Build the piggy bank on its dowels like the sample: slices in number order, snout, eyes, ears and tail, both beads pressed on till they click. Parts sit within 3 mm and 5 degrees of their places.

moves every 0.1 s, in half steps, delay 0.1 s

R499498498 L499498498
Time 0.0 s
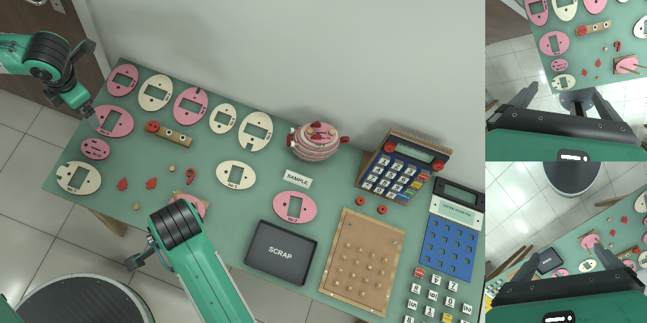C568 R493727286500600501427500568110e536685205 L426732366499600499574500433110e334690372

R499494498 L499492498
R499480498e501484502 L498478496e504482500
R498462496e501466502 L498462496e504464500
R498450496e501458502 L498452496e504456500
R498450496e499458503 L498450496e504458500
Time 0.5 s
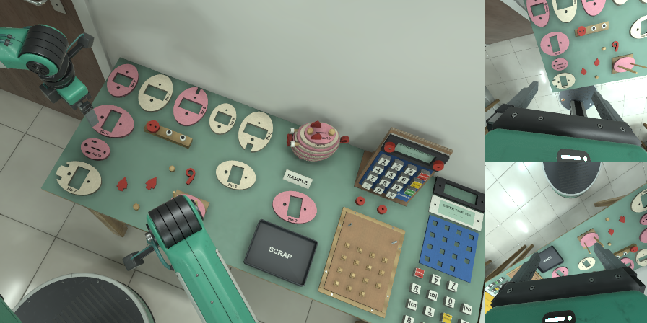C568 R493719286500600501427500568110e536678205 L425724366499600499574500433110e334684371

R499456498e499460503 L499454498e504460500
R499468498e502466504 L500468500e505466502
R499484498e503480503 L499484498e503478503
L499496498
hold
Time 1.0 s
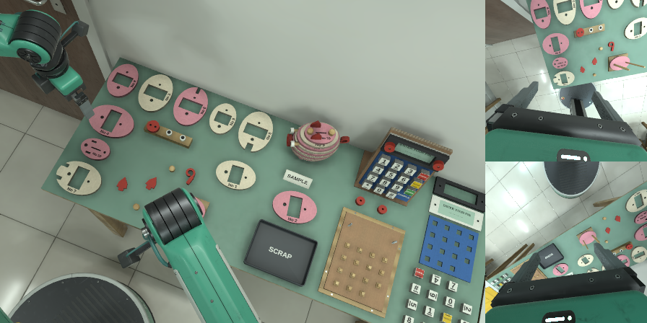C568 R493712286500600501427500568110e536670205 L425718366499600499574500433110e334676372

hold
hold
hold
B503496504
B508487511
B515478519
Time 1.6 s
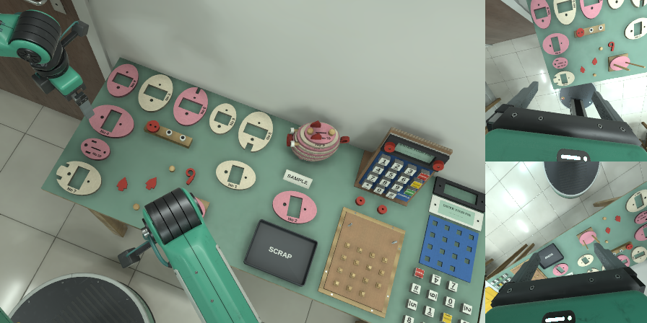C568 R493712287501600501426500567110e539670206 L425717367500600499574500433110e334676370

B521469526
B527462533
B531456538
B534452542
B536449545
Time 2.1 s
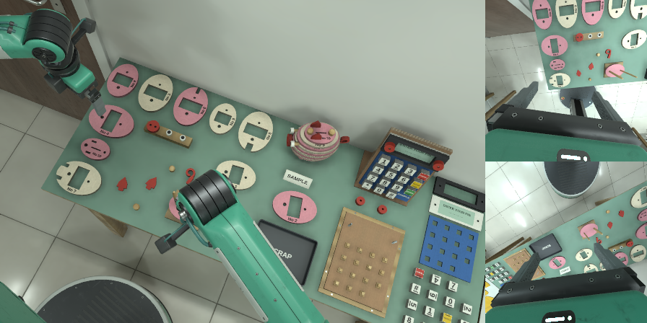C568 R509713297500600501418500558110e566671224 L432718368499600499582500443110e342676360

B537448546
B537449545
B535452543
B532455539
B527461534
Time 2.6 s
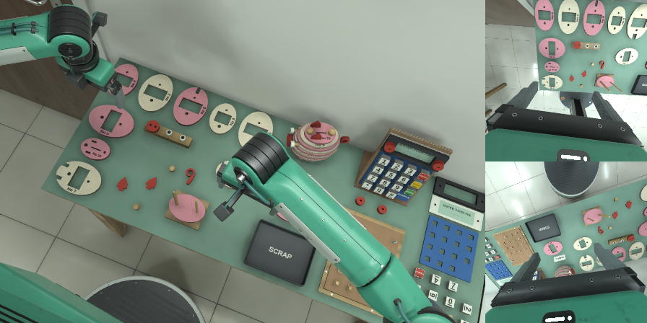C568 R529713314500600501410500543110e597670252 L441717371499600499591500458110e353676348

B522469528
B516476521
B509485512
hold
hold
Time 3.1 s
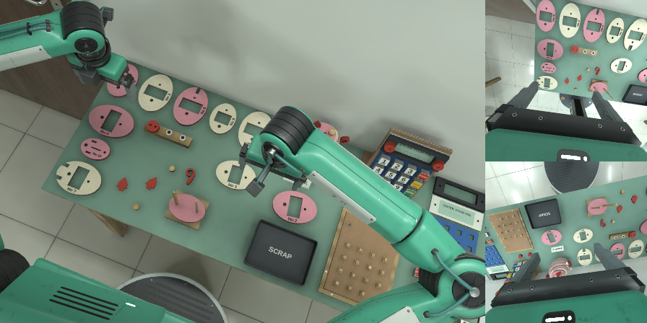C568 R538713324500600501406500535110e608670264 L445717373499600499594500465110e358676343

hold
hold
hold
hold
hold
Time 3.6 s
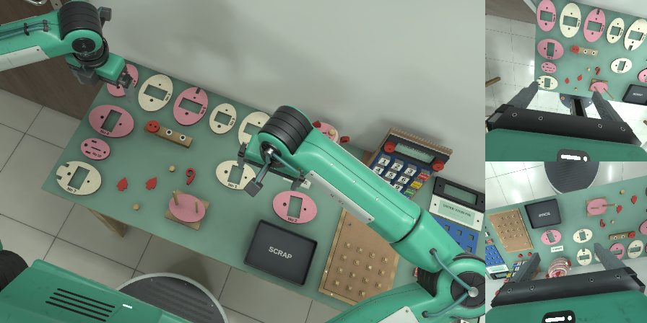C568 R537712324500600501407500536110e608670264 L445718373500600499594500465110e358676344

hold
hold
hold
R499514503498500501460 L502514506498490501460
R499534509494498502460 L504532514494478502460
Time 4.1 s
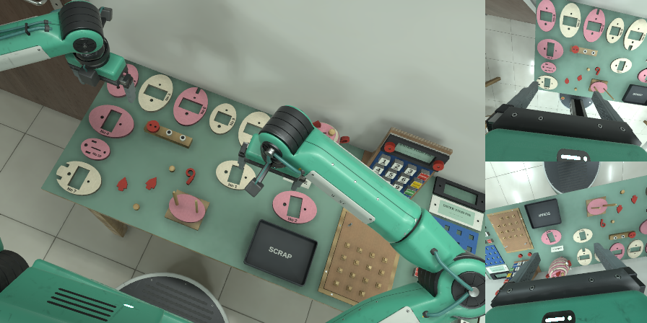C568 R537713323500600501407500536110e608671265 L445718373500600499594500466110e358677344

R498560520491498504460 L507556527490464502460
R495582530487496505474 L510578539487450501500
R494596533485496506500e489548541 L512592545486442502500e526532521
R496600532487496505500e485548541 L512594545485438500500e526534521
R495598530487496505500e483552542 L514592544486438497500e524542520
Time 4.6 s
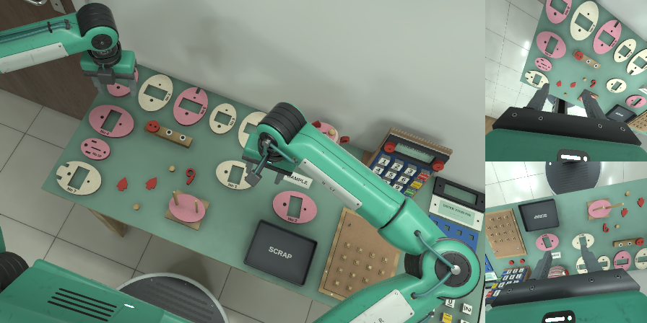C568 R536734331496599489406500533059e605683274 L447738383500599487600501509067e363684349

R494596531485496506500 L514592544485438495500e523544518
R496596532484496504500 L515592546486438493500e522546517
R497598534486496504500 L516592548487438490500e519548514
R494598533487496505500 L518592547488440488500e518548512
R494596533487496505500 L518590549491440489500e517554510
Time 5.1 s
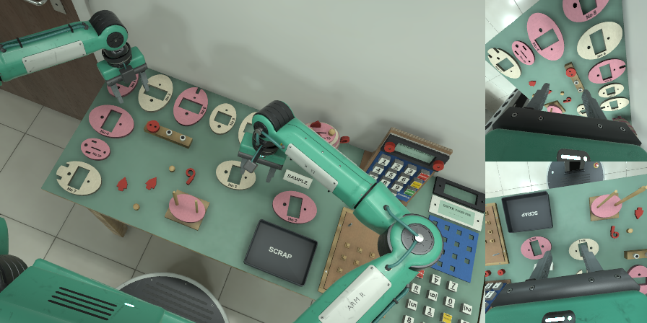C568 R534762341492596474404500529059e598698286 L451764397517596478577501564067e368697353

R496594532486496504500e478532525 L518588549491440489500e519556509
R497586529486498504500e456556540 L518582547492444486500e518554506
R497562523490498502500 L512560534495458489500e512540503
R498538512494498502500 L508534518500476494500
R501516502 L505512507503488497500
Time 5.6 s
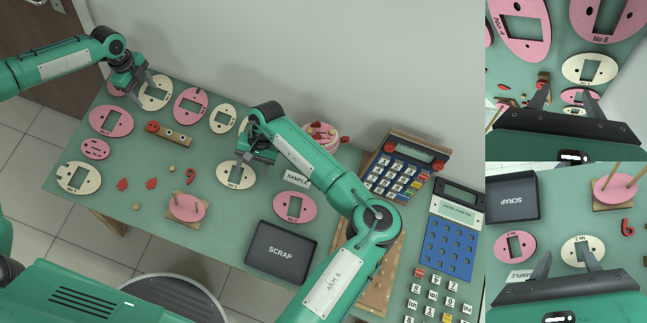C568 R533784349490592462404500526059e589711295 L454786409536592483539502592067e371708354

R499506498 L503502501501494497500
hold
hold
L502498499
hold
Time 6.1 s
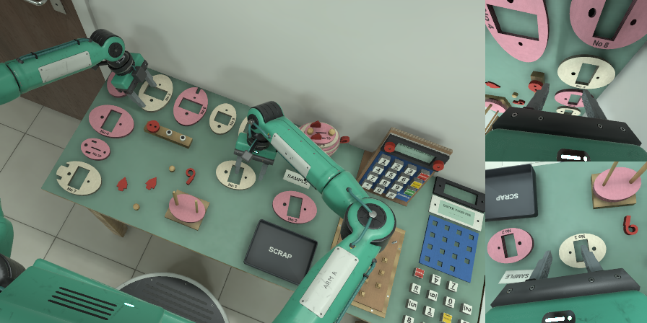C568 R533786350489592462403500526059e588712295 L455788409538591485535501594067e371709354

hold
hold
R503498497 L500496496
R502496495 L502494495
hold
hold
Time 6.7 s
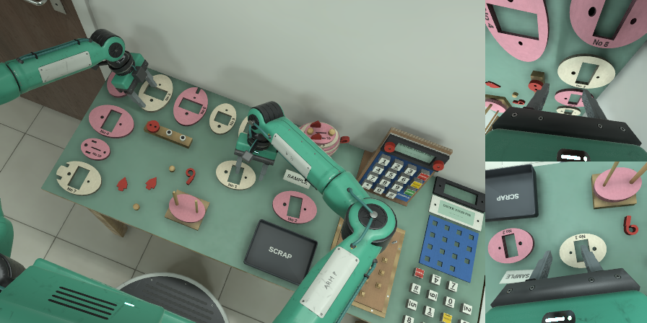C568 R533786349489592462403500526059e589712295 L455787409538591485535501594067e371709354

hold
R502510499
R504524500
R504544500
R504558500
R502550499
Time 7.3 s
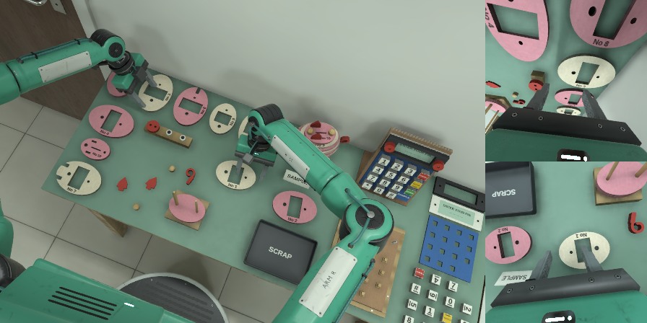C568 R534793350489592462403500526059e587717295 L455787409538591485535501594067e371709354

R501532497
R501514497500500500500
hold
hold
R499498498500500500490
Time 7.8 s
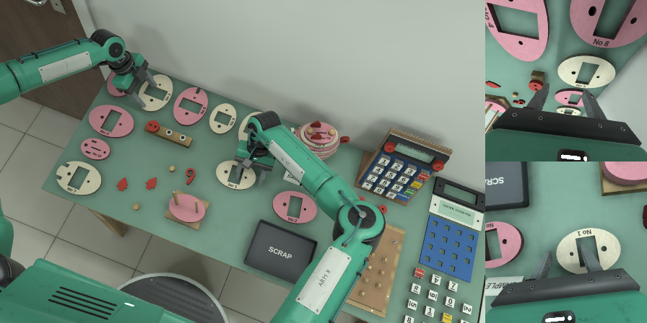C568 R534800350489592461403500526059e586720295 L455787409538591485535501594067e371709354

hold
hold
hold
R501498497500500500488
hold
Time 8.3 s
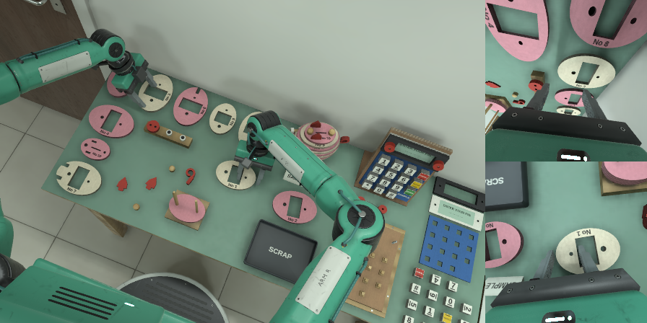C568 R534800350490592461403500526042e586720296 L455787409538591485535501594067e371709354

hold
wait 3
R501482497
R501462497
R498436494
R492414491e510454498
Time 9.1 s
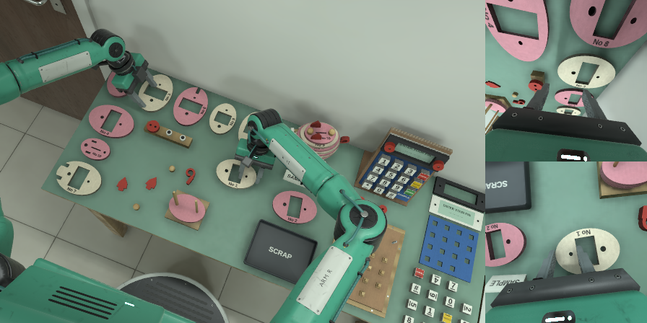C568 R534794350490591461403500526042e587716295 L455787409538591485535501594067e371709354

R484404483e510446498
R475402476500502500500
R460410467500504500500
R449420456500504500500
R439434448498504501500
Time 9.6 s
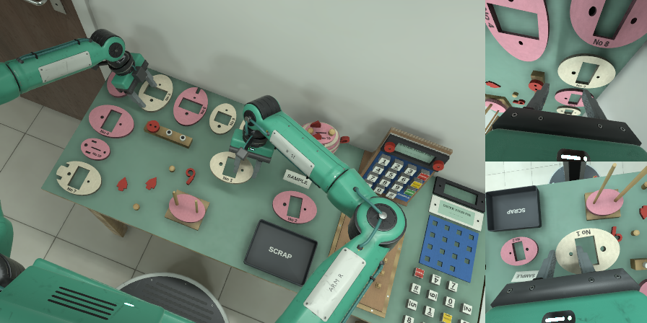C568 R526769344489592462404500528042e591702293 L455787409538591485535501594067e371709354

R432446442498506501500
R426460438498506501500e493478505
R423470435500506500500
R425484436500506500500
R433498444499506503500
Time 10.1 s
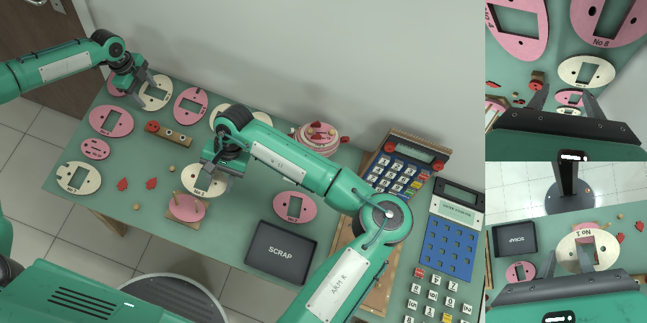C568 R506757327488592463406501533042e588697295 L455787409538591485535501594067e371709354

R458512463499504503500
R484520483
R498518494
R501508497
R501502497
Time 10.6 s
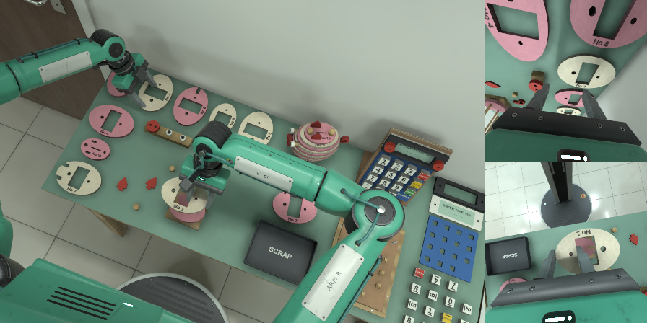C568 R499761321486592462406500535042e587699296 L455787409538591485535501594067e371709354

hold
hold
R500500500500502500500
R500502500
hold
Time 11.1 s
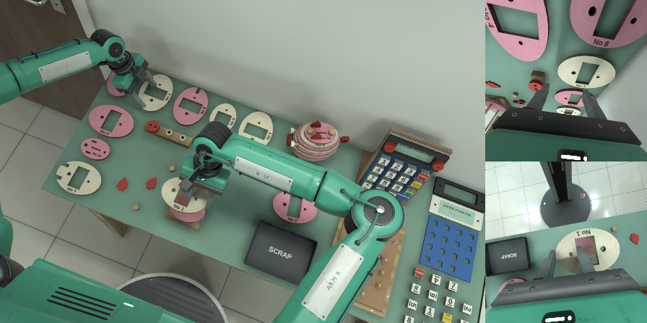C568 R498762321486592462407500536042e587700296 L455787409538591485535501594067e371709354

R499500498
R501508497
R501516497
R501520497
R501518497
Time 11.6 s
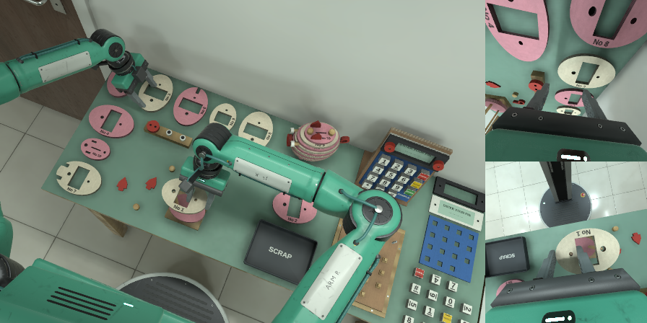C568 R498765321486592462407500536042e586702297 L455787409538591485535501594067e371709354

hold
R501502497
hold
hold
R501514497e497502503
R501534497
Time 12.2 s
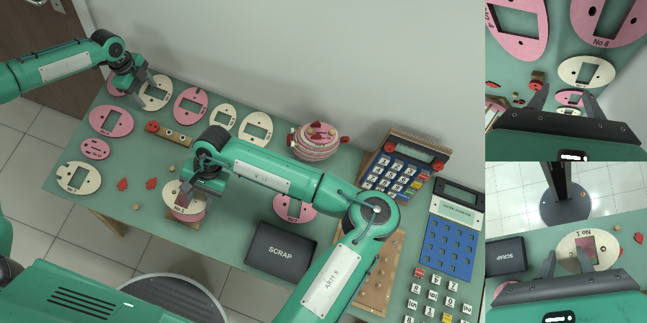C568 R498767321486592463407500536042e586702297 L455787409538591485535501594067e371709354

R501558497
R501576497
R501582497
R502576499
R501558497
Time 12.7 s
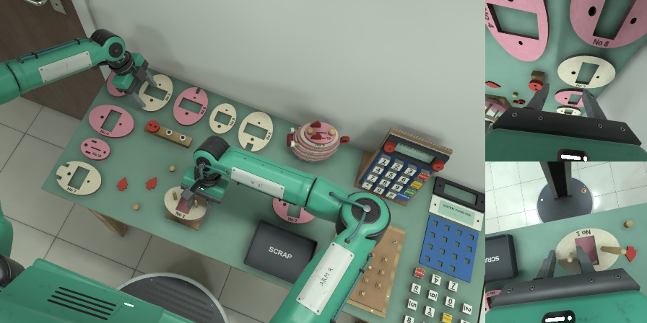C568 R498786321486591462407500536042e584714298 L455787409538591485535501594067e371709354

R501534497500500500510
R501514497500500500509
hold
hold
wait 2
R501484497
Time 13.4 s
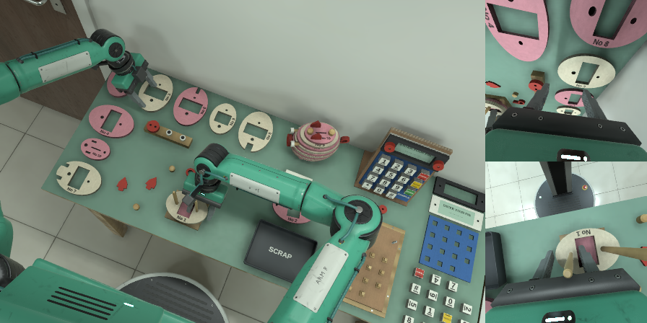C568 R498793321486591462407500536051e584717298 L455787409538591485535501594067e371709354

R501464497e504478500
R501436497e503458503
R501414497
R501400497
R503400497
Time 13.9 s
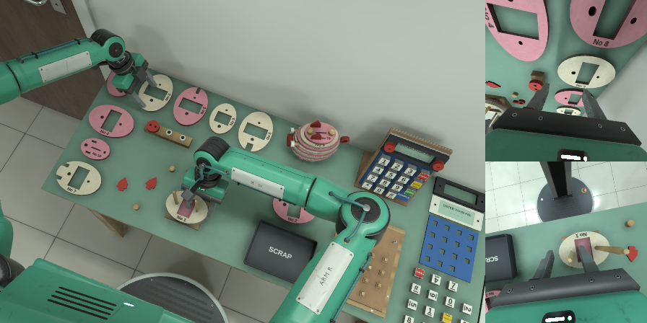C568 R498777321486592462407500536051e586706297 L455787409538591485535501594067e371709354

R517416499
R538442501500498500500
R566486507500494500500
R587526511500492500513e541508463
R594544512500494500500
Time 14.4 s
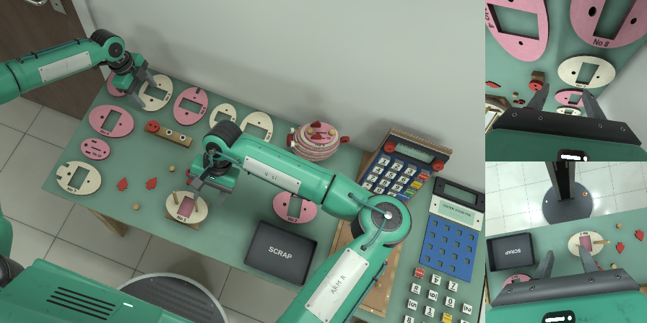C568 R509763323487592462406500533051e594700290 L455787409538591485535501594067e371709354

R594542512500494500500
R594542512500492500500
R593542510500492500500
R594544512502494499500e524512470
R592542513502494499500
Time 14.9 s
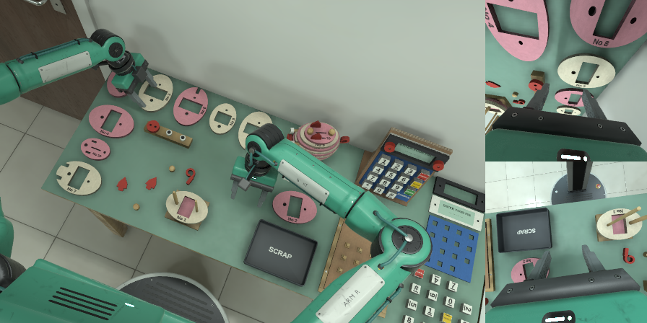C568 R535775327489591461404500527064e603705280 L455787409538591485535501594067e371709354

R590538512502492499500
R583538511
R560528507500496500500
R534514503
R516506502501498497500
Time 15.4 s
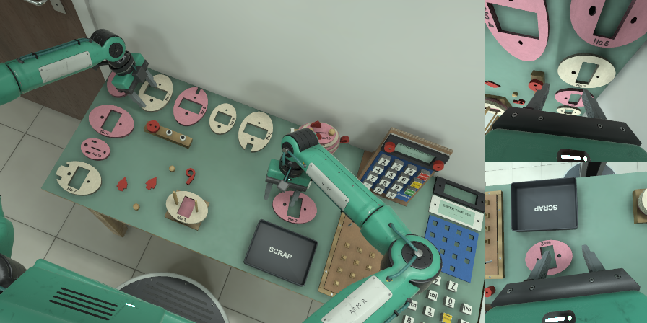C568 R556785331490591461402499522064e607709275 L455787409538591485535501594067e371709354

R508502499
hold
hold
hold
R500510500
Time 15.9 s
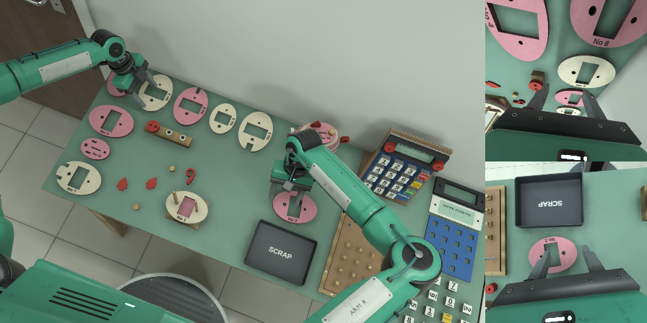C568 R558786331492592461402500522064e607709275 L455787409538591485535501594067e371709354

R500526500
R500546500 L499498498
R501556497
R499548498
R499530498
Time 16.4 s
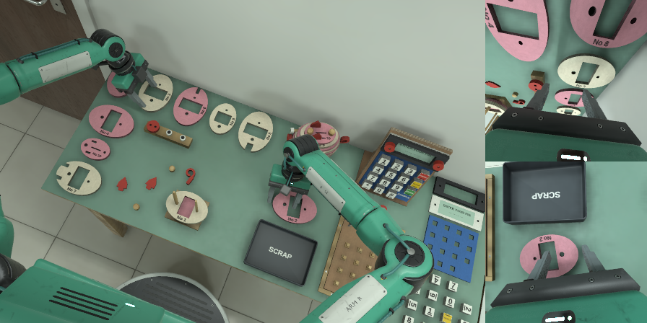C568 R558798331492592461402500521064e605715276 L455787409538591485535501594067e371709354

R499514498e491504510
hold
hold
R501498497500498500490
hold
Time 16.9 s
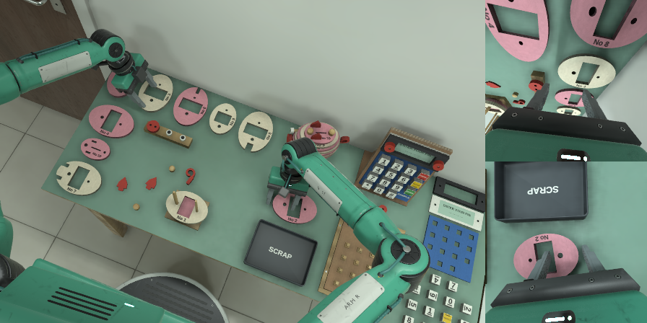C568 R558800331492592461402500521063e605715277 L455787409538591485535501594067e371709354

hold
hold
R501498497500500500489
hold
hold
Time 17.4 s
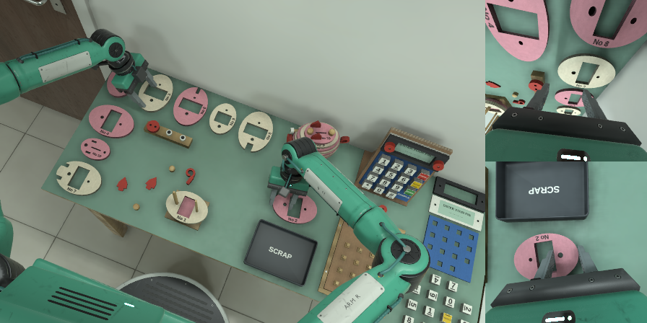C568 R558800331492592461402500521047e605715277 L455787409538591485535501594067e371709354

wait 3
R499482498
R495464498
R471446497500502500500
R444436496500504500500
R423436498500504500500
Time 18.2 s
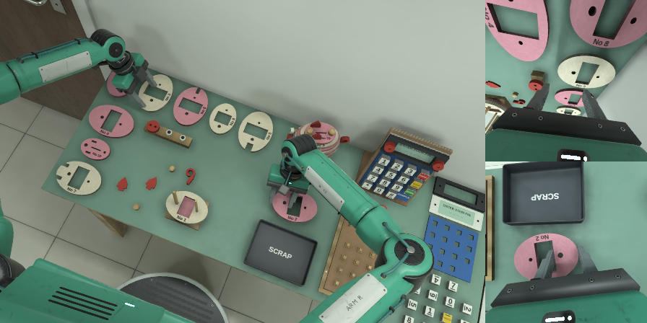C568 R554791331492592461402500522047e605711278 L455787409538591485535501594067e371709354

R410442497500506500500
R405442497500506500500e471478538
R405444497499506503500e467478540
R407444496499506503500e463480542
R407446496500504500500
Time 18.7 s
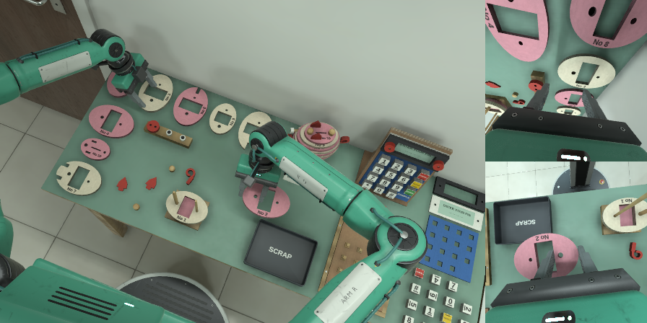C568 R529775331489592461404500527047e597704287 L455787409538591485535501594067e371708354

R407446496500504500500
R407444496501506502500
R406444494501506502500
R407444496500506500500e443470544
R407446496500506500500
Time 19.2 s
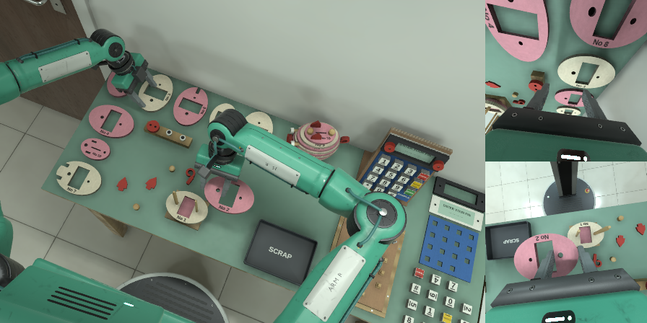C568 R502760329487592462405500531047e583698299 L455787409538591485535501594067e371709354

R407454496501506502500
R416490496501504502500
R433528496500504500500
R462540497
R488534498
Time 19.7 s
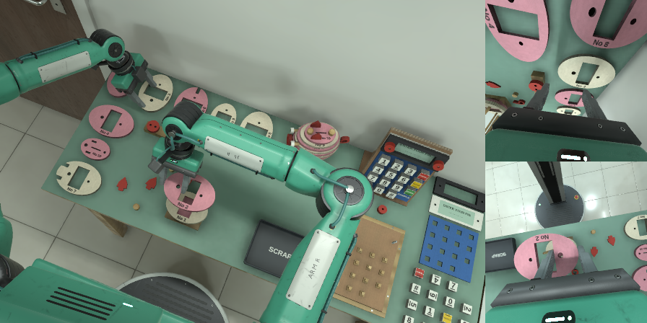C568 R480757329486592463407500535047e569698307 L455787409538591485535501594067e371709354

R501520497
R500508496
hold
hold
hold
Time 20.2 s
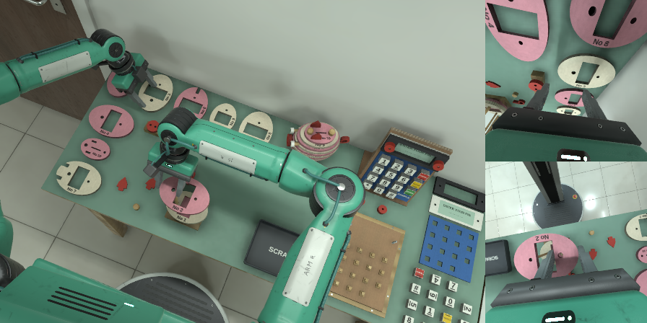C568 R479761329486592463407500536047e569700307 L455787409538591485535501594067e371709354

hold
R504500498
R503502497
R503510497
R501516497
R501518497
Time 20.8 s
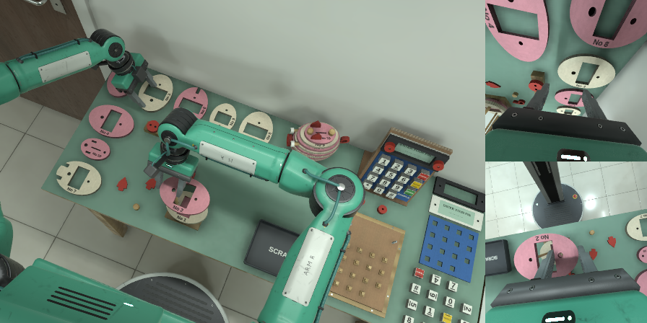C568 R479763329486592463407500536047e569702307 L455787409538591485535501594067e371709354

R501516497e496506502
R501510497e497502503
hold
hold
hold
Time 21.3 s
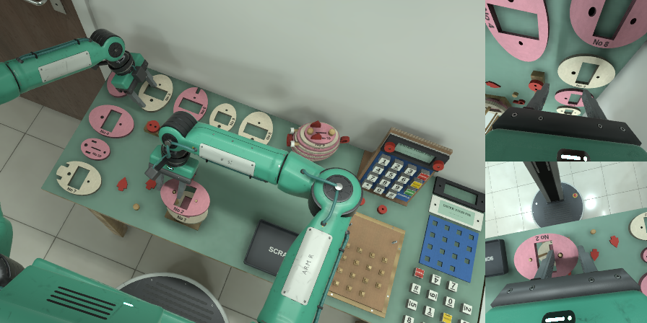C568 R479766329486592463407500536047e569702307 L455787409538591485535501594067e371709354

R501512497 L501510497
R501530497 L501524497
R501554497 L499544498
R501570497 L498558496501500502500
R501574497 L500550496
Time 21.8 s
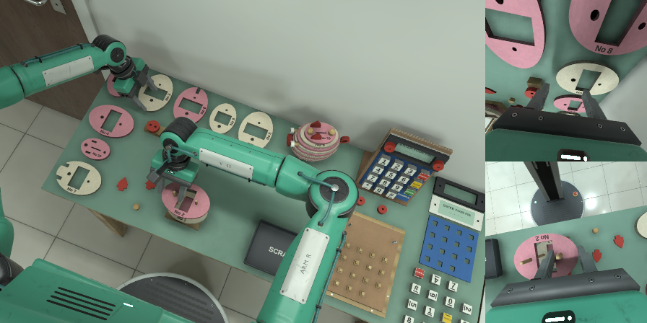C568 R479778329486592463407500536047e568709308 L455797409538591485535501594067e373714354

R502568499 L501532497500500500490
R501550497 L501512497
R501530497
R501512497 L501496497
hold
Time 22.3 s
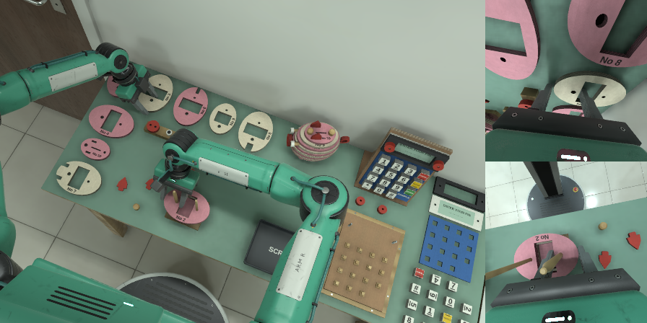C568 R479790329486592463407500536047e567716308 L455801409538591485535501594057e374716354

hold
R501500497500500500510 L499498498500500500489
R501500497500500500509
hold
hold
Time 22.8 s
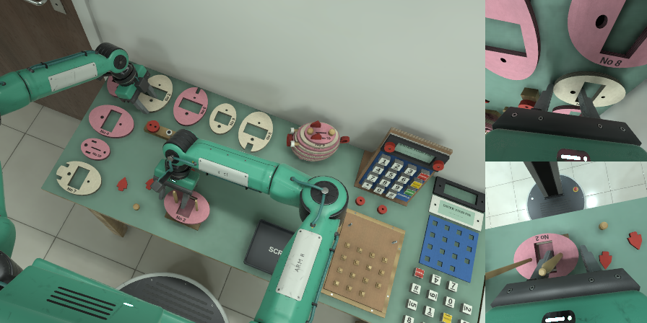C568 R479790329486592463407500536056e567716308 L455801409538591485535501594050e374716354

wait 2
R501480497e501484502
R501458497
R501428497
R501402497 L501494497
R501390497 L503482497
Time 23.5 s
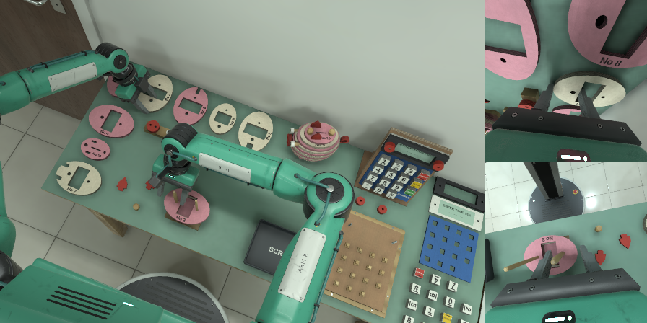C568 R479775329486592463407500536056e568707308 L455801409538591485535501594050e374716354

R505398502500504500500 L503464492503502501500
R531440526502526499500e530466483 L504448468503516501500e492470501
R559492553504550498512e547490473 L508438438500532500500
R576524568504560498500e554510468 L515440418498546501500
R578536571504564498500e552516469 L516448404498556501500
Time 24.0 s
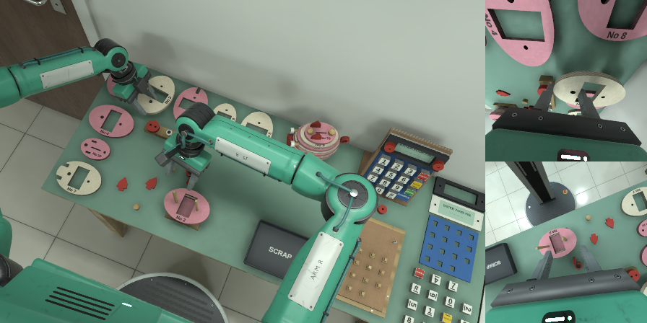C568 R490764339476593471422500563068e578700302 L457788398533592478555501584050e370708354

R576540572504566498500e544516471 L515452398500558500500
R576540572503564497500e536514476 L513454397500558500500
R578538571503564497500 L513450397498558501500
R581536572503564497500 L513450397498558501500
R582538572502564495500 L515450398498558501500
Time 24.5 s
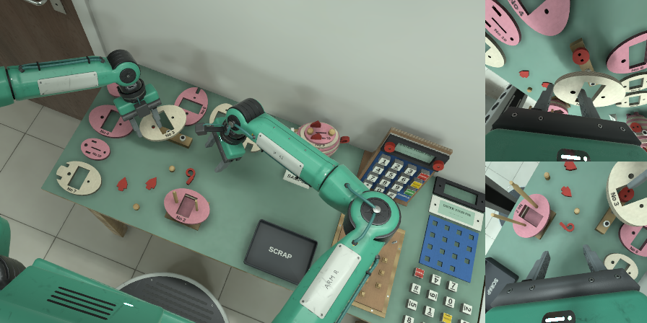C568 R511775361466594492474499597068e588704295 L461775370517592464590500543050e368703353

R581538572502564495500 L514450401498558501500e524478510
R577538569502562495500 L513452401498558501500e533476512
R573536565500558496500 L514454401498558501500e540476513
R554526546500544496500 L519456401498558501500
R533512527501526497500 L527462404500554500500
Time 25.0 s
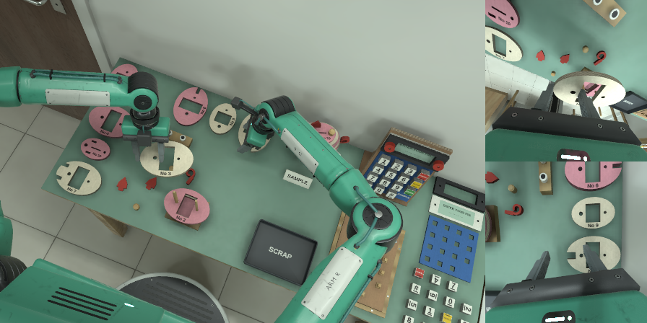C568 R531785379470595509529500596068e589707294 L465762344495591460599501488050e377696356

R516504513502512499500 L544482414500542500500
R506502504502506499500 L557500430498528501500
L549510456497516499500
L532512478
L515506489
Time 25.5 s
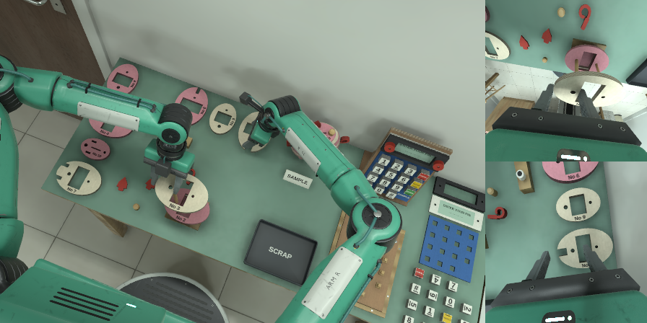C568 R534786381471595512535499594068e589708294 L478762328485591462594500465050e394697360

L506502493
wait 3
L499498498
hold
R497498499
L497500499
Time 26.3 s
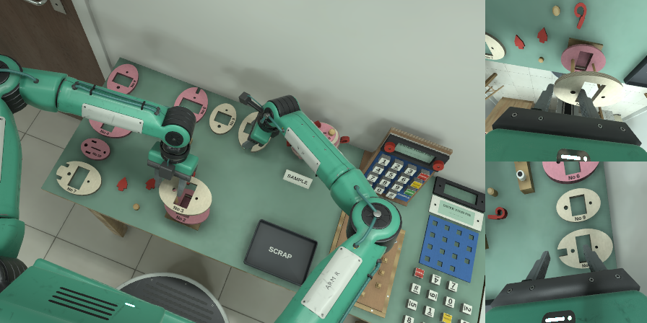C568 R534786381471595512535499594068e589708294 L478762328486591461594500465050e395697361

hold
hold
hold
L499500498501502502500
L499502498
L501510497
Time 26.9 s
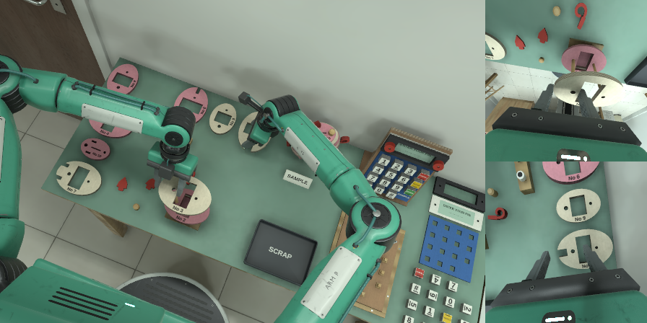C568 R533786381471595512535499594068e589708294 L478763328485591462593501464050e396697361

L498518496
L498520496e503506501
L499518498
hold
L499502498
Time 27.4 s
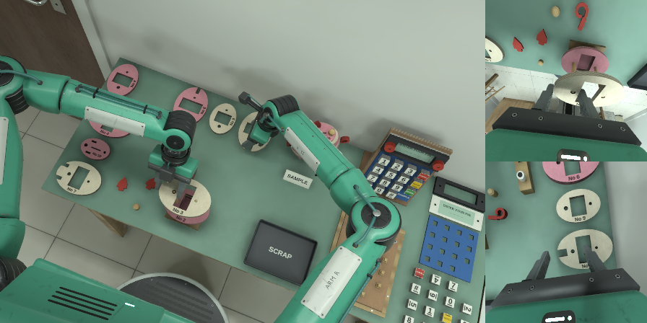C568 R533786381471595512535499594068e589708294 L478768328484591462593501464050e396699361

hold
hold
L501510497
L501526497
L500546500
L498564501
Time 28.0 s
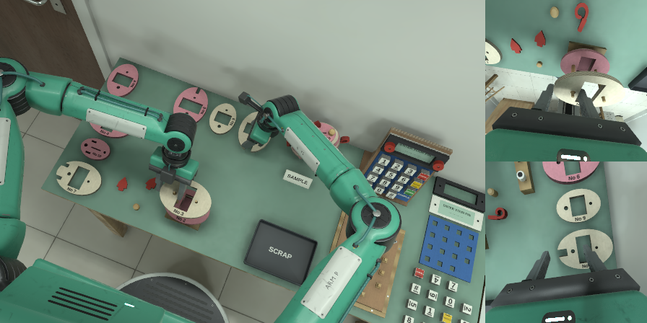C568 R533786381471595512535499594068e589708294 L478772328484591462593501464050e397702361

L499568498
L499560498
L499544498e511518500
L499524498500500500510e511510500
L499510498500500500509
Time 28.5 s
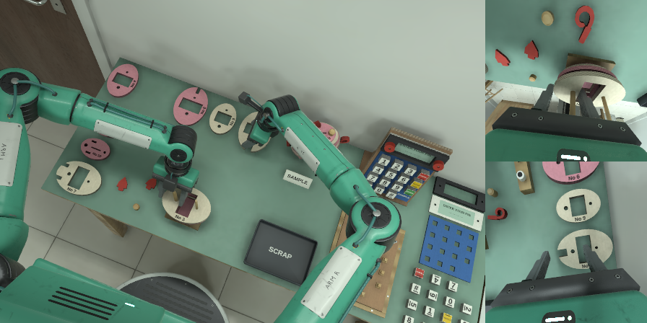C568 R533786381471595512535499594068e589708294 L478788328484591462593501464050e399710361

L499502498
hold
hold
hold
L499480498
L499460498
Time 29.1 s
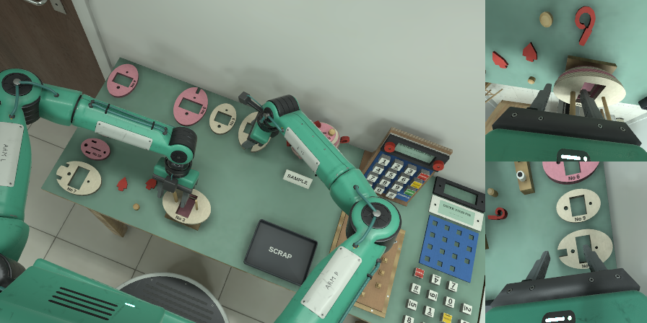C568 R533786381471595512535499594068e589708294 L478788328484591461593501464059e398709361

L499432498
L499406498
L498394501e493440499
L492402508e488442497
L473452538e467478494
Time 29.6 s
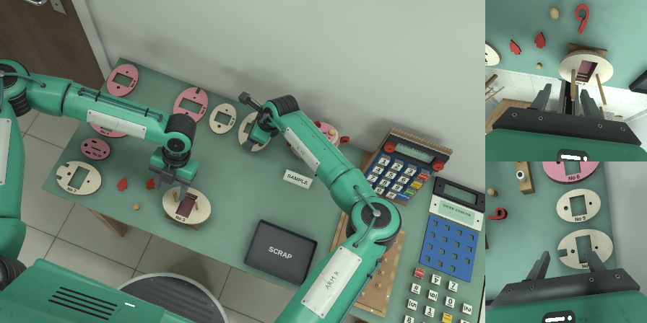C568 R533786381471595512535499594068e589708294 L478765329485591462593501464059e395696361

L452506570500500500510
L441534586
L441538586
L443540585
L444538582e468514492
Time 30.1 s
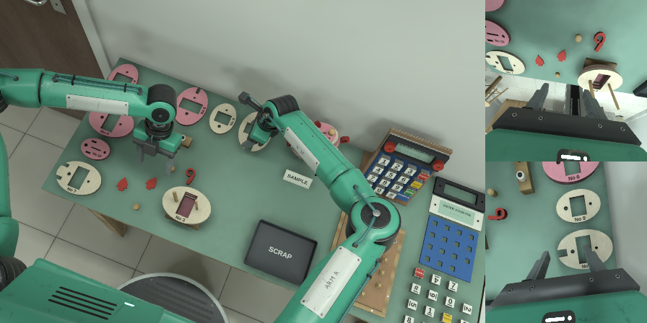C568 R533786381472595512535499594068e589708294 L464769349485591461593500464069e380701358

L442538583e471512493
L443538585502498499500e475514493
L444538582
L445538582
L447536581
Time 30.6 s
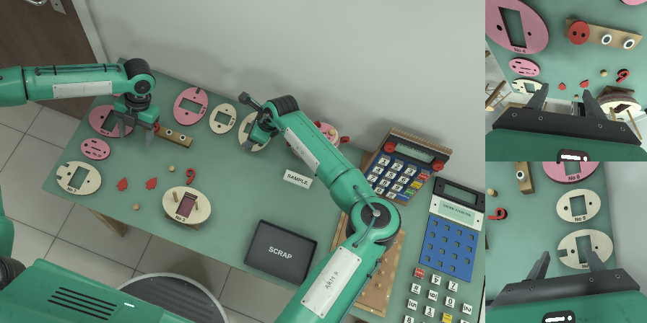C568 R533786381472595512535499594068e589708294 L447780372486591461594500465069e374704355

L449534576
L462524555
L478512531
L491504515
L498500505
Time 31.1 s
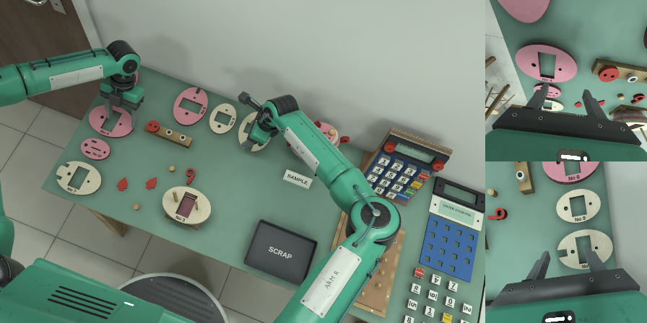C568 R533786381472595512535499594068e589708294 L437787388486591461594500465069e373708355

hold
L501498497
hold
hold
L501510497e510500502
L501524497
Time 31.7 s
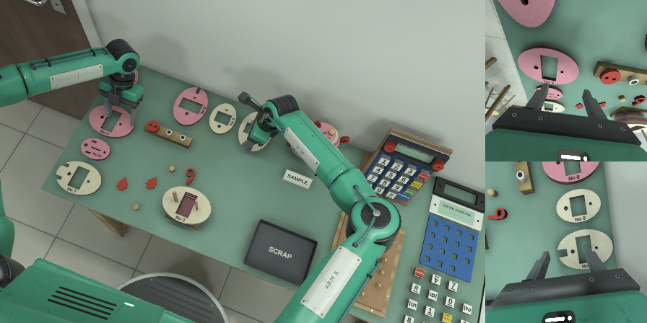C568 R533786381472595512535499594068e589708294 L436789388485591462594500465069e374708355

L499544498
L499558498
L501548497
L499530498
L501512497
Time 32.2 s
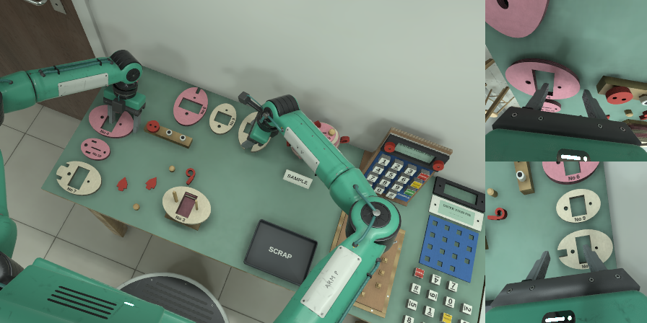C568 R533786381472595512535499594068e589707294 L436801388485591462594500465069e377714356

L501502497
hold
L499496498500500500490
hold
hold
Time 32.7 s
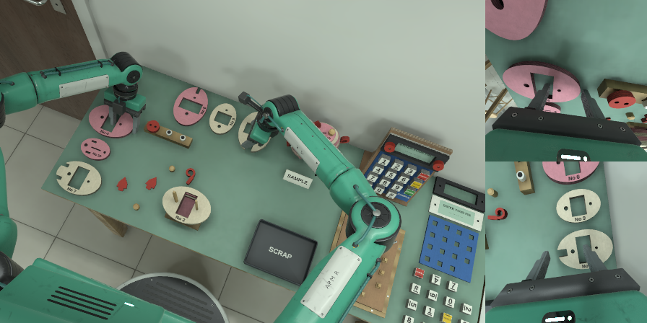C568 R533786381472595512535499594068e589707294 L436801388485591462594500465059e377714356

L501498497
L501498497500500500488
hold
hold
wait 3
L501482497
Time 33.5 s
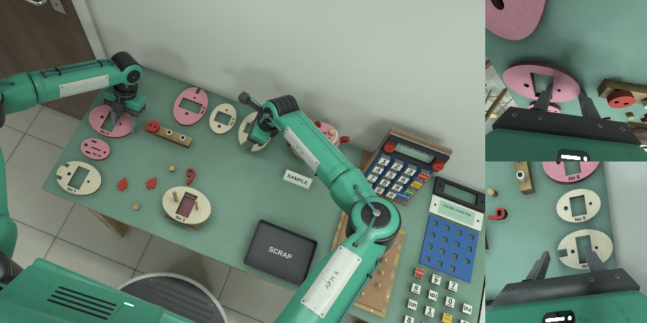C568 R533786381472595512535499594068e589707294 L436801388485591462594500465052e377714356

L504462494
L520446474e499470503
L539438453
L554438438
L563446428
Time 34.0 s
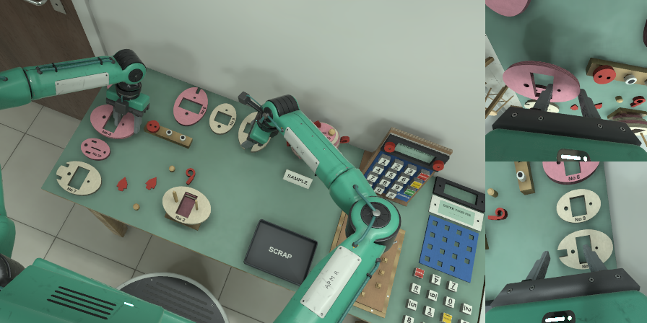C568 R533786381472595512535499594068e589708294 L444788380485591462594500465052e376707356

L564450425
Re495502504 L566450424e530480509
L565450423
L566450424
L566450424
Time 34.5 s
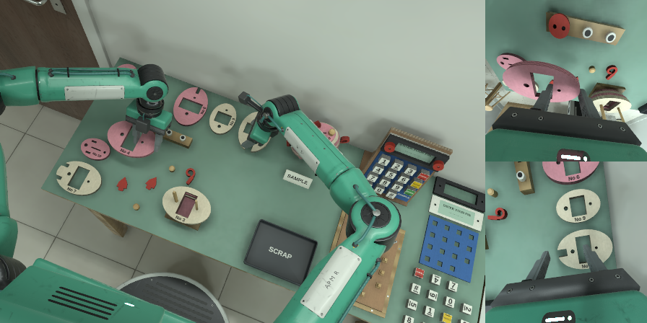C568 R533786381472595512535499594068e589707294 L463774360485591462594501465052e383702358

L564450425e552480511
L564450425e559476510
L564450425
L565450423
L563452423
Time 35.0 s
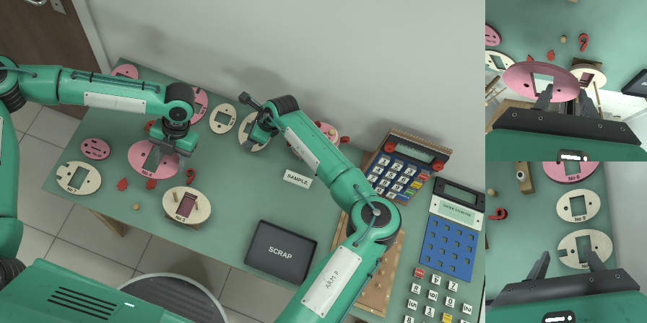C568 R533786381471595512535499594068e589707295 L481761339485591462594501465052e397696361

L564452425500502500500e574478501
L564462425e575478499
L558496432e573500497
L546532446e562520498
L525542468
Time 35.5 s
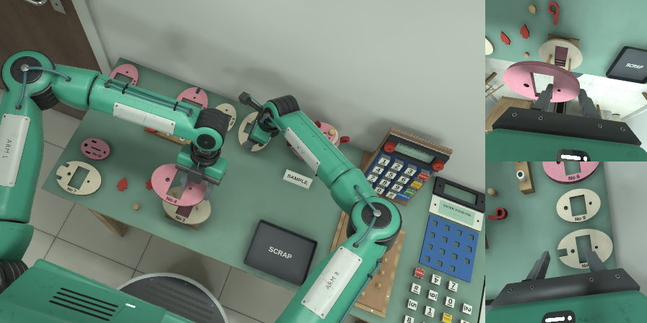C568 R534786381471595512535499594068e589707294 L498757321484591462593501464052e416694361

L508534488
L498520496
L497510497
hold
hold
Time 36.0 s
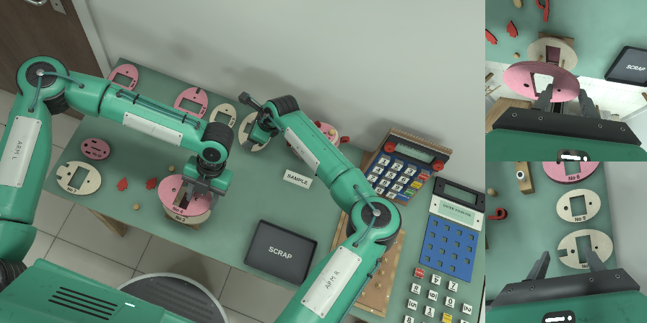C568 R533786381471595512535499594068e589707294 L499763320485591462593501464052e418697361

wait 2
L498500501
L498504501
L498510501
L499516498
L499520498
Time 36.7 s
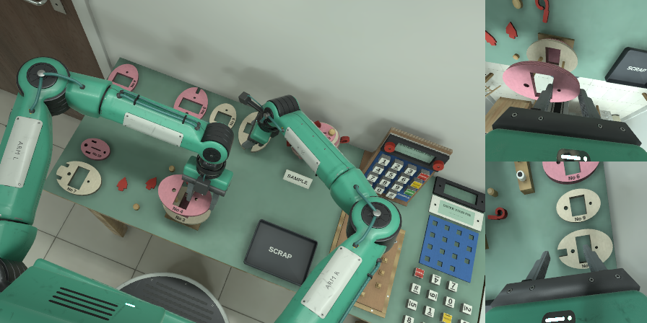C568 R533786381471595512535499594068e589707294 L499765320485591462593501464052e418698361

L499518498
L499510498
hold
hold
R499510498 L497516499
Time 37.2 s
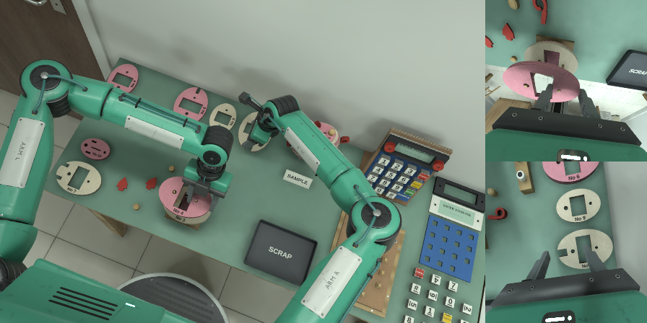C568 R533786381471595512535499594068e589707294 L499768320485591462593501464052e418700361

R499524498 L497538499
R499544498 L500562500e508532499
R499556498 L500574500e510538498
R499550498 L499560498e504536498
R500530500 L499536498e504522498
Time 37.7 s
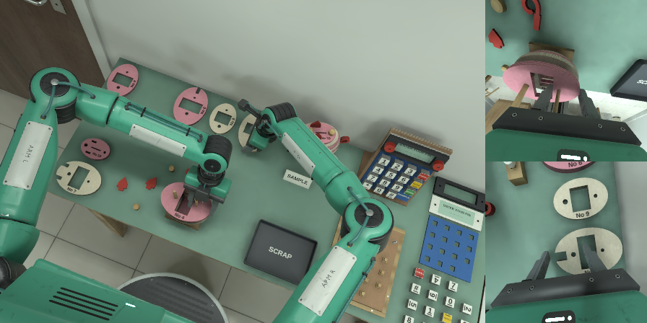C568 R534798381471595512535499594068e587714295 L499783320485591462593501464052e420708361

R497514497 L497516499
hold
R499498498 L499498498
R499498498500500500490
R499498498
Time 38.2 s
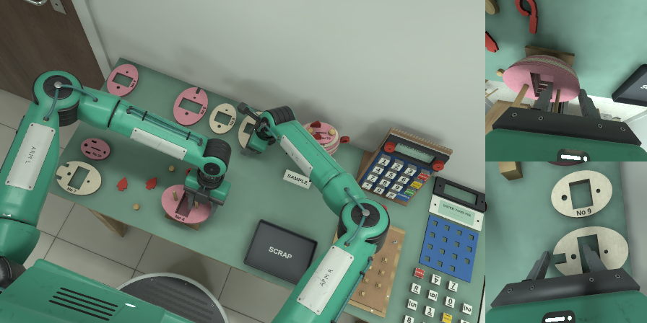C568 R534800381471595512535499594062e587715296 L499786320485591462593501464052e420709361

hold
hold
R499496498500500500488 L499498498500500500510
L499498498500500500509
hold
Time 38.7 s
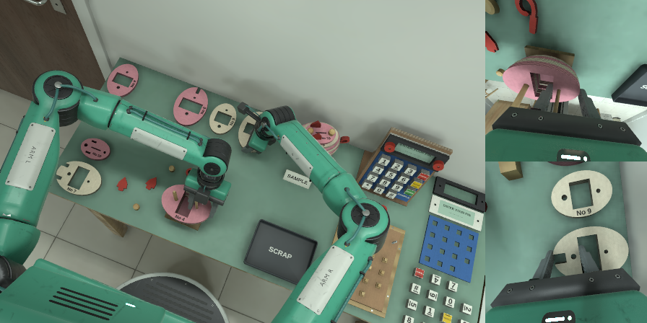C568 R534800381471595512535499594050e587715295 L499786320485591462593501464060e420709361

hold
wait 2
L497482499
L497460499
L499428498
L498406501500498500500
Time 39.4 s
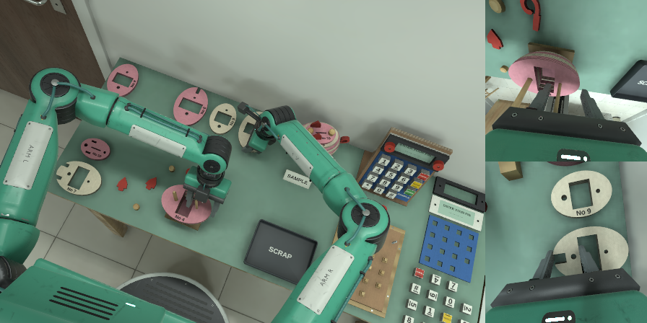C568 R534800381471595512535499594050e587715295 L499777320485591462593501464061e419705361

L495408513500490500500e475446502
L492426534502478499500e466454501
L488470564502462499500
L484516589502446499507
L480538602504440498500
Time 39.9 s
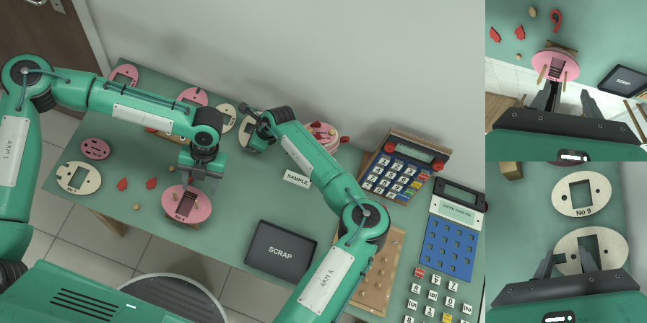C568 R534800381471595512535499594050e587715295 L497764334497592461600500492064e407697361

L480538606504440500500
L480536602504440500500e451510497
L480536602504438500500
L481536604505438502500
R499500498 L482538605505440502500
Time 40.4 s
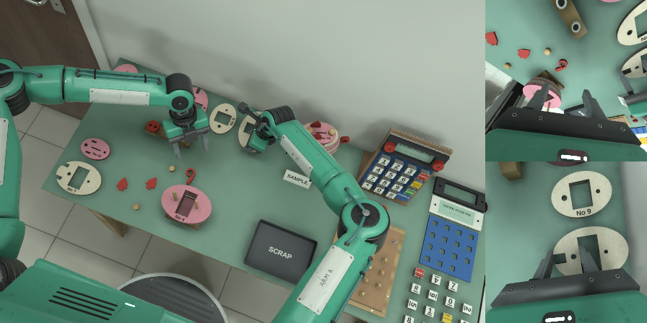C568 R534800381471595512535499594050e587715295 L491775363517593469587501549068e393701360

L480538606505440502500
L479536604503440503500e493512499
L480534602503440503500e497510499
R499494498 L481532595503444503500e509514501
R501480497 L486524569503460503500
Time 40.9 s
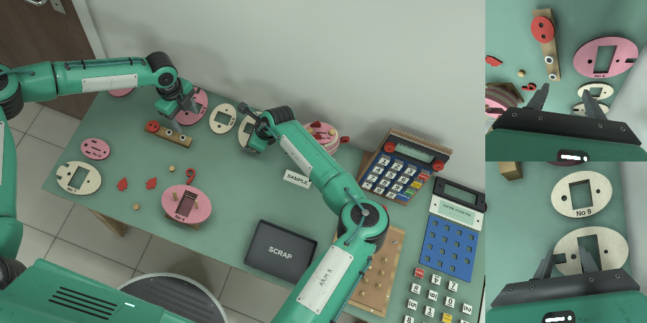C568 R533800381471595512535499594050e587715296 L484786392528595484546501589068e390705360

R498460496500502500500 L492512543503476501500
R487436486500510500500 L496508517503488501500
R473410477500522500500 L500498506502494499500
R453418457500538500500 L500496500
R434438441500552500500
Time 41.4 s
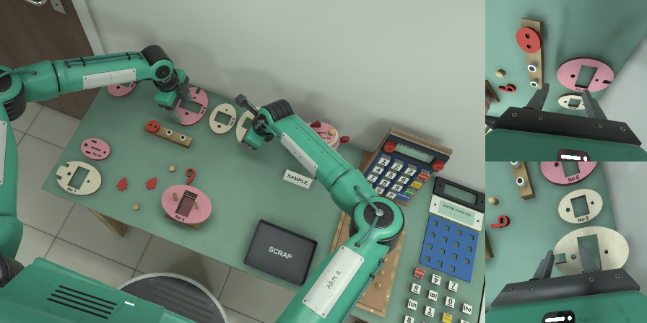C568 R527782376474595517551498586050e591702293 L483788399529595489534500594068e390706360

R426452433500560500500
R424456432498564501500
R424458432498564501500
R425458432498564501500
R425458430498566501500e450450525
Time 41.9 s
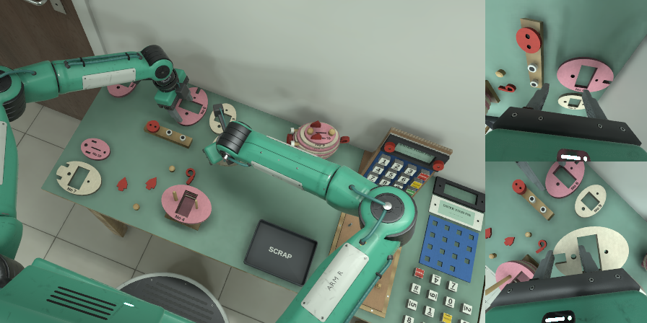C568 R506770358487595529590499543050e586684295 L483788399529595489535500594068e390706360

R425458432500566500500e439452530
R425458430500564500500e432458533
R427458429500564500500e423462535
R427464429500564500500e417468535
R433474435498560501500e420478532
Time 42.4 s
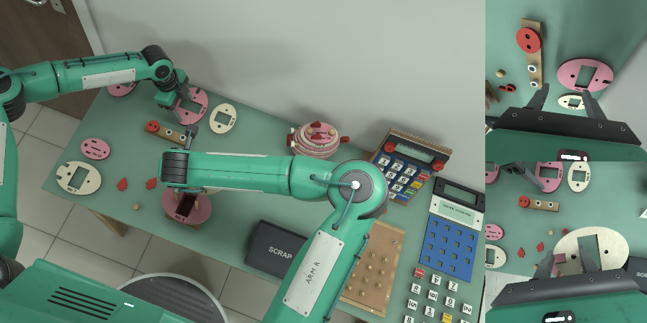C568 R486759338506595532599499483050e566672303 L483788399529595489535500594068e390707360

R457498455498540501500
R481518480500518500500
R497518493
R500508496
R500502496
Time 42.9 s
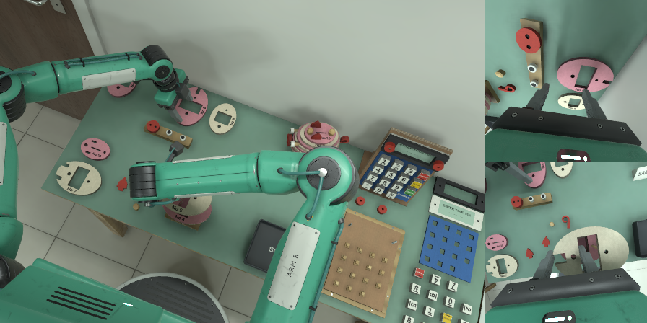C568 R479761332512595530594499465050e557672307 L483788399529595489535500594068e390707360

hold
hold
hold
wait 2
L503498497
R504498498
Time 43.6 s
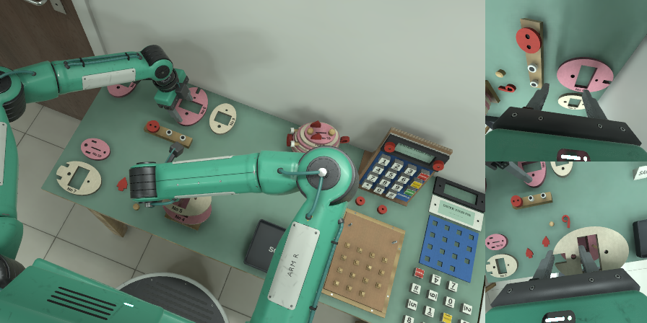C568 R479761332512595530594500465050e557672307 L483788399529595489535500594068e390707360

hold
hold
hold
R500500496501502502500
R500502496
R501506497
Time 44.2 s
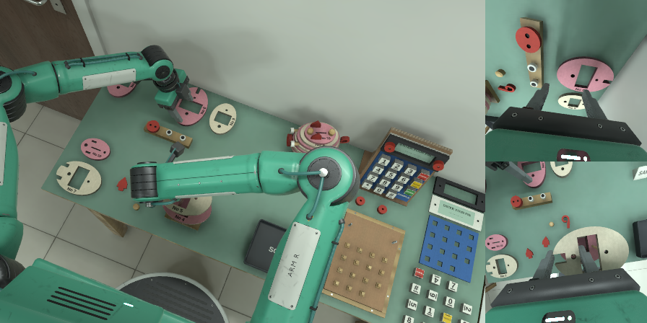C568 R480762332511595530593500464050e558672307 L483788399529595489535500594068e390707360

R501512497
R500514496
R501514497
R501514497
R501512497
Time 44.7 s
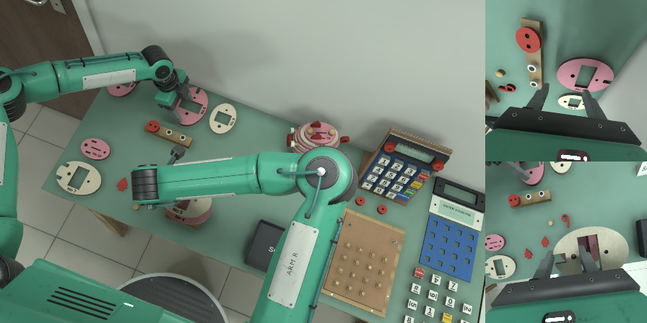C568 R480765332511595530593500464050e557675308 L483788399529595489535500594068e390707360

R501506497
hold
hold
R501514497 L501510497
R501532497 L501524497501500502500e513508501
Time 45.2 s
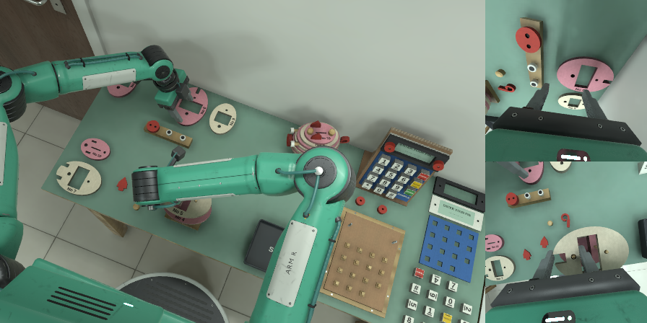C568 R480767332511595530593500464050e557677309 L483788399529595489535500594068e390707360

R501552497 L501544497
R501562497 L501556497
R501552497 L499550498
R501530497500498500500 L501528497
R501512497 L502512495
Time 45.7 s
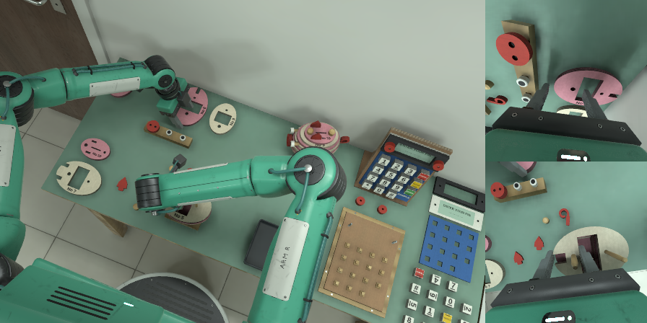C568 R480781333511595530593500464050e555686312 L483801399528595489535501594068e393713360

R500502496
Re502500499
R501500497 L500498500500500500490
hold
hold
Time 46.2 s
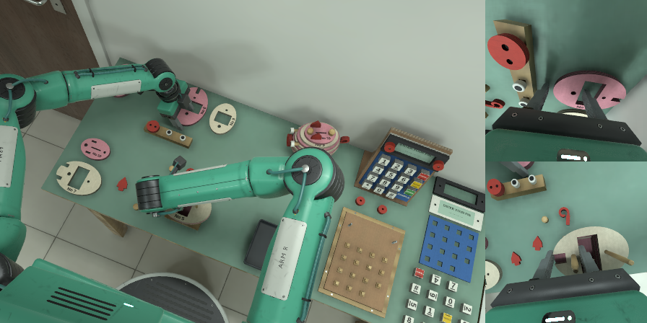C568 R480782332511595530594500465050e554685312 L483802399529595489535500594057e393714360

hold
R501500497501500502510 L501498497500500500488
hold
hold
hold
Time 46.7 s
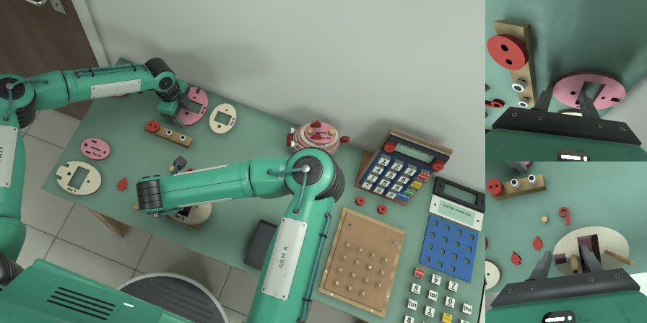C568 R480782332511595530594501465060e555686312 L483802399529595489535500594050e393714360

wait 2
R501480497
R501458497 L500494496
R501426497e511452485 L500480496
R506406498e517438478 L500462496e501478502
R526410489498500501500e539444468 L500434485500508500500
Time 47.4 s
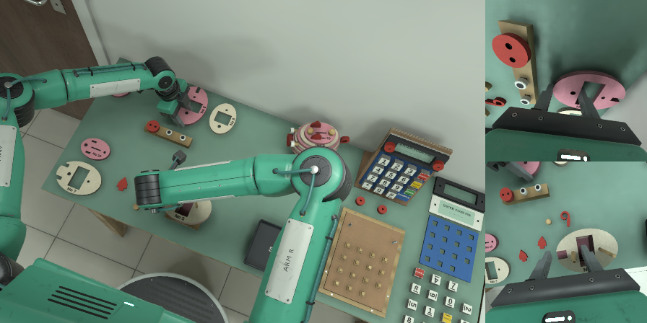C568 R480767332510595530594501465060e557676308 L483798399529595489535501594050e392711360

R552432480 L499416468500520500500
R583464471498500501500 L498422438500538500500
R603490467496500502500 L496434413500552500500
R609502465e600500434 L495446400501560502500e488474498
R609504465496502500500e595500427 L493454396499564503500e496476500
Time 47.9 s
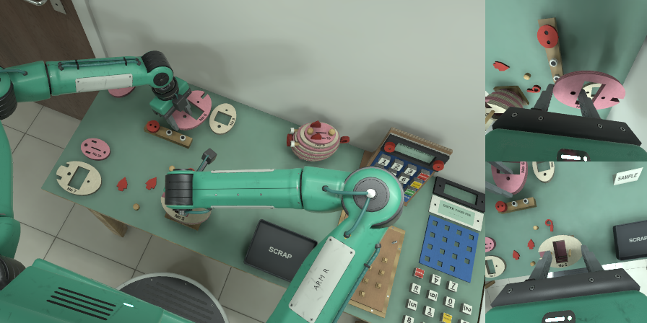C568 R503759326509596528594501465060e581670294 L482779381523595480568500574050e386701359

R608502463e596508418 L491456395498566501500e501480502
R608502463496500502500e593510406 L491456395498566501500e504482500
R609502465e587510398 L491456395498566501500e509482501
R608502463496500500500e579514393 L491458395498566501500e516482502
R608502463496500500500e573520385 L491456395498566501500e521480504
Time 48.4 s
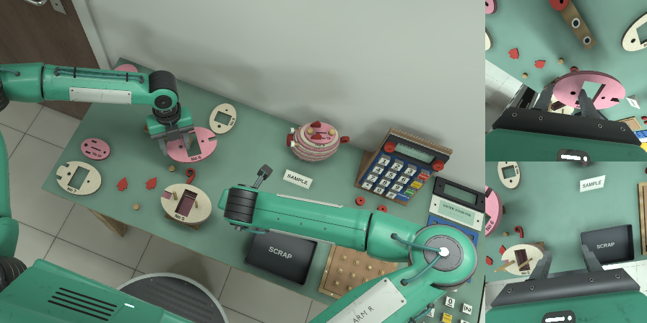C568 R534760316508597524594501465060e607672267 L480767353506595470598500520050e386695359

R607502466e565524381 L491458397498564501500e528480504
R607500466498500501500e554526377 L491464402500564500500
R606502464496500502500e544538377 L492476408500560500500
R605502466e538560375 L494498440498538501500
R605502466496500500500 L496516476498516501500
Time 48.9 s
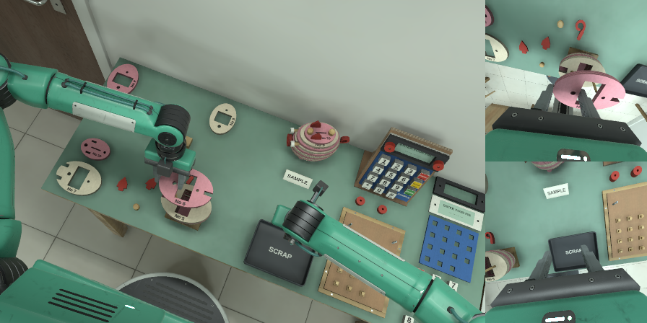C568 R564761307507597522594501465060e623683231 L479760329489595471594500467050e394691360

R604502469 L498518494
R596500470497500499500 L497510497500502500500
R570500477
R541498485498500501500
R518498492
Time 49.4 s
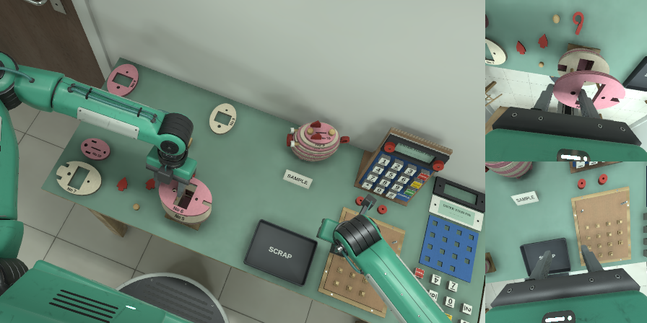C568 R587761300506598519594501465060e625693208 L479763328488595471593501464050e395692360

R507498497
hold
hold
hold
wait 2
R494496500 L494500500
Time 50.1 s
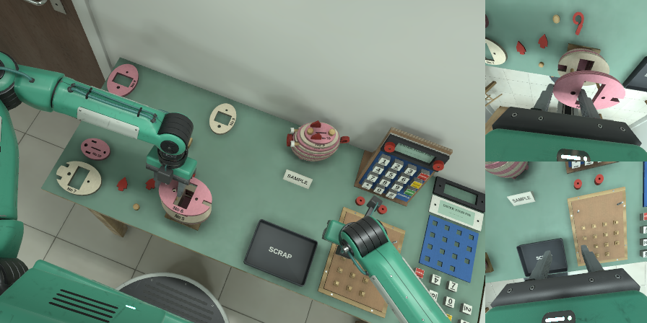C568 R588761300506598519594501465060e625693207 L478763328488595471593501464050e395692360

R492496501
hold
hold
hold
L497504499
L497512499
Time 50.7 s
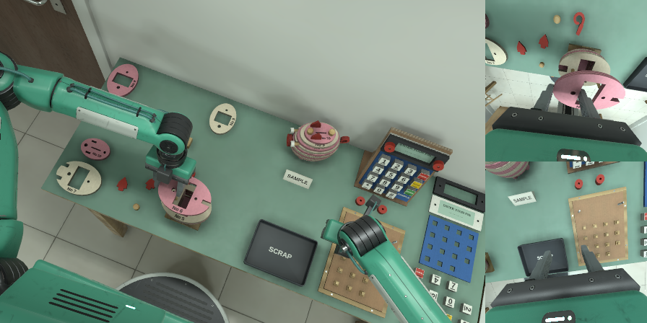C568 R588761300506598519594501465060e625693208 L478763328488595471593501464050e394693360

L497516499500498500500
L497516499
L497514499
L497512499
L499506498
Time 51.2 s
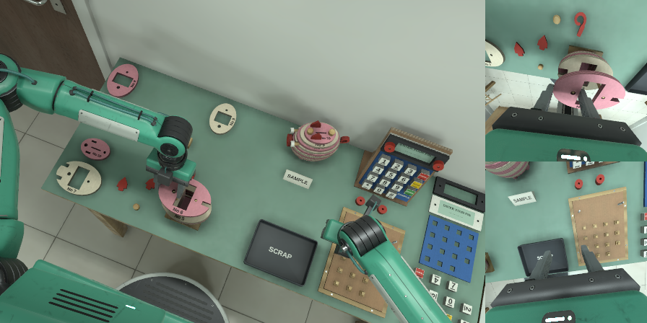C568 R588761300506598519594501465060e625693208 L478768328488595471594501465050e395695360

hold
hold
hold
L497512499
L497526499
L497542499
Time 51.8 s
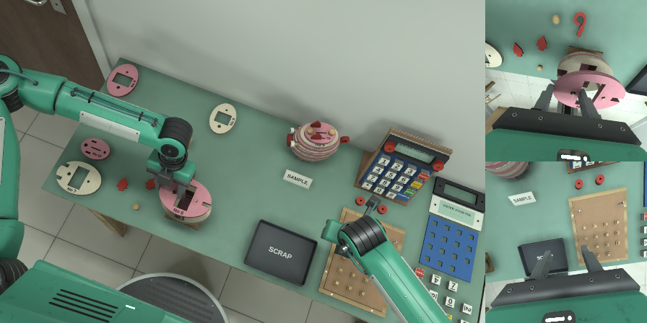C568 R588761300506598519594501465060e625693208 L478770328488595471594501465050e395697361

L497552499
L497544499
L497526499499500498510
L497510499499500498509
L497502499500500500500
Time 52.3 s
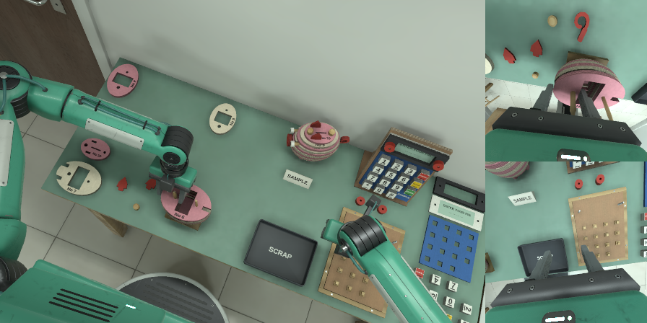C568 R588761300506598519594501465060e625693208 L478781328489595470594500465060e396703361

hold
hold
hold
R486502513501494497492 L497484499
R474506531501486497500 L497466499e496478500
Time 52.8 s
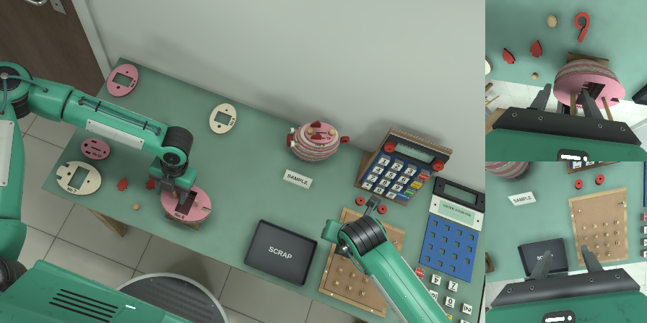C568 R587762301507598519594500467052e625692209 L478779328489595470594500465059e396702361

R454512554502474499500 L496438500e493460499
R438518574502464499500e498480607 L494420500
R429520584504460498500e493488616 L474432505
R426522586504458500500e483490618 L448460511
R424518587504458500500 L428496515
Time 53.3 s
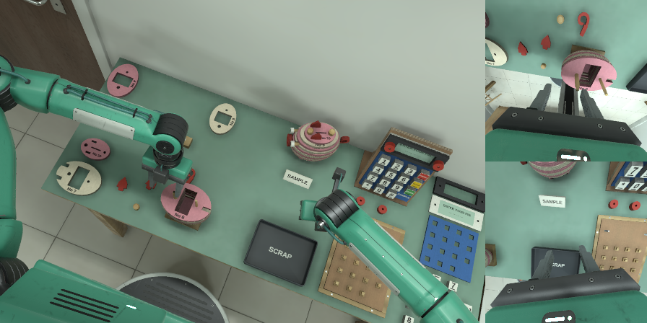C568 R571767322501597522600500499052e622687237 L473764329489595470594500465059e388693359

R426520586504458500500 L413528520500500500505
R426520588504458500500 L407542522
R426520588504458500500e460508606 L407542522e412516468
R427522585505456502500e453510600 L406542520
R427520585505456502500 L408542519
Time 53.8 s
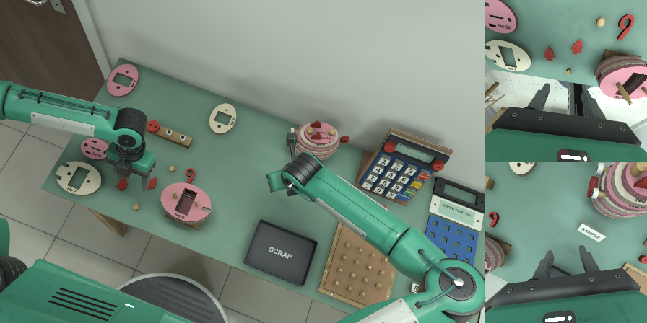C568 R550773346491597523592499539052e612689266 L448774335489595470594500465064e363698351

R427520585503458503500 L408542519
R427520585503458503500 L409540521
R429522584505458502500 L413540520e433510454
R431522583505458502500 L421536518503498501500
R431520583503458503500 L445526513
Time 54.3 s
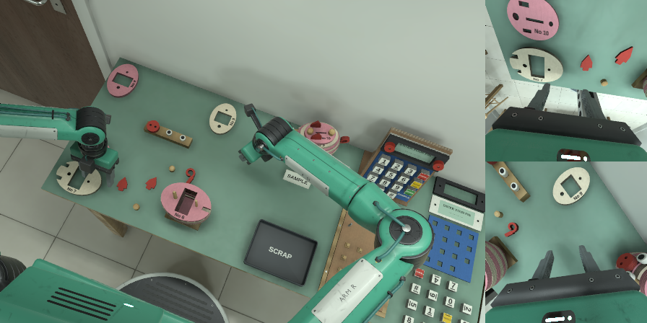C568 R529780370480596520569499573052e595698289 L423785341489595470594500466064e343703337

R431520583503458503500 L468514507
R433520583503460503500 L486506502
R438520574503462503500 L493502499
R454514554503472501500
R472506531503484501500
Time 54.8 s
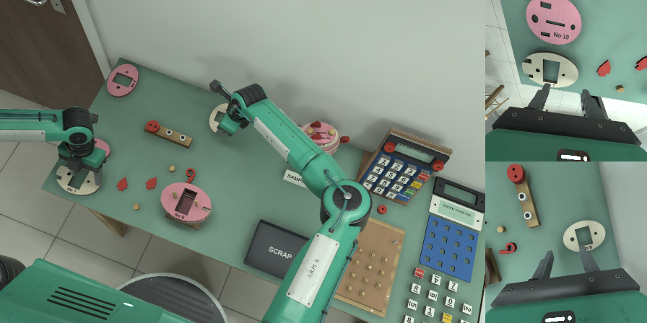C568 R511786390472595512539500592052e572710305 L418788342489595471594500466064e340704334

R489500515503492501500
R498498505502496499500
hold
hold
hold
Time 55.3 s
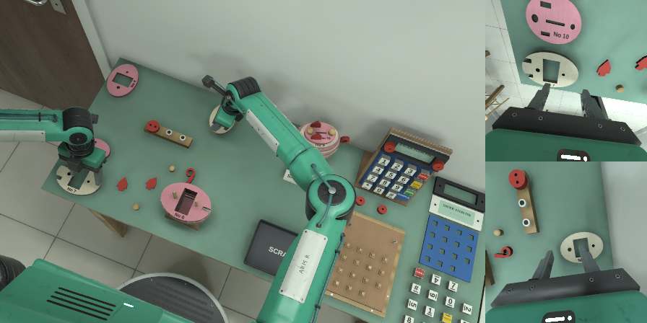C568 R509786393472595512535499594052e569711307 L418788342489595471594500466064e340703334

hold
hold
R505498496 L504496498
R507498495 L506496498
hold
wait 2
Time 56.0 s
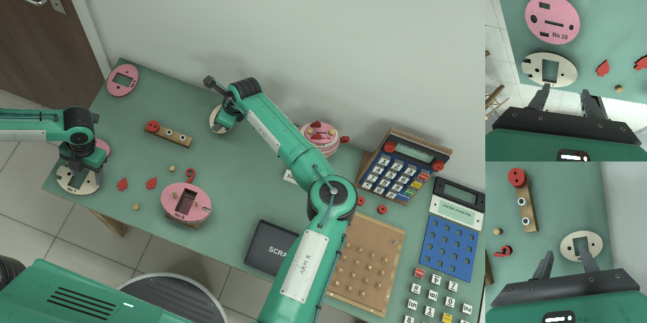C568 R510786392472595512535499594052e570711307 L418788342489595471594500466064e340703335

L500510496
L500526496500502500500
L501544497
L501556497
L501546497
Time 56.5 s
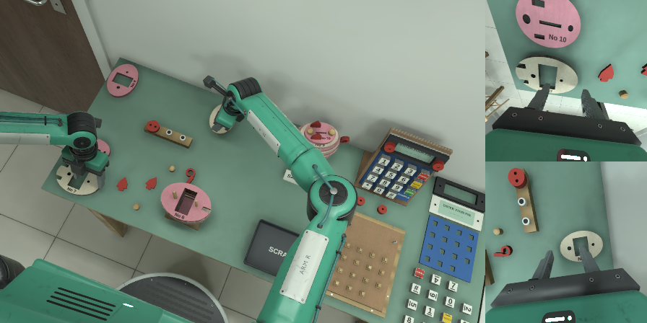C568 R510786392472595512535499594052e570711307 L418797341489595471594500465064e342707336

R501498497 L501530497e513508510
L499514498e509502507
Le503500503
hold
L501496497500500500490
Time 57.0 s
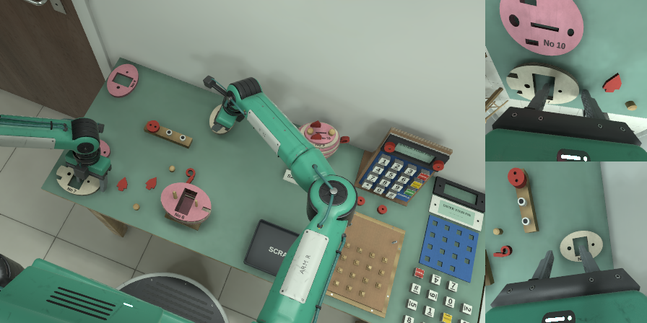C568 R510786392472595512535499594052e570711307 L418802341489595471594500465064e343708337

hold
L501498497
hold
L501498497500500500489
hold
hold
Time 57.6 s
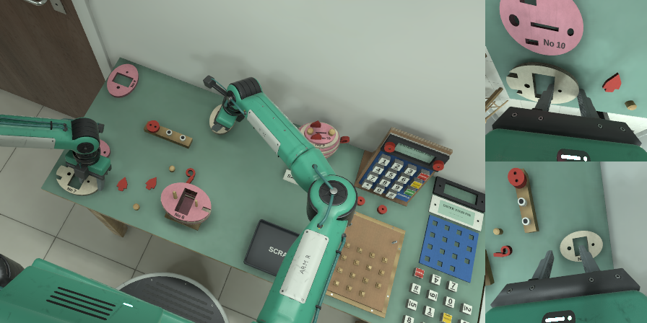C568 R510786392472595512535499594052e570711307 L418802341489595470594500465047e343708337

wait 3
L501480497
L503458497
L517430493
L534412488
Re494502502 L563416480e539470531
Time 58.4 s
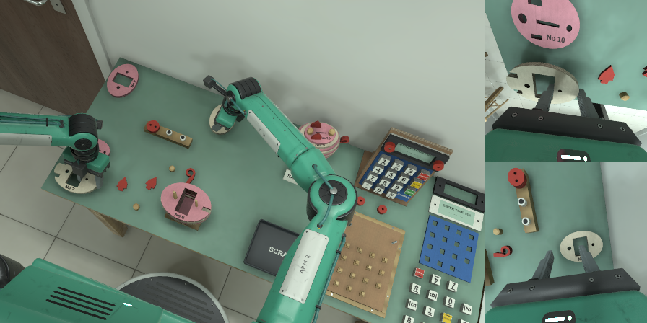C568 R510786392472595512535499594052e570711307 L421790341489595471594500465047e343704337

L587432474e569472551
L597444472e580476555
L600450469
L602450468
L602450468
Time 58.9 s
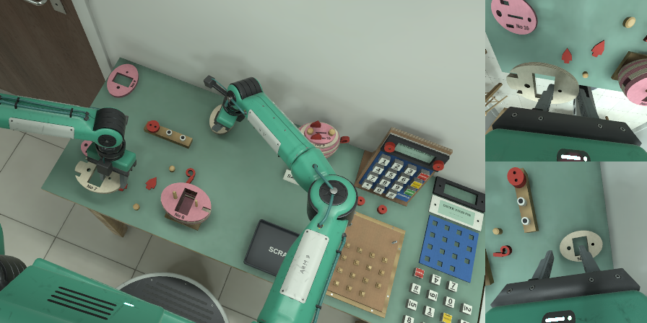C568 R510786392472595512535499594052e570711307 L445773334488595471594501465047e365697351

L600450469e602476537
L600450469e602474531
L602450470e602474524
L602452468
L600452469
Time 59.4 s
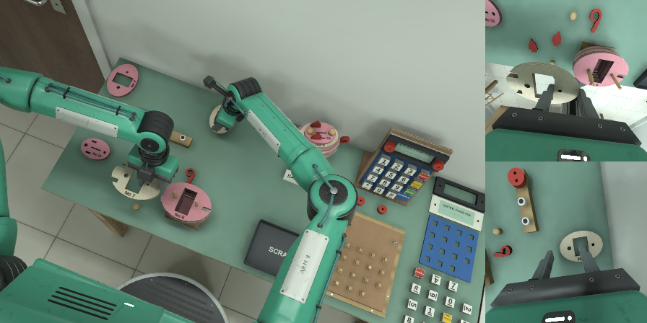C568 R510786392472595512535499594052e570711307 L474760327488595471594501465047e393690360

L598460469
L590494471
L577530476e582514500
L544542486
L515536494
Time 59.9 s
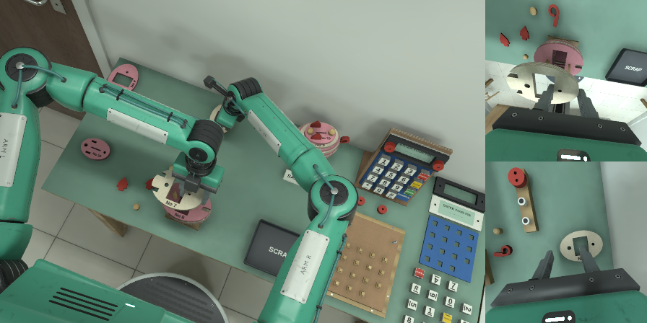C568 R510786392472595512535499594052e570711307 L498758320488595471594501465047e417690361

L499522498
L497510499
L499504498
hold
hold
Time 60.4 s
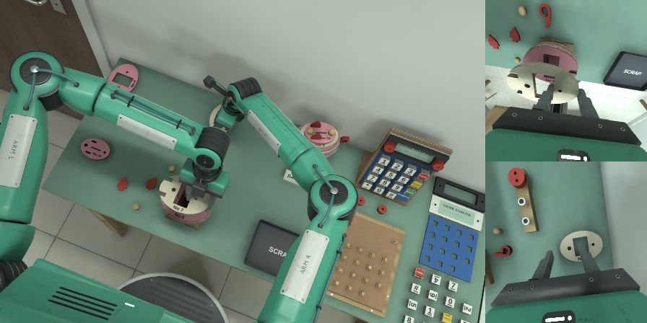C568 R510786392472595512535499594052e570711307 L499763320489595471594500465047e417692361

hold
hold
hold
L497498499
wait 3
L498504496
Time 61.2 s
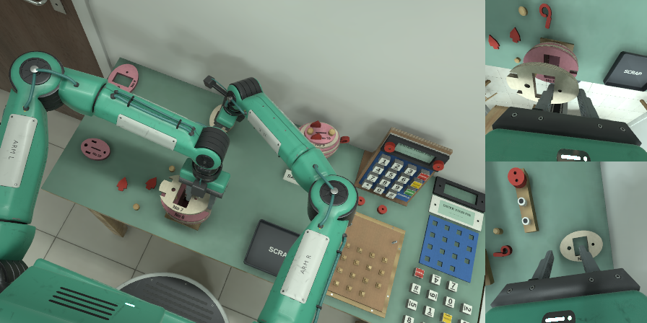C568 R510786392472595512535499594052e570711307 L499763320489595471594500465047e417692361

L499512498
L499516498
L499516498
L499514498
L501512497
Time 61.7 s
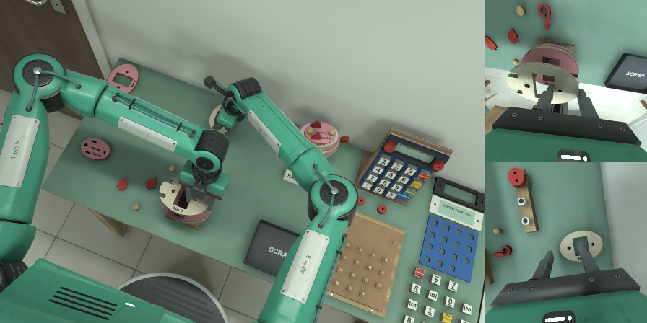C568 R510786392472595512535499594052e570711307 L498767320489595471594500465047e417695361

L501508497
hold
L499498498
hold
L499500498
L499508498
L499518498
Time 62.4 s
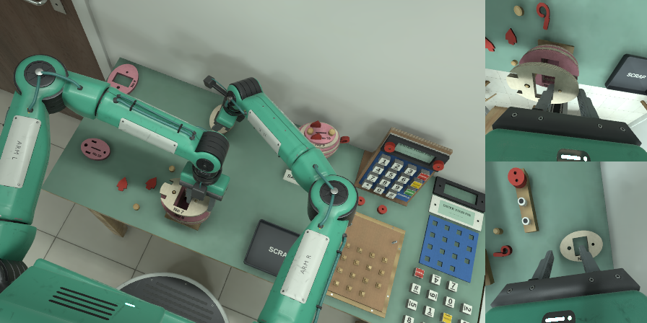C568 R510786392472595512535499594052e570711307 L498768320489595471594500465047e417696361

L499532498
L499540498
L499532498
L501520497501500497510
L501510497501500497509
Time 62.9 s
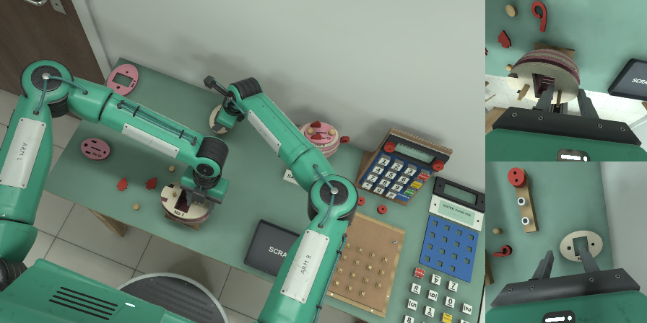C568 R510786392472595512535499594052e570711307 L498777320489595471594500465047e418701361

L499502498500500500500
hold
hold
hold
L499480498e502484499
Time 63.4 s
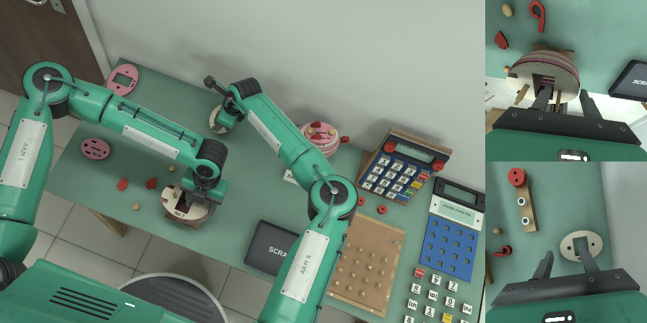C568 R510786392472595512535499594052e570711307 L499778320489595471594500465056e418702361

L499458498
L499430498
L493414505500498500500
L475442532500484500500
L454484565500468500503
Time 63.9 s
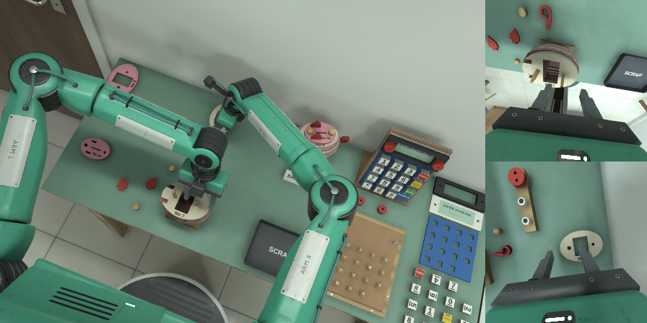C568 R510786392472595512535499594052e570711307 L496762323491595470595500470056e412693361

L440510584500462500500e407504500
L437520587500462500500e407508496
L440524584500460500500e416514492
L442524583501460502500e422518490
L443522585501462502500e432514488
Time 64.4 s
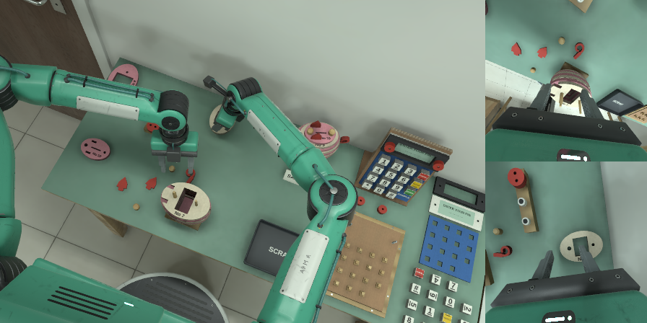C568 R510786392472595512535499594052e570711307 L479767347502595469600500508059e387695359

L440524584500462500500e437514485
L439524587500460500500e441514484
L441522586500460500500
L443522585503460501500
L441522586503460501500
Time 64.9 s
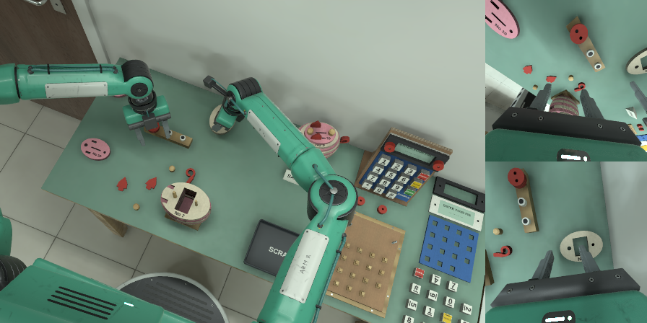C568 R510786392472595512535499594052e570711307 L462774372514595472590500544059e370699354

L441522586500462500500
L442522588500462500500e482512493
L443522587503460501500e487510495
L443522585503460501500e490514496
L441524586500462500500e494516496
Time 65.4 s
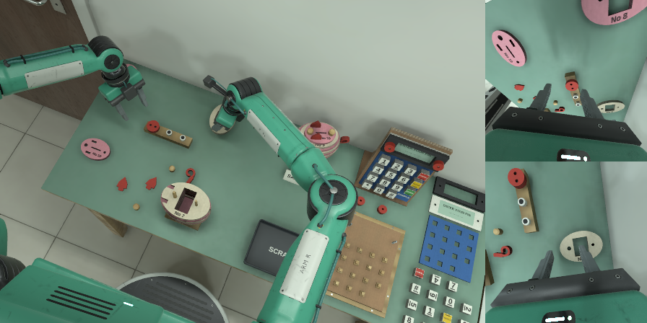C568 R510786392472595512535499594052e570711307 L445781396523595479567501575059e363702351

L441520586500462500500e503518501
L443520585502462499500e509518505
L447520579503464501500
L461514556501474502500
L479508533500484500500
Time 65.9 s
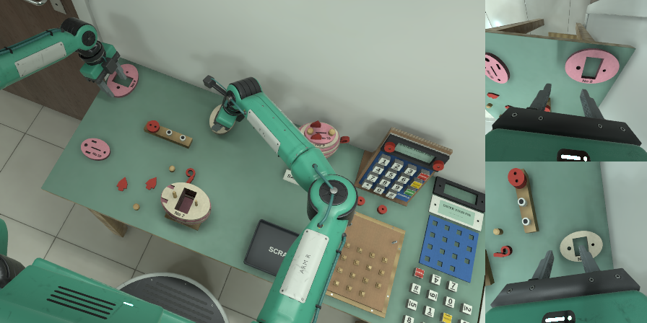C568 R510786392472595512535499594052e570711307 L429787418528595487539501592059e363706351

L491502515503492501500
L495498504503496501500
hold
hold
hold
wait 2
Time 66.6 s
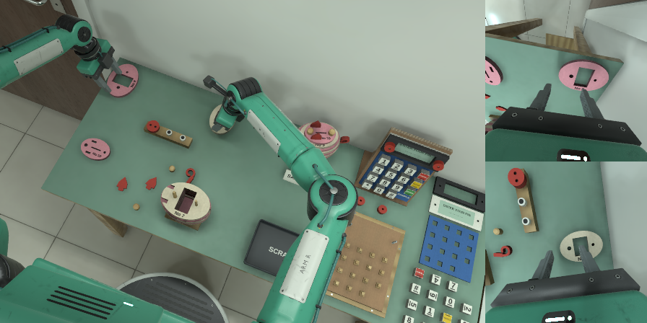C568 R510786392472595512535499594052e570711307 L427788420529595489535501594059e364707351

L503496497
L505496496
hold
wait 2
L499508498
L499524498
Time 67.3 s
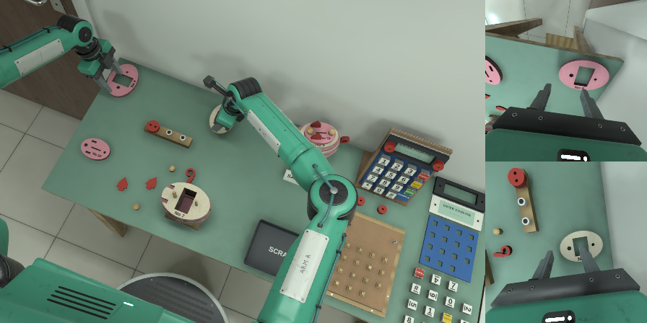C568 R510786392472595512535499594052e570711307 L428788420529595489535500594059e364707351

L501544497
L501556497
L501548497e524524510
L501530497
L501512497
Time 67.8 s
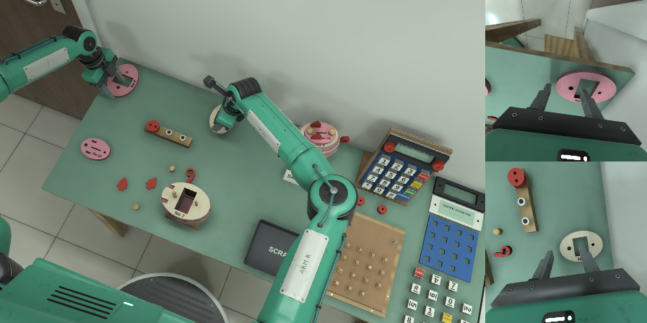C568 R510786393472595512535499594052e570711307 L428801420529595489535501594059e367713352

hold
hold
L501496497500500500490
hold
hold
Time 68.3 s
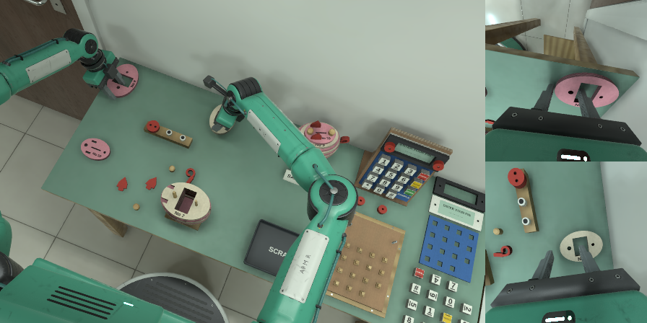C568 R510786392472595512535499594052e570711307 L428802420529595489535501594049e367713352

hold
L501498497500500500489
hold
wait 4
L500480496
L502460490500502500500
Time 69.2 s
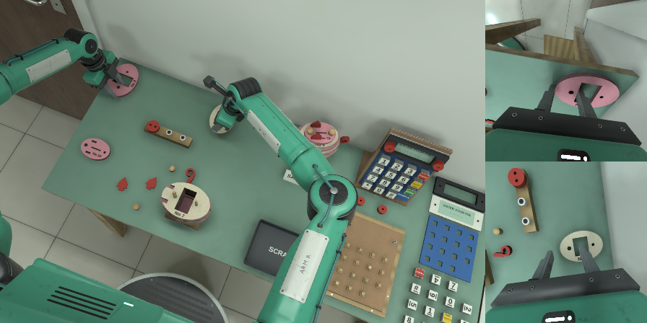C568 R510786392472595512535499594052e570711307 L428802420529595489535501594043e367713352

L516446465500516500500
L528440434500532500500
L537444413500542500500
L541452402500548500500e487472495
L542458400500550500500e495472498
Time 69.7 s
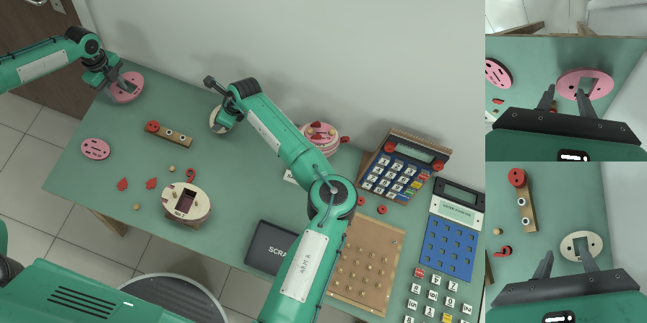C568 R510786392472595512535499594052e570711307 L435788405525595482558500582038e360705349

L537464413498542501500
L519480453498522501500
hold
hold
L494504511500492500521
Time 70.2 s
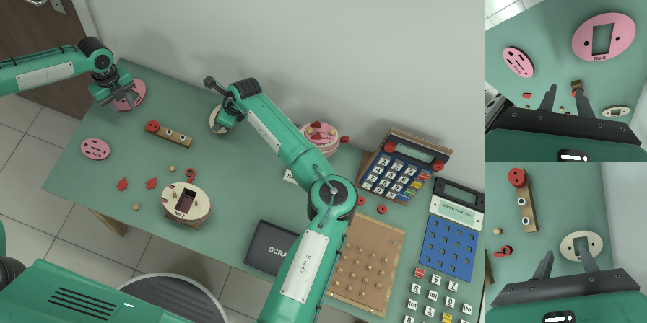C568 R510786392472595512535499594052e570711307 L440782392520595476575500566038e359702349

L486508528500482500500
L476516551500470500500
L470524567500460500500
L473520555500466500500
L484510535500480500500
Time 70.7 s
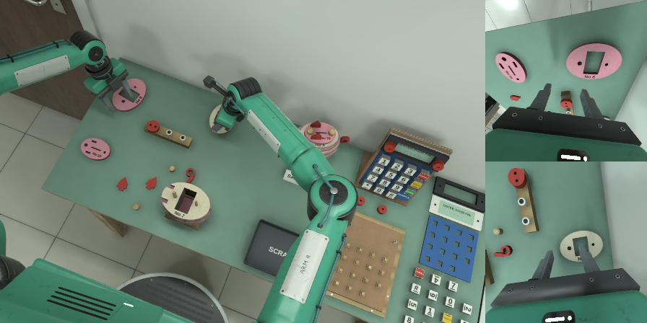C568 R510786392472595512535499594052e570711307 L434787404525595482557501582059e360705349

L494504516501490502500
L497500503503494501500
hold
L499498498
hold
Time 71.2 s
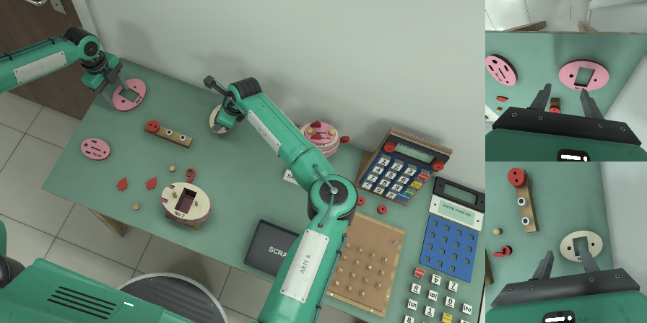C568 R510786392472595512535499594052e570711307 L432788408526595484550501587059e360706349

hold
L503508497
L501524497
L501544497e519518509
L501556497e521524509
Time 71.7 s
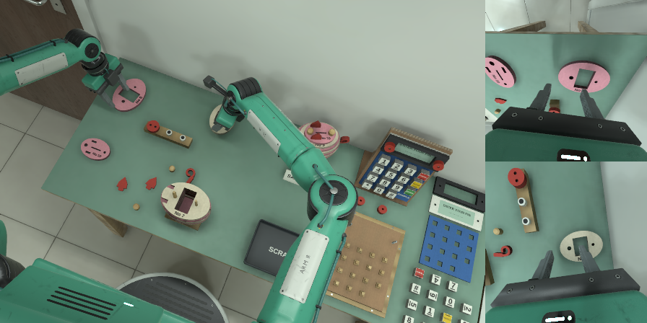C568 R510786392472595512535499594052e570711307 L432792408526595484550500586059e361708350

L501548497500500500500e518526506
L501530497e516518506
L501512497
hold
hold
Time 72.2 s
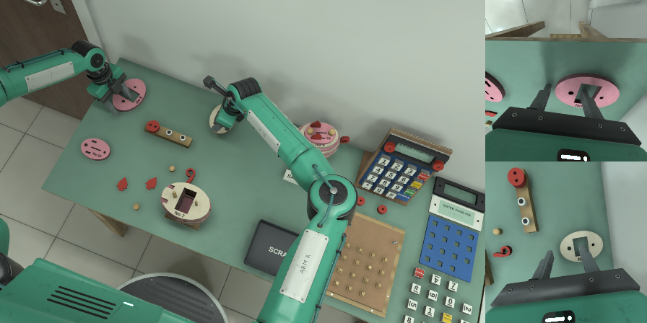C568 R510786392472595512535499594052e570711307 L433802408526595484550501586059e363712350

L499496498500500500490
hold
L501498497
hold
L501498497500500500489
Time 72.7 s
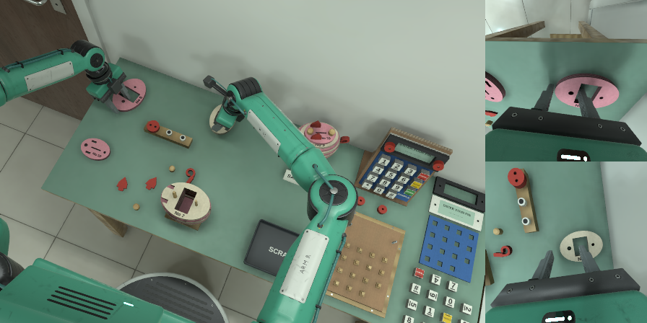C568 R510786392472595512535499594052e570711307 L432802408526595484550501586049e363712350

hold
hold
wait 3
L501480497
L503460492500502500500
L516444465500516500500
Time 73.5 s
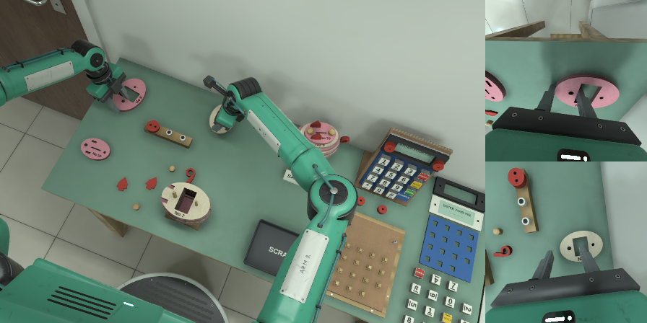C568 R510786393472595512535499594052e570711307 L433799408526595484551501586043e362710350

R500498496 L528438434500532500500
L538440415500544500500e492472497
L542446404500548500500e501470502
L543450401498550501500
L543452401498550501500
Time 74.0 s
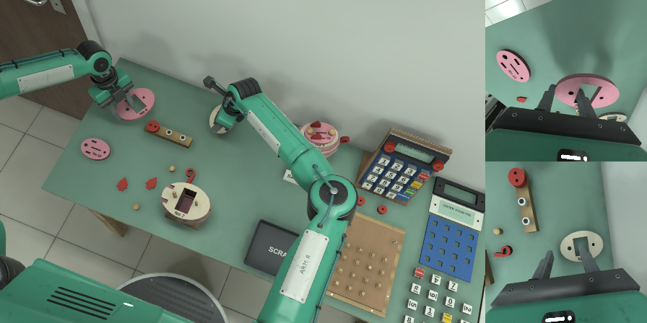C568 R510786392472595512535499594052e570711307 L442784388519595476577500563043e359702349

L543452401500550500500
L540452400500552500500
L542450400498552501500
L543452401498550501500e540476518
L544452403498550501500
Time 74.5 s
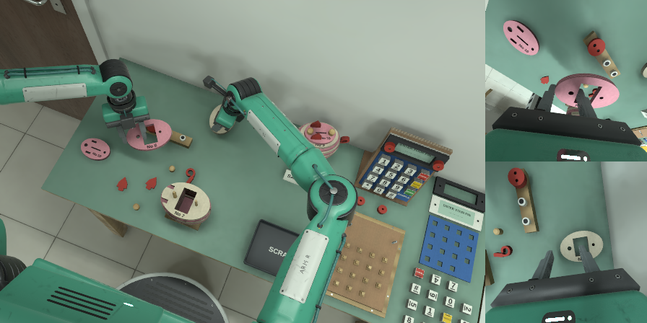C568 R510786392472595512535499594052e570711307 L454771362506595470598500519043e365696352

L542452404498550501500
L545456405500548500500
L552462407500544500500
L564482414498536501500e589488525
L572500428497526499500e596494522
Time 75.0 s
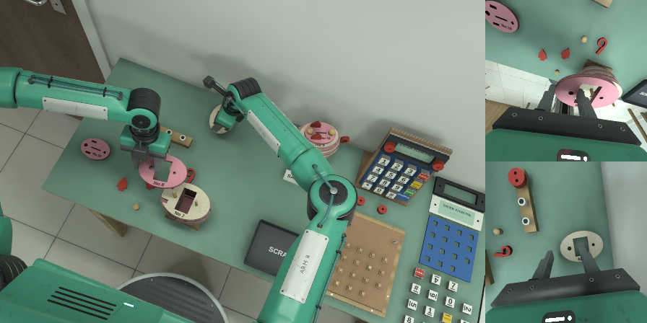C568 R510786392472595512535499594052e570711307 L467760336491595470597501474043e383691358

L559510454499514498500
L537512475
L517508489500500500500
L507502495500500500500
L503500497
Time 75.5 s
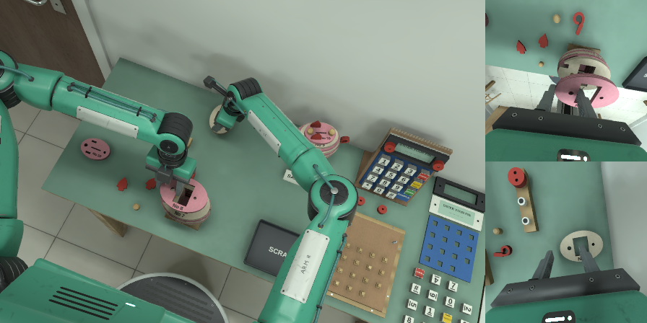C568 R510786392472595512535499594052e570711307 L479763328489595471594501465043e395692360

hold
hold
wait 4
L499500498
hold
hold
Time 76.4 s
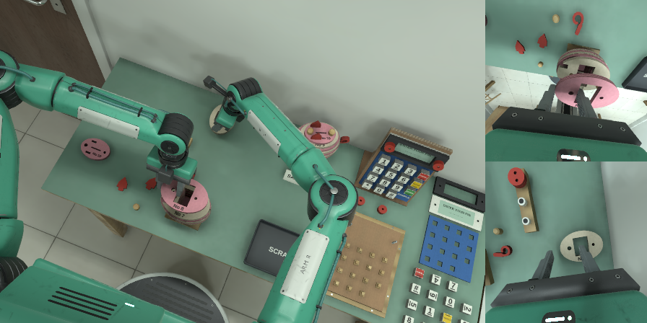C568 R510786392472595512535499594052e570711307 L479763328489595471594500465043e395692360

L499498498
hold
L499502498
L501508497
L501512497
L501516497
L499516498
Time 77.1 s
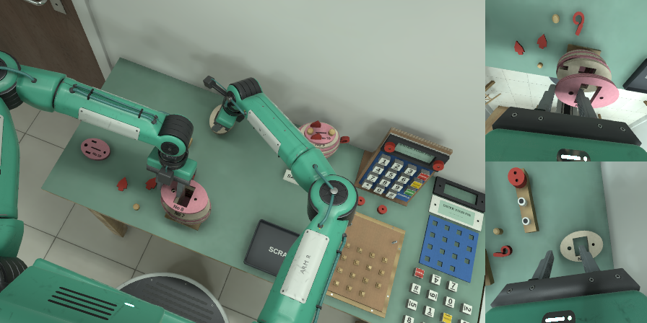C568 R510786392472595512535499594052e570711307 L479766328489595470594500465043e396694360

L499514498
L501510497
hold
hold
hold
R501510497 L499514498
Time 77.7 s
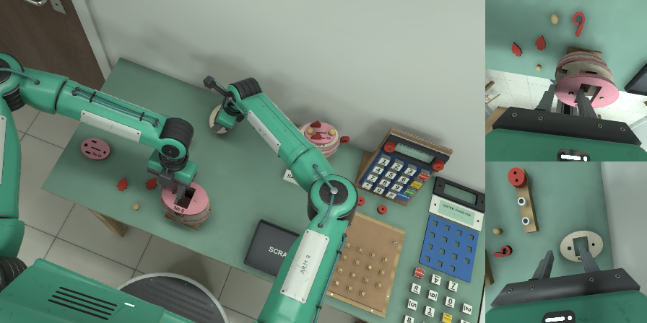C568 R510786392472595512535499594052e570711307 L479768328489595471594500465043e396695361

R501524497 L499528498
R499544498 L501530497
R499556498 L501524497
R499548498 L499514498
R501530497 L499504498
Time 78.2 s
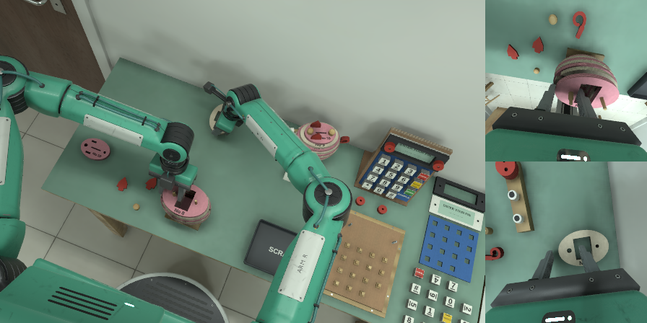C568 R510797392472595511535499594052e567718307 L479775328489595470594500465043e397699361

R501514497
hold
hold
R498496496501500502490
hold
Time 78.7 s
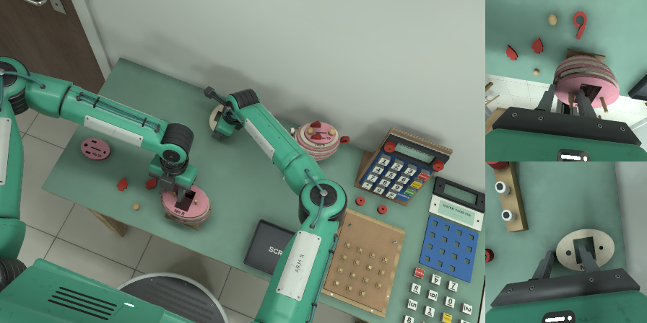C568 R510800392472595512535499594052e567720307 L479775328489595471594500465043e397699361

R501498497500500500500
L501498497500502500500
hold
L499498498500500500500
R501498497500500500489 L499498498500500500510
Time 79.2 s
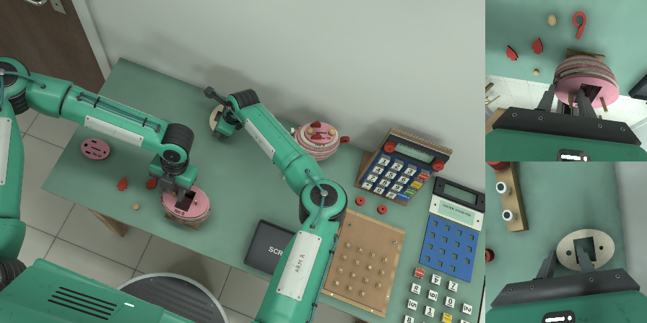C568 R510800392472595512535499594042e567720307 L479775328489595471594500465043e397699361

L501498497500500500509
L501498497
hold
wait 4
R497498497
hold
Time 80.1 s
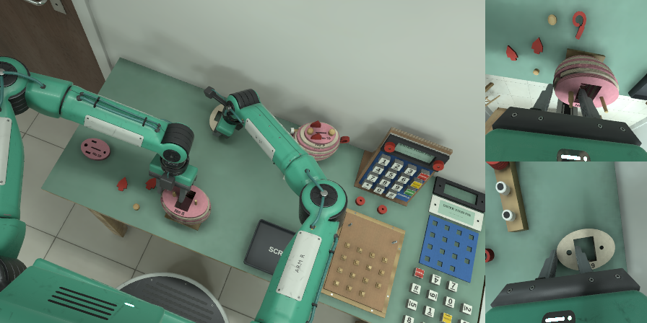C568 R510800392472595511535499594036e567720307 L479775328489595470594500465052e397699361

hold
hold
L501482497
L499462498e499476498
L493436503
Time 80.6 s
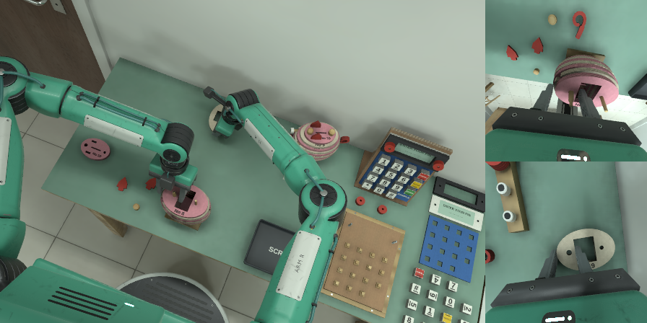C568 R510800392472595511535499594036e567720307 L479773328489595470594500465052e396696361

R501494497 L482426510
R499482498 L455462528
R498466494500502500500 L427512548500500500540
R487450475500518500500 L413536556500500500540e416516481
R475438452500536500500 L415540556500500500540
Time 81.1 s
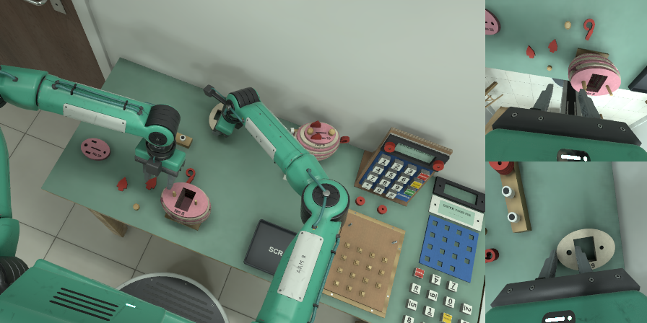C568 R509795391472595512538499593036e570715306 L466765336489595470594500465064e379694357

R469438431500548500500 L419536554501500502531
R464444420500556500500 L417538555
R462450416500560500500 L416538557
R460450417498560501500e502428495 L416538557e440514471
R460450417498560501500e489432500 L416536557e448510470
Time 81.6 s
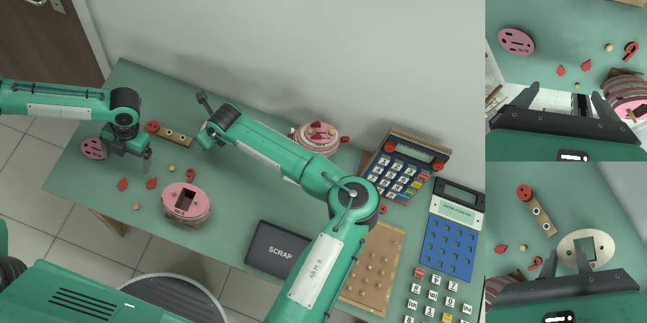C568 R500780372481595526578498563036e578694302 L442776352489595470594500465105e359699349

R462450416498560501500e485438500 L419536554e453512476
R462450414500562500500 L420536553e459514476
R462448416500562500500 L426532551e467512479
R462448414498560501500 L444524537e481506486
R463452413497560499500 L467514520
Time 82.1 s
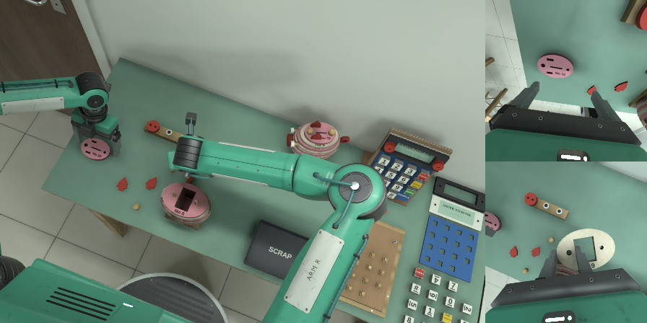C568 R489766349497595532599500510036e571678303 L420786366489595470594500465105e348702342

R464458415499560498500 L487504510
R467468421500556500500 L494500502
R478494448500536500500
R490516476498516501500
R499516492 L504498498
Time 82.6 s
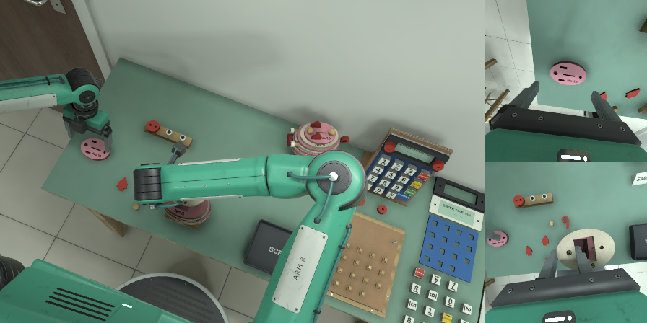C568 R481759330511595530594500466036e560673306 L416788369489595470594500465105e348702341

R501508497
R501502497
hold
hold
hold
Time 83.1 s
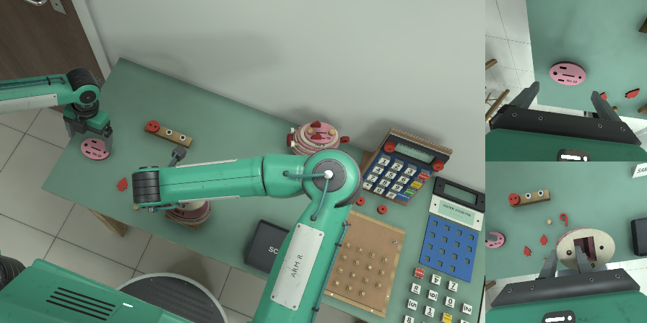C568 R480761330511595530594500465036e560674307 L417788369488595470594500465105e348702341

R498500496500502500500
R498502494
R498502494
hold
R501504497
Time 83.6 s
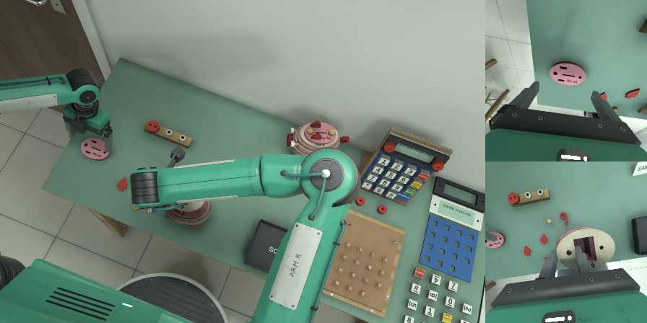C568 R480762329511595529593500464036e559674307 L417788369488595470594500465105e348702341

R501510497
R501512497
R501514497
R501514497
R501512497
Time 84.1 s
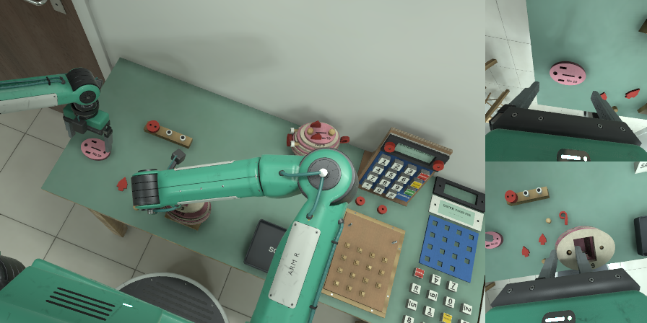C568 R480766329511595529593500465036e559677308 L417788369488595470594500465105e348702341

R501506497
hold
hold
R501506497 L501510497
R501514497 L501524497500498500500
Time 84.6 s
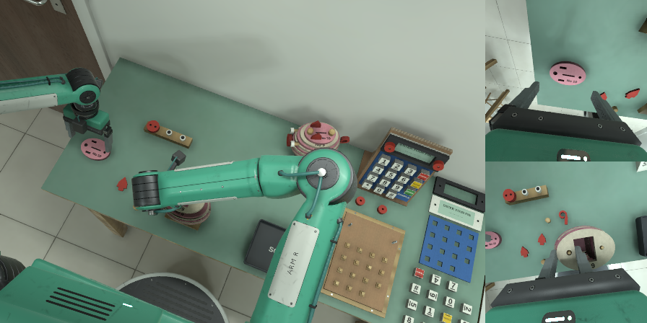C568 R480767329511595529594500465036e558678309 L417789369488595470594500465105e348703341

R501518497503500501500 L501544497
R501518497 L502556499
L501548497
L501530497
L501512497
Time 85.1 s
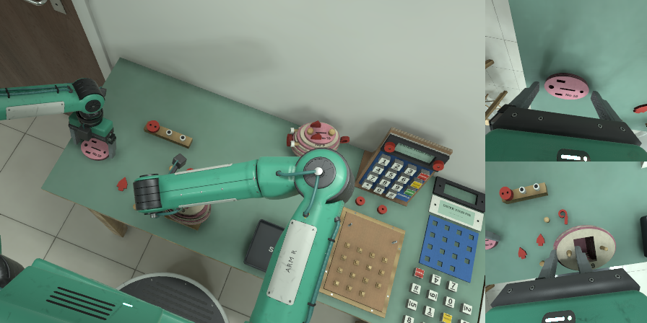C568 R480771329511595530594501465036e558680309 L417801369489595470594500465105e350708343

hold
hold
L501498497502500499490
hold
hold
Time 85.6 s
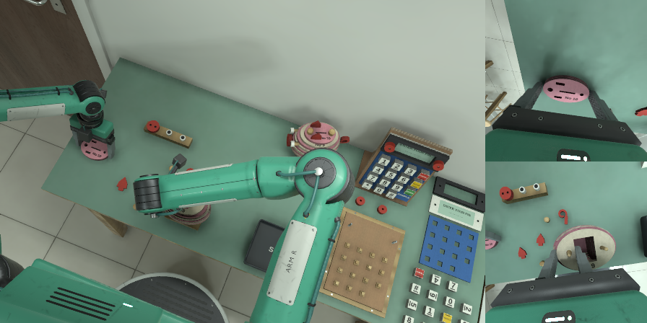C568 R480771329511595530594501465036e558680309 L417802368489595471594500466095e350708343

L500496500
R501500497500500500510 L500496500500500500489
R501500497500500500509e496494500
Re496494500 L501498497
hold
R501498497
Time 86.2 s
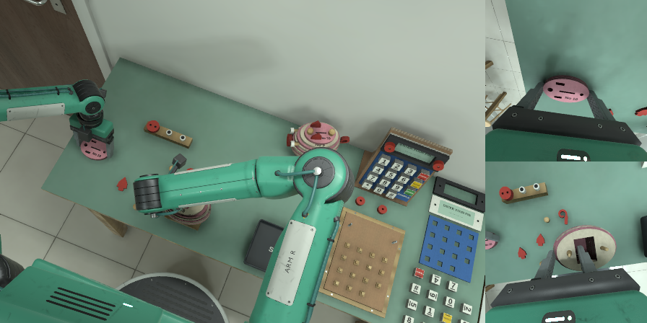C568 R480771329511595530594500465045e557679309 L417802369489595471594500466089e350708343

hold
hold
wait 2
R501480497 L501480497
R505460496 L507462495e501480502
R520442491 L530448483
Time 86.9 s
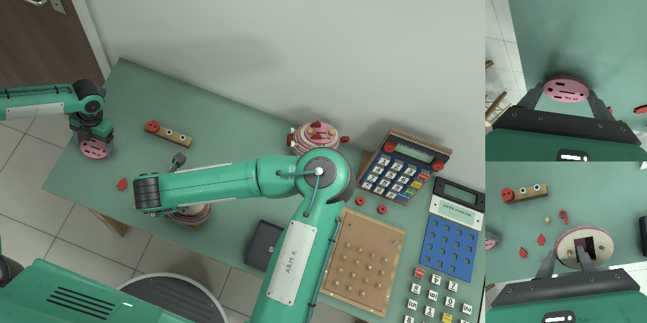C568 R480767329511595530594500465045e559677308 L417798369489595471594500466089e350706342

R541436485498500501500 L557440471
R575460477496500502500 L578442463
R602490470496500502500e598494443 L589448458
R612502466496500502500e602496433 L592452457
R609502465e599500426 L592454457
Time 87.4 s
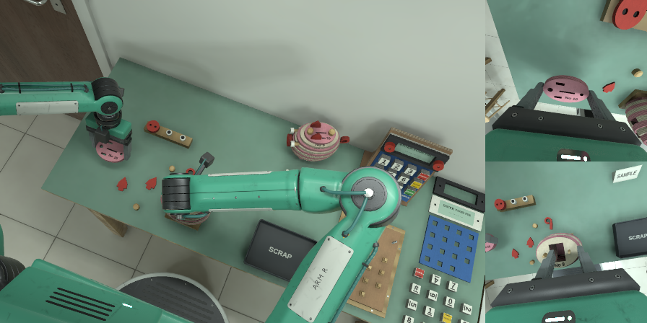C568 R502759324510596528594501465045e581671294 L438783360489595471594501465089e360701349

R607502466498500501500e597506416 L590454456
R609502465496500500500e595508406 L590452456
R610500467496500500500e589512397 L590452456
R610500467496502502500e583516389 L590454456
R610502467496502502500e574518382 L592454457
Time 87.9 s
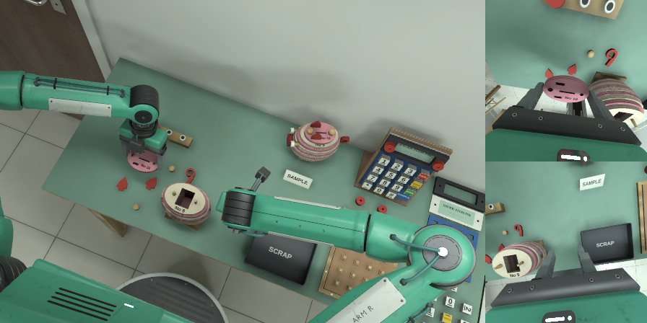C568 R533760315509596525593501464045e607674267 L464771348489595471594501465089e380696357

R608502467e562524380 L591454457
R607502466496500500500e554530377 L589454454
R607500466e543530375 L582458448499502498500
R606500468498500501500e532534376 L560478431
R604502469496500502500e524554383 L536498420
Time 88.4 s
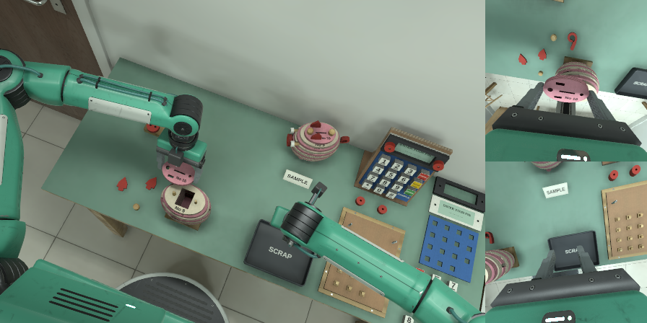C568 R564761307508597522593501464045e622682231 L487760334489595471594500465089e402691361

R602502468e515558392 L510508437
R598502469497500499500 L494512461
R569500479497500499500 L491508480
R541498489 L494504492
R520498496
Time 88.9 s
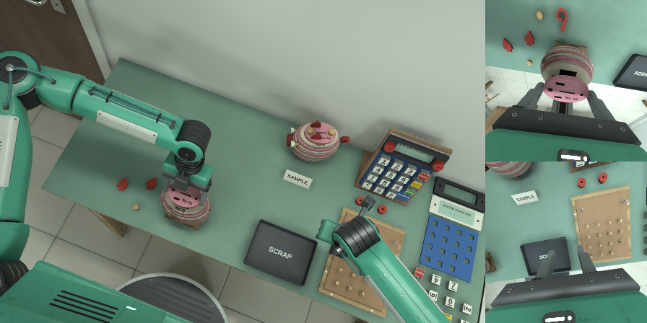C568 R587761300507598520593501464045e625693208 L488763324489595471594500465089e405692361

R507498497
hold
hold
R497496499
hold
hold
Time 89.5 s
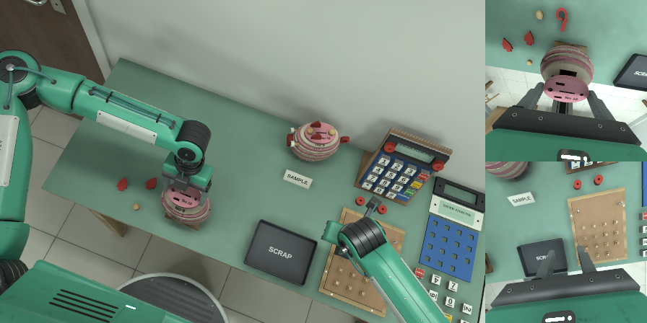C568 R588761300507598519593500464045e625693207 L488763324489595471594500465089e405692361

hold
R496498500 L496498500
hold
R496498500
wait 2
L497506499
L497512499
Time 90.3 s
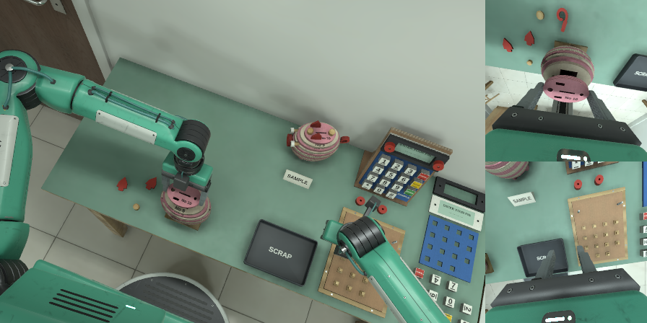C568 R588761300507598519593500464045e625693207 L488763324489595471594500465089e405693361

L497516499
L497518499
L497516499
L497514499502500499500
hold
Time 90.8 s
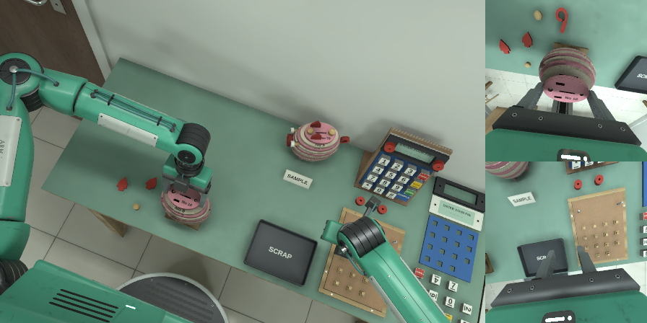C568 R588761300507598519593500464045e625693207 L488768324489595471594500465089e406695361

hold
hold
L497506499
L497510499500500500510
L497506499500500500509
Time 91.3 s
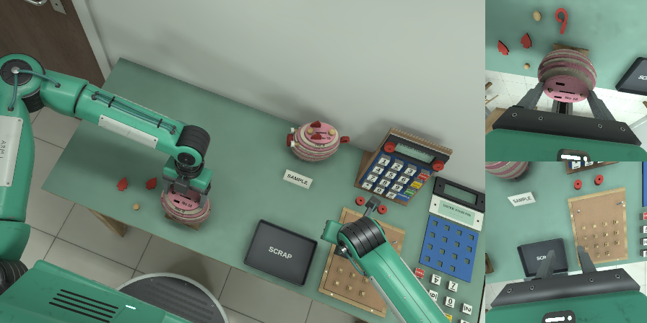C568 R588761300507598519593500464045e625693207 L488770324489595471594500465097e406696361

hold
L497500499
hold
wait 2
L497480499e497482499
L494460502
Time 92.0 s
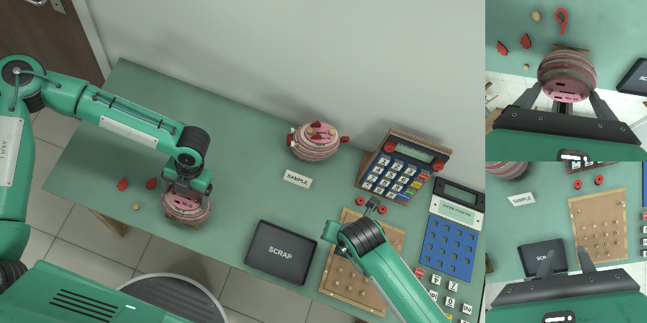C568 R588761300507598519593500464045e625694207 L488768324489595471594500465098e406695361

L477442512506506498500
L454436526513514495500
L427458542518520490500
L410488553523526488460
L405518558525528487460e387502478
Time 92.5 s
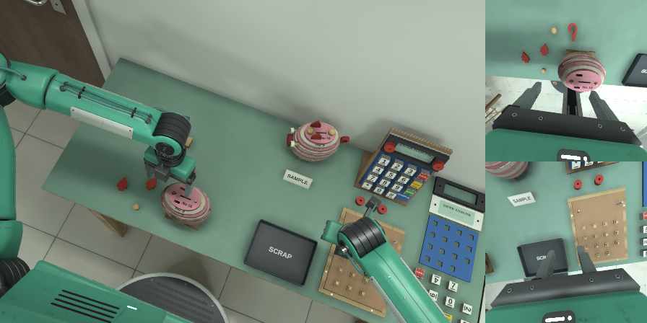C568 R588761300507598519593500464045e625694207 L473757333493599486587500451095e387688358

L413540552522526486460e393516473
L439570536515520489471e427536481
L464594522508512494500e462550492
L484604509e493552503
L494602502e514554507
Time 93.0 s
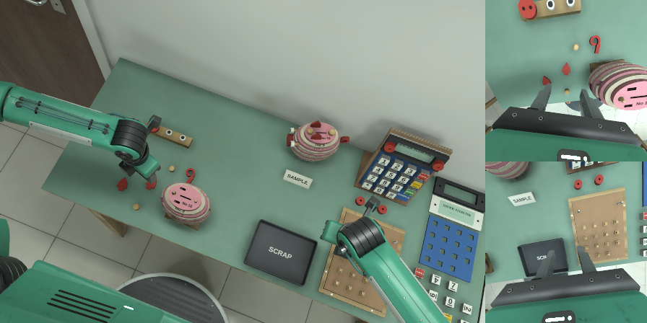C568 R588761300507598519593500464045e625693207 L459778342500600499578499438058e370697354

L499574498502500499500e514540507
L498542496
L498520496
L499510498
hold
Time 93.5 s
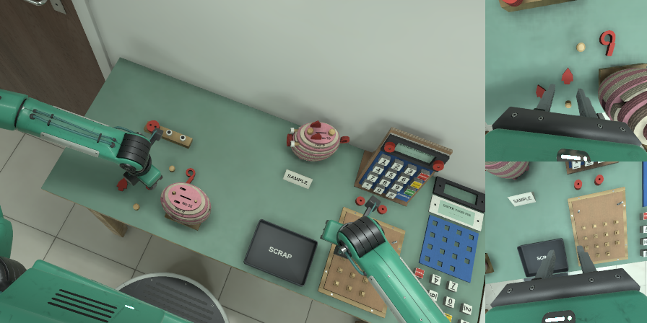C568 R588761300507598519593500464045e625693207 L459790342500600499578500438044e372704355

hold
hold
L497508499
L497522499500502500500
L499540498
L499548498
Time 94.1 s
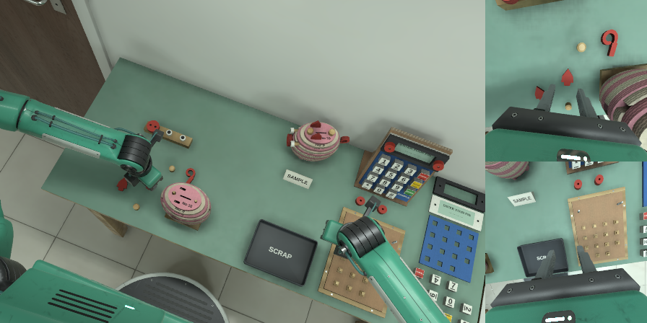C568 R588761300507598519593500464045e625693207 L459794342500600499578500437044e373707355

L497542497
L497528499
L499512498
hold
hold
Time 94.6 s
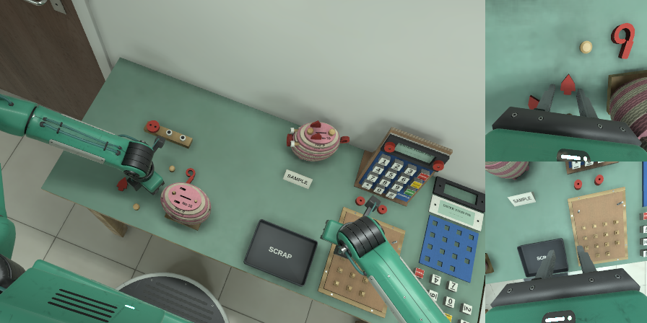C568 R588761300507598519593500464045e625693207 L459803342500600499578500437044e374711355

L499498498500500500492
hold
hold
hold
L497500499502500499488
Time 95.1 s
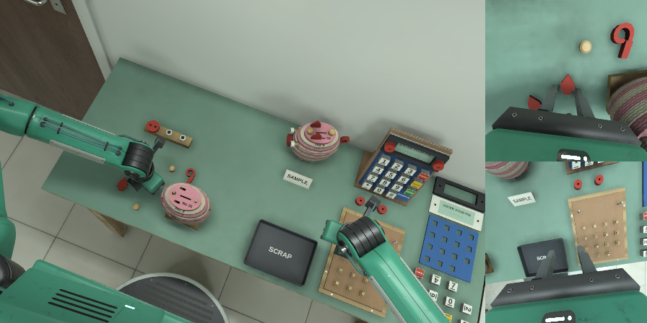C568 R588761300507598519593500464045e625693207 L459802342500600499578500437036e374711355

hold
hold
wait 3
R484492509499496503476 L499480498e503482503
R468486522500492504500 L503458501502502499500
R448478541499488509500e499466565 L513430510508508494500
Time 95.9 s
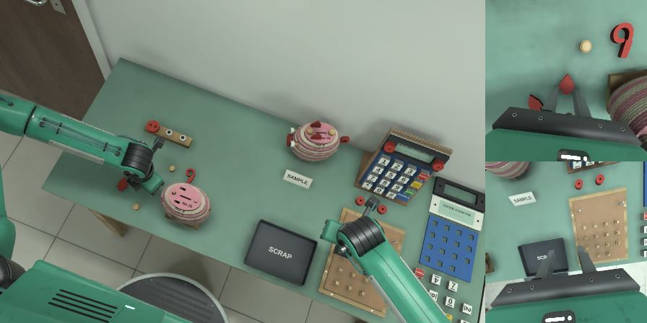C568 R586760302505598519594501466026e625692211 L459800342500600500578500437029e374708355

R428472555498484512500 L527408517518516486500
R416466564499482513500 L548404525531528476500
R414466564499480513500 L564408534540536466500
R414466564497480514500e480466597 L573412534543538458500e478480494
R414466564497480514500e474468598 L579414532541540452500e470490491
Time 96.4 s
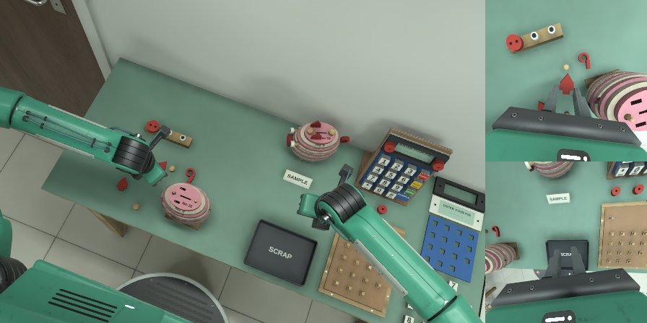C568 R565753318491598517598512482021e621681236 L472776349524594524561504421029e370698354

R414464564497482514500e471476595 L579414532536542448500e463504485
R414466564497482514500e469484591 L578414530531542446500e459514480
R414466564497480514500e462490594 L578412526529542444500e464522482
R416466564495480513500e458494591 L573416523523538447500e476526489
R417466561495480513500e453496589 L552436515514530457500e486524493
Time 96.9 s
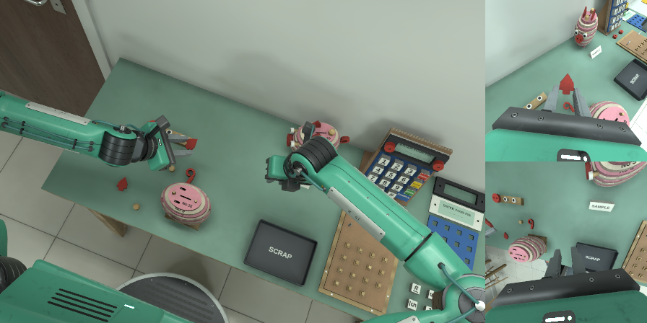C568 R541743336476597510597524500021e611676262 L494752358574560530530510405029e362701350

R417466561495480513500e450500586 L530460509507518471500e492518497
R417464561495482513500e443504587 L515478505505510485500e497512499
R417466561495482513500e438508585 L508490499501504493500e503506501
R419466560494480511500e434510580 L504496498e503504501
R426470555494482511500e432512575 L501498497500500500500
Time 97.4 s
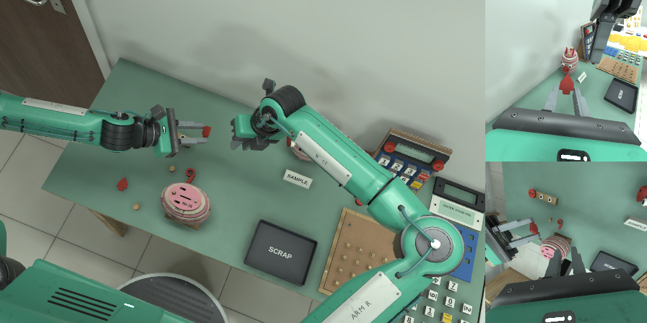C568 R517734353464593497592536516021e594677285 L500744360588543522520511403029e361704349

R445476539497488508500 L499498498
R469486520498494505500
R486490508499496503500
hold
R500498500 L501500497
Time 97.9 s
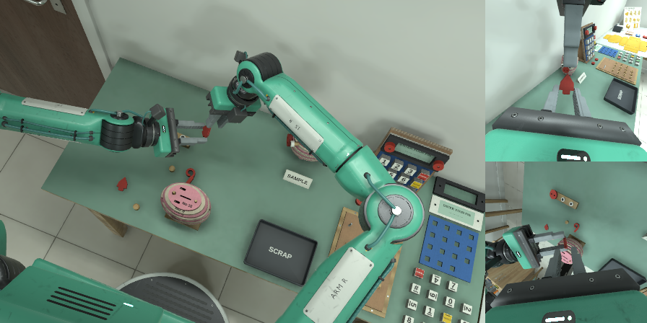C568 R506730362460591490588542523021e585678293 L500744360587543522519511403029e361704349

hold
hold
hold
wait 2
R504498494 L505498496
hold
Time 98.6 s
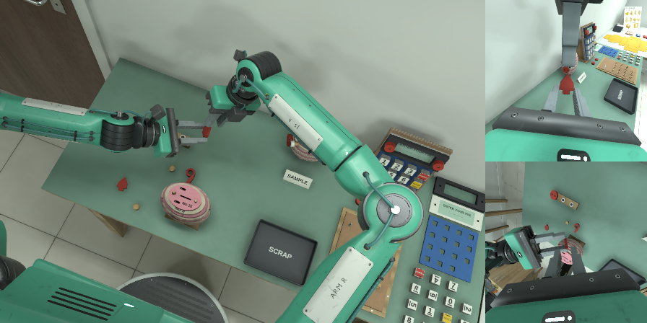C568 R506730362460591490588542523021e586678293 L500744360587543522519511403029e361704350

hold
hold
R498508496503500501500
R495520493503502503500
R489532494503502503500
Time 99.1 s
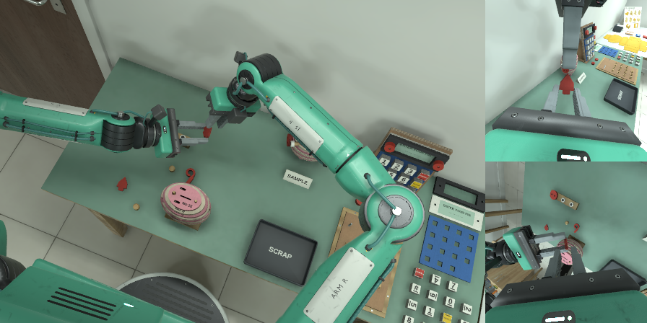C568 R506732361459591492588542523021e587679293 L501744360587543522519511403029e361704350

R484538494
R484532494
R490520496
R496508495
hold
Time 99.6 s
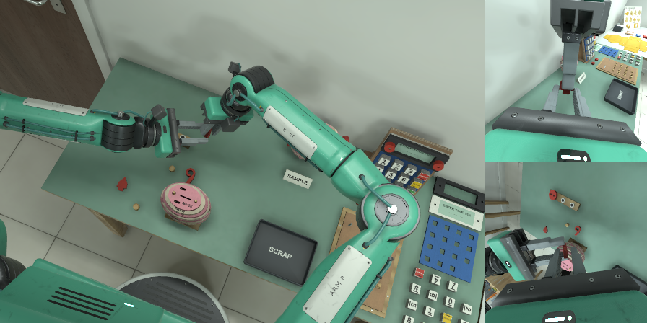C568 R503739360458591493588542523021e586682294 L501744360587543522519511403029e361704350

R501498497
R501498497501500502479
hold
hold
hold
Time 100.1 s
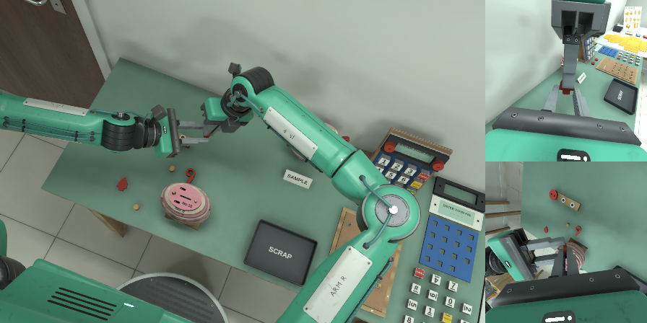C568 R503739360457590493587543523005e587683294 L501744360587543522519511403029e361704350

hold
hold
L501498497500500500510
hold
hold
hold
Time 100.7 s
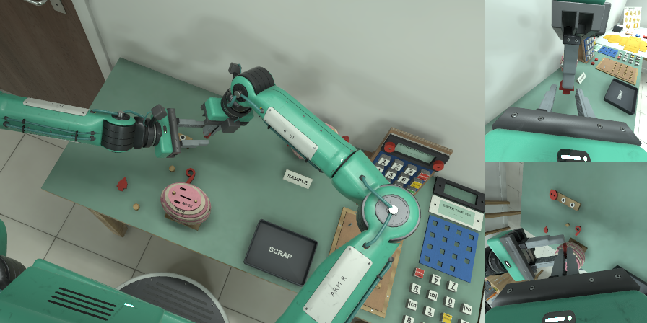C568 R503739360457590493587543523005e587683294 L501744360587543522519511403039e361704350

R504490498 L491494495
R511476500 L479488491
R524474485502490495500 L460494497499494503500
R545486457505470485500 L439508509496480510500
R557508435507454480500 L430532525493466518500
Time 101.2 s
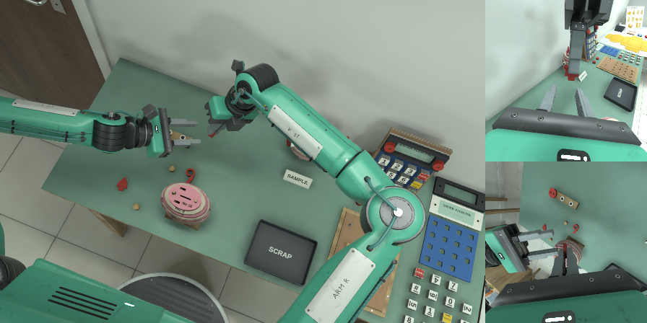C568 R508736357463592490587538533005e589680291 L492744361584547528526510404039e354703345

R562532420510444476500e529490470 L435562542486454523500e493510494
R564548414513440475500 L443580555480446526515
R562550415516440476500 L444582556479444526500
R559548419517440478500 L442584553476444525500
R555544420518440481500 L440584554474442522500
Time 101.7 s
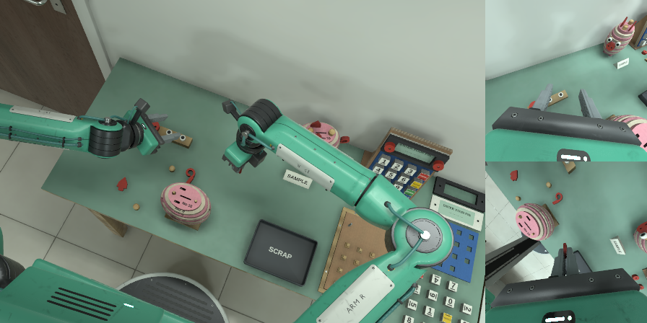C568 R526748335491599492560512579005e600679280 L474765375550570550567505426054e355707346

R544536434516452487500 L440580549473444518500e529514516
R531524454511468491500 L441578546471446514500e528512514
R516512476507482495500 L453562537476456510500e522516510
R506506489504492498500 L468542522483470505500e511512506
R502502495 L483520511490484502500
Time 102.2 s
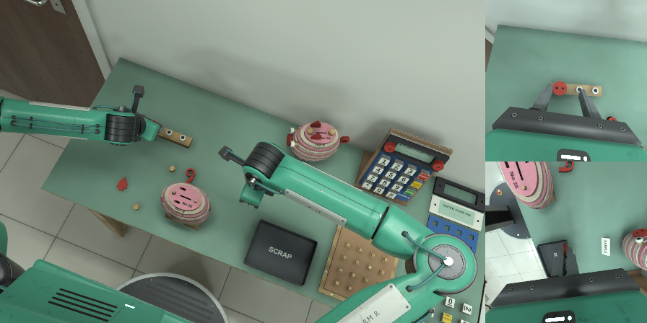C568 R533754325500600501536499593005e607681271 L460784386520586547592500461054e360711349

L493508503496492502500
R499498498500500500500
L499498498
L500498500
hold
hold
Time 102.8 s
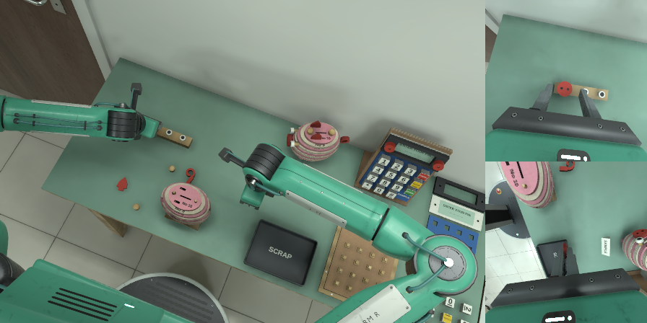C568 R533754325500600501536499593005e607681271 L459785387517587546593500464054e361712349

hold
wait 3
L500508500
R499498498 L502520504
L504536509500498500500
L505546513
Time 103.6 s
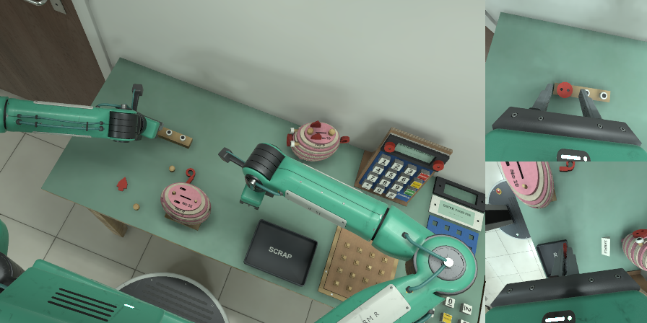C568 R533754325500600501536499593005e607681271 L460790388517587546594500465054e362714349

L505540511
L505524507
L501510502
hold
hold
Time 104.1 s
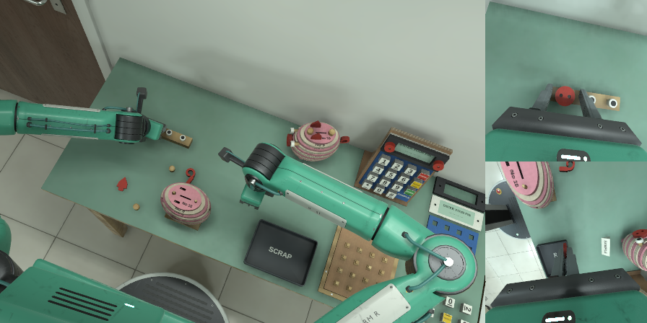C568 R533754325500600501536499593005e607681271 L460796390517587546594500465054e364718350

L499498498500500500490
hold
hold
hold
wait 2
L501498497500500500489
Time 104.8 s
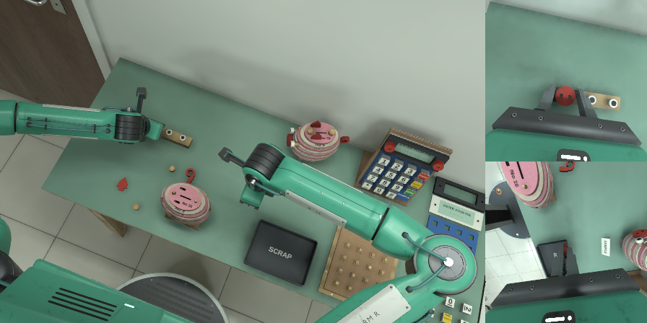C568 R533754325500600501536499593005e607681271 L460796390517587546594500465044e364718350

hold
hold
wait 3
L499480498e503486503
L498460496500498500500e499476503
L498444486491490504500e505470507
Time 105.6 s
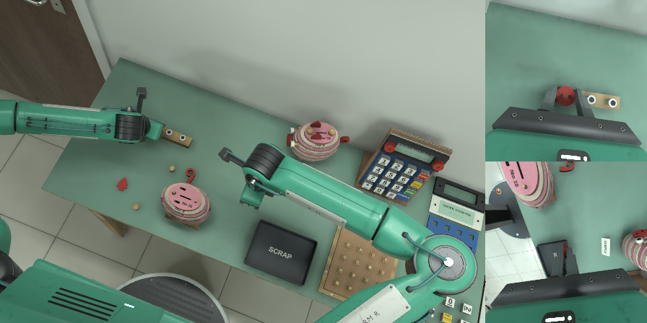C568 R533754325500600501536499593005e607680271 L460793390517587546594500465036e364715350

L496442471479480507500
L495464452466466508500
L492494436454454509500
L494508429448450507500
L496508428448448500500e518512506
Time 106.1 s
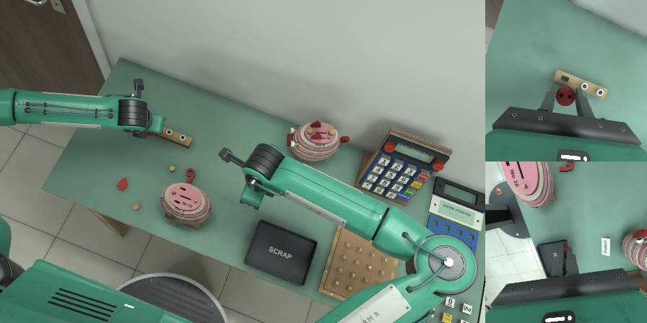C568 R533754325500600501536499593005e607681271 L459785378501598521600500495036e369712353

L497506427448448496500e499516498
L499504426448450489500e485522491
L503502429450450484500
L505502430452450479500
L506502432455450476500
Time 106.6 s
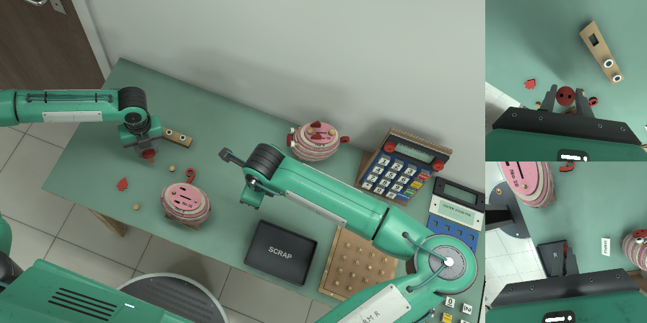C568 R533754325500600501536499593005e607681271 L459787359512596475590500543036e362718349

L508500436457450470500
L510498437459448465500
L511496439465448463500
L510496441468450459500
L510496446473452457500e434516437
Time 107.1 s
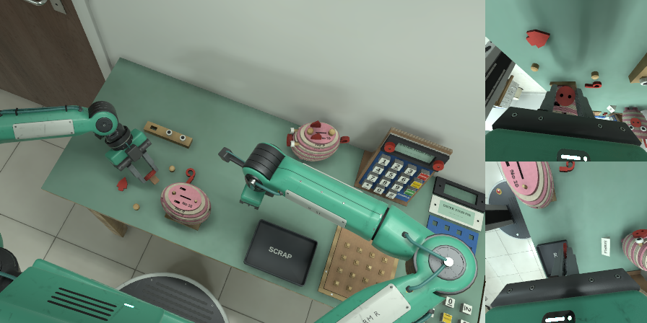C568 R533754325500600501536499593005e607681271 L462787341557571459559501581036e343726334

L508496462482462467500
L503496477489476479500
L503498488495488489500
L503500492500496494500
L500498496
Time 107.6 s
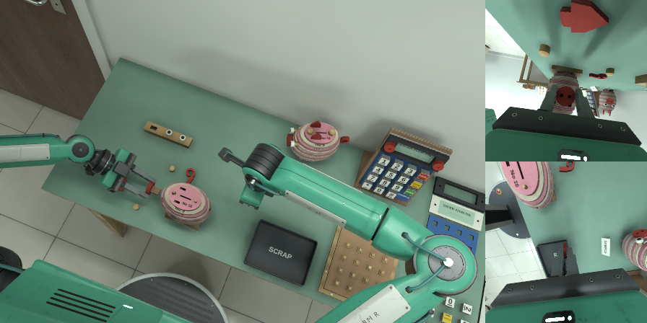C568 R533754325500600501536499593005e607681271 L464786334580551469536501593036e336728325

L498498496500500500500
hold
hold
L503498497499498498500
L505496496
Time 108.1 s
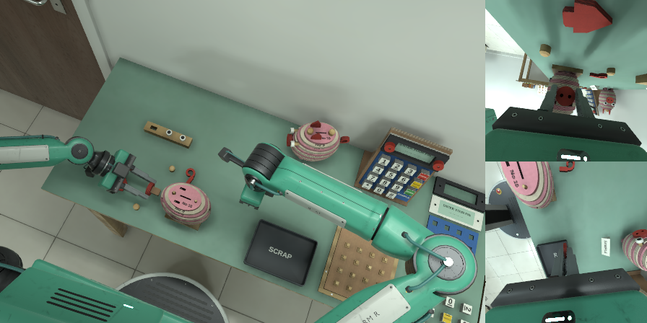C568 R533754325500600501536499593005e607681271 L464786334581549469535501594036e335728325

L508496494
L512498493
L514498492
L512498493
hold
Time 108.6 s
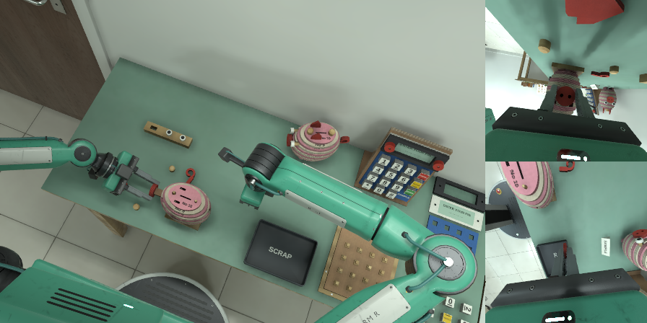C568 R533754325500600501536499593005e607681271 L467786333581549469535501594036e337729326

hold
hold
L508498494499500498500
L516500491
L519500490
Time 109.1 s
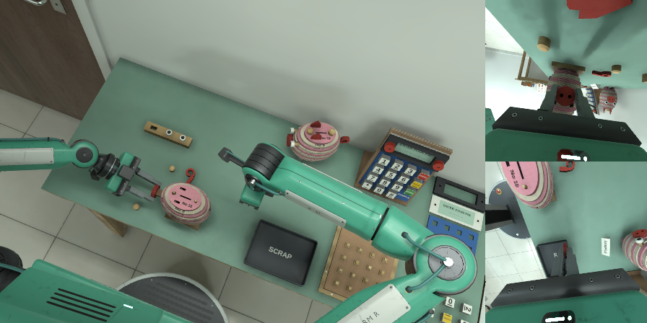C568 R533754325500600501536499593005e607681271 L469786332582548469535501594036e338730327

L518498490
L510498493
hold
hold
L502498499500500500510
L502498499500500500509
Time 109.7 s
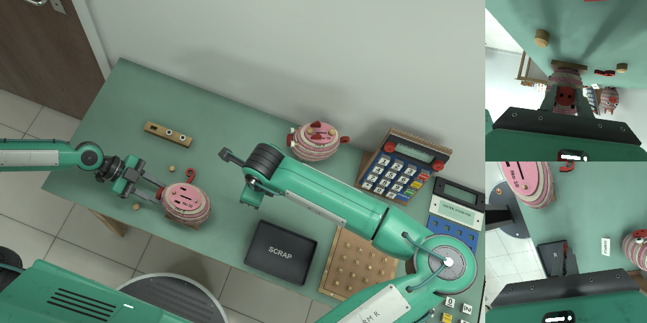C568 R533754325500600501536499593005e607681271 L471786331582548469535501594036e340731329

hold
hold
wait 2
L486494504
L471490512501502502500
L463488526505506513500
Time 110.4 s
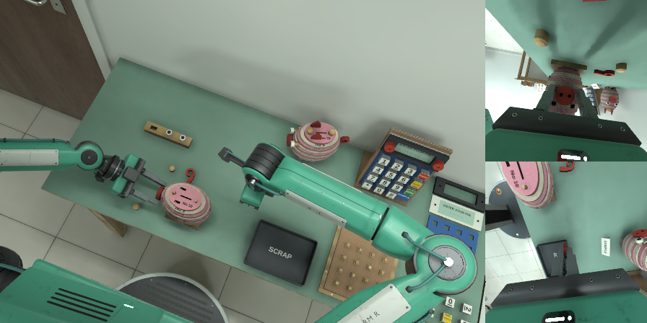C568 R533754325500600501536499593005e607681271 L469785332582549469535501594045e338729327

L467490540511512526500
L494498548518520538500
L524506553525526550489
L538506558532528556500e611472594
L536504561536528554500e622466588
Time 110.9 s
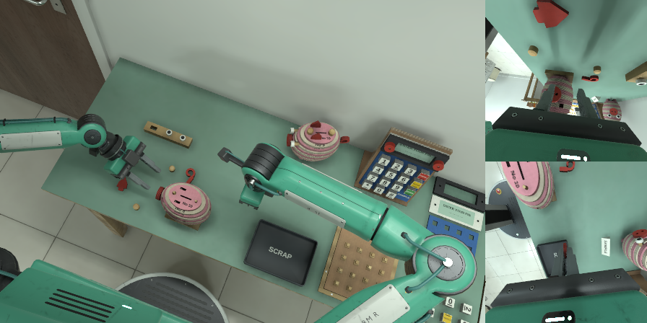C568 R533754325501600501536499593005e607681271 L467785345555577467551501586034e352722342

L534502560539528551500e625462575
L534500560542530547500
L535498561545530544500
L535498563547528543500
L536496565548528541500
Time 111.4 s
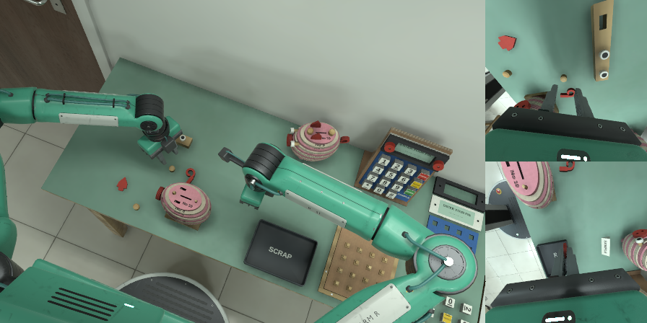C568 R533754325500600501536499593005e607681271 L476786363506600494573500569034e386711359

L536494561548526536500e614464519
L528496545537520526500e585470510
L518498527524514516500
L507500512512508508500
L502498504505504502500
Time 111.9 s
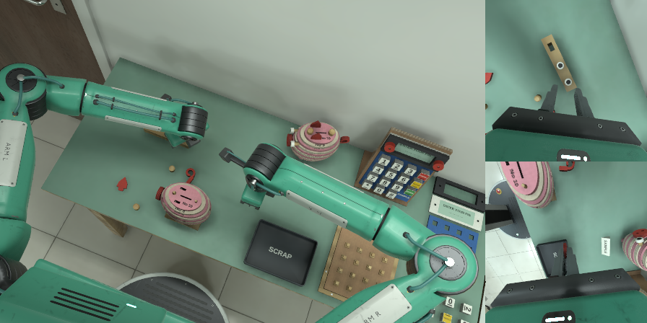C568 R533754325500600501536499593005e607681271 L484785376482594527584501554034e405705362

hold
L499500498
hold
hold
L499498498
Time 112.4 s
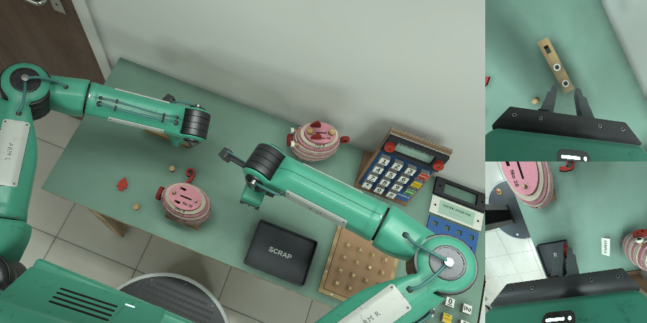C568 R533754325500600501536499593005e607681271 L484785377482594529585500553034e405705362

hold
L497498499
hold
L497498499
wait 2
L498508501
L496520502
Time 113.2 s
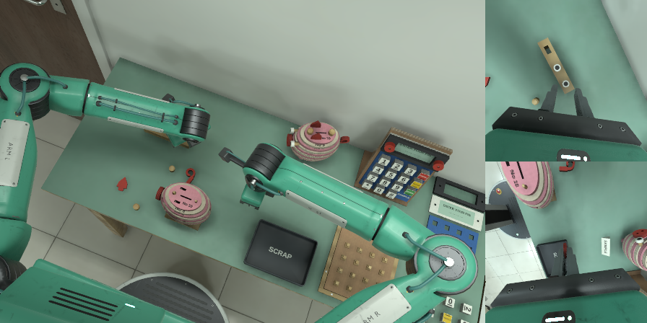C568 R533754325500600501536499593005e607681271 L483786377482594529585500553034e405705362

L493536505
L492548508
L494542507
L495526504
L498512501
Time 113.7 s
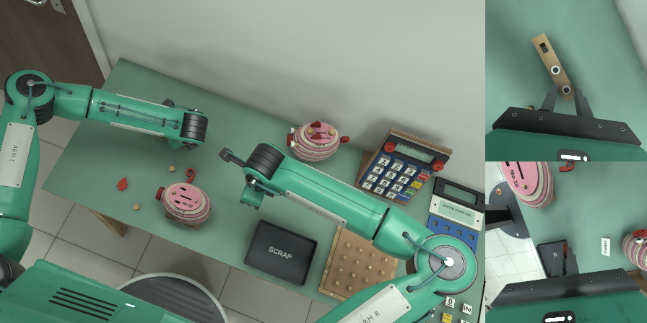C568 R533754325500600501536499593005e607681271 L482796379482594529585500553034e405711361

hold
hold
L499498498500500500490
hold
hold
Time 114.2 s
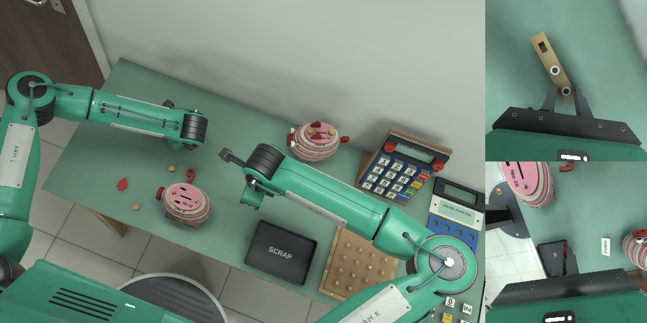C568 R533754325500600501536499593005e607681271 L482797379482594529585500553024e405712361

hold
L497498499500500500489
hold
hold
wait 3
L499480498e503488501
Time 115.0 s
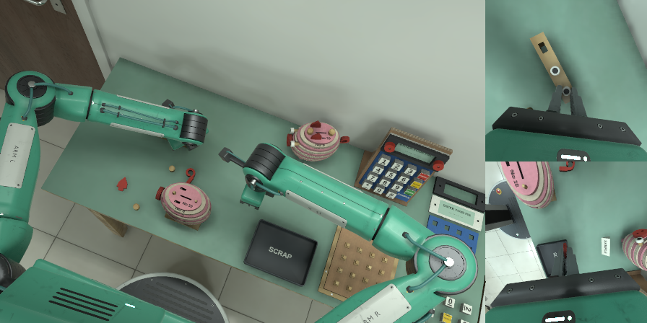C568 R533754325500600501536499593005e607681271 L482797379481594529585500553017e405712361

L498458494499500498500e496476502
L492440482495500487500e459470500
L482434467488500472500
L470450445481498454500
L462476425472498438500
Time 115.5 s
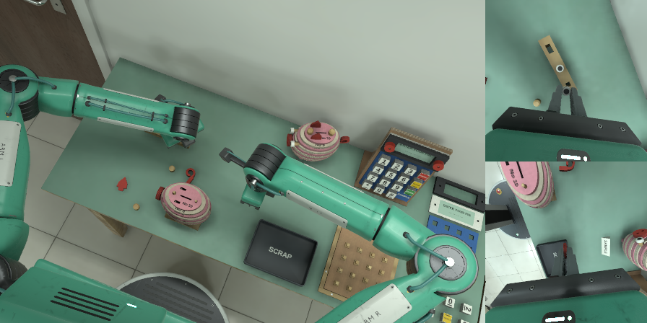C568 R533754325500600501536499593005e607681271 L480784374496597523584491554017e387707359

L457486418470500430500e330538442
L457484418470498430500e334534425
L459480418470498430500e347530410
L459478419470500430500
L463478429474500439500
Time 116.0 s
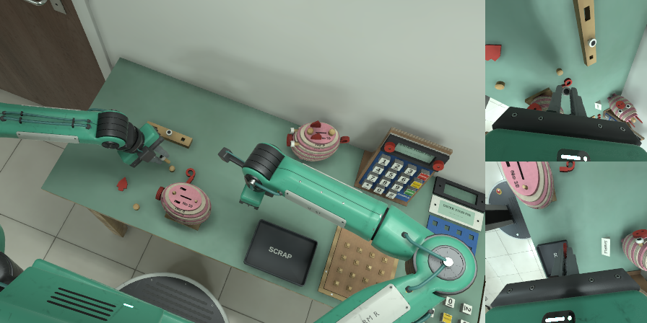C568 R533754325500600501536499593005e607681271 L469779351557582499565456562017e344715337

L467480438477500447500
L472484444480500452500
L482492451482498458500
L491496452486498462500
L492500451487500464500e479534461
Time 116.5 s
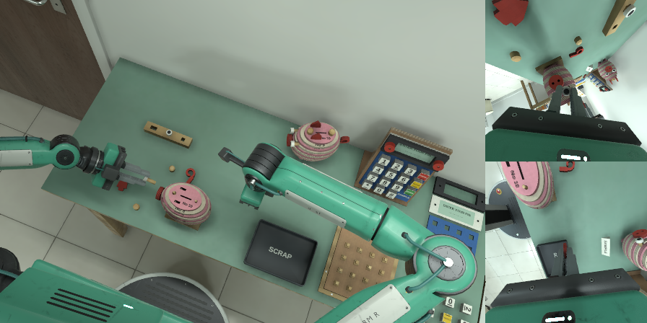C568 R533754325500600501536499593005e607681271 L462775336588546487540444573017e328720318

L501504461490500472500e489534474
L513512475493498483500e505540491
L519514483497500493500e511538500
L513508490e506524500
L504502494
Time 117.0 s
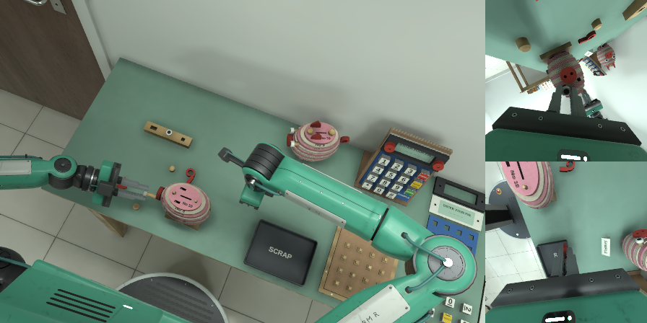C568 R533754325500600501536499593005e607681271 L463778328595528485529443577017e328728314

hold
hold
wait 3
L501498497
L503500497
hold
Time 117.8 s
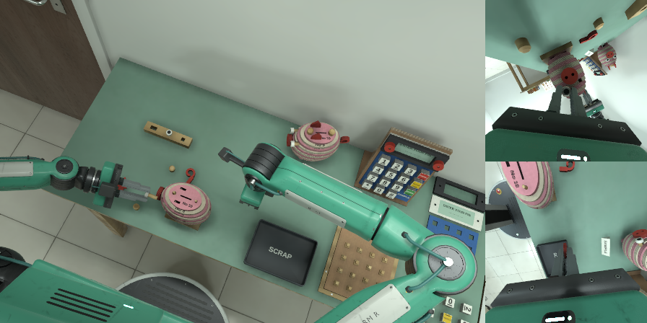C568 R533754325500600501536499593005e607681271 L464778328595528485529443577017e328729314

hold
L499498498
hold
L501496497499500498500
L503496497498502494500
L504496498498502494500
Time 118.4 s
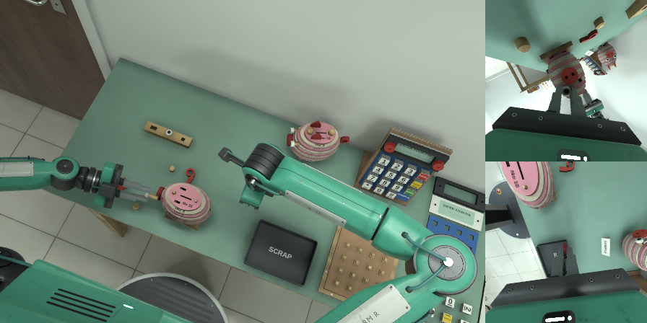C568 R533754325500600501536499593005e607681271 L464778328595526484528443577017e328730314

hold
L505498496e503514497
L508498494
L513500490
L516500491
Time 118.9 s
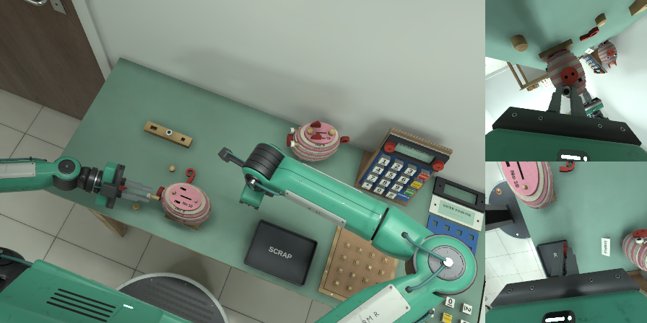C568 R533754325500600501536499593005e607681271 L466778327595525484528443577017e329733314

L515498494e510518502
L512498493
hold
L503500497
hold
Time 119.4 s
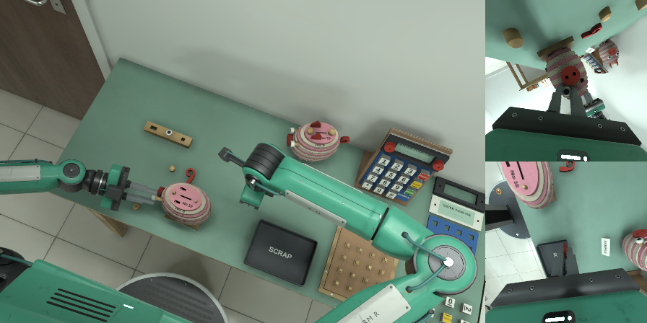C568 R533754325500600501536499593005e607681271 L469778326595525484528443577017e330735314

hold
hold
L508498494
L517498493
L513498495502500499500
hold
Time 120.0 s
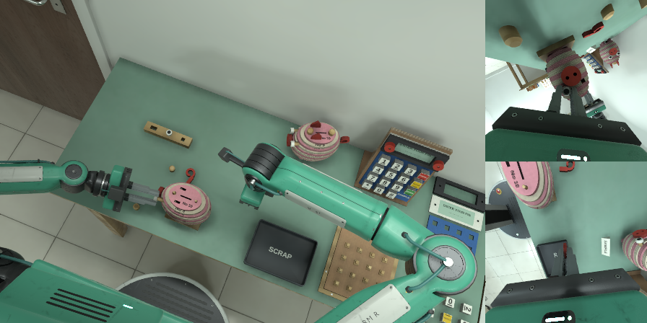C568 R533754325500600501536499593005e607681271 L471778326595525484528443577017e331736316

hold
L501500497500500500510
L501500497500500500508
hold
hold
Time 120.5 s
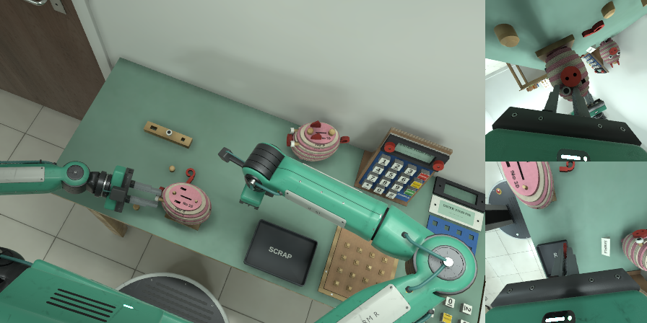C568 R533754325500600501536499593005e607681271 L471778325596525484528442577025e332737316

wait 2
L484496503
L468494511501500502500
L460496528505500513500
L462500544512498528500
L483506546512498534500
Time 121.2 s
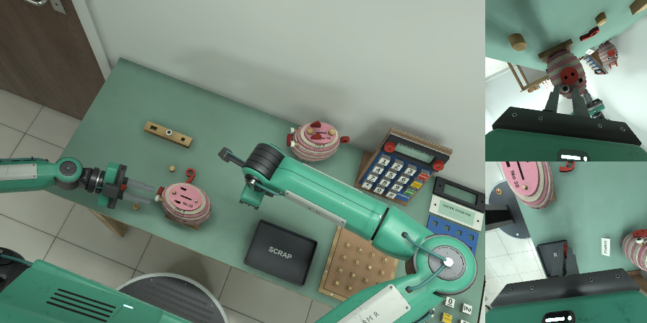C568 R533754325500600501536499593005e607681271 L464778330593532485532442575025e328727315

L505508543513498536500e522472543
L515508541515498535500
L515510546515496541509
L519514559521496554500
L521516576525494563500
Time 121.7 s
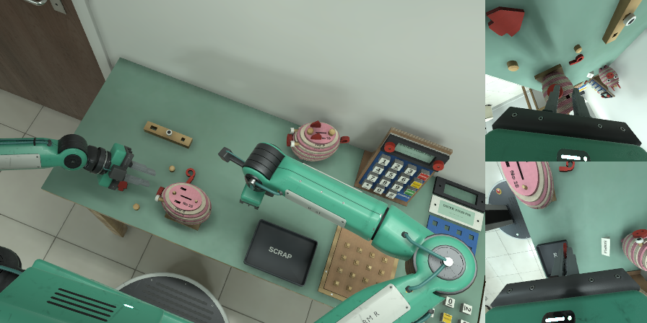C568 R533754325501600501536499593005e607681271 L465781343575566493551448568034e338722330

L523514581524492566500
L521512580524494566500
L520508578523494569500e634480585
L519506575523494569500e645472576
L519504575523496569500e648472561
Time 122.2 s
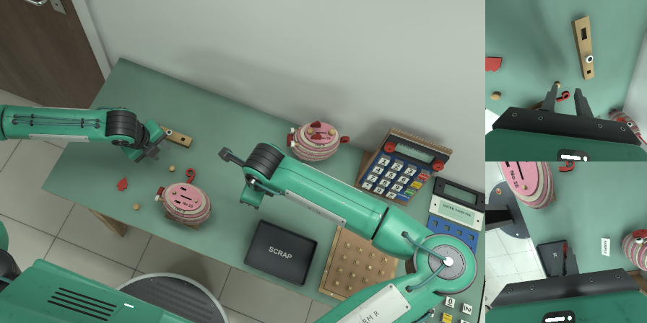C568 R533754325500600501536499593005e607681271 L470784367521597514573475563034e371718353

L516502565519496561500e638478544
L512500545512496545500e600484525
L506500524507498527500
R497498497 L499500509504500514500
L499500503
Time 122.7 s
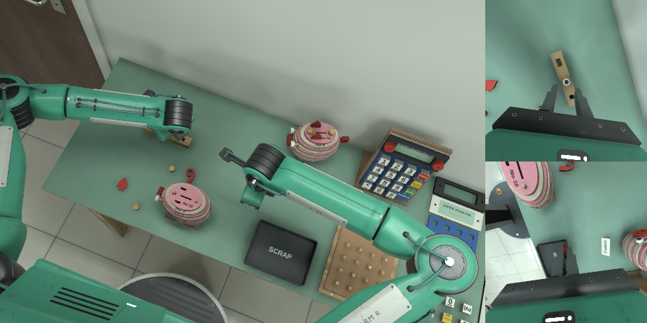C568 R533754325500600501536499593005e607681271 L474785381479594526577500564034e394714360

hold
L499500498500500500500
hold
hold
L497510499
L496522500
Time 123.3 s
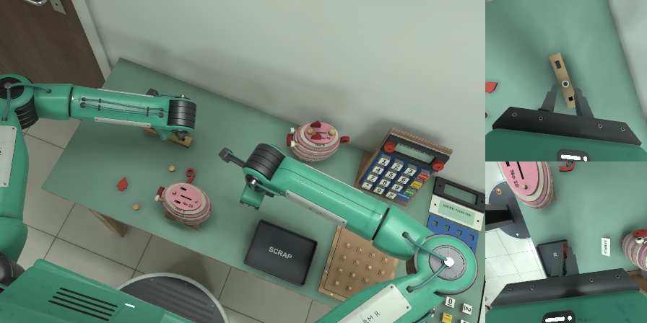C568 R533754325500600501536499593005e607681271 L473785381478594526577500564034e395715360

L493538505
L492548508
L492542506
L494526502e506508500
L497512499
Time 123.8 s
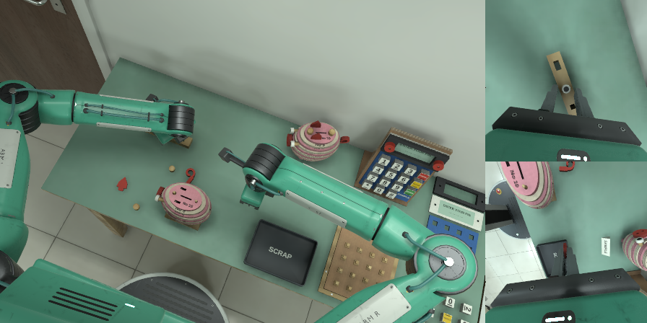C568 R533754325500600501536499593005e607681271 L472796383478594526577500564034e394719359

hold
L499498498
L499498498500500500490
hold
L499498498
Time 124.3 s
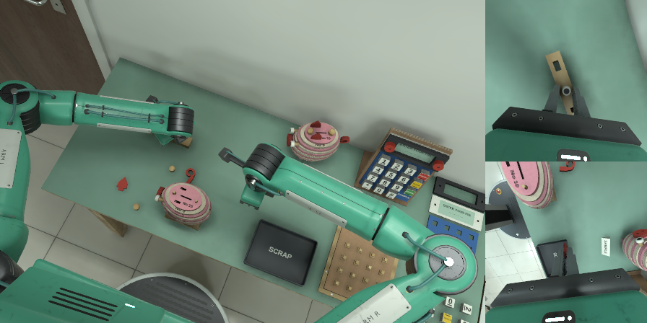C568 R533754325500600501536499593005e607681271 L472797383478594526577500564024e395719359

hold
L499498498500500500489
hold
hold
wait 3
L499480498
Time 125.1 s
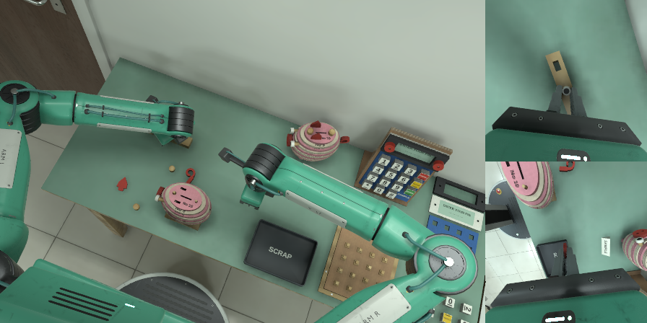C568 R533754325500600501536499593005e607681271 L472797383478594526577500564017e395719359

L498460496498500501500
L496442484488492498500
L492436471475482498500
L489458453460470493500
L487486438448462489500e478516494
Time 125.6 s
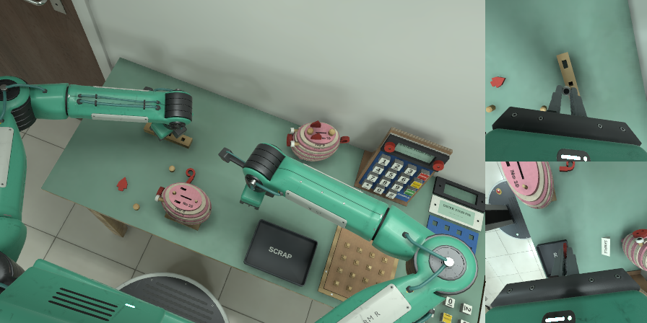C568 R533754325500600501536499593005e607681271 L471784376479598506568510572017e391716359

L486498432444458485500
L489496433443456478500
L492494434445456473500
L494492435448458470500
L495490437451458466500
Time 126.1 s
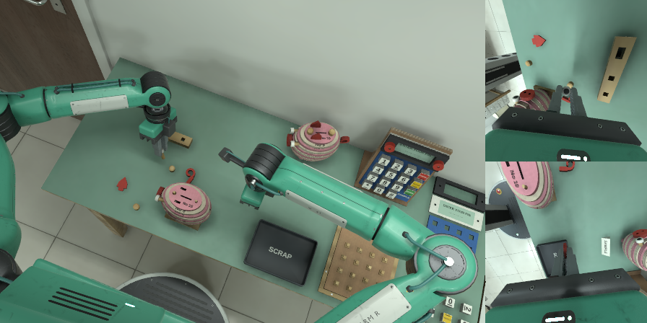C568 R533754325500600501536499593005e607681271 L469783358509588453542540582017e376726353

L497490441453456461500
L497488442458456457500
L498488444462458455500e411536438
L499486446465458452500e414534430
L498486453471460452500e421532427
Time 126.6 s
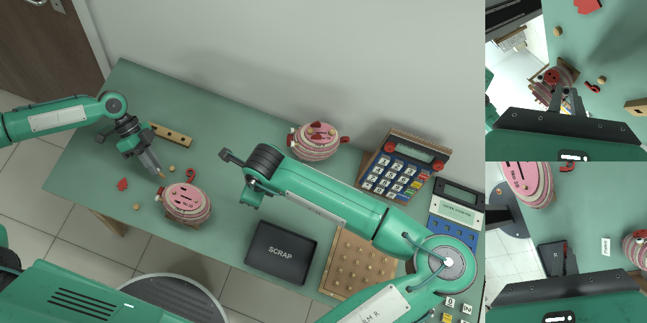C568 R533754325500600501536499593005e607681271 L468780343562550440529557577017e351737336

L497488467479468461500
L498492479487480475500
L501496487495490487500
L501498493497494493500
L500498496
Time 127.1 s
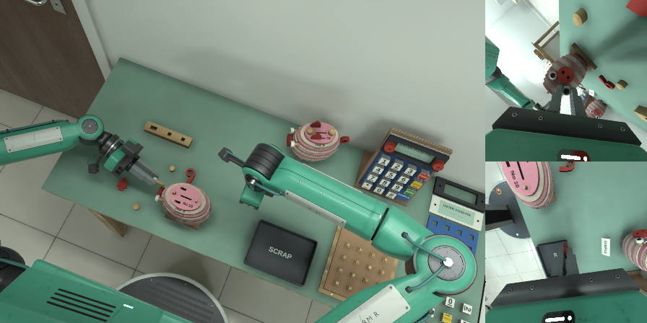C568 R533754325500600501536499593005e607681271 L468778338581528449528559576017e342741326

hold
hold
hold
L501498497500498494500
L504496498497496488500
L502496499497496493500
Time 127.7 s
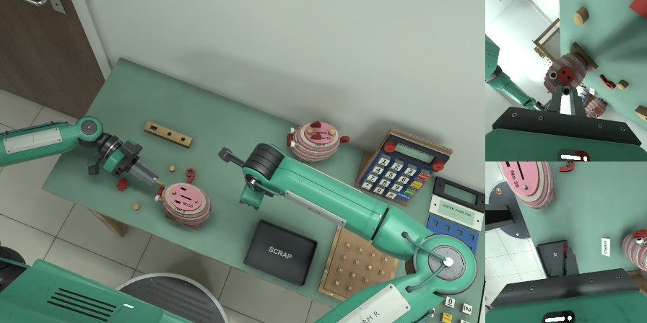C568 R533754325500600501536499593005e607681271 L468778338583525449529559576017e342742325

L501496497
L507496495
L513498495
L515500494
L516500491
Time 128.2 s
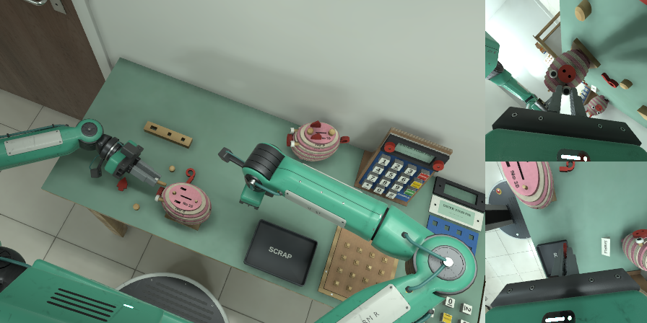C568 R533754325500600501536499593005e607681271 L470777337584522450529559575017e343743325

L514500492
L510498493
L505498496
hold
hold
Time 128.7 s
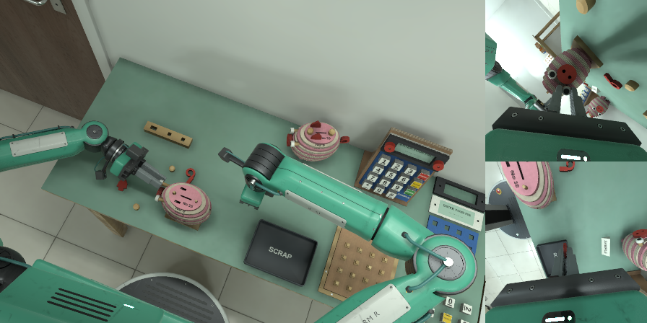C568 R533754325500600501536499593005e607681271 L472778336584522450529559575017e344744326

L508500494
L516500491
L512498493
L505498496
hold
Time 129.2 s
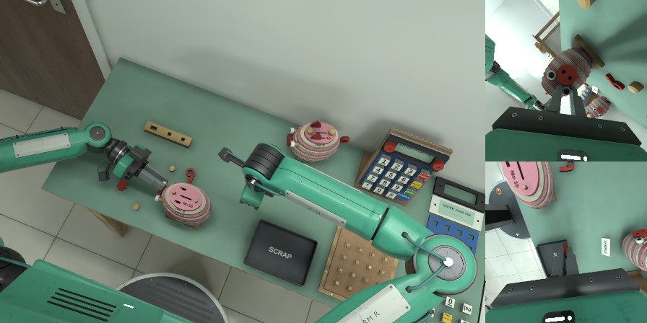C568 R533754325500600501536499593005e607681271 L475778335584522450529559575017e345745326

L501498497500500500510
L501498497500500500508
hold
hold
hold
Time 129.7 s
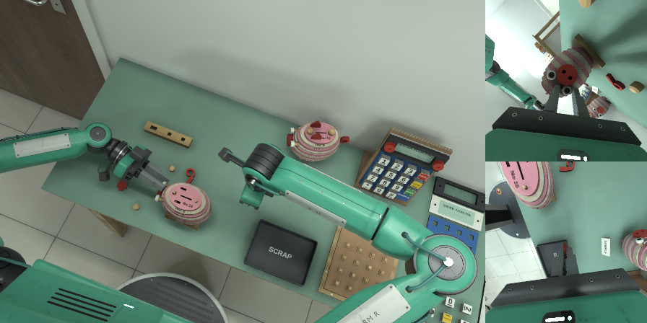C568 R533754325500600501536499593005e607681271 L475778335584522450529559575025e345745327

hold
L485498506
L467496514501502502500
L447496518506514508500
L435500516513528516500
L445508504521542524500
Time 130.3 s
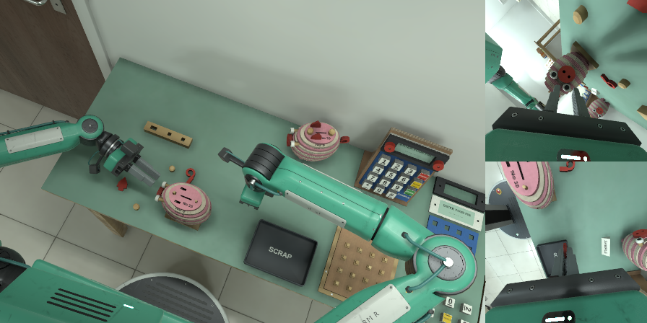C568 R533754325500600501536499593005e607681271 L464778339576530443533557575025e342740327

L457514492528552530519
L461518490534556529500e545476550
L462518492537558526500
L461516495539558520500
R497498497 L462516497542558517500
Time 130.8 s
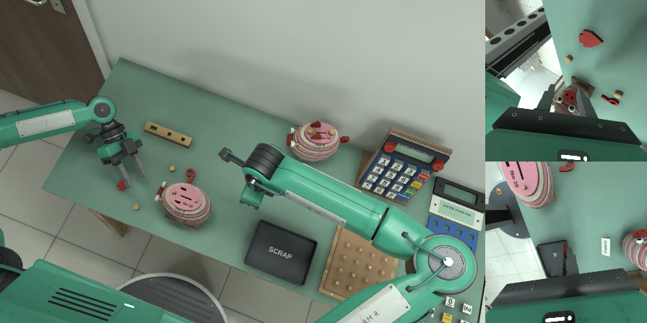C568 R533754325500600501536499593005e607681271 L452782338530565430559546567044e352734338

R487498499 L465516500544558512500
R470498502e480492526 L466516501544558507500
R444498506e462492549 L467514503545558503500
R420498512e447494566 L468512507544558497500
R406500514e437494572 L471512508542556491500
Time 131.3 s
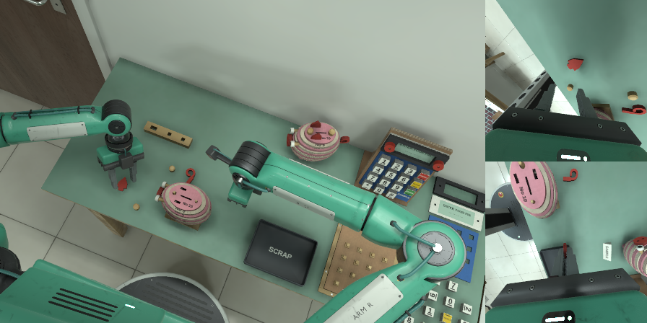C568 R521754326501600501536499593005e599679281 L443787339493591458588525541044e356729342

R401500513e430496571 L472512505540556487500
R401498513e427500568 L476512504541556483500
R403498513e424500562 L481510506537554480500
R411508511 L486506504528540484500
R424520510 L492502501517526489500
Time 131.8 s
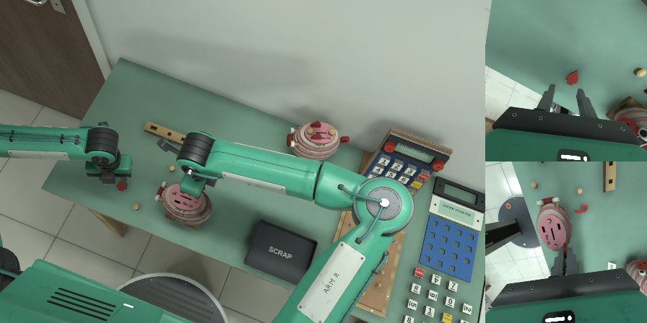C568 R494755330501600500536499593005e578678299 L436790341496600495600504498044e347726337

R455524506 L497500499508514492500
R485524500 L499500498503506497500
R499516498
R501506497
hold
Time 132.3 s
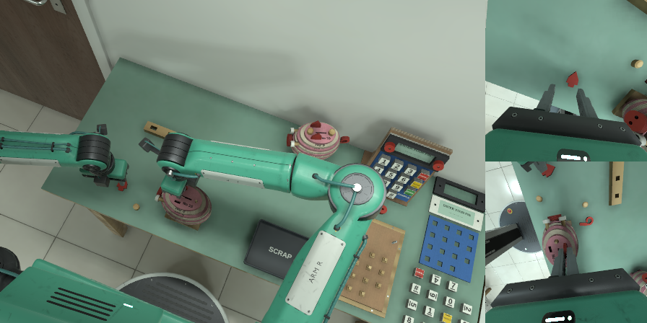C568 R488761331500600501536499593005e573681303 L436791341500600499600500491044e344726335

hold
L501498497
hold
hold
hold
hold
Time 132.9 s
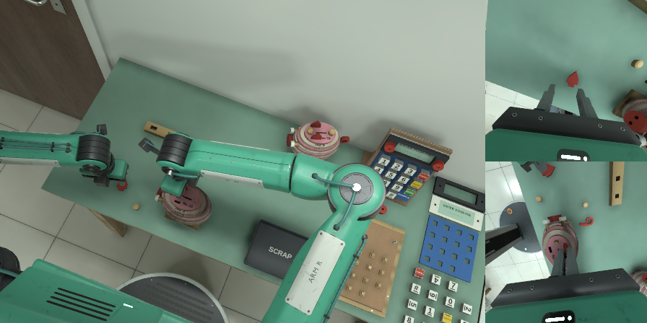C568 R488761331500600501536499593005e572681303 L436791341500600499600500491044e344726335

R503498497
hold
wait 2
R501500497
R503502497501498497500
R503506497
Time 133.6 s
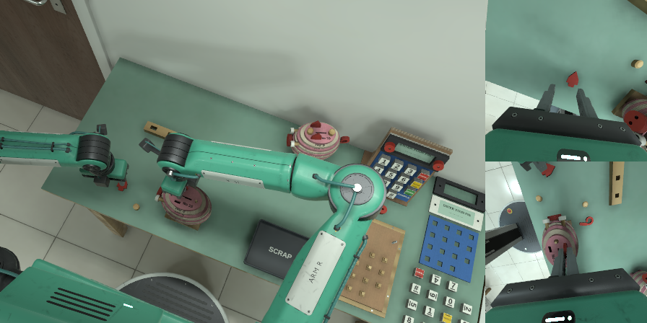C568 R488761331501600501535499594005e572681303 L436791341500600499600500491044e344726335

R501508497500500500500
R501508497
R501506497
R501504497
hold
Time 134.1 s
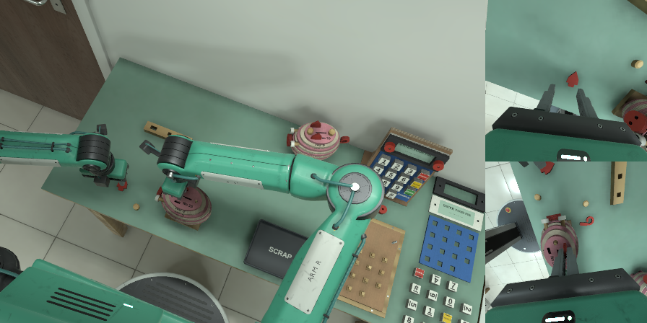C568 R488763331501600501535499594005e572683303 L436791341500600499600500491044e344726335

hold
hold
R501502497 L508506494
R501506497 L516516491
L518536490
L514550492
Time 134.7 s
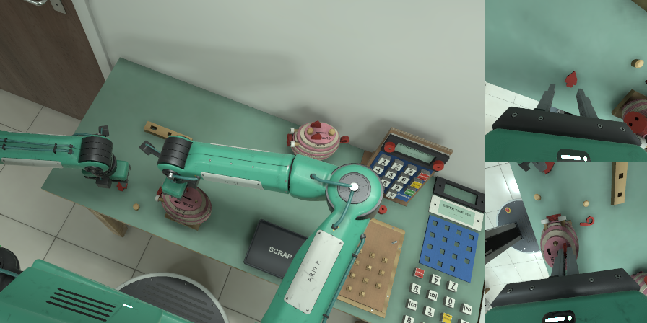C568 R488764331501600501535499594005e572683304 L438794340500600499600500491044e347729336

L508544494
L503530497e507508501
L501514497
L501502497
hold
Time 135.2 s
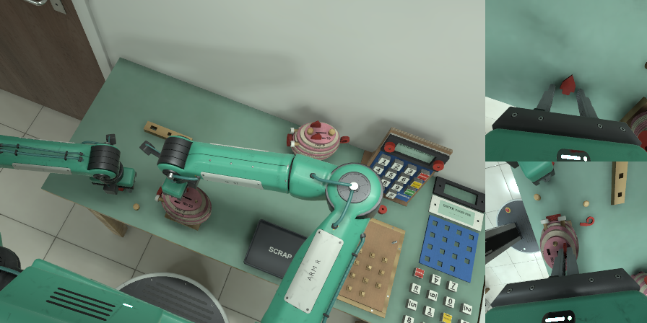C568 R488764331501600501535499594005e572683304 L439803339500600499600500491044e348732336

L499496498500500500492
hold
L501498497
hold
R501500497500500500510 L501498497500500500488
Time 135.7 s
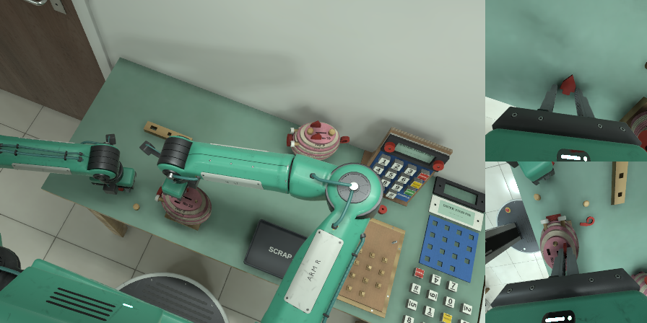C568 R488764331501600501535499594005e572683304 L439803339500600499600500491036e348731336

R501500497500500500508
R501498497
hold
hold
hold
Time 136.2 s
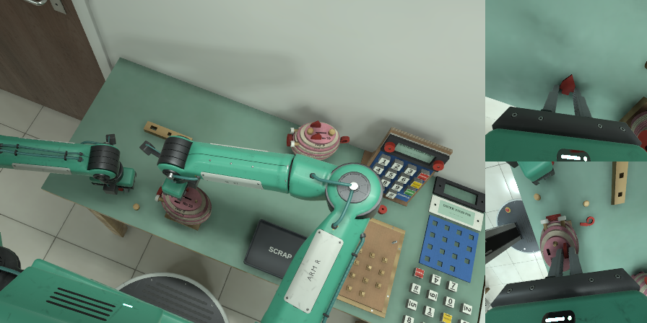C568 R488764331501600501535499594013e572683304 L439803339500600499600500491029e348731336

hold
R501480497
R500458500 L501496497
R499430509496508502500 L502482499
R497414523493520505500 L505462502506502498500
R492422553485542511500 L523438518516512487500
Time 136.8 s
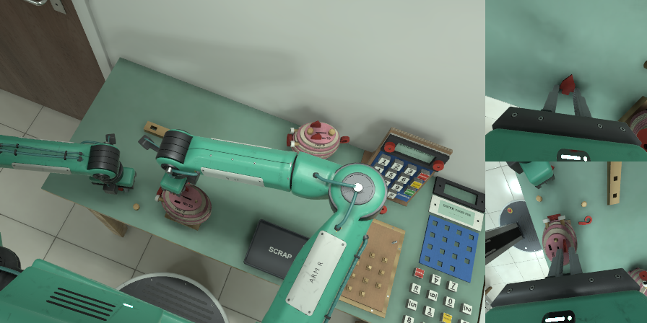C568 R488753333500600499539501592013e573677302 L439800340500600500600500491029e348730336

R489440581478560516508 L543420536528522475500
R486450595478566520500e477512516 L559412547535530466500
R487452597480568524500e477514516 L564410549537532458500
R483450594483568527500 L566406548535532455500
R485450589489562524500 L567404546534534453500
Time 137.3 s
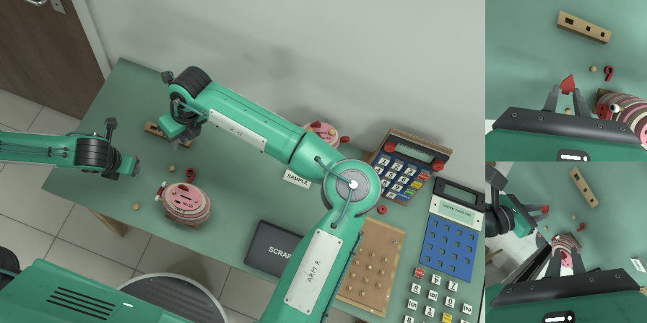C568 R484737357477596485580528553021e567680305 L453778351532592524591478465029e342723334

R489462567493546518500 L569404545531534450500e473480481
R494478542497530514500 L566404544528534447500e478480483
R498490520500516506500 L563404541523532447500e484490487
R501494508502506504500 L560410535518530449500e495492498
R501496502501502502500 L543434525512522462500e502496504
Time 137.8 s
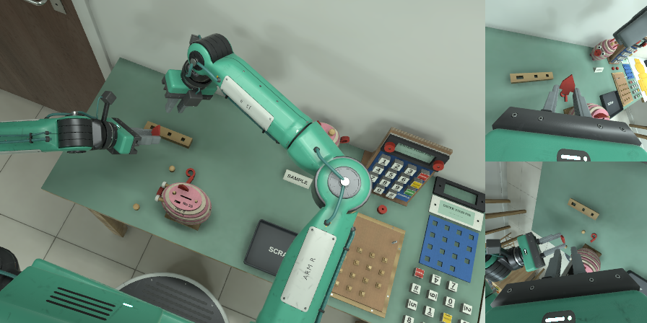C568 R481730371460591490588541523021e566681306 L471752364577558527558456431029e338719331

L525458518507512475500
R500498496 L514478507503506488500
L506490500502504495500
L503496497
hold
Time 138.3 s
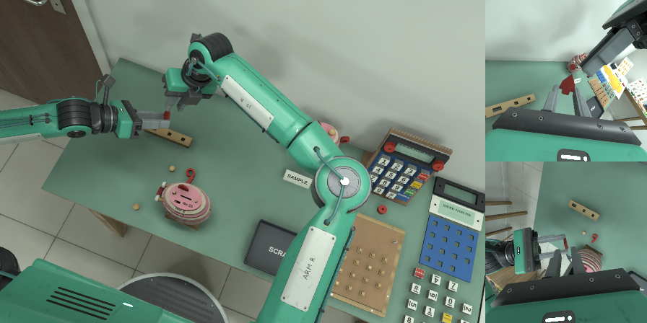C568 R481730371459591490588542523021e565681307 L476744368588543522543451424029e338719331

hold
R497506497
R491518495503500501500
R484530494
R482536493
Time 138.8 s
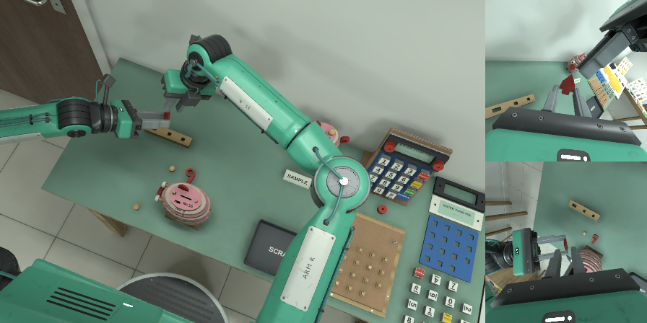C568 R480733371459591491588542523021e565683307 L476744368588543522543451424029e338719331

R486532493
R491520495
R496508495
hold
hold
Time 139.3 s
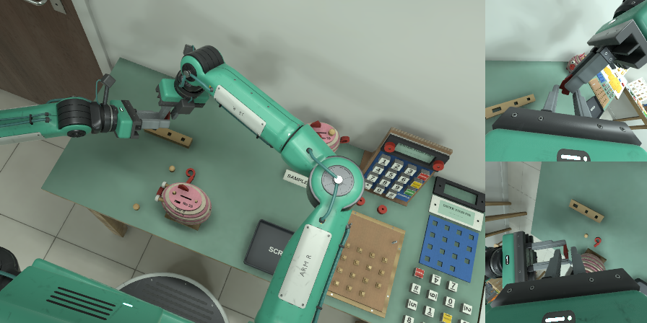C568 R477739370459591491588542523021e564686308 L476744368588543522543451424029e338719331

R501496497502500499480
hold
hold
hold
hold
hold
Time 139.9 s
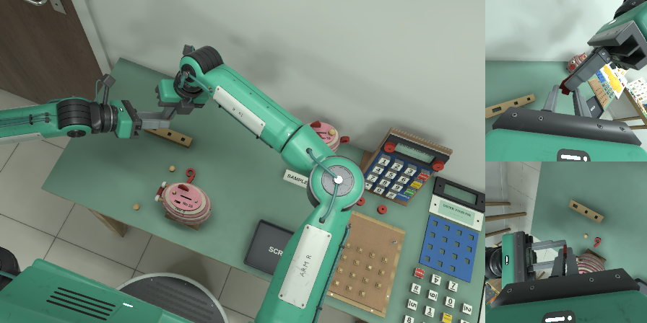C568 R477739370460591492588541524005e564685308 L476744368588543522543451424029e338719331

L503498497500500500510
hold
hold
hold
R506490498 L491494495
R513476499 L476486490
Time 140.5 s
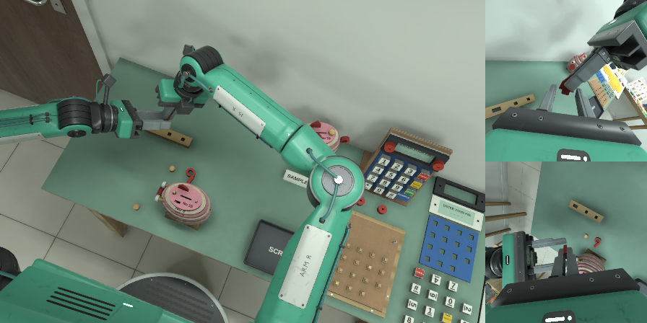C568 R477739370459591492588541524005e564685308 L476744368588543522543451424039e338718330

R518470481506492498500 L469496487496500510500
R523478447517474493500 L472522486485500530500
R524496418526460489500 L488550488475500550500
R520516403530452489500 L509572490472500562500
R513528397534448492500e554492464 L518584492470498567485
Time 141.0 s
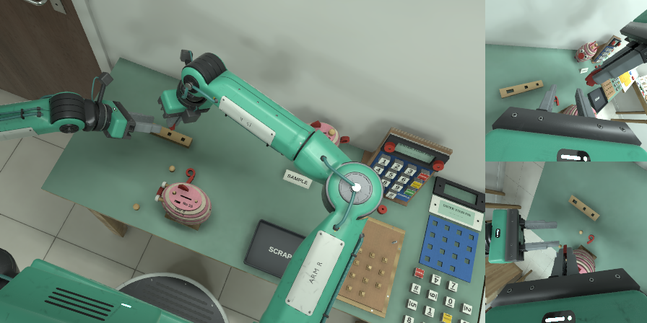C568 R482735358466594498582531548005e576680301 L470750365573567514556454431039e343716336

R510530396535446496500e553496462 L518586492466498569500
R506532396534448499500e553506462 L516582491466498569500e628496576
R504538396534450503500e553520462 L515580489468500568500e637498568
R505554409528456505500e548536469 L515576489470500567500
R503574431519466505500e536550483 L516572491470500567500
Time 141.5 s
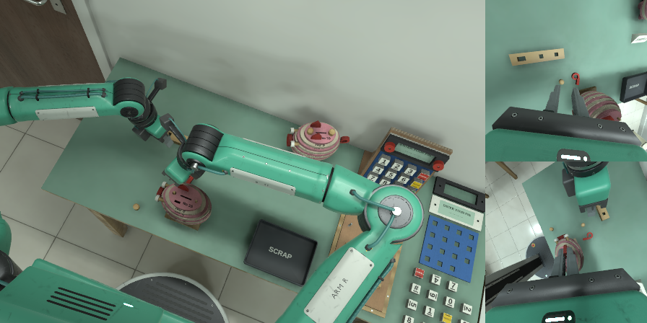C568 R484745330465593514548505588005e591682291 L474774364517598486579478443024e377716356

R502572458512478503500e521548493 L512560493472500557500
R500552478505490502500e510534498 L508542494480500541500
R499530492 L502522495490500524500
R496514495500500500500 L498508494496500510500
R497504497 L498502496
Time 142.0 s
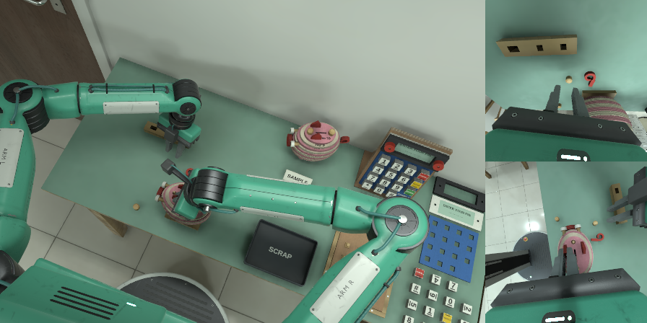C568 R485760323461591515535499594005e593690290 L477786362478592467583500445024e399719360

L499502498501500502500
L502500499
L502498499
hold
hold
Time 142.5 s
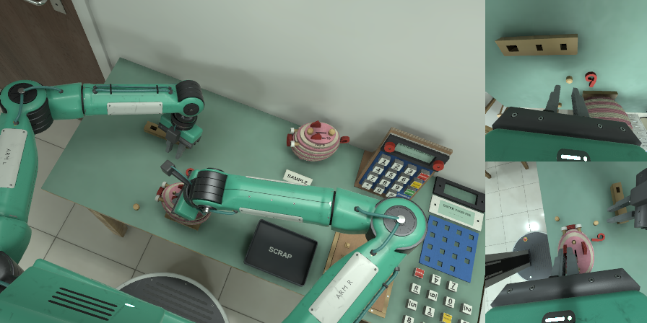C568 R485761323461591516535499594005e593691290 L477787362477592467583501445024e400720360

hold
R497498499 L497498499
hold
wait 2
R501500497
R501502497
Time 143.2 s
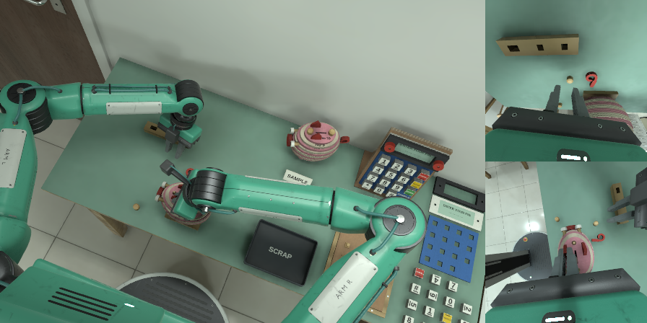C568 R484761323461591516535499594005e593691290 L477787362477592467583501445024e400719360

R499506498
R499508498
R499508498
R501506497
hold
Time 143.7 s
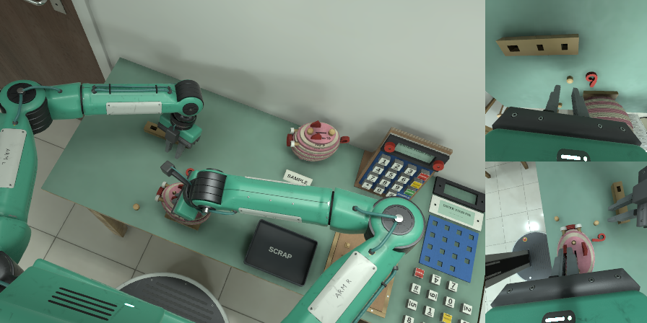C568 R484763323461591516535499594005e593692291 L477787362477592467583501445024e400719360

hold
hold
R499504498502500499500
R499508498
R498506496
hold
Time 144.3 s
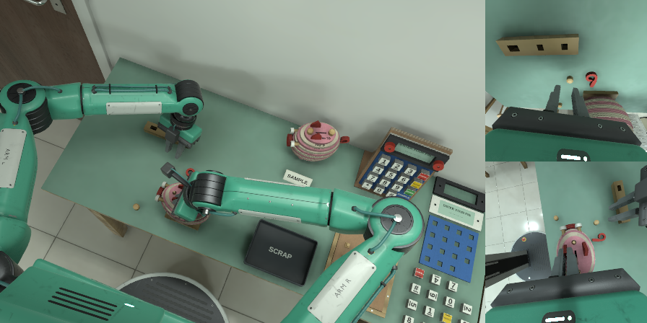C568 R484764323461591516535498594005e593693291 L477787362477592467583501445024e400719360

hold
R499498498500500500510
R499498498500500500508
hold
hold
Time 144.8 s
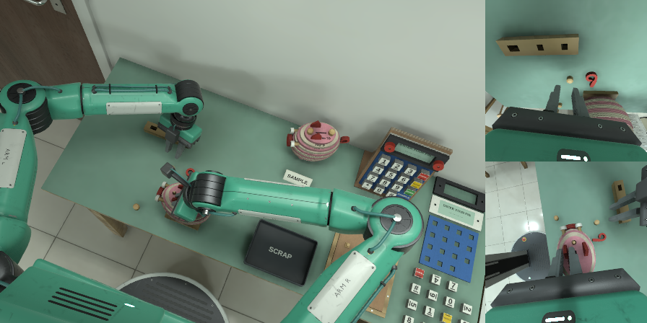C568 R484764323461591516535499594013e593693291 L477787362477592467583501445024e400719360

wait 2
R503482497
R509462496
R517438495496504500500
R526420500489510500500e517456473 L500498496
R543426514473524498500e519460473 L508500488
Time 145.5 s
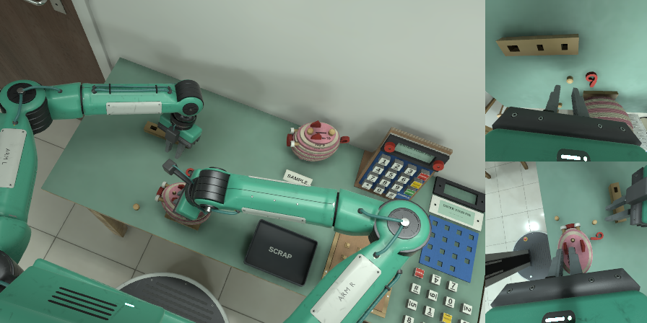C568 R487754322461591515538501593013e596686286 L477787362477592467583501445024e400719360

R557442528457538501510e518480475 L517504480
R563448536448544507500 L526506474
R563450536447544509500 L532506469
R560448535449544513500 L534506466
R557448537451544517500 L531508465500498500500
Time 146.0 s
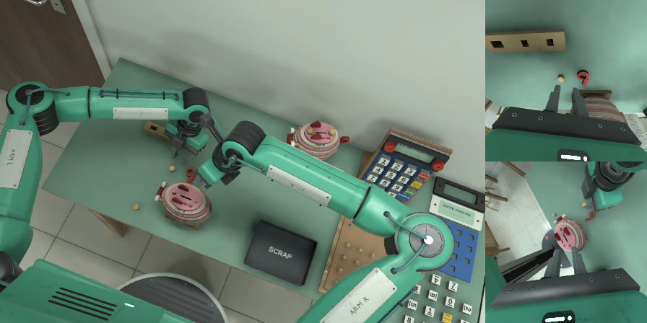C568 R504738331458590490566538564023e601684280 L483789356477592467583501445024e406722360

R556448539453544522500 L526512465
R554448540456544525500 L524518468
R554446540458544529500 L514526470
R551446539463542531500 L501534476
R537460532473532524500 L494534481
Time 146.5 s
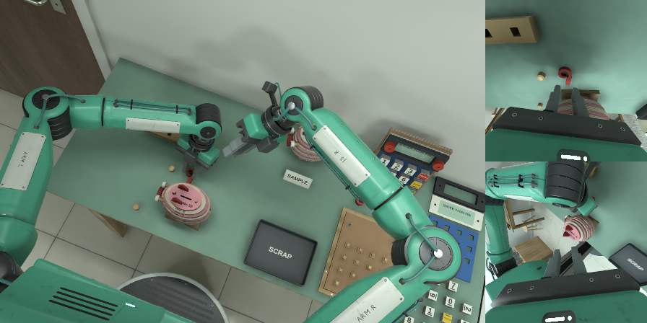C568 R519723343431568477568573509023e606690275 L489794348477591467584501446024e410727359

R521474519485520515500 L492530486
R508486509493510509500 L492524491e499508498
R502494504497506503500e500500500 L492516492499500498492
R500496500498502501500 L496506495
hold
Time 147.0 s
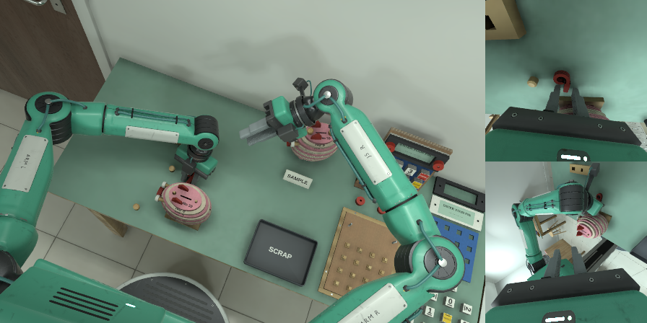C568 R524718347420557481560580491023e607691273 L488801345478591466584500446015e409729358

hold
R497500499 L498500501500500500492
hold
hold
hold
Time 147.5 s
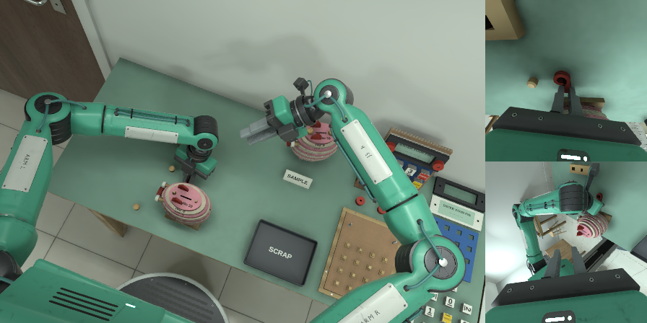C568 R524718348420557481560580491023e607691274 L488801345478591466584500446009e409729358

L499498498500500500497
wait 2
L502484504
L504468509502502499500
L506444508507516497500
L505424507513532495500
L501420502519548490500
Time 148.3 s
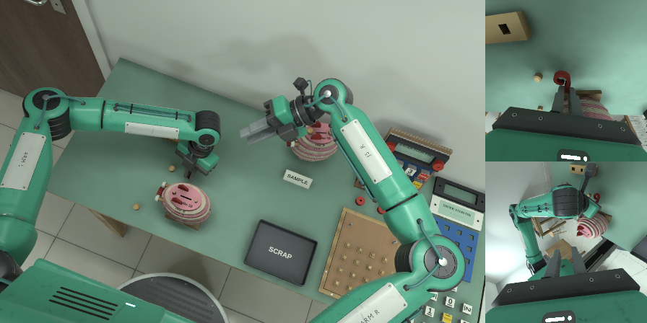C568 R524718348420557481560580491023e607691274 L489790347476594474576501436009e410722360

L498422494522558486500
L496424491522560484500e486444508
R495500498500500500503 L496426491520560481500e481442506
R482510494 L498426490517560478500
R463522490 L500424489512562477500
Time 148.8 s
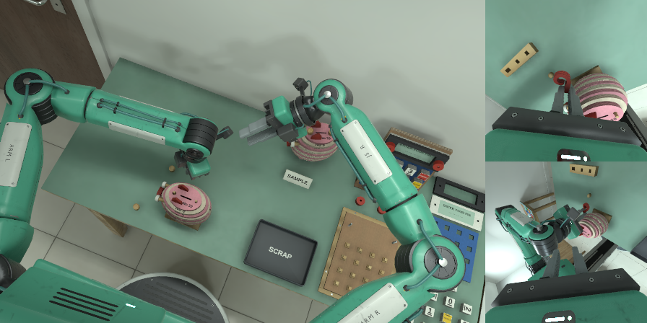C568 R523719347420557480559580491026e607692274 L489769346488599505530508405009e405707362

R437540485 L501424487510562476500
R422552481 L502424484508562473500
R437542483 L504424483504560472500
R458526487 L503428481502556473500
R480514493 L503446486500542480500
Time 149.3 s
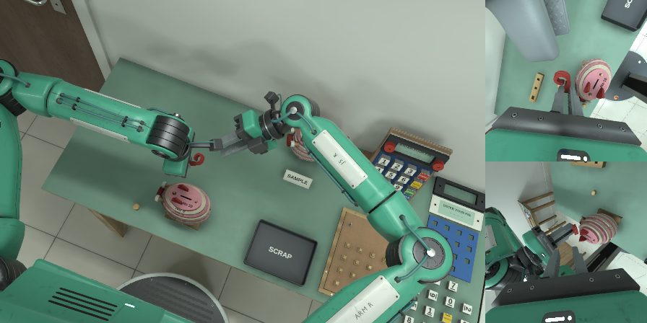C568 R507730343420557480560580491026e605696278 L490748342518598510476514404009e391701360

R490506498 L501466491499528487500
L501482493498514494500e484496498
Re497496503 L500492496499506498500
hold
R498498496
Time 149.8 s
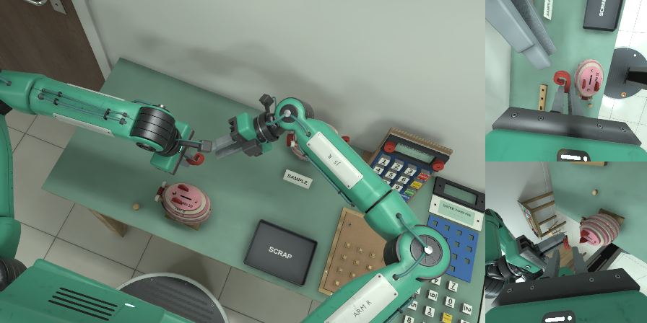C568 R506731343420557480560580491026e604696279 L490743341525597506463516408009e387699359

hold
hold
R493502494502502499497
R483510490504504500500
R471518488504504500500
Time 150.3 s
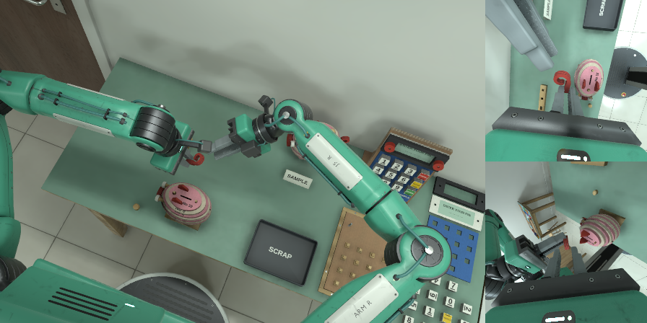C568 R504732342420557483559580491023e605696278 L490744341525597506463516408009e387699359

R465524489
R468520492502502499500
R478514494
hold
hold
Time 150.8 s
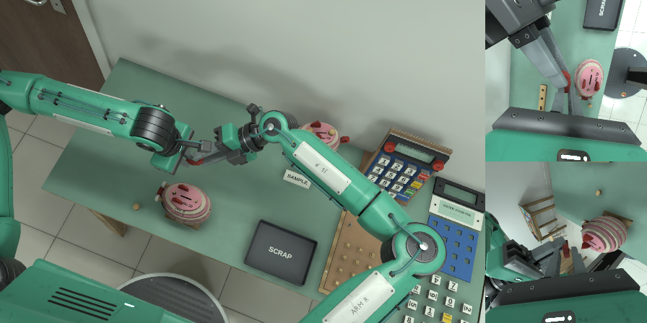C568 R498737341420558485559580492023e603698280 L490744341525597506463516408009e387699359

R499498498500500500485
R499498498
hold
hold
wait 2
L499498498500500500510
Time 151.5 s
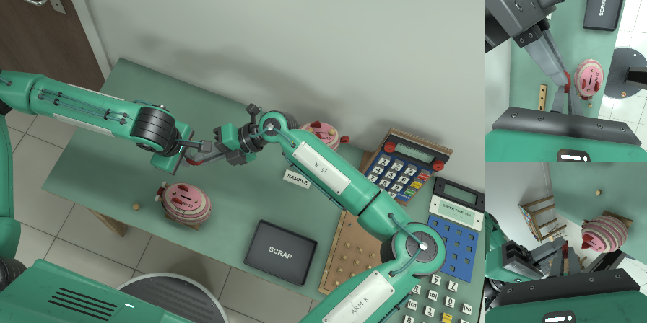C568 R498737341420558485560580491010e603698280 L490744341525597506463516408009e387699359

hold
hold
hold
R506494500 L497490497
R519484503 L491472495
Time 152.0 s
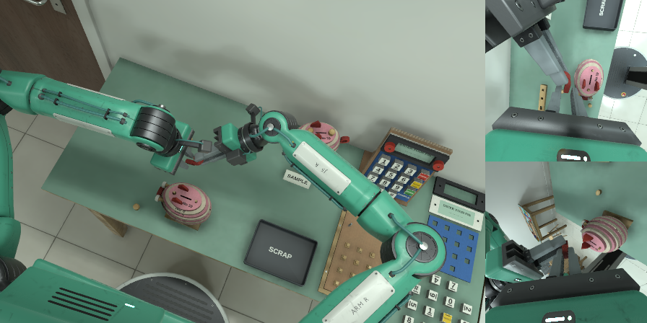C568 R498737341420558484559580491010e604698280 L490743341525597506463516408019e387699359

R533488497511494495500 L482476493496500495500
R546508481528484488500 L464504487492500491500
R546532465543478484500 L453540485487500486500
R538550456555472481500e533498449 L451574486481502482500
R532560452560470483500 L453594485481502480513
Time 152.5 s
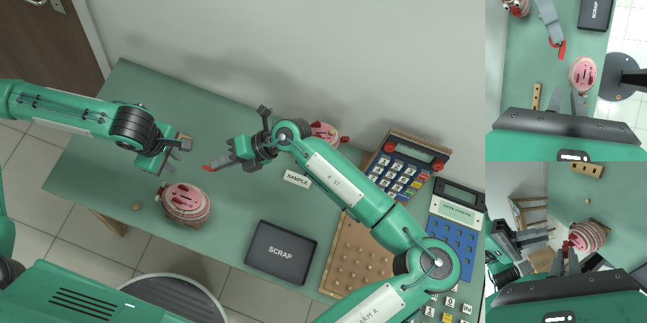C568 R510742335429570493566570525010e610696270 L481749338535594497464510407019e370707354

R530560453562470487500 L452598483481500482500
R529560451563470491500 L453596485481500482500e414550445
R527558452563468495500 L454594485481500482500
R525556452562468498500 L462578488485500485500
R525556452562470502500 L475550491491500489500
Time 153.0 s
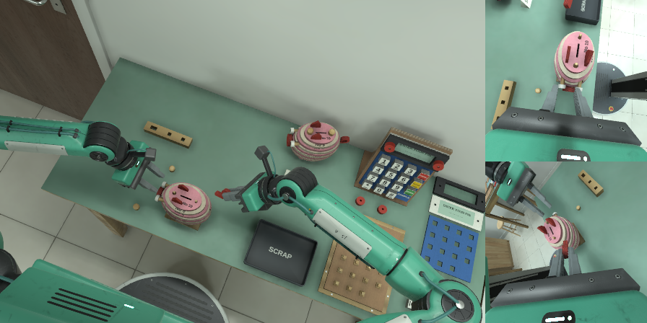C568 R518759323433572517555533577010e620706249 L468775334551584482465501406032e348721339

R516560456561472505500 L485526495496500495500
R499566466555474507500 L494512496497500499500
R485560480540480507500e499550472
R481542495519490505500e495528504 L498502501
R481522501507496501500e494514518
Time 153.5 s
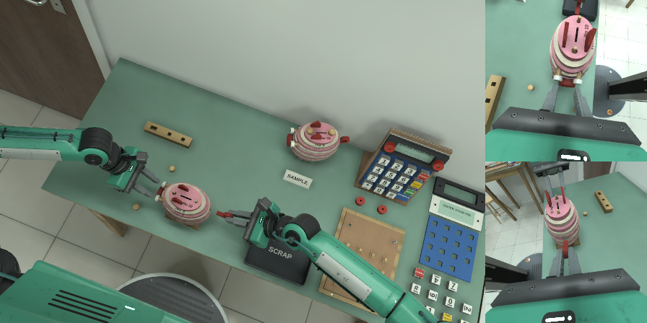C568 R518775316424558530536499593010e622719236 L467779333553582479465499406032e345723336

R487508501e497508512
R495502498
hold
hold
hold
R497498499502498506500 L505498496
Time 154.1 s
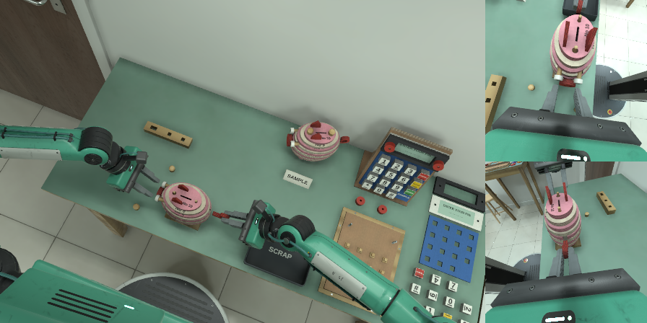C568 R516777316424558530536498593010e622720237 L466779333553582479465499406032e345723336

R496498502505498511500 L508498492
R500498500504500509500 L509498492
R499498498 L508498494
R492498501 L505500496
R486500504
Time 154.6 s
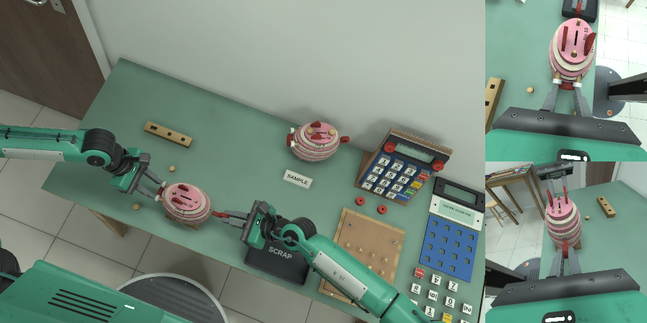C568 R516776316421552531535498594010e622723236 L469779332553582479465499406032e347724338

R488500503
R494498500
R496498502
hold
R496500500
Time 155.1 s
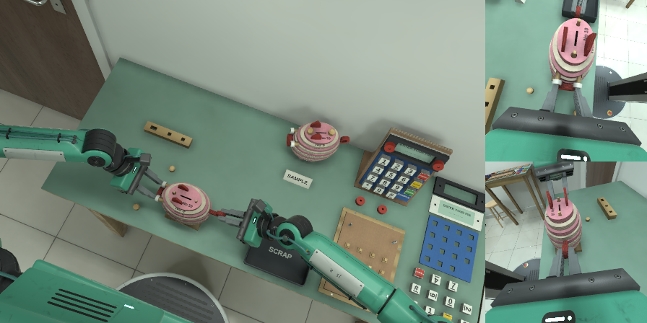C568 R514777317421552531535498594010e621724238 L469779332553582479465499406032e347724338

hold
R497498497 L499498498
hold
hold
hold
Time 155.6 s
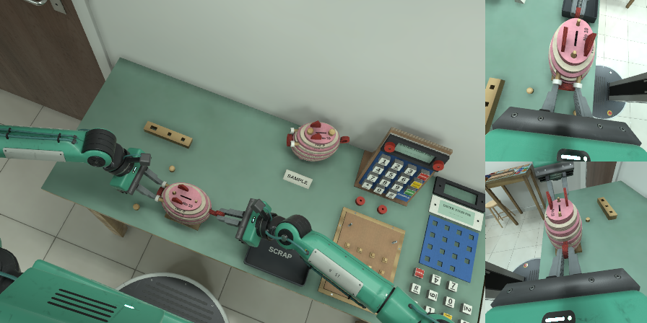C568 R513777317421553531535498594010e621724238 L469779332553582479465499406032e347724338

R492498501
R484498504
R481498506
R483498505
R490498502
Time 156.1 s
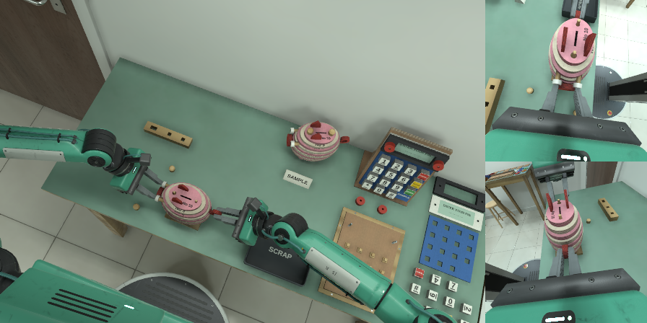C568 R510777319421553531535498594010e620724242 L469779332553582479465499406032e347724338

hold
hold
R499498498500500500507
hold
hold
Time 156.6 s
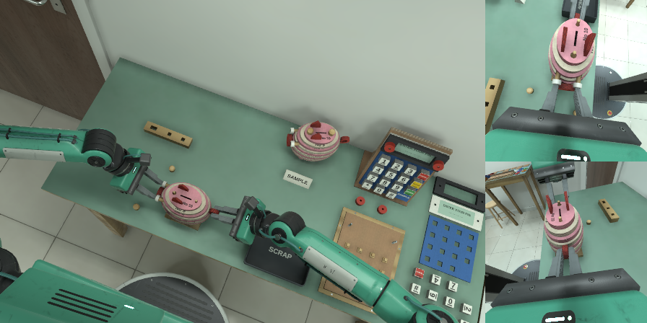C568 R509777319421553531535498594017e620724243 L469779332553582479465499406032e347724338

hold
hold
hold
R512494493 L486498504
R531488485 L471500508501498502500
R557482476498500494500 L458508505505488513500
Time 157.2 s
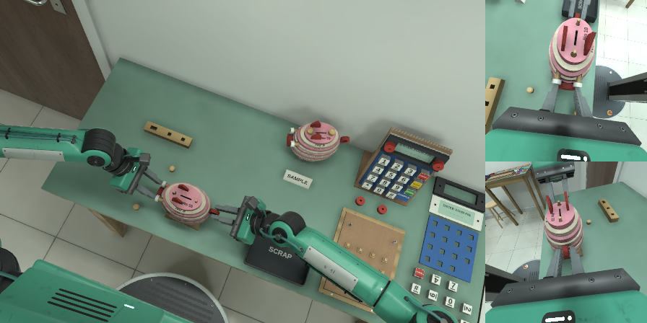C568 R511776318421553531535498594017e621723239 L466779333553582480465499406032e344723336

R581478470495498487500e520460433 L451520497510478528500
R596478470492498475500 L459528485511468541500
R603482472488500466540 L470530476509462548500
R606482473485500461540 L476530473507460552500e575512553
R606482473483500459540 L476528473503462549500e582514550
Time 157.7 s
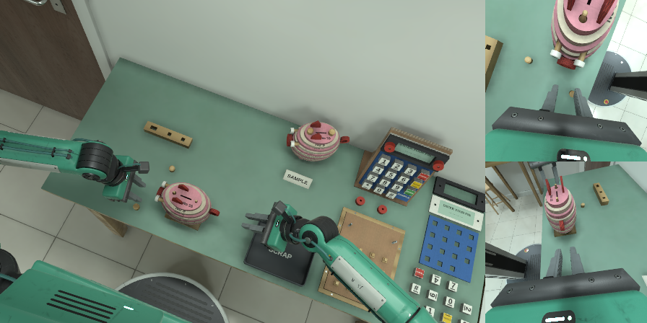C568 R536771311434570526535498594036e625711221 L456786330525597497492499400032e352723342

R608482474482500458524 L480520478502472536500
R609480471484500457500 L487510484501482523500
R609478471485500459500 L492504491499492513500
R608478472483500459500 L496502495498496505500
R606480473483500459500e501480491
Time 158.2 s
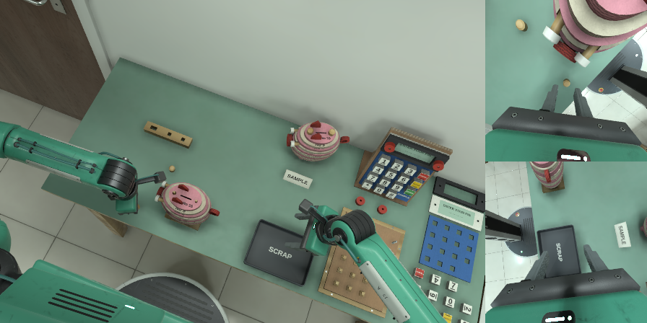C568 R566765304466593514535499594071e625704212 L452790326500600500511500401032e362726347

R598480476485500461500e499482492 L499498498500500500500
R571484483490500472500e497490499
R543490488492500482500
R522494495
R508496499498500496500
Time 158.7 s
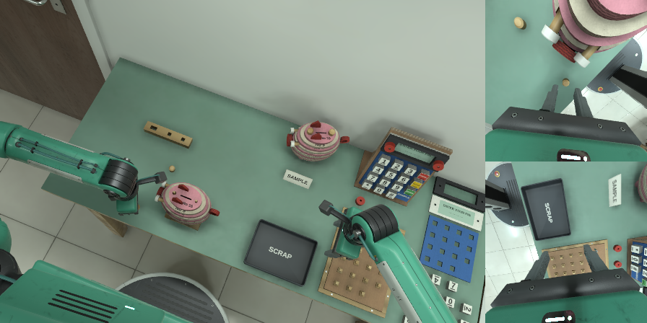C568 R586761299491599504535499594071e625701210 L452790325500600500512500401032e362726347

L497500499
R499498498
hold
hold
L499510498
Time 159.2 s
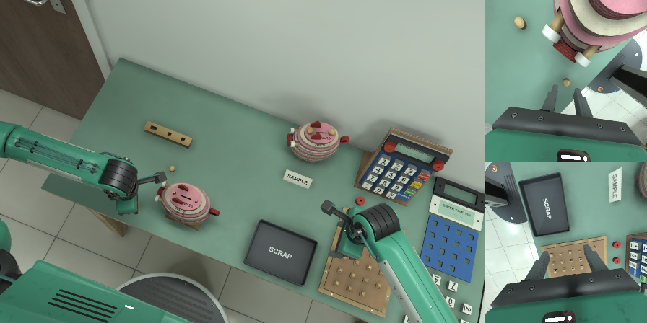C568 R587761299491600504535499594071e625701210 L452790326500600500512500401032e362726347

L499522498
L497538499
L497550497
L497542497
L497528499
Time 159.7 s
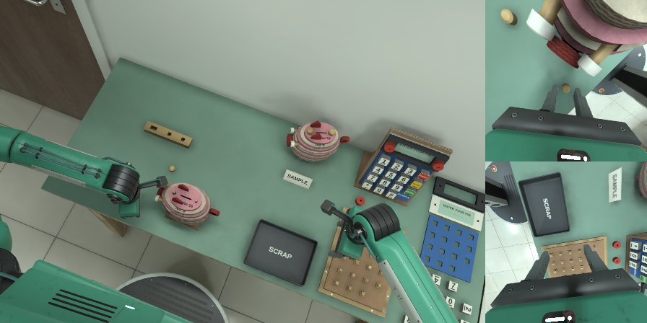C568 R587761299491600504535499594071e625701210 L452800325500600500512500401032e363731346

hold
L499502498
L499500498500500500492
hold
hold
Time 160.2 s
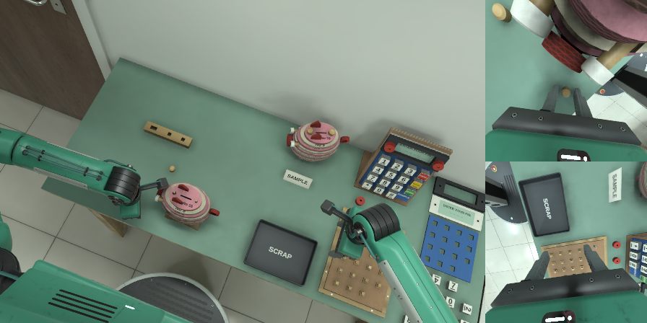C568 R587761299491600504535499594071e625701210 L452802325500600500512500401024e363732346

hold
L497498499500500500476
hold
hold
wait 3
L499482498
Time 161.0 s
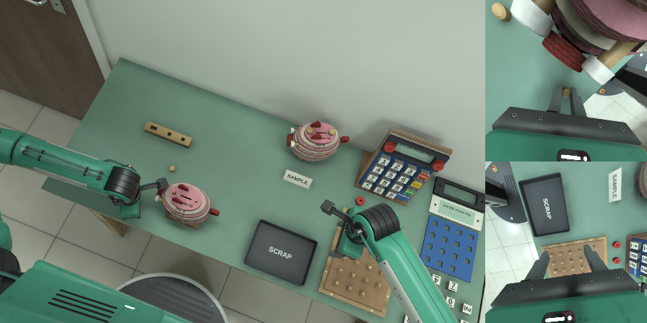C568 R587761299491600504535499594071e625701210 L452802325499600499512500401017e363732346

L500460500500498500500
L504430500500490500500
L510408502500480500500
L521402504500462500500e523460523
L532406508500444500500e538460527
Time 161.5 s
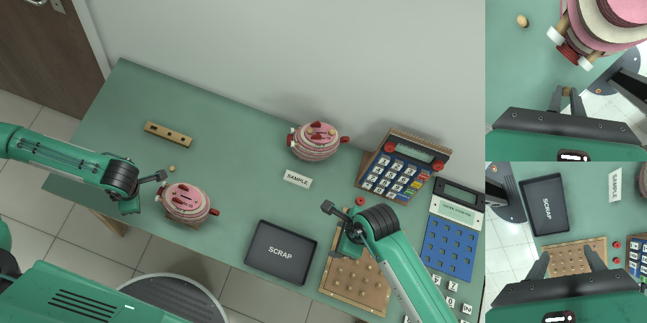C568 R587761299491600504535499594071e625701210 L454785326500600500524500403017e365724349

L537424510500434500500
L540442511500430500500
L542454513500428500500
L549462508499430498500
L566468496499436498500
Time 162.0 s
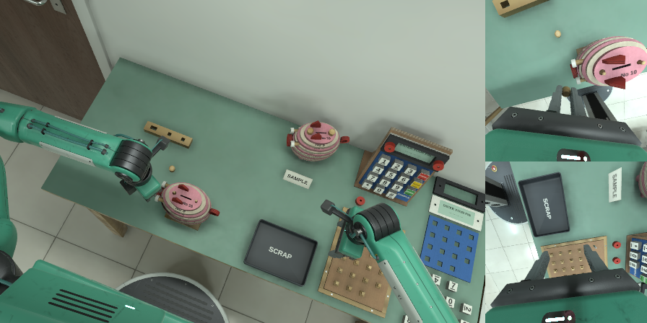C568 R587761299491600504535499594071e625701210 L465767330499600500578500437017e378720355

L578474489500448500500
L564484486500470500500
L538494488502488499500
L516498491
L505498496
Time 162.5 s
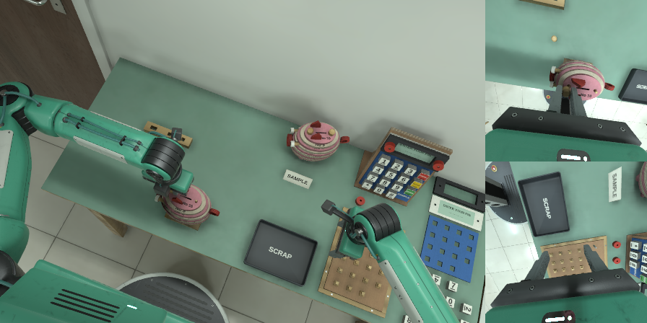C568 R587761299491600504535499594071e625701210 L481763328499600500594501465017e395720359

L501498497499500498500
hold
hold
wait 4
L496500500
hold
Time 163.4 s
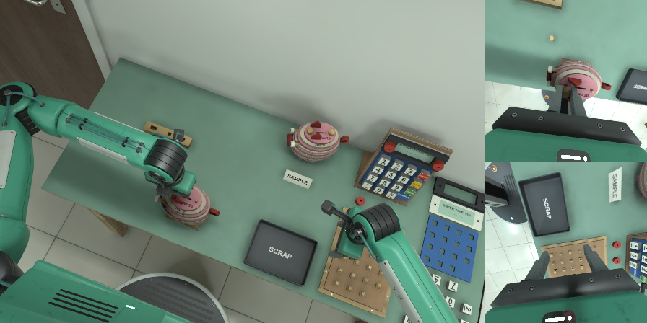C568 R587761299491600504535499594071e625701210 L482763327500600500594500465017e395721359

hold
hold
L497506499
L497516499
L497518499
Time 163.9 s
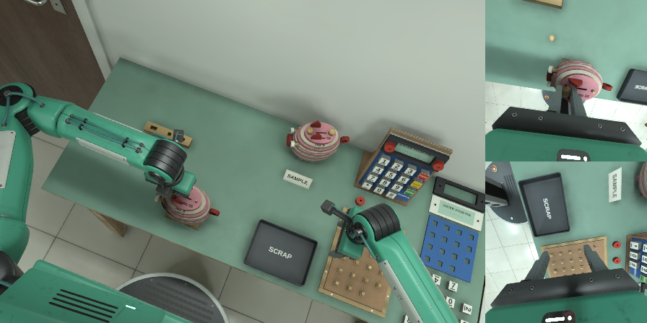C568 R587761299491600504535499594071e625701210 L482765327500600500594500465017e395722359

L497516499
L497516497
L497510499
L497508499e500498500
L497510499
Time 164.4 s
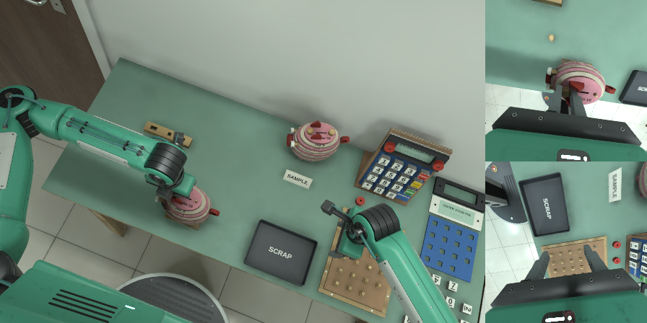C568 R587761299491600504535499594071e625701210 L482767327500600500594500465017e395722359

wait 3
L497506499
L497502499
L497500499
L497500497500498500510
L497500497500498500508
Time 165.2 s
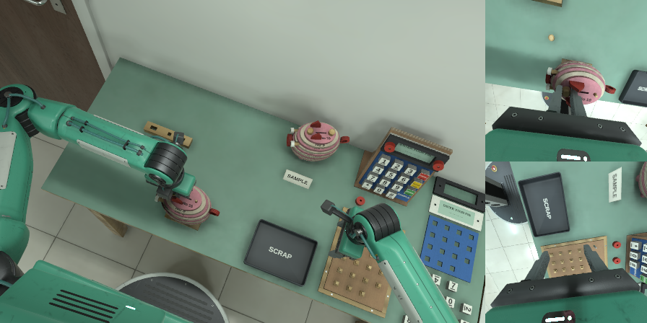C568 R587761299491600504535499594071e625701210 L482767327500600500594500465017e395722359

hold
hold
hold
hold
L497480499
L497462503
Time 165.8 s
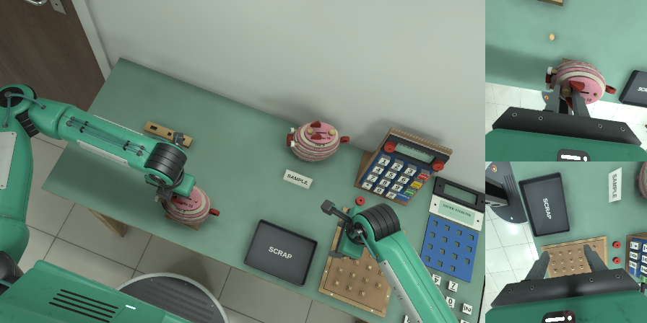C568 R587761299491600504535499594071e625701210 L481767327500600500594500466025e395721359

L494456526500502500500
L488462553500504500500
L483496577500504500500
L480536591500504500509
L479566585500504500500
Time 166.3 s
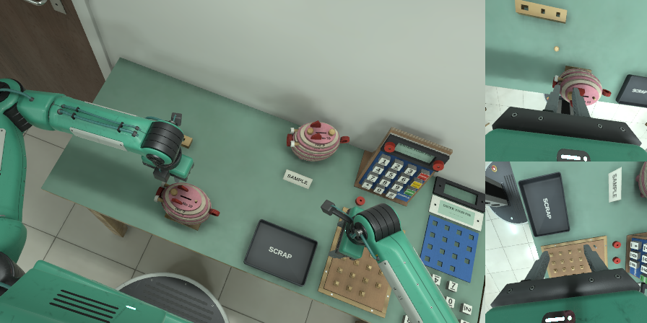C568 R587761299491600504535499594071e625701210 L479761341500600499593500464026e387719358

L484584570502504499500
L488596549e486534488
L491596530
L495574513
L497546503500502500500
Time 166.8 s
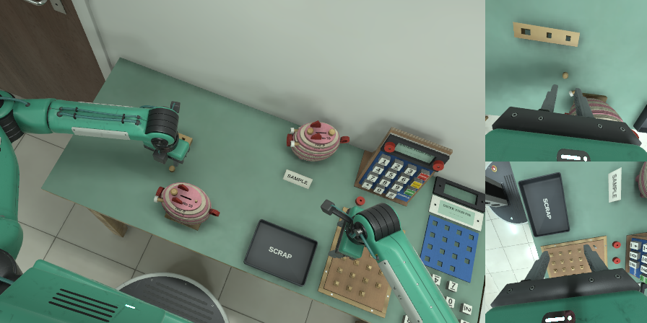C568 R587761299491600504535499594071e625701210 L475785356500600499592500462034e382728355

L498522501
L499510498
hold
hold
hold
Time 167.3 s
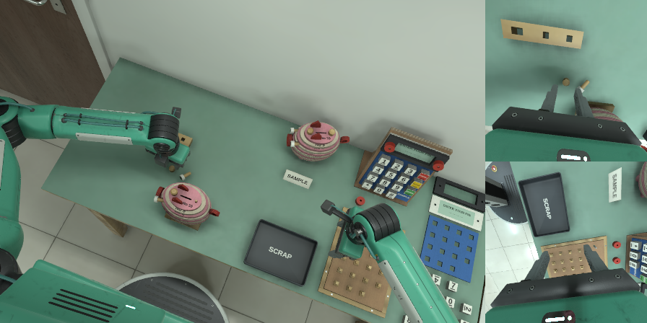C568 R587761299491600504535499594071e625701210 L475790356499600499592500461034e383730354

hold
hold
L497508499
L497522499
L497538499
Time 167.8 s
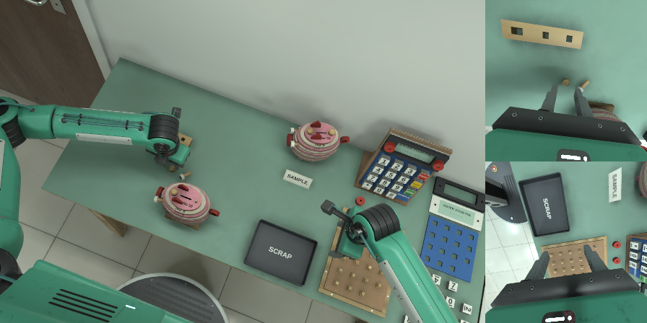C568 R587761299491600504535499594071e625701210 L475792356499600499592500461034e383731354

L497548499
L499542498
L497528499
L497512499
hold
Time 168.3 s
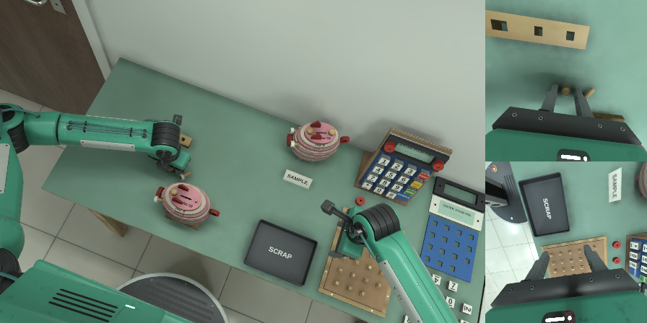C568 R587761299491600504535499594071e625701210 L475802356499600499592500461034e383735353

hold
L497498499502500499490
hold
hold
hold
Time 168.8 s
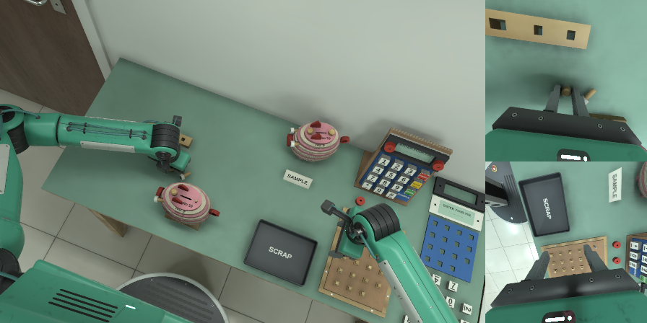C568 R587761299491600504535499594071e625701210 L475802356500600500592500461024e383735353

L499500498500498500476
hold
hold
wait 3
L497480499
L499456498e499476509
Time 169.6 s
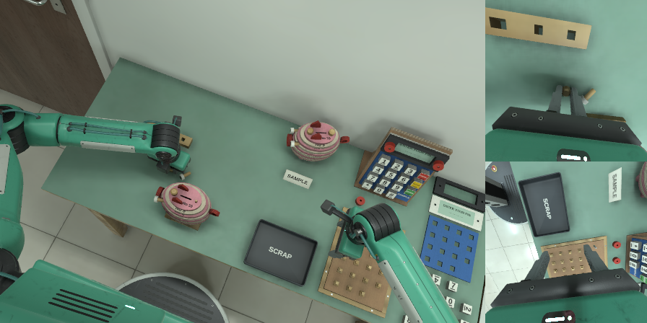C568 R587761299491600504535499594071e625701210 L475802356499600500592501461017e383735353

L500428496e501462513
L501406493
L507392486
L511390476
L519394464
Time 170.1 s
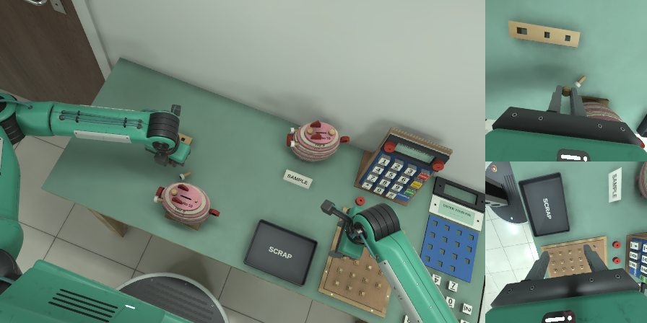C568 R587761299491600504535499594071e625701210 L477778353500600500592500462017e385724356

L525402452498498501500e537458517
L533414438e555460516
L539426427500496500500e563464515
L545444416500496500500
L550464412499496498500e577462509
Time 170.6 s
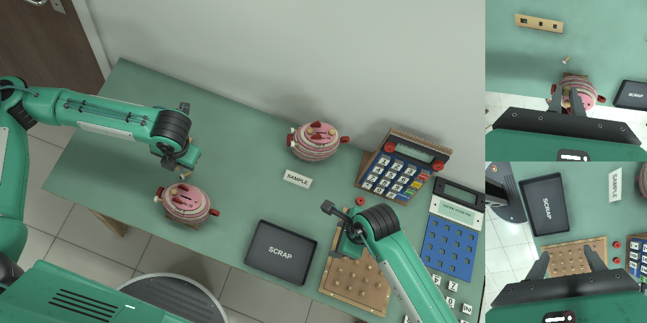C568 R587761299491600504535499594071e625701210 L487754338500600500593501464017e400713361

L543510423e571474503
L531550439498498501500
L516554467
L504538490
L497522497
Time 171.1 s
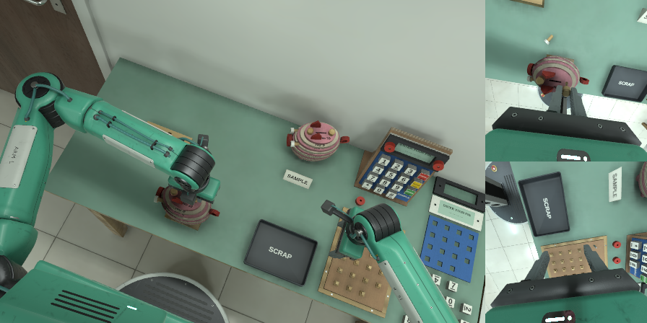C568 R587761299491600504535499594071e625702210 L496761322499600500594501466017e412714361

L497510497
hold
L497500499
hold
hold
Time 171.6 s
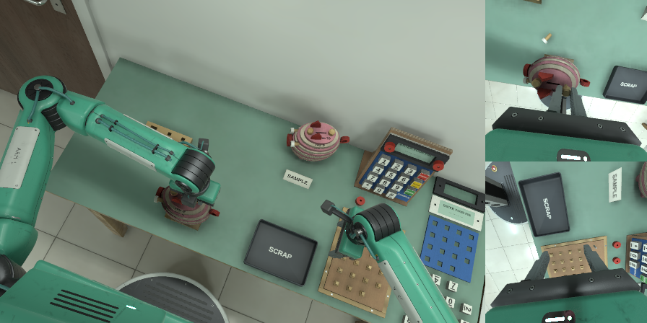C568 R587761299491600504535499594071e625702210 L496763322499600500594500466017e412715361

L497506499502500499500
L497514499
L497518499502500499500
L498516501
L497512499
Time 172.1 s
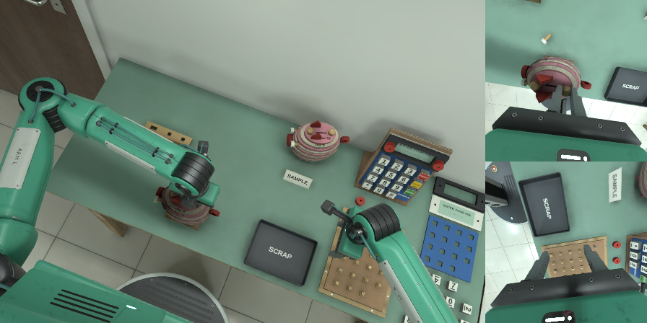C568 R587761299491600504535499594071e625702210 L496767322500600501594501466017e412717361

L497508499
L496512500
L496514500
hold
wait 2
L497506499
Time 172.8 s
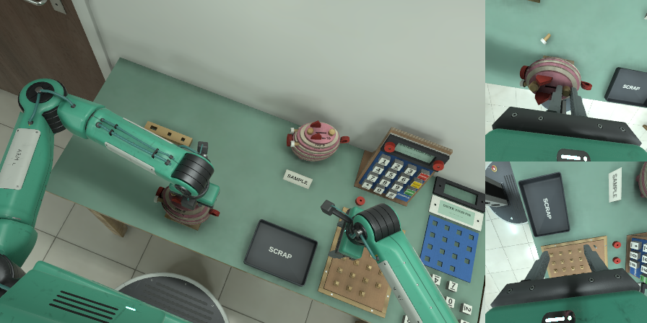C568 R587761299491600504535499594071e625702210 L496767322500600501594500466017e412717361

L497502499
L497500499
L497500499500500500510
L497500499500500500508
hold
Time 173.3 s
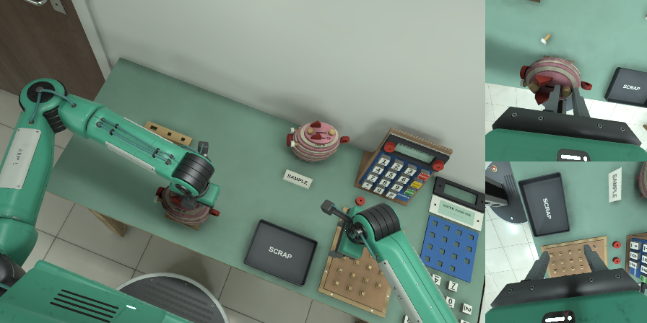C568 R587761299491600504535499594071e625702210 L496767322500600501594501466025e412717361

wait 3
R483502507499496498460 L497484499
R466508517500490500460 L496466500
R444514532501484502460e502498562 L491440504497496497500
R423520543501478502477e499498585 L486418513493490494500
R411522551501476502500e493500603 L472416527485480491500
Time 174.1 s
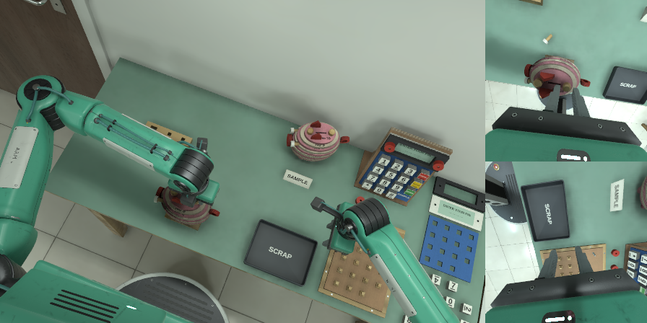C568 R578764304490600503526500597024e625701223 L495757323501600499595499468025e409711361

R409524552501476502500 L460420539477472486508
R408522554502474504500 L456420545475468482500
R407522552502474504500 L458420544477466482500
R408524550502474504500 L460420543479466481500
R409524552502476504500e460512606 L460420543481468480500e412486481
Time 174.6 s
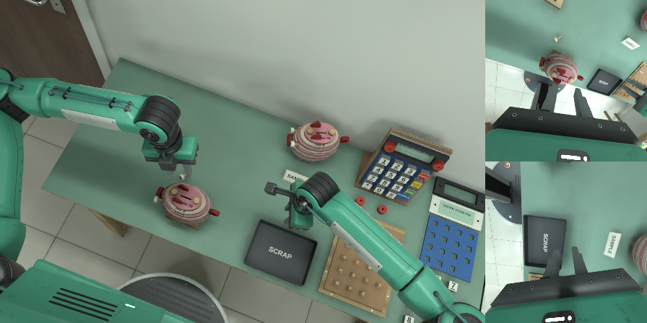C568 R553771319488599501501500600025e619705252 L485735334519596482598480498033e384708359

R410524553501476502500e455512604 L460420545482468477500
R409524552501474502500e449516600 L461418547484466477500
R408524550500474504500e444520593 L461422547484468477500
R411524551500474504500 L466426543486472478500
R412524553501474502500 L476446530493478483500
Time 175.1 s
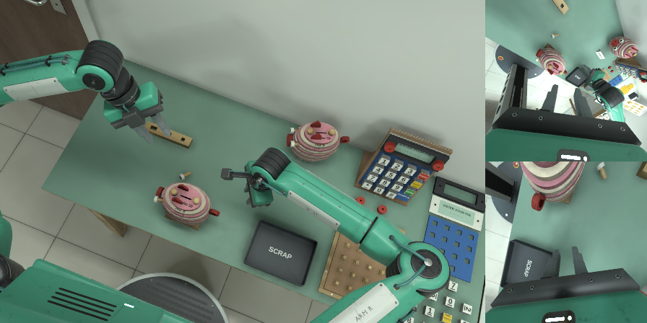C568 R527778334485599496477500597025e604709279 L474713348546586477587462532033e364705351

R413524550501476502500 L487470516496486491500
R413524550502476504500 L496484506498494494500
R414524549500474504500 L499492503
R416522548499476503500
R422520546501478502500
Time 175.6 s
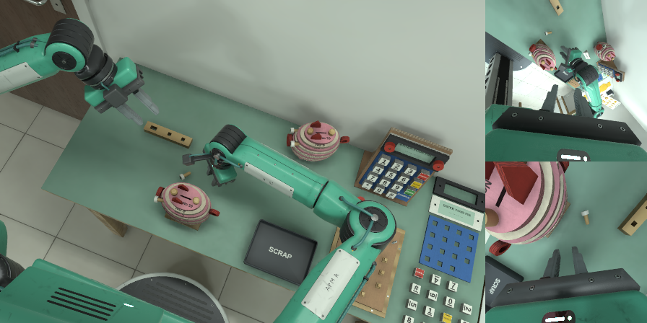C568 R502786348484598491454500589025e581716299 L471706352554581479580457541033e360705349

R442516533501484502500
R467508518501490502500
R485502506
R494500500503498501500
hold
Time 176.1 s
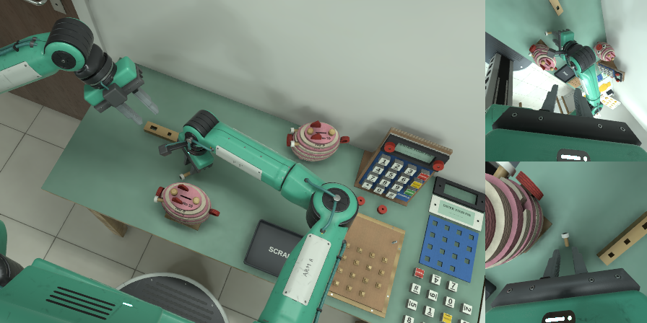C568 R490789355484598489444500583025e571718305 L471706352554581479581457541033e361705349

hold
hold
hold
hold
R504498498 L504496494
R506498498
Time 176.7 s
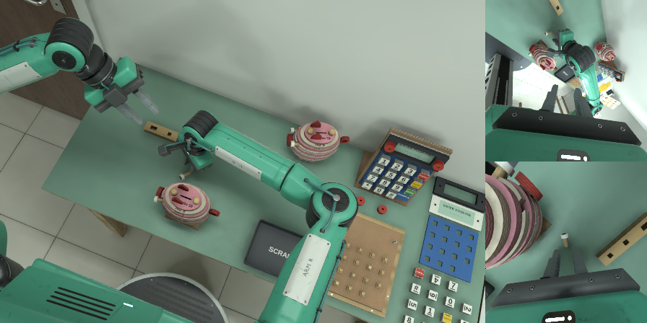C568 R490789355484598490444500583025e572718305 L471706352554581479581457541033e361705349

L505498496
R501498497
hold
hold
R498506496
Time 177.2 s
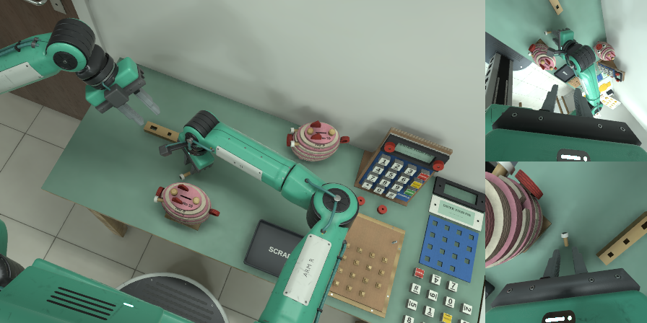C568 R491789355484598490444500583025e572718305 L472706351554581479581457541033e361705350

R498516494
R495534493e492516501
R492548492e484522504
R492542492
R493528494
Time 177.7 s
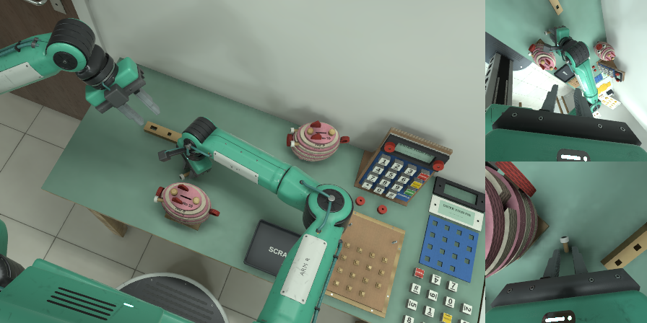C568 R489799354484598490444500583025e570723305 L472706351554581479581457541033e361705350

R498514496 L500498496
R501504497
hold
R501498497500500500492
hold
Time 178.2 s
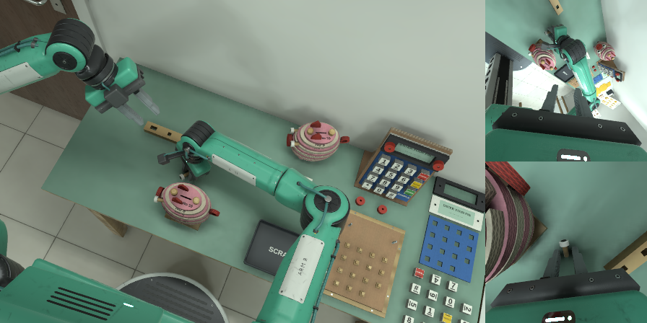C568 R489801354484598490444500583016e569724305 L472706351554581479581457541033e361705350

R501498497500500500491
hold
hold
hold
R504482500
R507460501498504501500
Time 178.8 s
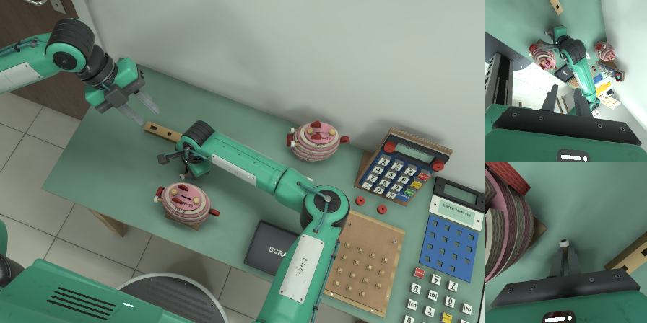C568 R489800354484598490444500583009e569723305 L472706351554581479581457541033e361705350

R510434493495518504500
R513414484490536507500
R514406477485552511500
R512406471485562515500
R512406471485568517500
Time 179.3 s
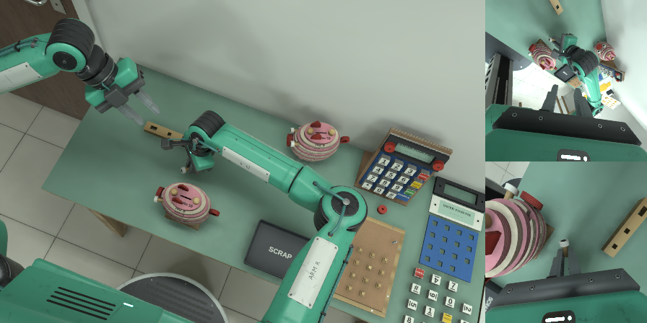C568 R492780351474596488472505596009e581715300 L472706351554581479581457541033e361705350

R510406472489568520500 L503500497
R511408474490566522500 L510510493
R511408476492568523500e557470450 L519526490
R511408476494568522500e557466445 L535550485
R512412477498562520500e553464445 L547570478
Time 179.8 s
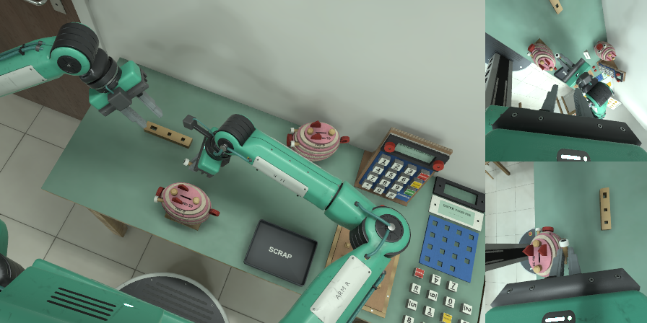C568 R495754344452588504535515593009e598706286 L475711350554581479581457541033e363707351

R511436485499548518500 L554576475
R507458491500530511500 L552574478
R504478494500516504500 L539556484
R501490497501508502500 L521532489
R498496496501502502500 L508514494
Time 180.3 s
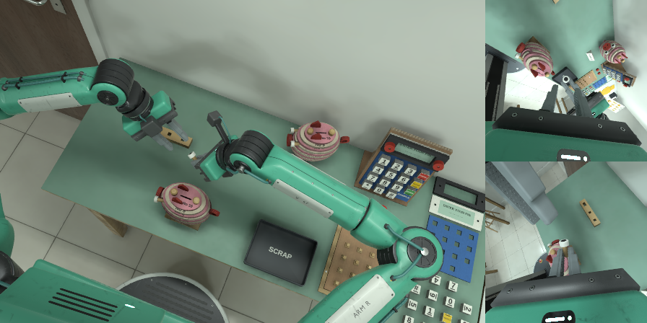C568 R497741341446582521561520576009e604702279 L487729345554581479581457541033e370715353

L503504497
L501500497
hold
R499498498
hold
hold
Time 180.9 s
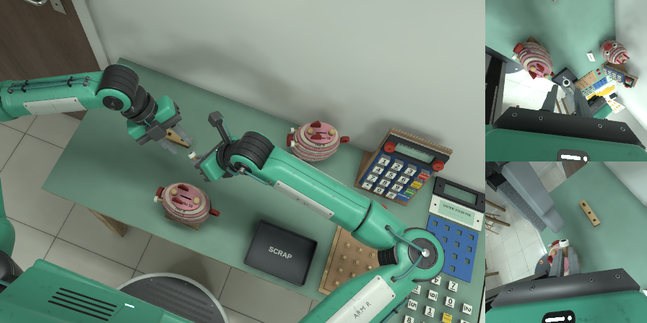C568 R497741341446581521561521576009e604702279 L488731345554581479581457541033e371716353

hold
hold
R497500499 L499498498
hold
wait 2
L505506496497496503500
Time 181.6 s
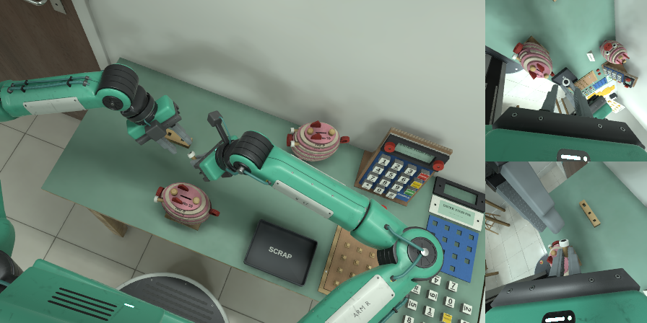C568 R496741341446581521561521576009e604702279 L488731345554581479581457541033e370716353

L512516493496494506500
R501498497 L520526491496496506500
L524534490495496504500
L519530490
L511518491
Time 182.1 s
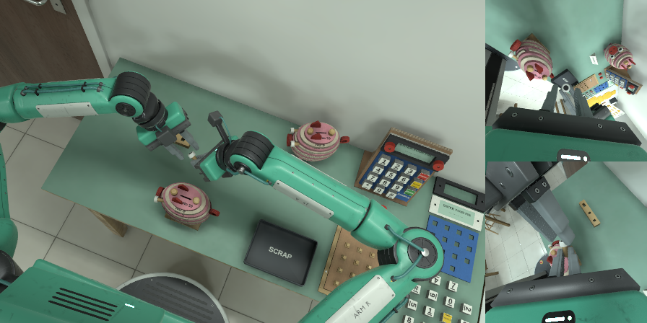C568 R497741341446581521561521576009e604702279 L493738344552583478581462546033e375719355

L504508494
hold
hold
L499498498500500500481
hold
hold
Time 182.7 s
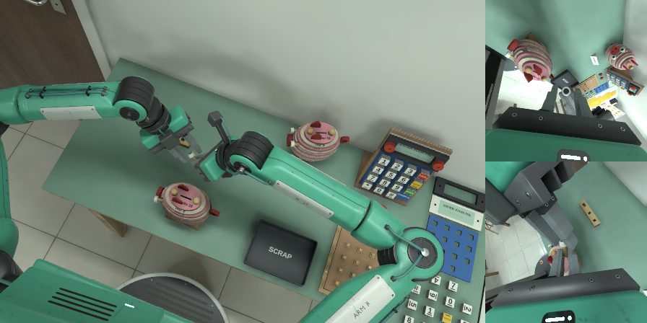C568 R497741341446581521561521576009e604702279 L493739343552583478581462546019e376719355

hold
hold
hold
R498498496500500500510
hold
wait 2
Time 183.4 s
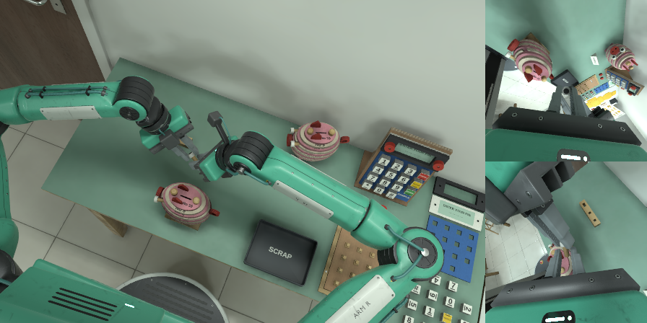C568 R496741341446581521561521576019e604702279 L493739343552583478580462546017e376719355

R505492496 L496494502
R515478494 L488488512
R532470484499500498500 L475490517493494505500e481488495
R557472471498500494500 L459504515481484512500
R577488461496500491500 L453526507468476518500
R589512454495500487500 L457548492457468521500
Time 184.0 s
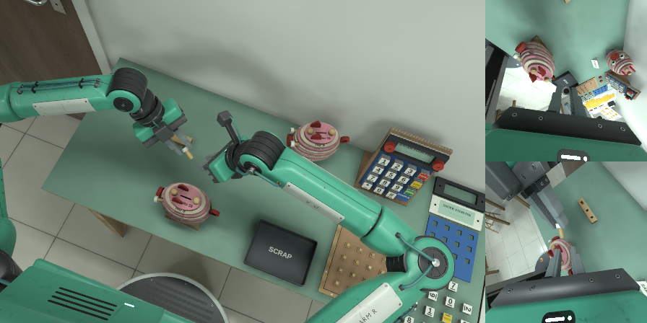C568 R506735337448583521562520576019e611699269 L486739347549583474578472556017e369718352

R595528453493500483540 L462560481449464519500
R597532452493500483540e532498428 L464560481448464515500
R596532451493500483537 L464558481448464511500
R596532449492500482500 L465558480447464507500
R596532451492500482500 L468558481445464504500
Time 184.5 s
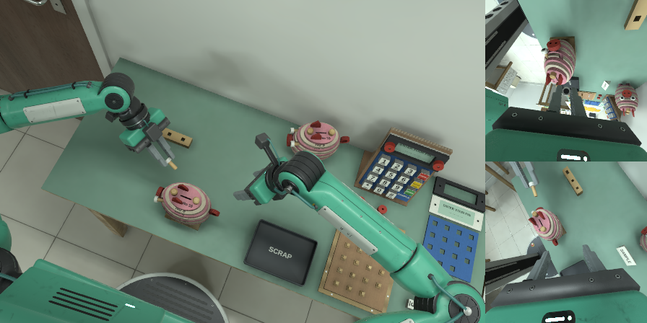C568 R533743324461591516565515575071e621700248 L476756342551571451555517582017e357728344

R595532453493498483500 L469556483446464501500
R595532453493498483500 L470558485449466498500e453528455
R596532451495500483500 L473564488455470495500
R596532451495500483500 L481558491467478494500
R595532453493500483500e503498436 L490542496486488497500
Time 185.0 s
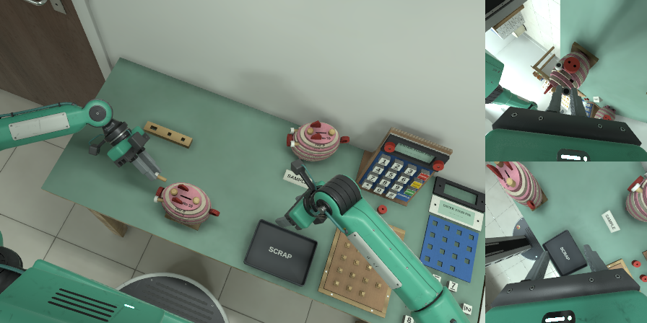C568 R561753311476597510567508574071e625702226 L468773338569544442530556577017e346737332

R593530454493500483500 L497524499496496500500
R592528455493500483500 L499512498
R577524461494500485500
R550514475496500491500
R524506485498500494500
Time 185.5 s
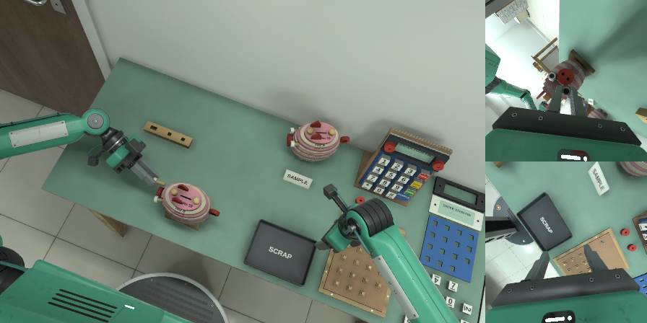C568 R585760300490599504567503574071e625703211 L467778338571541443528559576017e345738331

R510502493
hold
L499500498
R499498498
hold
hold
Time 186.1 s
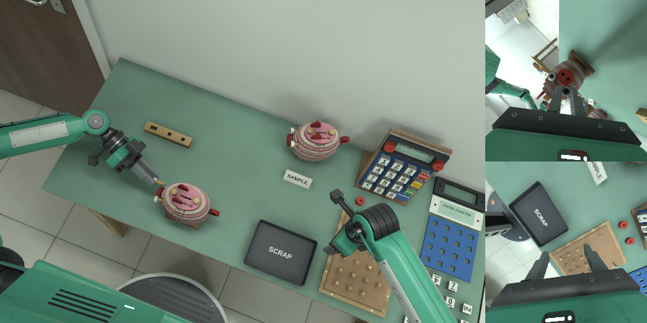C568 R587761299492600504567503574071e625703210 L467778338571541443528559576017e345738331

L501496497
L503496497500498500500
L507496497
L511498495
L512500493
L512500493
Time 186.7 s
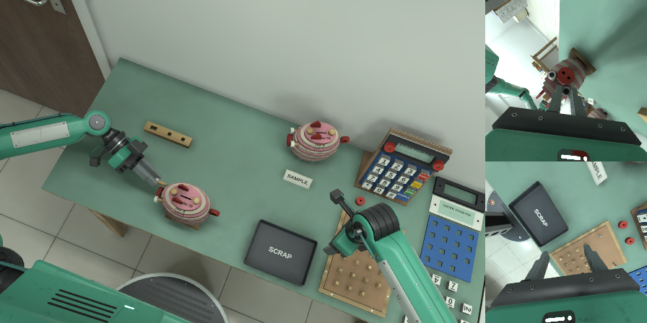C568 R587761299492600504567503574071e625703210 L470778337571541443527559576017e347739331

L510498493
L507498495
hold
hold
hold
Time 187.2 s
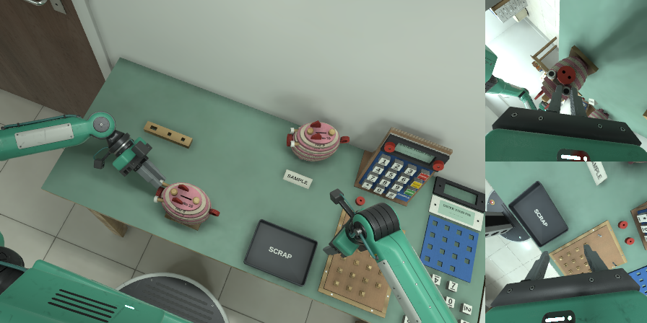C568 R587761299492600504567503574071e625703210 L472778336571541443527559576017e348740332

hold
hold
L497500499
hold
hold
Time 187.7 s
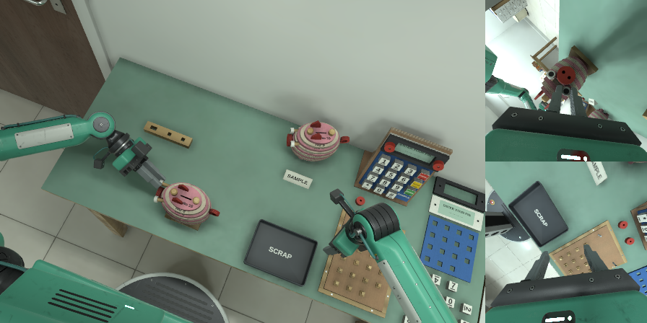C568 R587761299492600504567503574071e625703210 L472778336571541443527559576017e348740332

hold
L509500496
L517500493
L510500493
hold
hold
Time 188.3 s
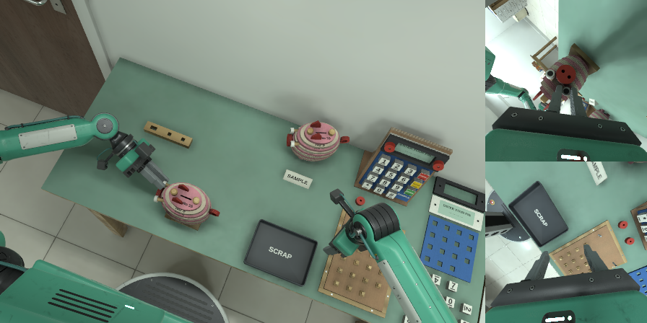C568 R587761299492600504567503574071e625703210 L474778336571541443527559576017e349741333

L499498498502500499510
L499498498502500499508
L499498498500500500500
hold
hold
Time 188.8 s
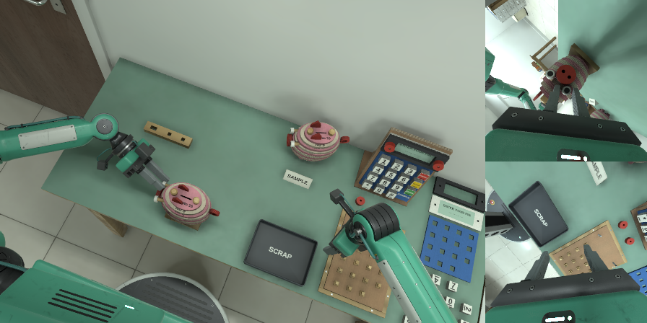C568 R587761299492600504567503574071e625703210 L474778335572541443527558577025e349741333

hold
L485496506
L471492512502500499500
L459490515512500493500
L455490512526500485500
L467496499542500476500
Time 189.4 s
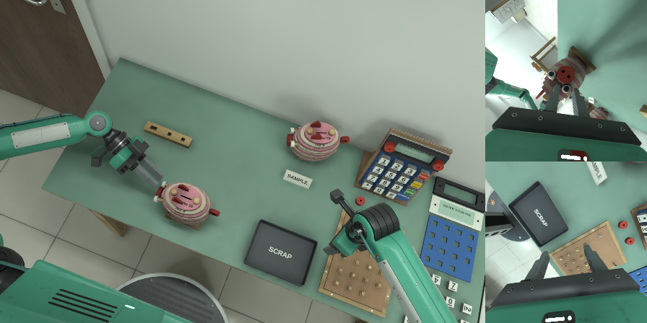C568 R587761299492600504567503574071e625703210 L467777338573542446529552580025e342737328

L484502483552500469500
L492502475556500468500
L494502474558500469500
L492500477558500469500e465486463
L492498477558502467500
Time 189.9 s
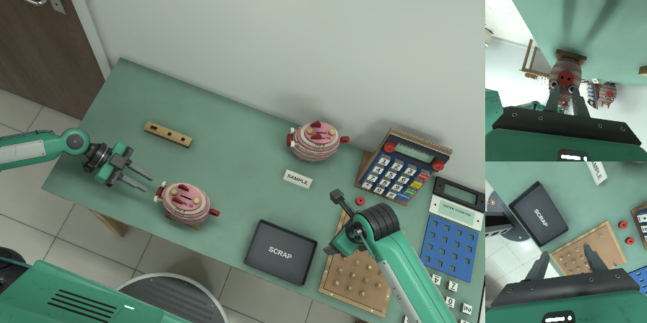C568 R587761299492600504567503574071e625703210 L464777334585542469536496593025e331734317

L492500475556502468500
L492500475552500469500
L493498483540500477500
L495498489526500485500
L500498494514500492500
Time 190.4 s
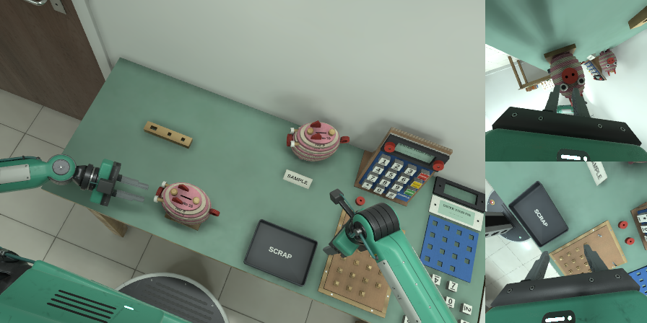C568 R587761299492600504567503574071e625703210 L462777328594530485529447579025e325735306

hold
L499498498502500499500
hold
hold
hold
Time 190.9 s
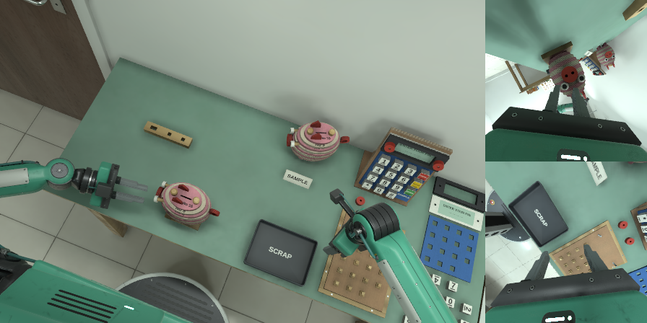C568 R587761299492600504567503574071e625703210 L462777328595528487528442577025e325736306

L504500494498496494500
L509502492495490489500
L515504489495484487500
L519504488495484487500
L522502491498490490500e512546477
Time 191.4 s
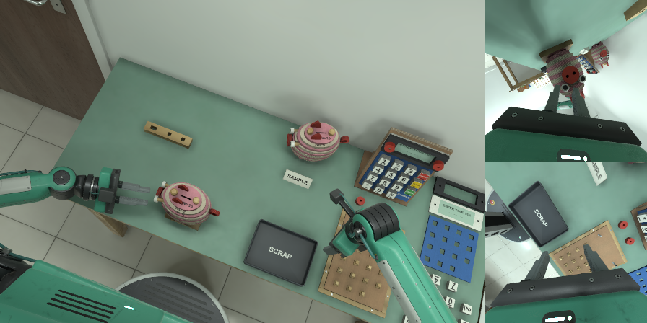C568 R587761299492600504567503574071e625703210 L465778326598519495515443581025e326744301

L524500494e516534496
L520500496499498498500e515518509
L514498496e509508511
Le505502507
hold
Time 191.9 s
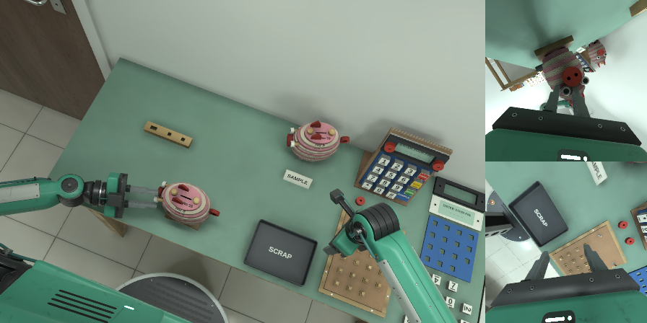C568 R587761299492600504567503574071e625703210 L470778325599517497512443582025e329748301

hold
L499500498500500500488
hold
hold
hold
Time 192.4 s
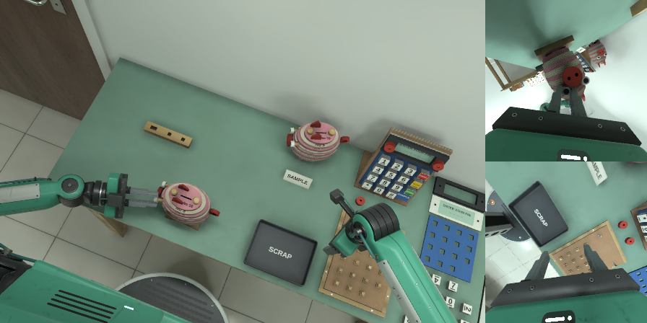C568 R587761299492600504567503574071e625703210 L470778325599517497512443582017e329748301

hold
hold
L500498500502504504500
L500498500503508507500
L500498500504512509500
L500496500505514511500
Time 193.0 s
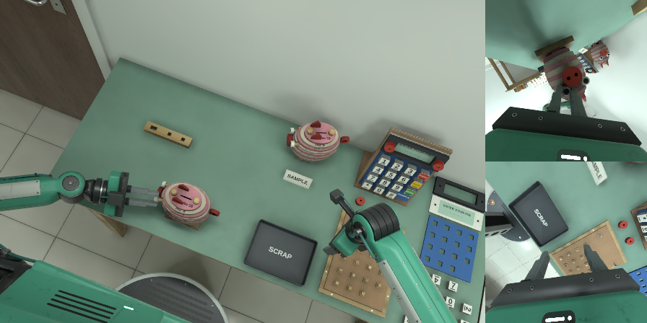C568 R587761299492600504567503574071e625703210 L470778325597521492519443580017e329745306

L500496500505512511500
L501498497504510509500
L501498497502506506500
L502498499
L501500497
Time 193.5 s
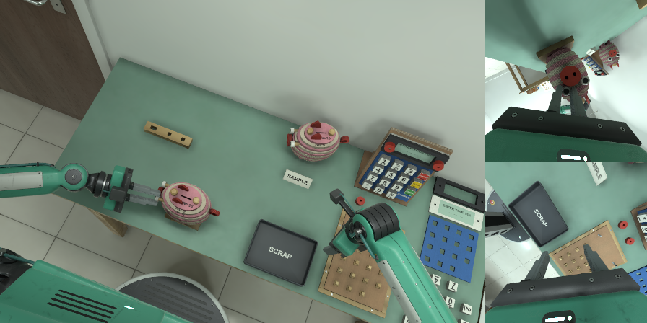C568 R587761299492600504567503574071e625703210 L471778326595528486529442577017e331740312

hold
L499498498
L499498498500500500510
L499498498500500500508
hold
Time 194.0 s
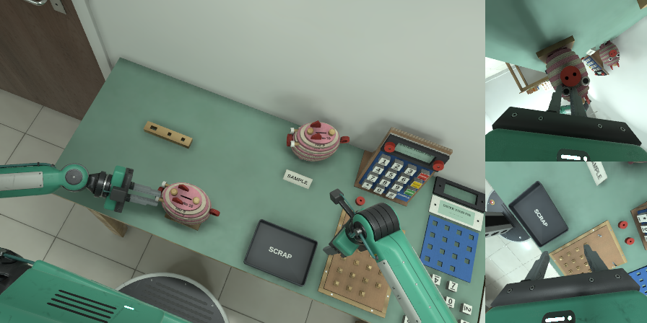C568 R587761299492600504567503574071e625703210 L471778325595528486529443577025e331740312

hold
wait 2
L484496503
L465494510501500502500
L441490520502500510500
L423486533504500520500
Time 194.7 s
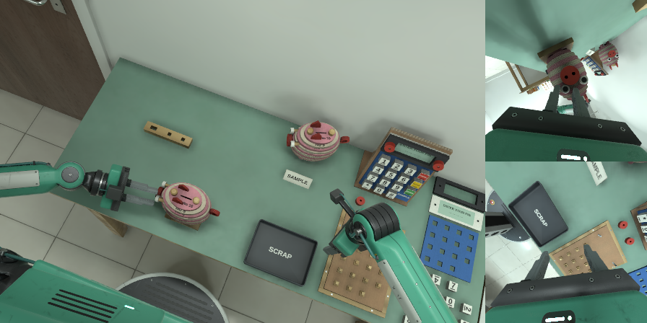C568 R587761299492600504567503574071e625703210 L466777327594530486530443576025e326734309

L421482544507502536500
L427480553507502553540e482428503
L424478562509500563540
L420478567513500566539
L416474568514500568500
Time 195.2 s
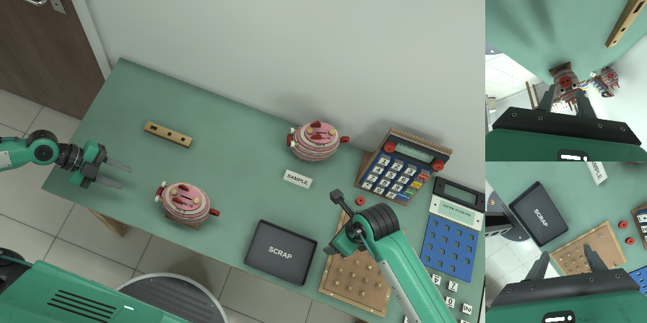C568 R587761299492600504567503574071e625703210 L444772341571569488554457573063e322716310

L413472567512498569500
L415472566511498567500
L420472562511500563500
L437476546508502551500
L462482527505502533500
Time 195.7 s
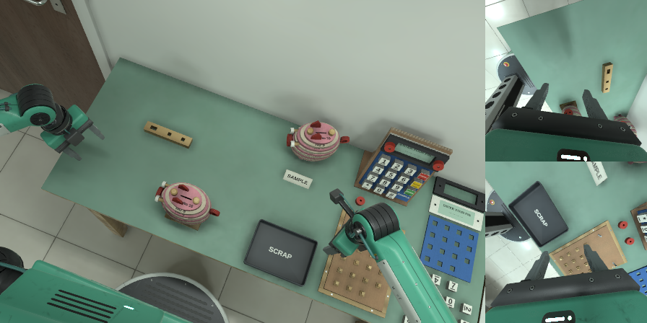C568 R587761299492600504567503574071e625703210 L420765359519598497570489570069e328718319

L481492512503500516500
L491496504501500508500
hold
hold
hold
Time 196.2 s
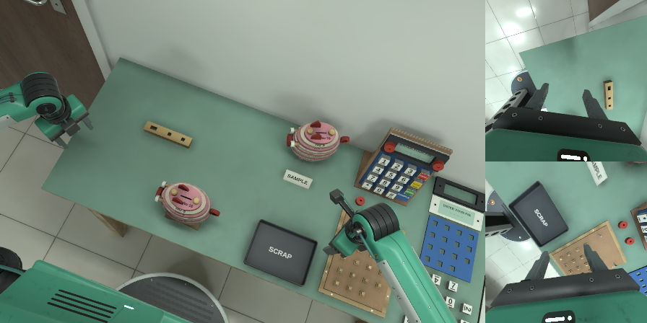C568 R587761299492600504567503574071e625703210 L416763362506600499571496570069e330719322

hold
hold
L501500497
hold
hold
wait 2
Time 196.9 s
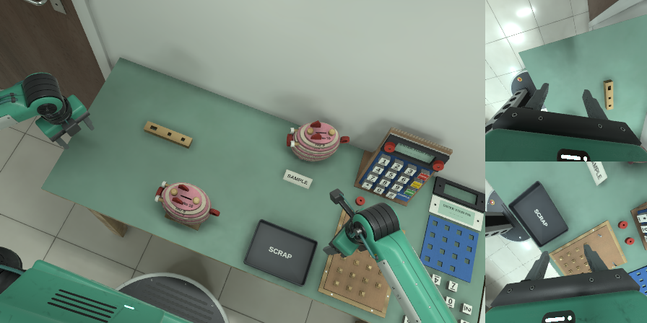C568 R587761299492600504567503574071e625703210 L417763362506600499571496570069e330719322

hold
hold
hold
hold
hold
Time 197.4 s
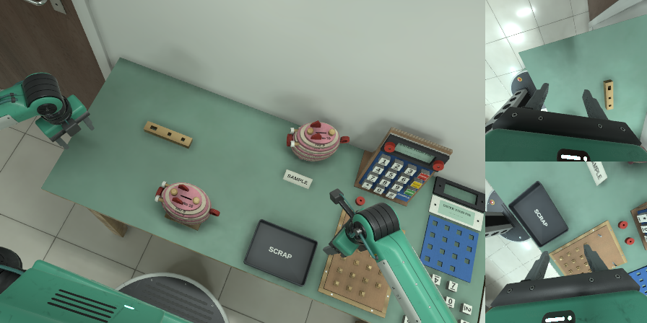C568 R587761299492600504567503574071e625703210 L417763362506600498571496570069e330719322

done
